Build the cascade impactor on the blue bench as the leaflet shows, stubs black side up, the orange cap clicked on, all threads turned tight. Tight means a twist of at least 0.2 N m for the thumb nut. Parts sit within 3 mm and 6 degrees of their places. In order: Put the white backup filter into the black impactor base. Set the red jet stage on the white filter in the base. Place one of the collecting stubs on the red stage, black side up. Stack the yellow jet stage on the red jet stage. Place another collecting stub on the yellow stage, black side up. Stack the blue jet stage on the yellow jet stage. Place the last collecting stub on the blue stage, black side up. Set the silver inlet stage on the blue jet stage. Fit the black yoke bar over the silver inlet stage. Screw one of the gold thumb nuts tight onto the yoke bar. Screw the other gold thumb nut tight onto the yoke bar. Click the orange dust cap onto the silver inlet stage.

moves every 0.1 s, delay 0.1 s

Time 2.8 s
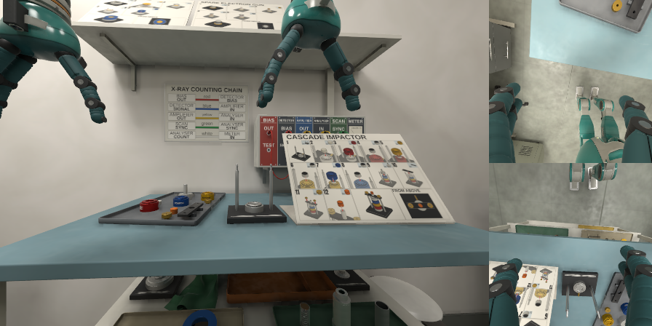C500 R525474313500600501402500482126t500425646i512574647m488574647e596429296 L422480311499600499598501519126t500575645i512426647m488426647e380434251 E490500

hold
R500497500e500503503 L500497500
R500490499e499505508 L500490499e497503504
R500482499501500500500e498502510 L500481499501500500500e496502506
R500475499e497496508 L500475499e498495505
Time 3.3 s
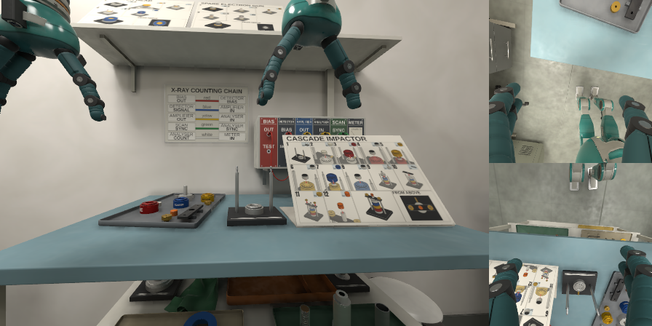C500 R526473312500600501402500482126t500425646i512574647m488574647e596433297 L422479311499600500598501519126t500575645i512426647m488426647e380437251 E490500

R500470499501500500500e495492506 L500469499501500500500e501489504
R501472499e495489503 L500471499e502487503
R500477499e497486500 L500476499e503484500
R500480499e498485497 L500480499e503483499
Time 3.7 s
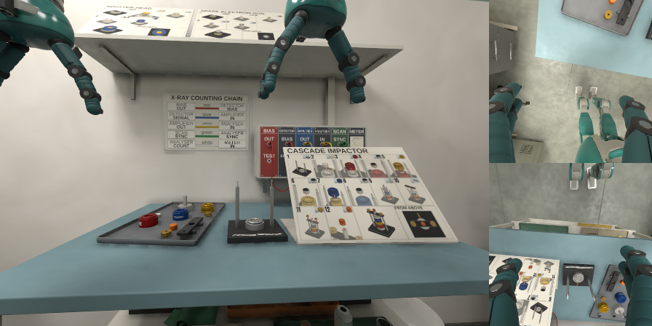C500 R526472311500600502402500482126t500425646i512574647m488574647e595441298 L422477309499600501598500519126t500575645i512426647m488426647e380444251 E490500

R500481499501500500500e498486497 L501481500501500500500e503485498
R500481500e498486496 L500482500e504484498
R500485500500500500500e497489496 L500485500e505487498
R500488500e497493497 L500488500499500500500e505490500
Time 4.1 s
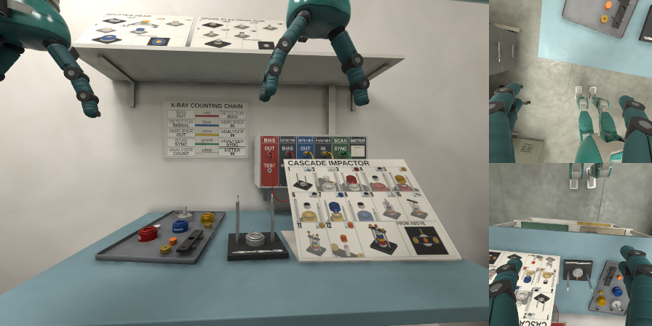C500 R526473309500600503402500482126t500425646i512574647m488574647e594444295 L422479308499600502598500519126t500575645i512426647m488426647e382447249 E490500

R499489502499500500500e495495497 L500489501499500500500e507491500
R499495503e495498496 L499496503498500500500e508493499
R500503503498500500500e496505499 L499505503e505501501
R500505503e497507502 L500507502499500500500e501506502
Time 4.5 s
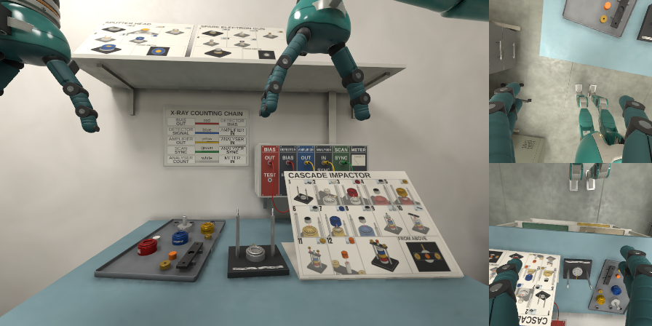C500 R526480309500600502402500482126t500425646i512574647m488574647e592452293 L422486307499600500598501519126t500575645i512426647m488426647e385453248 E490500

hold
hold
R500497498
E500504
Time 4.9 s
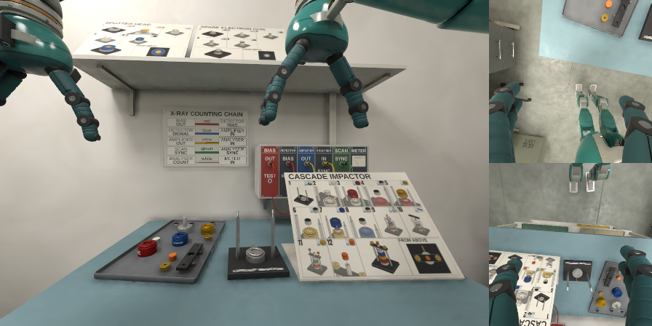C500 R526481310500600500402500482126t500425646i512574647m488574647e592454293 L422488308499600499598501519126t500575645i512426647m488426647e385455249 E490500

E500524
E500554
E500582
E500595
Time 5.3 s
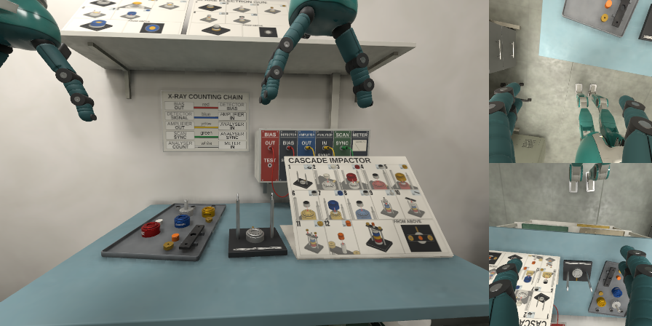C507 R526478309500600500402500482126t500425646i512574647m488574647e592451293 L422485307499600499598501519126t500575645i512426647m488426647e385452248 E490507

E500586
E500559
hold
hold
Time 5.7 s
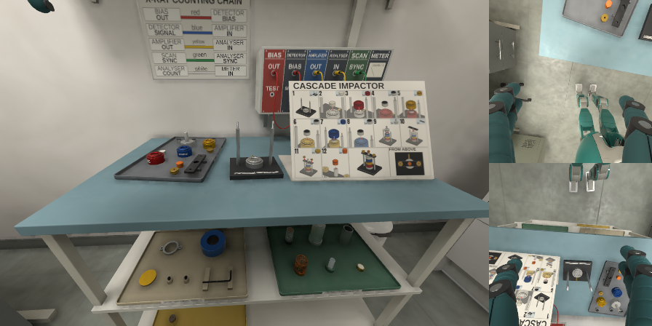C526 R526471309500600500402500482126t500425646i512574647m488574647e592444293 L423477308499600500598501518126t500575645i512426647m488426647e385444249 E490527

hold
hold
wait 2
R510501493e511496494 L499501494500491500500e496493492
R520504486e523496488 L498503488500481500500e493485484
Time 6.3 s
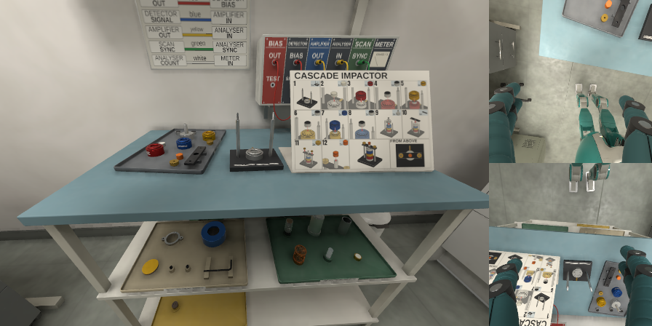C528 R526470310500600501402500482126t500425646i512574647m488574647e592443293 L423476308499600500598501518126t500575645i512426647m488426647e385443249 E490528

R532505478500500500500 L497504481500470500500e490484478
R540507473 L496506476500462500500
R543508471 L495507474500458500500
R544509470 L494509473499457499500
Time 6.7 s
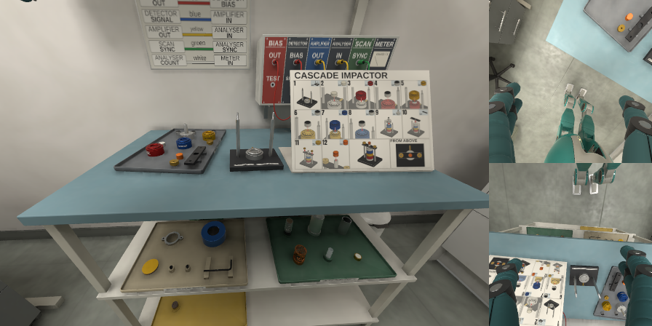C528 R539472301500600501402500482126t500425646i512574647m488574647e606442285 L421478301499600500583501556126t500575645i512426647m488426647e381438241 E490528

R544508469 L494508473499456499500
R544508469 L495508473499456500500
R544508470 L495508472499456500500
R544508470 L495508472500455500500e491496473
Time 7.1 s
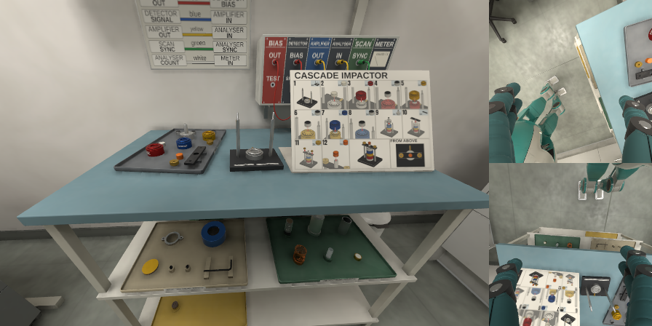C528 R558476288500600501402500482126t500425646i512574647m488574647e625442266 L419482289500600499532501595126t500575645i512426647m488426647e376438231 E490528

R543508470 L494507473500455500500e492495472
R540507472 L494507473500456499500
R532505478 L495508473499456499500
R523504485e500494456 L495509473499456499500
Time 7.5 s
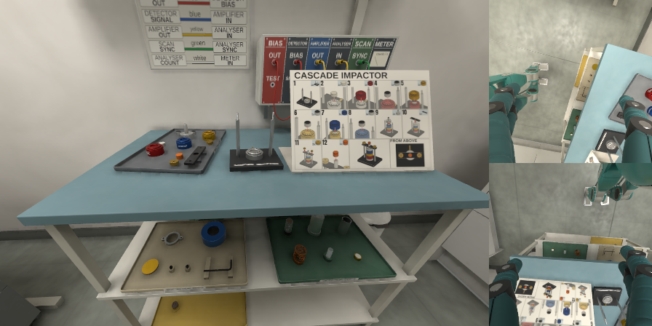C528 R576480276500600501402500482126t500425646i512574647m488574647e636436233 L417485277501600500467500594126t500575645i512426647m488426647e372437218 E490528

R512503493 L494508474499456500500
R504501498 L494508473499456500500
L495508473499456500500
L495508473500456500500
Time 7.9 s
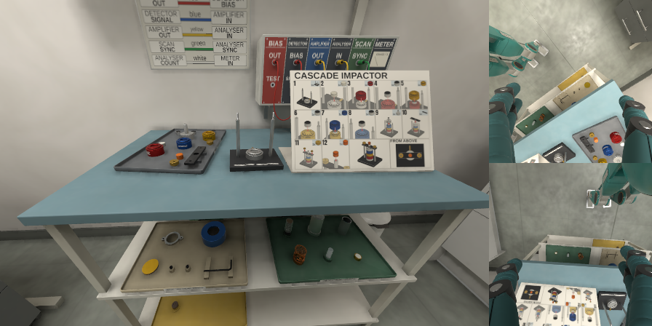C528 R583481271500600500402500482126t500425646i512574647m488574647e636434220 L415489265501600500416501554126t500575645i512426647m488426647e370438206 E490528

L495508474500457499500
L495507475499460499500
L496505480499468500500
L497504487500478500500
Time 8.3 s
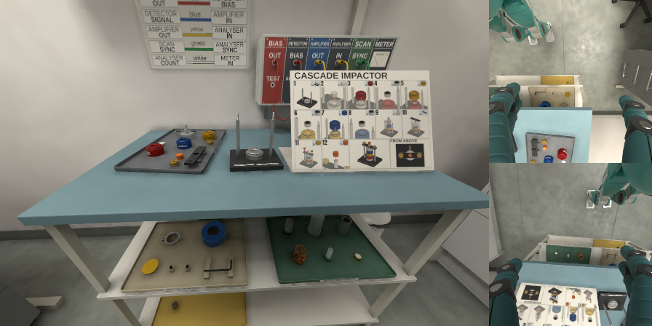C528 R583481271500600500402500482126t500425646i512574647m488574647e636434220 L413492254501600500400501494126t500575645i512426647m488426647e369439193 E490528

L499502494500489500500
L500501498
hold
L500500500500500500500
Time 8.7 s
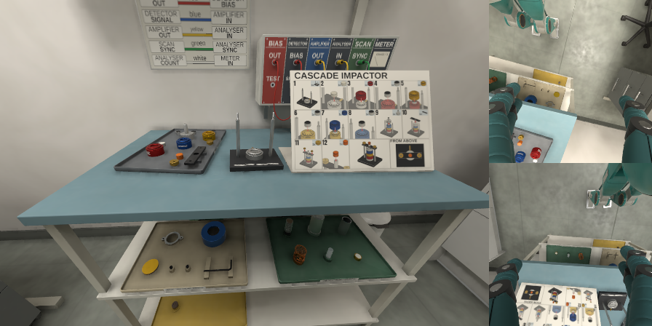C528 R583481271500600500402500482126t500425646i512574647m488574647e636434220 L412493250501600501404501473126t500575645i512426647m488426647e370439188 E490528

hold
B501500499
B506501493
B517503480
B530505466
B541506453
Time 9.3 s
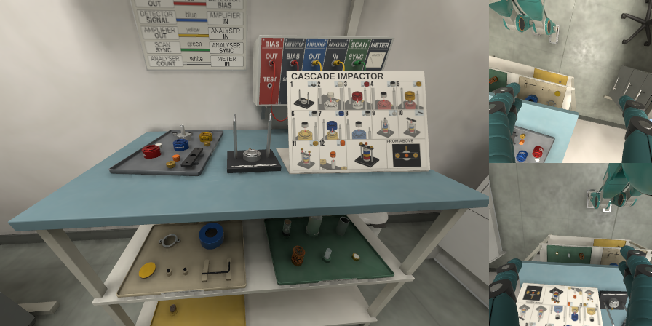C528 R583481271500600501402500482126t500425646i512574647m488574647e636434221 L412493250500600501404501473126t500575645i512426647m488426647e369440189 E490528

B551507442
B558508433
B562508428
B564508426
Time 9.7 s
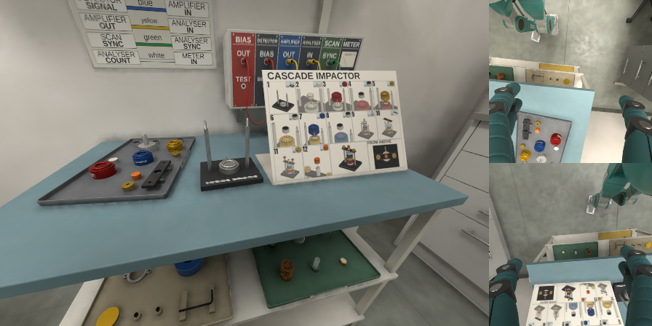C528 R583481271500600501402500482126t500425646i512574647m488574647e636434221 L412493250501600501404501473126t500575645i512426647m488426647e370439188 E490528

R501500501 B564507426
B561507430
B555507436
L501499499500500500500 B547506445
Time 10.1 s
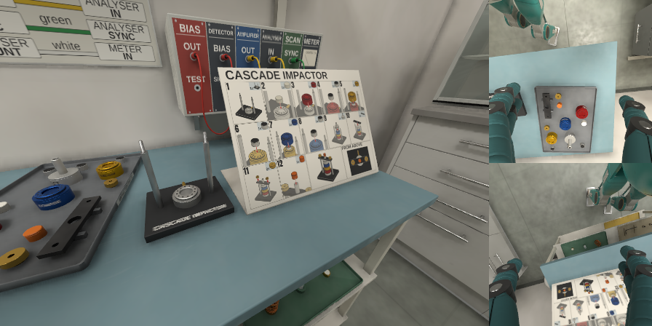C528 R583481271500600500402501482126t500425646i512574647m488574647e636434220 L412493250501600500404501473126t500575645i512426647m488426647e370439188 E490528

B537505456
B526504470
B514503484
hold
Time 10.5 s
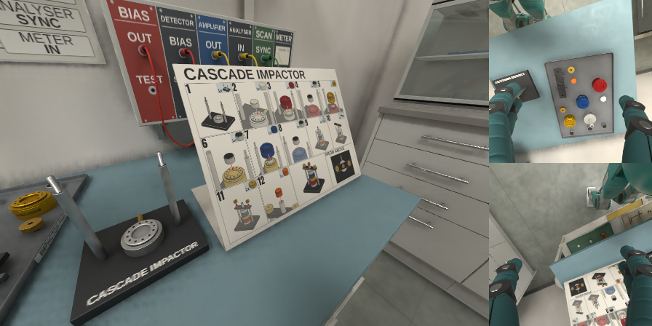C528 R583481271500600500402500482126t500425646i512574647m488574647e636434220 L412493250501600500404501473126t500575645i512426647m488426647e370439188 E490528

hold
hold
hold
hold
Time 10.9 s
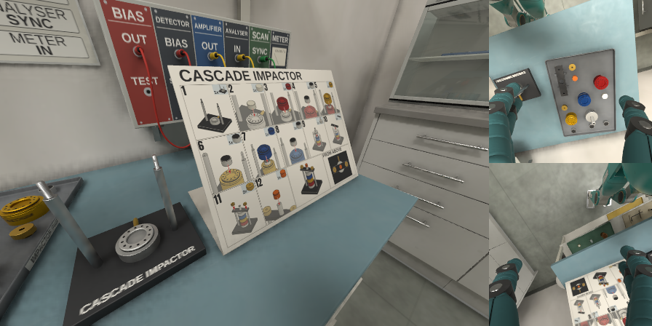C528 R583481271500600501402500482126t500425646i512574647m488574647e636434221 L412493250501600501404501473126t500575645i512426647m488426647e370439189 E490528

hold
hold
hold
E508500
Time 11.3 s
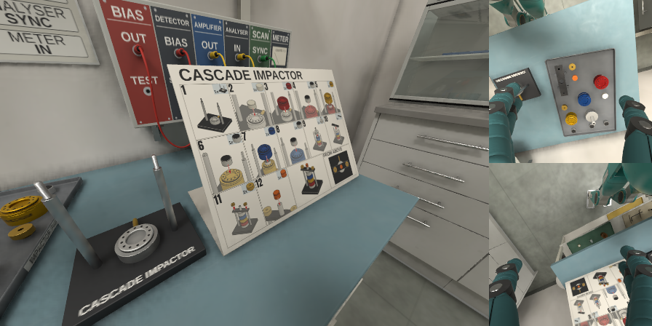C528 R583481271500600500402500482126t500425646i512574647m488574647e636434220 L412493250501600500404501473126t500575645i512426647m488426647e370439188 E490528

E531501
E563502
E596504
E619505
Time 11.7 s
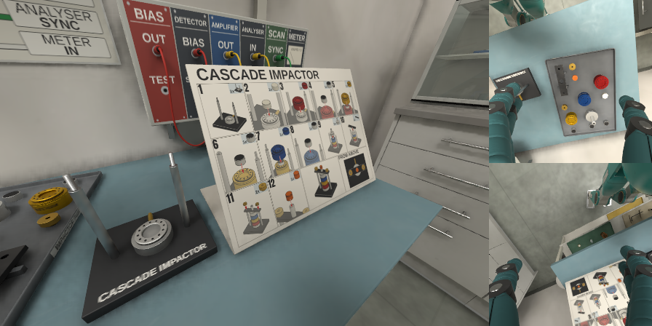C528 R587481262500600500400500493126t500425646i512574647m488574647e634434206 L415493260501600500401501484126t500575645i512426647m488426647e366439202 E496528

E628505
E620505
E596504
E561503
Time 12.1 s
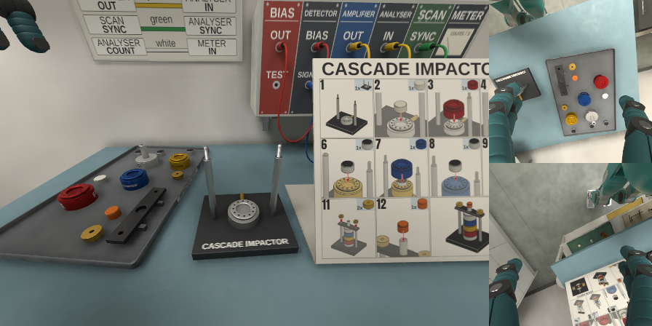C529 R593480215501600500410500543126t500425646i512574647m488574647e606433142 L442493298501600500406501535126t500575645i512426647m488426647e371439272 E526529

hold
hold
hold
hold
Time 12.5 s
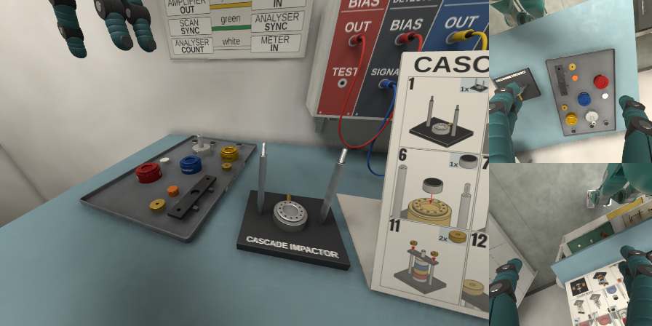C530 R588480196501600500421500561126t500425646i512574647m488574647e586433122 L458492309501600500415501553126t500575645i512426647m488426647e383439298 E538530

hold
hold
L498501505500501500500t500497500i500503500m500503500
L496501510t500488500i500512500m500512500
L495501513500501500500t500488500i500512500m500512500
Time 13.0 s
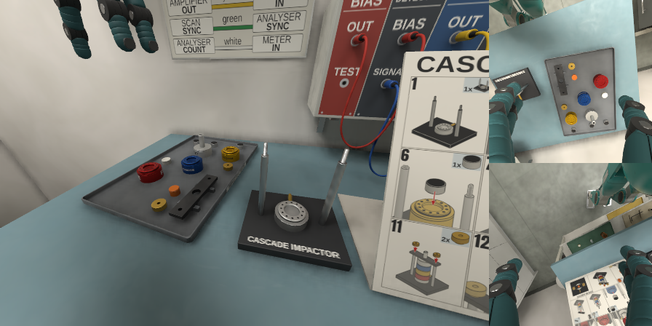C530 R588480196500600500421500561126t500425646i512574647m488574647e586433122 L458493310501600500416501555126t500573646i512428647m488428647e384439298 E538530

L495502514500502501500t500490500i500511500m500511500
L494505517500503501500t500493500i500511500m500511500
L493508520501503500500t500494500i500511500m500511500
L492510521501503500500t500494500i500511500m500511500
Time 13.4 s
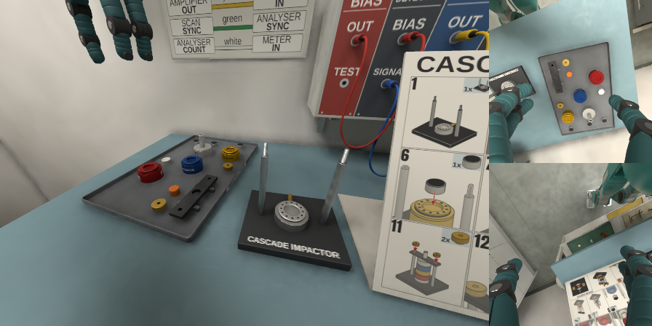C530 R588480196500600500421500561126t500425646i512574647m488574647e586433122 L455494317500600499418501557099t500560646i512444647m488444647e383439298 E538530

L492511521t500494500i500511500m500511500
L493514520500503500500t500493500i500511500m500511500
L494517518500504500500t500492500i500511500m500511500
L494518517501504500500t500491500i500512500m500512500
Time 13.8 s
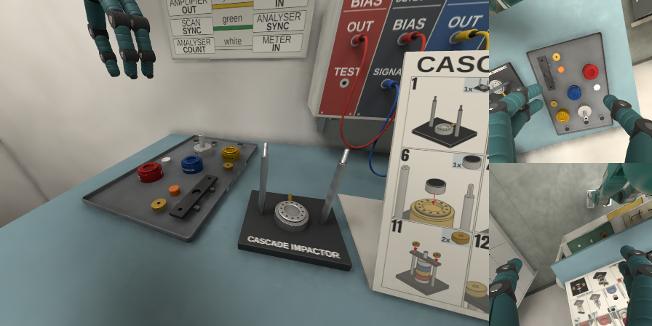C530 R588480196500600500421500561126t500425646i512574647m488574647e586433122 L452500326500600499421501561078t500552646i512457647m488457647e383439297 E538530

L494518517501503500500t500491500i500512500m500512500
L495520516501503500500t500491500i500511500m500511500
L495521515500503500500t500492500i500505500m500505500
L495521514500503500500t500489500i500505500m500505500
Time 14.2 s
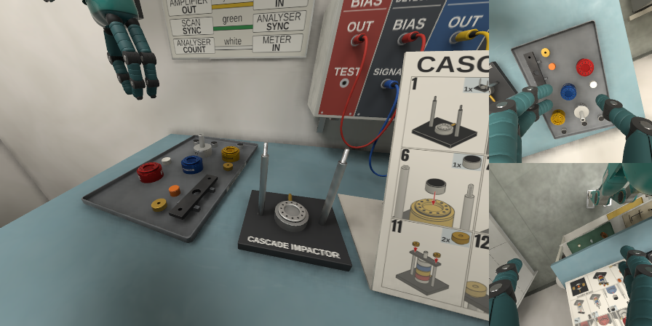C530 R588480196501600500421500561126t500425646i512574647m488574647e586433122 L449508333500600500424500565055t500542646i512470647m488470647e383440299 E538530

L495521514501503500500t500488500
L495521514501503500500t500497499i500505499m500505499
L495521514500503500500t500490498i500509498m500509498
L495522514500503500500t500497500i500500499m500500499
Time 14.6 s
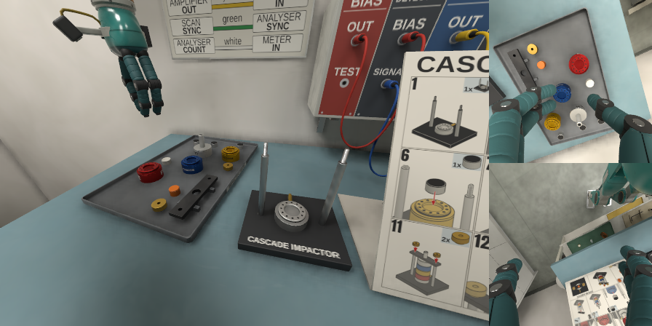C530 R588480196501600500421500561126t500425646i512574647m488574647e586433122 L447517339500600500427500568041t500532646i512474647m488474647e385441301 E538530

L495522515501503500500t500497500i500497500m500497500
L495521515501503500500
L495521514500503500500
L495520513500503500500
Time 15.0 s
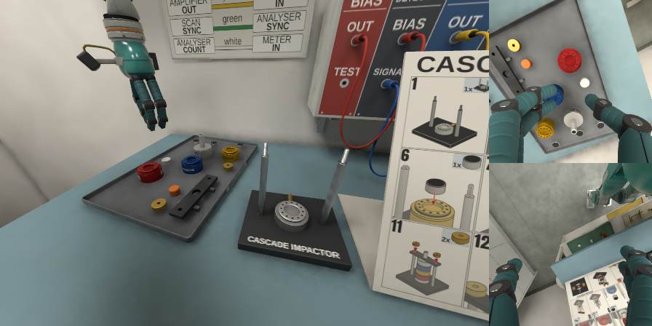C530 R588480196501600500421500561126t500425646i512574647m488574647e586433122 L445527345500600500430500572037t500528645i512473646m488473646e387443304 E538530

L495520513500503500500
L496520513501503500500
L496519512501503500500
L496515510
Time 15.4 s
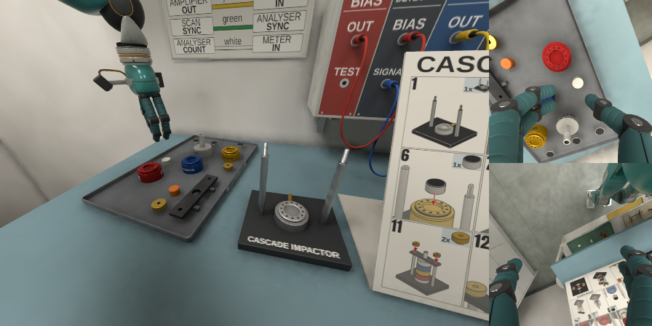C530 R588480196501600500421500561126t500425646i512574647m488574647e586433122 L443536351500600500433500575038t500528645i512473646m488473646e389446308 E538530

L497512508500501500500
L498510506500502500500
L498509506
L499505504
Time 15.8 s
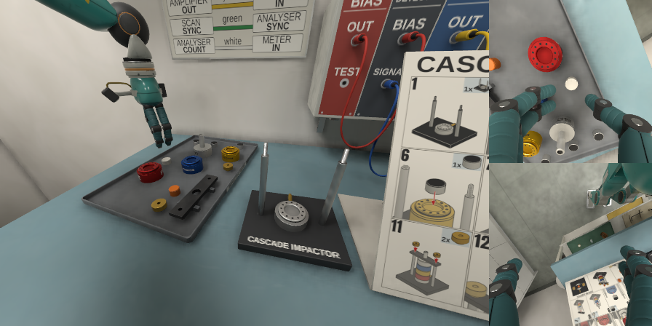C530 R588480196501600500421500561126t500425646i512574647m488574647e586433122 L441541354500600500435500576038t500528645i512473646m488473646e391448310 E538530

hold
hold
L500512499500497500500
L499524499500495500500e506505507
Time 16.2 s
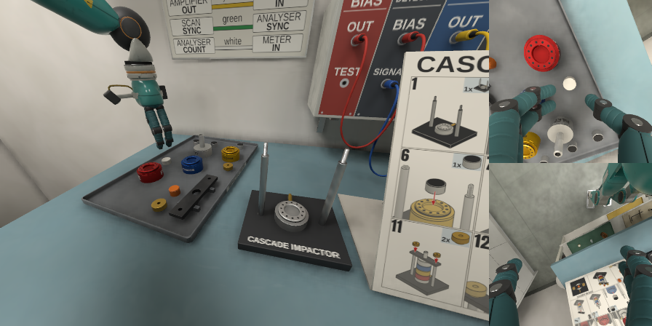C530 R588480196501600500421500561126t500425646i512574647m488574647e586433122 L441542355500600500435500576038t500528645i512473646m488473646e392448311 E538530

L499529499500496500500e509506509
L500526501
L499523500
L500515500
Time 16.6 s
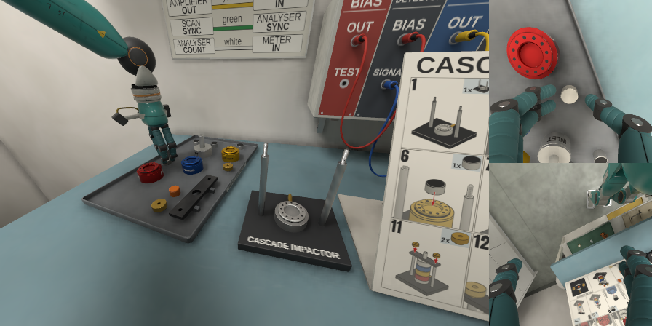C530 R588480196500600500421500561126t500425646i512574647m488574647e586433122 L441554354500600500432500573038t500528645i512473646m488473646e395452314 E538530

L500508499
hold
hold
Li500500501
Lm500500501
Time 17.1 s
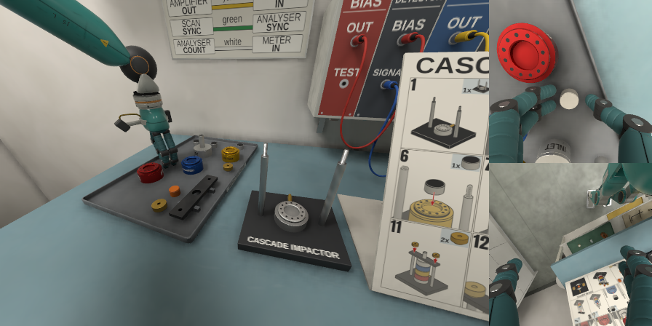C530 R588480196500600500421500561126t500425646i512574647m488574647e586433122 L441557354500600500431500573038t500528645i512473646m488473646e396453315 E538530

L499499500
L499497500t500496501i500503501m500503501
Lt500488500i500511500m500512500
Lt500488500i500513500m500513500
Lt500490500i500509500m500509500
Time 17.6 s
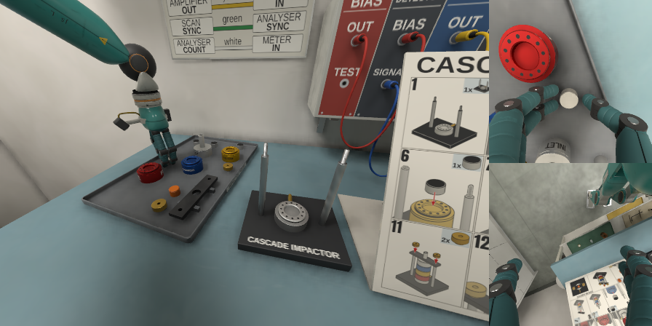C530 R588480196501600500421500561126t500425646i512574647m488574647e586433122 L441556354500600500432500573026t500522646i512479647m488479647e396453315 E538530

Lt500495499i500504499m500504499
Lt500493497i500504498m500505497
L501498500t500491496i500505497m500507497
L502488499t500490496i500507497m500509497
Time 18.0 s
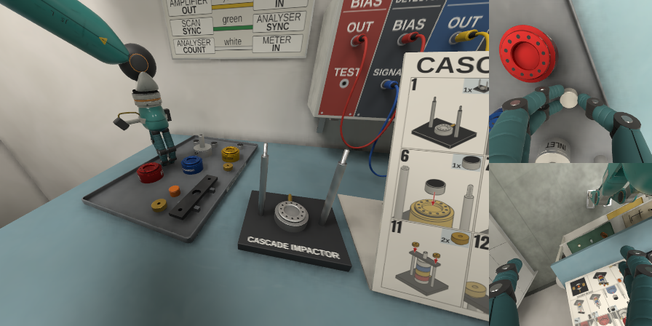C530 R588480196501600500421500561126t500425646i512574647m488574647e586433122 L441556354500600500432500573017t500517646i512484647m488483647e396453315 E538530

L505478496500501500500i500507498
L516473488500503500500
L529472480500505500500
L536473476500506500500
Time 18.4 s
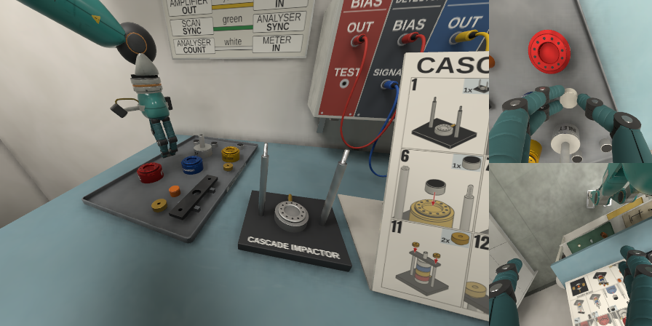C530 R588480196501600500421500561126t500425646i512574647m488574647e586433122 L446546351500600500434500575016t500517645i512484646m488483647e394450313 E538530

L538474474500507500500
L539474474499507500500i500507498
L539474474499506500500
L539475473500506500500t500490496m500509497
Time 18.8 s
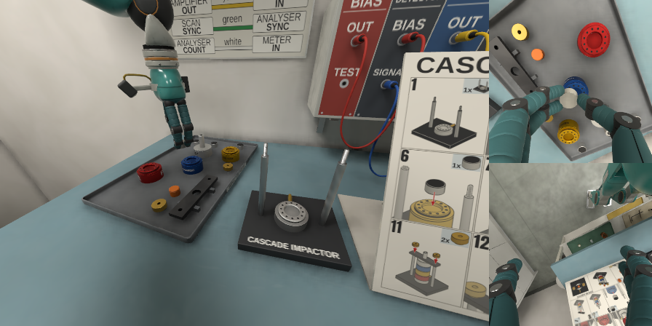C530 R588480196501600500421500561126t500425646i512574647m488574647e586433122 L462535340500600500441500581016t500517645i512484646m488483647e397448314 E538530

L538475473500507500500e523494512
L538474474499507500500
L539474474499507500500
L540476473500507500500
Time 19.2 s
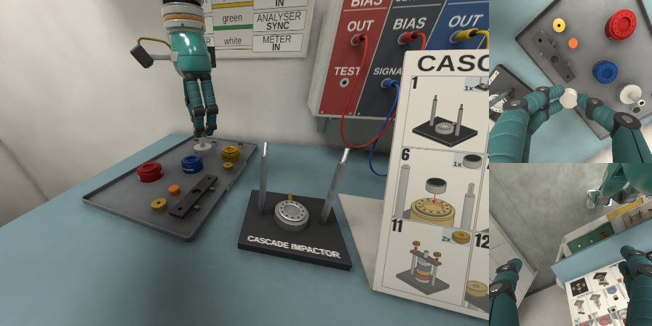C530 R588480196500600500421501561126t500425646i512574647m488574647e586433122 L479523329500600500450500587016t500517645i512484647m488483647e406446320 E538530

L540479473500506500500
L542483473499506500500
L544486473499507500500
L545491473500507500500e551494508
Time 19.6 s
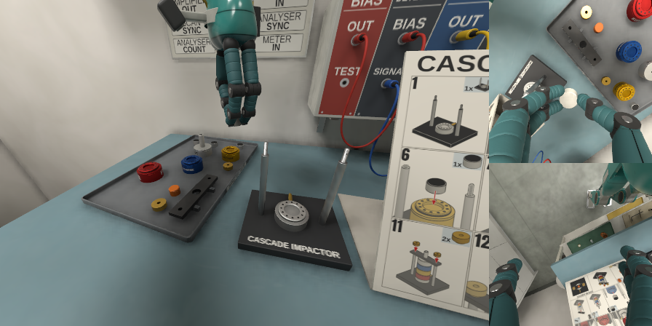C530 R588480196501600500421501561126t500425646i512574647m488574647e586433122 L497515317500600500459500591016t500517645i512484647m488483647e421444325 E538530

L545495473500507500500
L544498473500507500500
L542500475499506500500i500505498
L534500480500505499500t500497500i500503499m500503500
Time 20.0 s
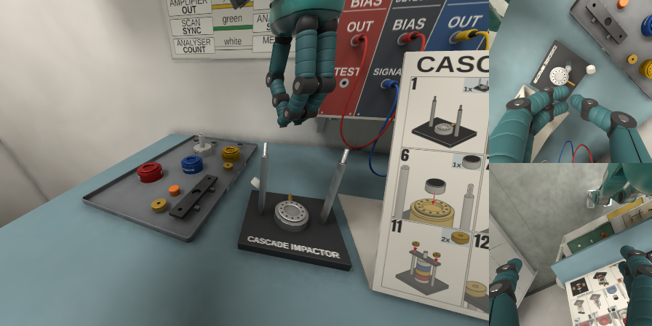C530 R588480196501600500421501561126t500425646i512574647m488574647e586433122 L516513306499600500468499595000t500508642i512490645m488491644e444443328 E538530

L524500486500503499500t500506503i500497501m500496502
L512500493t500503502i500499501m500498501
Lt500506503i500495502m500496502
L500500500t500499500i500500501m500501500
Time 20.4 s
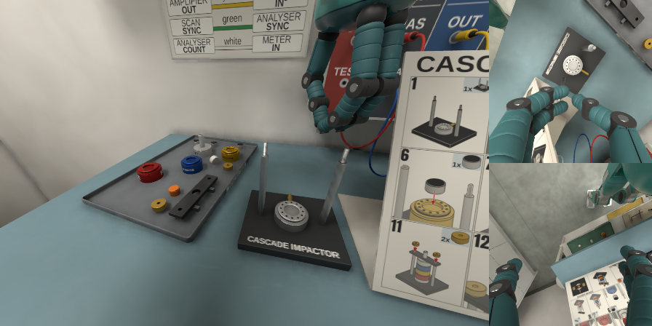C530 R588480196501600500421500561126t500425646i512574647m488574647e586433122 L525513301500600500472500596004t500510644i512490645m488490645e456444327 E538530

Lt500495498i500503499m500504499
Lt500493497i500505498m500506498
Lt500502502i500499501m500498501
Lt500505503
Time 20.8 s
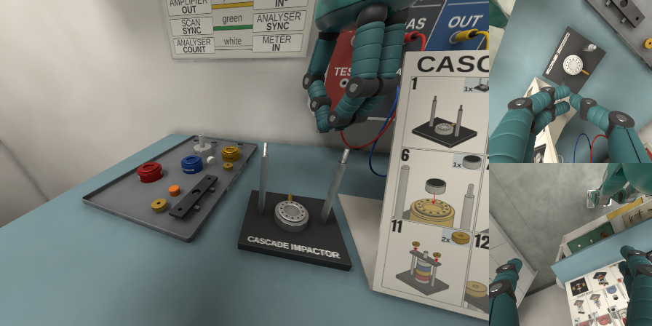C530 R588480196500600500421500561126t500425646i512574647m488574647e586433122 L525513301500600500472500596000t500506642i512492645m488493645e456444327 E538530

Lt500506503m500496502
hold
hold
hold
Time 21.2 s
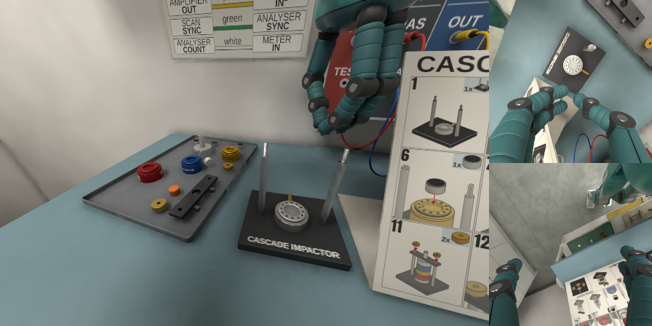C530 R588480196501600500421500561126t500425646i512574647m488574647e586433122 L525513301500600500472500596006t500512646i512489647m488489647e456444327 E538530

hold
hold
L491500505500498500500t500507500i500492500m500493500
L481500510500496500500t500516500i500484500m500484500
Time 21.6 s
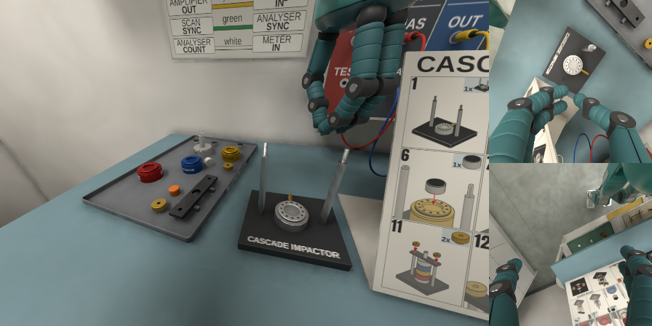C530 R588480196500600500421500561126t500425646i512574647m488574647e586433122 L525513301500600500472500596007t500513646i512489647m488488647e456444327 E538530

L470501515500494500500t500523500i500478500m500478500
L462502519500493500500i500482500m500482500
L459504522500492500500
L459506524500492500500m500495500
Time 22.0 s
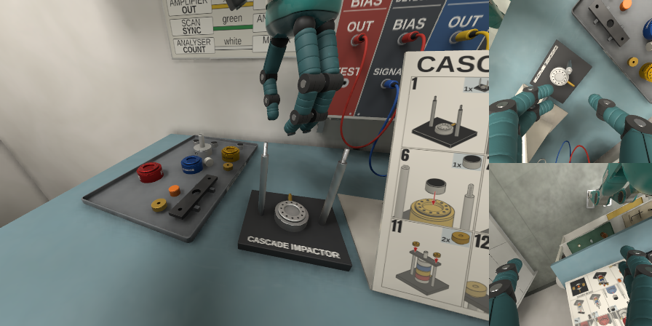C530 R588480196500600500421500561126t500425646i512574647m488574647e586433122 L511513308500600500463500593050t500535646i512468647m488468647e443444328 E538530

L462512527500491500500
L466517530500491501500
L472523531500491501500e473506495
L477527532500491500500e479508496
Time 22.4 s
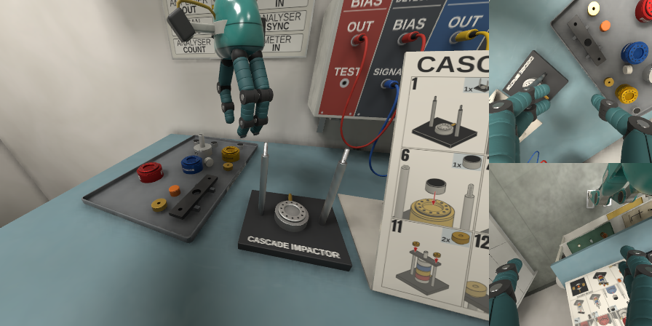C530 R588480196500600500421500561126t500425646i512574647m488574647e586433122 L495519320500600500451500587055t500537646i512465647m488465647e424446326 E538530

L480530533500491500500e484509497
L482531532500492500500
L484531531501492500500
L485530529500493500500
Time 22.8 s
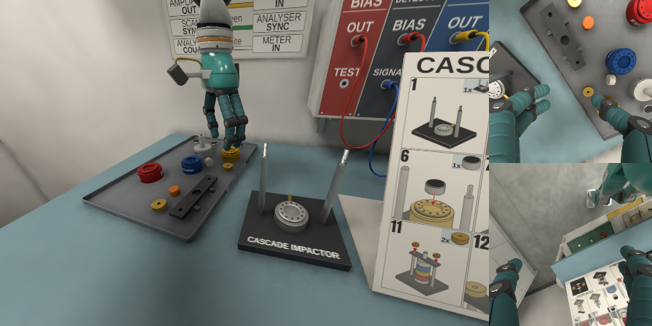C530 R588480196501600500421500561126t500425646i512574647m488574647e586433122 L487533333500600499440500580055t500537646i512465647m488465647e416450325 E538530

L488523523500494500500
L491516516501496500500
L496508508501498500500
hold
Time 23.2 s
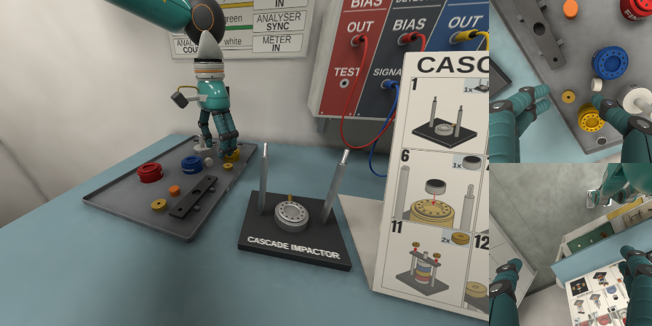C530 R588480196501600500421500561126t500425646i512574647m488574647e586433122 L482542342500600500434500575055t500537646i512465647m488465647e415454325 E538530

hold
L500500500
L499501501
L495503504500501500500
L491506508500503500500
L489510509500504500500
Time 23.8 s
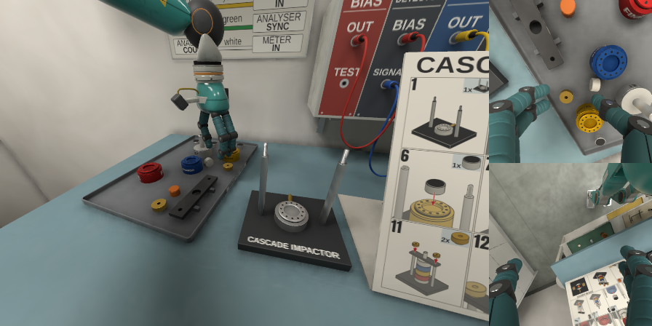C530 R588480196501600500421500561126t500425646i512574647m488574647e586433122 L481542343500600500434500575055t500537646i512465647m488465647e414455325 E538530

L490513508500504500500
L492515507500503500500
L494515505500502500500
L497514503
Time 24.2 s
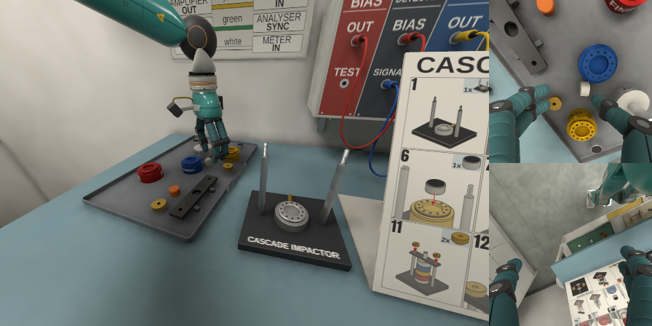C530 R588480196500600500421500561126t500425646i512574647m488574647e586433122 L477548346500600500439500579055t500537646i512465647m488465647e413457325 E538530

L498513501500501500500
L499508500
hold
hold
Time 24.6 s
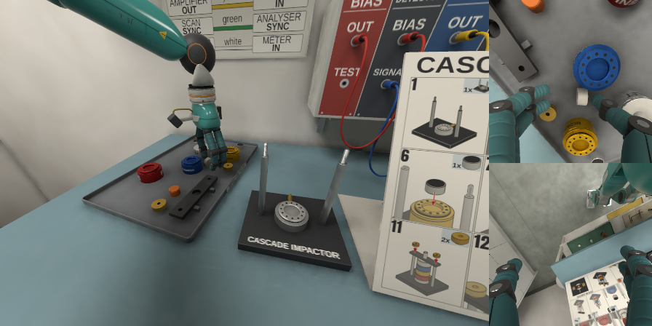C530 R588480196500600500421500561126t500425646i512574647m488574647e586433122 L476553347500600499440500580055t500537646i512465647m488465647e414459325 E538530

L500500500
L500500499
L502500497
L504500495
L506500494
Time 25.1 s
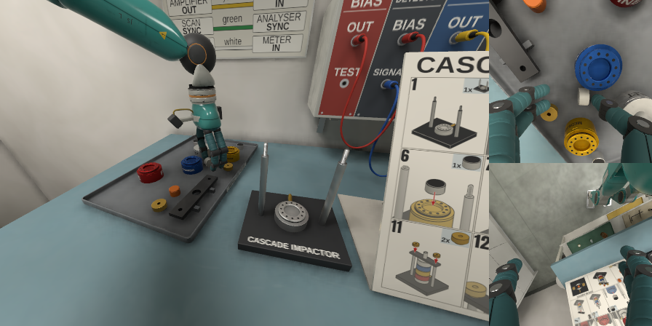C530 R588480196501600500421500561126t500425646i512574647m488574647e586433122 L476553346500600500440500580055t500537646i512465647m488465647e414459325 E538530

L505500494
L505500494
L505499494
L504494496
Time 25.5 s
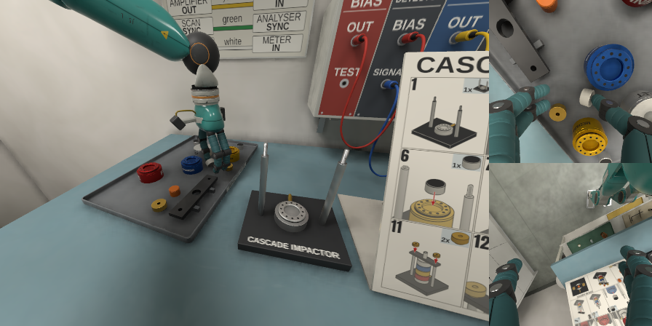C530 R588480196501600500421500561126t500425646i512574647m488574647e586433122 L478553344500600500440500580055t500537646i512465647m488465647e415459326 E538530

L502488497
L501478499e495486497
L500470499
L500471500
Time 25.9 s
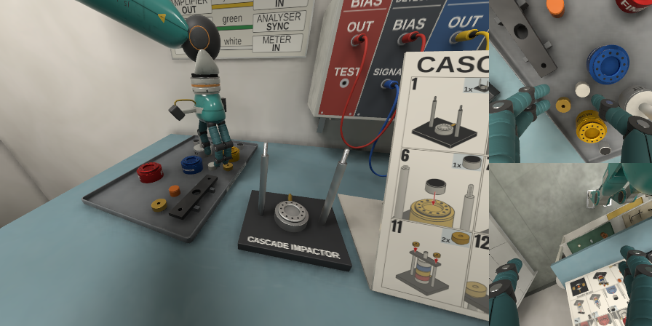C530 R588480196500600500421500561126t500425646i512574647m488574647e586433122 L479545343500600500440500580055t500537646i512465647m488465647e414456325 E538530

L500478500
L500488500
hold
hold
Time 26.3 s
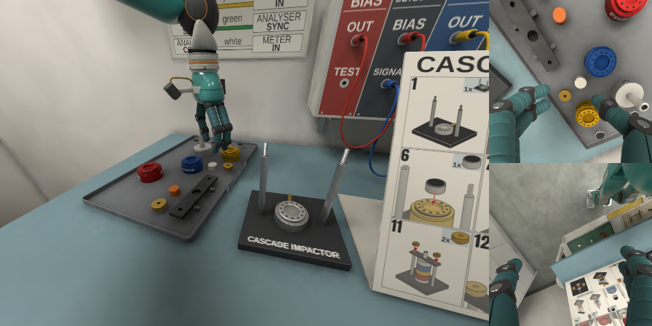C530 R588480196500600500421500561126t500425646i512574647m488574647e586433122 L479538343500600500440500580055t500537646i512465647m488465647e412452324 E538530

hold
L497501504500506500500t500495500i500505500m500505500
L495503507500512500500
L494505508501517500500t500495500i500505500m500505500
L495507507501520500500t500495500i500505500m500505500
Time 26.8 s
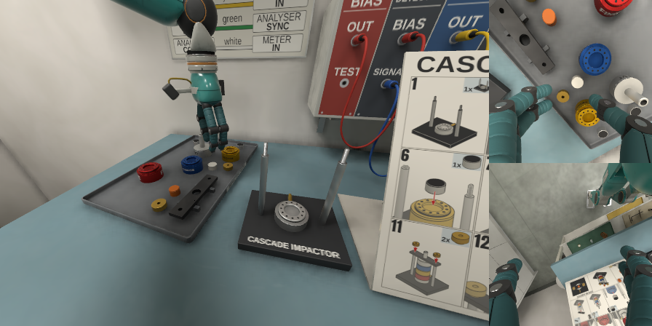C530 R588480196501600500421500561126t500425646i512574647m488574647e586433122 L478538345500600500450500586047t500533646i512468647m488469647e412452324 E538530

L496506506500518500500t500497499i500502499m500503499
L497505505500514500500t500493498i500505499m500505499
L498503503500507500500t500498500i500501500m500502500
L499501501500502500500t500496500i500503500m500503500
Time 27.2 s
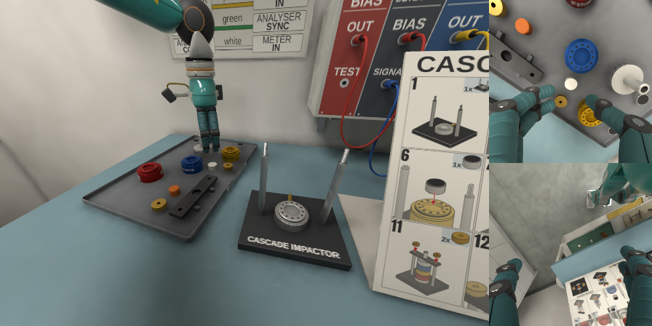C530 R588480196501600500421500561126t500425646i512574647m488574647e586433122 L476541347500600500472500596037t500527645i512473646m488473646e411454324 E538530

Lt500501501i500500501m500499501
Lm500499500
L500501500
L500508500
L500517501t500501500
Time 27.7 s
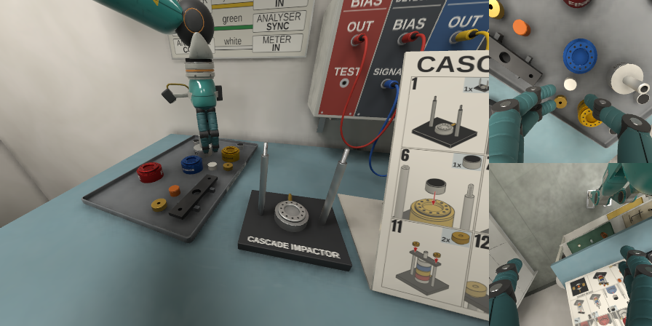C530 R588480196501600500421500561126t500425646i512574647m488574647e586433122 L476541347500600500472500596037t500527645i512473647m488473647e411454324 E538530

L500524501
L500527501
L500524501e508508504
L500518500
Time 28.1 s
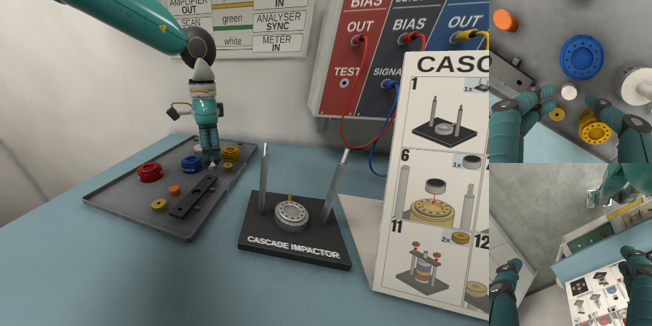C530 R588480196500600500421500561126t500425646i512574647m488574647e586433122 L476552348500600500472500596038t500528646i512473647m488473646e413458325 E538530

L501512500
L500510500
L500506500
hold
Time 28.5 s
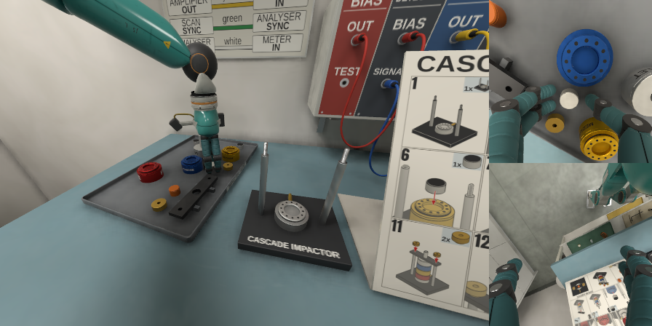C530 R588480196501600500421500561126t500425646i512574647m488574647e586433122 L476556348500600500472500596038t500528646i512473647m488473646e415460326 E538530

hold
L499500500
L499497500t500496500i500504500m500504500
L500497500t500488500i500512500m500512500
Lt500488500i500512500
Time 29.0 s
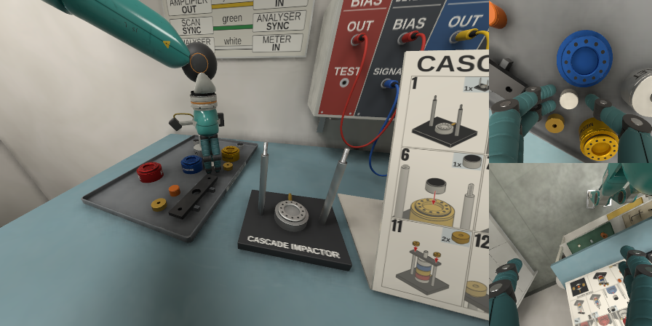C530 R588480196500600500421500561126t500425646i512574647m488574647e586433122 L476556348500600500472500596037t500527645i512474647m488473646e415460326 E538530

Lt500488500i500512500m500512500
Lt500497499i500503499m500502499
Lt500494497i500503498m500504498
L500498500t500491496i500505497m500507497
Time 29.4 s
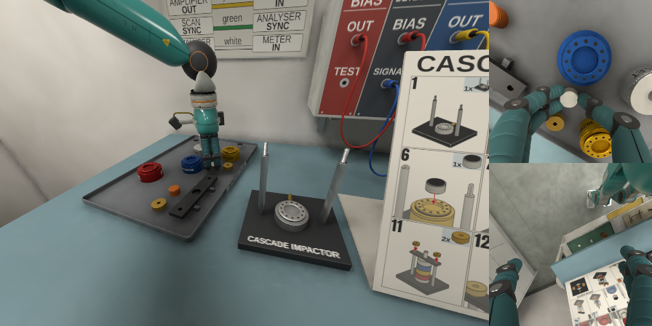C530 R588480196501600500421500561126t500425646i512574647m488574647e586433122 L476555348500600500472500596017t500518646i512484647m488483647e415460326 E538530

L500488499t500491496
L502476496t500491497i500507498m500508498
L508467488m500508497
L514462478
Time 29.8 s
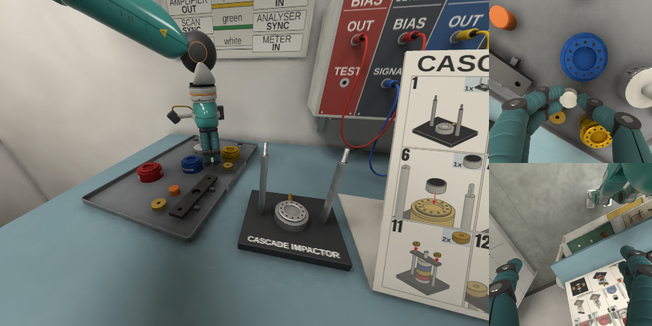C530 R588480196501600500421500561126t500425646i512574647m488574647e586433122 L477550347500600500472500596016t500517645i512484646m488483647e414457325 E538530

L518460473
L519460471
L519460470
L519460470e510483500
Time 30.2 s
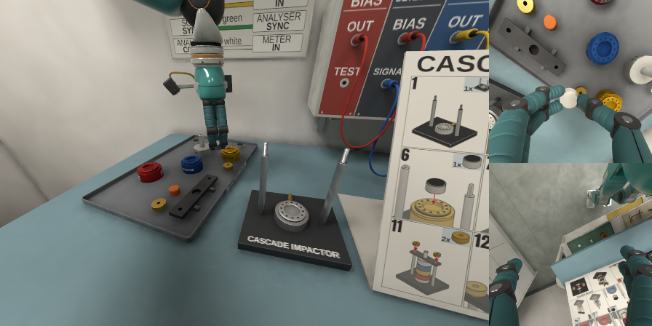C530 R588480196501600500421500561126t500425646i512574647m488574647e586433122 L484533336500600501472500596016t500517645i512484646m488483646e414451324 E538530

L520462469
L522466467
L525476464
L530485462
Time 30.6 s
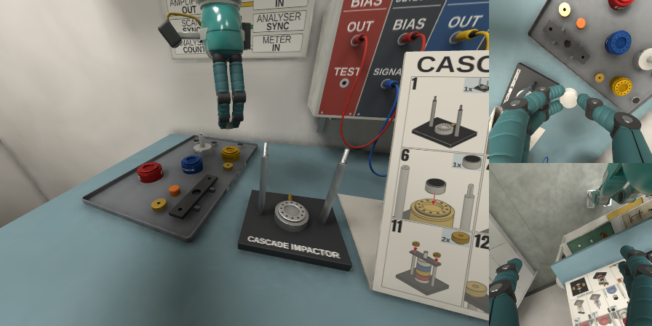C530 R588480196501600500421500561126t500425646i512574647m488574647e586433122 L493517323500600501472499596016t500517645i512484646m488483646e419445325 E538530

L536493465
L543497470e551497506
L546500475e554498503
L545500479e551500500
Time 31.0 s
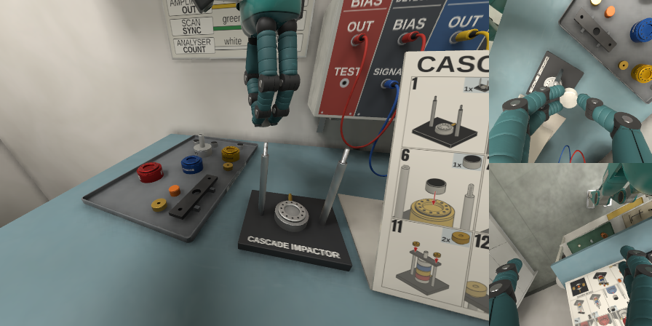C530 R588480196501600500421501561126t500425646i512574647m488574647e586433122 L508513308500600500472500596016t500517645i512484646m488483646e437443328 E538530

L537500484e540501498
L526500489
L513500495
L504500498
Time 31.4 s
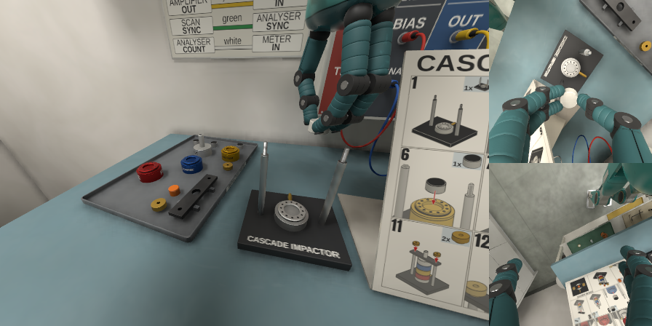C530 R588480196501600500421501561126t500425646i512574647m488574647e586433122 L524513301500600500472499596016t500517645i512484646m488483646e455443327 E538530

hold
L500500500
L499501501
L492506502
L486514503
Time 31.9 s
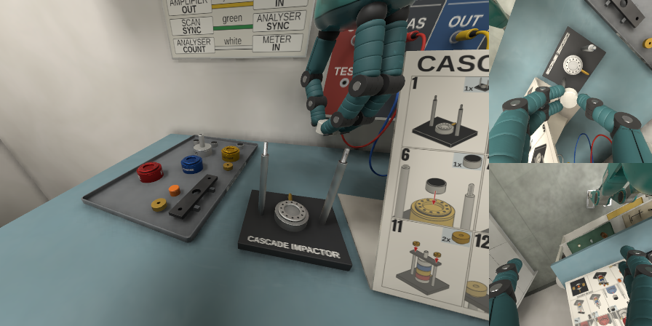C530 R588480196500600500421500561126t500425646i512574647m488574647e586433122 L525513301500600500472500596016t500517645i512484646m488483646e456443327 E538530

L488526503
L493536501
L498541500
L500539500
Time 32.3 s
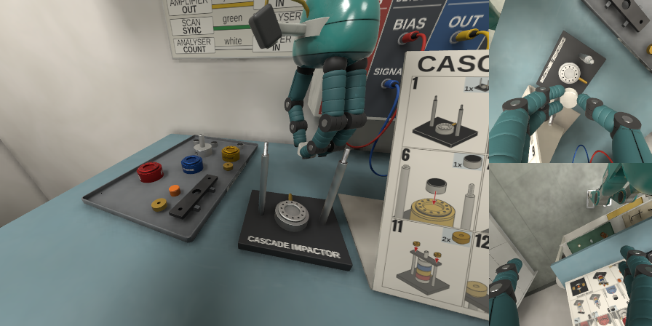C530 R588480196501600500421500561126t500425646i512574647m488574647e586433122 L520523302500600500472500596016t500517645i512484646m488483646e453448329 E538530

L500532501
L500523501
L500513500
hold
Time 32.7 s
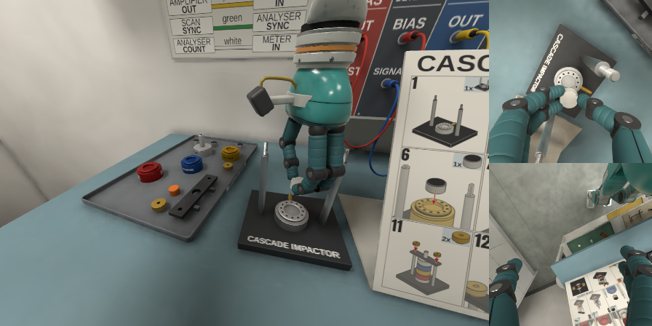C530 R588480196501600500421500561126t500425646i512574647m488574647e586433122 L520537302500600500472500596016t500517645i512484646m488483646e455456330 E538530

hold
hold
L498509499
L496517498e501506500
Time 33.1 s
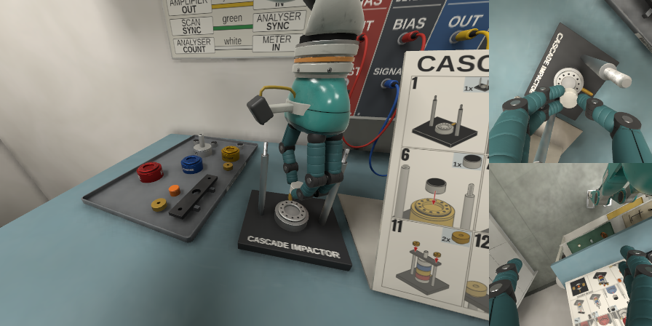C530 R588480196501600500421500561126t500425646i512574647m488574647e586433122 L520538302500600500472500596016t500517645i512484646m488483646e455457330 E538530

L497518498
L499513499
L499512499
L500510500
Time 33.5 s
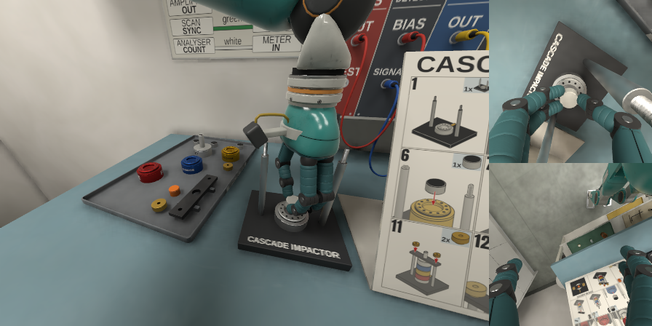C530 R588480196500600500421500561126t500425646i512574647m488574647e586433122 L519546301500600500472500596016t500517645i512484646m488483646e455460330 E538530

L500506500
hold
L500501500
hold
Lt500493498i500504499m500506499
Lt500498499i500501499m500502499
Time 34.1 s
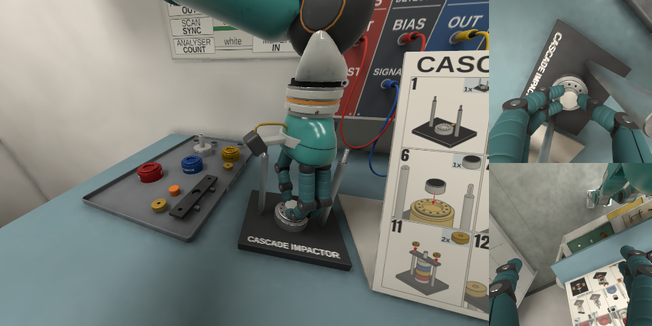C530 R588480196501600500421500561126t500425646i512574647m488574647e586433122 L519548301500600500472500596016t500517645i512484646m488483646e456462330 E538530

Lt500501500i500499500m500499500
Lt500502500i500498500m500498500
Lt500504500i500497500m500497500
Lt500504500i500496500m500496500
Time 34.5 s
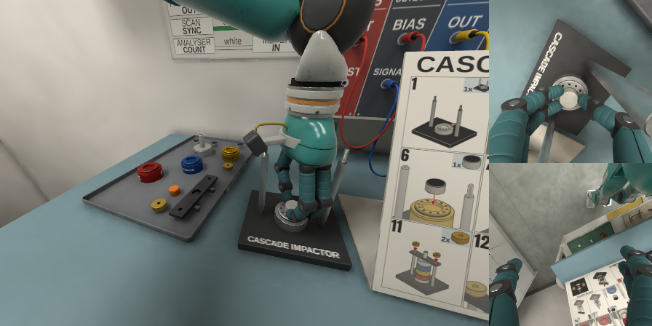C530 R588480196500600500421500561126t500425646i512574647m488574647e586433122 L519548301500600500472500596018t500518645i512483646m488482646e456462330 E538530

Lt500503500i500495500m500495500
hold
Li500496501m500496501
hold
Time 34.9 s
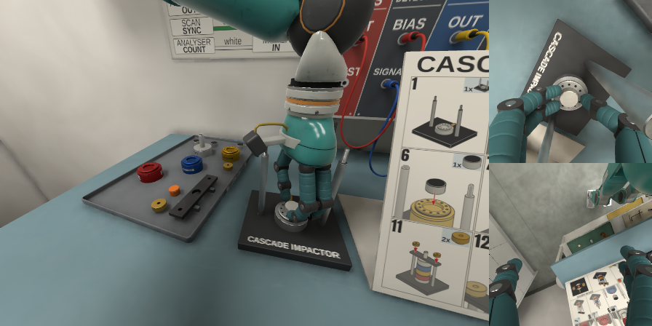C530 R588480196500600500421500561126t500425646i512574647m488574647e586433122 L519548301500600500472500596026t500522645i512479646m488478646e456462330 E538530

Li500497501
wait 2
L500490500m500498500
L500477500
L500463500t500501500i500499500m500501500
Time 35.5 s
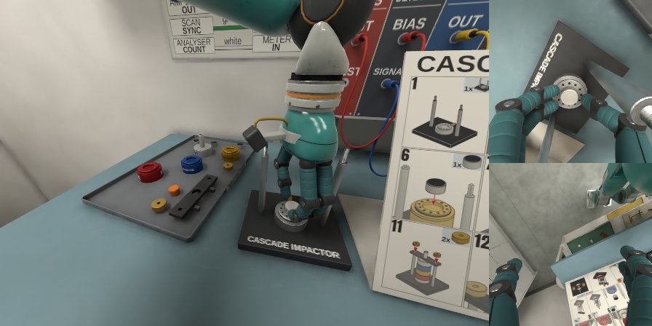C530 R588480196500600500421500561126t500425646i512574647m488574647e586433122 L519545301500600500472500596028t500522645i512477647m488476647e455461330 E538530

L499454500i500501500
L497449501e490469497
L493450503t500505500i500496500m500496500
L482458508t500513500i500487500m500488500
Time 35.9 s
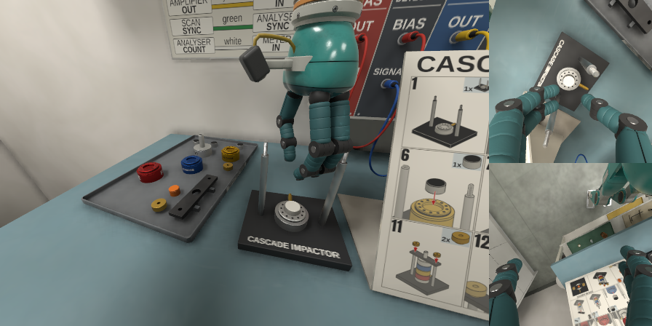C530 R588480196500600500421500561126t500425646i512574647m488574647e586433122 L518525301501600500472500596029t500523645i512477647m488477646e452450329 E538530

L469469514t500519500i500481500m500481500
L459484518
L454497521
L453506522
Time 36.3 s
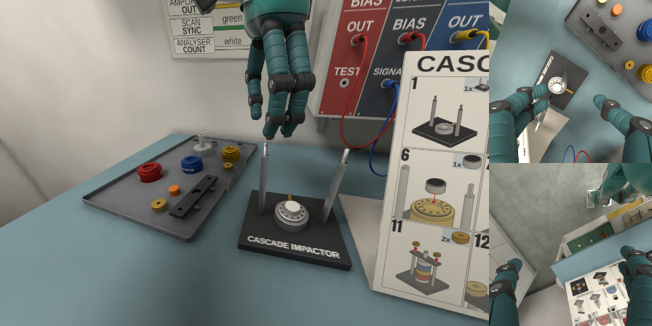C530 R588480196500600500421500561126t500425646i512574647m488574647e586433122 L504514307501600500472500596063t500541645i512460647m488460647e436443328 E538530

L454510521
L455515521e453502485
L456518521e456499482
L456520520
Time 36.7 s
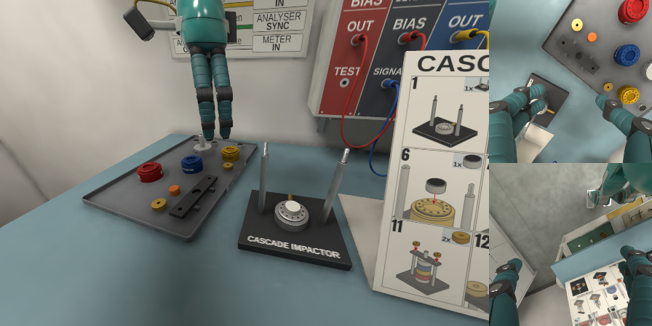C530 R588480196500600500421500561126t500425646i512574647m488574647e586433122 L484519317500600500472500596067t500543645i512458647m488458647e413444323 E538530

L456521520
L456522520
L457521520
L457521520
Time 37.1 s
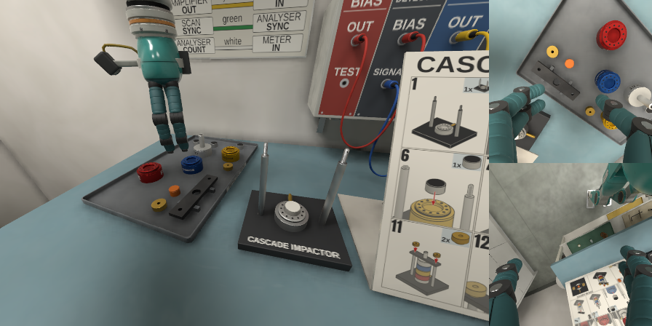C530 R588480196500600500421500561126t500425646i512574647m488574647e586433122 L465528325500600500472501596067t500543645i512458647m488458647e397445314 E538530

L457521520
L458520520
L460519518
L468515514
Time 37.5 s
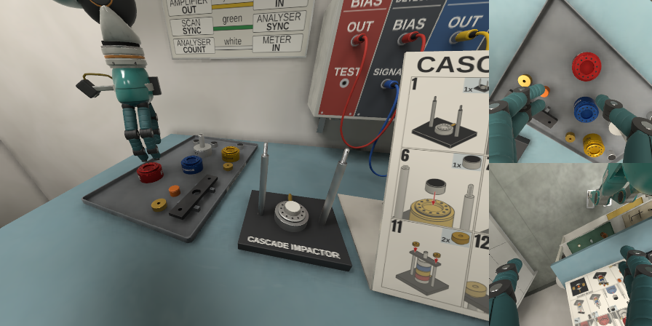C530 R588480196500600500421500561126t500425646i512574647m488574647e586433122 L447537333500600499472501596067t500543645i512458647m488458647e387444305 E538530

L478511510
L489505505
hold
L500500500
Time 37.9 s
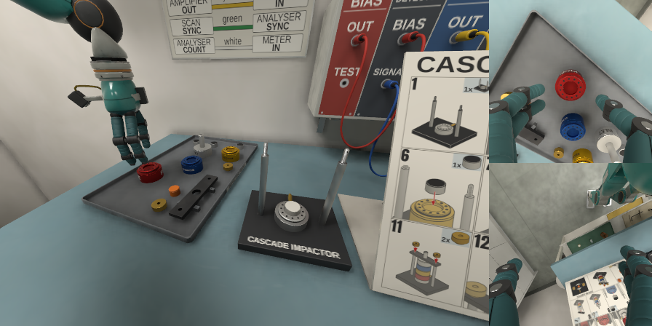C530 R588480196501600500421500561126t500425646i512574647m488574647e586433122 L438541336500600500472501596067t500543645i512458647m488458647e385444302 E538530

hold
L500502500
L501509501
L502517501
L501523501
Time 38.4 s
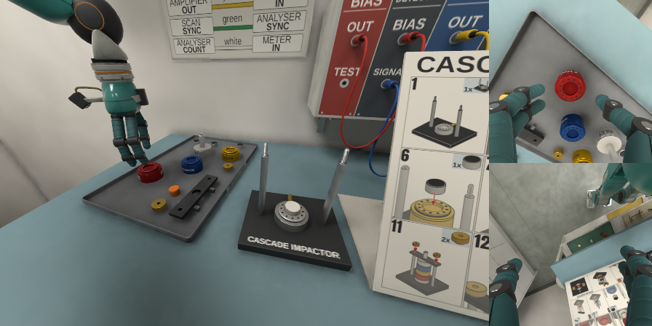C530 R588480196501600500421500561126t500425646i512574647m488574647e586433122 L439542337500600500472500596067t500543645i512458647m488458647e385444303 E538530

L501525500
L500522500
L500516500
L500508500
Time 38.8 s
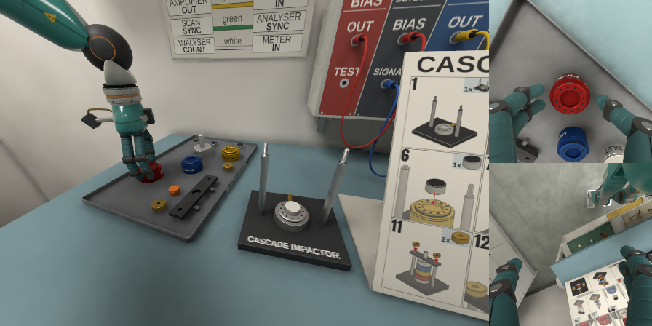C530 R588480196500600500421500561126t500425646i512574647m488574647e586433122 L439552337500600499472501596067t500543645i512458647m488458647e388448307 E538530

L500503500
hold
L500500500
hold
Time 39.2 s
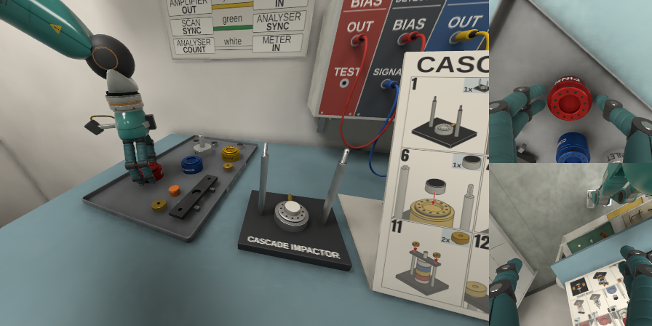C530 R588480196501600500421500561126t500425646i512574647m488574647e586433122 L439554337500600500472500596067t500543645i512458647m488458647e389449308 E538530

L500499500
Lt500496500i500504500m500504500
Lt500488500i500512500m500512500
Lt500488500i500512500m500512500
Lt500489500i500511500m500511500
Lt500494499i500504499m500504499
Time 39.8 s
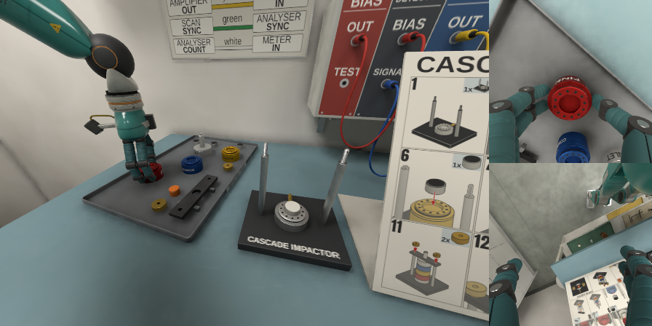C530 R588480196501600500421500561126t500425646i512574647m488574647e586433122 L439554337500600500472500596051t500534646i512466647m488466647e389449308 E538530

Lt500485496i500511498m500511498
Lt500476492i500518495m500517495
Lt500476492m500518495
L500498500t500474492i500521495m500521495
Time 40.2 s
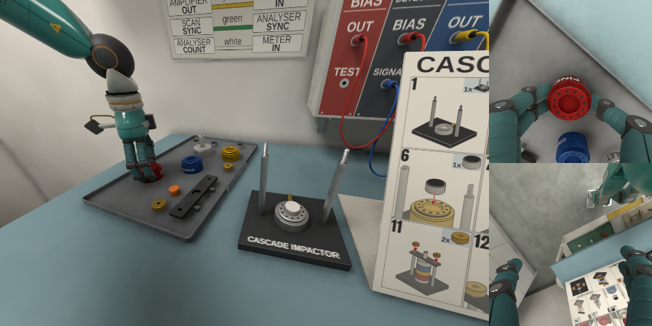C530 R588480196500600500421500561126t500425646i512574647m488574647e586433122 L439554337500600500472500596047t500532645i512468647m488468646e389449308 E538530

L501489499t500475492
L505479498
L517473493
L530471488
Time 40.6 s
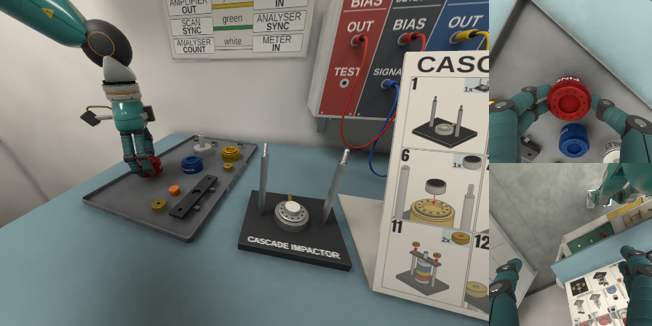C530 R588480196501600500421500561126t500425646i512574647m488574647e586433122 L441548336500600500472500596047t500532645i512468647m488468646e388447306 E538530

L537472485
L539474484
L540474483e519499514
L540474483e522497516
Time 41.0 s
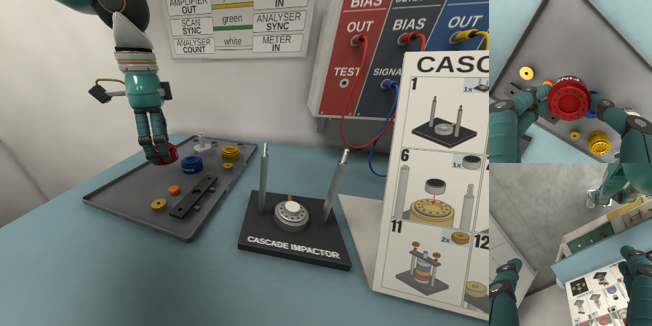C530 R588480196501600500421501561126t500425646i512574647m488574647e586433122 L456537330500600500472500596047t500532645i512468647m488468646e391446309 E538530

L541474483
L540474483
L540474483
L540474483
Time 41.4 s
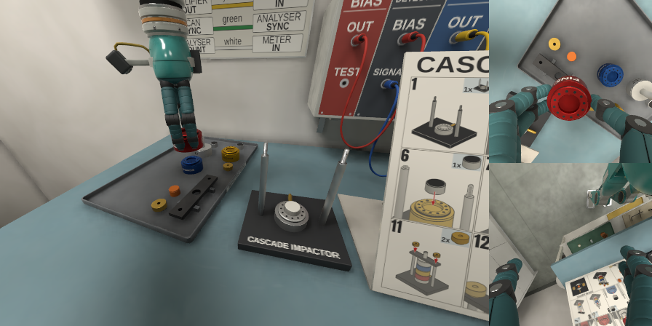C530 R588480196501600500421501561126t500425646i512574647m488574647e586433122 L474525323500600500472500596047t500532645i512468647m488468646e401445316 E538530

L541476483
L542478483e541493515
L544482482e545492513
L545486481e548494511
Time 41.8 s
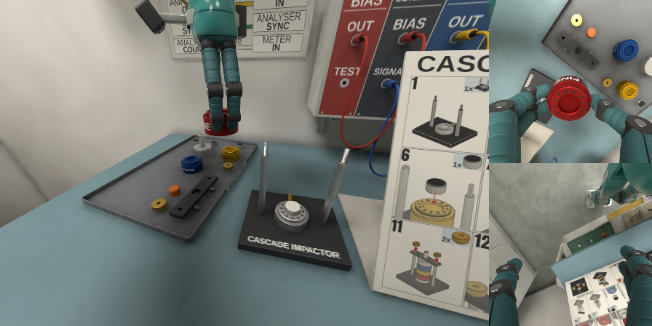C530 R588480196500600500421501561126t500425646i512574647m488574647e586433122 L492515316500600500472500596047t500532645i512468647m488468646e417443324 E538530

L546490481
L545496481
L545497481
L542498482
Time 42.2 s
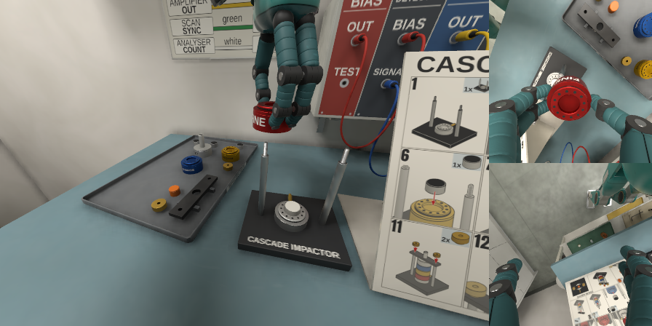C530 R588480196501600500421501561126t500425646i512574647m488574647e586433122 L512512308500600500472500596047t500532645i512468647m488468646e438442328 E538530

L534499486
L524500490
L512500495
hold
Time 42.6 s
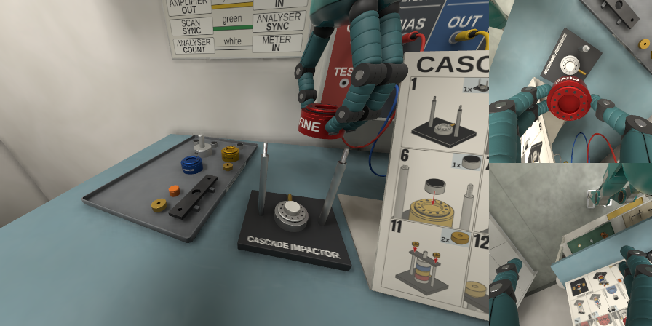C530 R588480196501600500421501561126t500425646i512574647m488574647e586433122 L525512302500600500472500596047t500532645i512468647m488468646e455443327 E538530

hold
L500500500
L499501500
L490506498
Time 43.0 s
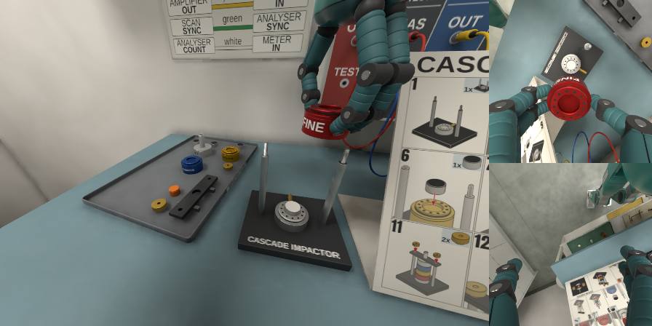C530 R588480196501600500421500561126t500425646i512574647m488574647e586433122 L525512302500600500472500596047t500532645i512468647m488468646e456443327 E538530

L482514496
L485529497e492510504
L492542499e500518504
L498549500e506524504
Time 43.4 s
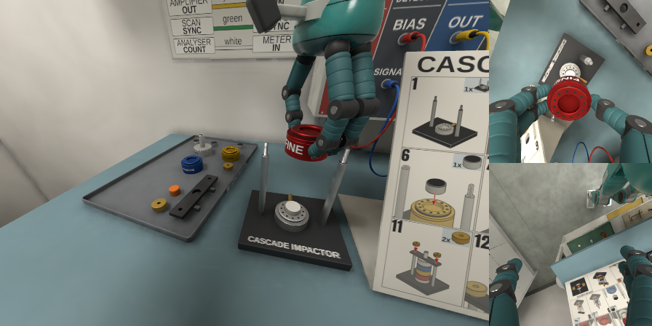C530 R588480196500600500421500561126t500425646i512574647m488574647e586433122 L520521301500600500472500596047t500532645i512468647m488468646e452445328 E538530

L500548500
L500541500
L500531500
L500522500
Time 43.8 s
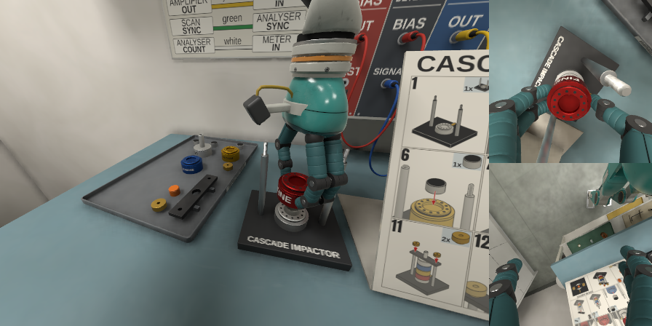C530 R588480196500600500421500561126t500425646i512574647m488574647e586433122 L519540301500600500472500596047t500532645i512468647m488468646e455456330 E538530

L500515500
L500511500
L500510500
L500506500
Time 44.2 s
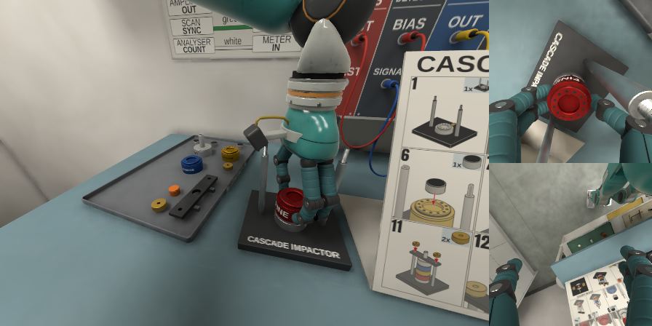C530 R588480196501600500421500561126t500425646i512574647m488574647e586433122 L519546301500600500472500596047t500532645i512468647m488468646e456461330 E538530

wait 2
L500502500t500487497i500511498m500510498
Lt500500501i500501500m500501500
Lt500501500i500499500m500499500
Lt500502500i500497500m500497500
Lt500503499i500496500m500496500
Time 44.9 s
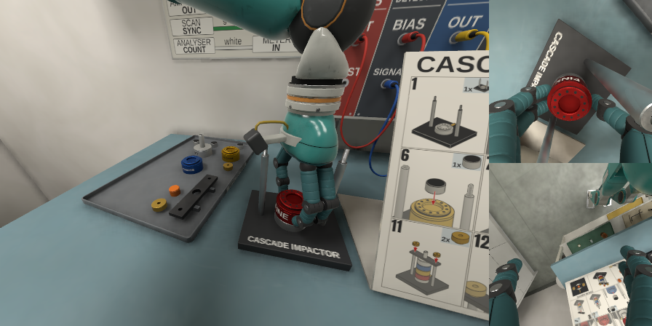C530 R588480196500600500421500561126t500425646i512574647m488574647e586433122 L519547301500600500472500596050t500534646i512467647m488467646e456462330 E538530

Lt500505500i500495500m500495500
Lt500505500
Li500498500m500498500
hold
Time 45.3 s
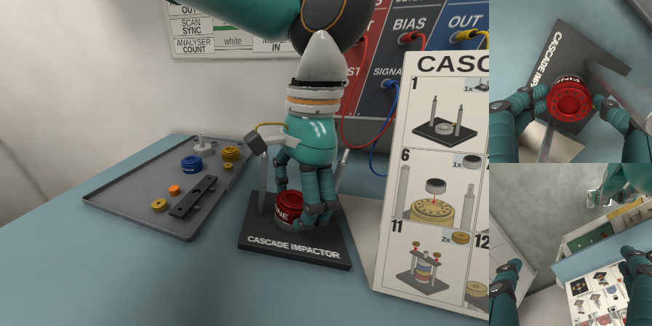C530 R588480196501600500421500561126t500425646i512574647m488574647e586433122 L519548301500600500472500596060t500539645i512462647m488462646e456462330 E538530

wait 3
L500489500
L500476500
L500463500
L499456500e493472498
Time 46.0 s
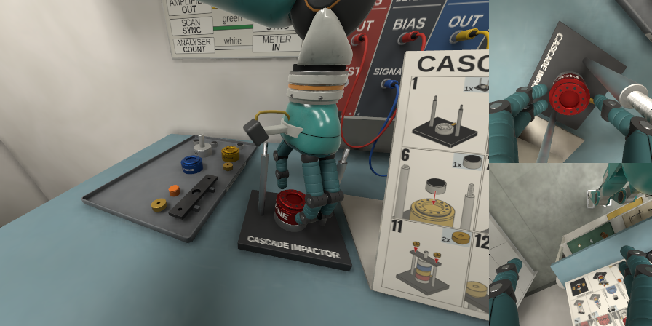C530 R588480196500600500421500561126t500425646i512574647m488574647e586433122 L519542301500600500472500596061t500540645i512462647m488462646e455459330 E538530

L498451502e490469497
L494451505t500496500i500504500m500504500
L485458514t500488500i500511500m500511500
L475469524t500494500i500505500m500505500
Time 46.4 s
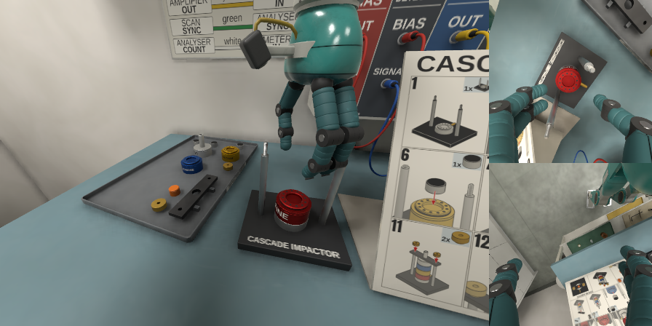C530 R588480196500600500421500561126t500425646i512574647m488574647e586433122 L518522302501600500472500596060t500539645i512462647m488462646e450447329 E538530

L468483531t500498500
L465493535t500498500i500502500m500501500
L465501537t500488497i500509498m500509498
L466505539t500497500i500503500m500503500
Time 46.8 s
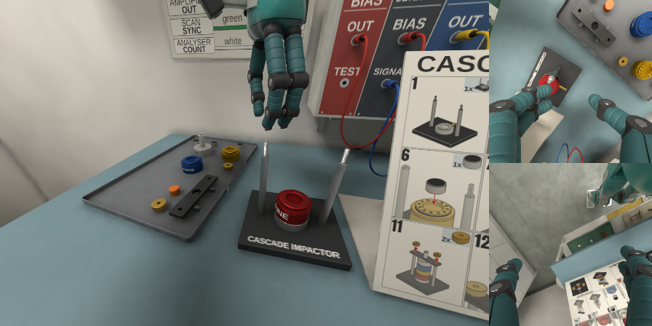C530 R588480196500600500421500561126t500425646i512574647m488574647e586433122 L505513314500600500472500596048t500533645i512468647m488468647e433443328 E538530

L468509540t500496499i500504499m500504499e467500492
L470511540t500490498i500509499m500509499
L472513541t500501501i500500501m500500501
L473516541i500498501
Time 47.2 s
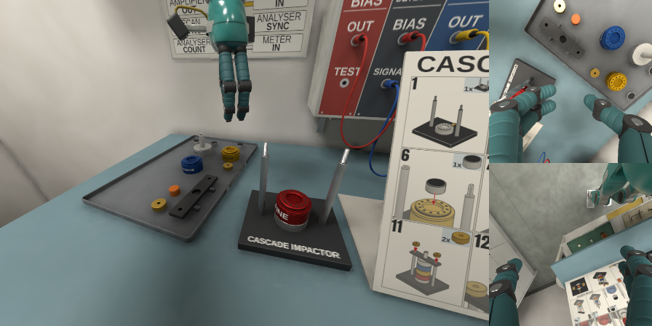C530 R588480196501600500421500561126t500425646i512574647m488574647e586433122 L491517331500600500472500596033t500524644i512475646m488475645e418444324 E538530

L474516541m500496501
L474517541
L475517542
L475517542
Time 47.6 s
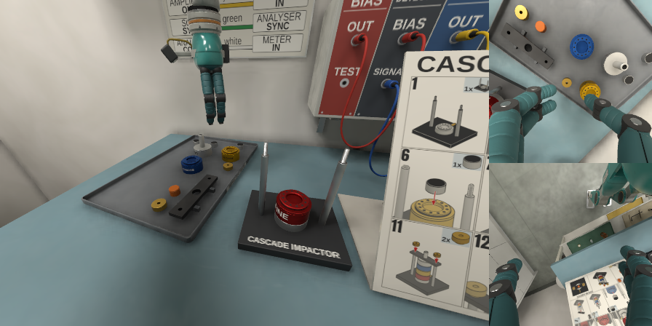C530 R588480196500600500421500561126t500425646i512574647m488574647e586433122 L480524349500600499472501596037t500527645i512473647m488473647e412448323 E538530

L475517541
L475517541
L475517541
L475517541e509509505
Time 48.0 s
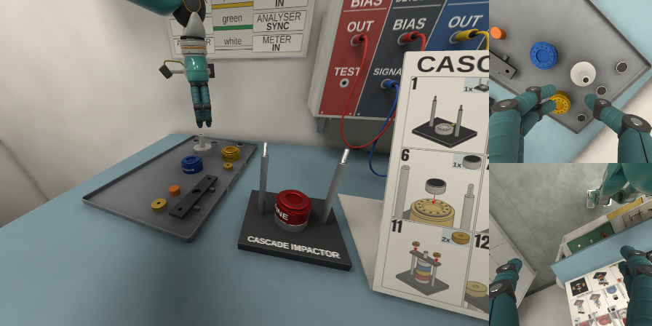C530 R588480196501600500421500561126t500425646i512574647m488574647e586433122 L469531367500600499472501596037t500528646i512473647m488473647e411452324 E538530

L476517540
L478515537
L482513529
L487508521
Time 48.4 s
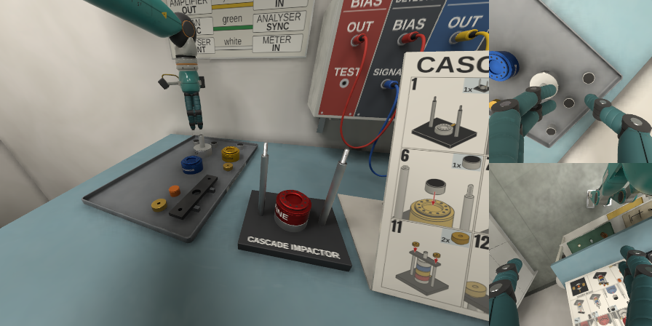C530 R588480196501600500421500561126t500425646i512574647m488574647e586433122 L458538383500600499472501596037t500528646i512473647m488473647e416458326 E538530

L493504511
hold
hold
hold
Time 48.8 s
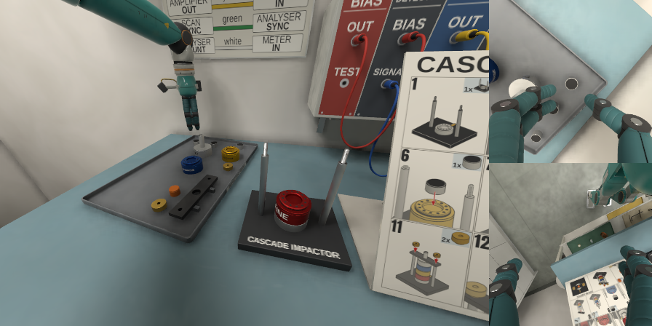C530 R588480196501600500421500561126t500425646i512574647m488574647e586433122 L454541389500600499472500596037t500528646i512473647m488473647e419461327 E538530

L499508501
L499517502
L499525502
L499527502
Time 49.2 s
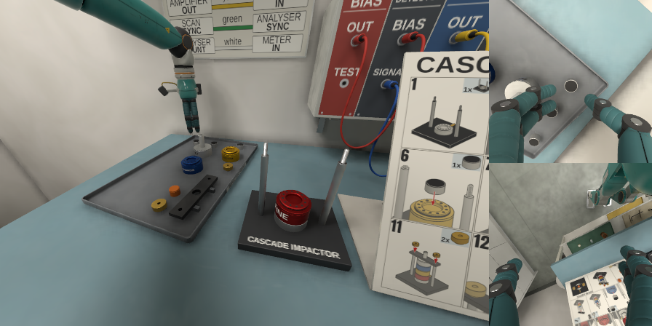C530 R588480196501600500421500561126t500425646i512574647m488574647e586433122 L454544390500600500472500596037t500528646i512473647m488473647e420462328 E538530

L499524502
L500518500
L500513500
L500510500
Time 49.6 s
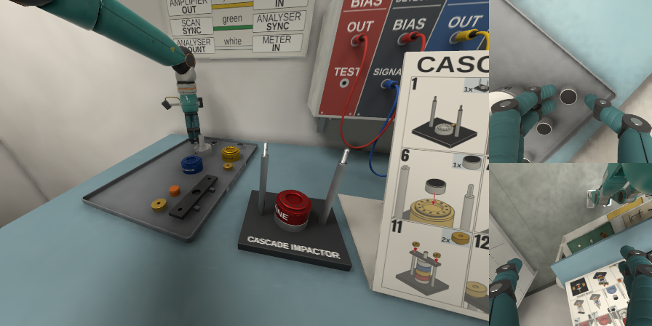C530 R588480196501600500421500561126t500425646i512574647m488574647e586433122 L454554390500600500472500596037t500528646i512473647m488473647e422468328 E538530

L500506500
hold
Lt500501500
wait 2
L500499500
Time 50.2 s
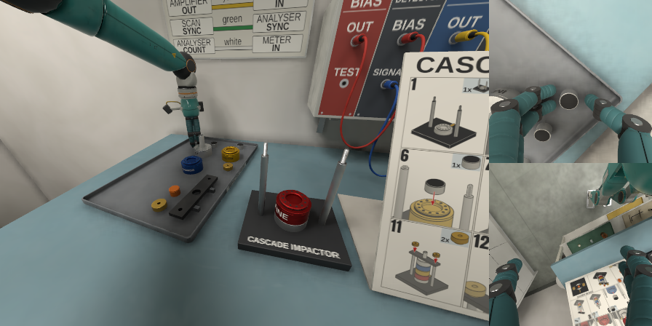C530 R588480196500600500421500561126t500425646i512574647m488574647e586433122 L454557390500600500472500596037t500528645i512473646m488473646e423470329 E538530

L500497500t500496500i500504500m500504500
Lt500488500i500512500m500512500
Lt500488500
L500499500t500489500i500512500m500511500
Lt500497499i500502499m500502499
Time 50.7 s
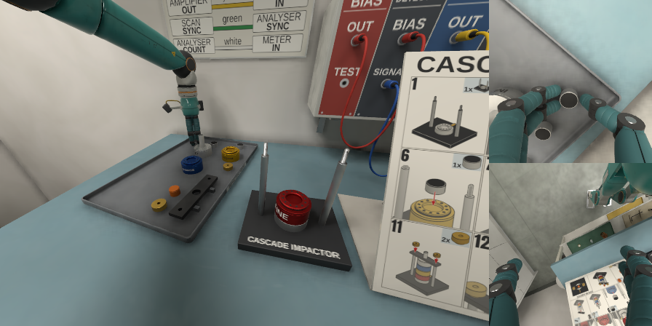C530 R588480196501600500421500561126t500425646i512574647m488574647e586433122 L454556390500600500472500596020t500519646i512482647m488482647e423469329 E538530

Lt500494497i500503498m500505498
L500498500t500491495i500505497m500507496
L500488500t500491496m500507497
L500476499t500491497i500506498m500508497
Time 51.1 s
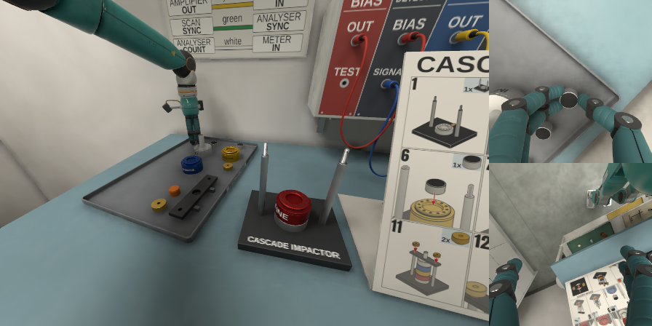C530 R588480196501600500421500561126t500425646i512574647m488574647e586433122 L454555390500600500472500596016t500517645i512484646m488483647e422469328 E538530

L503464495
L506458489
L514463476
L520474464
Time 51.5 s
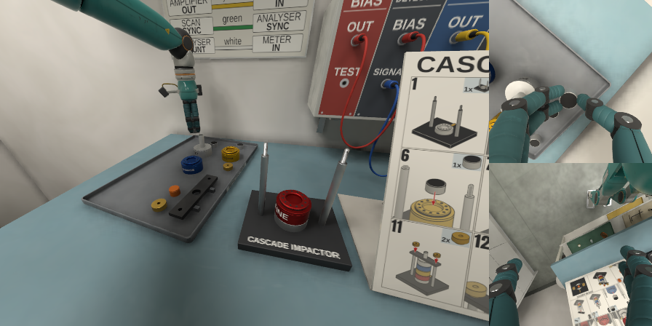C530 R588480196501600500421500561126t500425646i512574647m488574647e586433122 L455541388500600500472500596016t500517645i512484646m488483646e418460327 E538530

L523481458
L524482457e489482493
L525482457
L525482456
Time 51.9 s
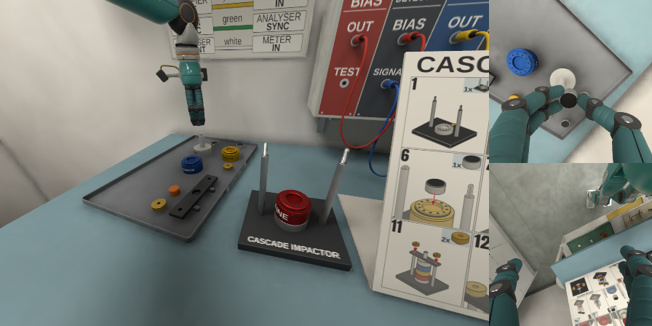C530 R588480196500600500421500561126t500425646i512574647m488574647e586433122 L465531371500600501472499596016t500517645i512484646m488483646e411452323 E538530

L524482456
L524483456
L525483457
L525483457
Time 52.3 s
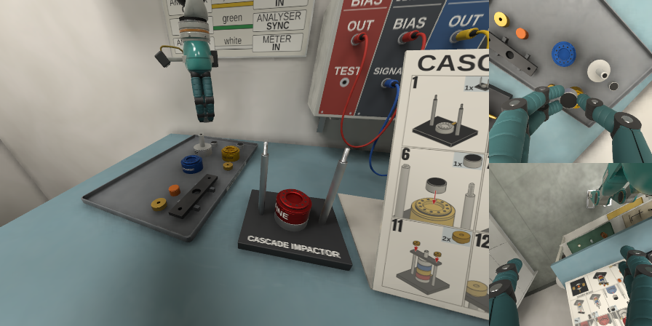C530 R588480196501600500421500561126t500425646i512574647m488574647e586433122 L475523352500600501472499596016t500517645i512484646m488483646e409447322 E538530

L525483456
L525484456e513490503
L525486456
L526488455
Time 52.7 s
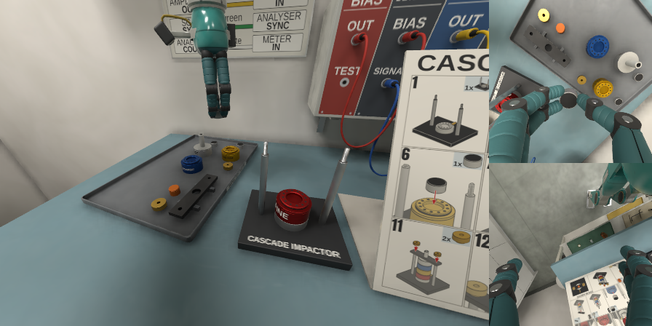C530 R588480196501600500421500561126t500425646i512574647m488574647e586433122 L486516333500600501472499596016t500517645i512484646m488483646e414444323 E538530

L528493456
L531496459
L537499465
L543500471e551497506
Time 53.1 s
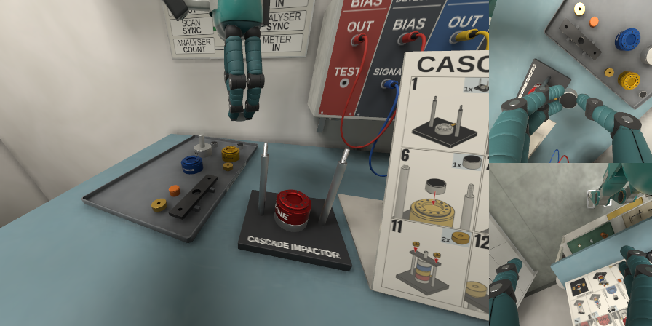C530 R588480196501600500421501561126t500425646i512574647m488574647e586433122 L499513315500600501472499596016t500517645i512484646m488483646e426443326 E538530

L547500477
L546500482
L537500487
L526500491
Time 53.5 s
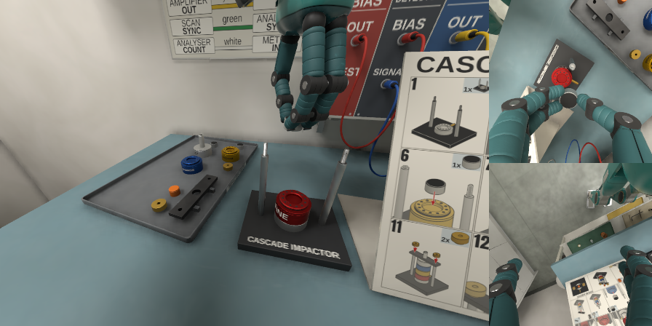C530 R588480196501600500421501561126t500425646i512574647m488574647e586433122 L518513305500600500472499596016t500517645i512484646m488483646e448442328 E538530

L513500495
L504500499
hold
hold
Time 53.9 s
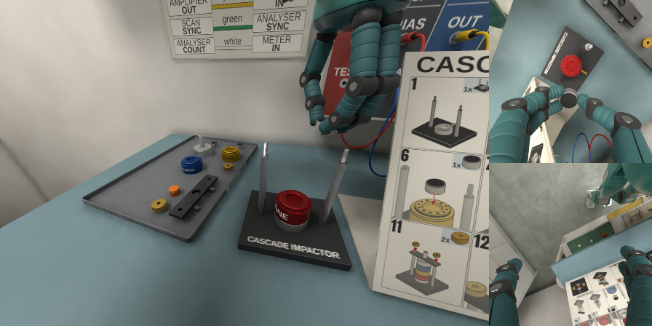C530 R588480196501600500421500561126t500425646i512574647m488574647e586433122 L525513302500600500472500596016t500517645i512484646m488483646e456443327 E538530

L490506498
L482515497
L484530498
L492542499
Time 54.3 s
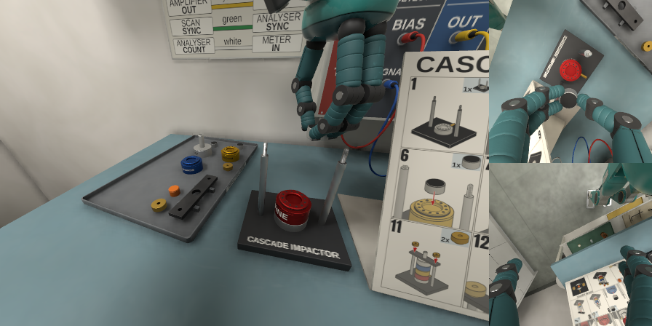C530 R588480196500600500421500561126t500425646i512574647m488574647e586433122 L521516302500600500472500596016t500517645i512484646m488483646e452444328 E538530

L498545499
L500541500
L500530500e505514501
L500520500
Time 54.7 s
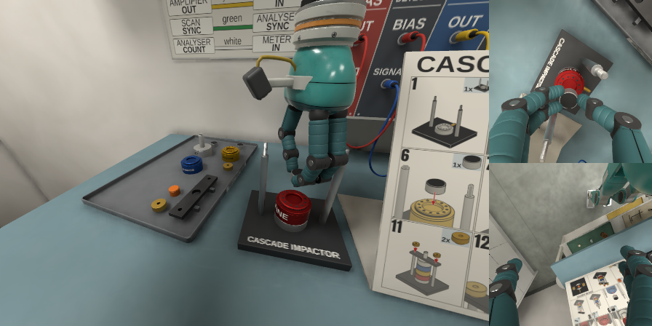C530 R588480196500600500421500561126t500425646i512574647m488574647e586433122 L519534301500600500472500596016t500517645i512484646m488483646e453454330 E538530

L500514500
L500512500
L500506500
hold
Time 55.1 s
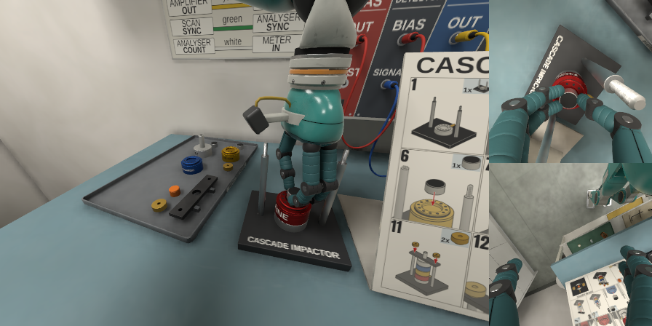C530 R588480196500600500421500561126t500425646i512574647m488574647e586433122 L519541301500600500472500596016t500517645i512484646m488483646e455458330 E538530

hold
Lt500496499i500503500m500505499
Lt500499500i500501500m500500501
Lt500502500i500498500m500498500
Lt500503500i500497500m500497500
Lt500503500i500496500m500495500
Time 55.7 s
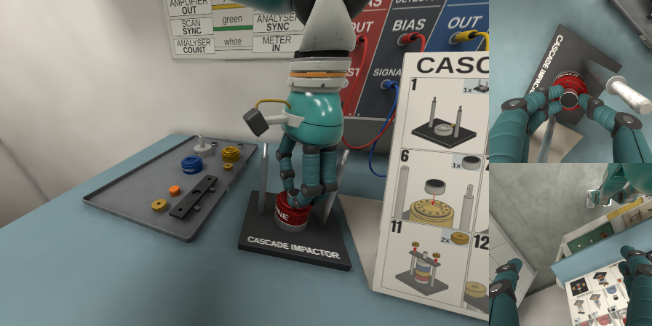C530 R588480196500600500421500561126t500425646i512574647m488574647e586433122 L519541301500600500472500596019t500519645i512483646m488482646e455458330 E538530

Li500496500
Li500496500
Li500496500m500496500
L500501500
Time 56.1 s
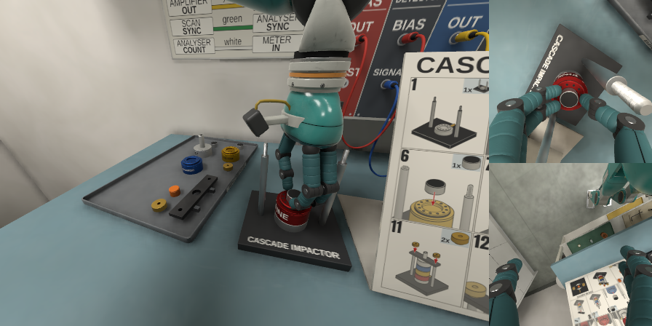C530 R588480196500600500421500561126t500425646i512574647m488574647e586433122 L519541301500600500472500596024t500521645i512479646m488479646e455458330 E538530

Li500499500
Lm500497501
hold
Li500500501
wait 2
L500489500
L500476500
L500461500t500502500m500501500
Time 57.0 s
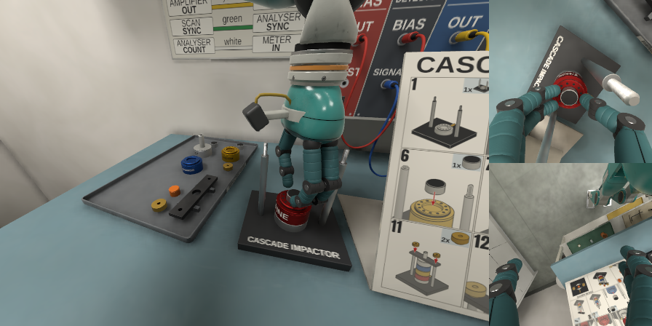C530 R588480196500600500421500561126t500425646i512574647m488574647e586433122 L519538301500600500472500596026t500521645i512479646m488476646e455457330 E538530

L498453501t500505500i500496500m500499500
L491452506t500514500i500487500m500490500
L481458511t500520500i500480500m500482500e472475497
L469473520499498501500e460482497
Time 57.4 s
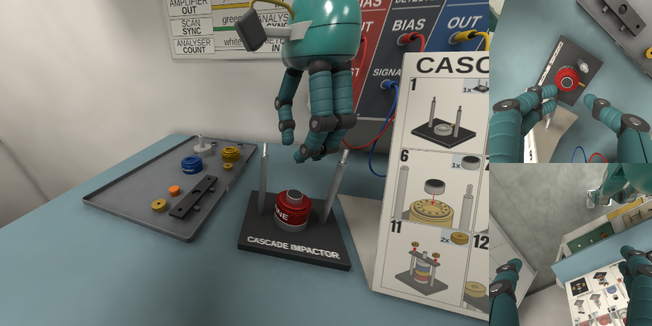C530 R588480196500600500421500561126t500425646i512574647m488574647e586433122 L516519303500600500472500596041t500529646i512472647m488471647e449447329 E538530

L461489528499497501500t500510500
L462502535500497500500
L468512539500497500500
L476518543500496500500
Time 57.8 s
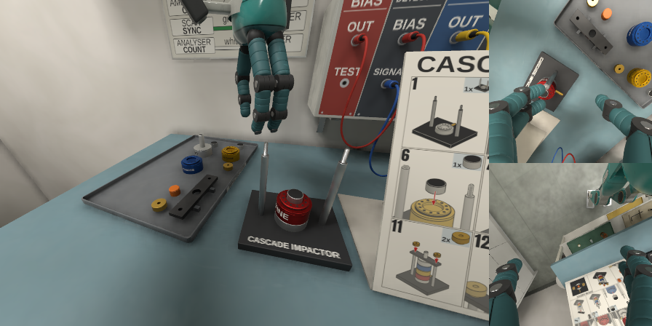C530 R588480196501600500421500561126t500425646i512574647m488574647e586433122 L501515315500600500468500595067t500542646i512459646m488459647e431443327 E538530

L483522545500496500500
L487525547501497501500
L489526546501497501500
L490526546501497500500
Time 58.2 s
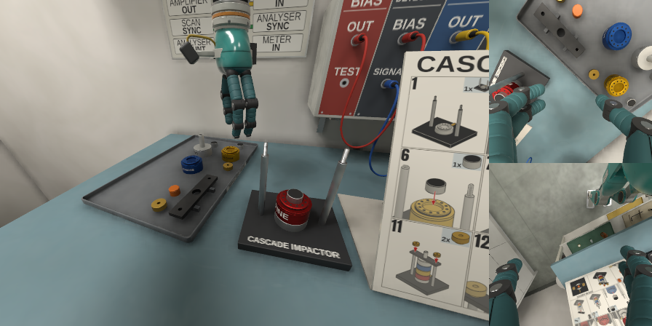C530 R588480196500600500421500561126t500425646i512574647m488574647e586433122 L494525335500600499464500593067t500543646i512459646m488458647e422448326 E538530

L490525546501497500500e504511503
L490525545501497500500e506510503
L491523542501497499500
L492519533
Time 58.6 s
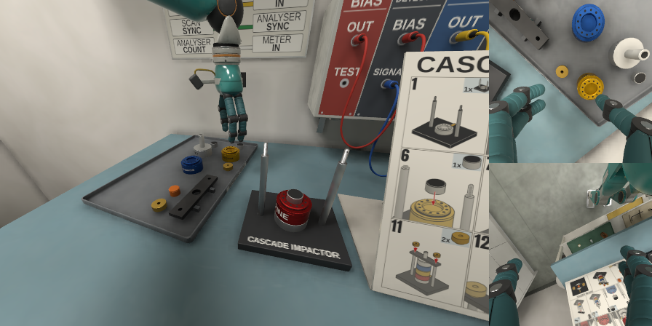C530 R588480196501600500421500561126t500425646i512574647m488574647e586433122 L489536354500600500459500591067t500543646i512459646m488458647e423453328 E538530

L495513524500499500500
L498506512
L500502503
L500500500
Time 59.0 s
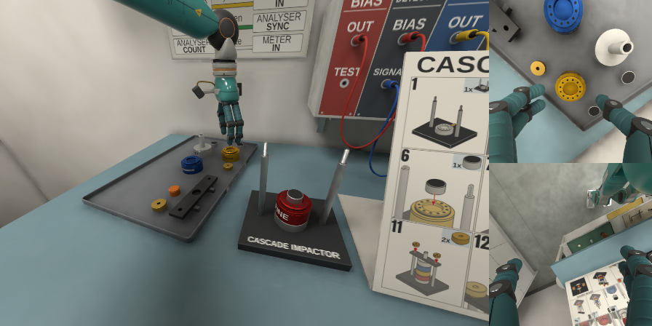C530 R588480196501600500421500561126t500425646i512574647m488574647e586433122 L487541363500600499458501591067t500543646i512459646m488458647e426457329 E538530

hold
L500502500
L501509500
L502517501
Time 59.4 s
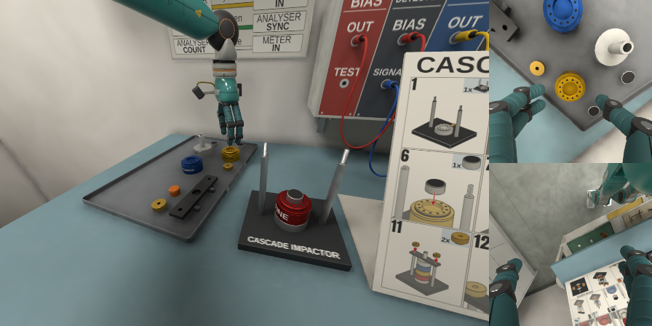C530 R588480196501600500421500561126t500425646i512574647m488574647e586433122 L487542363500600500458500591067t500543646i512459646m488458647e426458329 E538530

L502523501
L501525501
L500523500
L500517500
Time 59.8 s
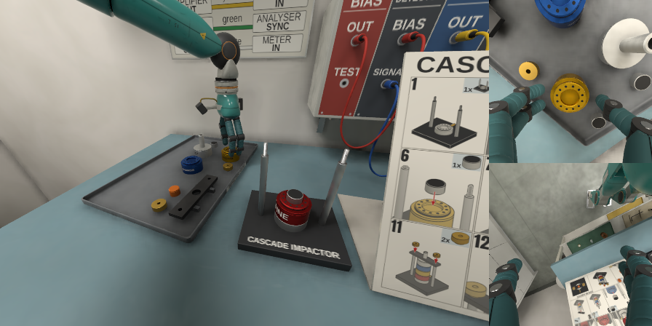C530 R588480196500600500421500561126t500425646i512574647m488574647e586433122 L488551363500600499458500591067t500543646i512459646m488458647e428462330 E538530

L500509500
hold
hold
Lt500496500i500504500m500504500
Lt500488500i500512500m500512500
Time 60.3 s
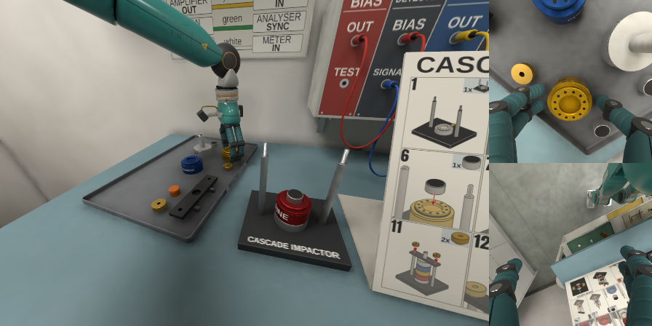C530 R588480196501600500421500561126t500425646i512574647m488574647e586433122 L488555363500600500458500591067t500543646i512459646m488458647e429464330 E538530

Lt500488500i500512500m500512500
Lt500493500i500507500m500507500
Lt500494498i500504499m500504499
Lt500484496i500511498m500511498
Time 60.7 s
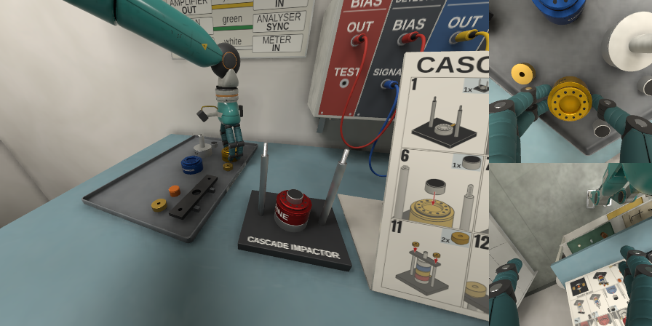C530 R588480196501600500421500561126t500425646i512574647m488574647e586433122 L488555363500600500458500591050t500535646i512467647m488467647e429464330 E538530

Lt500475492i500518496m500518496
Li500518495m500518495
L500498500t500475492i500521495m500521495
L500489499
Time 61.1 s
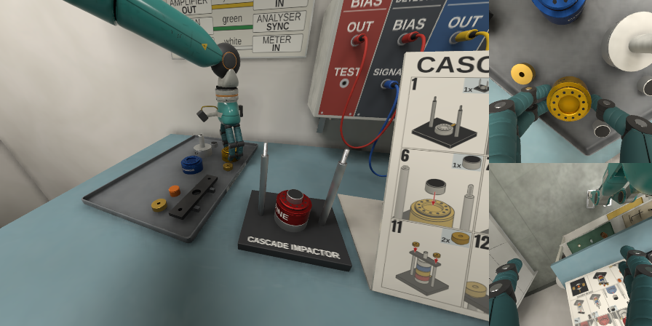C530 R588480196501600500421500561126t500425646i512574647m488574647e586433122 L488555363500600500458500591047t500532645i512468646m488467646e429464330 E538530

L501478495t500475492
L502470483
L503468470500502500500
L504468463
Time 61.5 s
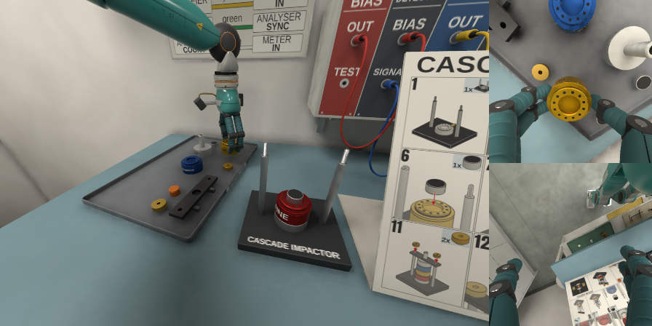C530 R588480196501600500421500561126t500425646i512574647m488574647e586433122 L488545358500600500458500591047t500532645i512468646m488468646e426460329 E538530

L505469460500502500500
L505469459500503500500e492480495
L505469459
L504469459499502500500
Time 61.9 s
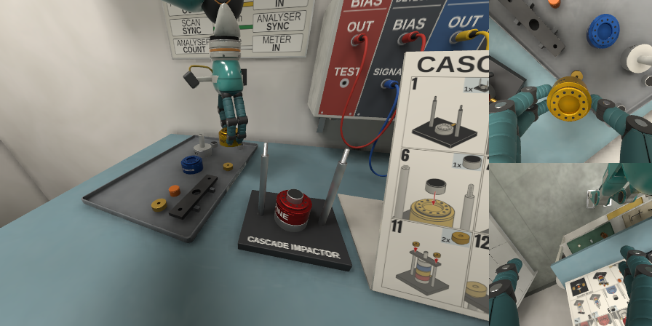C530 R588480196500600500421500561126t500425646i512574647m488574647e586433122 L491531341500600501462499592047t500532645i512468646m488468646e421451327 E538530

L504468460499503500500
L507469460499503501500
L511471460499502501500
L519475461499503500500
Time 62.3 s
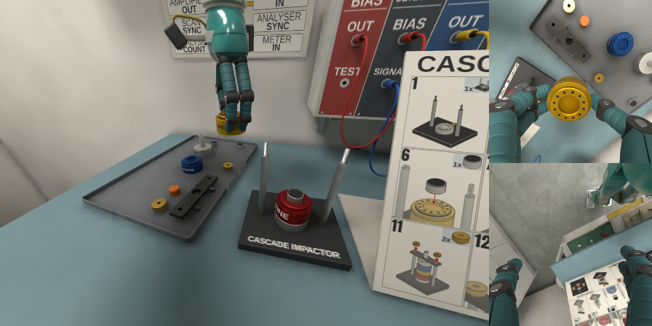C530 R588480196501600500421500561126t500425646i512574647m488574647e586433122 L493518323500600501465499594047t500532645i512468646m488468646e420445325 E538530

L527479464499503500500
L536486469499503500500e542491505
L543492475500503500500
L546497480500503500500
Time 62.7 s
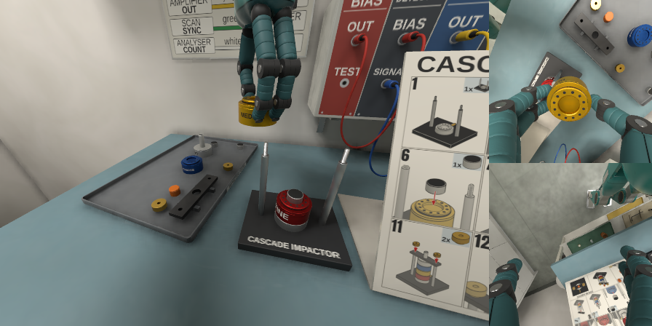C530 R588480196501600500421501561126t500425646i512574647m488574647e586433122 L506510309500600500469500595047t500532645i512468646m488468646e432441327 E538530

L544501484
L535503488500502500500
L524505492
L512504496
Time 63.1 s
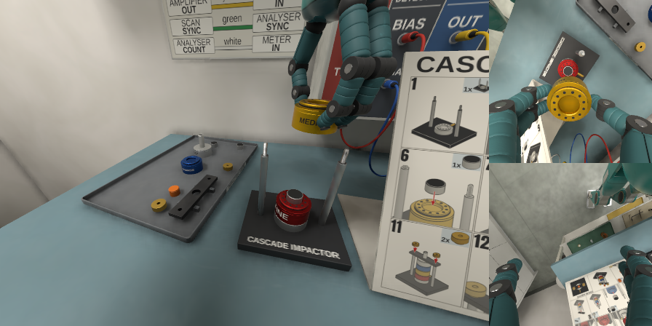C530 R588480196501600500421501561126t500425646i512574647m488574647e586433122 L523511303499600500473499596047t500532645i512468646m488468646e452442327 E538530

L504502499
hold
hold
L491505498
L483511496
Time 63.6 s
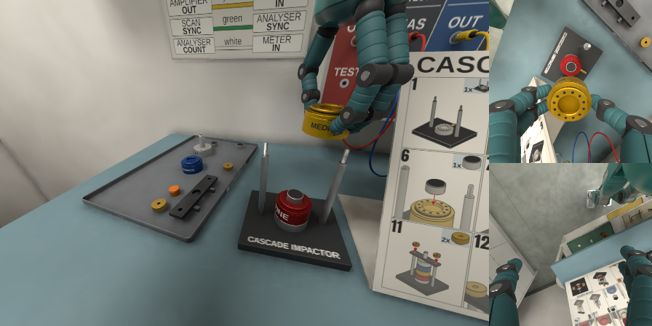C530 R588480196501600500421500561126t500425646i512574647m488574647e586433122 L525512302500600500473499596047t500532645i512468646m488468646e456442327 E538530

L484524496
L490536498
L495542499e502519504
L499540500e505518503
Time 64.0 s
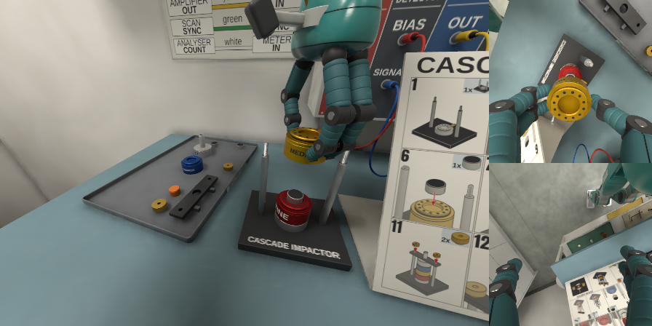C530 R588480196501600500421500561126t500425646i512574647m488574647e586433122 L519522301500600500473500596047t500532645i512468646m488468646e452447329 E538530

L500532500e505516502
L500524500e504513502
L500516500
L500512500
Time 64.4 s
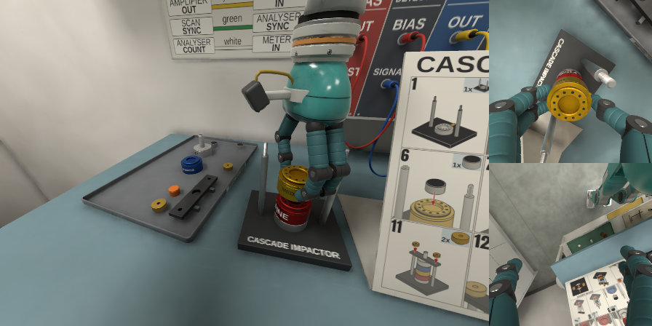C530 R588480196501600500421500561126t500425646i512574647m488574647e586433122 L519536301500600500473500596047t500532645i512468646m488468646e454454330 E538530

L501509500
L500509500
L500506500
hold
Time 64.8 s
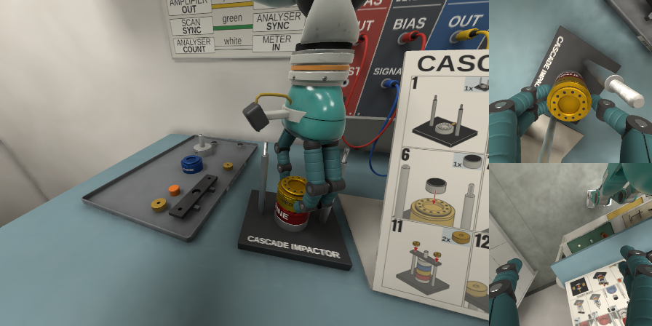C530 R588480196501600500421500561126t500425646i512574647m488574647e586433122 L519540301500600500473500596047t500532645i512468646m488468646e455457330 E538530

hold
Lt500487497i500511498m500511498
Lt500499500i500501500m500501500
Lt500501500i500499500m500499500
Lt500502500i500497500m500497500
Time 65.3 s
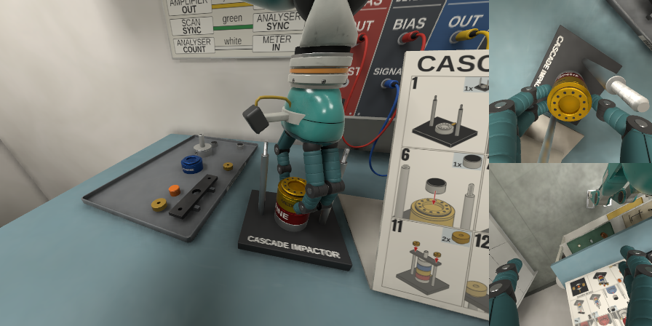C530 R588480196500600500421500561126t500425646i512574647m488574647e586433122 L519541301500600500473500596048t500533645i512468646m488467646e455457330 E538530

Lt500503500i500496500m500496500
Lt500505500i500495500m500495500
hold
Lm500498500
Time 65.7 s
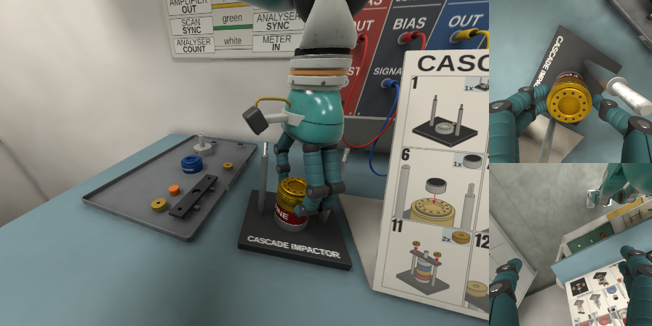C530 R588480196500600500421500561126t500425646i512574647m488574647e586433122 L519541301500600500473500596056t500537645i512464646m488463646e455457330 E538530

Li500499500
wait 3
L500488500
L500475500
L500461500
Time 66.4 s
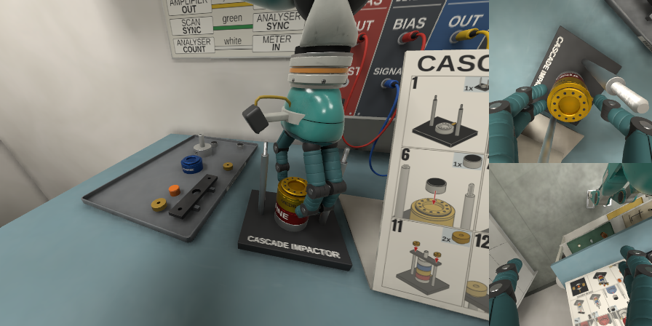C530 R588480196500600500421500561126t500425646i512574647m488574647e586433122 L519539301500600500473500596061t500539645i512462646m488462646e455456330 E538530

L498453501t500496500i500504500m500504500
L490452507500499500500t500489500i500511500m500511500e480472496
L480459515499498500500t500494500i500505500m500505500e469476496
L470473525499497500500t500498500
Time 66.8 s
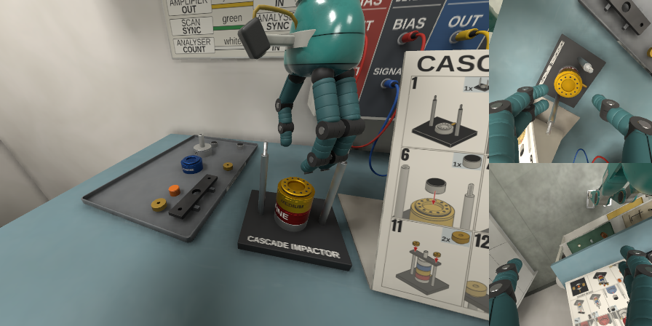C530 R588480196500600500421500561126t500425646i512574647m488574647e586433122 L517521302500600501472499596053t500536645i512465646m488465647e449446329 E538530

L463489532500497501500t500498500i500501500m500501500
L462499536500496500500t500489498i500508499m500508499
L464505539500496500500t500497500i500503500m500503500
L468510543500496501500t500496500i500503500m500504500
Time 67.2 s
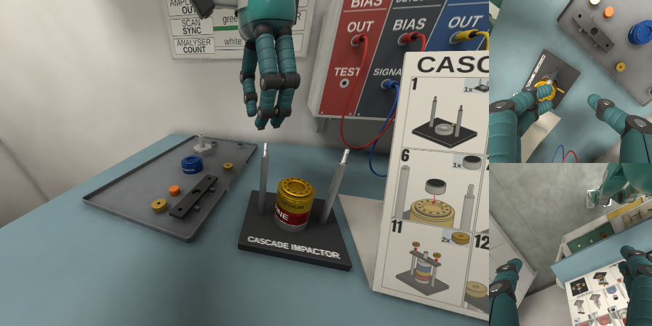C530 R588480196500600500421500561126t500425646i512574647m488574647e586433122 L503514315500600500467500594043t500530645i512470646m488470646e430443327 E538530

L472513545500496501500t500489497i500509498m500509498
L477516546501496500500t500497500i500502500m500502500e482506496
L481518546501496500500t500504501i500499501m500499501e490505498
L483519547501496500500t500508502m500496501
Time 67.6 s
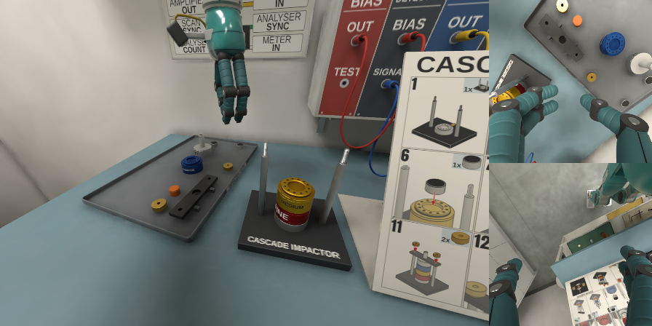C530 R588480196500600500421500561126t500425646i512574647m488574647e586433122 L490519333500600500462500592026t500520643i512477645m488477645e418446324 E538530

L483519548501496500500t500505501
L483520548500496500500
L483520547500496500500
L484520547501496500500
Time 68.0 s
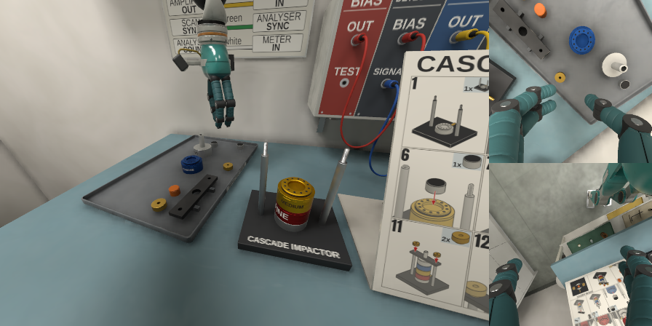C530 R588480196501600500421500561126t500425646i512574647m488574647e586433122 L483527354500600499456501590037t500528645i512473647m488473646e417450325 E538530

L484520547501496500500
L484520546501496500500
L485518543501497500500
L488514534501497500500
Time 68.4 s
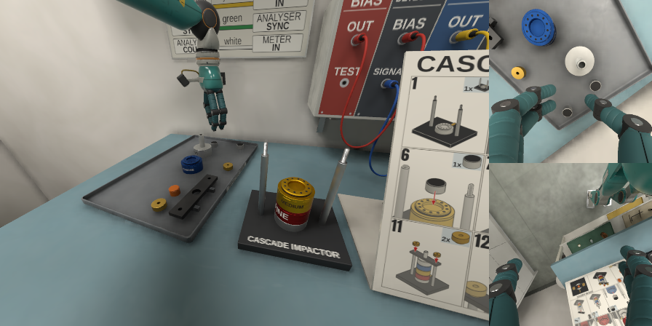C530 R588480196501600500421500561126t500425646i512574647m488574647e586433122 L475536374500600499451501587038t500528645i512473647m488473646e421456328 E538530

L492510524
L497505512501499500500
hold
L500500500
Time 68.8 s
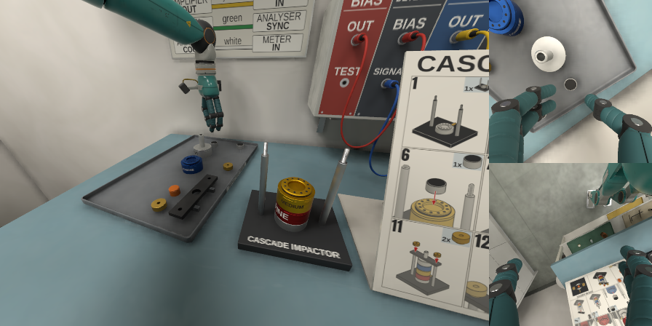C530 R588480196501600500421500561126t500425646i512574647m488574647e586433122 L471541385500600499449500586038t500528645i512473647m488473646e426461329 E538530

hold
L499502500
L499508501
L499517501
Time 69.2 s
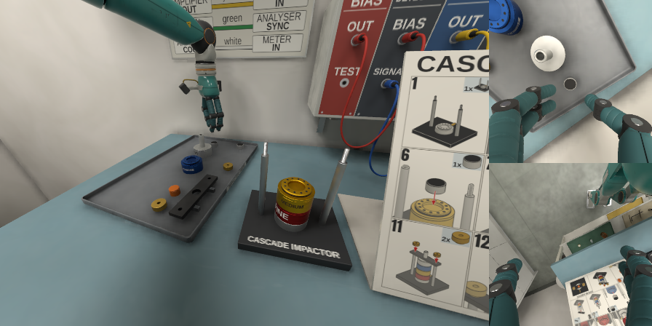C530 R588480196501600500421500561126t500425646i512574647m488574647e586433122 L471541385500600500449500586038t500528645i512473647m488473646e426461329 E538530

L500524501
L500527501
L500524500
L500518500
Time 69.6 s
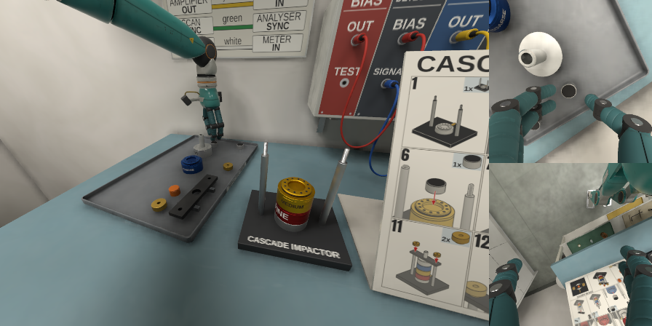C530 R588480196500600500421500561126t500425646i512574647m488574647e586433122 L471550386500600500449500586038t500528645i512473647m488473646e428466330 E538530

L500514500e505504501
L500511500
hold
hold
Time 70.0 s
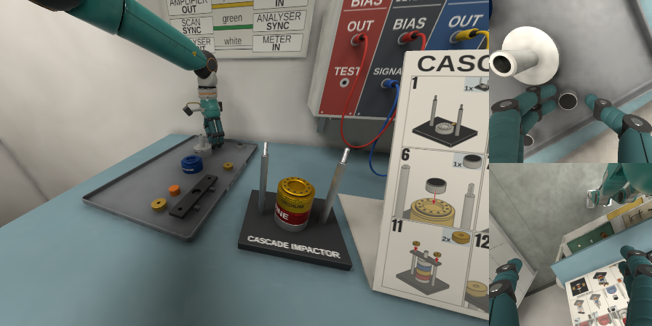C530 R588480196501600500421500561126t500425646i512574647m488574647e586433122 L471556386500600500449500586037t500528645i512473646m488473646e430469330 E538530

hold
L501500500
L502497500t500496500i500504500m500504500
Lt500488500i500512500m500512500
Li500512500
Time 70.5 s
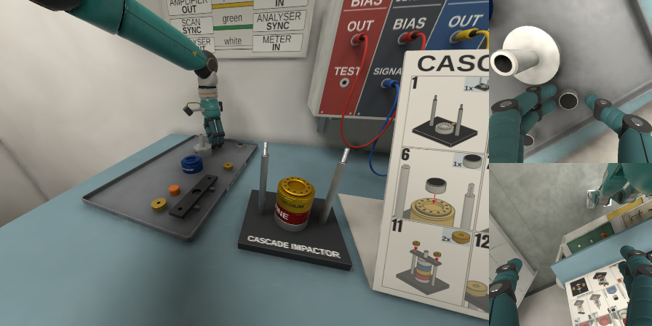C530 R588480196500600500421500561126t500425646i512574647m488574647e586433122 L471556385500600500449500586036t500527645i512474647m488474646e430468330 E538530

Lt500489500i500512500m500512500
Lt500497499i500502499m500502499
Lt500494497i500504498m500503498
L500498500t500491496i500506497m500505497
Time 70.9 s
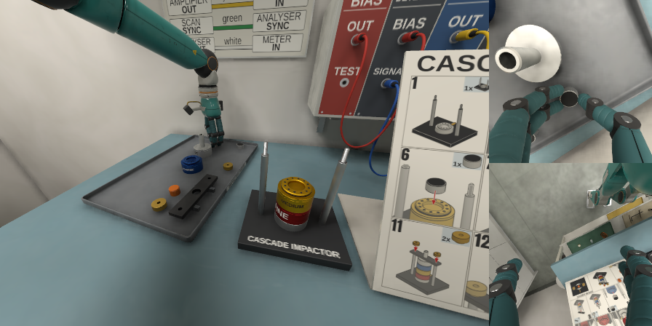C530 R588480196501600500421500561126t500425646i512574647m488574647e586433122 L471555385500600500449500586018t500518646i512483647m488483647e430468330 E538530

L500489499
L502479495t500491497i500508497m500507498
L506473482500501500500
L511472468500503500500
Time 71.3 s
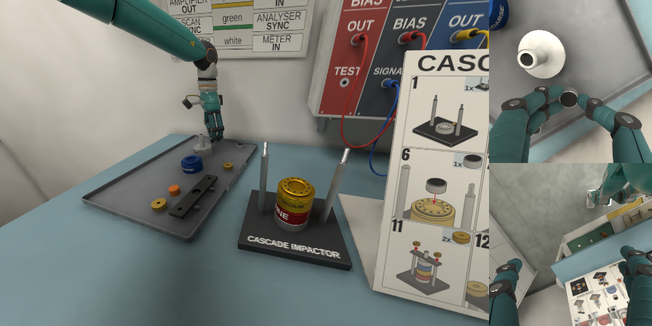C530 R588480196501600500421500561126t500425646i512574647m488574647e586433122 L472549384500600500449500586016t500517645i512483646m488483646e428465330 E538530

L513474460500503500500
L514475457499503500500
L514475457499503500500
L515475457499504500500
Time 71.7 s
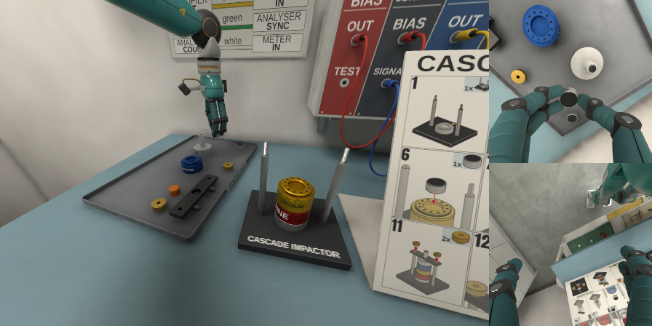C530 R588480196500600500421500561126t500425646i512574647m488574647e586433122 L478538367500600501453500588016t500517645i512483646m488484646e420456327 E538530

L515475457499504500500
L515475457499503500500
L514475457499503500500
L514476457499503500500
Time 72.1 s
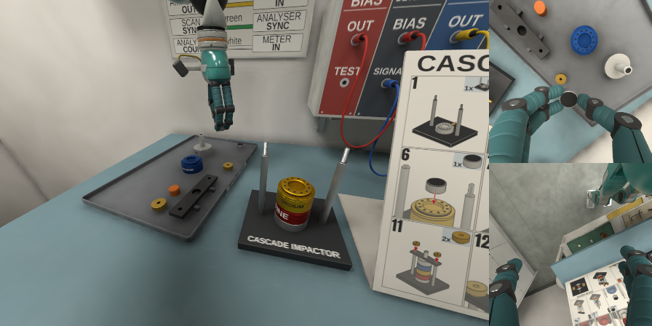C530 R588480196500600500421500561126t500425646i512574647m488574647e586433122 L484527348500600501457500590016t500517645i512483646m488484646e416450325 E538530

L515476457499503500500e504486498
L515477456499504501500
L515479455499504501500
L516483454499503500500
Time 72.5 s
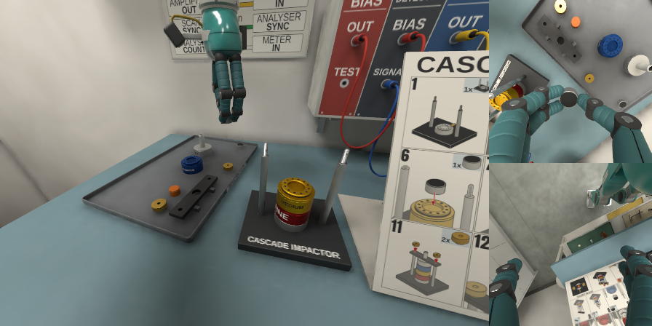C530 R588480196501600500421500561126t500425646i512574647m488574647e586433122 L491517329500600500462500593016t500517645i512483646m488484646e417444324 E538530

L520489455500503500500
L525495458500503500500
L535498466499504500500e543496507
L543499475499504500500
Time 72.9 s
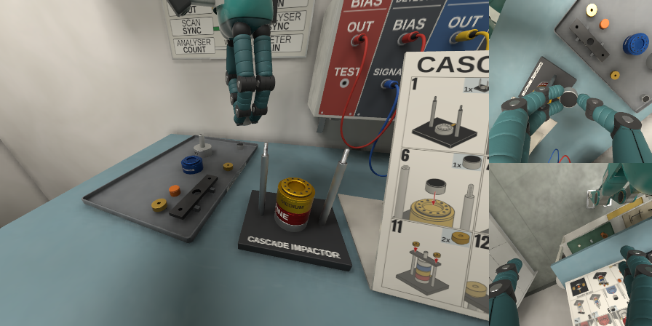C530 R588480196501600500421501561126t500425646i512574647m488574647e586433122 L501513311500600501466499594016t500517645i512483646m488484646e427442326 E538530

L547500482499503500500
L545500486499503500500
L537500490500503499500
L527500494
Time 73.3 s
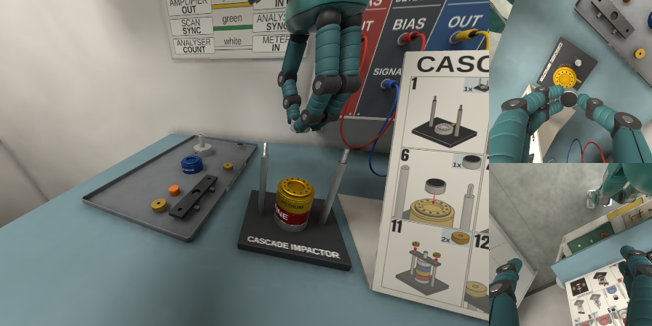C530 R588480196501600500421501561126t500425646i512574647m488574647e586433122 L520513303499600500471500596016t500517645i512483646m488484646e448442328 E538530

L514500497500501499500
hold
hold
hold
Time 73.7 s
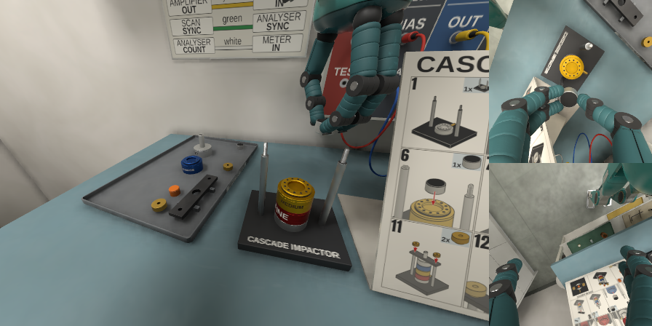C530 R588480196501600500421500561126t500425646i512574647m488574647e586433122 L525513302500600500473500596016t500517645i512483646m488484646e456443327 E538530

hold
L491505499
L484512498
L485525498
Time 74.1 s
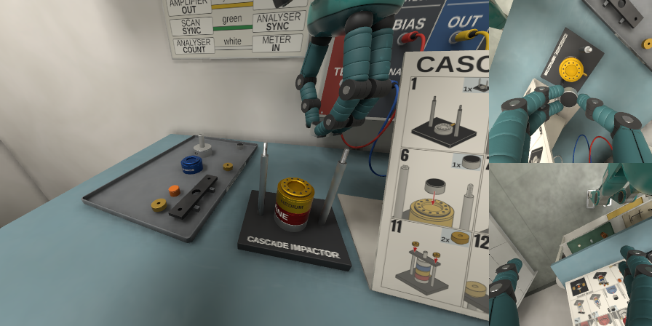C530 R588480196500600500421500561126t500425646i512574647m488574647e586433122 L523514302500600500472500596016t500517645i512483646m488484646e454443327 E538530

L491535499
L496535499
L499529500e505512502
L500520500
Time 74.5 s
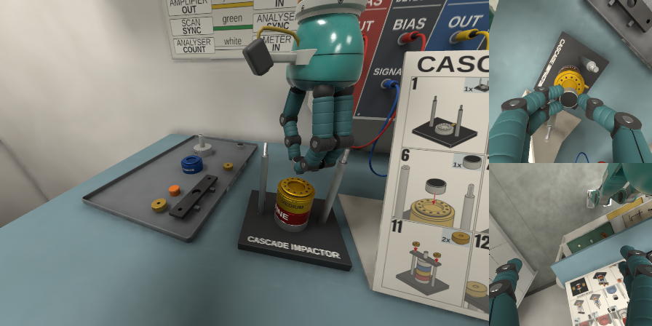C530 R588480196500600500421500561126t500425646i512574647m488574647e586433122 L519528301500600500473500596016t500517645i512483646m488484646e452449329 E538530

L501514500
L500510500
L500510500
L500506500
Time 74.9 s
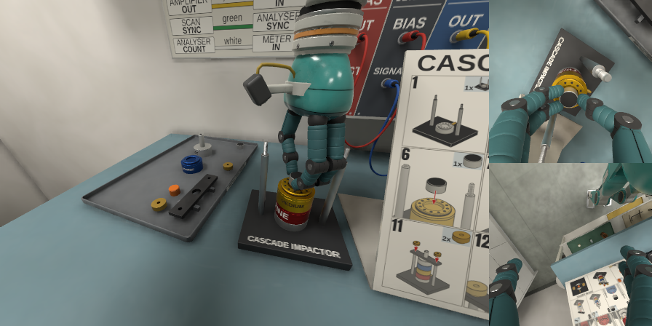C530 R588480196501600500421500561126t500425646i512574647m488574647e586433122 L519534301500600500473500596016t500517645i512483646m488484646e454452330 E538530

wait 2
Lt500496499i500504499m500503499
Lt500499500i500500501m500501500
Lt500502500i500498500m500498500
Lt500503500i500497500m500497500
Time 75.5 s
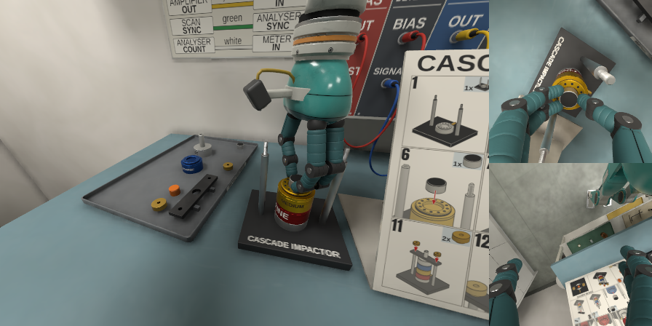C530 R588480196500600500421500561126t500425646i512574647m488574647e586433122 L519534301500600500473500596017t500517645i512483646m488483646e454453330 E538530

Lt500504500i500495500m500496500
Lm500496500
Li500495501m500496501
Lm500496501
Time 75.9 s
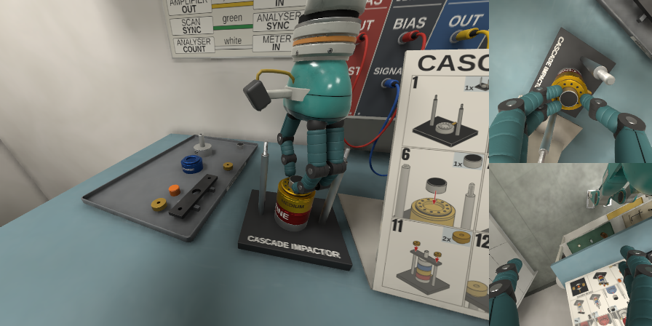C530 R588480196500600500421500561126t500425646i512574647m488574647e586433122 L519534301500600500473500596024t500522645i512481646m488481646e454453330 E538530

Li500496501
Li500496501m500496501
Li500496501
Li500496501
Li500496501
L500495500
L500485500
L499471500i500500501m500499500
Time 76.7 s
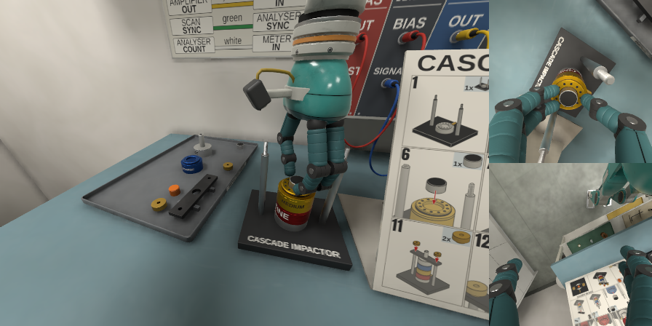C530 R588480196500600500421500561126t500425646i512574647m488574647e586433122 L519534301500600500473500596028t500522645i512477646m488477647e454453330 E538530

L498460501t500501500i500502500m500501500
L492458506t500509500i500494500m500493500
L480466516t500518500i500485500m500484500
L469480525t500519500i500482500m500482500e460488497
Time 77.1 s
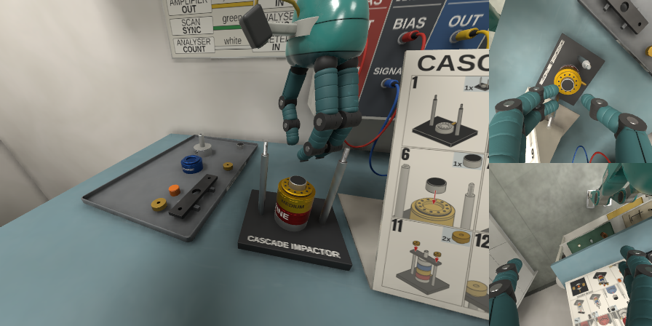C530 R588480196501600500421500561126t500425646i512574647m488574647e586433122 L518519302501600500473500596031t500524645i512476647m488476647e449445329 E538530

L464494530e455496497
L462506531e456502496
L462514531e459506495
L464517530e462506493
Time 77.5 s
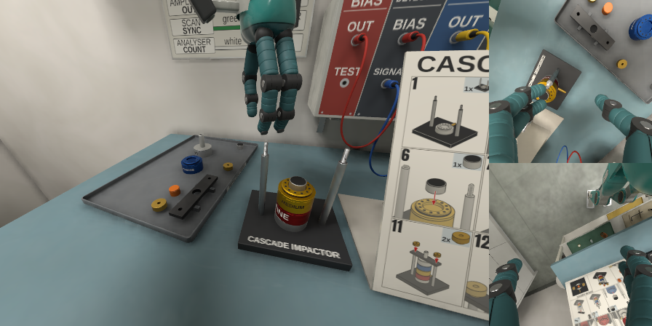C530 R588480196500600500421500561126t500425646i512574647m488574647e586433122 L503515314500600500473501596066t500542646i512459647m488459647e431443327 E538530

L464521529
L465523529
L465525529
L466524529
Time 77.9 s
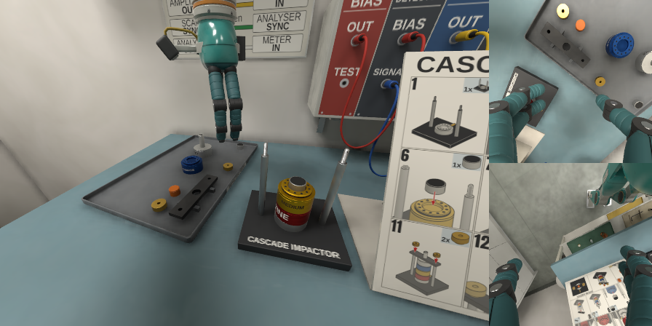C530 R588480196500600500421500561126t500425646i512574647m488574647e586433122 L487524327500600499473501596067t500543645i512458647m488458647e415446324 E538530

L465524528
L466523528
L467522527
L472519523501500500500
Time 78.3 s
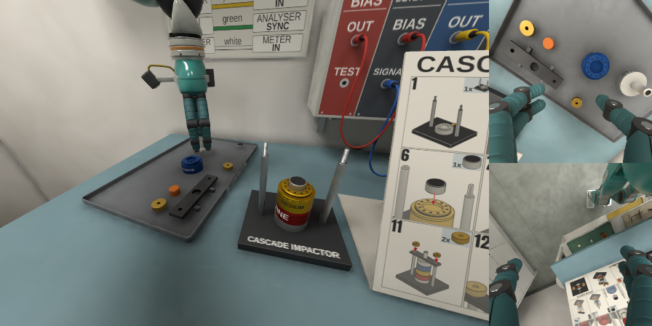C530 R588480196500600500421500561126t500425646i512574647m488574647e586433122 L472534339500600499473501596067t500543645i512458647m488458647e405449320 E538530

L478515518
L487509511
L495504504
hold
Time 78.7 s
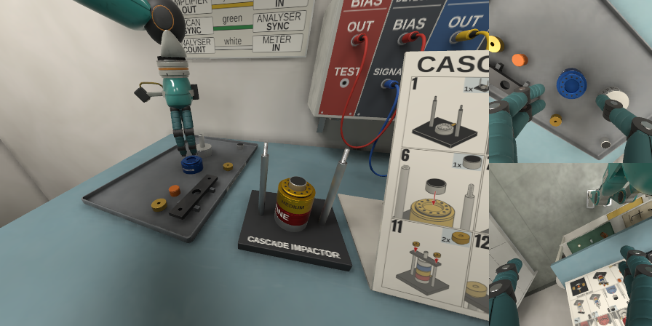C530 R588480196501600500421500561126t500425646i512574647m488574647e586433122 L463540346500600500473500596067t500543645i512458647m488458647e401451318 E538530

L500500500
hold
L500505500
L501513500e507500504
L501521501e509504506
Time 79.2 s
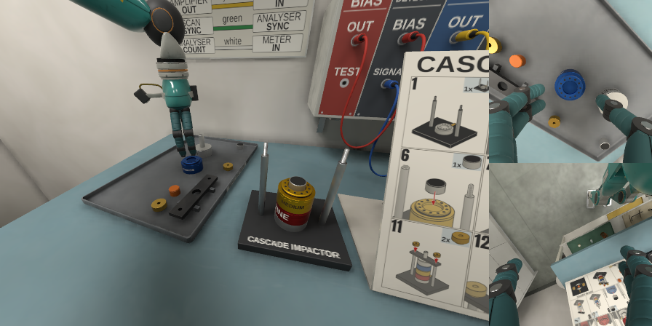C530 R588480196501600500421500561126t500425646i512574647m488574647e586433122 L463541347500600500473500596067t500543645i512458647m488458647e401451318 E538530

L501524501e508508506
L499525499e505512505
L500519500e505509504
L500513500
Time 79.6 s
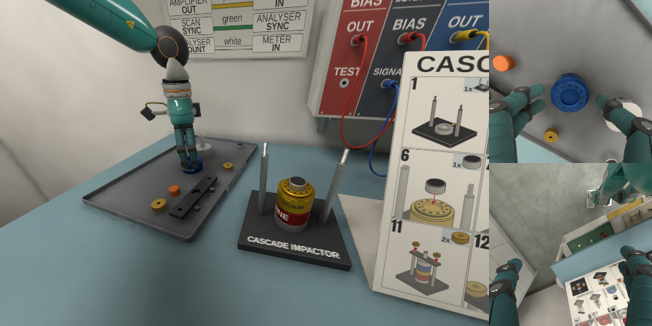C530 R588480196501600500421500561126t500425646i512574647m488574647e586433122 L463551347500600500473500596067t500543645i512458647m488458647e404454320 E538530

hold
hold
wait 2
L500499500t500496500i500504500m500504500
Lt500488500i500512500m500512500
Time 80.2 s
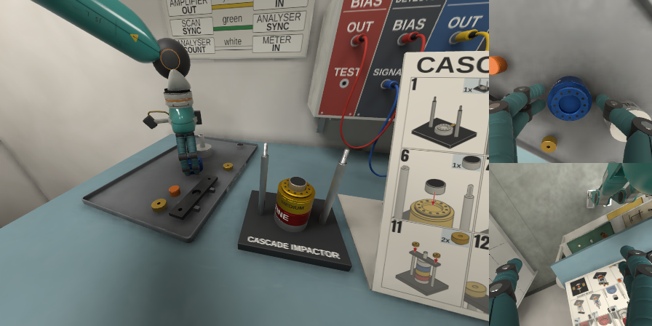C530 R588480196500600500421500561126t500425646i512574647m488574647e586433122 L463555347500600500473500596067t500543645i512458647m488458647e405455321 E538530

Lt500488500m500512500
Lt500492500i500507500m500507500
Lt500494499i500505499m500505499
Lt500484496i500511497m500512497
Lt500475492i500519495m500519495
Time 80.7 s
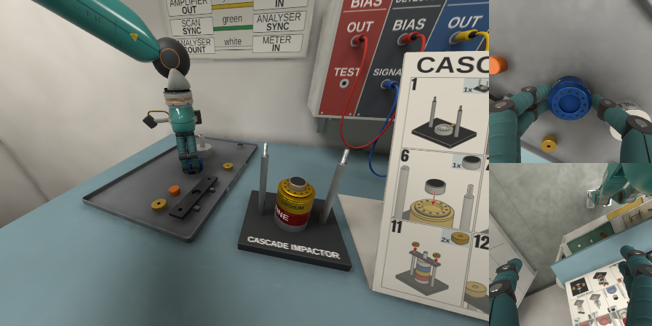C530 R588480196501600500421500561126t500425646i512574647m488574647e586433122 L463554347500600500473500596050t500534646i512467647m488466647e405455321 E538530

Lt500475492m500519495
L500498500t500474492i500520495m500521495
L502488499
L505476496
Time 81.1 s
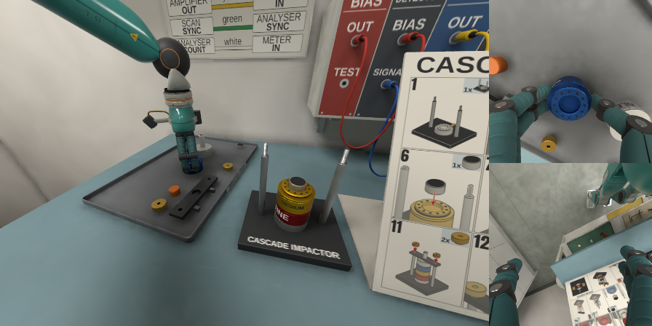C530 R588480196501600500421500561126t500425646i512574647m488574647e586433122 L463554347500600500473500596047t500532645i512468646m488467646e405455321 E538530

L515469487
L525467478
L532467473
L534468472
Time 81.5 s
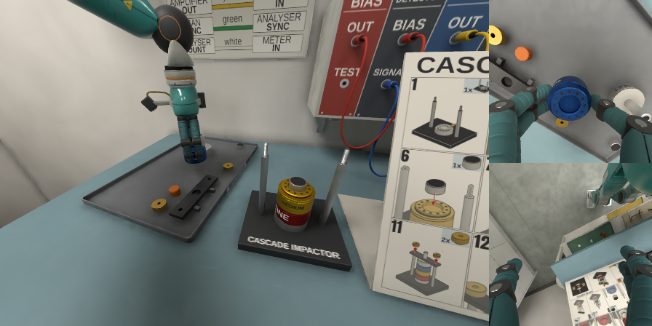C530 R588480196501600500421500561126t500425646i512574647m488574647e586433122 L469542342500600500473500596047t500532645i512468646m488468646e405451320 E538530

L534468472
L534468471e524491508
L534468471e527489508
L534469472e529488507
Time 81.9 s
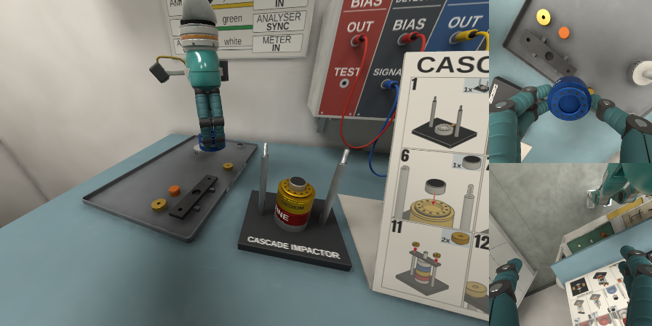C530 R588480196501600500421501561126t500425646i512574647m488574647e586433122 L484528330500600500473500596047t500532645i512468646m488468646e412448323 E538530

L536471472
L538475471
L541482471
L544485472
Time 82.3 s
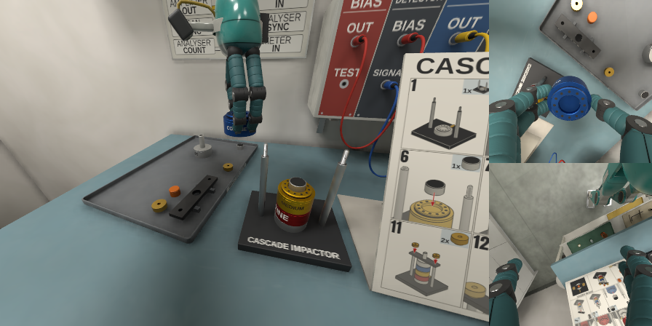C530 R588480196501600500421500561126t500425646i512574647m488574647e586433122 L499516318500600500473500596047t500532645i512468646m488468646e426444326 E538530

L544491472
L543495474e549496499
L536498480e541497497
L526500486e529499497
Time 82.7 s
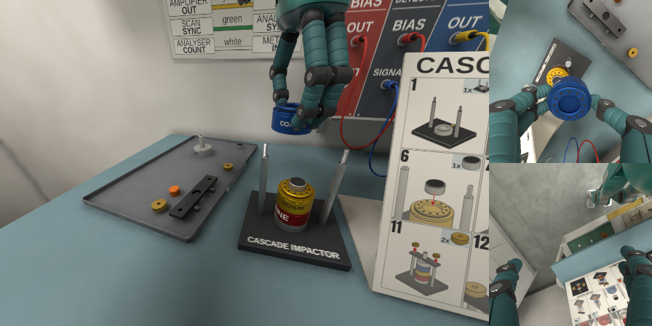C530 R588480196501600500421501561126t500425646i512574647m488574647e586433122 L518512306500600501473499596047t500532645i512468646m488468646e448442328 E538530

L513500492
hold
hold
hold
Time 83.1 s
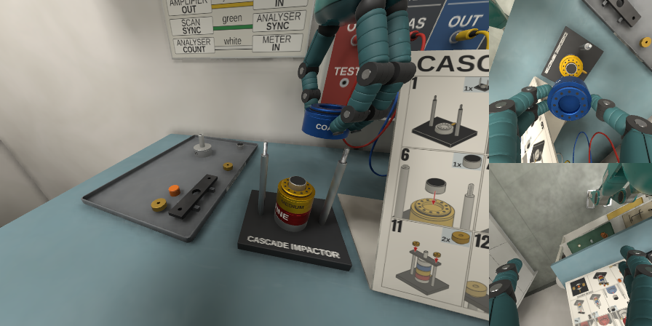C530 R588480196501600500421500561126t500425646i512574647m488574647e586433122 L525511302500600500473500596047t500532645i512468646m488468646e456441327 E538530

L490506499
L482514497
L484527497
L491537499
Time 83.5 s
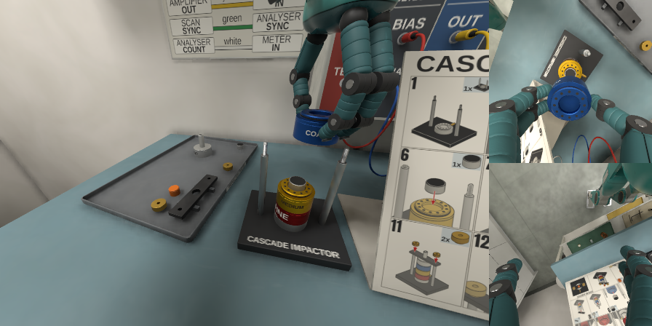C530 R588480196500600500421500561126t500425646i512574647m488574647e586433122 L521514301500600500473500596047t500532645i512468646m488468646e452442328 E538530

L497537499
L500528500
L500519500
L500513500
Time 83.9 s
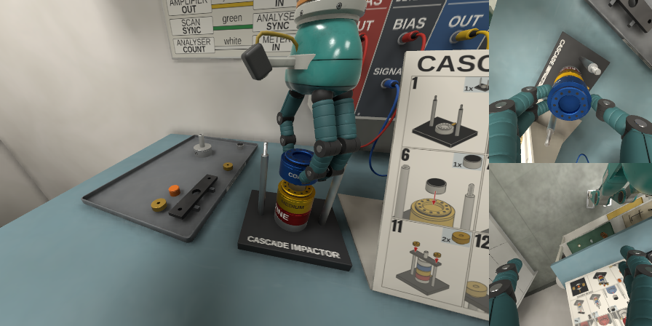C530 R588480196500600500421500561126t500425646i512574647m488574647e586433122 L519528301500600500473500596047t500532645i512468646m488468646e453450329 E538530

L500511500
L500510500
L500506500
hold
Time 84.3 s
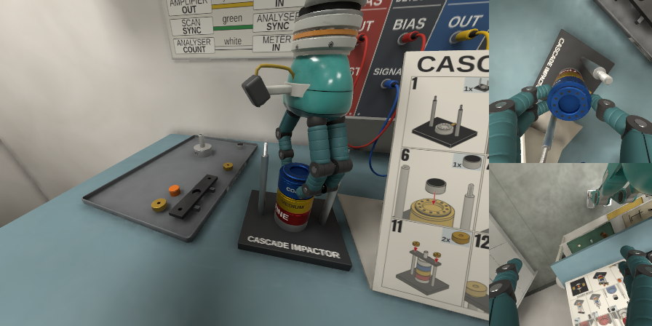C530 R588480196501600500421500561126t500425646i512574647m488574647e586433122 L519534301500600500473500596047t500532645i512468646m488468646e454453330 E538530

hold
Lt500487497i500510498m500511498
Lt500501500i500501500m500501500
Lt500501500i500499500m500499500
Lt500502500i500497500m500497500
Lt500503500i500496500m500496500
Lt500505500i500495500m500495500
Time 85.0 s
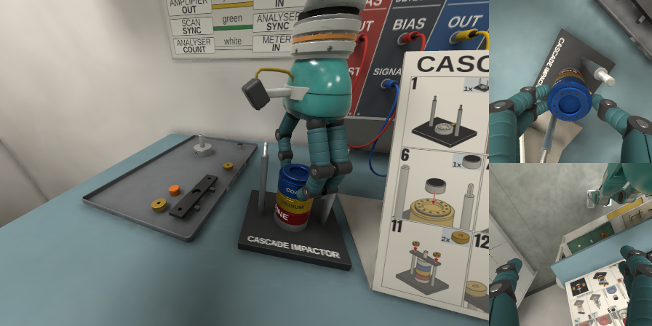C530 R588480196500600500421500561126t500425646i512574647m488574647e586433122 L519534301500600500473500596052t500535645i512466646m488465646e454453330 E538530

hold
Lm500498500
hold
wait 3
L500488500
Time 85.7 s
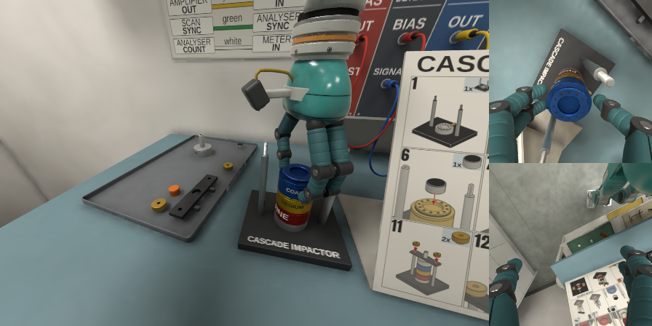C530 R588480196501600500421500561126t500425646i512574647m488574647e586433122 L519534301500600500473500596061t500539645i512462646m488461646e454453330 E538530

L499475500t500496500i500504500m500504500e496483498
L494462503500499500500t500489500i500511500m500512500e488476497
L487458508499498501500t500494500i500505500m500505500e478476497
L475464517499496500500t500498500
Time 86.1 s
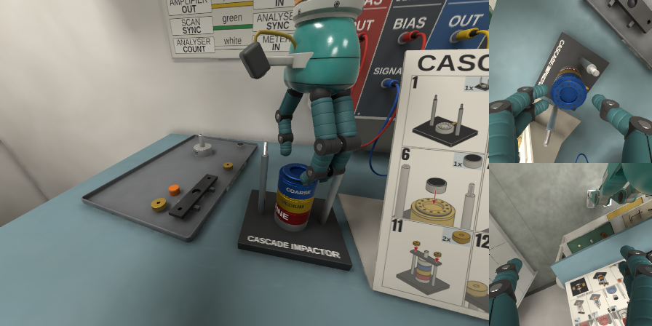C530 R588480196500600500421500561126t500425646i512574647m488574647e586433122 L518525301500600500472500596054t500536645i512465647m488465647e451447329 E538530

L463476525500495500500t500498500i500501500m500501500
L458484531500494500500t500490498i500508499m500509499
L460487534500493501500t500497500i500503500m500503500
L466490539500493501500t500496500i500504500m500503500
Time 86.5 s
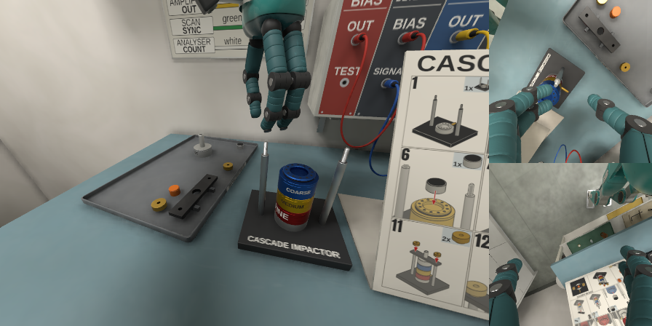C530 R588480196500600500421500561126t500425646i512574647m488574647e586433122 L504513311501600500465500594043t500530645i512470646m488470646e432441327 E538530

L472494545500494500500t500489497i500509498m500509498
L480503549500494500500t500497500i500502500m500503500
L488511551500494501500t500503501i500499500m500499500e494503499
L496518550501494501500i500496501m500496501e506507504
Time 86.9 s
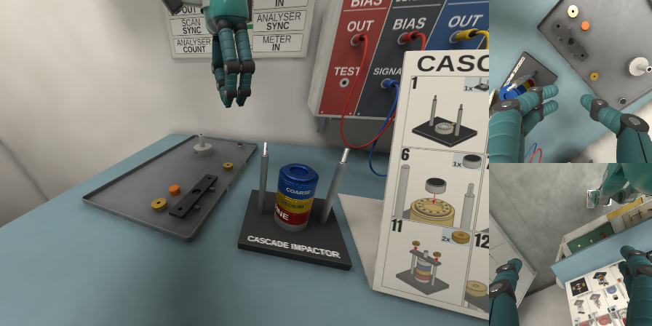C530 R588480196500600500421500561126t500425646i512574647m488574647e586433122 L492510330501600499456501590026t500521643i512477645m488477645e417442324 E538530

L501523549501493500500t500505501e513511507
L503529546501493500500
L505529546501493500500
L506532544500493500500
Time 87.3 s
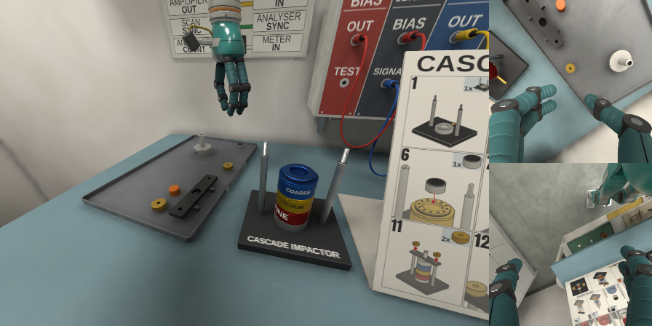C530 R588480196501600500421500561126t500425646i512574647m488574647e586433122 L491520351500600500448500585037t500528645i512473646m488474646e422447326 E538530

L507531544501494500500
L507530543501494500500
L507529541501494499500
L506523533501495499500
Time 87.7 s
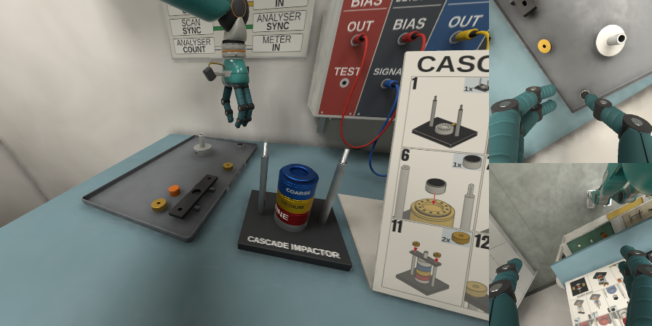C530 R588480196501600500421500561126t500425646i512574647m488574647e586433122 L493533370499600499440500580037t500528645i512473646m488474646e433456330 E538530

L504516523501497500500
L503509512
L502504504501499500500
L501500500
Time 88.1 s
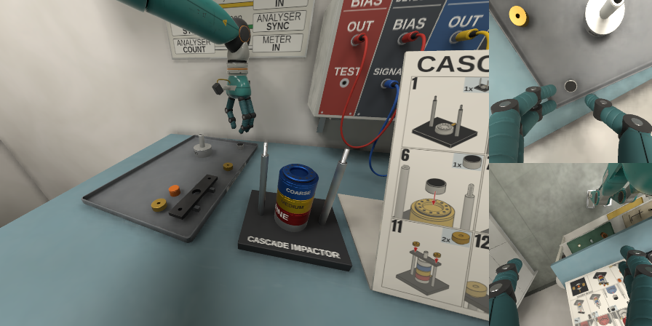C530 R588480196501600500421500561126t500425646i512574647m488574647e586433122 L494541381500600499436500577037t500528645i512473646m488474646e442463331 E538530

hold
L500501500
L500508501
L500516502
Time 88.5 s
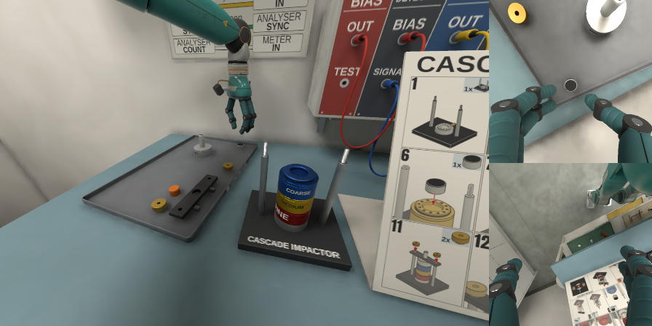C530 R588480196501600500421500561126t500425646i512574647m488574647e586433122 L494541381500600500436500576037t500528645i512473646m488474646e442463331 E538530

L500524502
L500527501
L500524500
L500518501
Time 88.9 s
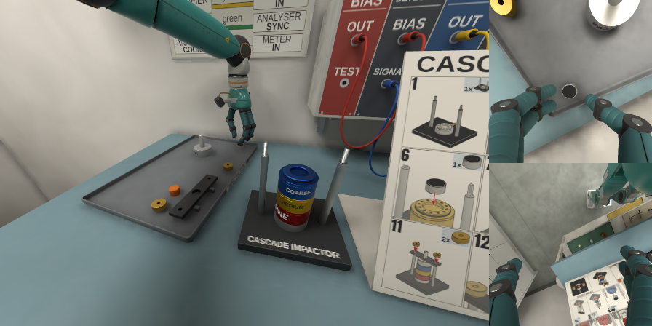C530 R588480196500600500421500561126t500425646i512574647m488574647e586433122 L494550381500600500436500576037t500528645i512473646m488474646e444468331 E538530

L500513500
L500510500
L500506500
L500502500
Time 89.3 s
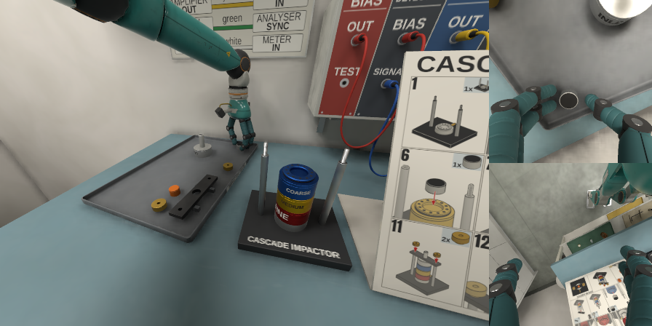C530 R588480196501600500421500561126t500425646i512574647m488574647e586433122 L494556381500600500436500576037t500528645i512473646m488474646e446472331 E538530

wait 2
L500499500
L500497500t500497500i500503500m500504500
L500497500t500489500i500511500m500511500
Lt500489500i500511500m500512500
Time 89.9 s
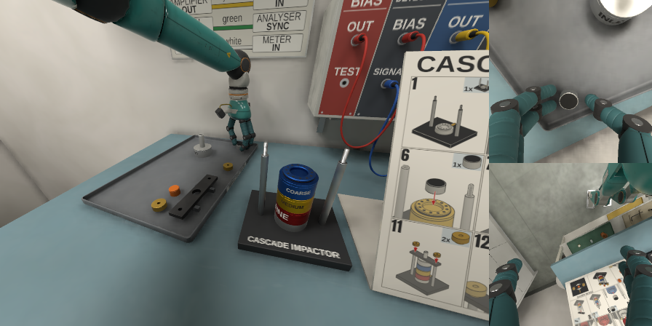C530 R588480196500600500421500561126t500425646i512574647m488574647e586433122 L494556381500600500436500576037t500528645i512474646m488474646e446472331 E538530

Lt500488500i500511500m500512500
Lt500498500i500502500m500502500
Lt500495498i500502499m500504498
L500500500t500492496i500504498m500506497
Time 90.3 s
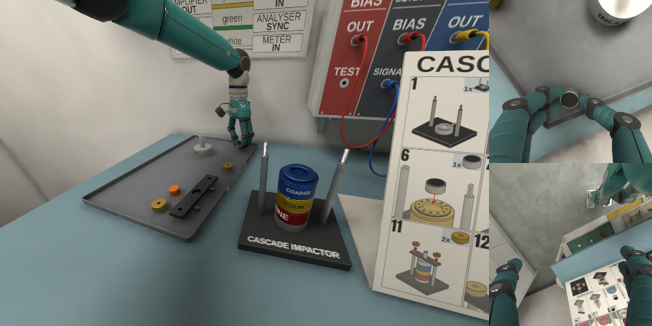C530 R588480196501600500421500561126t500425646i512574647m488574647e586433122 L494556381500600500436500576017t500518646i512484647m488483647e446471331 E538530

Lt500491496i500505498m500507497
L500498500t500492497i500506498m500508497
L500488498t500494498i500504499m500507498
L499476495500501500500
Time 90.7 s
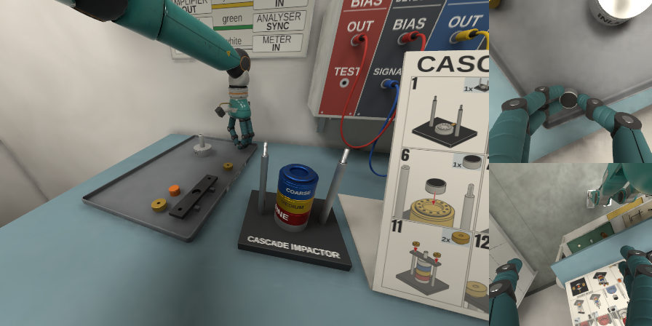C530 R588480196500600500421500561126t500425646i512574647m488574647e586433122 L494555381500600500436500577016t500517645i512484646m488483647e446471331 E538530

L497467483500503500500
L495464469500504500500
L494463462500505500500
L494463460499506500500t500493497i500505498m500508497e471470494
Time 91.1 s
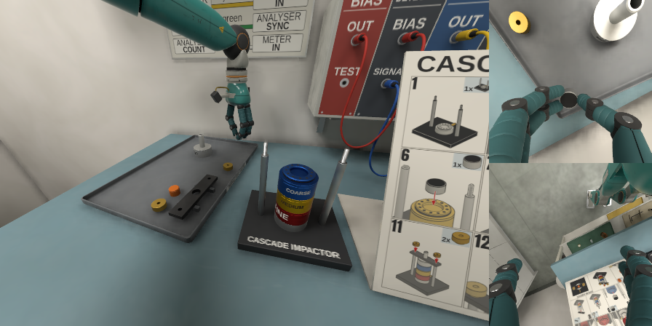C530 R588480196500600500421500561126t500425646i512574647m488574647e586433122 L493543374500600501438500579016t500517645i512484646m488483647e437462331 E538530

L494463459499506500500t500492497i500506498m500509497
L494464459499506500500t500491497
L494464459499506500500i500506498
L495464458499506501500
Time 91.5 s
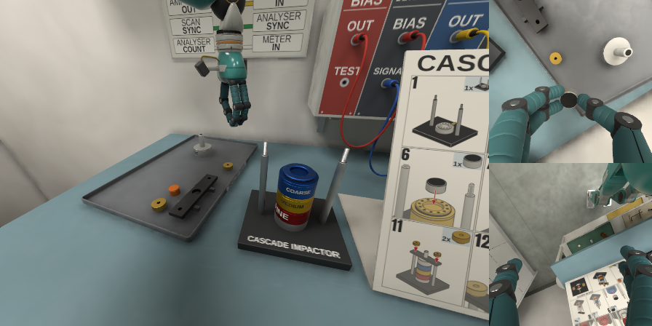C530 R588480196500600500421500561126t500425646i512574647m488574647e586433122 L491527357500600501446499584016t500517645i512484646m488483646e424450328 E538530

L498467456499506501500
L501472454499506500500
L506481451499506500500
L512488449499506500500
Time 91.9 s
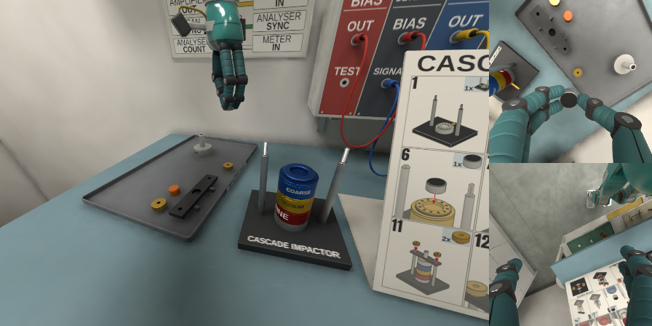C530 R588480196500600500421500561126t500425646i512574647m488574647e586433122 L490513338500600501453499588016t500517645i512484646m488483646e417443324 E538530

L521495451499506501500e521492504
L529500455499506501500e533493507
L538504461499506500500t500493498i500505499m500508498
L543506467499506500500t500494498i500504499m500507498
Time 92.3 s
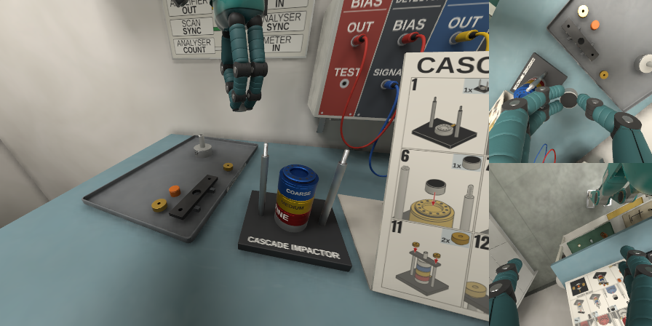C530 R588480196501600500421501561126t500425646i512574647m488574647e586433122 L499510317500600501461499592016t500517645i512484646m488483646e425440325 E538530

L546504474500506500500
L546504478500505499500
L538504483500504499500
L527503488500503499500
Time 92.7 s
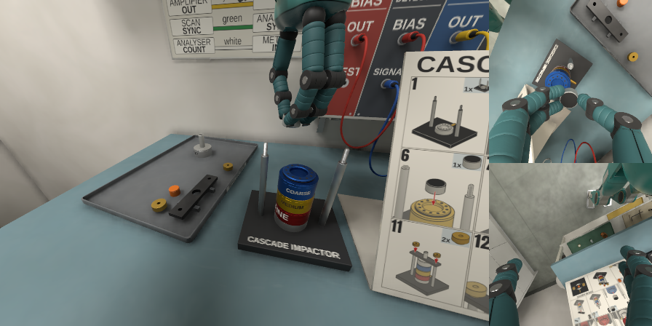C530 R588480196501600500421501561126t500425646i512574647m488574647e586433122 L518512305500600500469500595016t500517645i512484646m488483647e448442328 E538530

L514502494
L504501498499501500500
hold
hold
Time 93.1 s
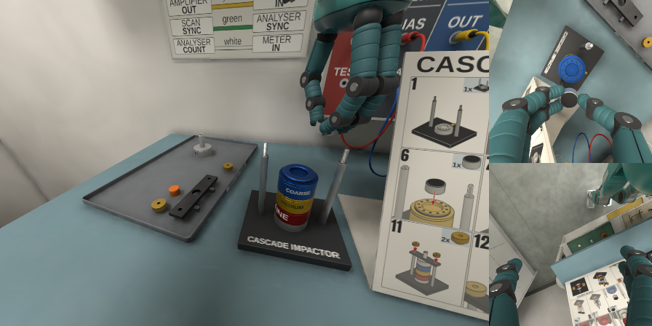C530 R588480196501600500421500561126t500425646i512574647m488574647e586433122 L525513302500600500472500596016t500517645i512484646m488483647e456443327 E538530

L490506499
L482513497
L484522498e490506503
L492528499
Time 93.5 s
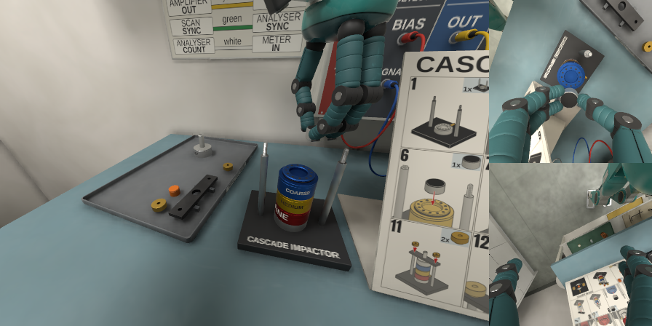C530 R588480196500600500421500561126t500425646i512574647m488574647e586433122 L521516301500600500472500596016t500517645i512484646m488483647e453444328 E538530

L497525500
L500517500
L500512500
L500510500
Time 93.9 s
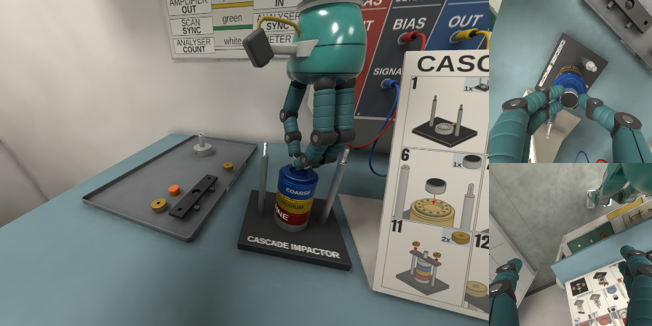C530 R588480196500600500421500561126t500425646i512574647m488574647e586433122 L519526301500600499472500596016t500517645i512484646m488483647e452448329 E538530

L500506500
hold
hold
Lt500497499i500502500m500504499
Lt500499500i500501500m500500501
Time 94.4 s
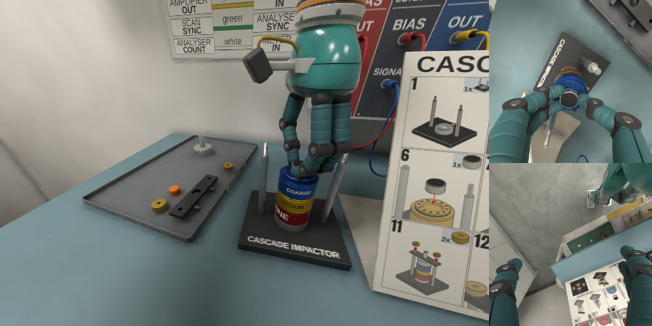C530 R588480196501600500421500561126t500425646i512574647m488574647e586433122 L519528301500600500472500596016t500517645i512484646m488483647e453449329 E538530

Lt500502500i500498500m500498500
Lt500503500i500497500m500497500
Lt500504500i500496500m500495500
Li500495500m500495500
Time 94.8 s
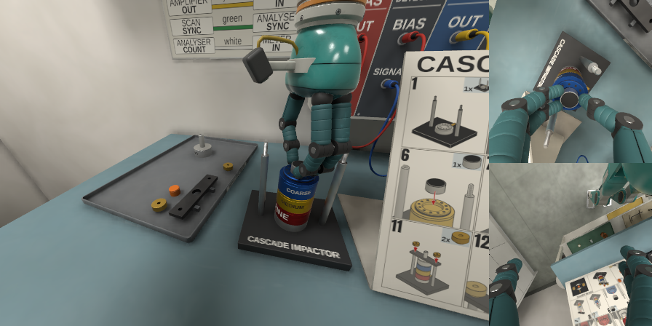C530 R588480196500600500421500561126t500425646i512574647m488574647e586433122 L519528301500600500472500596020t500520646i512483646m488483646e453449329 E538530

Li500495500m500495500
Lm500495500
Li500496501m500496501
Lm500496501
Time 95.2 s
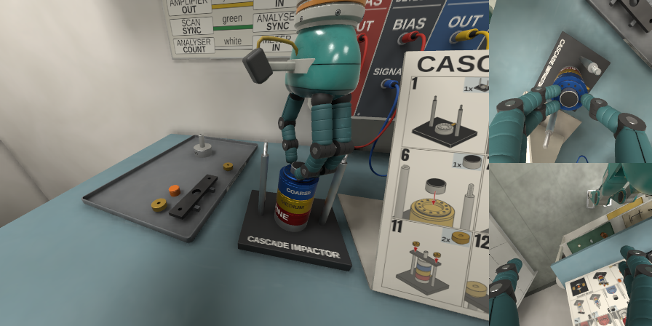C530 R588480196500600500421500561126t500425646i512574647m488574647e586433122 L519528301500600499472500596027t500522646i512479646m488478646e453449329 E538530

hold
Li500498500
Lm500498501
hold
Li500500501m500499501
L500494500i500501500
L500483500i500502500
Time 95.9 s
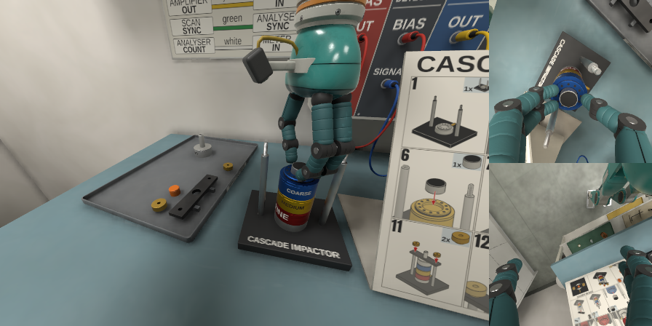C530 R588480196501600500421500561126t500425646i512574647m488574647e586433122 L519528301500600499472501596029t500522646i512477647m488477647e453449329 E538530

L496471503t500509500i500493500m500492500
L488464510t500517500i500484500m500485499
L477470519t500519500i500481500m500483499
L467485528
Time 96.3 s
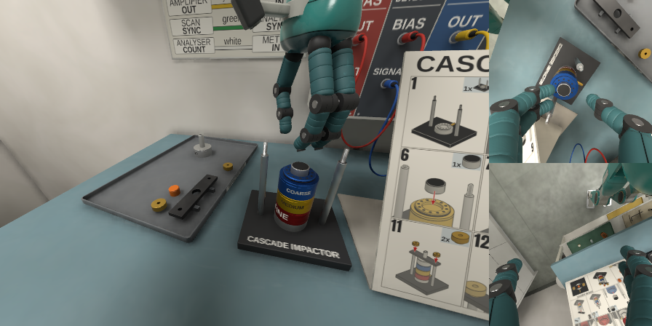C530 R588480196500600500421500561126t500425646i512574647m488574647e586433122 L516515304500600500472500596049t500533646i512468647m488467647e448444328 E538530

L461499535500500500500i500493500m500494500e452497496
L461506538
L464509540
L467513541
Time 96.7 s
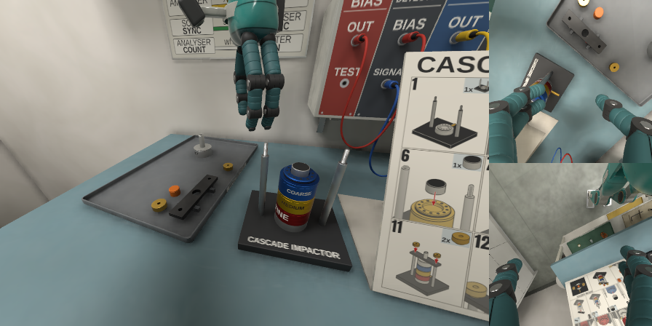C530 R588480196501600500421500561126t500425646i512574647m488574647e586433122 L499515319500600499472501596067t500543646i512458647m488458647e429442327 E538530

L470515542501500500500
L471518543
L472519543
L473519543
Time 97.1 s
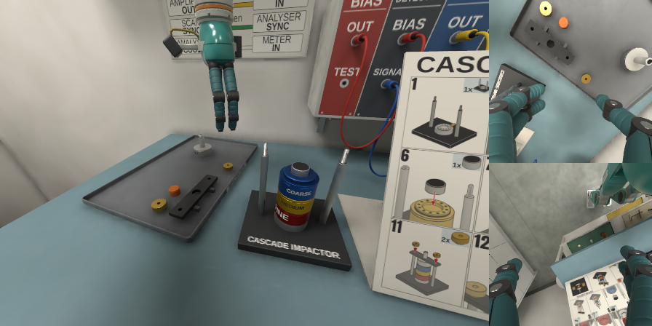C530 R588480196500600500421500561126t500425646i512574647m488574647e586433122 L486522337500600500472500596067t500543646i512458647m488458647e416446324 E538530

L473519543e492505498
L473520543
L473519542
L473518541
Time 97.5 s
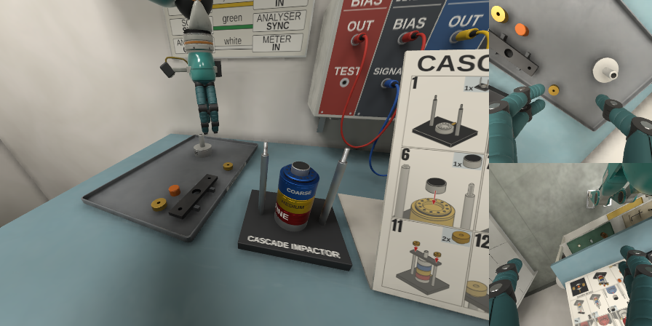C530 R588480196500600500421500561126t500425646i512574647m488574647e586433122 L474530355500600499473501596067t500543646i512458647m488458647e411449323 E538530

L477516536
L483513527
L490508517
L496503507
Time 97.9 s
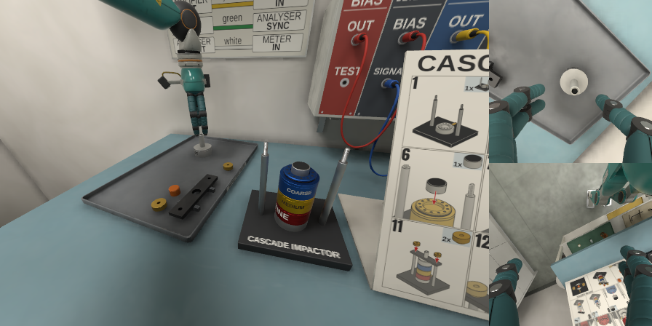C530 R588480196501600500421500561126t500425646i512574647m488574647e586433122 L465537369500600499473501596067t500543646i512458647m488458647e411453324 E538530

hold
hold
L501511499
L501523499
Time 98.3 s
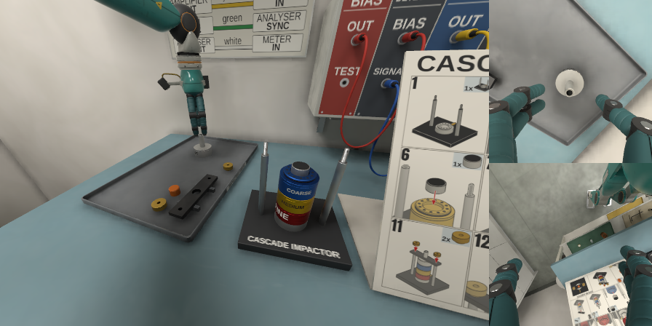C530 R588480196501600500421500561126t500425646i512574647m488574647e586433122 L465537370500600500473500596067t500543646i512458647m488458647e412453324 E538530

L500531499
L500532500
L500528500
L500521500
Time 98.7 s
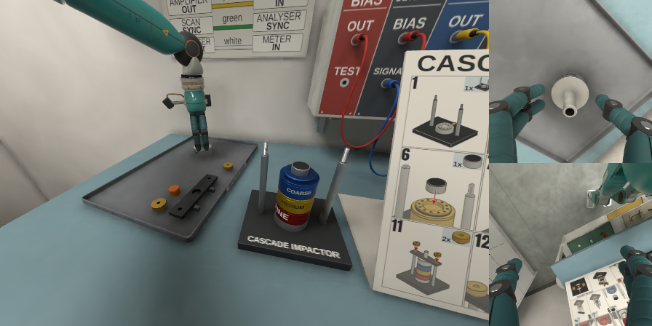C530 R588480196500600500421500561126t500425646i512574647m488574647e586433122 L465550370500600500473500596067t500543646i512458647m488458647e414458325 E538530

L500511500
hold
hold
hold
L500500501
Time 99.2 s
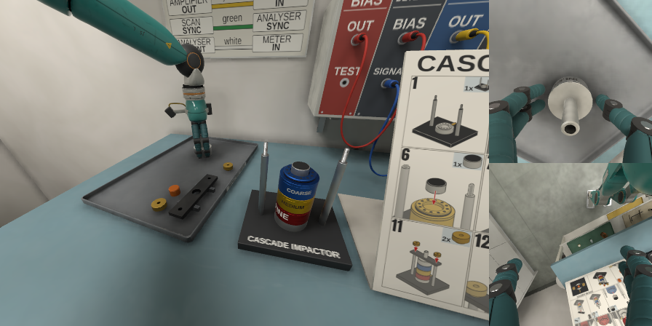C530 R588480196501600500421500561126t500425646i512574647m488574647e586433122 L465554370500600500473500596067t500543646i512458647m488458647e415461326 E538530

Lt500496500i500504500m500504500
Lt500488500i500512500m500512500
Li500512500m500512500
Lt500489500i500511500m500511500
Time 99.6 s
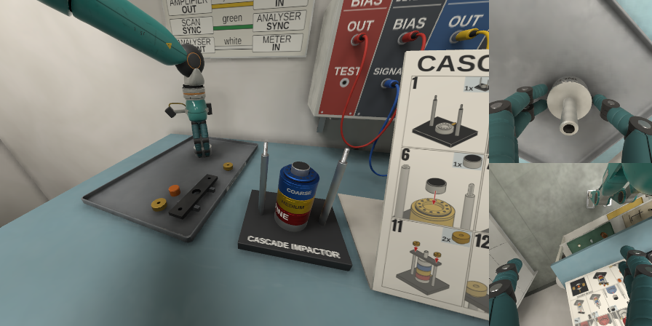C530 R588480196501600500421500561126t500425646i512574647m488574647e586433122 L465554370500600500473500596054t500536646i512465647m488464647e415461326 E538530

Lt500494498i500505499m500505499
Lt500484495i500511497m500511497
Lt500475492i500518495m500518495
Lt500475492i500518495
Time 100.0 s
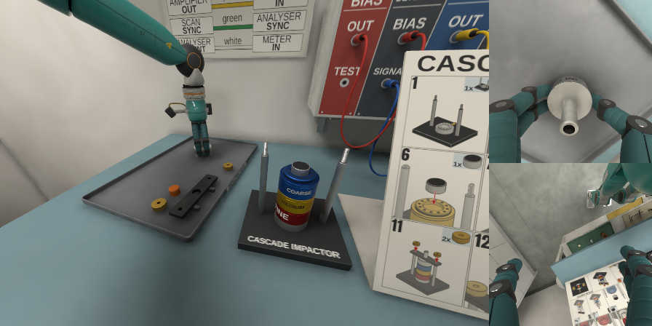C530 R588480196500600500421500561126t500425646i512574647m488574647e586433122 L465554370500600500473500596048t500533645i512468647m488467647e415461326 E538530

L500497500t500474492i500520495m500521495
L501488499e499491499
L503478496
L510473484
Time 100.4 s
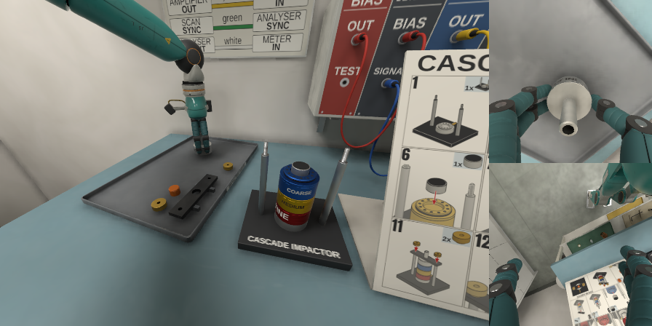C530 R588480196501600500421500561126t500425646i512574647m488574647e586433122 L465551370500600500473500596047t500532645i512468647m488467646e415460326 E538530

L517471472
L521471465
L521473463
L522474462
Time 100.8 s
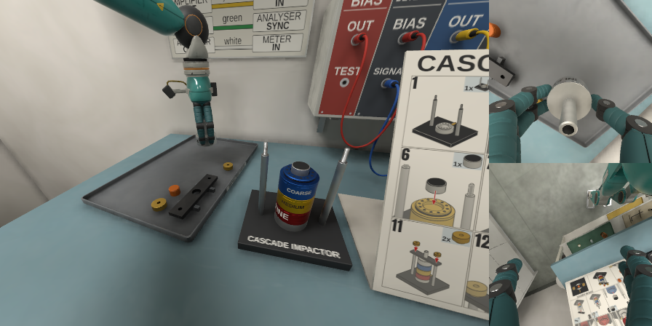C530 R588480196501600500421500561126t500425646i512574647m488574647e586433122 L473539358500600500473500596047t500532645i512468647m488467646e412453324 E538530

L523473462
L523473462
L523473462e510488501
L523473462e511486501
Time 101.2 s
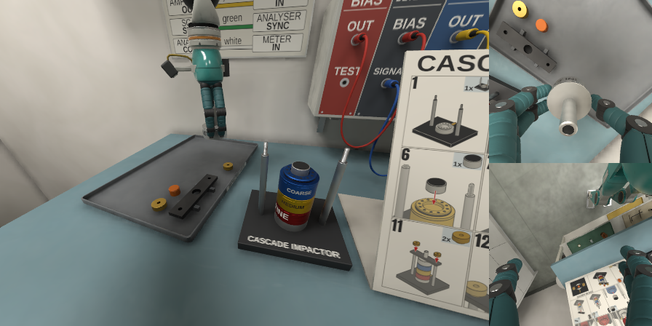C530 R588480196500600500421500561126t500425646i512574647m488574647e586433122 L482527341500600501472499596047t500532645i512468647m488467646e412449323 E538530

L523474462
L523475462
L523477460
L524481459
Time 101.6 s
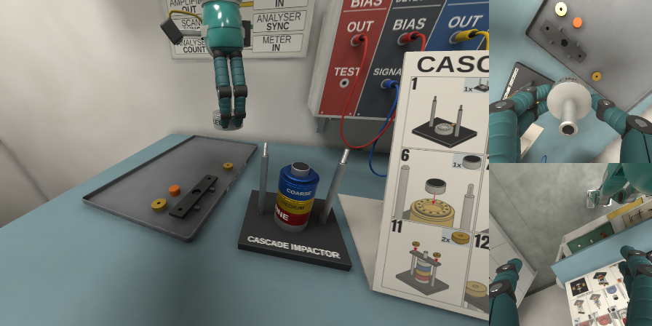C530 R588480196500600500421500561126t500425646i512574647m488574647e586433122 L493516325500600501472499596047t500532645i512468647m488467646e418444324 E538530

L527487459
L534493465e541494506
L540498471e549496505
L544500478499500500500e551499503
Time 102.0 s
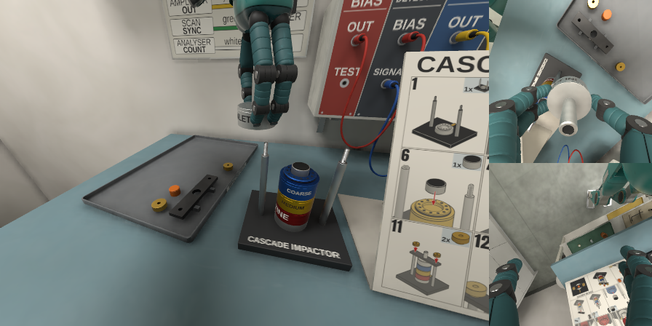C530 R588480196501600500421501561126t500425646i512574647m488574647e586433122 L506511309500600501472499596047t500532645i512468647m488467646e432441327 E538530

L544500484e549501500
L537499490
L526499493
L513500497
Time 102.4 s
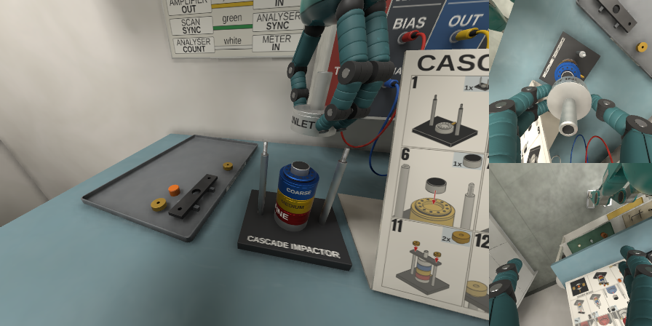C530 R588480196501600500421501561126t500425646i512574647m488574647e586433122 L523511303500600500472500596047t500532645i512468647m488467646e452440327 E538530

L504500499
hold
L500500500
L499500500
L492504499
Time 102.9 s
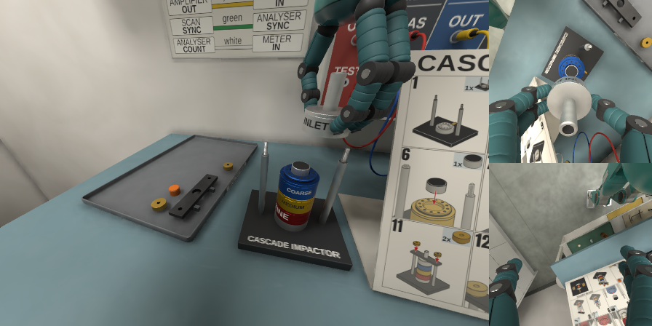C530 R588480196501600500421500561126t500425646i512574647m488574647e586433122 L525511302500600500472500596047t500532645i512468647m488467646e456441327 E538530

L485510498
L485519498
L490525498
L495524499
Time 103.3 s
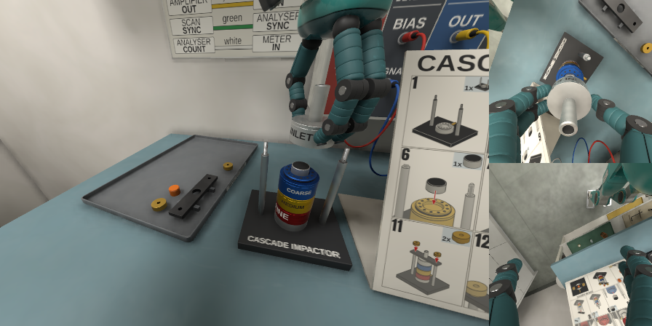C530 R588480196501600500421500561126t500425646i512574647m488574647e586433122 L520516301500600500472500596047t500532645i512468647m488467646e452442328 E538530

L499518499
L500513499
L500510500
L500509501
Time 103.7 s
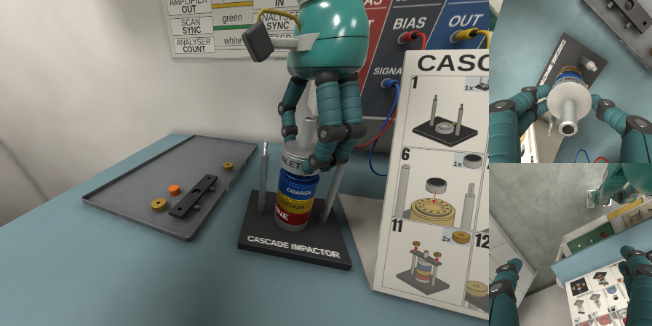C530 R588480196500600500421500561126t500425646i512574647m488574647e586433122 L519524301500600500473500596047t500532645i512468647m488467646e452447329 E538530

L500508500
L500505500
L500502500
hold
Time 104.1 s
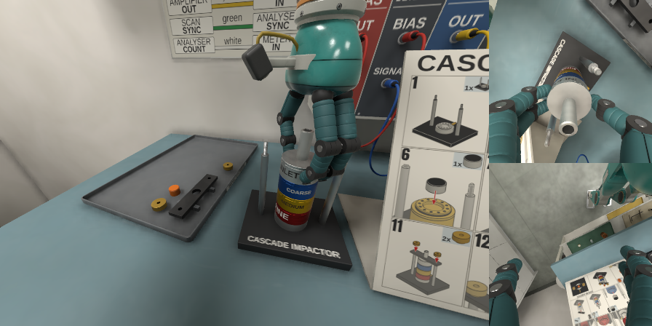C530 R588480196501600500421500561126t500425646i512574647m488574647e586433122 L519527301500600500472500596047t500532645i512468646m488467646e453449329 E538530

hold
Lt500487497i500511498m500511498
Lt500499500i500501500m500501500
Lt500501500i500499500m500499500
Lt500502500i500497500m500497500
Lt500503500i500496500m500496500
Lt500505500i500495500m500495500
Lm500497500
hold
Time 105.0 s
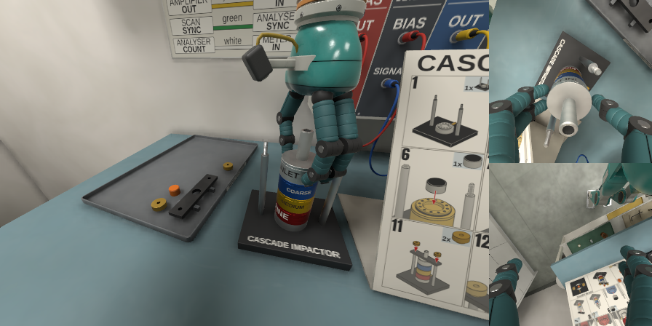C530 R588480196500600500421500561126t500425646i512574647m488574647e586433122 L519528301500600500472500596058t500538645i512463647m488462647e453449329 E538530

Li500499500
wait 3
L500488500
L499476500500501500500t500496500i500504500m500504500
L493467502500507500500t500495500i500505500m500505500
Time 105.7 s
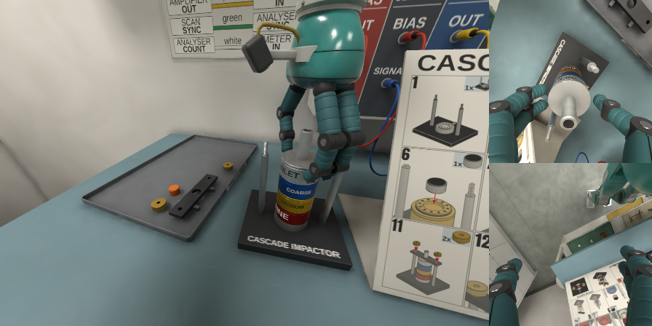C530 R588480196500600500421500561126t500425646i512574647m488574647e586433122 L519524301500600500473500596060t500539645i512462647m488462647e453448329 E538530

L485468505500515500500t500495500i500505500m500505500e481482496
L476480508500527500500t500495500i500505500m500505500e471488498
L468496511500537501500t500498500i500502500m500502500
L465509513500542501500t500491499i500507499m500507499
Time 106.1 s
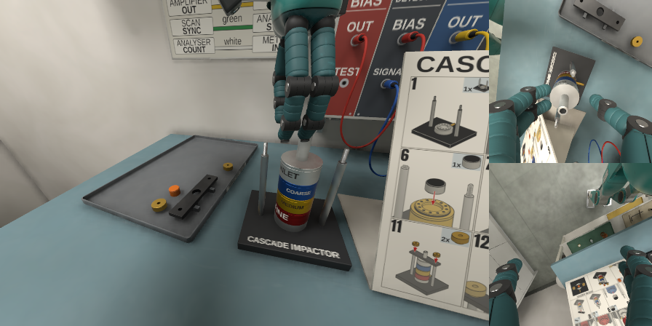C530 R588480196500600500421500561126t500425646i512574647m488574647e586433122 L511514303500600500502500600049t500533645i512467647m488467647e444441328 E538530

L467513512500543500500t500497500i500502500m500502500
L470516510500543500500t500491498i500507499m500507499
L473518509501543500500t500502500i500499500m500499500e472506496
L473520509501543500500i500499500e473505495
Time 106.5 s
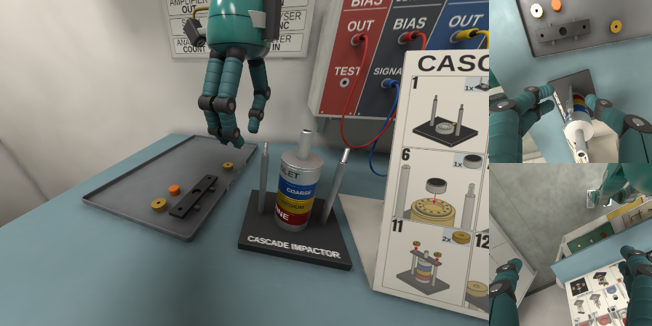C530 R588480196500600500421500561126t500425646i512574647m488574647e586433122 L497520308500600500561500579037t500527644i512472646m488472646e428445327 E538530

L472521510500544500500t500505501e471507494
L471524511500544501500e472509494
L472522511501544500500e473506492
L472523510501543500500e475504491
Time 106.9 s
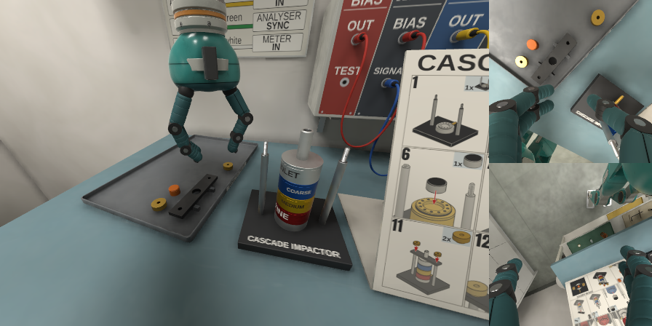C530 R588480196500600500421500561126t500425646i512574647m488574647e586433122 L485529312500600500597500526044t500531645i512470646m488470646e416448325 E538530

L473521509500540500500
L478516507500532500500
L485512505500523500500
L492506503501513500500
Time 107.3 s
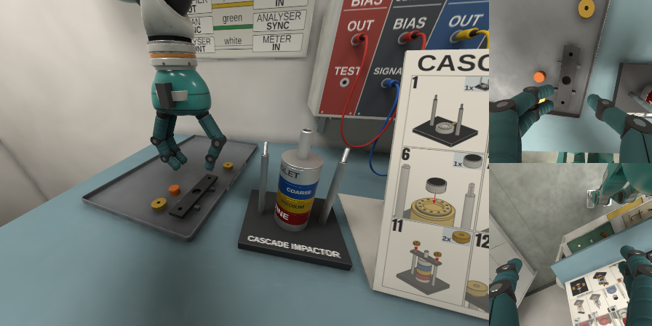C530 R588480196501600500421500561126t500425646i512574647m488574647e586433122 L475537316500600500596500473044t500531645i512470646m488470646e407450321 E538530

hold
L500500500
hold
L500502500
L501511501
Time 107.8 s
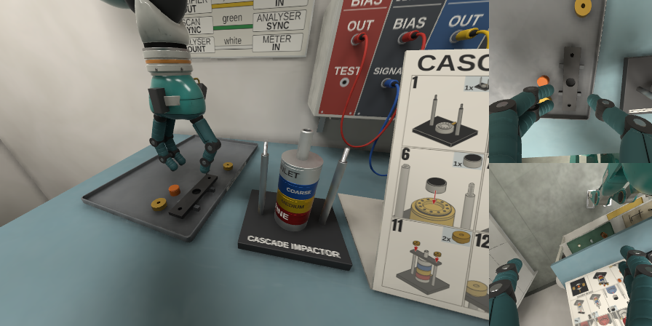C530 R588480196500600500421500561126t500425646i512574647m488574647e586433122 L474538316500600500594500466044t500531645i512470646m488470646e405450320 E538530

L501520501
L501528501500501500500
L501531501
L500526501
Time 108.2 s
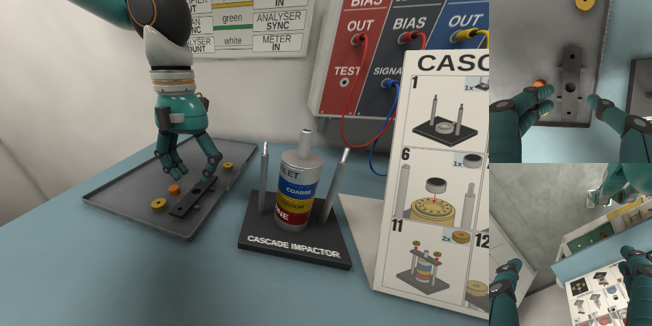C530 R588480196500600500421500561126t500425646i512574647m488574647e586433122 L474546316500600500594500466044t500531645i512470646m488470646e407454322 E538530

L500519500
L500510500
hold
hold
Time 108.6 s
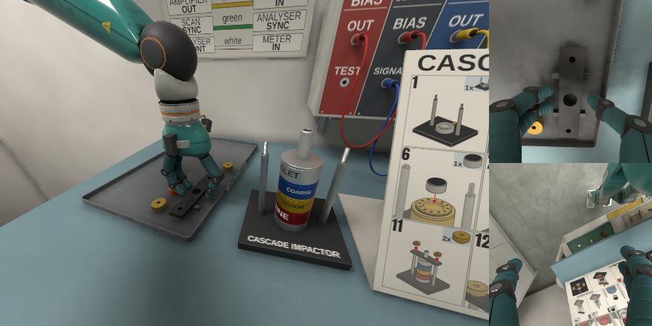C530 R588480196501600500421500561126t500425646i512574647m488574647e586433122 L474554317500600500594500465044t500531645i512470646m488470646e410458324 E538530

hold
L500499500
Lt500496500i500504500m500503500
L500499500t500489500i500511500m500511500
Lt500489500i500511500
Lt500489500i500511500m500511500
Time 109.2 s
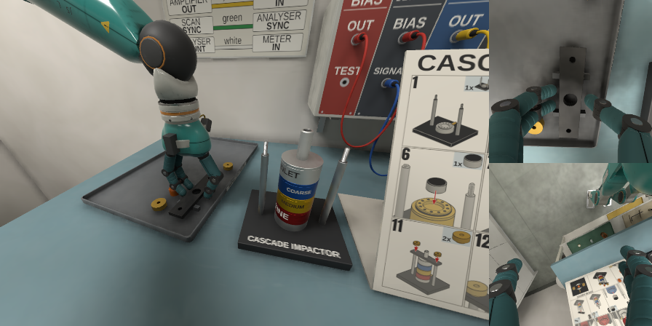C530 R588480196501600500421500561126t500425646i512574647m488574647e586433122 L474554317500600500594500465032t500525645i512476646m488475646e409458324 E538530

Lt500498500i500501500m500501500
Lt500492497i500506498m500505498
Lt500486493i500511495m500509496
Lt500484493i500512495m500511496
Lt500483493i500514495m500513496
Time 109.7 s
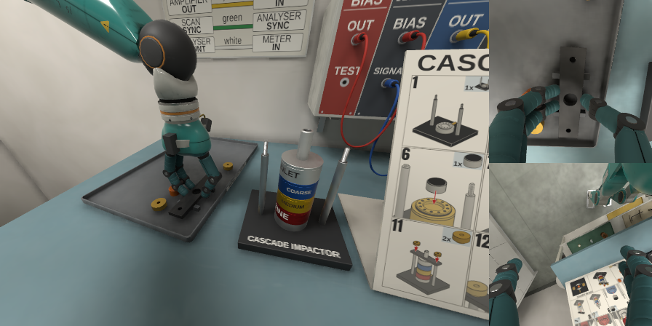C530 R588480196500600500421500561126t500425646i512574647m488574647e586433122 L474554317500600500594500465025t500521645i512479647m488479646e409458324 E538530

Lt500484494i500514496
hold
hold
L501488499
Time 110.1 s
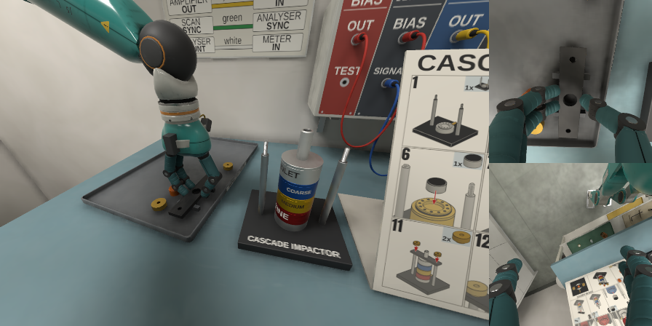C530 R588480196501600500421500561126t500425646i512574647m488574647e586433122 L474554317500600500594500465024t500521645i512479646m488479646e409458324 E538530

L503474499500498500500e496485496
L510462497500486500500e501481497
L516456494499473500500e506482499
L520454491499466500500
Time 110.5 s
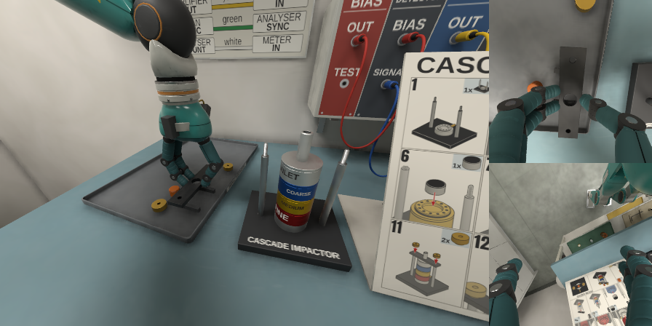C530 R588480196501600500421500561126t500425646i512574647m488574647e586433122 L476545316501600501596500474024t500521645i512479646m488479646e409454322 E538530

L522452492499465500500
L523451491499465500500
L523453491499464501500
L524456491500461501500
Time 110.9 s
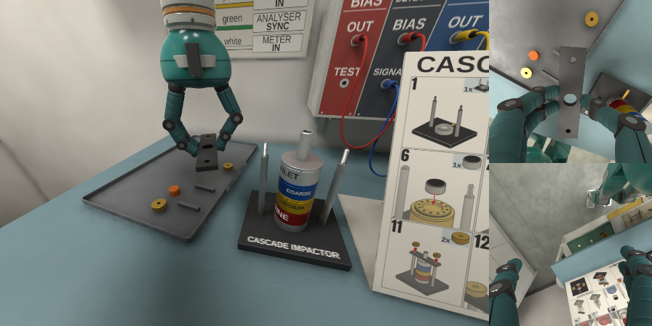C530 R588480196501600500421501561126t500425646i512574647m488574647e586433122 L485524313501600500597499524024t500521645i512479646m488479646e413447323 E538530

L527460490500460500500e526481503
L535469487499463500500
L542481484499467500500
L546496483500467500500
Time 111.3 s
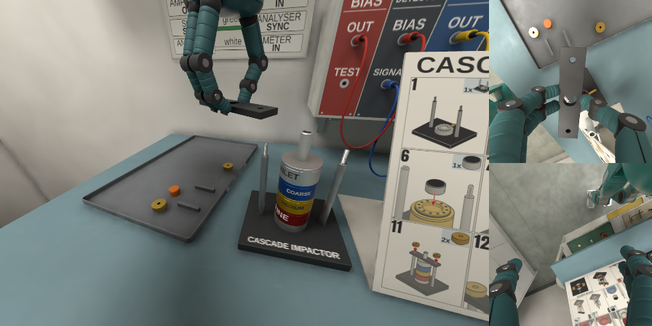C530 R588480196501600500421501561126t500425646i512574647m488574647e586433122 L497507308500600500569500573024t500521645i512479646m488479646e425440325 E538530

L545506484500467500500
L536510487500473500500
L525509490500480499500
L513505495500489499500e514498499
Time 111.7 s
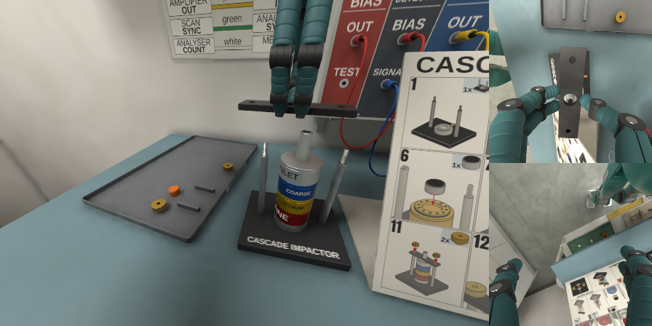C530 R588480196500600500421501561126t500425646i512574647m488574647e586433122 L515508302499600500530500595024t500521645i512479646m488479646e446439327 E538530

L504502498
hold
hold
L500506502
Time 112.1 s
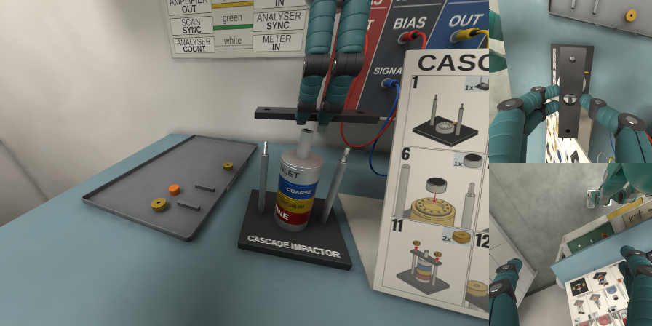C530 R588480196501600500421500561126t500425646i512574647m488574647e586433122 L519509300500600500520500598024t500521645i512479646m488479646e451438327 E538530

L501513502
L501516501
L500515501
L500515500
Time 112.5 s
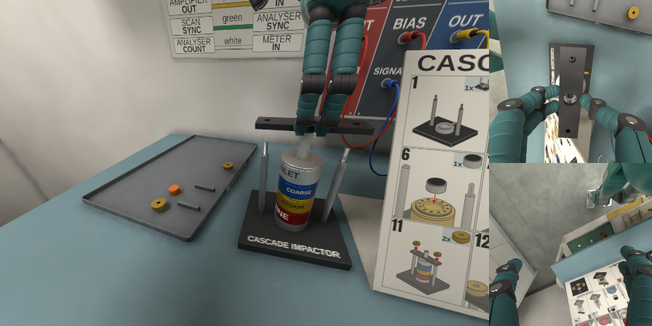C530 R588480196500600500421500561126t500425646i512574647m488574647e586433122 L519514301500600500521500598024t500521645i512479646m488479646e451441327 E538530

L500515500
L500515499
L500514499
L500509500
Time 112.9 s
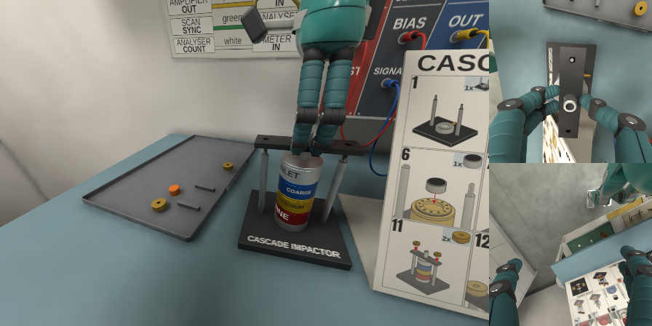C530 R588480196501600500421500561126t500425646i512574647m488574647e586433122 L519520301500600500521500598024t500521645i512479646m488479646e452444328 E538530

hold
L500500500
hold
Lt500488496i500511496m500510497
Lt500496499i500504499m500503499
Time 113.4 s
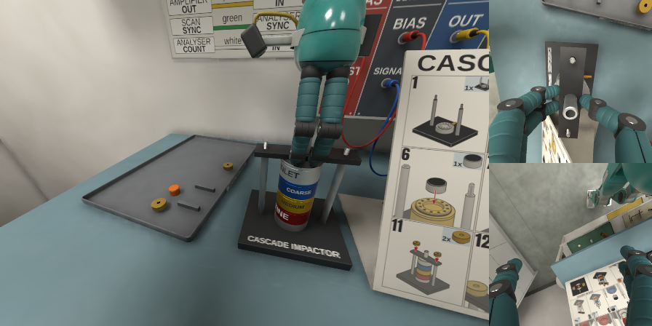C530 R588480196501600500421500561126t500425646i512574647m488574647e586433122 L519523301500600500521500598024t500521645i512479646m488479646e453446329 E538530

Lt500501500i500499500m500499500
Lt500502500i500498500m500498500
Lt500503500i500496500m500497500
Lm500497500
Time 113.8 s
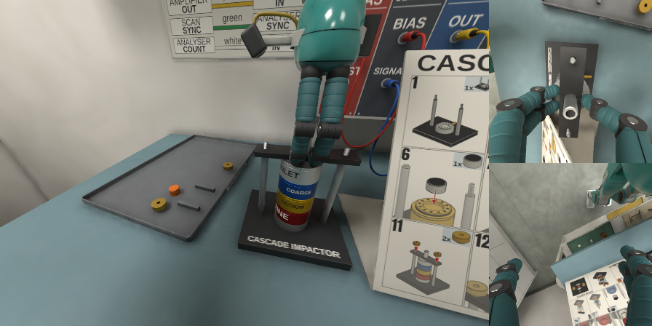C530 R588480196501600500421500561126t500425646i512574647m488574647e586433122 L519523301500600500521500598028t500523645i512478647m488478646e453446328 E538530

Li500498500m500498500
Lt500501500i500498500
Lt500501500i500499500m500499500
Lt500502500
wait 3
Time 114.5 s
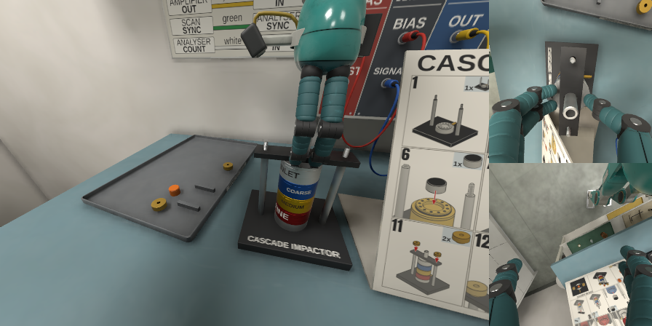C530 R588480196500600500421500561126t500425646i512574647m488574647e586433122 L519522301500600500521500598035t500527645i512474647m488474646e453446329 E538530

L500489500
L498477501t500502500i500498500m500498500
L491469507500499500500
L482470514500498500500t500501500
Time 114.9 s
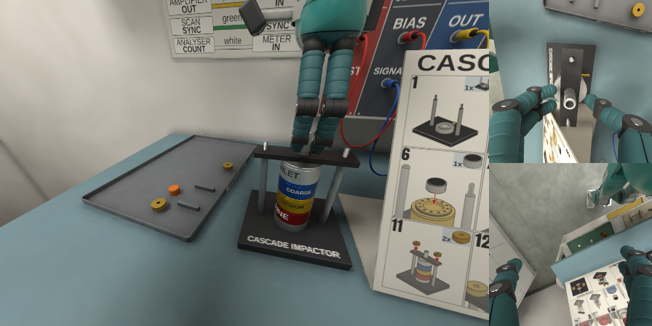C530 R588480196500600500421500561126t500425646i512574647m488574647e586433122 L519516301500600500521500598037t500528645i512474647m488474646e451443328 E538530

L471483523500497500500e462490497
L464500530500496500500e454499498
L463515532500496500500e457506498
L466526531500496501500
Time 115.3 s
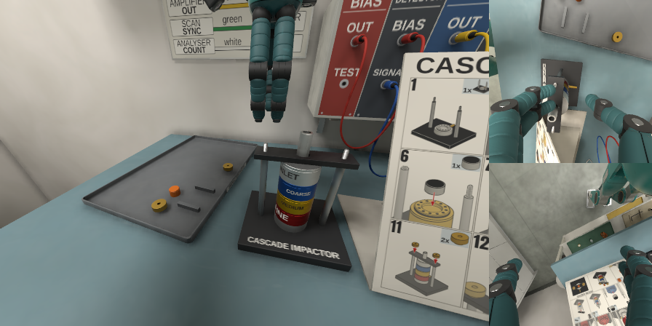C530 R588480196500600500421500561126t500425646i512574647m488574647e586433122 L506512312501600500516500599039t500529645i512472647m488473646e436440327 E538530

L474528533500496500500
L479530535500496500500
L483532537500496500500
L485532539500496500500
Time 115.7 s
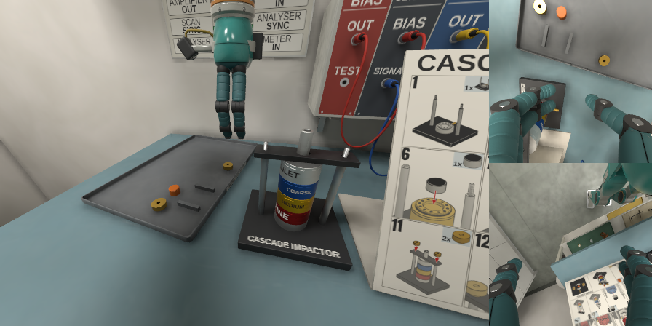C530 R588480196501600500421500561126t500425646i512574647m488574647e586433122 L495524326500600499510501600039t500529645i512472647m488473646e423445326 E538530

L487531539501496500500
L488529536501496500500
L490523529
L493516521501498500500
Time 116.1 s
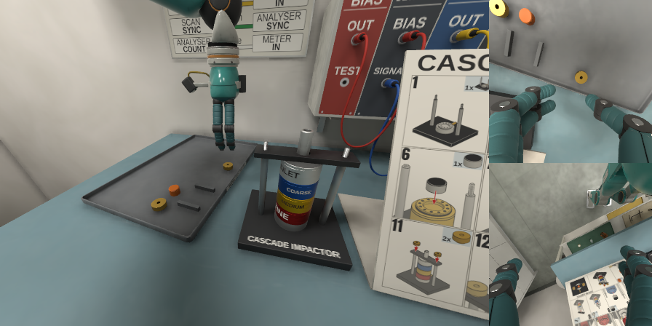C530 R588480196501600500421500561126t500425646i512574647m488574647e586433122 L489537342500600499504501600039t500529645i512472647m488473646e421451327 E538530

L497509511
L499503503
L500500500500500500500
hold
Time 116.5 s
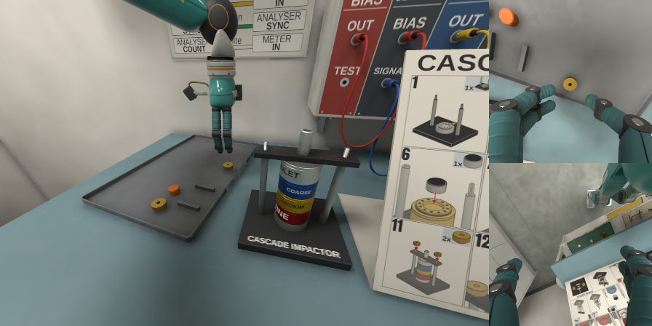C530 R588480196501600500421500561126t500425646i512574647m488574647e586433122 L487540346500600500503500600039t500529645i512472647m488473646e421454327 E538530

hold
L501508500500502500500e504501501
L501517500500504500500e505504502
L500524501500504500500
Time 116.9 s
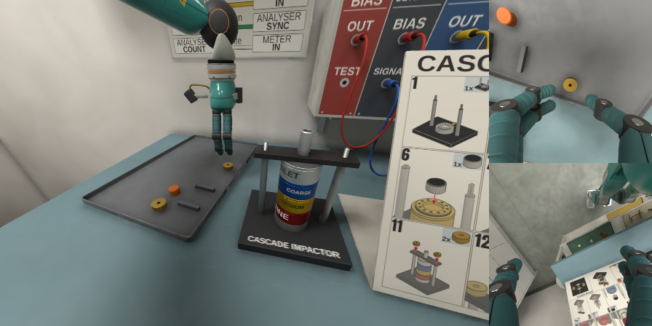C530 R588480196501600500421500561126t500425646i512574647m488574647e586433122 L488543346500600500505500600039t500529645i512472647m488473646e421454327 E538530

L499528501
L500524500500501500500
L500518500
L500513500
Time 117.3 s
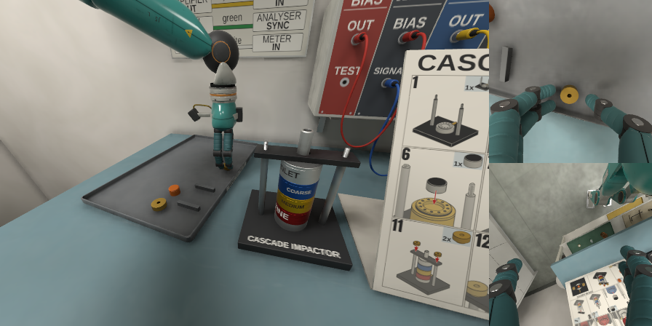C530 R588480196501600500421500561126t500425646i512574647m488574647e586433122 L487553346500600500508500600039t500529645i512472647m488473646e424459329 E538530

L500510500
L500506500
hold
hold
L500499501
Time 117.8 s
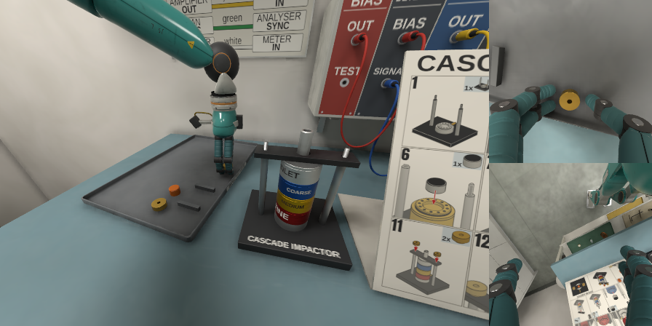C530 R588480196501600500421500561126t500425646i512574647m488574647e586433122 L487556346500600500508500600039t500529645i512472646m488473646e425461329 E538530

L500498501t500496500i500504500m500504500
L500497501t500488500i500512500m500511500
Lm500511500
Lt500489500i500512500m500511500
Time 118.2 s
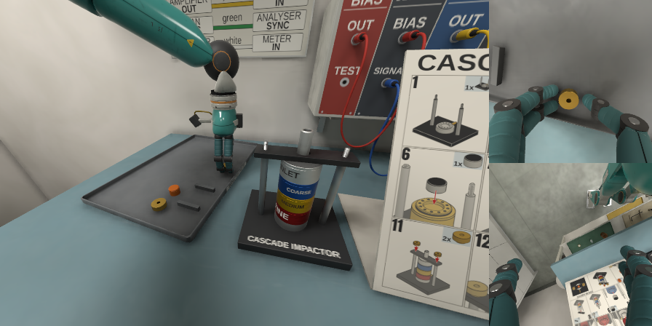C530 R588480196500600500421500561126t500425646i512574647m488574647e586433122 L487555346500600500508500600026t500522645i512479647m488478646e425461329 E538530

Lt500496499i500503499m500503499
Lt500487494i500509496m500509496
Lt500479489i500515493m500516493
Lt500478489i500516493m500517493
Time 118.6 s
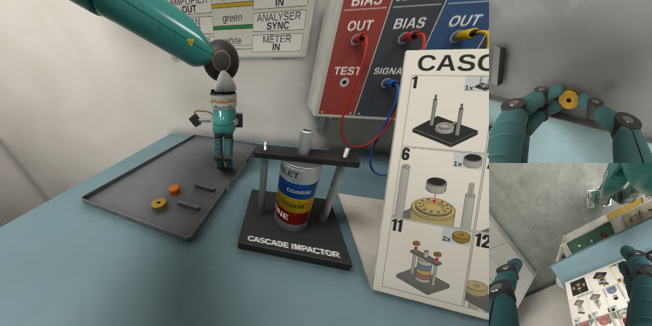C530 R588480196501600500421500561126t500425646i512574647m488574647e586433122 L487555346500600500508500600017t500517645i512483646m488482646e425460329 E538530

L500498500t500478490i500518493m500519493
L500488499
L502475496500499500500
L505465485500494500500
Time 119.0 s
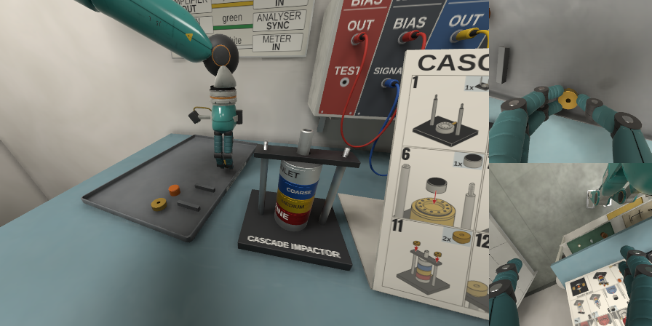C530 R588480196500600500421500561126t500425646i512574647m488574647e586433122 L487552346500600500508500600016t500516644i512483646m488482646e424460329 E538530

L508459474500490500500
L509457468500488500500e496477495
L509457467500487500500
L510457467499485500500
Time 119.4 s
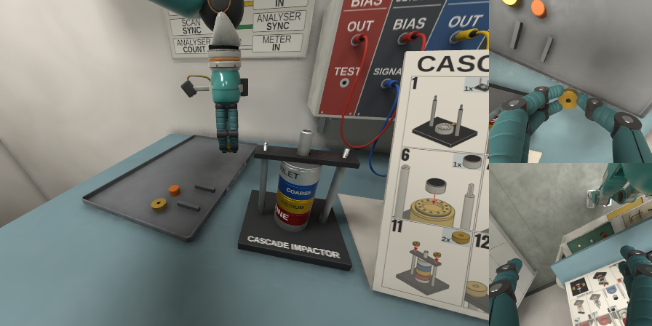C530 R588480196501600500421500561126t500425646i512574647m488574647e586433122 L491535335500600501493499600016t500516644i512483646m488483646e421452327 E538530

L512458467499485501500
L516458468499487501500
L520462467499489500500
L526474464499488500500e527485502
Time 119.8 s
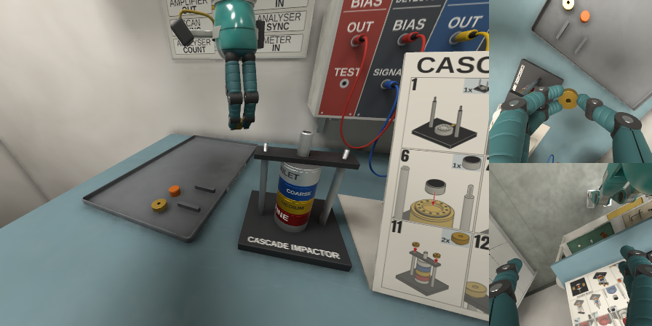C530 R588480196500600500421500561126t500425646i512574647m488574647e586433122 L497516321500600501473499596016t500516644i512483646m488483646e423444326 E538530

L530485463499488500500e536488503
L527494469499490500500e534493502
L520498477500492500500
L510499487
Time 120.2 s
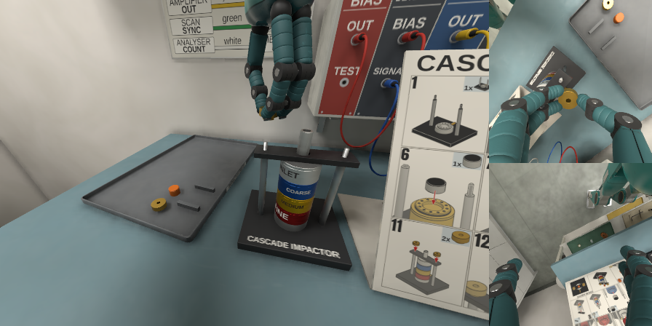C530 R588480196501600500421500561126t500425646i512574647m488574647e586433122 L508510307500600500458500591016t500516644i512483646m488483646e436439327 E538530

L503501496
hold
hold
L493504498
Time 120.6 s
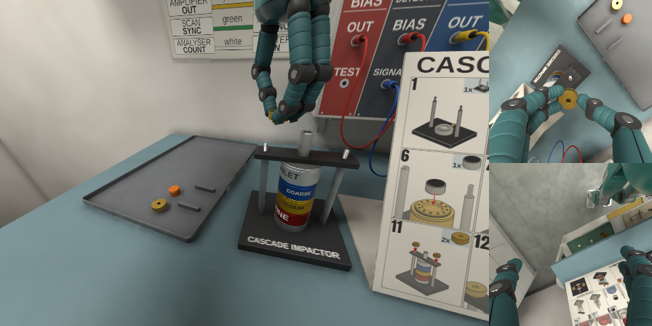C530 R588480196500600500421500561126t500425646i512574647m488574647e586433122 L510511305500600500456500590016t500516644i512483646m488483646e440438327 E538530

L487508496
L489513497
L495516499
L499514500
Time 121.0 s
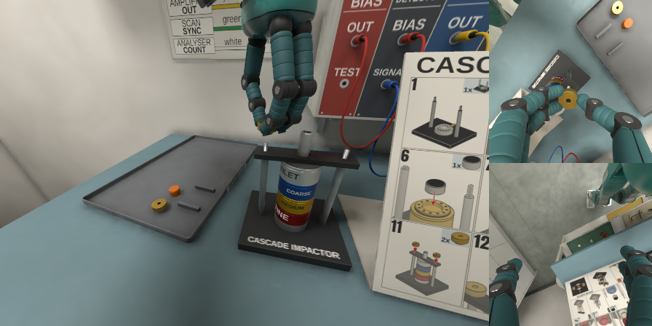C530 R588480196501600500421500561126t500425646i512574647m488574647e586433122 L506515304500600500456500590016t500516644i512483646m488483646e437440327 E538530

L500510500
L500507500
L500508500
hold
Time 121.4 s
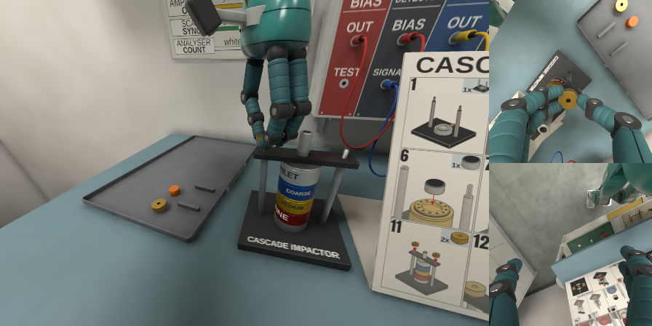C530 R588480196501600500421500561126t500425646i512574647m488574647e586433122 L506519304500600500456500590016t500516644i512483646m488482646e438442328 E538530

hold
L500502501500523500500t500481491i500516494m500517493
L501502501500546500500t500484493i500513495m500514494
L501502501500556500500t500487495i500511496m500512496e501503501
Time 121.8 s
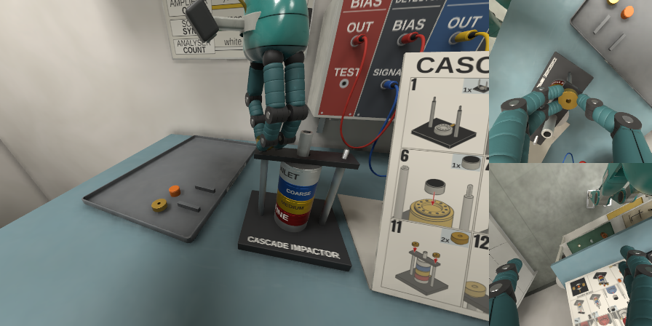C530 R588480196500600500421500561126t500425646i512574647m488574647e586433122 L507520304500600500477500597016t500516645i512483646m488483646e438443328 E538530

L501502501501557500500t500488496i500510497m500511497
L501502500501557500500t500489496
L501502500501558500500t500490496i500509497m500510497
L501502500501558500500t500490496m500509497e501503501
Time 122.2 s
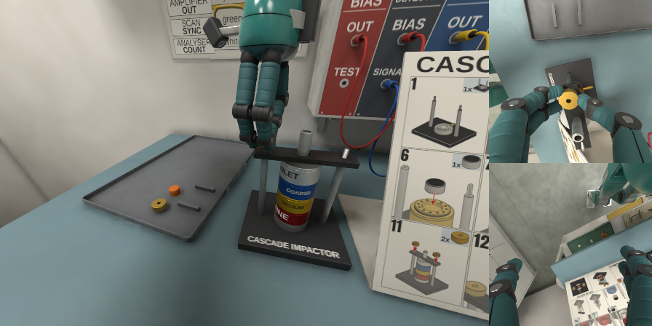C530 R588480196500600500421500561126t500425646i512574647m488574647e586433122 L507519304500600500557500582017t500517645i512483646m488483646e438444329 E538530

L500502500501557500500i500508497
L500502500500557500500t500491497i500507498m500508497
L500502499500558500500e502502500
L500502499501558500500
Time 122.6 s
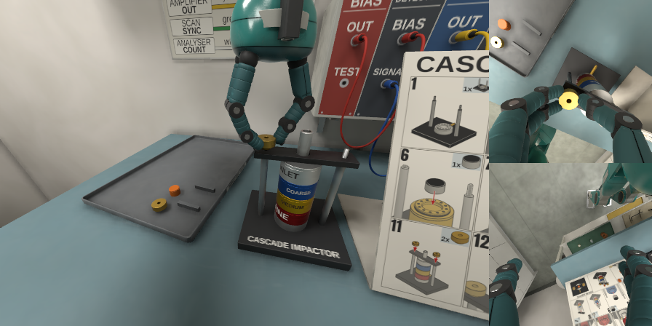C530 R588480196500600500421500561126t500425646i512574647m488574647e586433122 L507519303500600499599500513017t500518645i512483646m488483646e438446329 E538530

L500502499501558500500
L499502499500558500500m500508498
L499502499500557500500e499503501
L498502500500557500500
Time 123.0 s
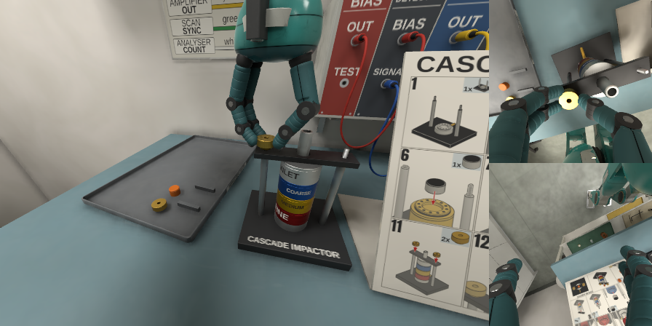C530 R588480196500600500421500561126t500425646i512574647m488574647e586433122 L507519303500600500575500434017t500518645i512483646m488483646e438447329 E538530

L498502500501558500500
L498502500501558500500e499502500
L498502500500557500500
L498502500500557501500
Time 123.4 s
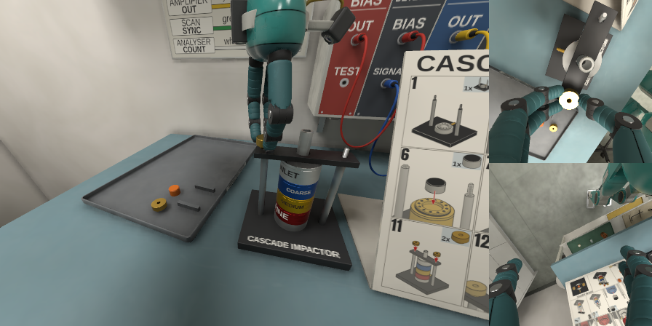C530 R588480196501600500421500561126t500425646i512574647m488574647e586433122 L507519303501600500500500400017t500518645i512483646m488483646e438448329 E538530

L498502501500558501500
L498502501500558500500e498502500
L498502501500554500500t500493498i500505499m500505499
L498502501501534500500t500498499i500502499m500502499
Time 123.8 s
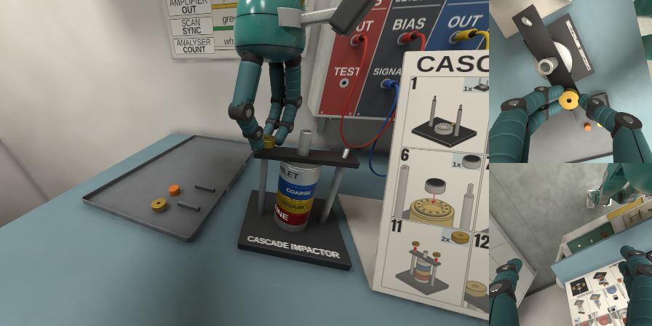C530 R588480196501600500421500561126t500425646i512574647m488574647e586433122 L506519303500600500426500433017t500518645i512483646m488483646e437450330 E538530

L499501501500509500500t500501500i500499500m500499500
L499498501500479501500t500502500i500498500m500498500
L500496500500456501500t500503500i500497500m500497500
L500495499500446500500t500504500i500497500m500497500e499492499
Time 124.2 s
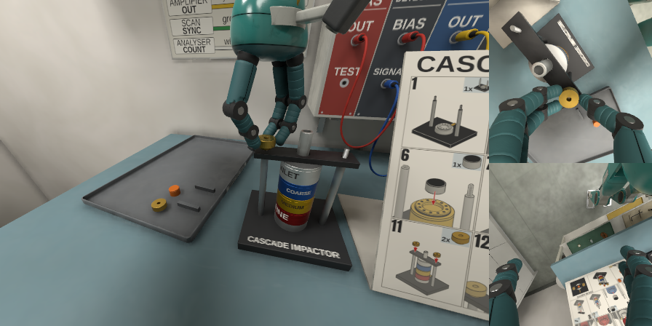C530 R588480196500600500421500561126t500425646i512574647m488574647e586433122 L506519303500600500428500430022t500520645i512480646m488481646e437450329 E538530

L501496499499444499500e500491498
L501497500499443500500
L501499501500443500500t500501500i500499500m500499500
L501500500500443500500t500501500i500499500m500499500
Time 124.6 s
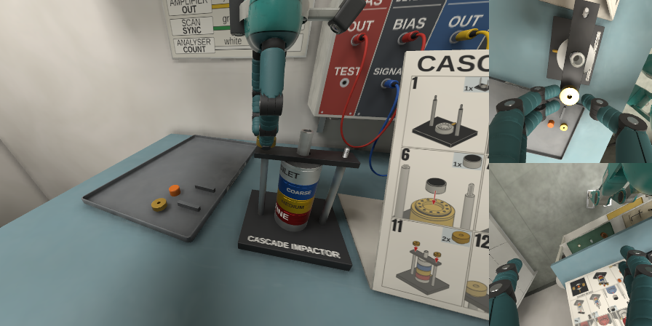C530 R588480196501600500421500561126t500425646i512574647m488574647e586433122 L507517303500600500503500400028t500523645i512478646m488478646e437447329 E538530

L501500500499443500500e503495498
L501500500499443500500
L501499501500443500500
L500500501500444500500
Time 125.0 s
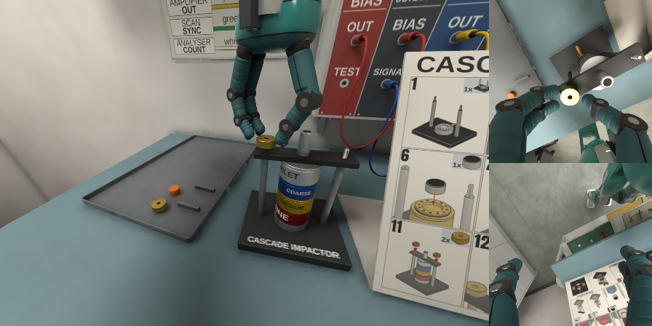C530 R588480196501600500421500561126t500425646i512574647m488574647e586433122 L507517303500600500577500437029t500524645i512478646m488478646e438445329 E538530

L500500501500444500500e501495499
L500500500499443500500
L500499500499443500500
L500499501500443500500
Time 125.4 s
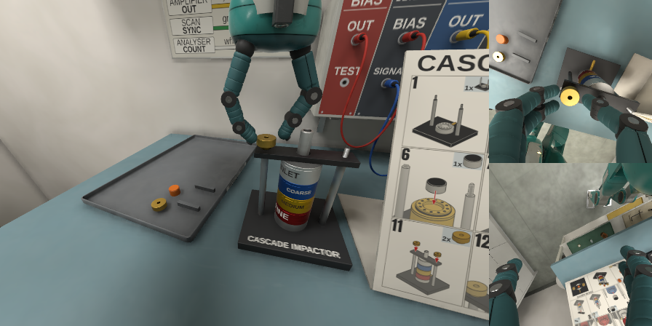C530 R588480196500600500421500561126t500425646i512574647m488574647e586433122 L507517303500600500599500515029t500524645i512477646m488478646e438444328 E538530

L500500501500443500500e501494498
L500500501500443500500
L499500501500443500500
L499502500499444500500
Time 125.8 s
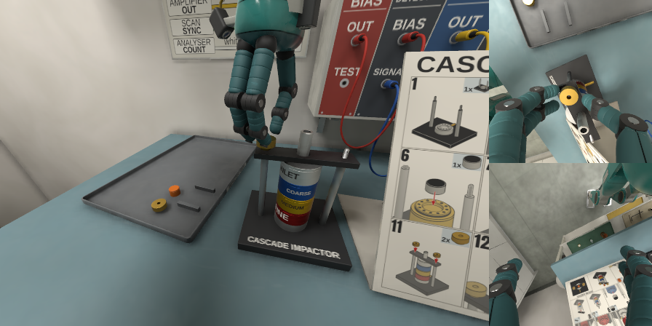C530 R588480196501600500421500561126t500425646i512574647m488574647e586433122 L507517304500600500554499584029t500524645i512477646m488478646e438442328 E538530

L499502500499444500500e500496499
L499504500499443500500
L500505500500447500500t500496500i500504500m500503500
L500505499500466500500t500495500i500505500m500504500
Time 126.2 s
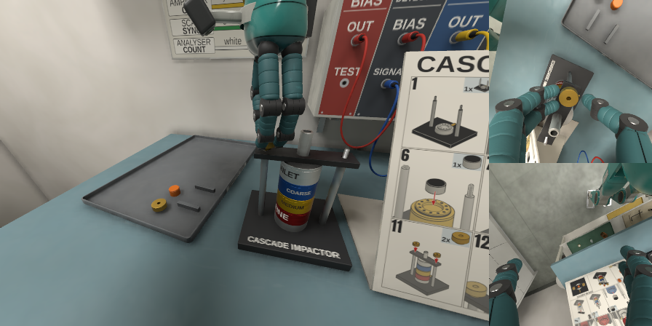C530 R588480196501600500421500561126t500425646i512574647m488574647e586433122 L506518304500600500474500597029t500524645i512478646m488478646e438441327 E538530

Lt500495500m500504500
L500501500t500499500i500501500m500500501
Lt500495498i500504499m500503499
Lt500490496i500508497m500507497
Lt500492497i500507498m500506498
L500500500500504500500
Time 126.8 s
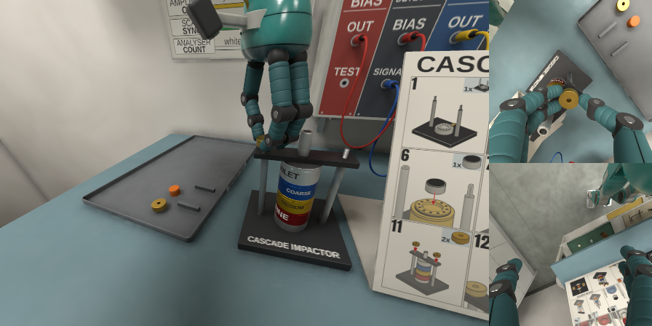C530 R588480196501600500421500561126t500425646i512574647m488574647e586433122 L506519304500600500455500590019t500518645i512482646m488482646e438441328 E538530

L500499500500523500500m500505499e501498499
L501499500500544500500
L501500500500555500500
L501500500501557500500
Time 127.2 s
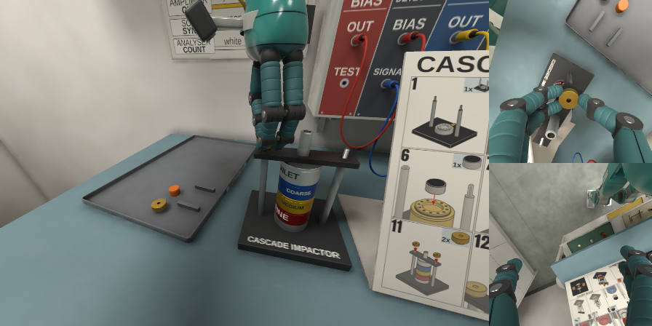C530 R588480196501600500421500561126t500425646i512574647m488574647e586433122 L507519304500600500487500599018t500518645i512482646m488482646e438442328 E538530

L501500500501557500500t500492497i500507497m500506498e501502501
L501500500500557500500t500491497i500508497
L501500500500557500500t500490497m500507498
L500500499501556500500e500502500
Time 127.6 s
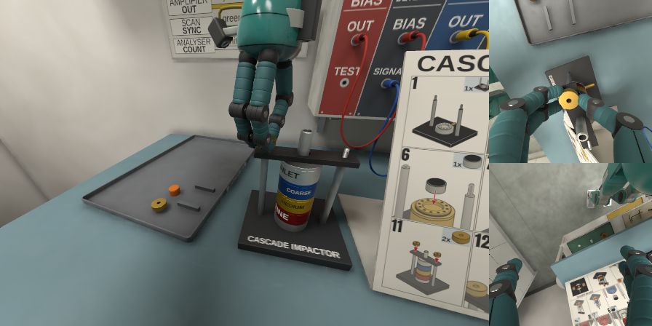C530 R588480196500600500421500561126t500425646i512574647m488574647e586433122 L507519304500600500566500575018t500518645i512483646m488482646e439443328 E538530

L500500499501556500500
L500500499500557500500t500491497
L500500499500557500500i500507498m500506498
L500500499500557500500t500492497m500505498e500501501
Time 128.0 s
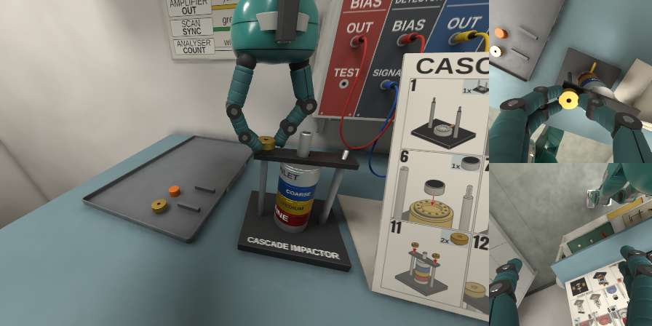C530 R588480196500600500421500561126t500425646i512574647m488574647e586433122 L507520303500600500600500501018t500518645i512483646m488483646e439446328 E538530

L499500499501557500500i500506498
L499500500501557500500t500493497
L499500500500557500500m500505499
L499500500500557500500e499501500
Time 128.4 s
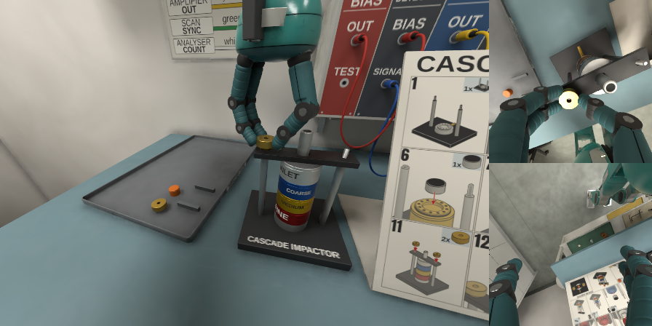C530 R588480196500600500421500561126t500425646i512574647m488574647e586433122 L507519303500600500567500426018t500518645i512483646m488483646e439446329 E538530

L499500500500557500500t500492497
L499500500500557500500t500491497i500507498m500505498
L499500500500556500500
L499500500500556500500e499501500
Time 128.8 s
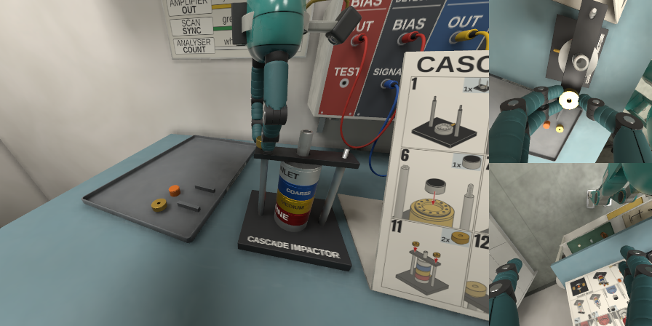C530 R588480196501600500421500561126t500425646i512574647m488574647e586433122 L507520303500600500489500401018t500518645i512483646m488483646e438448329 E538530

L499500501500557500500
L499500501501553500500t500494498i500505499m500504499
L500500501500534500500t500498500i500502500m500501500
L500498500500509500500t500501500i500499500m500499500
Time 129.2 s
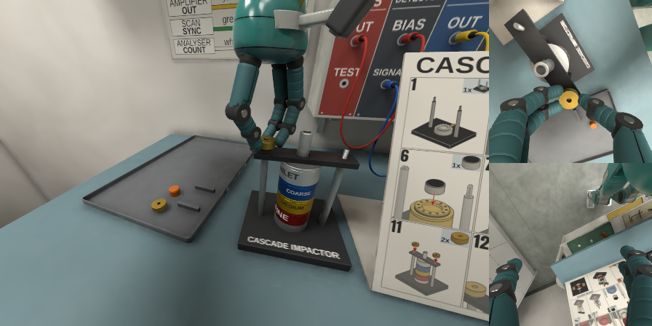C530 R588480196500600500421500561126t500425646i512574647m488574647e586433122 L506520303500600500420500440018t500518645i512482646m488483646e438449329 E538530

L500496500500478500500t500502500i500498500m500498500e500494499
L500494500500455500500t500503500i500497500m500497500e500492499
L501495499500445500500m500497500e500493499
L501497499500444500500t500502500i500498500m500498500e501495499
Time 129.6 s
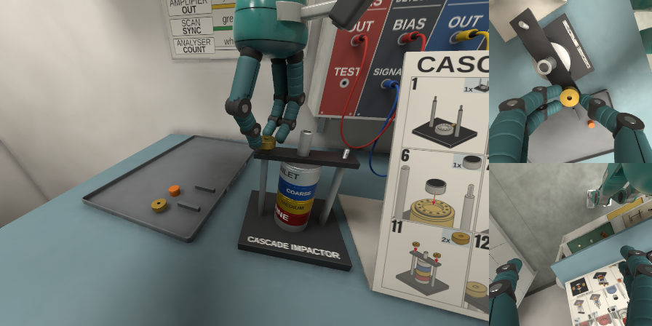C530 R588480196501600500421500561126t500425646i512574647m488574647e586433122 L506518303500600500436500423023t500520645i512480646m488481646e438447329 E538530

L501498500500444500500t500502500i500498500m500498500
L501500500499443500500t500502500
L501500500500443500500e501495499
L501500500500443500500i500499500
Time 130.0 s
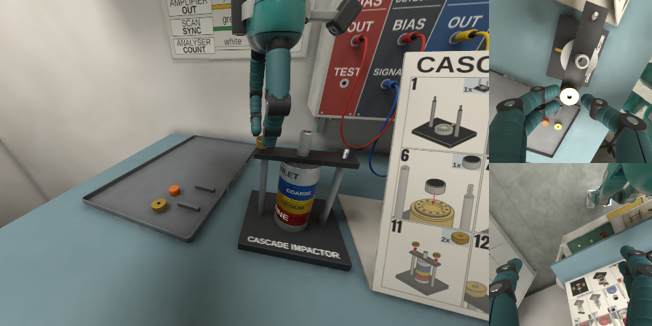C530 R588480196500600500421500561126t500425646i512574647m488574647e586433122 L507517303500600500514500401028t500523645i512478647m488478646e438446329 E538530

L501500500500443500500m500499500
L500500501500443500500
L500500501500444500500e500494499
L500500501500443500500
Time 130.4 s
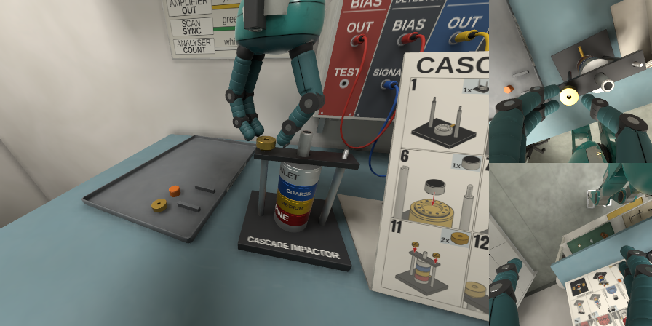C530 R588480196500600500421500561126t500425646i512574647m488574647e586433122 L507517303500600500583500445029t500524645i512477647m488477646e439445328 E538530

L500500501500443500500
L500500501500443500500
L500500501500443499500e500494498
L500500501500444500500
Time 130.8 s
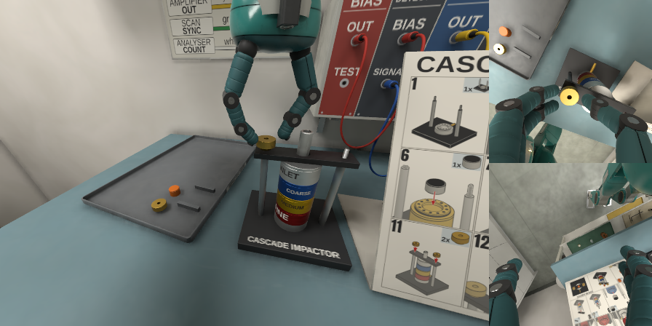C530 R588480196501600500421500561126t500425646i512574647m488574647e586433122 L507517303500600500597500526029t500524645i512477647m488477646e439443328 E538530

L499499500499444500500
L499500500499443500500
L499501501500443500500e500494498
L499503500500443500500
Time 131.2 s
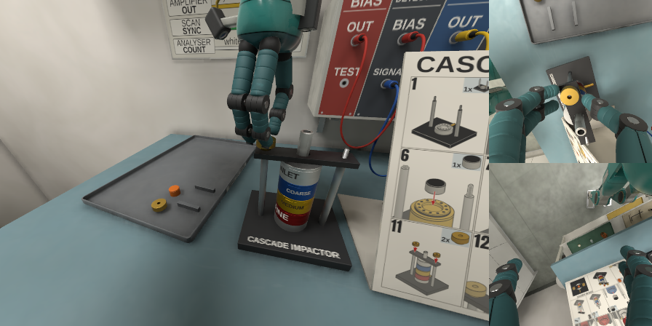C530 R588480196501600500421500561126t500425646i512574647m488574647e586433122 L507517304500600500545500589029t500524645i512477647m488477646e438441328 E538530

L500504500500443500500
L499506500499447500500t500496500i500504500m500504500
L499504500500467500500t500495500i500505500
L499502500500488500500t500495500i500505500m500504500
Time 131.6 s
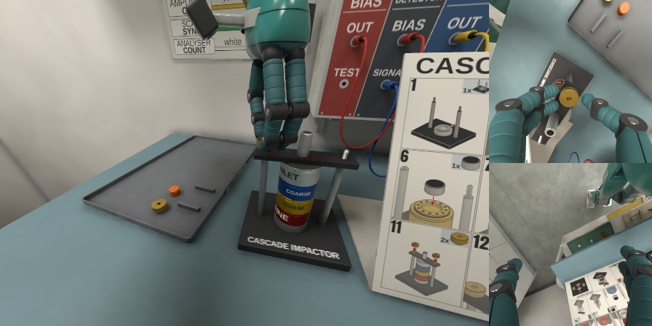C530 R588480196500600500421500561126t500425646i512574647m488574647e586433122 L507519304500600500465500594028t500523645i512478647m488477646e439441327 E538530

L500501499t500499500i500501500m500501500
Lt500496498i500503498m500503499
Lt500492497i500506498m500506498
Lt500496498i500503499m500503499
L500500500500504500500t500494498i500504499m500504499
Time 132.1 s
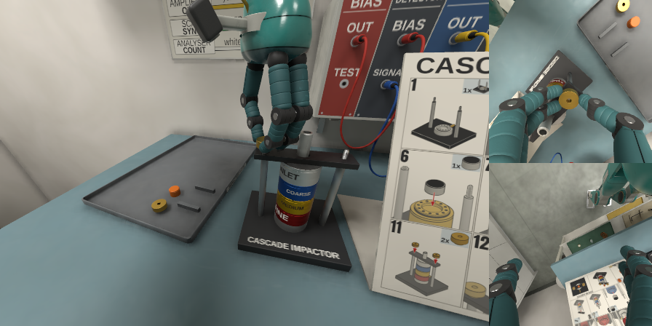C530 R588480196500600500421500561126t500425646i512574647m488574647e586433122 L506520303500600500455500589020t500518645i512482646m488481646e439441327 E538530

L501500500500523500500t500493497i500506498m500506498e501498500
L501500501500545500500t500492497
L501500500500555500500t500491497i500506498
L501499500501556500500t500491497i500507498m500507498
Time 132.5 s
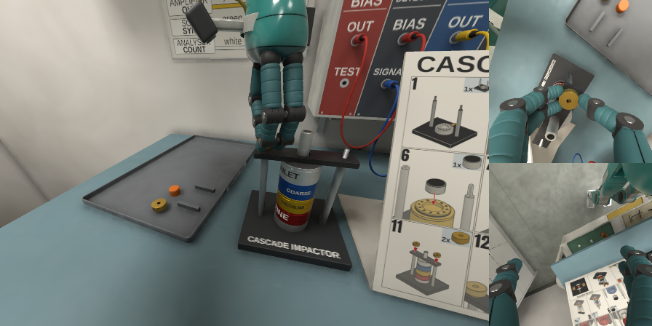C530 R588480196500600500421500561126t500425646i512574647m488574647e586433122 L507520304500600500487500599018t500518644i512483646m488482646e439440327 E538530

L501500500501557500500t500489496i500508498m500508498e500502501
L501500499500557500500t500488495i500509497m500509497
L501500499500557500500
L501500499500557500500t500488496e500502501
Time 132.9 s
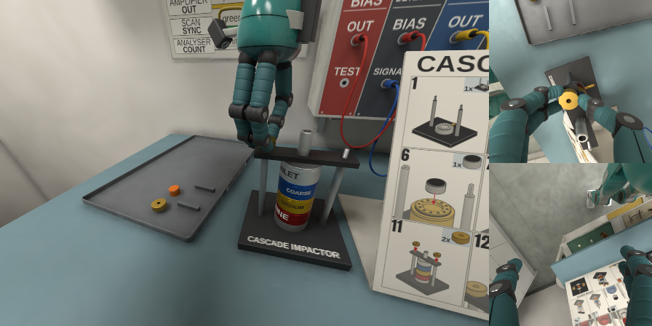C530 R588480196501600500421500561126t500425646i512574647m488574647e586433122 L507520304500600500565500576018t500518644i512483646m488482646e439442328 E538530

L500500499500557500500i500508498
L500500499501557500500
L500500499501557500500
L500500499500557500500t500490496i500507498m500507498e500500500
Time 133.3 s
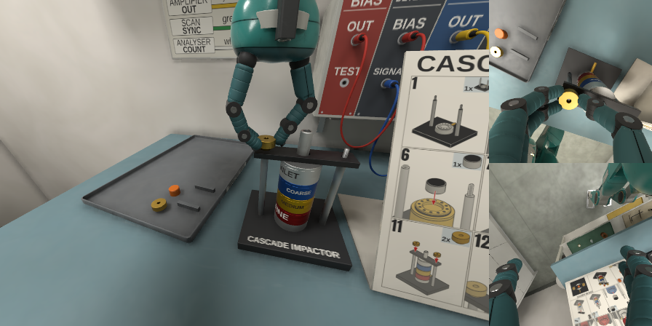C530 R588480196500600500421500561126t500425646i512574647m488574647e586433122 L507520303500600500600500501018t500518645i512483646m488482646e439444328 E538530

L499500499500556500500t500491497i500506498
L499500499500556500500
L499500499500557500500t500492497m500506498
L499500500500557500500i500505498e498503501
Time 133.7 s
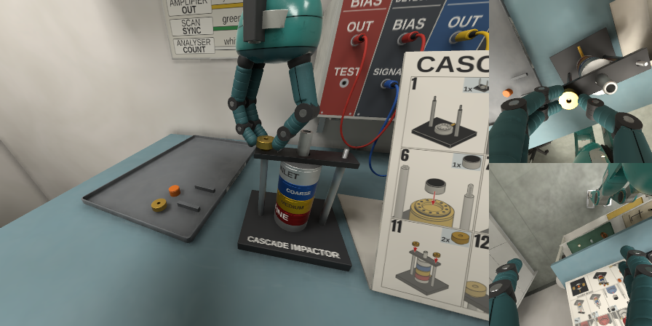C530 R588480196500600500421500561126t500425646i512574647m488574647e586433122 L507520303500600500567500426018t500518645i512483646m488482646e439445329 E538530

L499500500500557500500
L498500500500557500500
L498500500500557500500e498502500
L499500501500557500500
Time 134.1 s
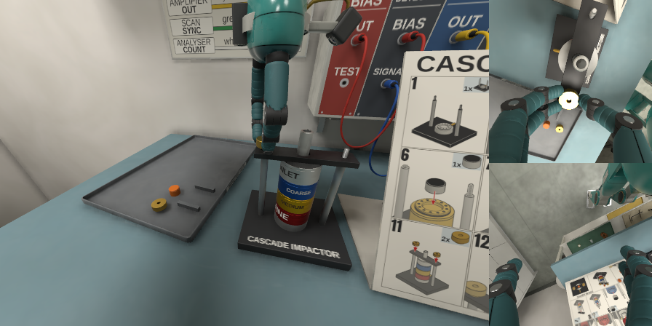C530 R588480196500600500421500561126t500425646i512574647m488574647e586433122 L507520303500600500489500401018t500518645i512483646m488482646e438447329 E538530

L499500501500557500500
L499500501500553500500t500494498i500504499m500504499e498502501
L499500501501533499500t500498500i500501500m500502500
L500499501500508500500t500501500i500499500m500499500
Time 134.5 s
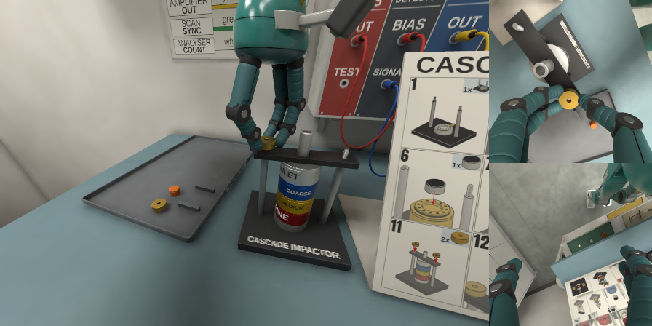C530 R588480196500600500421500561126t500425646i512574647m488574647e586433122 L506520303500600500420499440018t500518645i512483646m488482646e438448329 E538530

L500496500500479500500t500502500i500498500m500498500
L501495500500456500500t500503500i500497500m500497500
L501495500500445500500m500497500e501491498
L501496500499443500500t500503500i500498500m500498500
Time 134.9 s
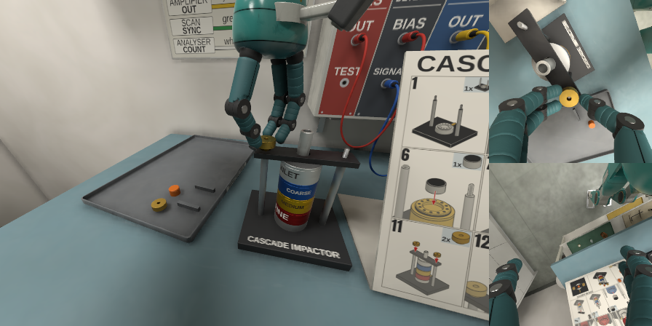C530 R588480196501600500421500561126t500425646i512574647m488574647e586433122 L506518303500600500435500424023t500520645i512480646m488480646e438447329 E538530

L501498500500443500500i500498500
L501500499500443500500t500502500m500499500
L501500500500443500500e501496499
L501500500499444500500i500499500
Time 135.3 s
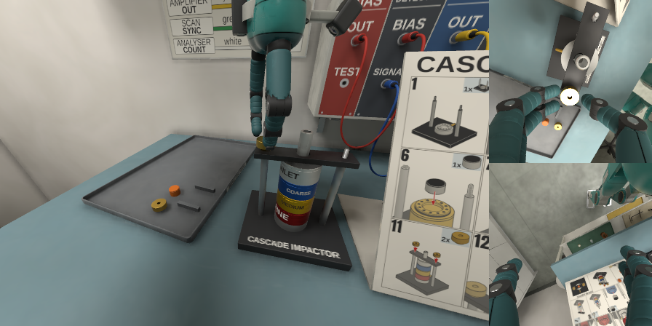C530 R588480196500600500421500561126t500425646i512574647m488574647e586433122 L507517303500600500514500401028t500523645i512478646m488478646e438445329 E538530

L501500500499444500500
L500501500500443500500e501495499
L500500501500443500500
L500499501500443500500
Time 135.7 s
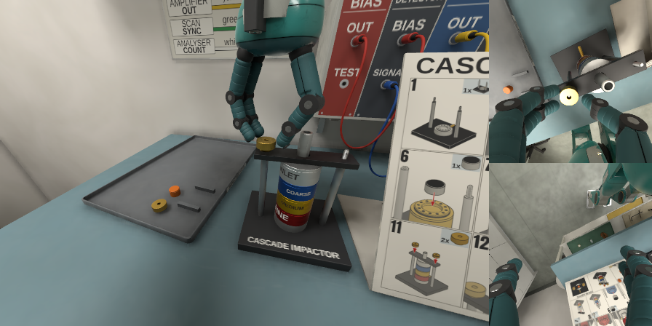C530 R588480196500600500421500561126t500425646i512574647m488574647e586433122 L507518303500600500583500445029t500524645i512477647m488478646e439444328 E538530

L500500501500443500500
L500500501500443500500e500494499
L500500501500443500500
L499500501500444500500
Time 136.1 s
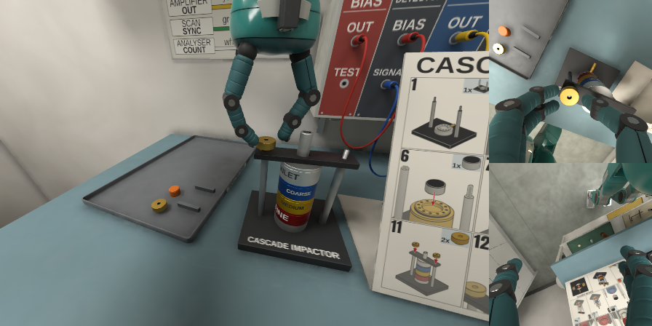C530 R588480196501600500421500561126t500425646i512574647m488574647e586433122 L507518303500600500597500526029t500524645i512477647m488478646e439442328 E538530

L499499501500444500500e499494498
L499500500499443500500
L500501500499443500500
L499503500500443500500
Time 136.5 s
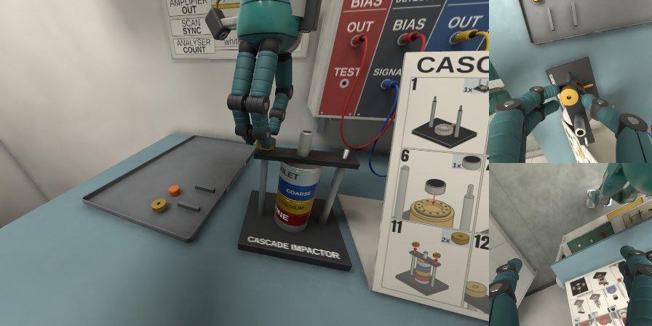C530 R588480196501600500421500561126t500425646i512574647m488574647e586433122 L507517304500600500545500589029t500524645i512477647m488478646e439440327 E538530

L499504500500444500500e501496499
L499505500500447500500t500496500i500504500m500503500e502495499
L500504500500467500500t500495500i500505500m500504500
L500503500500488500500i500505500
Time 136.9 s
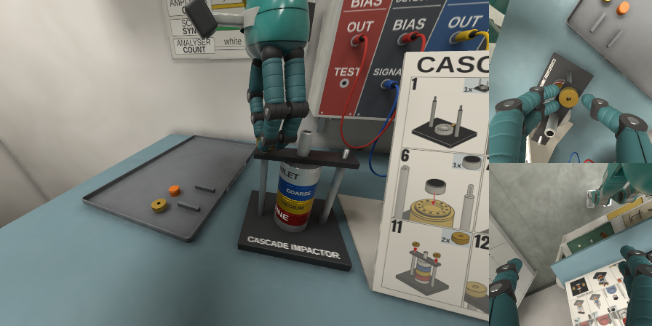C530 R588480196501600500421500561126t500425646i512574647m488574647e586433122 L506519304500600500465500594028t500523645i512478647m488478646e439438327 E538530

Lt500499500i500501500m500499500
Lt500496498i500503499m500503499
Lt500492497i500506498m500506498
Lt500495498i500504498m500504499
L500500500500504500500t500494498i500505498m500504499
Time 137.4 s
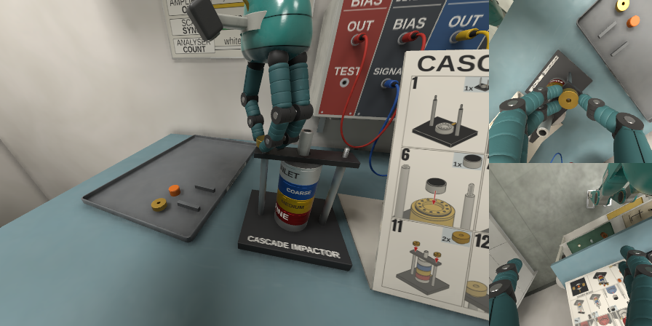C530 R588480196501600500421500561126t500425646i512574647m488574647e586433122 L506520304500600500456500590019t500518645i512482646m488481646e439438327 E538530

L500500500500523500500t500493498i500506498m500505499
L501500500500544500500t500492497m500506498
L501500500500554500500t500492497i500507498m500506498e500503501
L501500500500557500500t500491497m500507498
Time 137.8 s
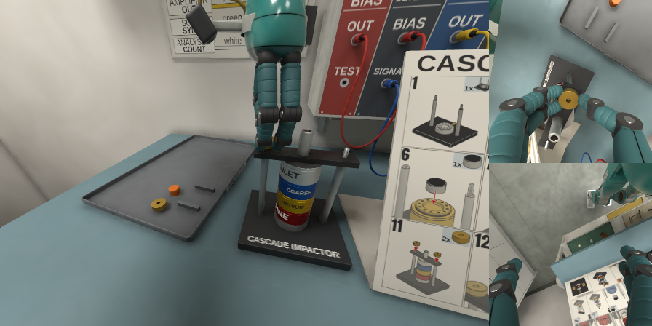C530 R588480196500600500421500561126t500425646i512574647m488574647e586433122 L507520304500600500498500600018t500518645i512482646m488482646e439440327 E538530

L501500500500557500500t500490497i500508498m500508498
L501500499501557500500t500489496i500509497e500503501
L500500499501557500500m500509497
L500500499500557500500m500508497
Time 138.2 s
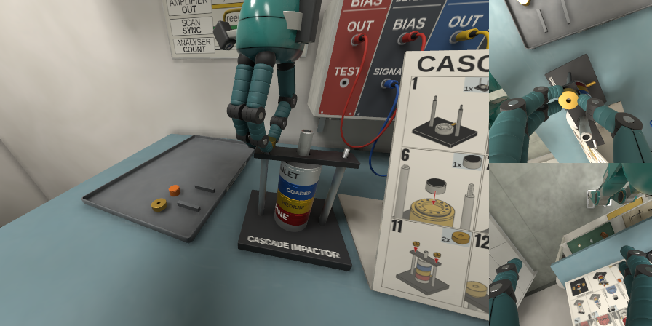C530 R588480196501600500421500561126t500425646i512574647m488574647e586433122 L507520303500600500573500568018t500517645i512483646m488482646e439441328 E538530

L500500499500557500500t500490497i500507498m500507498e500503501
L500500500500557500500
L500500499501556500500t500491497
L500500499501556500500i500506498m500506498e499502501
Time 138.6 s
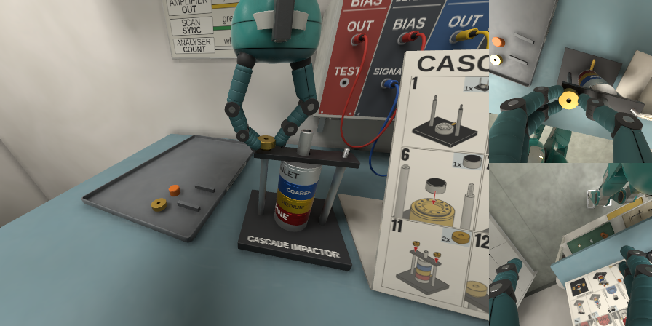C530 R588480196500600500421500561126t500425646i512574647m488574647e586433122 L507520303500600500600500490018t500518645i512483646m488482646e439443328 E538530

L499500500500557500500t500494498i500505499m500505499
L499500500500557500500t500495498i500504499m500503499
L499500500500557500500t500494498m500504499e499502500
L499500500500557500500
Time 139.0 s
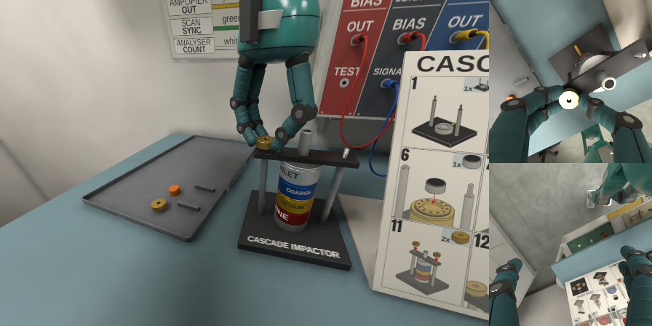C530 R588480196500600500421500561126t500425646i512574647m488574647e586433122 L507520303500600500559500419019t500518645i512483646m488482646e439445329 E538530

L499500500500557500500t500493497
L499501500500556500500e499503501
L499500500501557500500
L499500501501557500500i500505499
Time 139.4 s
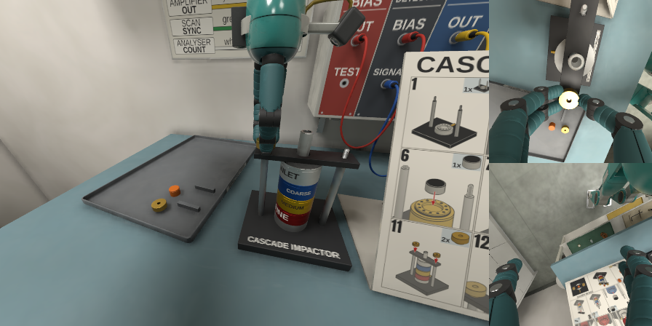C530 R588480196500600500421500561126t500425646i512574647m488574647e586433122 L507520303500600500479500402018t500518645i512483646m488482646e439446329 E538530

L499500501500557500500t500492497i500506498m500505498e498503500
L500500501500553500500t500494498i500504499m500504499
L500500501500533500500t500498500i500501500m500501500
L500499500500508500500t500501500i500499500m500499500
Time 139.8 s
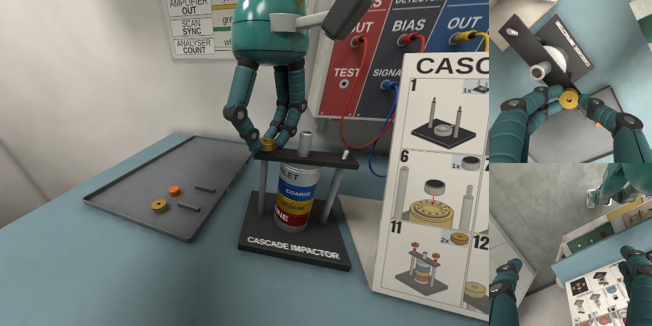C530 R588480196501600500421500561126t500425646i512574647m488574647e586433122 L506520303500600500416500445019t500518645i512483646m488482646e438447329 E538530

L500496500500479500500t500502500i500498500m500498500
L501495500499456500500t500503500i500496500m500496500e500493499
L501495500499445500500e501491498
L501496499500443500500m500498500
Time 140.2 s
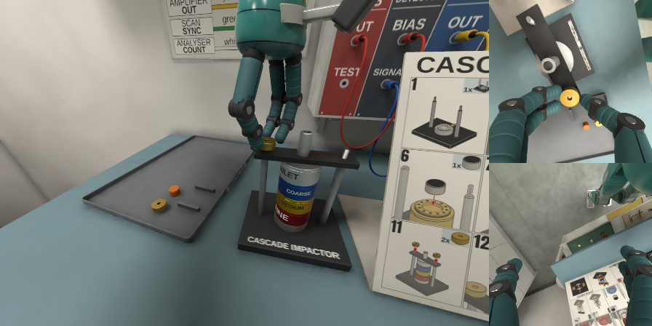C530 R588480196500600500421500561126t500425646i512574647m488574647e586433122 L507519303500600500444500417024t500521645i512480647m488479646e438446329 E538530

L501497499500443500500t500502500m500499500
L500500499499444500500i500499500
L501501500500443500500t500502500m500499500e502494499
L501500501500443500500
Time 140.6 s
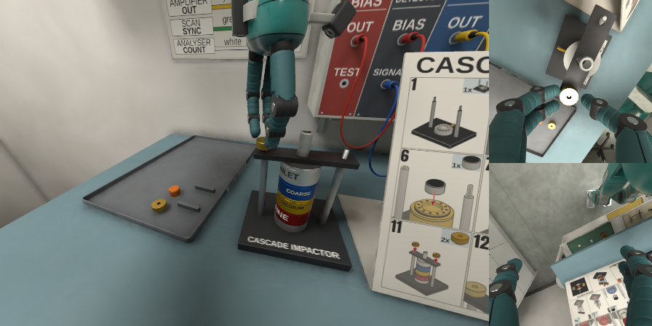C530 R588480196500600500421500561126t500425646i512574647m488574647e586433122 L507518303500600500524500403028t500523645i512478647m488478646e438445328 E538530

L501500501500443500500
L500500501500444500500
L500500501500444500500e501495499
L500499501499443500500
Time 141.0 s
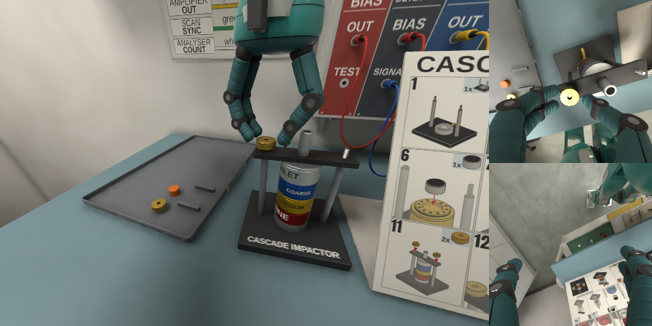C530 R588480196501600500421500561126t500425646i512574647m488574647e586433122 L507518303500600500589500454029t500524645i512477647m488477646e439443328 E538530

L500500501499443500500
L500500501500443500500e500495498
L500500501500443500500
L500500500500444500500
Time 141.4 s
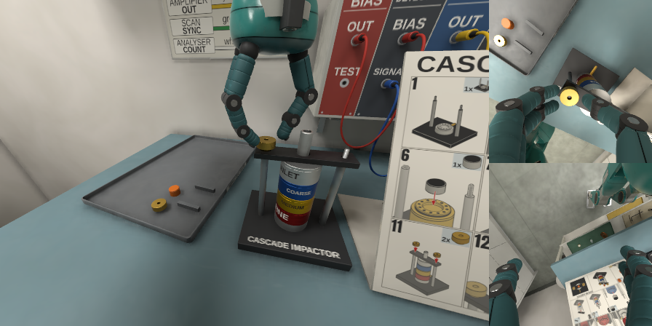C530 R588480196501600500421500561126t500425646i512574647m488574647e586433122 L507518304500600500593500536029t500524645i512477647m488477646e439441327 E538530

L499501500499444500500e501496499
L499500500500443500500
L499501500500443500500
L499502500500443500500e501495498
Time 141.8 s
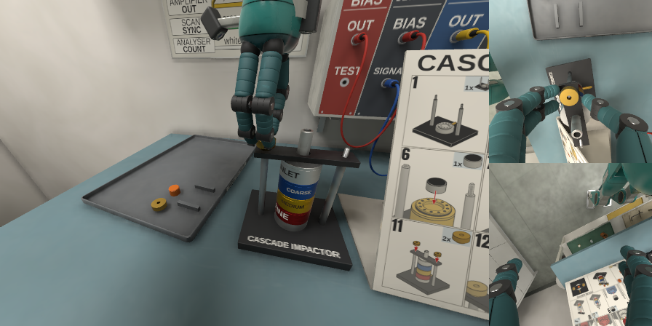C530 R588480196500600500421500561126t500425646i512574647m488574647e586433122 L507518304500600500535500594029t500524645i512477647m488477646e439439327 E538530

L499504500499443500500
L500505500499447500500t500496500i500504500m500504500
L499506500499467500500t500495500i500505500
L500502500500488500500i500505500m500505500
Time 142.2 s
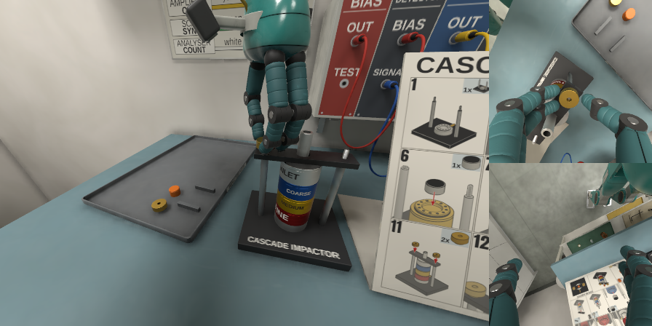C530 R588480196500600500421500561126t500425646i512574647m488574647e586433122 L506520304500600500459500591026t500522645i512479647m488479646e439438327 E538530

L500500500t500498500i500502500m500501500
Lt500494498i500505498m500505499
Lt500490496i500508497m500508497
hold
L500500500500504500500t500491497i500508498
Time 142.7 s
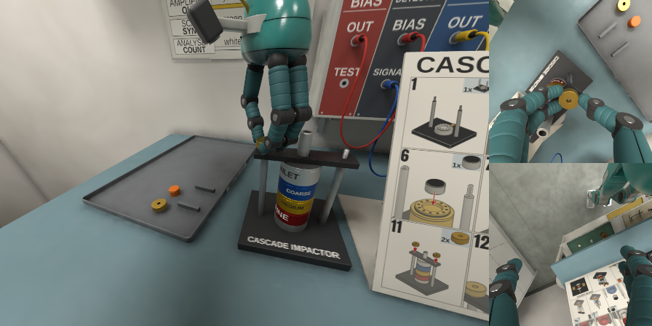C530 R588480196500600500421500561126t500425646i512574647m488574647e586433122 L506520304500600500455500589018t500518645i512483646m488482646e439438327 E538530

L500500500500523500500m500507498
L501500500500544500500e502500500
L501500500501555500500
L501500500501557500500
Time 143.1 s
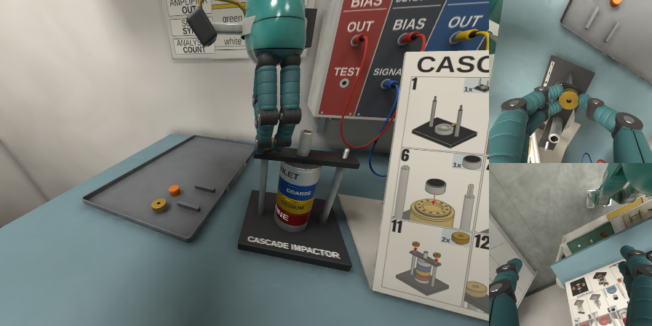C530 R588480196500600500421500561126t500425646i512574647m488574647e586433122 L507520304500600500498500600018t500518645i512483646m488483646e439438327 E538530

L501500500500557500500i500507498m500506499
L501500500500556500500t500492498i500506498e500503501
L501500500500556500500t500493498m500505499
L501500499501557500500m500505498
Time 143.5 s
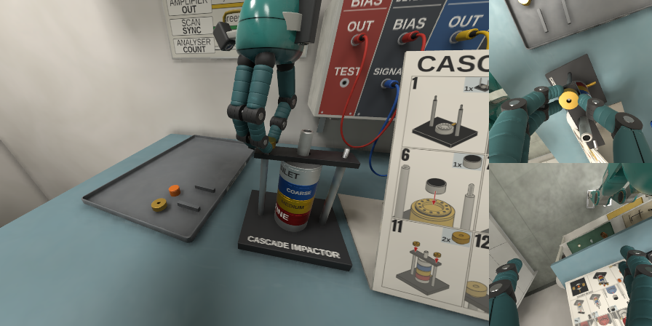C530 R588480196501600500421500561126t500425646i512574647m488574647e586433122 L507520303500600500573500568018t500518645i512483646m488482647e440440327 E538530

L500500499501557500500t500494498i500505498m500504498
L500500500500557500500t500495498e500501500
L500500499500557500500t500496498i500504499m500503499
L500500499500557500500t500495498
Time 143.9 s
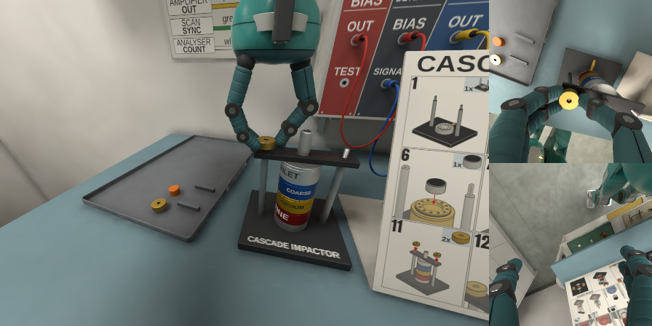C530 R588480196501600500421500561126t500425646i512574647m488574647e586433122 L507520303500600500600500491018t500518645i512483646m488482646e440442328 E538530

L500500499500557500500t500494498i500505499m500504499
L500500500500557500500t500493498i500506498m500505499e499502501
L499500500500557500500
L499500500500557500500
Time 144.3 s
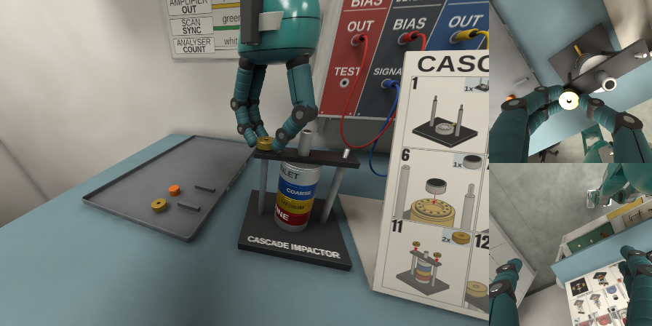C530 R588480196500600500421500561126t500425646i512574647m488574647e586433122 L507520303500600500559500419018t500518645i512483646m488482646e439443328 E538530

L499500500500557499500e498503500
L499500500500557499500t500494498i500505499m500504499
L499500500501556500500i500504499
L499501500501557500500m500503499e500502500
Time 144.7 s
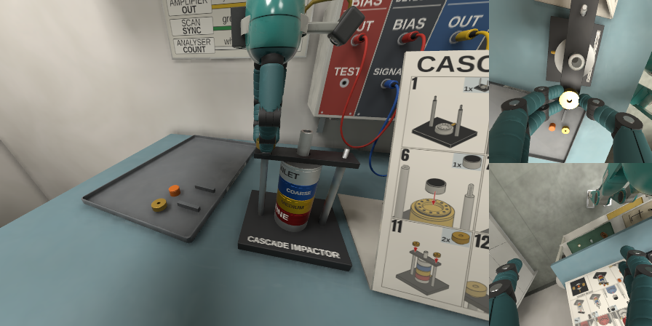C530 R588480196501600500421500561126t500425646i512574647m488574647e586433122 L507520303500600500479500402018t500518645i512483647m488483646e438445329 E538530

L499501500500557500500t500495498
L499500501500553500500t500496499i500503499m500502499
L499500501500533500500t500499500i500501500m500501500
L500499500500508500500t500501500i500499500m500499500
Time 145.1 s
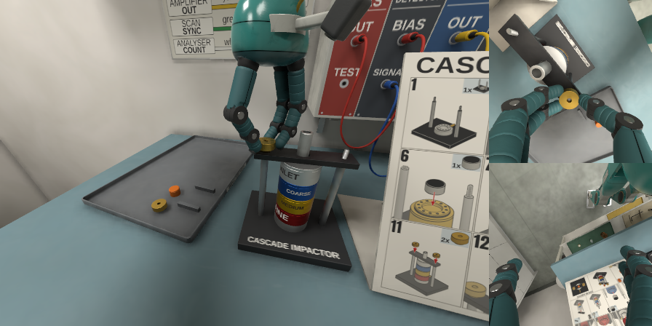C530 R588480196500600500421500561126t500425646i512574647m488574647e586433122 L506520303500600500416500445019t500519645i512483647m488482646e438447329 E538530

L500497500500478500500t500502500i500498500m500498500
L501496500500455500500t500503500i500497500m500497500e502493499
L501496499500444500500t500504500i500496500m500496500e502491498
L501497499499442500500m500497500e502493498
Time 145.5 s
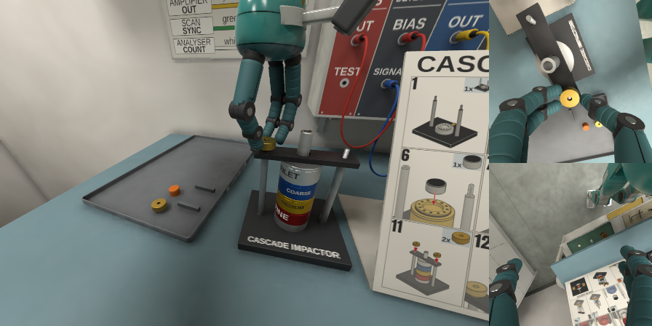C530 R588480196500600500421500561126t500425646i512574647m488574647e586433122 L507519303500600500445500417024t500521646i512480647m488480647e438445329 E538530

L501497500499441500500
L500501500499441500500m500499500
L501499501500442500500
L501499501500442500500e502493498
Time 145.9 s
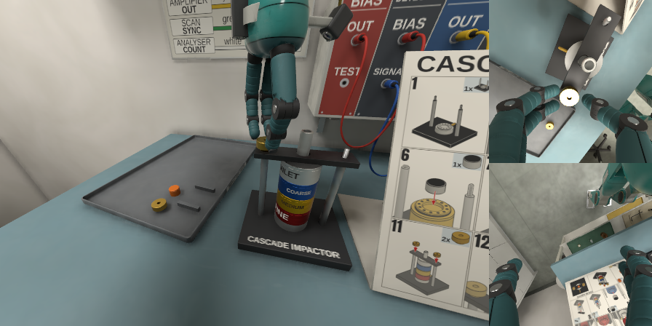C530 R588480196500600500421500561126t500425646i512574647m488574647e586433122 L507518303500600500528500404029t500524646i512478647m488478647e438443328 E538530

L501500500500441500500
L500500500500441500500
L500500501499442500500
L500500501499442500500e500496499
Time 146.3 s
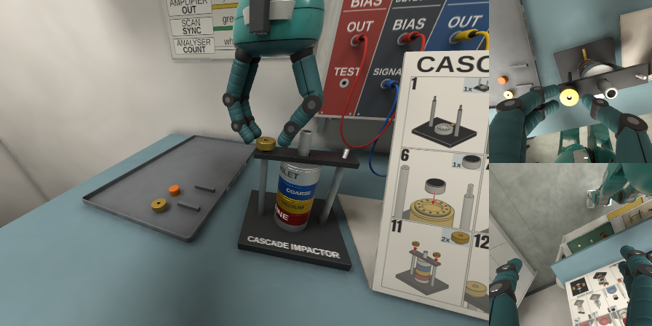C530 R588480196501600500421500561126t500425646i512574647m488574647e586433122 L507518303500600500591500460029t500524646i512478647m488477647e439442328 E538530

L500500501500442500500
L500500501500442500500
L499502501500441500500e501495498
L499503501499441500500
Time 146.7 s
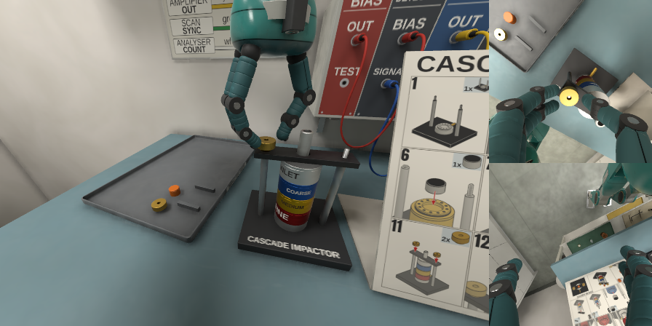C530 R588480196500600500421500561126t500425646i512574647m488574647e586433122 L507518303500600500590500543029t500524646i512478647m488477647e439440327 E538530

L499504500499442500500
L499506500499446500500t500496500i500505500m500504500
L500504500500466500500t500488500i500512500m500512500e503497499
L500501500500487500500t500494498i500505498m500505499
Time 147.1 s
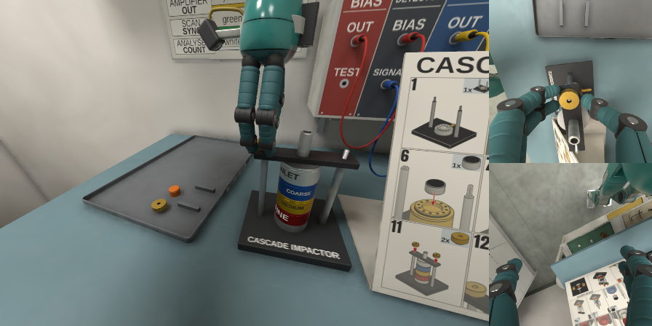C530 R588480196500600500421500561126t500425646i512574647m488574647e586433122 L507520304500600500531500595026t500522646i512480647m488479647e439440327 E538530

Lt500487495i500511496m500511496
Lt500479489i500515492m500516492
Lt500477489i500516493m500518492
Lt500477489i500517494m500518493
Li500516494
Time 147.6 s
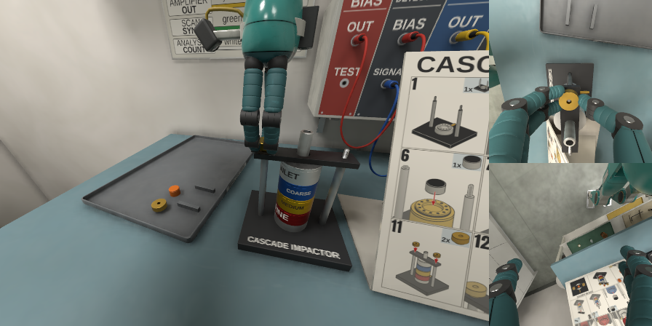C530 R588480196501600500421500561126t500425646i512574647m488574647e586433122 L507521304500600500527500596017t500517645i512485646m488483646e439439327 E538530

Lm500518493
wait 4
L500498500
hold
hold
L500498500501522500500
L501498500501545500500
L501498500500554500500
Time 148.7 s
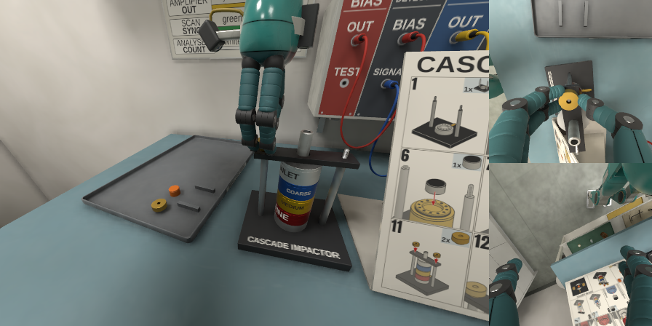C530 R588480196500600500421500561126t500425646i512574647m488574647e586433122 L507521304500600500547500588017t500517645i512484646m488482646e439439327 E538530

L501498500500554500500e502502500
L501499500501554500500
L501498500501554500500
L500498500500554500500e501502500
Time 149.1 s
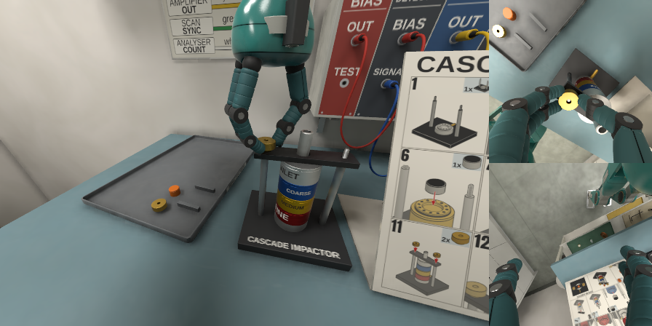C530 R588480196501600500421500561126t500425646i512574647m488574647e586433122 L507521303500600500596500527017t500517645i512484646m488483646e440441327 E538530

L500499500500555500500
L500498499501555499500
L500498499501554499500
L500499500500554500500e500501500
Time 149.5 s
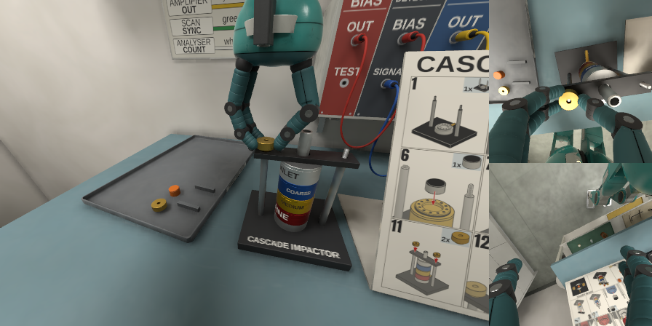C530 R588480196501600500421500561126t500425646i512574647m488574647e586433122 L507520303500600500586500449017t500517645i512484646m488483646e440442328 E538530

L500499500500555500500
L500498499500555500500
L500498500500552500500
L500499500500543500500e499500500
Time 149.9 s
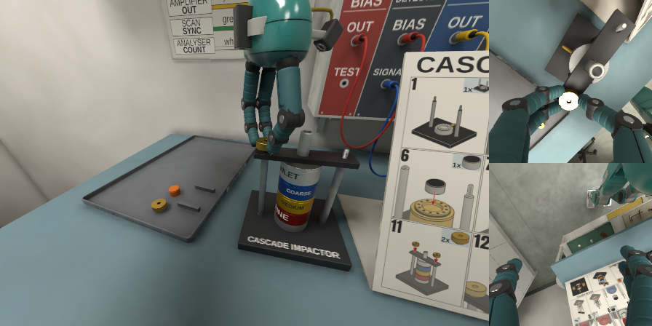C530 R588480196501600500421500561126t500425646i512574647m488574647e586433122 L507521303500600500523500403016t500517645i512484646m488483646e439444328 E538530

L500498500500534500500
L500498500500529500500
L500499500500528500500
L500499500500528499500
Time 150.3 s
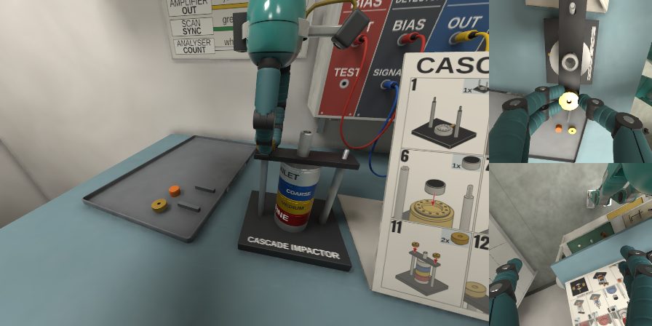C530 R588480196500600500421500561126t500425646i512574647m488574647e586433122 L507521303499600500473500404016t500517645i512484646m488483646e439445328 E538530

L500498500500527499500
L500498500500517500500
hold
hold
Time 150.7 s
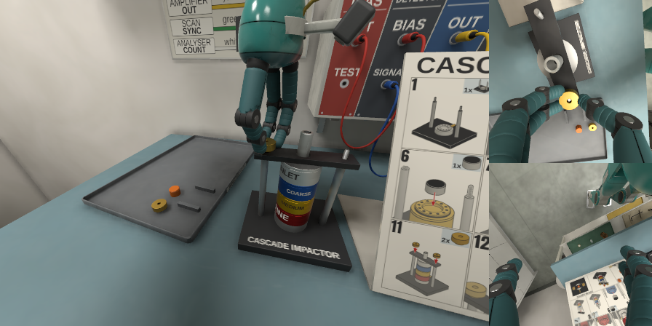C530 R588480196500600500421500561126t500425646i512574647m488574647e586433122 L507521303500600500445500416016t500517645i512484646m488484646e439446329 E538530

L501499499500507500500
L501499499500513500500e501497500
L501499499500516500500
L501499499500516500500
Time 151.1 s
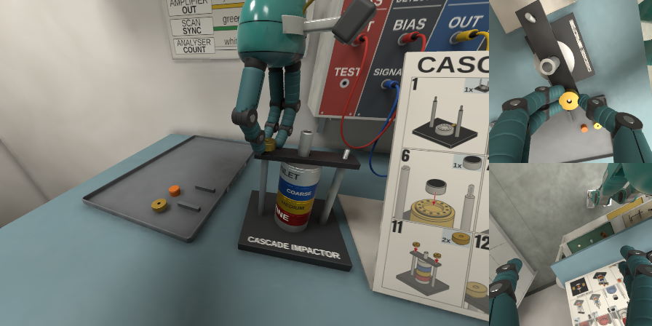C530 R588480196500600500421501561126t500425646i512574647m488574647e586433122 L507520303500600500436500423016t500517645i512484646m488484646e439446329 E538530

L500499499500516500500
L500499500500517500500
L500499500500517500500
L500499500500515500500
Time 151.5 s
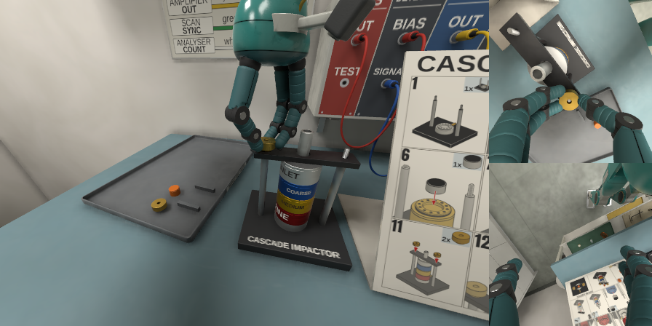C530 R588480196501600500421500561126t500425646i512574647m488574647e586433122 L507520303500600500419500441016t500517645i512485646m488484646e439446329 E538530

L500499500500509500500
L500499500500504500500
hold
hold
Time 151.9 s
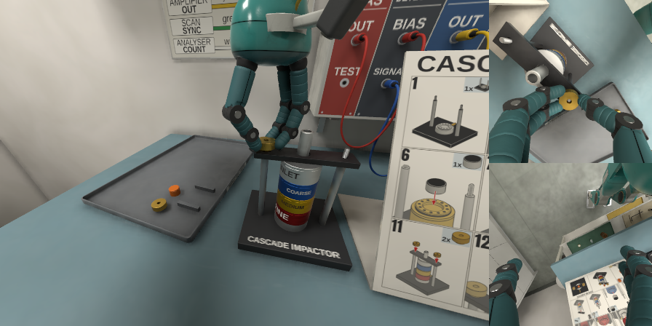C530 R588480196501600500421500561126t500425646i512574647m488574647e586433122 L507520303500600500414500450016t500517645i512485646m488483646e438446329 E538530

Lt500488496i500508497m500509497
Lt500501500i500501500m500501500
Lt500501500i500499500m500499500
Lt500502500i500498500m500497500
Lt500503500i500496500m500496500
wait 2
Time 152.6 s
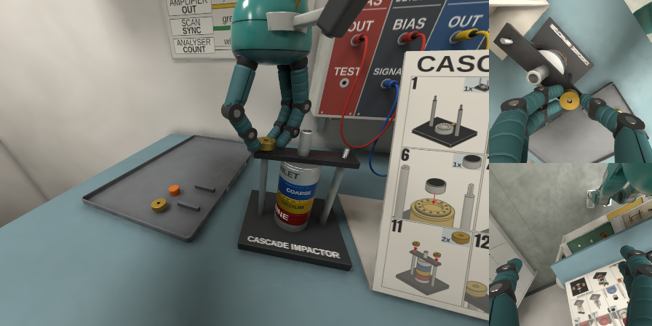C530 R588480196500600500421500561126t500425646i512574647m488574647e586433122 L507520303500600500413500450024t500521645i512481646m488480646e438446329 E538530

Li500497500m500499500
Lt500501500m500499500
Li500498500m500499500
L500498500500490500500t500501500m500499500
L500495500500471500500i500499500m500499500e500493498
L501496500500458500500e501492498
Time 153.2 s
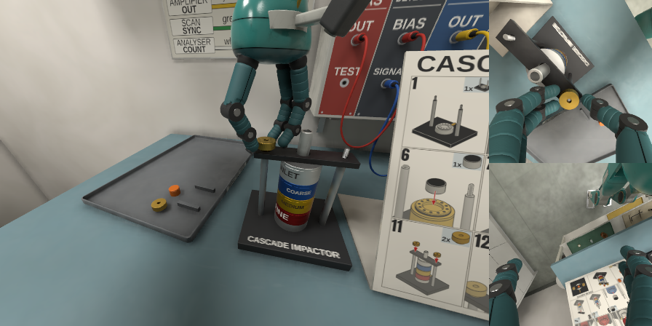C530 R588480196500600500421500561126t500425646i512574647m488574647e586433122 L507520303500600500420500441028t500523645i512478647m488478647e438446329 E538530

L501501500500454500500e502496499
L501504500500463500500t500492500i500508500m500509500
L501501500500482500500t500497500i500502500m500502500
L500500500t500491497i500508498m500508498
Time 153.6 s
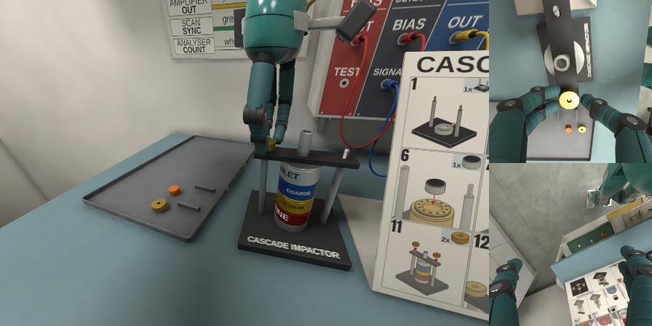C530 R588480196500600500421500561126t500425646i512574647m488574647e586433122 L507520303500600500465500406023t500520645i512480647m488481647e439444328 E538530

Lt500501500i500505500m500501500
hold
Lt500494499i500503499m500505499
Lt500484494i500509496m500512496
Lt500482493i500510495m500513495
L500500500500503500500t500483493i500512495m500514495
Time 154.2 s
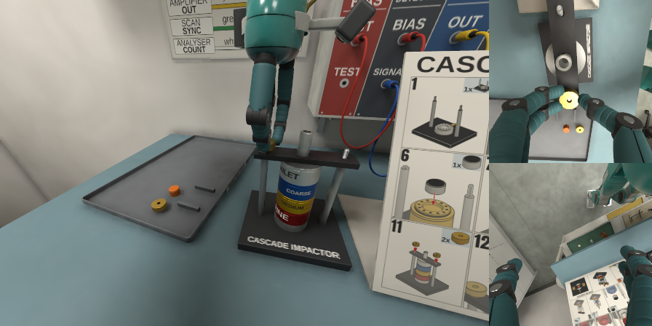C530 R588480196500600500421500561126t500425646i512574647m488574647e586433122 L507520303500600500465500406017t500518645i512484646m488482647e439444328 E538530

L500500500500509500500
L500499500500514500500t500483493i500512496m500514495
L500499500500516500500t500482492i500513495m500515494
L500500500500513500500t500479491i500515495m500517494
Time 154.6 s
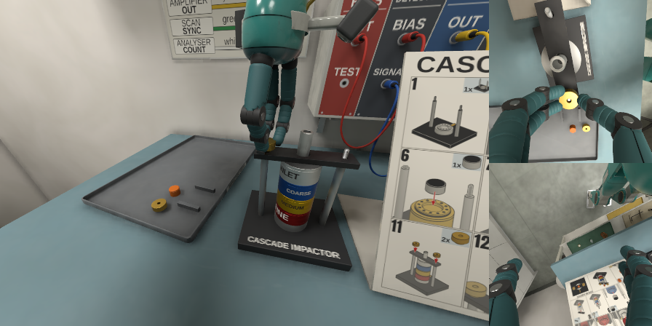C530 R588480196500600500421500561126t500425646i512574647m488574647e586433122 L507520302500600500452500412016t500517645i512485646m488483646e439445329 E538530

Lt500477489i500516493m500519492
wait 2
Li500516494
Lt500482493i500512496m500514495
Lt500494498i500504499m500505499
Lt500501500i500499500m500499500
L500500500t500502500i500498500m500498500
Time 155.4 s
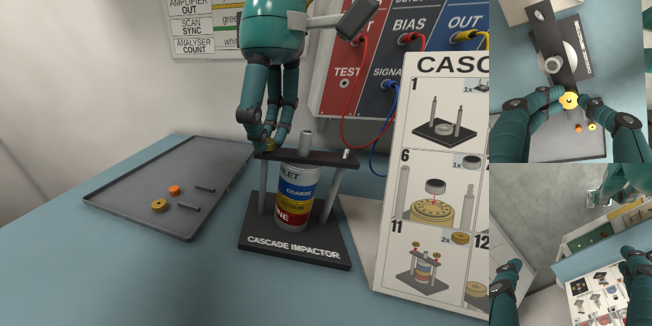C530 R588480196501600500421500561126t500425646i512574647m488574647e586433122 L507520303500600500446500416017t500518645i512485646m488483646e439445329 E538530

Lt500503500i500497500m500497500
Lt500503500i500497500m500497500
hold
Li500498500
Lt500501500i500497500
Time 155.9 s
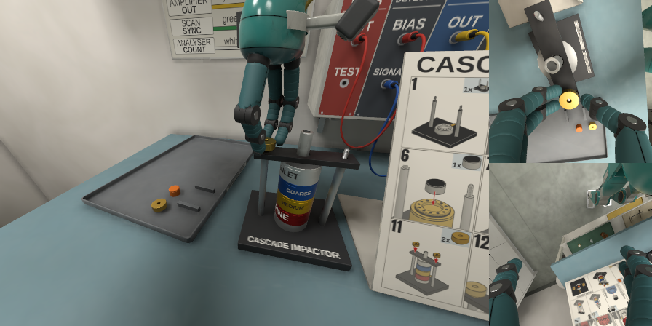C530 R588480196500600500421500561126t500425646i512574647m488574647e586433122 L507520303500600500445500416026t500522645i512480646m488478647e439445329 E538530

Lt500501500m500499500
Lt500501500
Lt500501500
Li500499500
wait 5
L500501500
hold
hold
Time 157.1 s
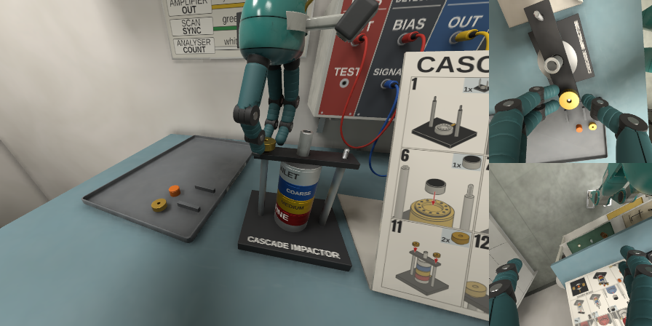C530 R588480196501600500421500561126t500425646i512574647m488574647e586433122 L507520303500600500445500416029t500524645i512477646m488477647e439445329 E538530

hold
L498489500
L495479501500498500500t500504500i500496500m500496499
L482481504500484500500t500505500i500495500m500495499
L469492506500469500500m500496500e464491493
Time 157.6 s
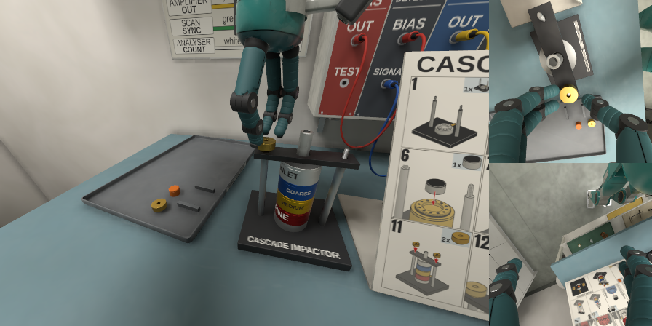C530 R588480196500600500421500561126t500425646i512574647m488574647e586433122 L506516303500600500446500416030t500524645i512477646m488477647e437443328 E538530

L461504507500463500500e458494491
L459513508500462500500
L463518507499460500500
L468519506500459500500
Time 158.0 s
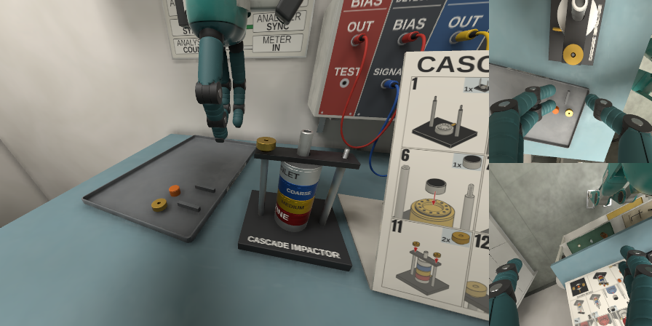C530 R588480196500600500421500561126t500425646i512574647m488574647e586433122 L491516305500600500494500400039t500528645i512472646m488473647e420441324 E538530

L468522506500459500500
L467525506500459500500
L466527507500458500500
L466527507500459500500
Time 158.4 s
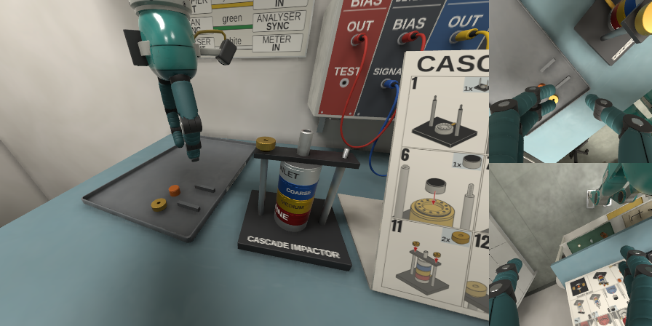C530 R588480196500600500421500561126t500425646i512574647m488574647e586433122 L476526308500600500552500415039t500529645i512472646m488473647e406444319 E538530

L467526506500460500500
L469524506500462500500
L475519505500470500500
L482514504500479500500
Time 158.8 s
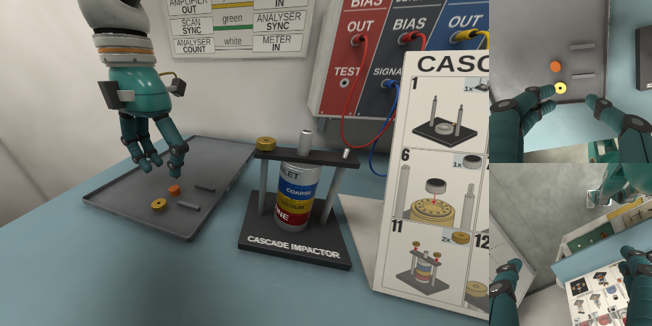C530 R588480196500600500421500561126t500425646i512574647m488574647e586433122 L462537310500600500591500459039t500529645i512472646m488473647e394446312 E538530

L491508502500488500500
hold
hold
L500499500
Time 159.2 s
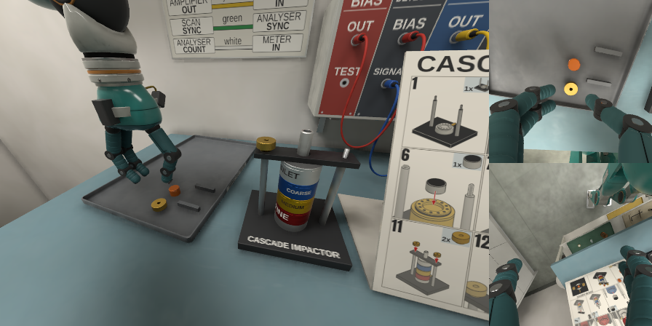C530 R588480196501600500421500561126t500425646i512574647m488574647e586433122 L457541311500600500598500479039t500529645i512472646m488473647e391447310 E538530

L500501499
L500508497
L501516494
L502523494e512508512
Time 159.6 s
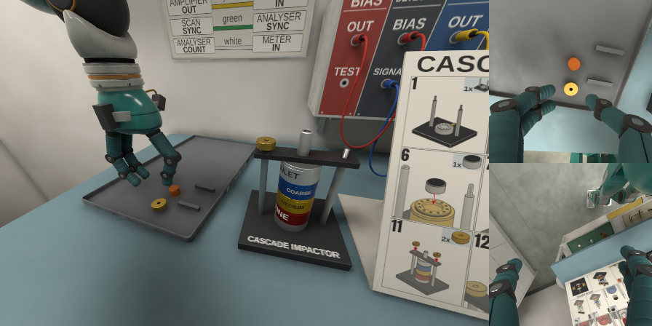C530 R588480196501600500421500561126t500425646i512574647m488574647e586433122 L457543310500600500598500479039t500529645i512472646m488473647e392447310 E538530

L501528496e515510513
L501524498
L500519498
L500513500
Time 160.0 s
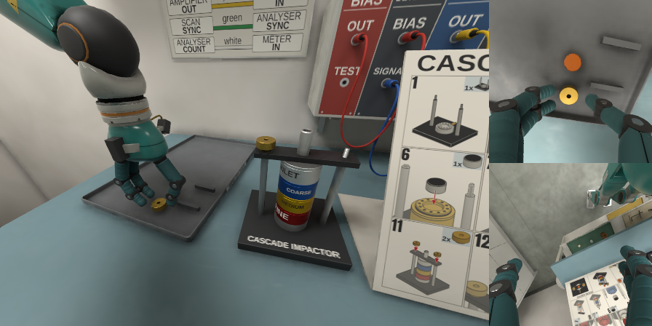C530 R588480196500600500421500561126t500425646i512574647m488574647e586433122 L458553309500600500598500479039t500529645i512472646m488473647e397451315 E538530

L499511500
L499506500
hold
Li500500501m500499501
hold
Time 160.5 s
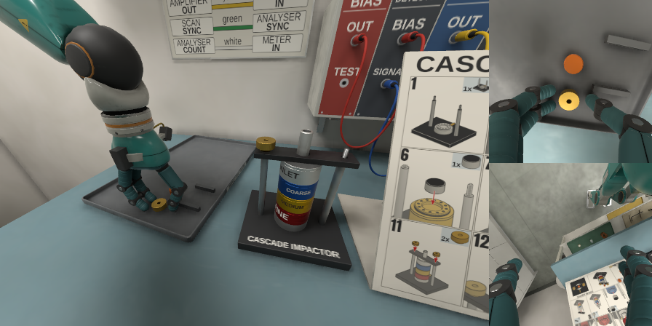C530 R588480196500600500421500561126t500425646i512574647m488574647e586433122 L458556309500600500598500479039t500529645i512473646m488473646e398453317 E538530

L500503500
L500500500
L500497500t500496501i500503501m500503501
Lt500488500i500512500m500512500
Lt500488500i500513500
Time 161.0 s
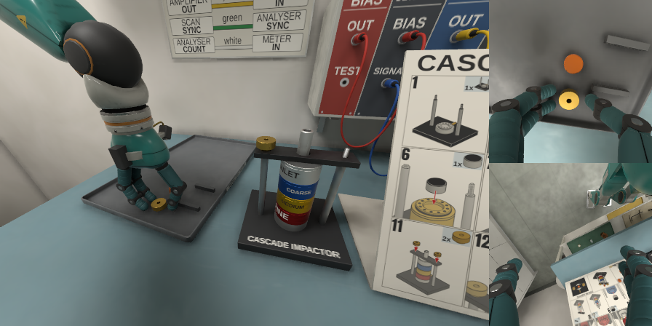C530 R588480196500600500421500561126t500425646i512574647m488574647e586433122 L458555309500600500598500479036t500527646i512474647m488474647e398453316 E538530

Lt500491500i500509500
Lt500491497i500507498m500507498
Lt500483492i500512494m500513495
L500498500t500477488i500517492m500517492
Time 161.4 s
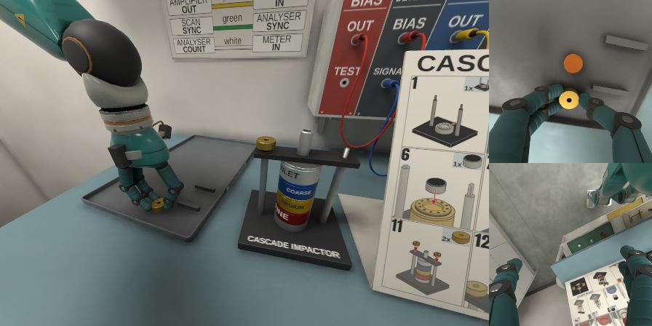C530 R588480196501600500421500561126t500425646i512574647m488574647e586433122 L458555309500600500598500479019t500518646i512483647m488482647e398453316 E538530

L502488500t500479490
L506476499500497500500t500478489i500518493m500520492
L518467497500483500500
L531464496500469500500t500478489
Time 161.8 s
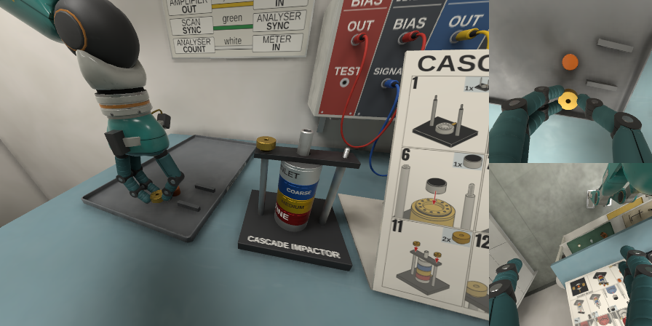C530 R588480196501600500421500561126t500425646i512574647m488574647e586433122 L460548309500600500599500483016t500516645i512484646m488482646e396450315 E538530

L539463496499462500500
L541464495499461500500e532492516
L541464495499460500500e535490515
L541464495499460500500e536488513
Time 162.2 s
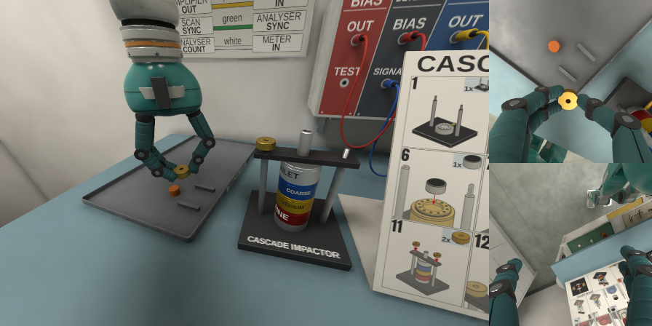C530 R588480196501600500421501561126t500425646i512574647m488574647e586433122 L476533307500600500593500538016t500516644i512484646m488482646e406448320 E538530

L541464495499461500500
L541464495500461500500
L541466495500460500500
L543467495500459500500
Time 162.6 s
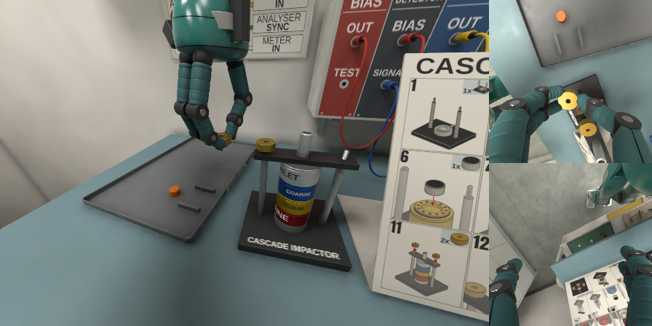C530 R588480196501600500421501561126t500425646i512574647m488574647e586433122 L494517305500600500556500583016t500516644i512484646m488482646e422443325 E538530

L546471495499458500500e545484502
L548477494499459500500e547484499
L550485494500459500500
L552493494500459499500
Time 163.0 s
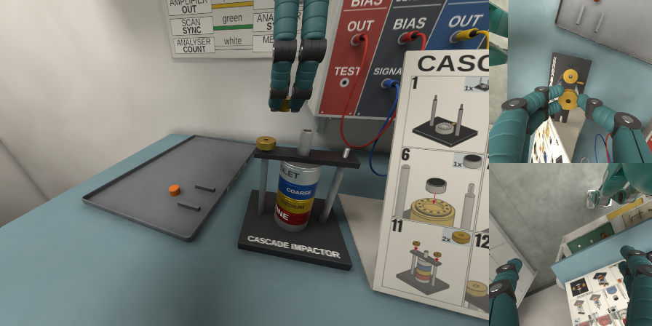C530 R588480196501600500421501561126t500425646i512574647m488574647e586433122 L514505303499600500498500600016t500516644i512484646m488482646e441436326 E538530

L548505494500459499500
L540512495500460500500
L526519498500467500500
L513521499500476499500
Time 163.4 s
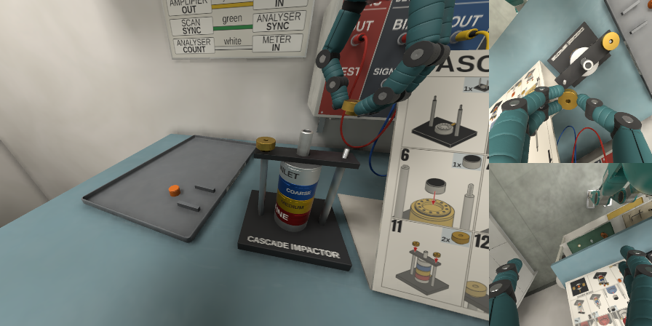C530 R588480196501600500421501561126t500425646i512574647m488574647e586433122 L533508301499600500442500582016t500516644i512484646m488482646e462435324 E538530

L504514500500487499500
L501505500
hold
hold
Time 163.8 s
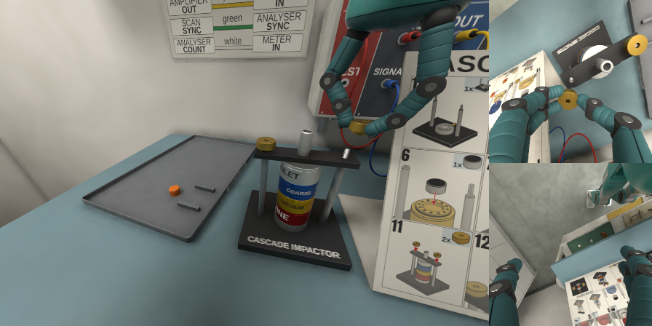C530 R588480196501600500421500561126t500425646i512574647m488574647e586433122 L535513301500600500430500571016t500516644i512484646m488482646e466438323 E538530

L493504496
L487509492
L489511494
L496511498
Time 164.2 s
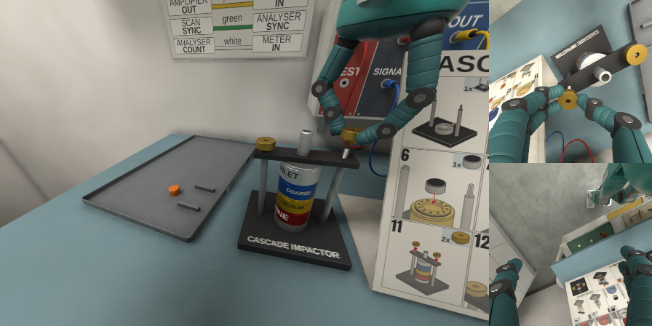C530 R588480196500600500421500561126t500425646i512574647m488574647e586433122 L532516299500600500430500571016t500516644i512484646m488482646e464438324 E538530

L500510499
L501508499e503501499
L500506500t500478490m500521491
hold
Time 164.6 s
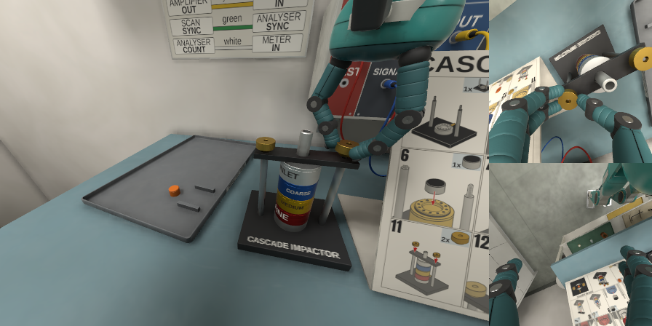C530 R588480196501600500421500561126t500425646i512574647m488574647e586433122 L531520298500600500430500571016t500516644i512484646m488482646e465440324 E538530

hold
hold
L499501501500523500500t500480491i500516494m500518493
L500501501501546500500t500484494i500513496m500515495
L500502501501555500500t500487495i500511497m500513496
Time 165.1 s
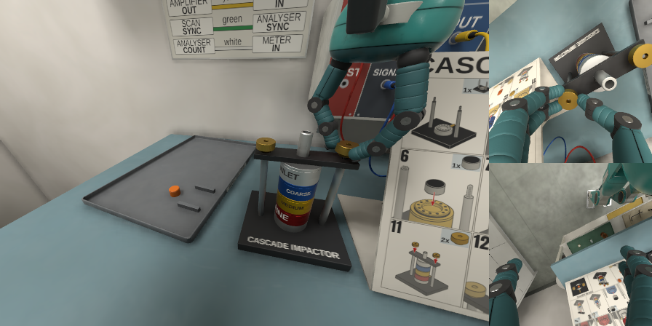C530 R588480196500600500421500561126t500425646i512574647m488574647e586433122 L532520298500600500439501580016t500516645i512484646m488483646e464440324 E538530

L500502501501555500500t500489496i500509497m500511496
L500502500500555501500t500490497i500507498m500510497e502504501
L500502500501556501500t500491497i500506498m500509497
L500502500501556500500t500492497m500508497
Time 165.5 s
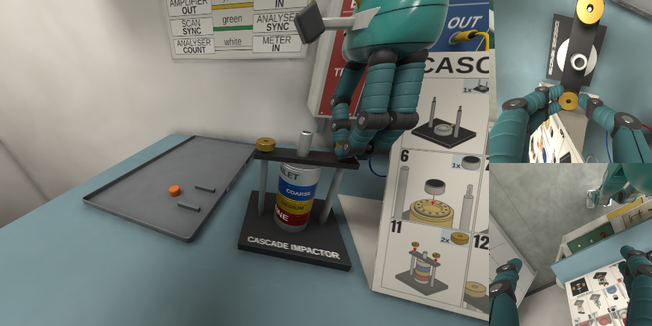C530 R588480196500600500421500561126t500425646i512574647m488574647e586433122 L532520299500600500515500599017t500517645i512484646m488483646e464443325 E538530

L500502500500552500500t500494498i500504499m500506498
L500501500500533500500t500498500i500501500m500502500
L500500500500510500500t500501500i500499500m500499500
L499498500500480500500t500502500i500498500m500498500
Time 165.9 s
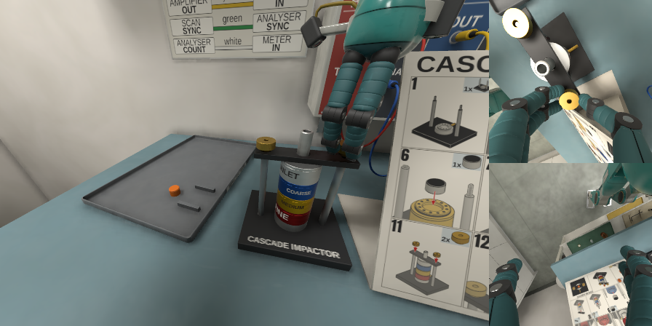C530 R588480196501600500421500561126t500425646i512574647m488574647e586433122 L532519299500600500574500567018t500519646i512484647m488483646e465445326 E538530

L499495500500457500500t500503500i500497500m500496500
L499494500500447500500t500503500i500495500m500495500e500488497
L499495500499445500500t500503500e500488496
L500498500499445500500m500498500
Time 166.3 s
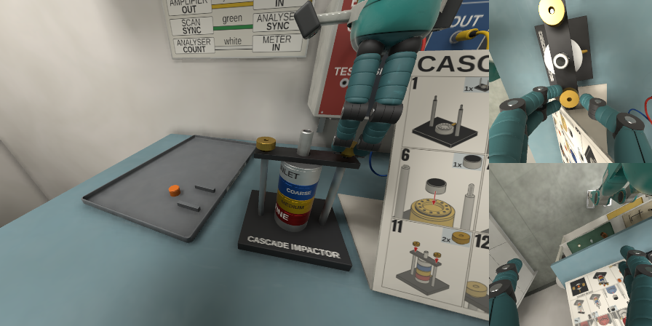C530 R588480196501600500421500561126t500425646i512574647m488574647e586433122 L532518298500600500532500595025t500522646i512480647m488479646e464442325 E538530

L500501500500445500500i500498500
L499505499499445501500
L499504499499449500500t500494499i500505500m500504500
L500503500500468500500m500505500
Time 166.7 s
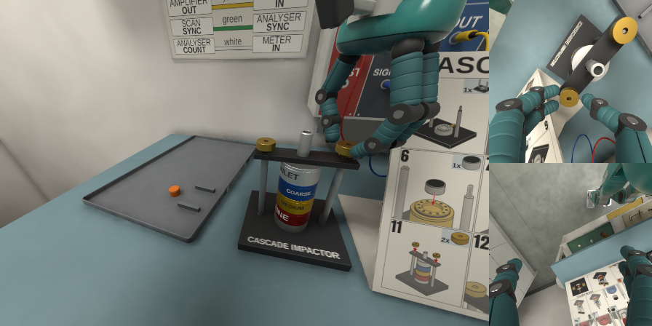C530 R588480196500600500421500561126t500425646i512574647m488574647e586433122 L532518298500600500453500588029t500524646i512477647m488477647e464440324 E538530

L500502500500488500500i500505500
Lt500498500i500501500m500501500
Lt500494498i500504498m500504498
Lt500490496i500507497m500507497
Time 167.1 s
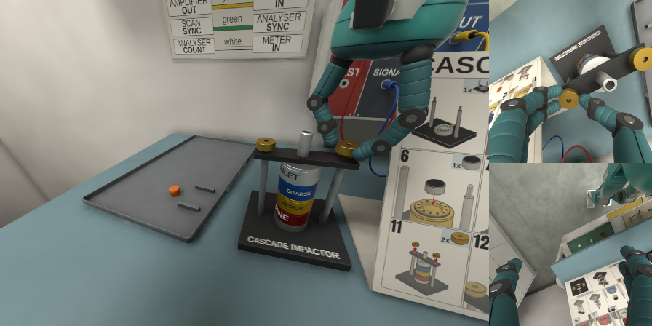C530 R588480196501600500421500561126t500425646i512574647m488574647e586433122 L532519298500600500430500571019t500518645i512482646m488481646e465440324 E538530

Lt500490496i500507497
L500500500500504500500i500507498m500507498
L501500500500523500500t500490497
L501500500501543500500i500507498m500508498e501503501
L501500500501553500500
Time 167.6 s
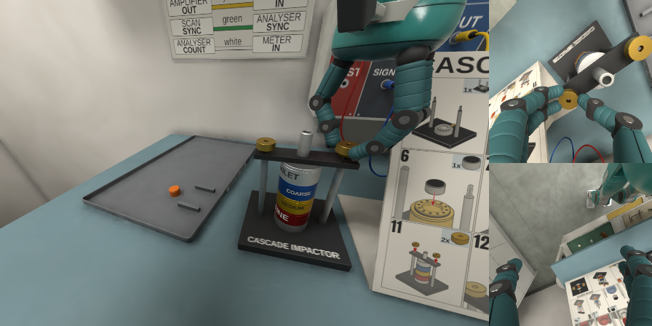C530 R588480196501600500421500561126t500425646i512574647m488574647e586433122 L532519298500600500448500585018t500517645i512483646m488482646e465440324 E538530

L501500500500555500500m500507498
L501500500500555500500t500491496i500506498m500506498
L501500500500555500500t500491497i500505499e500505501
L501500499500556500500t500492497i500504499m500505499
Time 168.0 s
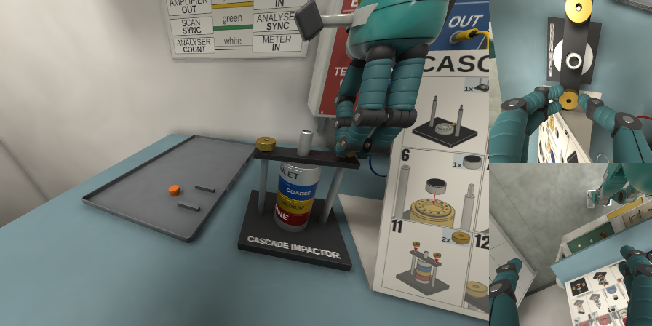C530 R588480196501600500421500561126t500425646i512574647m488574647e586433122 L532519299500600500526500597018t500518645i512484646m488482646e464443325 E538530

L501500499500552500500t500494498i500503499m500504499
L500500499500533500500t500498499i500501499m500501499
L500499499500508500500t500501500i500499500m500499500
L499497499500479500500t500502500i500498500m500498500
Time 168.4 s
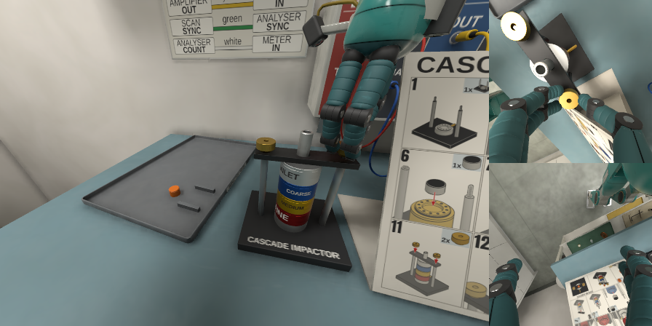C530 R588480196500600500421500561126t500425646i512574647m488574647e586433122 L532519298500600500576500565019t500519645i512483646m488481646e465445326 E538530

L499494500500457500500t500503500i500497500m500497500e499489498
L499494500500447500500i500497500
L499497500500445500500t500502500
L499500500500444500500t500502500i500498500
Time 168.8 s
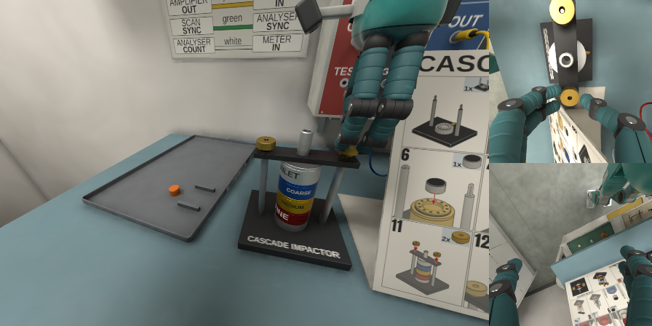C530 R588480196500600500421500561126t500425646i512574647m488574647e586433122 L532517298500600500523500597025t500522645i512480646m488479646e464442325 E538530

L499502500500444500500i500498500m500499500
L500504500499445500500
L500505500499449500500t500496500i500503501m500503501e502494497
L499505500500468500500t500495500
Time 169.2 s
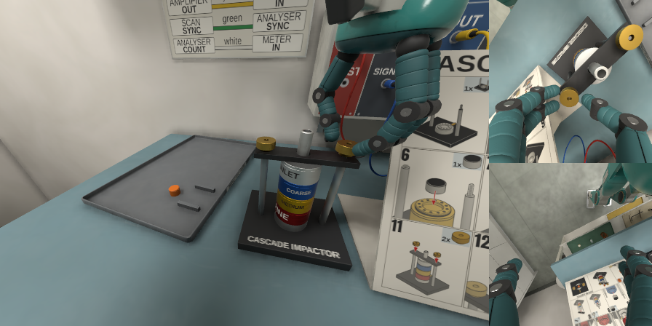C530 R588480196501600500421500561126t500425646i512574647m488574647e586433122 L532518298500600500445500583028t500523645i512478646m488478646e464440324 E538530

L500502499500488500500i500504500m500504500
hold
L500501500500504500500t500494498i500505498m500505498
L500500501500523500500t500495498i500504499m500504499
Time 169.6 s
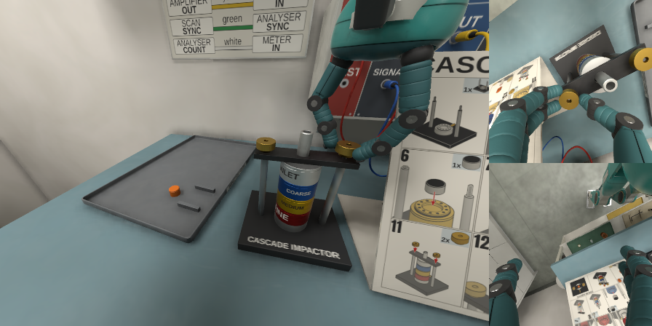C530 R588480196500600500421500561126t500425646i512574647m488574647e586433122 L532519298500600500430500571021t500519646i512482647m488481647e465439324 E538530

L500500501500543500500i500503499
L501500501500553500500i500503499m500504499
L501500500501555500500t500495499i500504499m500505499
L501500500501556500500t500494498m500506499e500504501
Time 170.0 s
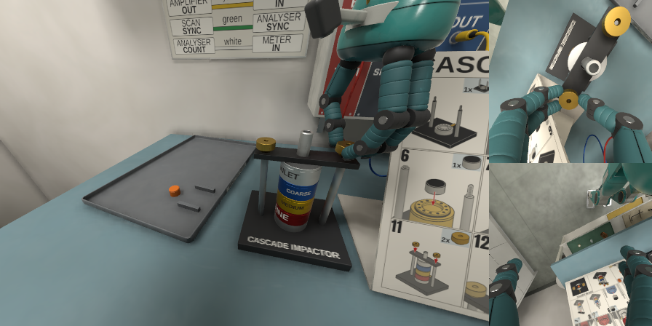C530 R588480196501600500421500561126t500425646i512574647m488574647e586433122 L532519299500600500485500599019t500518645i512483646m488481646e465442325 E538530

L501500500500555500500t500493497i500505498m500506498
L501500500500555500500t500492497
L501500499500552500500t500494498i500504499m500504499
L500499499500533500500t500498500i500501500m500501500
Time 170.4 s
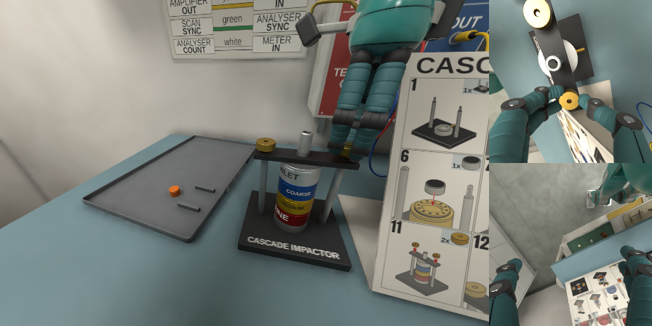C530 R588480196500600500421500561126t500425646i512574647m488574647e586433122 L532520299500600500562500578018t500518645i512484646m488482646e465444325 E538530

L500498499500508500500t500501500i500499500m500499500
L500496499500479500500t500502500i500497500m500498500
L499495500500457500500t500503500i500496500m500496500e499489498
L499495501500447500500t500503500i500496500m500496500
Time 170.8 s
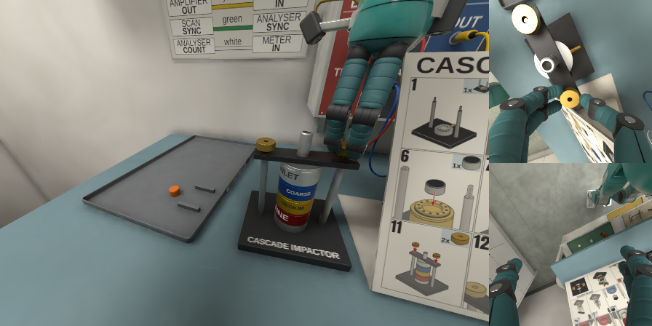C530 R588480196501600500421500561126t500425646i512574647m488574647e586433122 L532519298500600500560500580022t500521645i512482646m488481646e465445326 E538530

L499497500500445500500
L499499500500445500500i500498500
L499502500500444500500t500501500
L500504500499444500500i500499500
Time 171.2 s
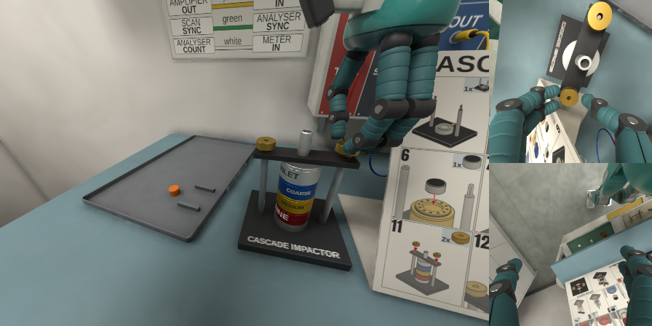C530 R588480196501600500421500561126t500425646i512574647m488574647e586433122 L532517299500600500482500598028t500523646i512478646m488477647e464440325 E538530

L500506499499449500500t500495500i500503500m500504500e502494497
L499505500500468500500i500504500m500505500
L500502500500488500500t500495500m500505500
Lt500499500i500500501m500501500
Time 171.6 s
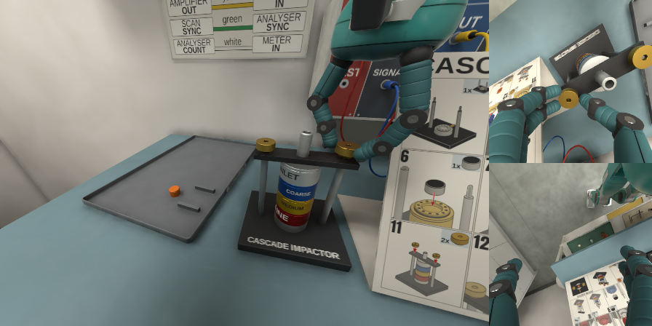C530 R588480196501600500421500561126t500425646i512574647m488574647e586433122 L532520298500600500430500571022t500519646i512480646m488480647e465439324 E538530

Lt500495498i500503499m500504499
Lt500492497i500505498m500506498
Lm500505498
L500500500500504500500m500506498
L500500500500523500500i500504499
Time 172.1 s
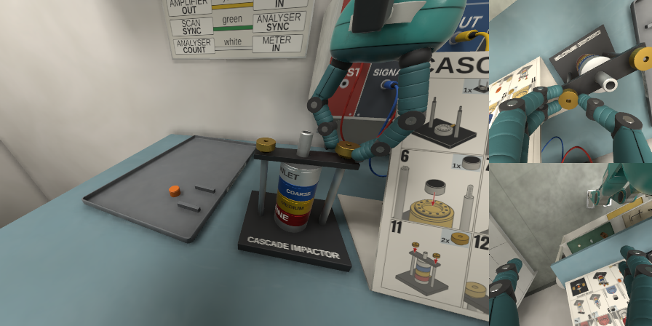C530 R588480196500600500421500561126t500425646i512574647m488574647e586433122 L532520298500600500430500571019t500518645i512482646m488482646e465439324 E538530

L500500500500543500500
L501500500501553500500
L501500500501555499500
L501500500500555500500
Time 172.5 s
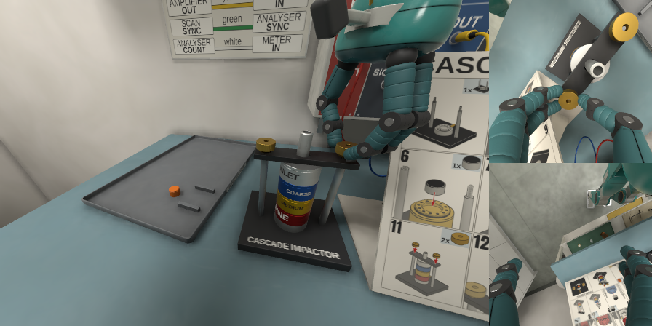C530 R588480196501600500421500561126t500425646i512574647m488574647e586433122 L532520298500600500475500597018t500518645i512482646m488482646e465441324 E538530

L501500500500555500500e501503501
L501500499500555500500m500505499
L500500499501552500500t500495498i500502499m500504499
L500499499501533500500t500498500i500501500m500501500
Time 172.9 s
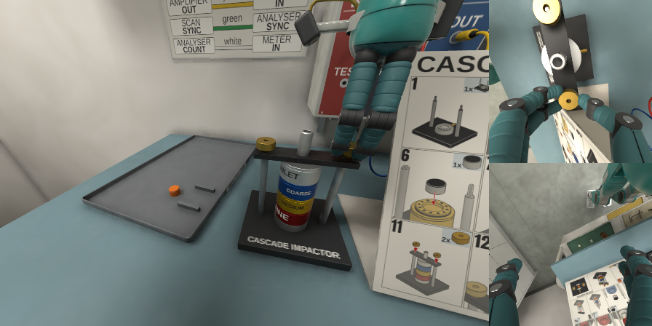C530 R588480196500600500421500561126t500425646i512574647m488574647e586433122 L532520299500600500554500584018t500518645i512482646m488482646e465443325 E538530

L500498499500509500500t500501500i500499500m500499500
L499496500499479500500t500502500i500498500m500498500
L499494500499456500500t500503500i500496500m500496500
L499495500500447500500i500497500
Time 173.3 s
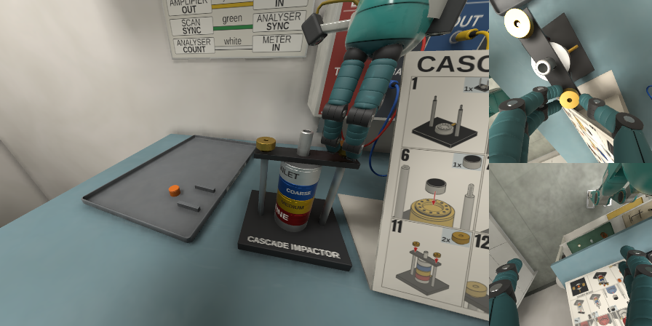C530 R588480196501600500421500561126t500425646i512574647m488574647e586433122 L532519298500600500566500575022t500520646i512481646m488481646e465444325 E538530

L499497500500445500500m500498500e500489497
L499499500500445500500t500502500m500499500
L499501500500445500500i500499501m500499500
L500504500499445500500
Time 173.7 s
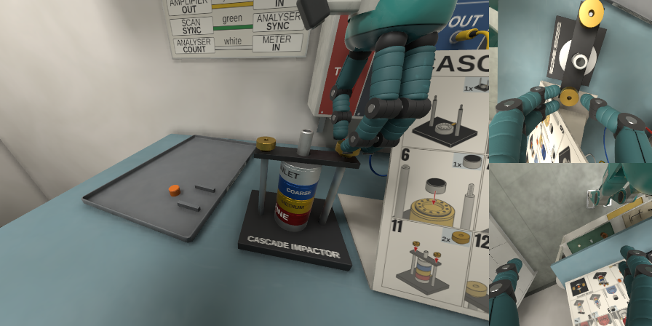C530 R588480196500600500421500561126t500425646i512574647m488574647e586433122 L532517298500600500492500600027t500522646i512479646m488478646e464440325 E538530

L500505499499449500500t500495500i500503501m500504500
L500504499500467500500i500505500m500505500
Li500505500
L500501500t500497499i500503499m500502499
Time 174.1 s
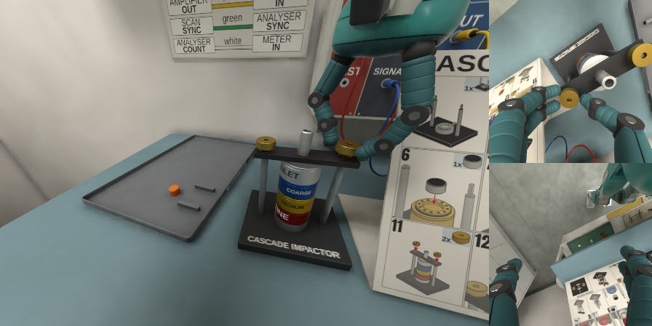C530 R588480196501600500421500561126t500425646i512574647m488574647e586433122 L532519298500600500431500572023t500520646i512480647m488480647e465439324 E538530

L500501500500504500500t500494498i500504499m500503499
L500501501500523500500t500492497i500506498m500505498
L500500501500543500500i500505498e499503501
L501500501500553500500i500505498m500506498
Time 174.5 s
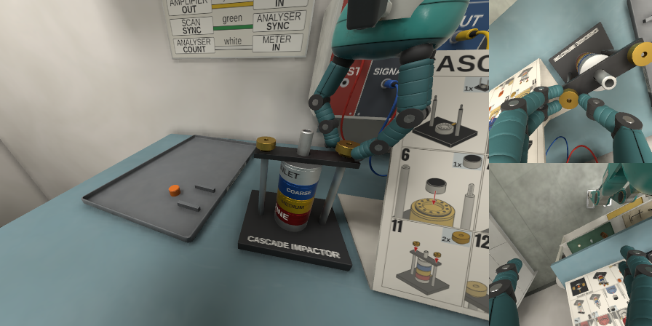C530 R588480196501600500421500561126t500425646i512574647m488574647e586433122 L532519298500600500440500580019t500518645i512483647m488481646e465439324 E538530

L501500500500555500500
L501500500500555500500
L501500500501555500500m500505499
L501500499501555500500e501504501
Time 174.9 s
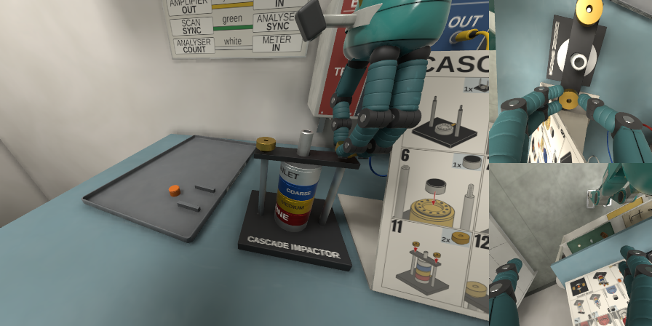C530 R588480196500600500421500561126t500425646i512574647m488574647e586433122 L532519299500600500516500599018t500518645i512483646m488482646e465442325 E538530

L501500499500552500500t500494498i500504499m500504499
L500499499500533500500t500498500i500501500m500501500
L500498499500508500500t500501500i500499500m500499500
L499497500500479500500t500502500i500498500m500497500
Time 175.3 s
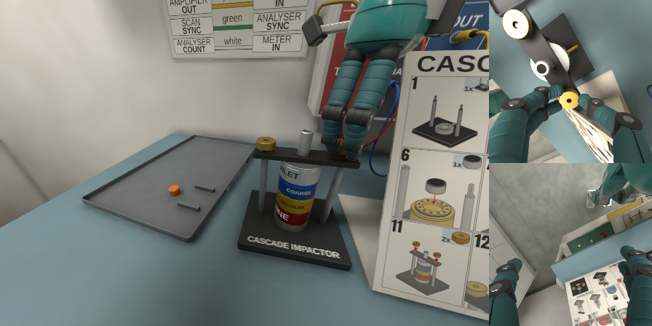C530 R588480196500600500421500561126t500425646i512574647m488574647e586433122 L532519298500600500575500566019t500519645i512483646m488482646e465444326 E538530

L499495500500457500500t500503500i500496500m500496500
L499495500500447500500e499489497
L500496500500445500500t500502500i500497500m500499500e500489497
L499499500500445500500t500502500i500498500m500499500e499492498
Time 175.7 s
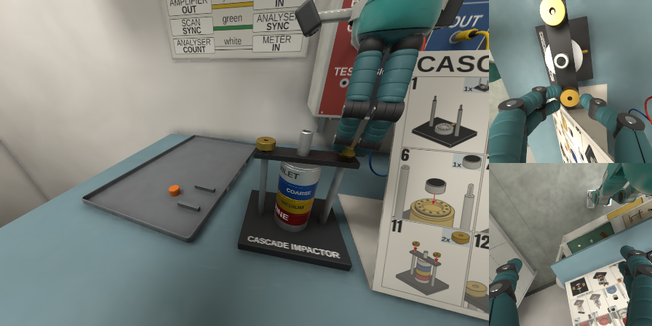C530 R588480196501600500421500561126t500425646i512574647m488574647e586433122 L532518298500600500533500595025t500522646i512480646m488478646e465442325 E538530

L499503500499445500500
L500504500499445500500i500499500
L499505500500448500500t500495500i500504500m500504500
L500504499500468500500
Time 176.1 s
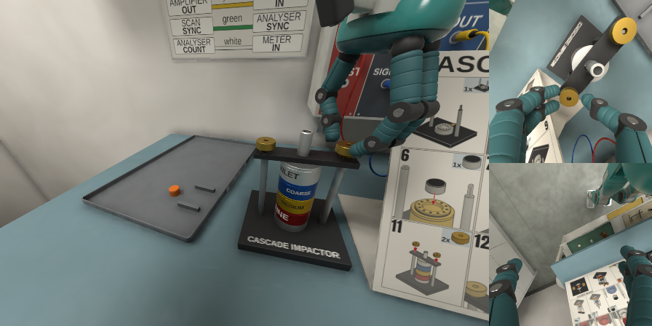C530 R588480196501600500421500561126t500425646i512574647m488574647e586433122 L532518298500600500453500588028t500523646i512478646m488478646e465439324 E538530

L500503500500488500500i500505500m500504500
Lt500497499i500502500m500502500
Lt500493498i500504499m500504499
Lt500490496i500506498m500507498
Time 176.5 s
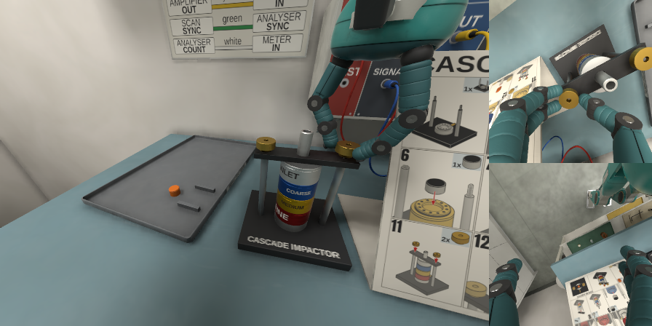C530 R588480196501600500421500561126t500425646i512574647m488574647e586433122 L532519298500600500430500571019t500518645i512482646m488481646e465439324 E538530

Lt500492497
L500500500500504500500i500506498e501497499
L500500500500523500500t500494498
L501500500500543500500m500506498
L501500500500553500500
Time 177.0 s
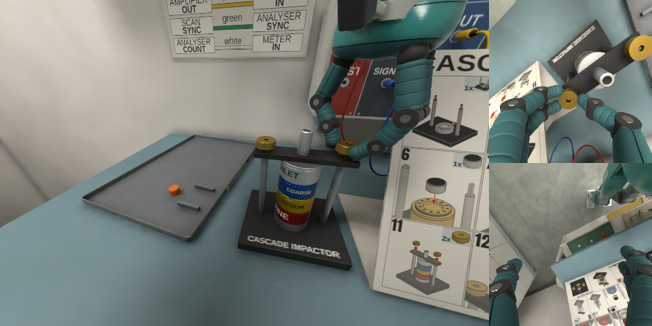C530 R588480196500600500421500561126t500425646i512574647m488574647e586433122 L532519298500600500448500585018t500517645i512482646m488482646e465438324 E538530

L501500500501555500500i500505499m500505499
L501500500501556500500t500494498e500505501
L500500499500556500500
L501500499500555500500i500504499
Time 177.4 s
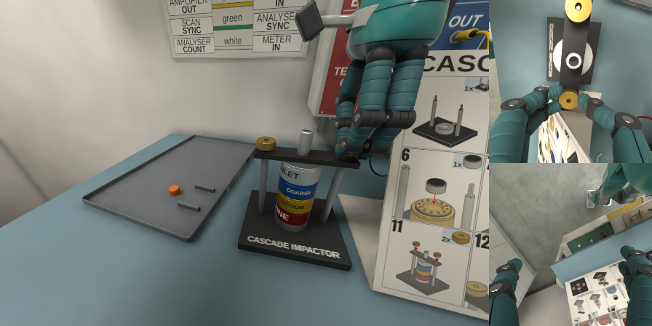C530 R588480196501600500421500561126t500425646i512574647m488574647e586433122 L532519299500600500527500596018t500518645i512483646m488482647e465442325 E538530

L500501499500551500500t500495499i500503499m500503499
L500499500500532500500t500498500i500501500m500501500
L500499500500508500500t500501500i500499500m500499500
L500497500500479500500t500501499i500497500m500497500e500493498
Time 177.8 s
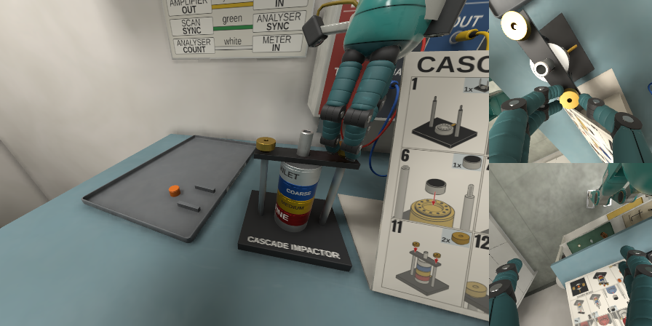C530 R588480196500600500421500561126t500425646i512574647m488574647e586433122 L532519298500600500575500566020t500519646i512483647m488482647e465445326 E538530

L499495500500457500500t500503499i500496500m500496500
L499494500500447500500t500503500i500496500m500495500
L499497500500445500500t500503500i500497500m500497500
L499500500500445500500i500498500
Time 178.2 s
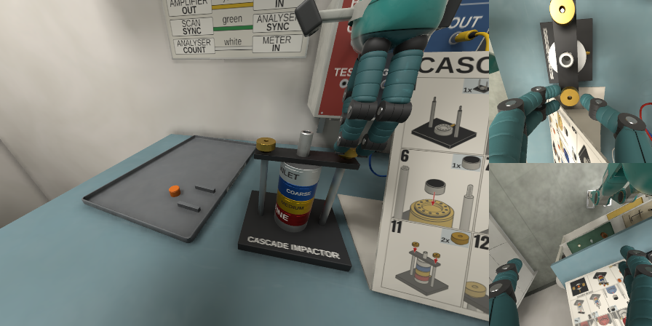C530 R588480196501600500421500561126t500425646i512574647m488574647e586433122 L532518298500600500523500597027t500522646i512479647m488478647e464442325 E538530

L499502500499445500500e501491497
L500504500499445500500t500501500
L500505500500448500500t500496500i500504500m500504500
L499504499500467500500t500495500i500505500m500505500
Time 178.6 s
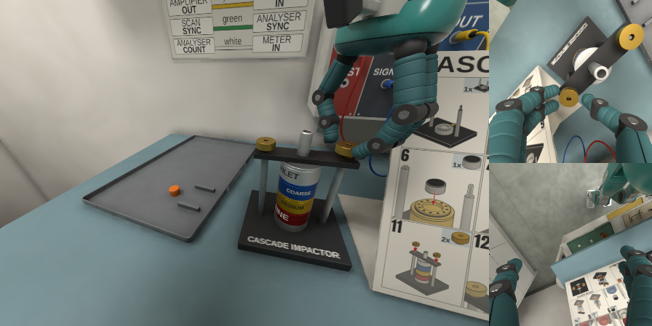C530 R588480196500600500421500561126t500425646i512574647m488574647e586433122 L532519298500600500445500583029t500524646i512477647m488477647e465438324 E538530

Lt500495500i500505500m500505500
L500501500t500497499m500503499
L500501500500504500500t500494497i500505498m500505498
L500501501500523500500t500494498i500504498
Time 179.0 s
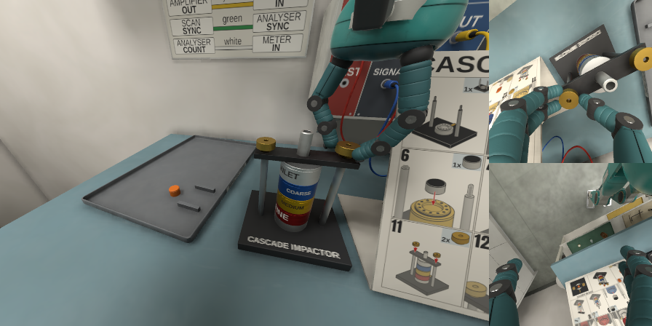C530 R588480196501600500421500561126t500425646i512574647m488574647e586433122 L532519298500600500430500572020t500519645i512482647m488481647e465438324 E538530

L501500501500543500500t500494498i500505498m500505498
L501500501500553500500t500493498m500506499
L501500500501555500500t500492498i500506499
L501500500501555500500t500491497i500506498m500507498e500504501
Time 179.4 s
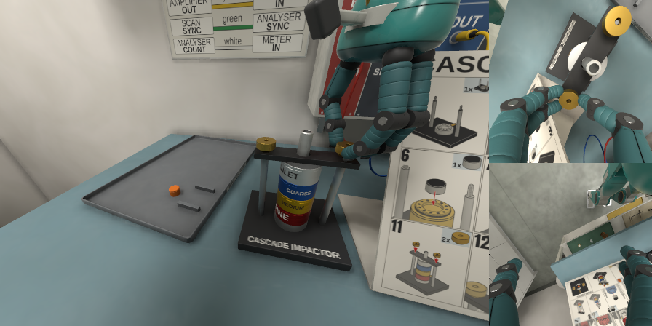C530 R588480196501600500421500561126t500425646i512574647m488574647e586433122 L532520299500600500485500599018t500518645i512483646m488482646e465441325 E538530

L501500500500555500500i500507498m500508498
L501500499500556500500i500506498m500507498
L501500499500552500500t500494498i500504499m500505499
L500499499500533500500t500498500i500501500m500501500
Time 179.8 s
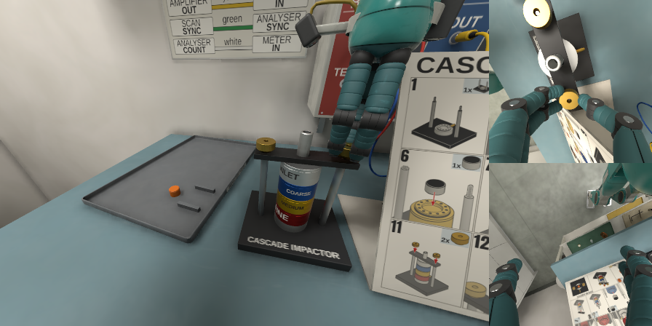C530 R588480196500600500421500561126t500425646i512574647m488574647e586433122 L532520298500600500562500578018t500518645i512484646m488482646e465444325 E538530

L500499499500508500500t500501500i500499500m500499500
L500497499500479500500t500502500i500498500m500498500
L499495500500457500500t500503500i500496500m500496500e500489497
L499494501500447500500i500496500e499487497
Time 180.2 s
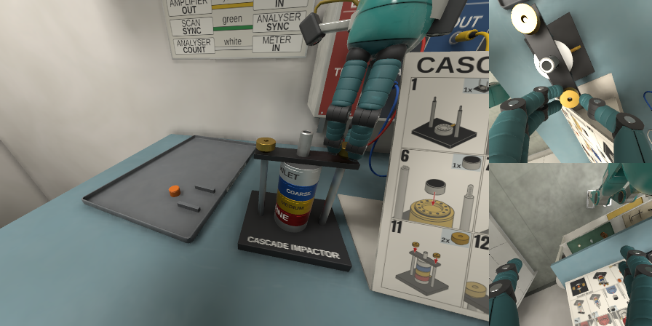C530 R588480196500600500421500561126t500425646i512574647m488574647e586433122 L532519298500600500560500580022t500521646i512482646m488481647e465444325 E538530

L499496500500445500500e500489497
L499500500500445500500t500502500i500498500
L500502500500445500500m500499500
L499504500499445500500i500499500
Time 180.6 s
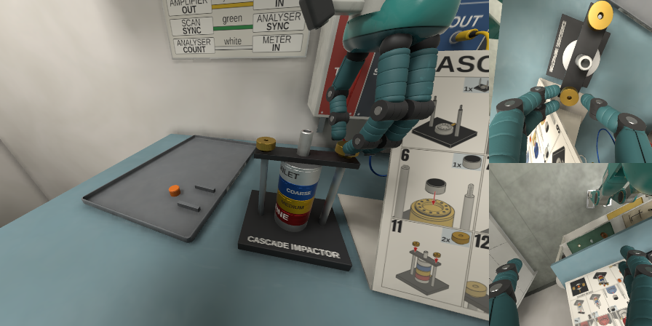C530 R588480196501600500421500561126t500425646i512574647m488574647e586433122 L532518299500600500482500598028t500523646i512478646m488478647e465439324 E538530

L499505499499448500500t500495500i500504500m500505500
L499504500500467500500i500505500
L500502500500488500500m500505500
L500501500t500496498i500502499m500503498
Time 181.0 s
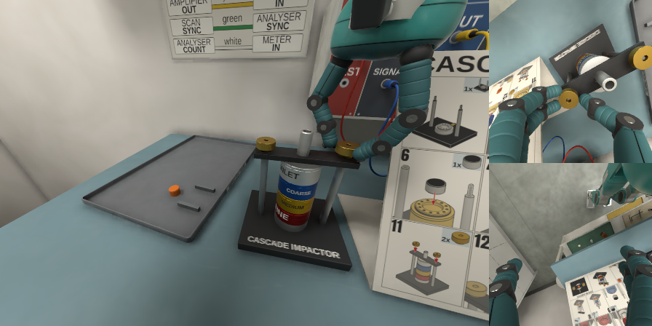C530 R588480196501600500421500561126t500425646i512574647m488574647e586433122 L532519298500600500430500571021t500519646i512481647m488481647e465438324 E538530

L500501500t500495498i500503499m500504498
Lt500496498i500502499
Lt500494498i500504499m500506499
L500500500500504500500t500492498i500506499m500507499
L500500500500523500500i500506498m500507498
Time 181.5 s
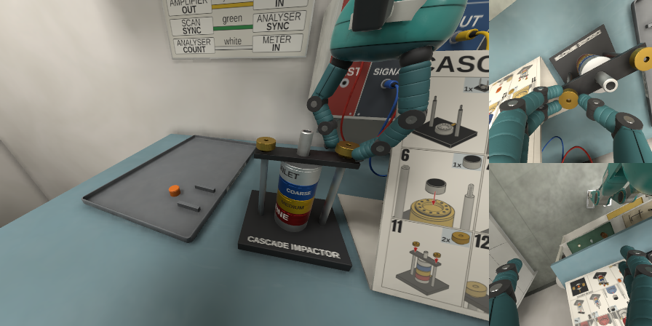C530 R588480196501600500421500561126t500425646i512574647m488574647e586433122 L532520298500600500430500572019t500518645i512482646m488482646e465438324 E538530

L500500501500543500500e500503501
L501500501501553500500t500493497m500506498
L501500500501555500500t500494498i500504499m500505499
L501500500500556500500
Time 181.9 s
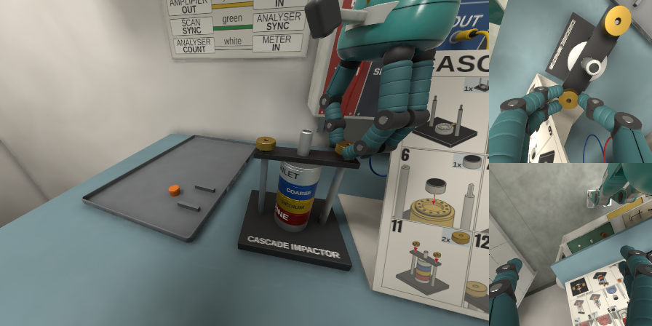C530 R588480196500600500421500561126t500425646i512574647m488574647e586433122 L532519299500600500485500599018t500518645i512483646m488482646e465440324 E538530

L501501500500555500500
L501501499501555500500t500494498
L500500499501551500500t500496499i500503500m500504499e500503501
L500500499500532500500t500498500i500501500m500501500
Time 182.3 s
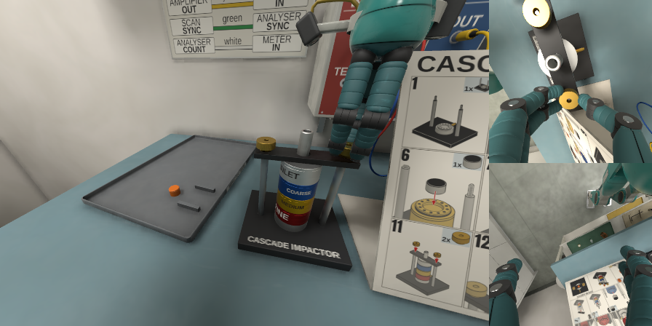C530 R588480196501600500421500561126t500425646i512574647m488574647e586433122 L532520298500600500562500578018t500518645i512483646m488482647e465443325 E538530

L500499500500508500500t500501500i500499500m500499500
L500497500500480500500t500502500i500497500m500497500
L499495500500457500500t500503500i500496500m500496500
L499494500500447500500t500503500i500496500m500496500
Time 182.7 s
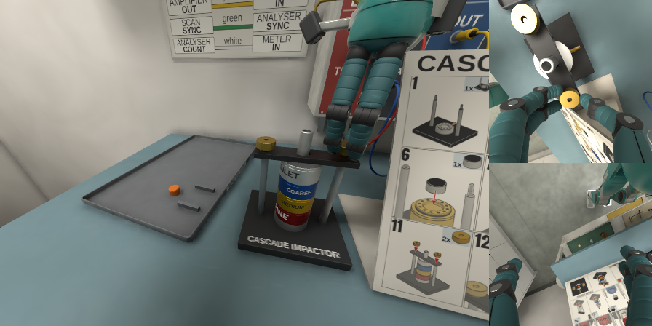C530 R588480196500600500421500561126t500425646i512574647m488574647e586433122 L532519298500600500559500580023t500521646i512481646m488481647e465443325 E538530

L499496500499445500500e499489497
L499500500499445500500
L500502500500445500500i500499500
L500504500500445500500t500501499i500499500
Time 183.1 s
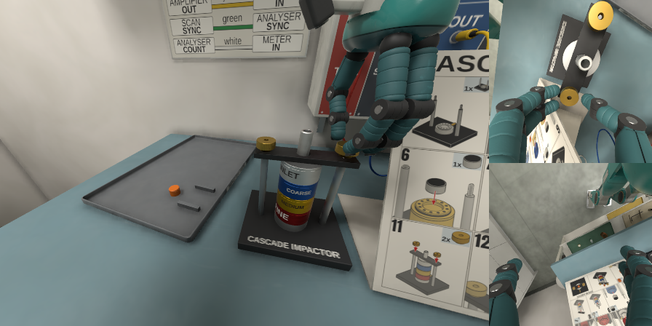C530 R588480196501600500421500561126t500425646i512574647m488574647e586433122 L532518298500600500482500598028t500523646i512478646m488477647e465439324 E538530

L500505499500448500500t500495499i500504500m500505499
L499505499499467500500m500506500
Lt500495500i500505500
Lt500498500i500502500m500502500
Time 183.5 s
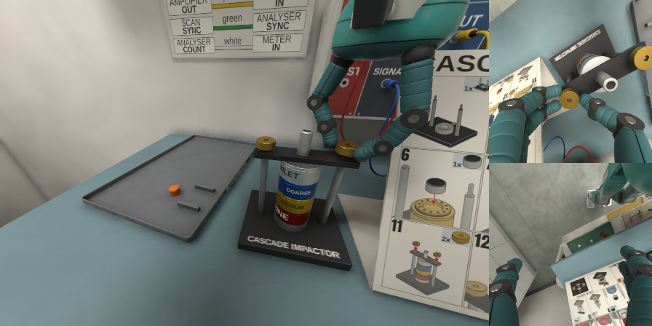C530 R588480196500600500421500561126t500425646i512574647m488574647e586433122 L532519298500600500430500571021t500520645i512481646m488481647e465438324 E538530

L500501500500504500500t500494498i500504499m500505498
L500501501501523500500t500491496i500507497m500508496
L500500501501543500500t500492497i500506498m500506498e500503501
L501500500500553500500i500506498m500507498
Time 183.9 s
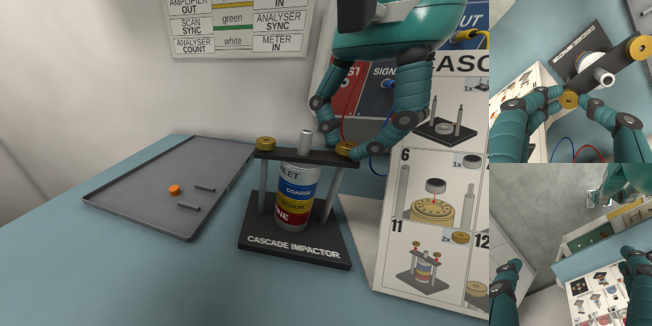C530 R588480196500600500421500561126t500425646i512574647m488574647e586433122 L532520298500600500448500585018t500518645i512483646m488482646e465439324 E538530

L501500500500555500500t500494499i500504499m500506499
L501500500500555500500t500493498i500505499
L501500500501555500500t500492497m500507498
L501500500501555500500e500504501
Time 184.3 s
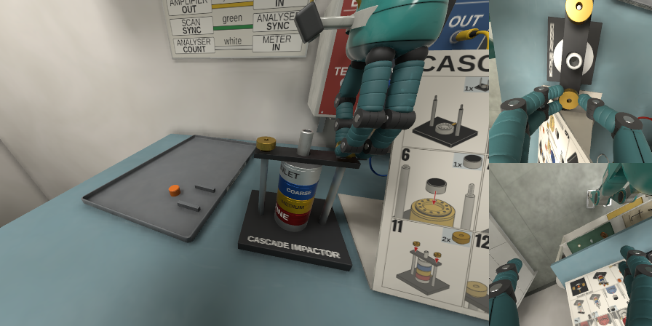C530 R588480196501600500421500561126t500425646i512574647m488574647e586433122 L532519299500600500526500597018t500518645i512483646m488482647e465442325 E538530

L501500499500552500500t500494498i500504499m500505499
L500500499500533500500t500498500i500501500m500502500
L500499500500508500500t500501500i500499500m500499500
L499496500500479500500t500502500i500498500m500497500
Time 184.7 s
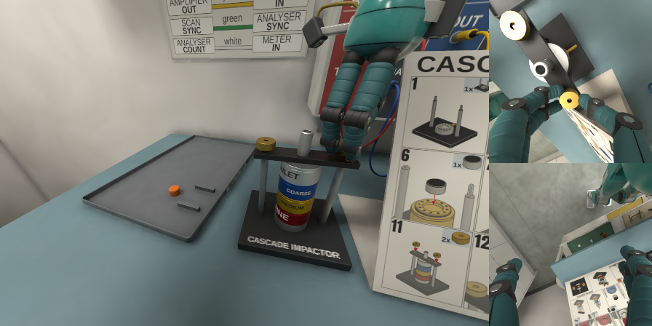C530 R588480196501600500421500561126t500425646i512574647m488574647e586433122 L532520298500600500575500566019t500519646i512483646m488482647e465444325 E538530

L499495500500457500500t500503500i500496500m500496500
L499495500500447500500t500503500i500496500m500496500e499489497
L499497500500445500500e500489497
L500499500500445500500t500502500i500498500
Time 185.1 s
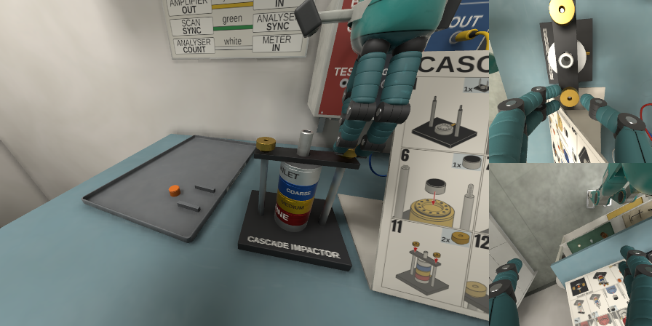C530 R588480196501600500421500561126t500425646i512574647m488574647e586433122 L532518298500600500523500597026t500522646i512479646m488478647e465441325 E538530

L499502500499445500500
L500503500499445500500i500499500
L499505499500448500500t500495500i500504500m500505500e502493497
L499505499500467500500i500505500m500506500e502495497
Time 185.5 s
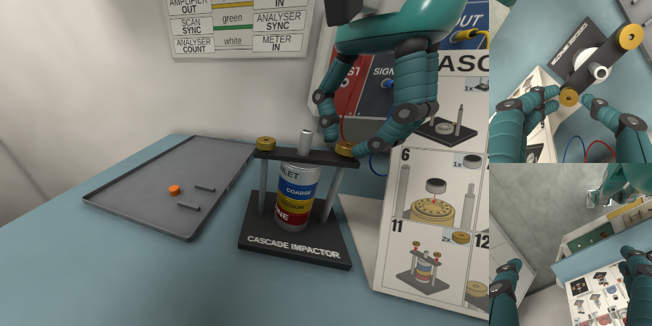C530 R588480196501600500421500561126t500425646i512574647m488574647e586433122 L532519298500600500445500583029t500524646i512478647m488477647e465438324 E538530

Lt500495500
L500501500t500498499i500502499m500502499
Lt500495498i500503499m500504498
L500501501500500500500t500496498i500502499m500503498
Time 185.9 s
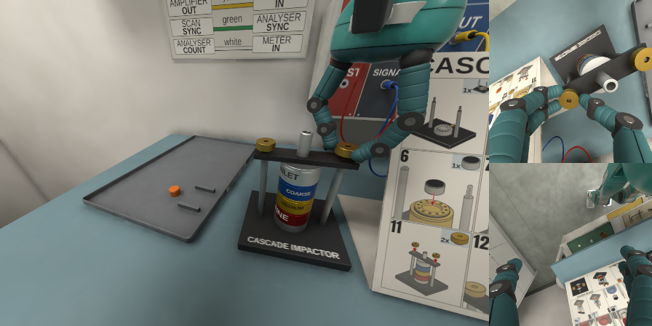C530 R588480196500600500421500561126t500425646i512574647m488574647e586433122 L532520298500600500430500571020t500519645i512482646m488481647e465437323 E538530

hold
L500500500t500495499i500503499m500504499
Lt500494498i500504499m500506499
L500500500500512500500
L501500501500534500500t500493498i500505499m500507498
L501500501500549500500
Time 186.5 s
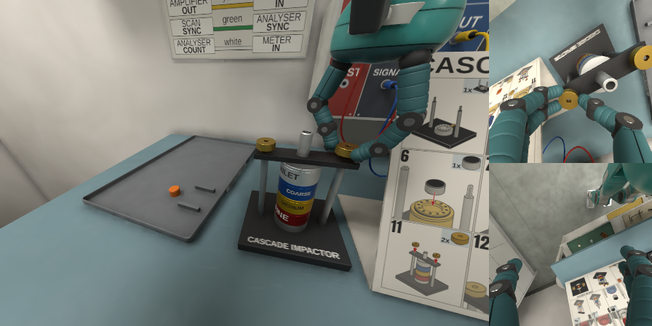C530 R588480196501600500421500561126t500425646i512574647m488574647e586433122 L532520298500600500435500576019t500518645i512483646m488482646e465438323 E538530

L501500500500554500500t500494498m500506498
L501500500501555500500e500505502
L501501500501556500500t500493497
L501500500500556500500m500506498
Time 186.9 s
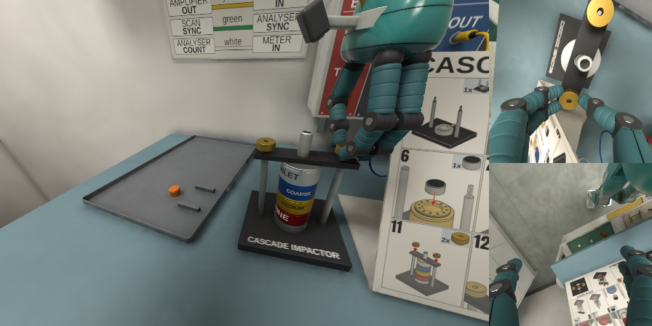C530 R588480196501600500421500561126t500425646i512574647m488574647e586433122 L532520298500600500506500600018t500518645i512483646m488482646e465441324 E538530

L501500499500555500500
L501500499500543500500t500496499i500502499m500503499
L500499499500521500500t500500501i500499500m500500501
L500498499500493500500t500501500i500498500m500498500e499494499
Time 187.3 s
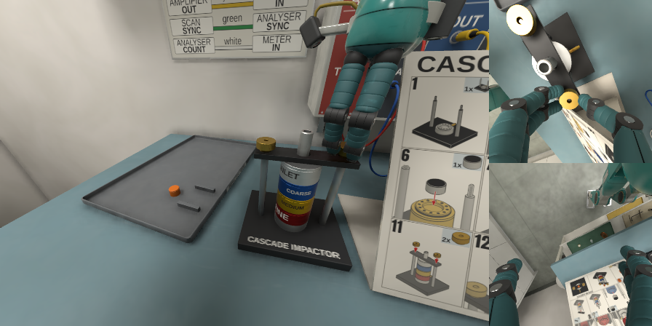C530 R588480196501600500421500561126t500425646i512574647m488574647e586433122 L532520298500600500573500569018t500518645i512483646m488482646e465444325 E538530

L499495500500467500500t500502500i500497500m500497500
L499494500500451500500t500503499i500496500m500496499
L499496500500445500500m500497500
L499498500500445500500t500502500
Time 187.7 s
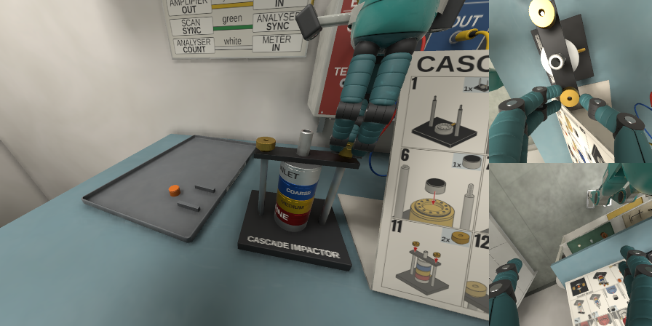C530 R588480196501600500421500561126t500425646i512574647m488574647e586433122 L532518298500600500542500591024t500521645i512480646m488480646e465441325 E538530

L499501500500445500500t500502500i500498500e501491497
L499504500500445500500m500499500
L500505499499445500500
L500504499499457500500t500496500i500504500m500504500
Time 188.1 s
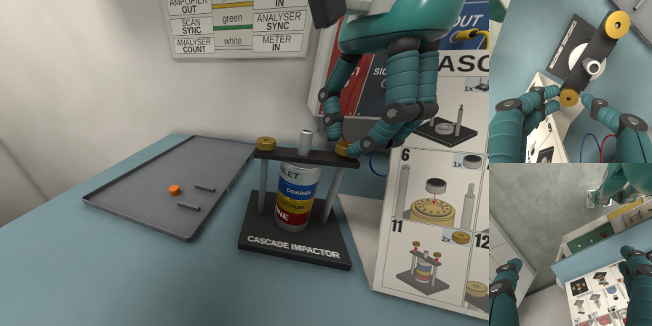C530 R588480196500600500421500561126t500425646i512574647m488574647e586433122 L532518298500600501463500593029t500524645i512478646m488478646e465438324 E538530

L500503500500479500500
L500502500500494500500
Lt500499500i500501500m500501500
L500500501500513500500t500493498i500505499m500505499
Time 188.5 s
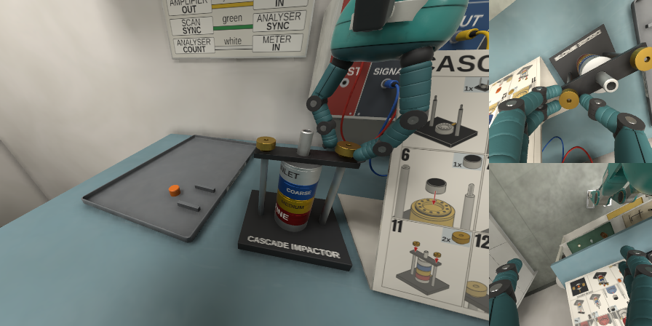C530 R588480196501600500421500561126t500425646i512574647m488574647e586433122 L532520298500600500430500571022t500520645i512481646m488481646e465437323 E538530

L500500501500535500500t500492497i500506498m500507498
L500500501500549500500t500494498i500504499m500505498e499505502
L501500500501554500500i500504498m500505498
L501500500501555500500t500494498i500505498m500506498
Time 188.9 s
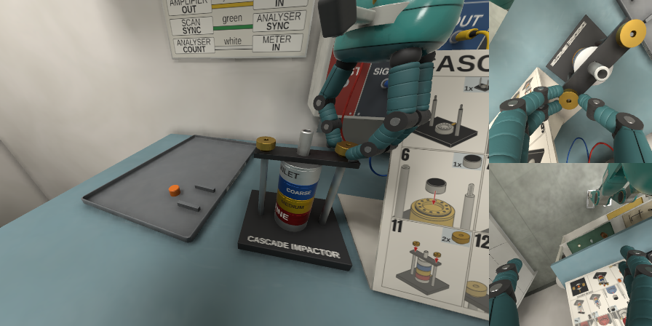C530 R588480196500600500421500561126t500425646i512574647m488574647e586433122 L532520298500600500466500594019t500518644i512482646m488482646e465439324 E538530

L501500500500556500500t500493497
L501500500500555500500t500491497i500506499m500507498
L500500500500555500500t500490496i500507498m500508497e499504501
L500499499500543500500t500495498i500503499m500504499
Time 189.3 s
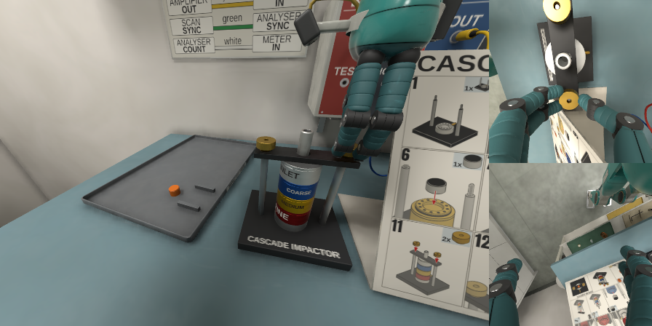C530 R588480196501600500421500561126t500425646i512574647m488574647e586433122 L532520299500600500545500589018t500518644i512483646m488482646e465443325 E538530

L500499499500521500500t500501500i500499500m500499500
L500497500500494500500t500502500i500498500m500498500
L499495500500467500500t500503500i500497500m500497500
L499494500500450500500
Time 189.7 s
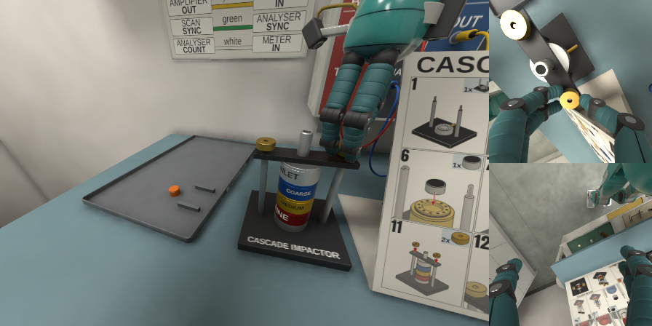C530 R588480196500600500421500561126t500425646i512574647m488574647e586433122 L532520298500600500572501570021t500520645i512482646m488481646e465443325 E538530

L499496500500445500500i500498500m500498500
L499498500500445500500t500502500i500498500m500498500e500489497
L500501500500445500500t500502501i500498501
L499503500500445500500i500498501m500498501
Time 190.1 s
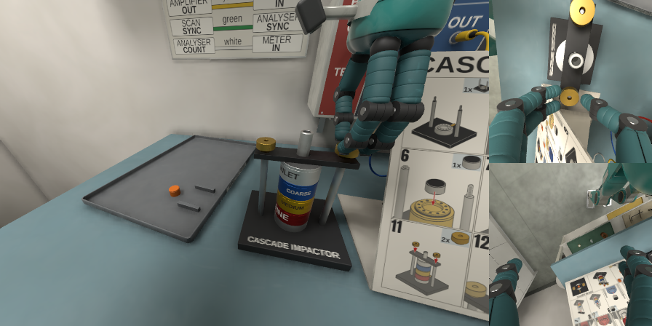C530 R588480196500600500421500561126t500425646i512574647m488574647e586433122 L532518298500600500502500600026t500522645i512480646m488479646e465439324 E538530

L499505499499445500500
L499505499499457500500t500495500i500505500m500504500
L500504500500479500500m500505500
Lt500495500m500505500
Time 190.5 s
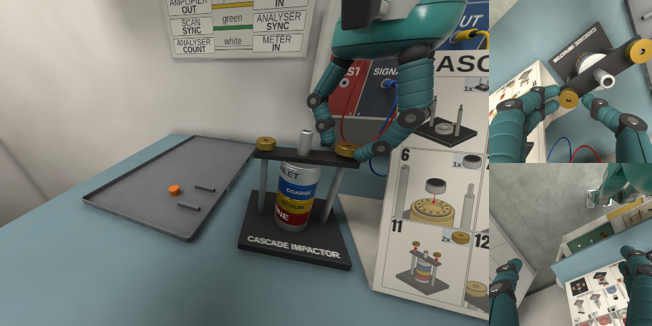C530 R588480196501600500421500561126t500425646i512574647m488574647e586433122 L532519298500600500433500574028t500523646i512479647m488478647e465437323 E538530

Lt500496499i500503499m500504499
Lt500492497i500506498m500507498
Lm500506498
L500500500t500492497i500507498m500507498
L500500500500512500500t500493498
L500500500500534500500i500506498e500502501
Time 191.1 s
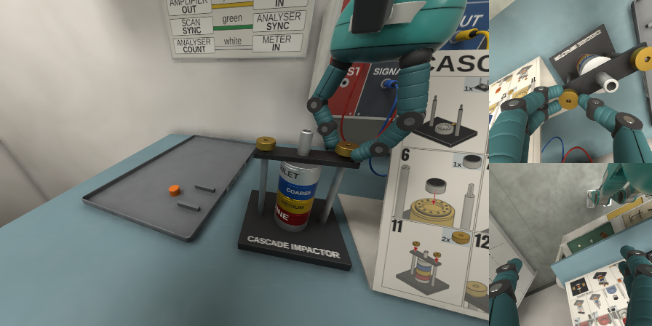C530 R588480196500600500421500561126t500425646i512574647m488574647e586433122 L532520298500600500430500571018t500518645i512483646m488482647e465437323 E538530

L501500501500549500500m500506498
L501500501500554500500t500494498
L501500500501555500500i500505499m500505499
L501500500501556500500
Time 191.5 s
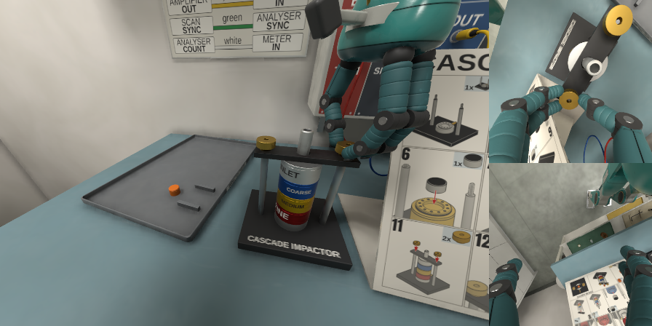C530 R588480196500600500421500561126t500425646i512574647m488574647e586433122 L532520298500600500485500599018t500518645i512483646m488482646e465439324 E538530

L501500500500556500500i500504499e499505501
L501500500500555500500t500495498
L500500499500543500500t500497499i500502499m500502499
L500499499500521500500t500499500i500501500m500500499
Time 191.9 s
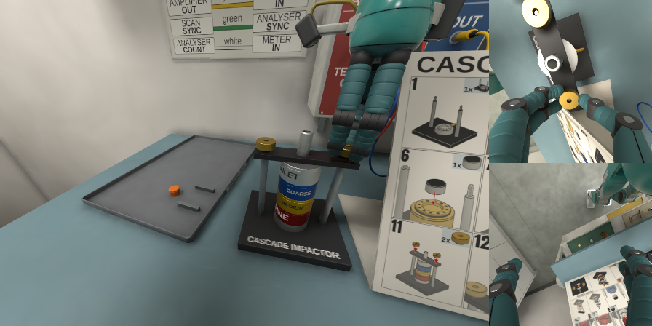C530 R588480196501600500421500561126t500425646i512574647m488574647e586433122 L532520298500600500563500578018t500518645i512483647m488482647e465443325 E538530

L500497500500493500500t500501500i500498500m500498500
L500495500500466500500t500502500i500497500m500497500
L499494500500450500500t500503500i500496500m500496501
L499496500500445500500t500503500i500496500m500496500e499488497
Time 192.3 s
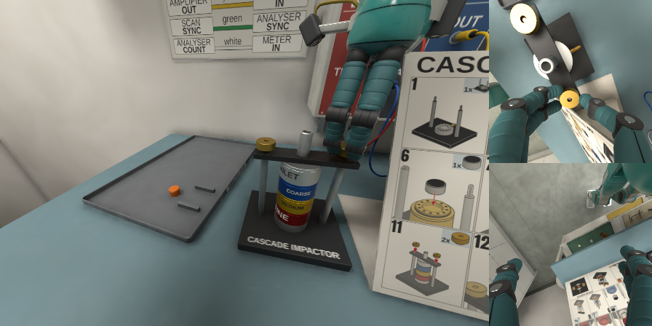C530 R588480196500600500421500561126t500425646i512574647m488574647e586433122 L532519298500600500559500581022t500520646i512482647m488481647e465443325 E538530

L499498500500445500500
L499500500500445500500i500498500
L499503500499445500500t500501500
L499505499499445500500
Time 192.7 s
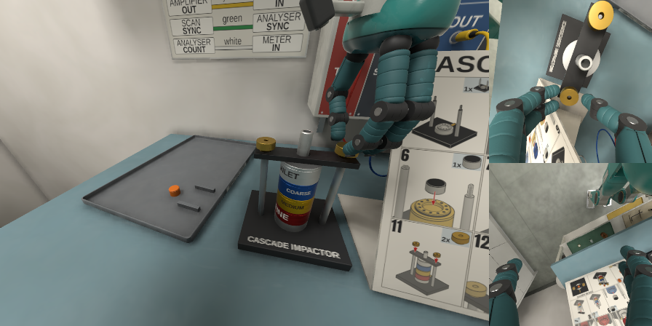C530 R588480196500600500421500561126t500425646i512574647m488574647e586433122 L532518298500600500482500598028t500523646i512478647m488477647e465438324 E538530

L500505499500457500500t500495500i500505500m500505500
L500503499500479500500
L500502500t500495500i500505500m500505500
Lt500497499i500502499m500502499
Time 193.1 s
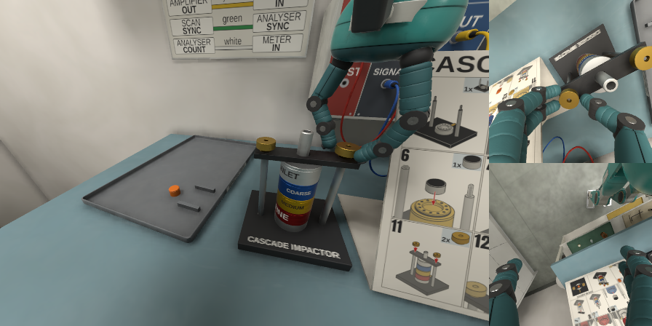C530 R588480196501600500421500561126t500425646i512574647m488574647e586433122 L532520298500600500430500571023t500520646i512481647m488480647e465437323 E538530

L500500501500512500500t500494498i500504499m500504499e500500500
L500500501500534500500t500491497i500506498m500507498
L501500501500550500500t500492497m500506498
L501500500501555500500i500507498m500507498
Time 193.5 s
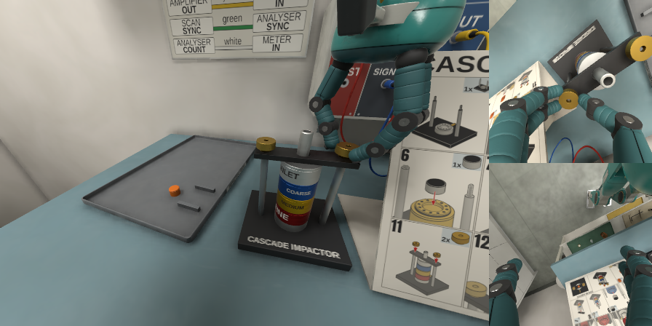C530 R588480196500600500421500561126t500425646i512574647m488574647e586433122 L532520298500600500448500585019t500518645i512482646m488481646e465438324 E538530

L501500500501555500500i500506498m500506498e500504501
L501500500500555500500
L501500499500555500500t500494498i500504499m500505499
L501500499500555500500
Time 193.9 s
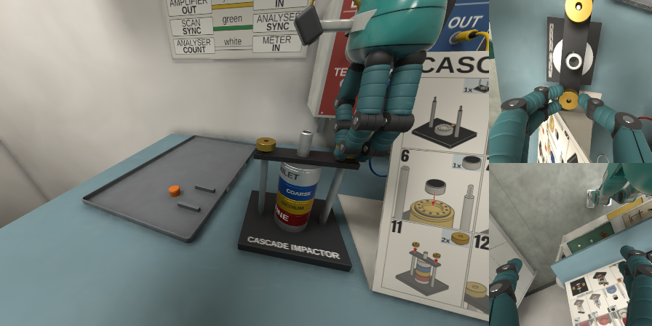C530 R588480196501600500421500561126t500425646i512574647m488574647e586433122 L532520299500600500526500597018t500518645i512483646m488482646e465441324 E538530

L500499499500543500500t500497499i500502499m500502499
L500499499500522500500t500499500i500500499m500499500
L500497500500494500500t500501500i500498500m500498500
L500495500500466500500t500502500i500497500m500497500e499490498
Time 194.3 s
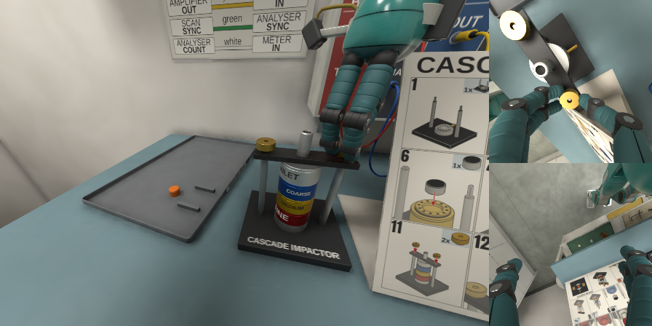C530 R588480196500600500421500561126t500425646i512574647m488574647e586433122 L532520298500600500576500565020t500519646i512483646m488482646e465444325 E538530

L499494500500450500500t500503499i500496500m500496500e499487497
L499496500500446500500m500497500e499489497
L499498500500445500500t500503500i500497500
L499501500500445500500
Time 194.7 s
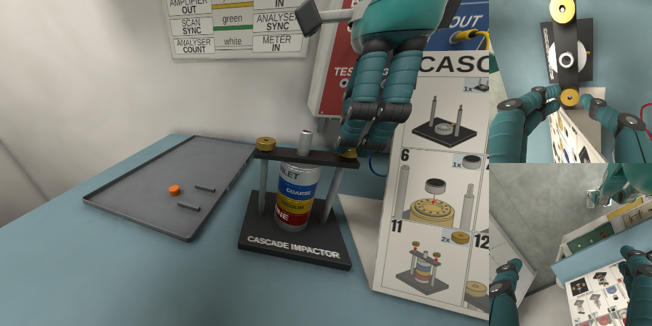C530 R588480196501600500421500561126t500425646i512574647m488574647e586433122 L532518298500600500523500597026t500522645i512479646m488478646e465440324 E538530

L499504500500445500500
L499505499499445500500
L500505499499457500500t500495500i500504500m500505500
L500503500500479500500
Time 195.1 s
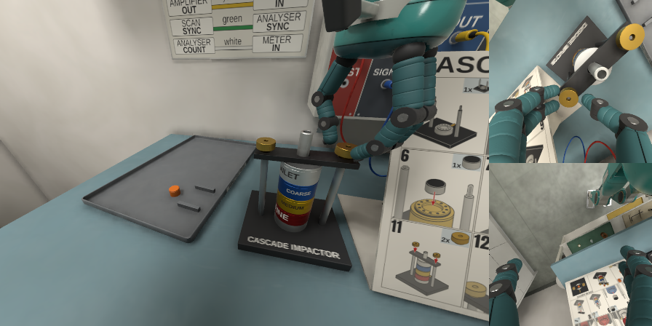C530 R588480196500600500421500561126t500425646i512574647m488574647e586433122 L532519298500600500444500583029t500524645i512478646m488478646e465438323 E538530

L500501500500494500500t500495500
Lt500499500i500499500m500501500
Lt500496499i500502500m500503499
Lt500495498i500503499m500504498
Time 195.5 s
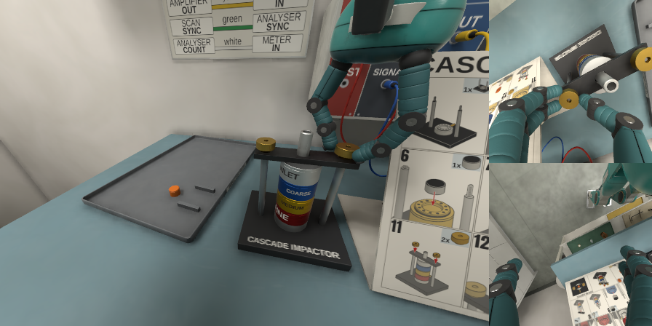C530 R588480196501600500421500561126t500425646i512574647m488574647e586433122 L532520298500600500430500571020t500519645i512481646m488481647e465437323 E538530

Li500503499
L500500500500512500500i500503500m500505499
L500500500500534500500t500495498i500503499m500506499e500502501
L501500501501550500500t500493498i500504499
L501500500501555500500i500504499
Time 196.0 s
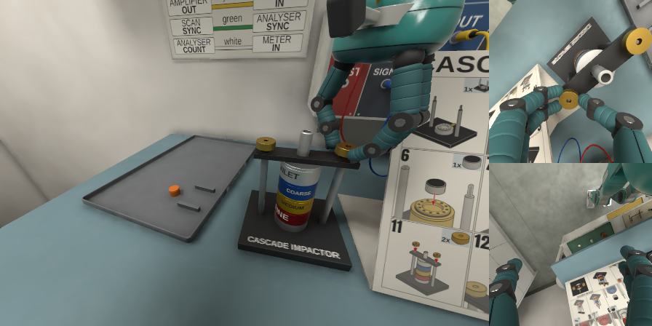C530 R588480196500600500421500561126t500425646i512574647m488574647e586433122 L532520298500600500456500590019t500518645i512482646m488482646e465438323 E538530

L501500500500555500500m500506498
L501500500500555500500t500492497i500504499
L501500500500555500500t500491497i500505499m500507498e500505501
L501500499501555500500
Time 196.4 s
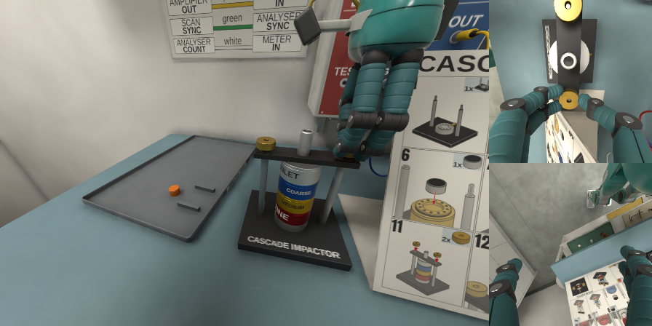C530 R588480196501600500421500561126t500425646i512574647m488574647e586433122 L532520299500600500536500593018t500518645i512483646m488482646e465441325 E538530

L500500499501543500500t500496499i500502499m500503499
L500500499500521500500t500501500i500500499m500499500
L500498500500494500500t500501500i500498500m500498500
L499495500500467500500t500502500i500497500m500497500
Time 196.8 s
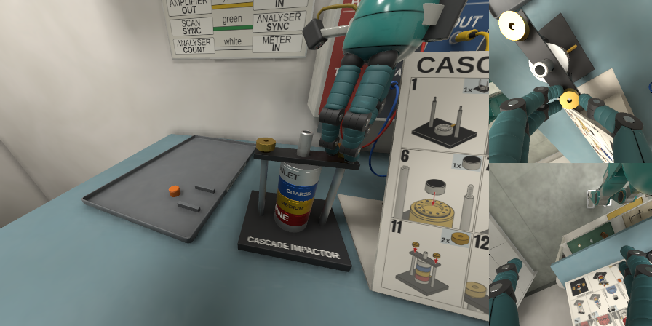C530 R588480196500600500421500561126t500425646i512574647m488574647e586433122 L532520298500600500575500567020t500520646i512482646m488482647e465443325 E538530

L499494500500450500500t500503500i500496501m500496500e499489497
L499496500499445500500i500497500e499488497
L500498500499445500500t500502500i500498500
L499501500500445500500t500502500i500498500
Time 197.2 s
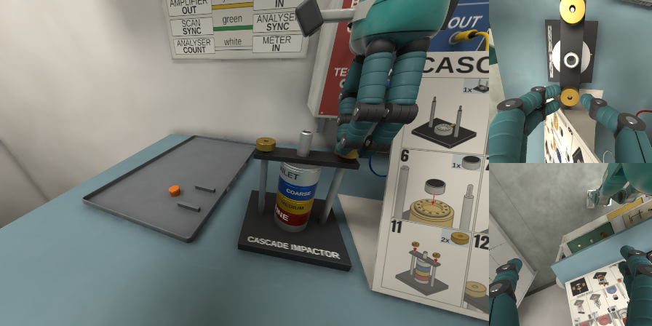C530 R588480196500600500421500561126t500425646i512574647m488574647e586433122 L532518298500600500513500599027t500522646i512479646m488478647e465439324 E538530

L499502500500445500500
L499505499500445500500
L500505499500457500500t500494500i500504501m500505500
L500504500500479500500t500494500
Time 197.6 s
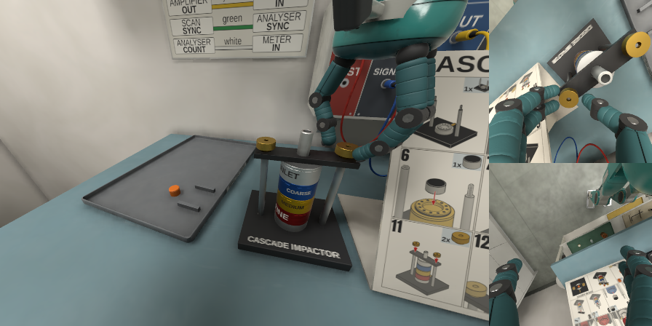C530 R588480196501600500421500561126t500425646i512574647m488574647e586433122 L532519298500600500438500578029t500524646i512478646m488478647e465437323 E538530

Li500505500m500505500
Lt500497499
L500500500500512500500t500495498i500504499m500504499
L500500500500534500500e499503501
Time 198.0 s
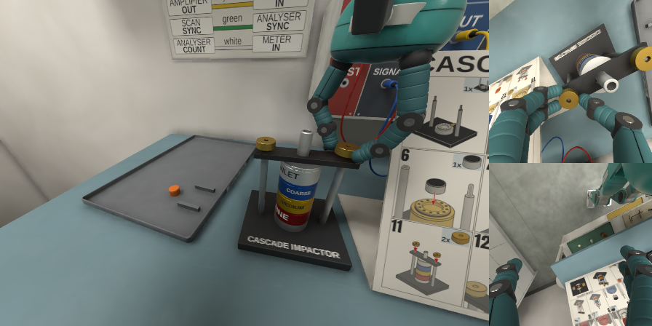C530 R588480196501600500421500561126t500425646i512574647m488574647e586433122 L532520298500600500431500573020t500519646i512482647m488481647e466437323 E538530

L501500501500549500500m500505499
L501500500500554500500m500504499
L501500500500555500500
L501500500500556500500e500505502
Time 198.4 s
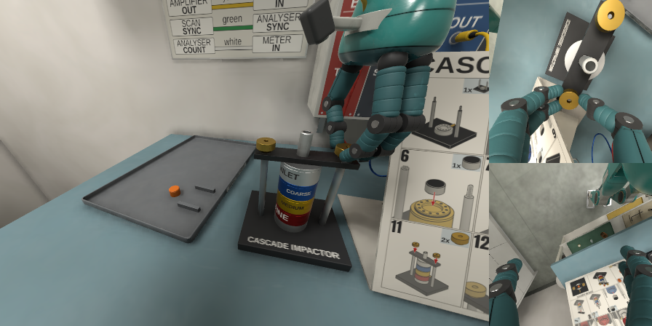C530 R588480196500600500421500561126t500425646i512574647m488574647e586433122 L532520298500600500495500600019t500519645i512483647m488482647e465440324 E538530

L501500500501556500500t500495499
L501500499501555500500
L500500499500543500500t500498499i500501499m500502499
L500499500500521500500t500500499i500499500m500499500
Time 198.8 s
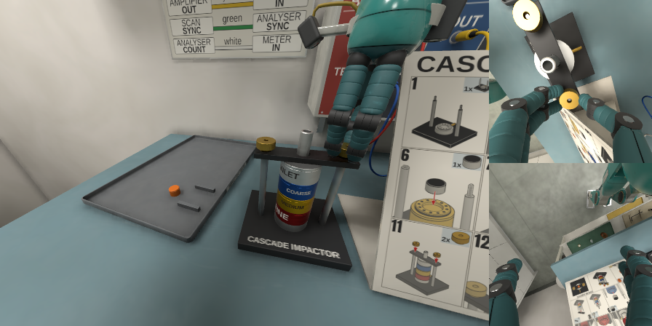C530 R588480196501600500421500561126t500425646i512574647m488574647e586433122 L532520298500600500569500573019t500519646i512483647m488482647e465442325 E538530

L500498500500493500500t500501500i500498500m500498500
L500495500500467500500t500502500i500497500m500497500
L499494500500451500500t500504500i500496500m500496500e499489497
L499496500500445500500i500496500m500496500e499488497
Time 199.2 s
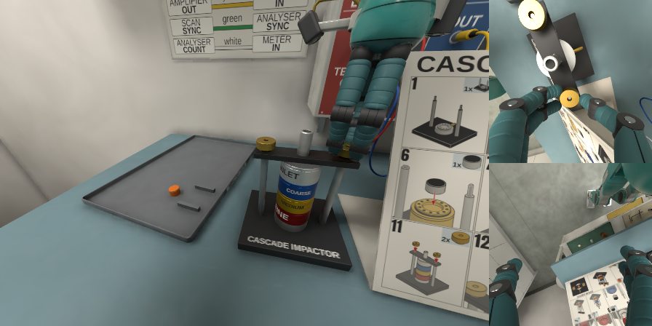C530 R588480196501600500421500561126t500425646i512574647m488574647e586433122 L532519298500600500551500586023t500521646i512480647m488480647e465442325 E538530

L499498500500445500500e500490497
L499501500499445500500
L499503500499445500500
L499505499500444500500
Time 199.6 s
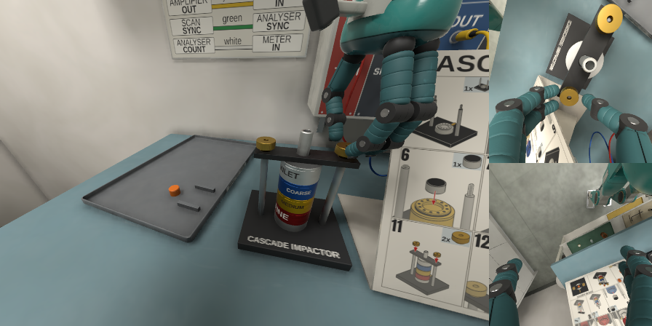C530 R588480196501600500421500561126t500425646i512574647m488574647e586433122 L532518298500600500472500596030t500524645i512477647m488477647e465438324 E538530

L500505499500457500500t500495500i500505500m500505500
L500503500500479500500
L500502500t500495500i500505500m500505500
Lt500497499i500503499m500503499
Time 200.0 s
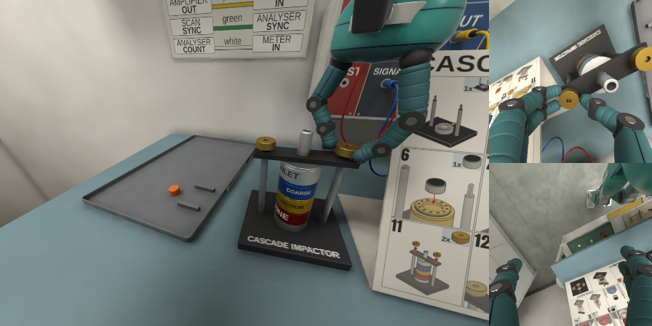C530 R588480196501600500421500561126t500425646i512574647m488574647e586433122 L532520298500600500430500571022t500520645i512481647m488480647e466437323 E538530

Lt500494498i500505498m500505498
Lt500491497i500507498m500507498
Li500506498
L500500500500511500500t500491497i500506498m500507498
L500500501500531500500t500492497e499502501
L500500501500545500500m500506498
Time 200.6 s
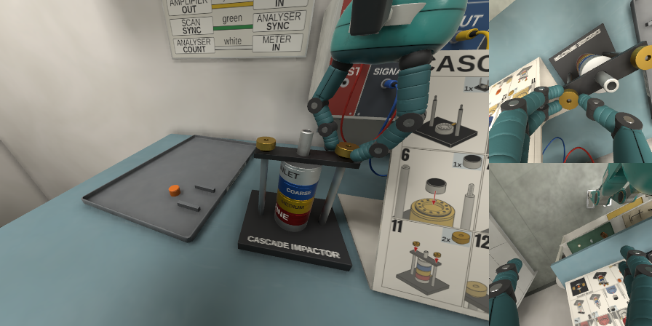C530 R588480196501600500421500561126t500425646i512574647m488574647e586433122 L532520298500600500434500575018t500518645i512483646m488482646e466437323 E538530

L500500500500549500500t500493498i500505499
L501500500500550500500
L501500500501550500500
L501500500501539500500t500497499i500502499m500503499
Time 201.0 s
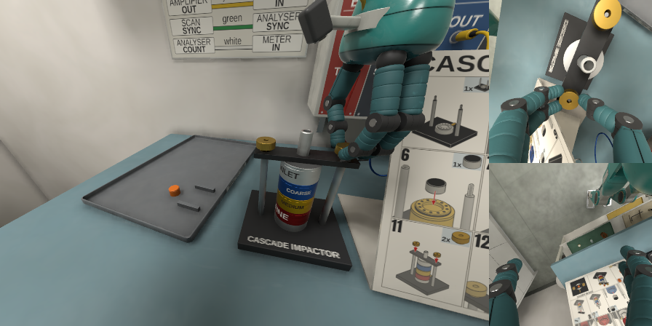C530 R588480196500600500421500561126t500425646i512574647m488574647e586433122 L532520298500600500498500600018t500518645i512483646m488482646e465440324 E538530

L500500500500520500500t500500499i500500499m500500501
Lt500501500i500498500m500498500
Lt500502500i500497500m500497500
Lt500503500i500496500m500496499
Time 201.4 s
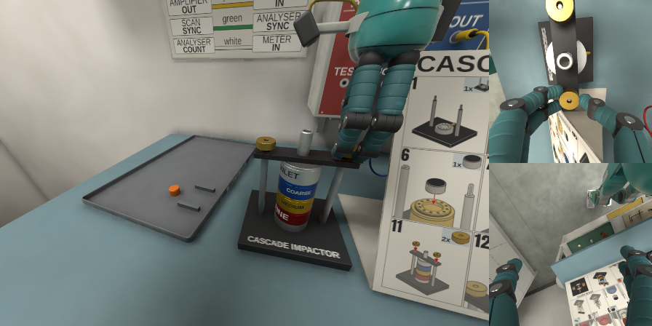C530 R588480196500600500421500561126t500425646i512574647m488574647e586433122 L532520299500600500534500594021t500520645i512482646m488481647e465442325 E538530

Lt500503500m500497500
hold
Lt500502500
L500499500500489500500i500499500m500499500e500494498
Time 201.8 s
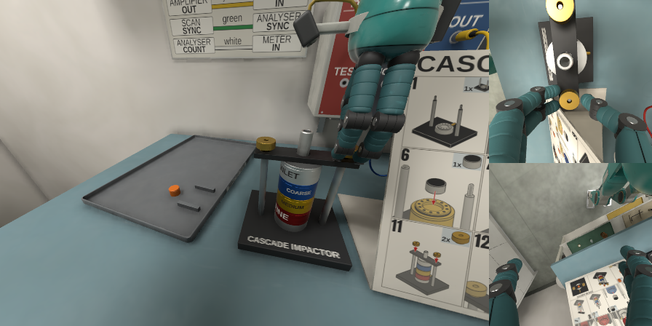C530 R588480196501600500421500561126t500425646i512574647m488574647e586433122 L532520299500600500534500594027t500523645i512478646m488478646e465441325 E538530

L500496500500469500500
L500495499500455500500
L499498500500450500500
L499501500500450500500
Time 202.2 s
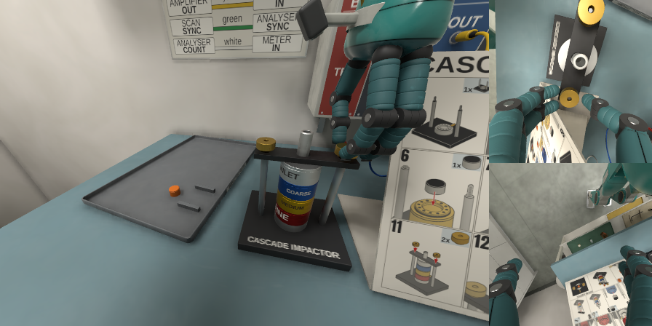C530 R588480196501600500421500561126t500425646i512574647m488574647e586433122 L532519298500600500495500600029t500524645i512478646m488477646e465439324 E538530

L499504500499450500500
L500504499499461500500t500495500i500504500m500505500e501494498
L500502499500481500500
hold
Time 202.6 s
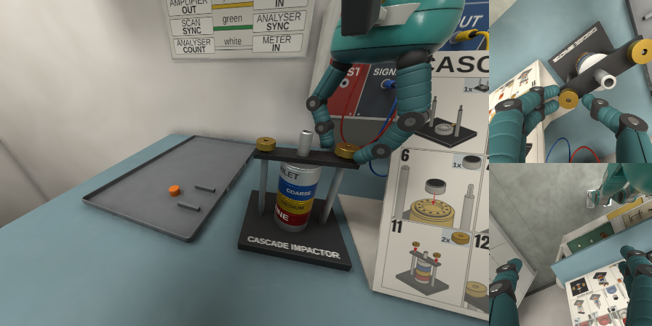C530 R588480196500600500421500561126t500425646i512574647m488574647e586433122 L532520298500600500433500574028t500523645i512478646m488478646e466437323 E538530

Li500501500m500501500
Lt500494498i500504499m500505498
Lt500492497i500505499m500506498
Lt500495498i500503499m500504498
Lt500495498i500503499m500505498
Lt500494498i500504499m500506498
Lt500493498i500505499m500507499
hold
Lt500496499i500502499m500503499
Lt500500499i500499500m500500499
Lt500502500i500498500m500498500
Lt500503500i500497500m500497500
Li500497500m500497500
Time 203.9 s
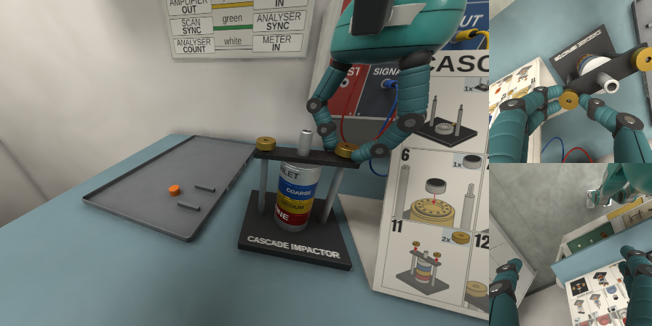C530 R588480196501600500421500561126t500425646i512574647m488574647e586433122 L532520298500600500430500571022t500520645i512481646m488480646e466436323 E538530

Lt500502500
Lt500502500i500498500
Lt500502500i500498500
hold
L500500500500499500500t500501500
Lt500492500i500508500m500508500
Lt500489500i500511500m500511500
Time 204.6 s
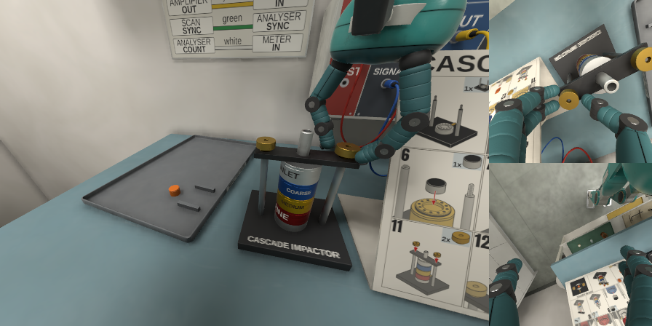C530 R588480196500600500421500561126t500425646i512574647m488574647e586433122 L532520298500600500430500571028t500523645i512478646m488478646e466436323 E538530

Lt500495500i500504500m500504500
Lt500495498i500502499m500504498
L499500500t500486493i500509496m500511495
Lt500481490i500513494m500515493
L500500500500510500500m500515494
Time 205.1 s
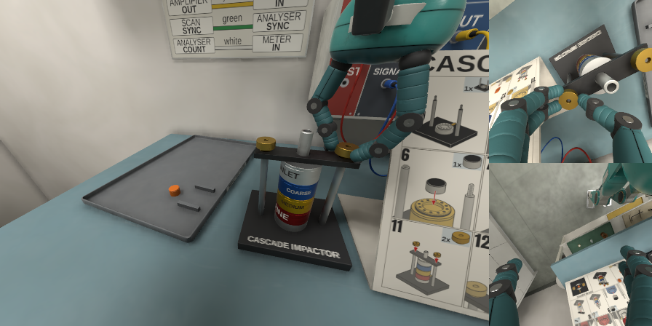C530 R588480196500600500421500561126t500425646i512574647m488574647e586433122 L531520298500600500429500571017t500517645i512483646m488482646e466436323 E538530

L500499500500529500500t500485494i500512496m500515495
L500499500500542500500
L500499500500546500500
L500499500500543500500m500514495
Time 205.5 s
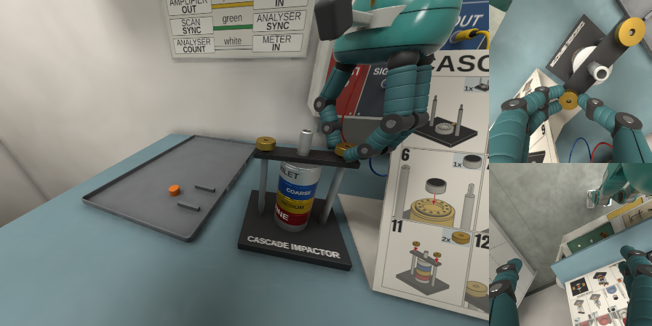C530 R588480196500600500421500561126t500425646i512574647m488574647e586433122 L532520298500600500467500594017t500517645i512484646m488483646e465438324 E538530

L500500500500535500500t500483493m500515495
L500500500501530500500t500480491i500513495m500516494e500501500
L500499500501529500500t500481492i500512496
L500499500500528500500t500484493i500510496m500513495
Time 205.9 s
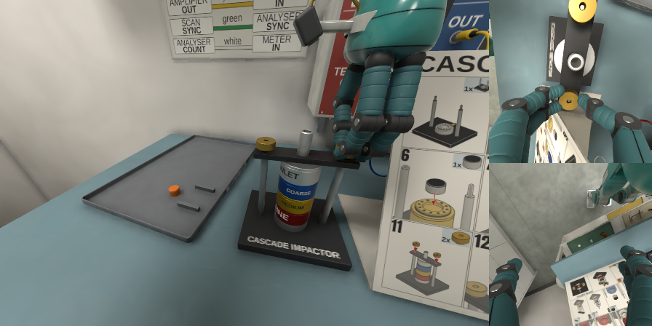C530 R588480196501600500421500561126t500425646i512574647m488574647e586433122 L532520299500600500518500598016t500517645i512484646m488483646e465440324 E538530

L500500500500528500500t500483493i500511496m500514495
L500499500500522500500t500480491i500513495m500516494
L500499499500511500500t500478490i500515494m500518493
Lt500477489m500519492
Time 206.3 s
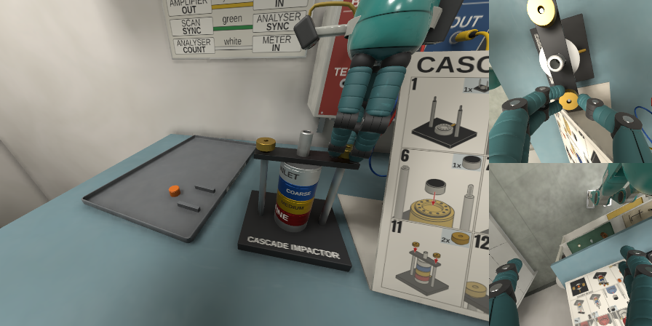C530 R588480196500600500421500561126t500425646i512574647m488574647e586433122 L532520299500600500551500586016t500517645i512485646m488483646e465442325 E538530

Li500515494
hold
Lt500488495i500508497m500510496
Lt500499500i500500501m500500501
Lt500501500i500498500m500498500
Lt500502500i500497500m500497500
L500500500t500503499i500496499m500496499
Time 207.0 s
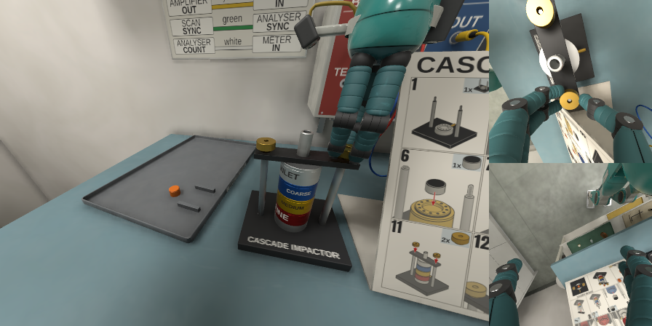C530 R588480196501600500421500561126t500425646i512574647m488574647e586433122 L532520298500600500551500586020t500520646i512483646m488481647e465442325 E538530

hold
Lt500502500
Li500498500
L500499500500488500500t500501501i500498501
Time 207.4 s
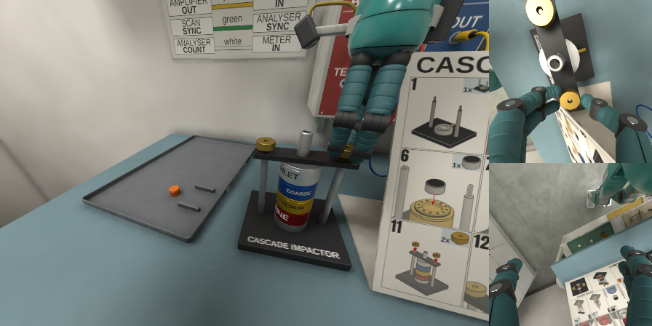C530 R588480196500600500421500561126t500425646i512574647m488574647e586433122 L532520298500600500552500586026t500522645i512480646m488478646e465442325 E538530

L499496500500467500500i500498501m500499501
L499497500500452500500t500501500i500498501e500490497
L499501500500448500500
L500504499499459500500t500491500i500508500m500508500
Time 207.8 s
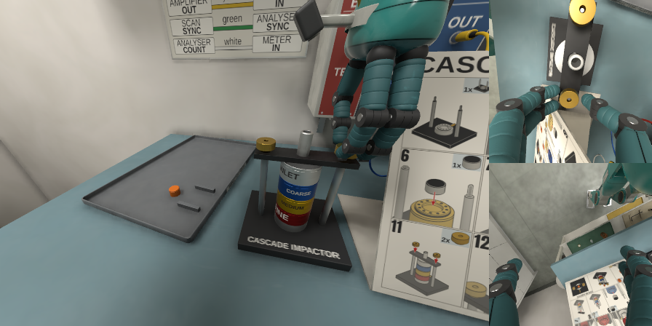C530 R588480196500600500421500561126t500425646i512574647m488574647e586433122 L532519299500600500503500600029t500523646i512478647m488477647e465440324 E538530

L500502499500480500500t500497499i500502499m500502499
L500501500500495500500t500490497i500508498m500508498
Lt500501500i500505500m500501500
Li500503501m500500501
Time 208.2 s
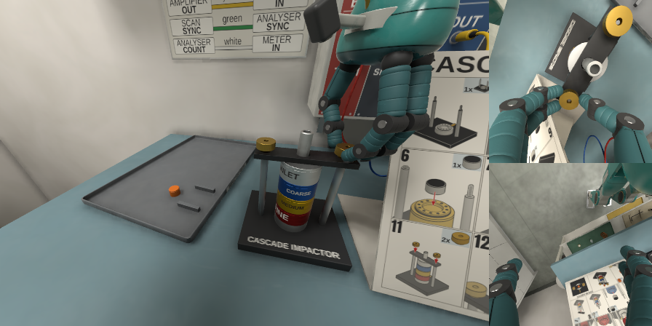C530 R588480196500600500421500561126t500425646i512574647m488574647e586433122 L532520298500600500475500597020t500519645i512483646m488481646e465439324 E538530

L500500500500500500500t500495499i500502500m500504499
Lt500485494i500507496m500511496
Lt500482492i500510495m500513495
L500500500500505500500t500482493i500511496m500514496
L500499500500514500500i500511496m500514495
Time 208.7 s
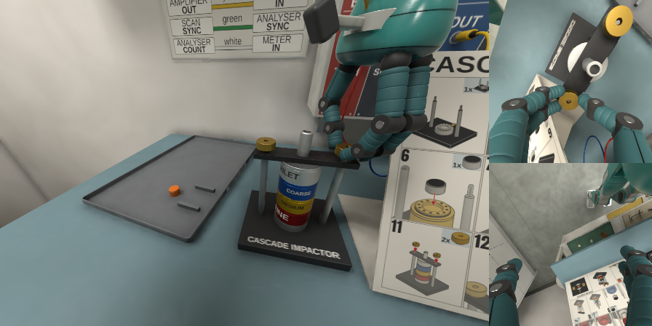C530 R588480196500600500421500561126t500425646i512574647m488574647e586433122 L532520298500600500476500597017t500518644i512485646m488482646e465439324 E538530

L500499500500520500500
L500499500500522500500i500512495
L500500500500522500500t500481491i500514494m500515494
L500500500500522500500t500479490i500516494m500517494
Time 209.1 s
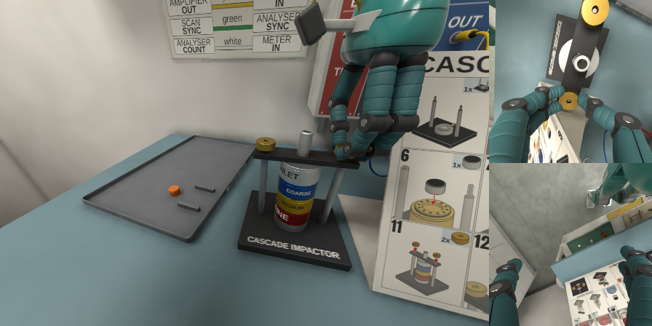C530 R588480196500600500421500561126t500425646i512574647m488574647e586433122 L532520299500600500505500600016t500517645i512484646m488483646e465440324 E538530

L500499499501522500500t500477489i500517493m500518493e501499500
L500499499501522500500t500478489
L500500499500518500500
hold
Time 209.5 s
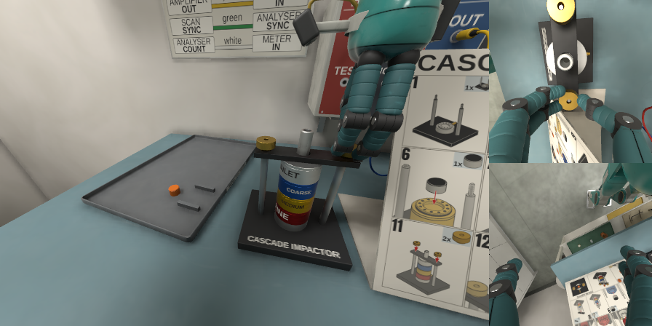C530 R588480196500600500421500561126t500425646i512574647m488574647e586433122 L532520299500600500535500594015t500517645i512486645m488483646e465440324 E538530

hold
L500499499500501500500
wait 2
L500499499500506500500
L501500499500511500500
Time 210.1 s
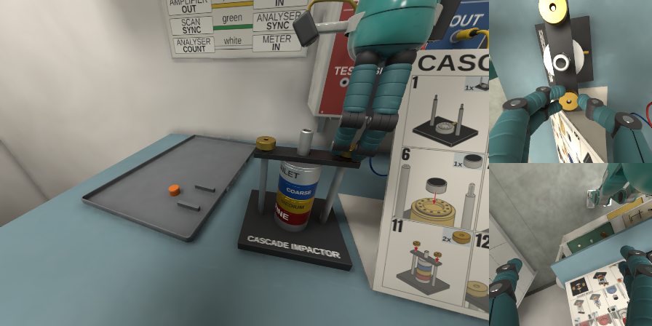C530 R588480196500600500421500561126t500425646i512574647m488574647e586433122 L532520299500600500539500592015t500517645i512486645m488483646e465441325 E538530

L501500499500513500500
L500499499500513500500
L500499499500513500500
L500500499500512500500
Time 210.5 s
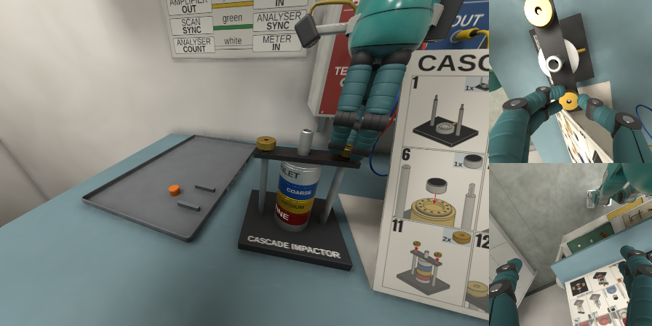C530 R588480196501600500421500561126t500425646i512574647m488574647e586433122 L532520299500600500553500585016t500517645i512486645m488483646e465442325 E538530

L500500499500508500500
hold
hold
Lt500482492i500512495m500513495
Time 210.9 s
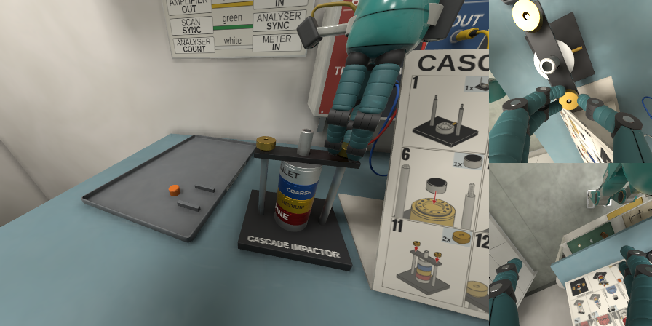C530 R588480196500600500421500561126t500425646i512574647m488574647e586433122 L532520299500600500562500578016t500517645i512485645m488483646e465442325 E538530

Lt500494498i500504499m500504499
Lt500501500i500499500m500499500
Lt500502500i500498500m500498500
Lt500502500i500497500m500497500
Lt500502500i500497500m500497500
Li500497500m500497500
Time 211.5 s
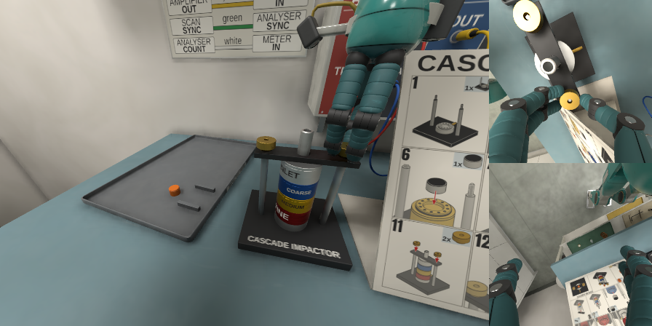C530 R588480196501600500421500561126t500425646i512574647m488574647e586433122 L532520298500600500563500578022t500521645i512483646m488481646e465442325 E538530

Lt500502499
Li500499500
Lt500501500i500498500
Li500498501
Lt500501501i500497501
hold
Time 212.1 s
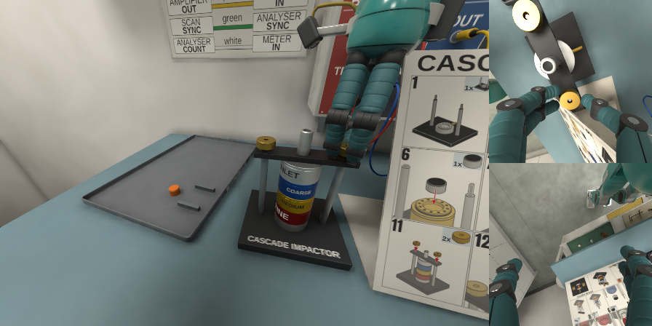C530 R588480196500600500421500561126t500425646i512574647m488574647e586433122 L532520298500600500563500578028t500524645i512478647m488478647e465442325 E538530

hold
L500488500
L499476500t500503500i500497500m500497500
L494465501500499500500
L486464504500496500500e481478497
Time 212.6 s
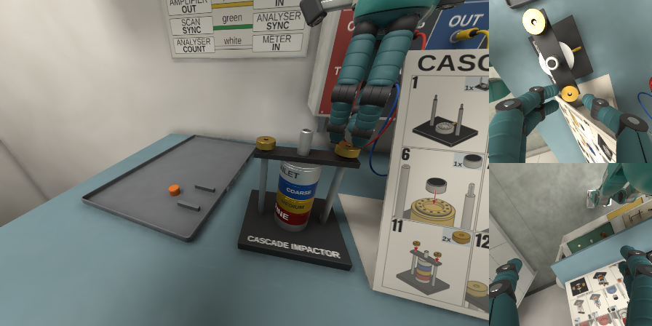C530 R588480196501600500421500561126t500425646i512574647m488574647e586433122 L532513298500600500563500578032t500525646i512476647m488476647e464440325 E538530

L472474509500491500500
L459491513500486500500
L453504515500484500500
L453511515500484500500
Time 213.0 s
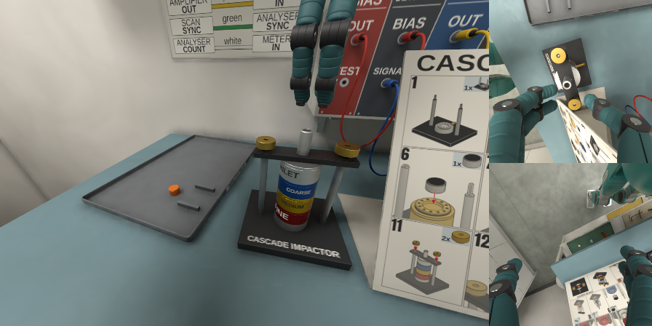C530 R588480196500600500421500561126t500425646i512574647m488574647e586433122 L518505303501600500550500587035t500527646i512475647m488475647e451433325 E538530

L456517514500483501500
L458522514500483501500
L459526513500483501500
L458528513500483500500e460509493
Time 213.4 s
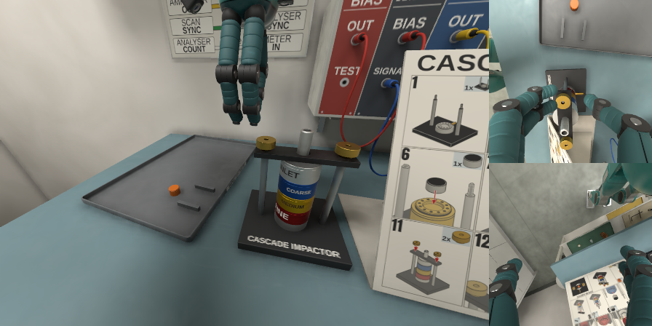C530 R588480196500600500421500561126t500425646i512574647m488574647e586433122 L499513308500600500527500596035t500527646i512475647m488475647e430436325 E538530

L458529513500483500500
L459529513500483500500
L459530513500483501500
L459529514500483500500
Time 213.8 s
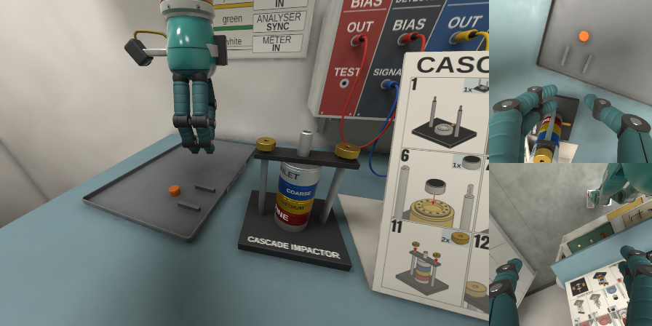C530 R588480196500600500421500561126t500425646i512574647m488574647e586433122 L481526314500600500501500600035t500527646i512475647m488475647e413441322 E538530

L460528513500484500500
L462527512500485500500
L470521510500488500500
L479515507500492500500
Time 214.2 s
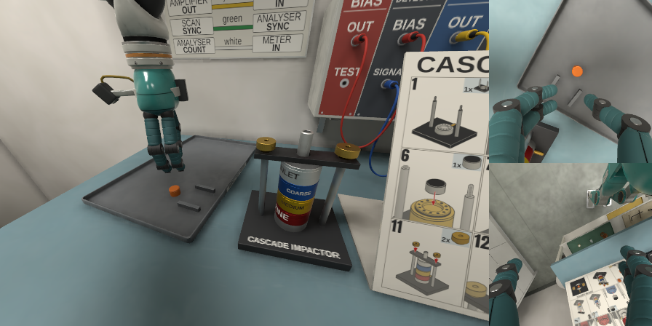C530 R588480196500600500421500561126t500425646i512574647m488574647e586433122 L464537319500600500478500597035t500527646i512475647m488475647e399445315 E538530

L489508503500496501500
hold
hold
hold
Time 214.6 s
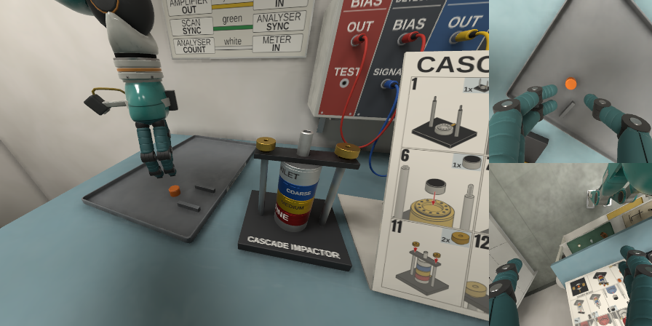C530 R588480196501600500421500561126t500425646i512574647m488574647e586433122 L460540320500600500473500596035t500527646i512475647m488475647e395446313 E538530

hold
L500508501
L500517502
L499525502
L499528502e512507510
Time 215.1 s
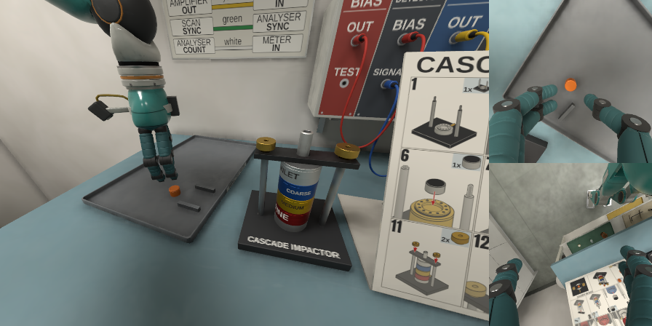C530 R588480196501600500421500561126t500425646i512574647m488574647e586433122 L460544320500600500473500596035t500527646i512475647m488475647e397447314 E538530

L499524501
L500518500
L500514500
L500511500
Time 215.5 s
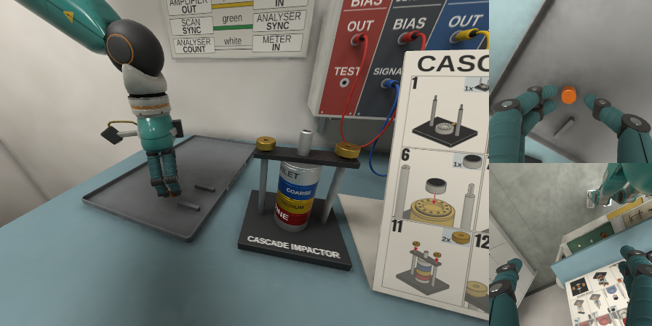C530 R588480196501600500421500561126t500425646i512574647m488574647e586433122 L460554321500600500473500596035t500527646i512475647m488475647e401450318 E538530

hold
hold
hold
L500500500
L500497500t500496500i500503500m500503500
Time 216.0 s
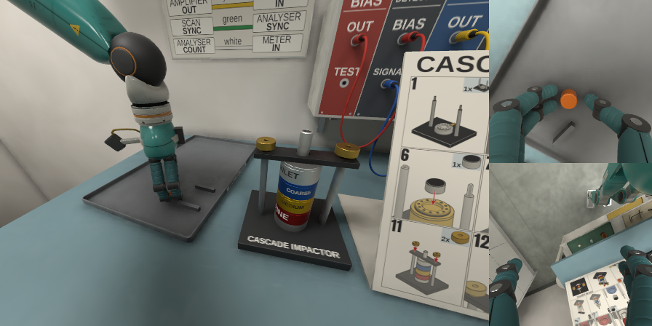C530 R588480196500600500421500561126t500425646i512574647m488574647e586433122 L460556321500600500473500596035t500527645i512475646m488475646e402451319 E538530

Lt500495500i500504500m500504500
L500498500t500495500i500505500m500505500
Lt500495500i500504500m500504500
Lt500495500i500504500m500504500
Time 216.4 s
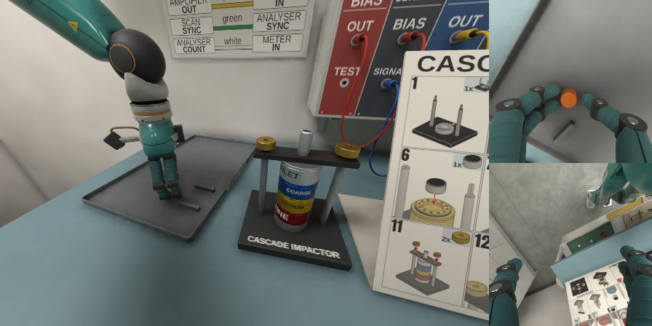C530 R588480196500600500421500561126t500425646i512574647m488574647e586433122 L460555321500600500473500596027t500523645i512478646m488478646e401451318 E538530

Lt500495500i500505500m500504500
Lt500495500m500504500
Lt500495500i500505500m500504500
Lt500495500i500505500m500505500
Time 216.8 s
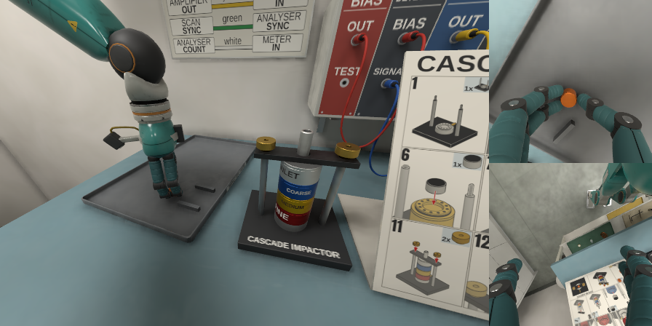C530 R588480196501600500421500561126t500425646i512574647m488574647e586433122 L460555321500600500473500596017t500517645i512483646m488483646e401451318 E538530

Lt500499500i500501500m500501500
Lt500491496i500506497m500507497
Lt500482491i500513494m500513494
L500498500t500476487i500518492m500518492
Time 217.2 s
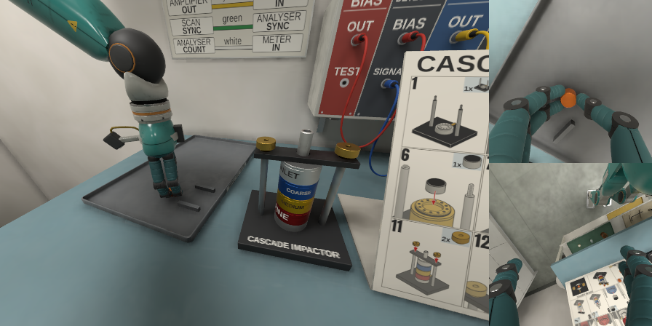C530 R588480196501600500421500561126t500425646i512574647m488574647e586433122 L460555321500600500473500596013t500515646i512485646m488484646e401451318 E538530

L501489499
L504478499t500478489m500518492
L515470496m500519492
L526466492
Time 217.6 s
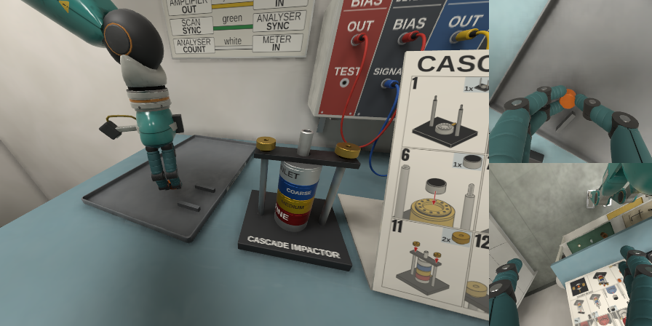C530 R588480196501600500421500561126t500425646i512574647m488574647e586433122 L461549320500600500473500596010t500513644i512487645m488485646e400449317 E538530

L533465489500500500500
L535465489
L535465489e526488510
L535464489e528485509
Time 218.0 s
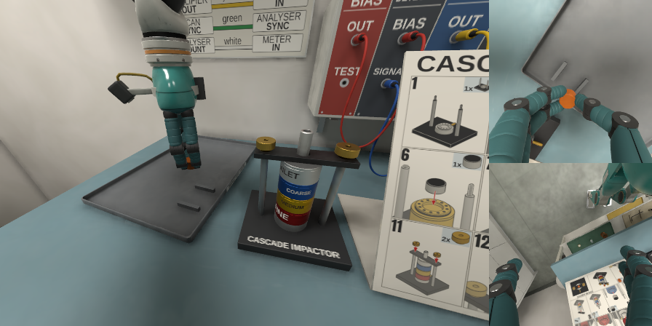C530 R588480196501600500421501561126t500425646i512574647m488574647e586433122 L476533316500600500473500596010t500513644i512487645m488485646e406445319 E538530

L536465489
L536465488
L537468488
L540470488
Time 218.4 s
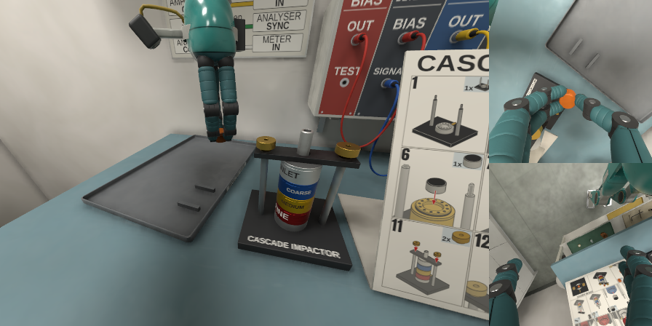C530 R588480196501600500421501561126t500425646i512574647m488574647e586433122 L491518312500600500473499596010t500513644i512487645m488485646e419439323 E538530

L543476487
L545482486e546489502
L545488486e547491500
L544493486e546495498
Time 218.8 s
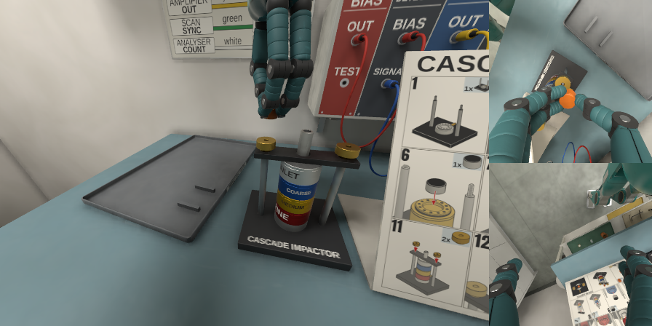C530 R588480196501600500421501561126t500425646i512574647m488574647e586433122 L510509306500600501473499596010t500513644i512487645m488485646e437435325 E538530

L536498488e537499498
L526498492
L513501496
hold
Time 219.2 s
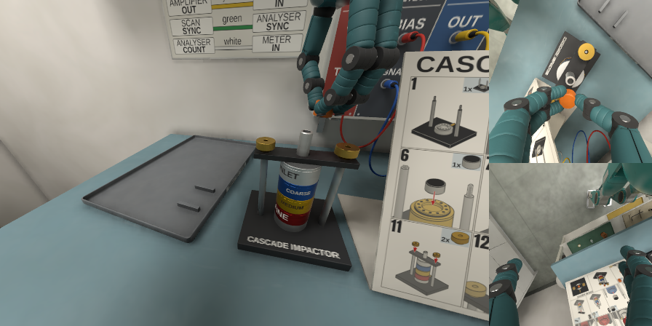C530 R588480196501600500421501561126t500425646i512574647m488574647e586433122 L524508302499600500473499596010t500513644i512487645m488485646e454433324 E538530

hold
hold
L491504500
L483509500
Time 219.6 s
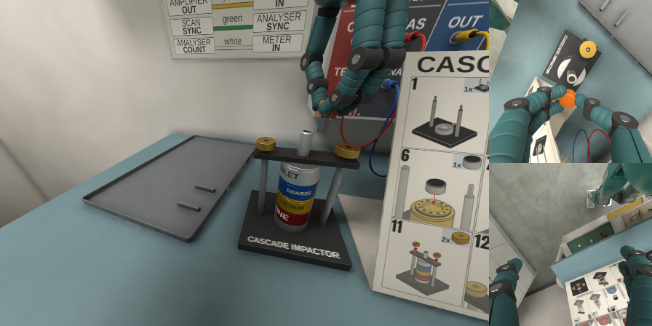C530 R588480196500600500421500561126t500425646i512574647m488574647e586433122 L524508302500600500473499596010t500513644i512487645m488485646e455434324 E538530

L485512500
L493513500
L499513500
L501511500
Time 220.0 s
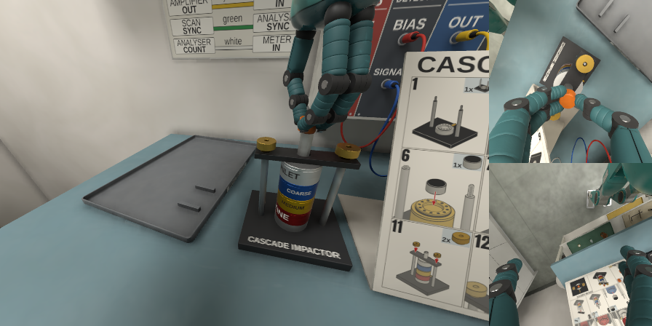C530 R588480196501600500421500561126t500425646i512574647m488574647e586433122 L519513302500600500473500596010t500513644i512487645m488485646e451435325 E538530

L500506500
hold
hold
L500503500
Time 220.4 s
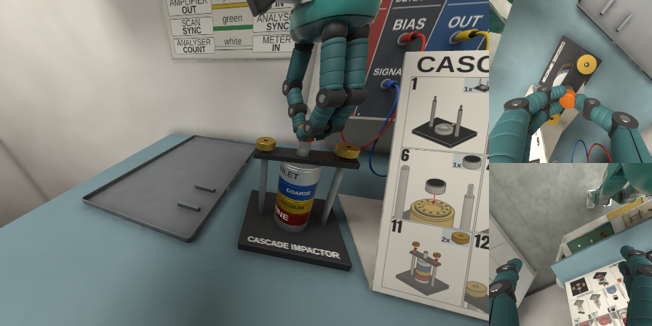C530 R588480196501600500421500561126t500425646i512574647m488574647e586433122 L519515302500600500473500596010t500513644i512487645m488485646e451437326 E538530

L500505500
L500506500
L500507500
hold
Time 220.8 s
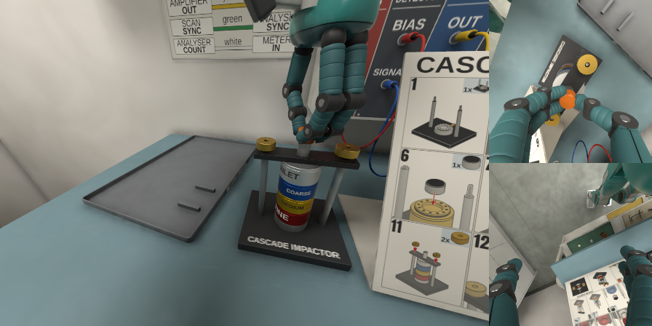C530 R588480196501600500421500561126t500425646i512574647m488574647e586433122 L519516302500600500473500596010t500513644i512487645m488485646e451437326 E538530

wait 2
L499503501
L499500501
L500498500
L500496500
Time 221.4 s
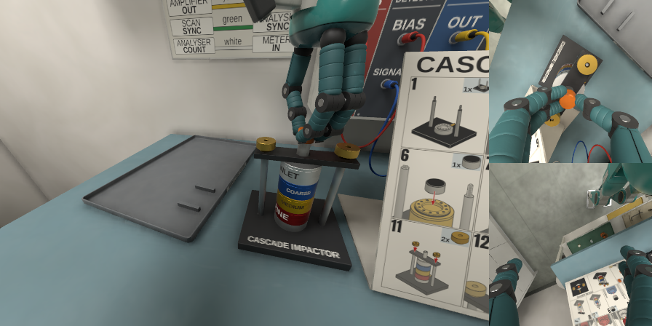C530 R588480196500600500421500561126t500425646i512574647m488574647e586433122 L519516302500600500473500596010t500513644i512487645m488485646e451437326 E538530

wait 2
L500499500t500479490i500515494m500520491
L500501500t500484493i500511496m500515494
Lt500494498i500504499m500505498
Lt500501500i500499500m500499500
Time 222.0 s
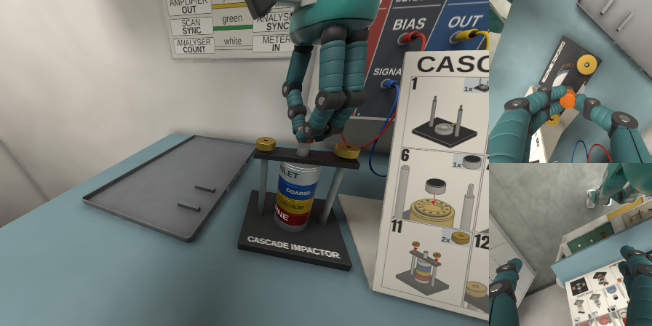C530 R588480196501600500421500561126t500425646i512574647m488574647e586433122 L519516302500600500473500596010t500513645i512487646m488485646e451437326 E538530

Lt500502500i500498500m500498500
Lt500503499i500497499m500497500
Lt500503500i500496500m500496500
Lt500506500i500494500m500494500
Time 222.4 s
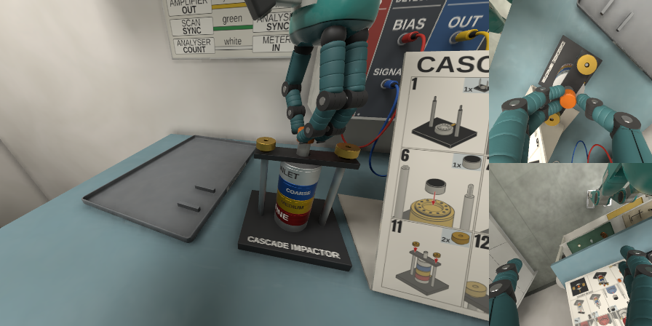C530 R588480196501600500421500561126t500425646i512574647m488574647e586433122 L519516302500600500473500596016t500517645i512484645m488482646e451437326 E538530

Li500494501m500496500
Li500496501m500498501
Lt500502500
Lm500501500
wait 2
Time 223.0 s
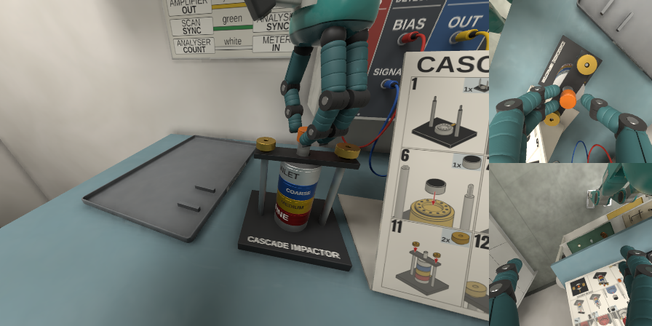C530 R588480196501600500421500561126t500425646i512574647m488574647e586433122 L519516302500600500473500596027t500523645i512478647m488478647e451437326 E538530

L500488500
L496477501t500505500i500496500m500495500
L481475505t500506500i500494500m500494500
L464480510
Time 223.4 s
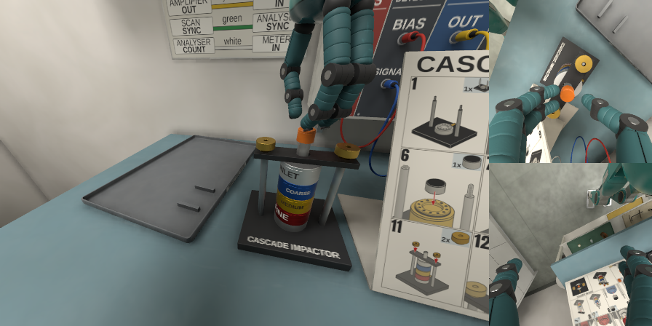C530 R588480196500600500421500561126t500425646i512574647m488574647e586433122 L517510302500600501473500596031t500525645i512476647m488476647e449435325 E538530

L453486513e446493495
L448492514
L448495513
L451497513
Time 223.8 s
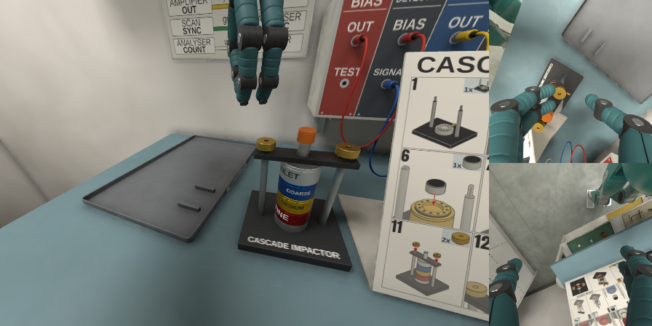C530 R588480196500600500421500561126t500425646i512574647m488574647e586433122 L497504307500600500473500596039t500528645i512472647m488472647e428433323 E538530

L461498511
L471499508
L485500504
hold
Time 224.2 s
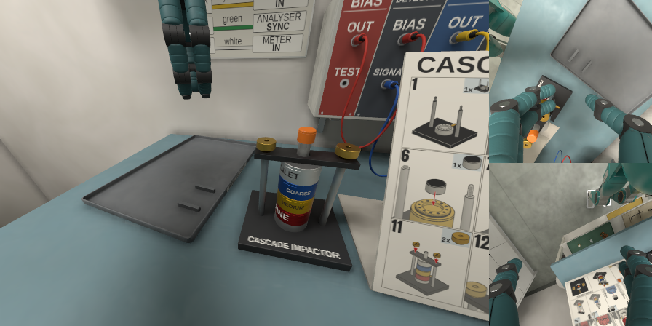C530 R588480196500600500421500561126t500425646i512574647m488574647e586433122 L482503311500600500472500596039t500529645i512472647m488472647e409435317 E538530

hold
hold
hold
hold
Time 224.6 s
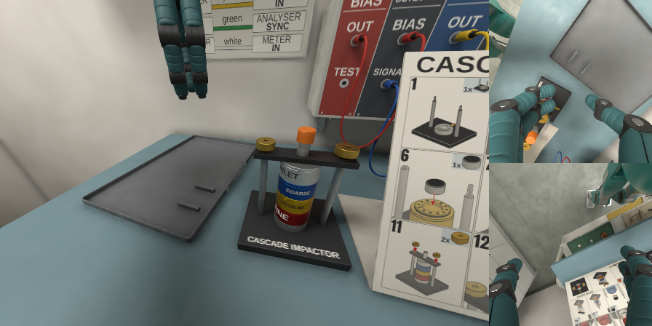C530 R588480196500600500421500561126t500425646i512574647m488574647e586433122 L481504311500600500473500596039t500529645i512472647m488472647e407435317 E538530

hold
hold
hold
hold
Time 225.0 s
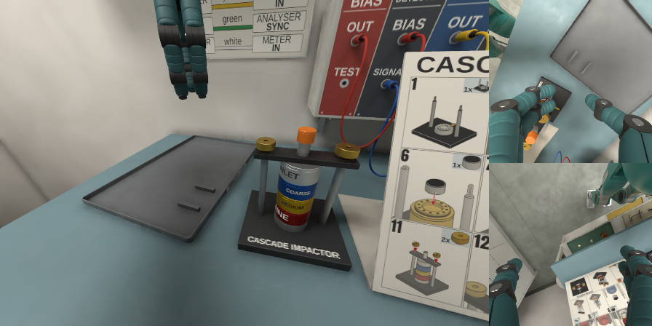C530 R588480196501600500421500561126t500425646i512574647m488574647e586433122 L481504311500600500473500596039t500529645i512472647m488472647e407435317 E538530

hold
hold
hold
hold
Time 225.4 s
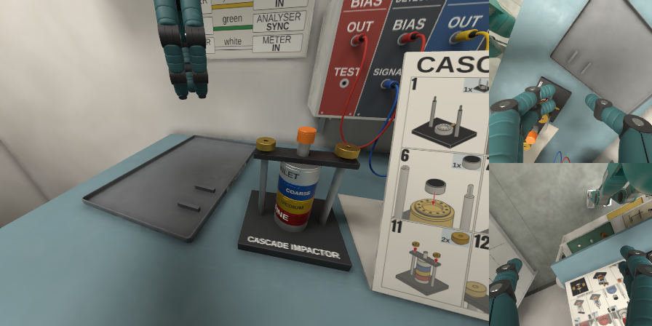C530 R588480196501600500421500561126t500425646i512574647m488574647e586433122 L481504311500600500473500596039t500529645i512472647m488472647e407435317 E538530

done
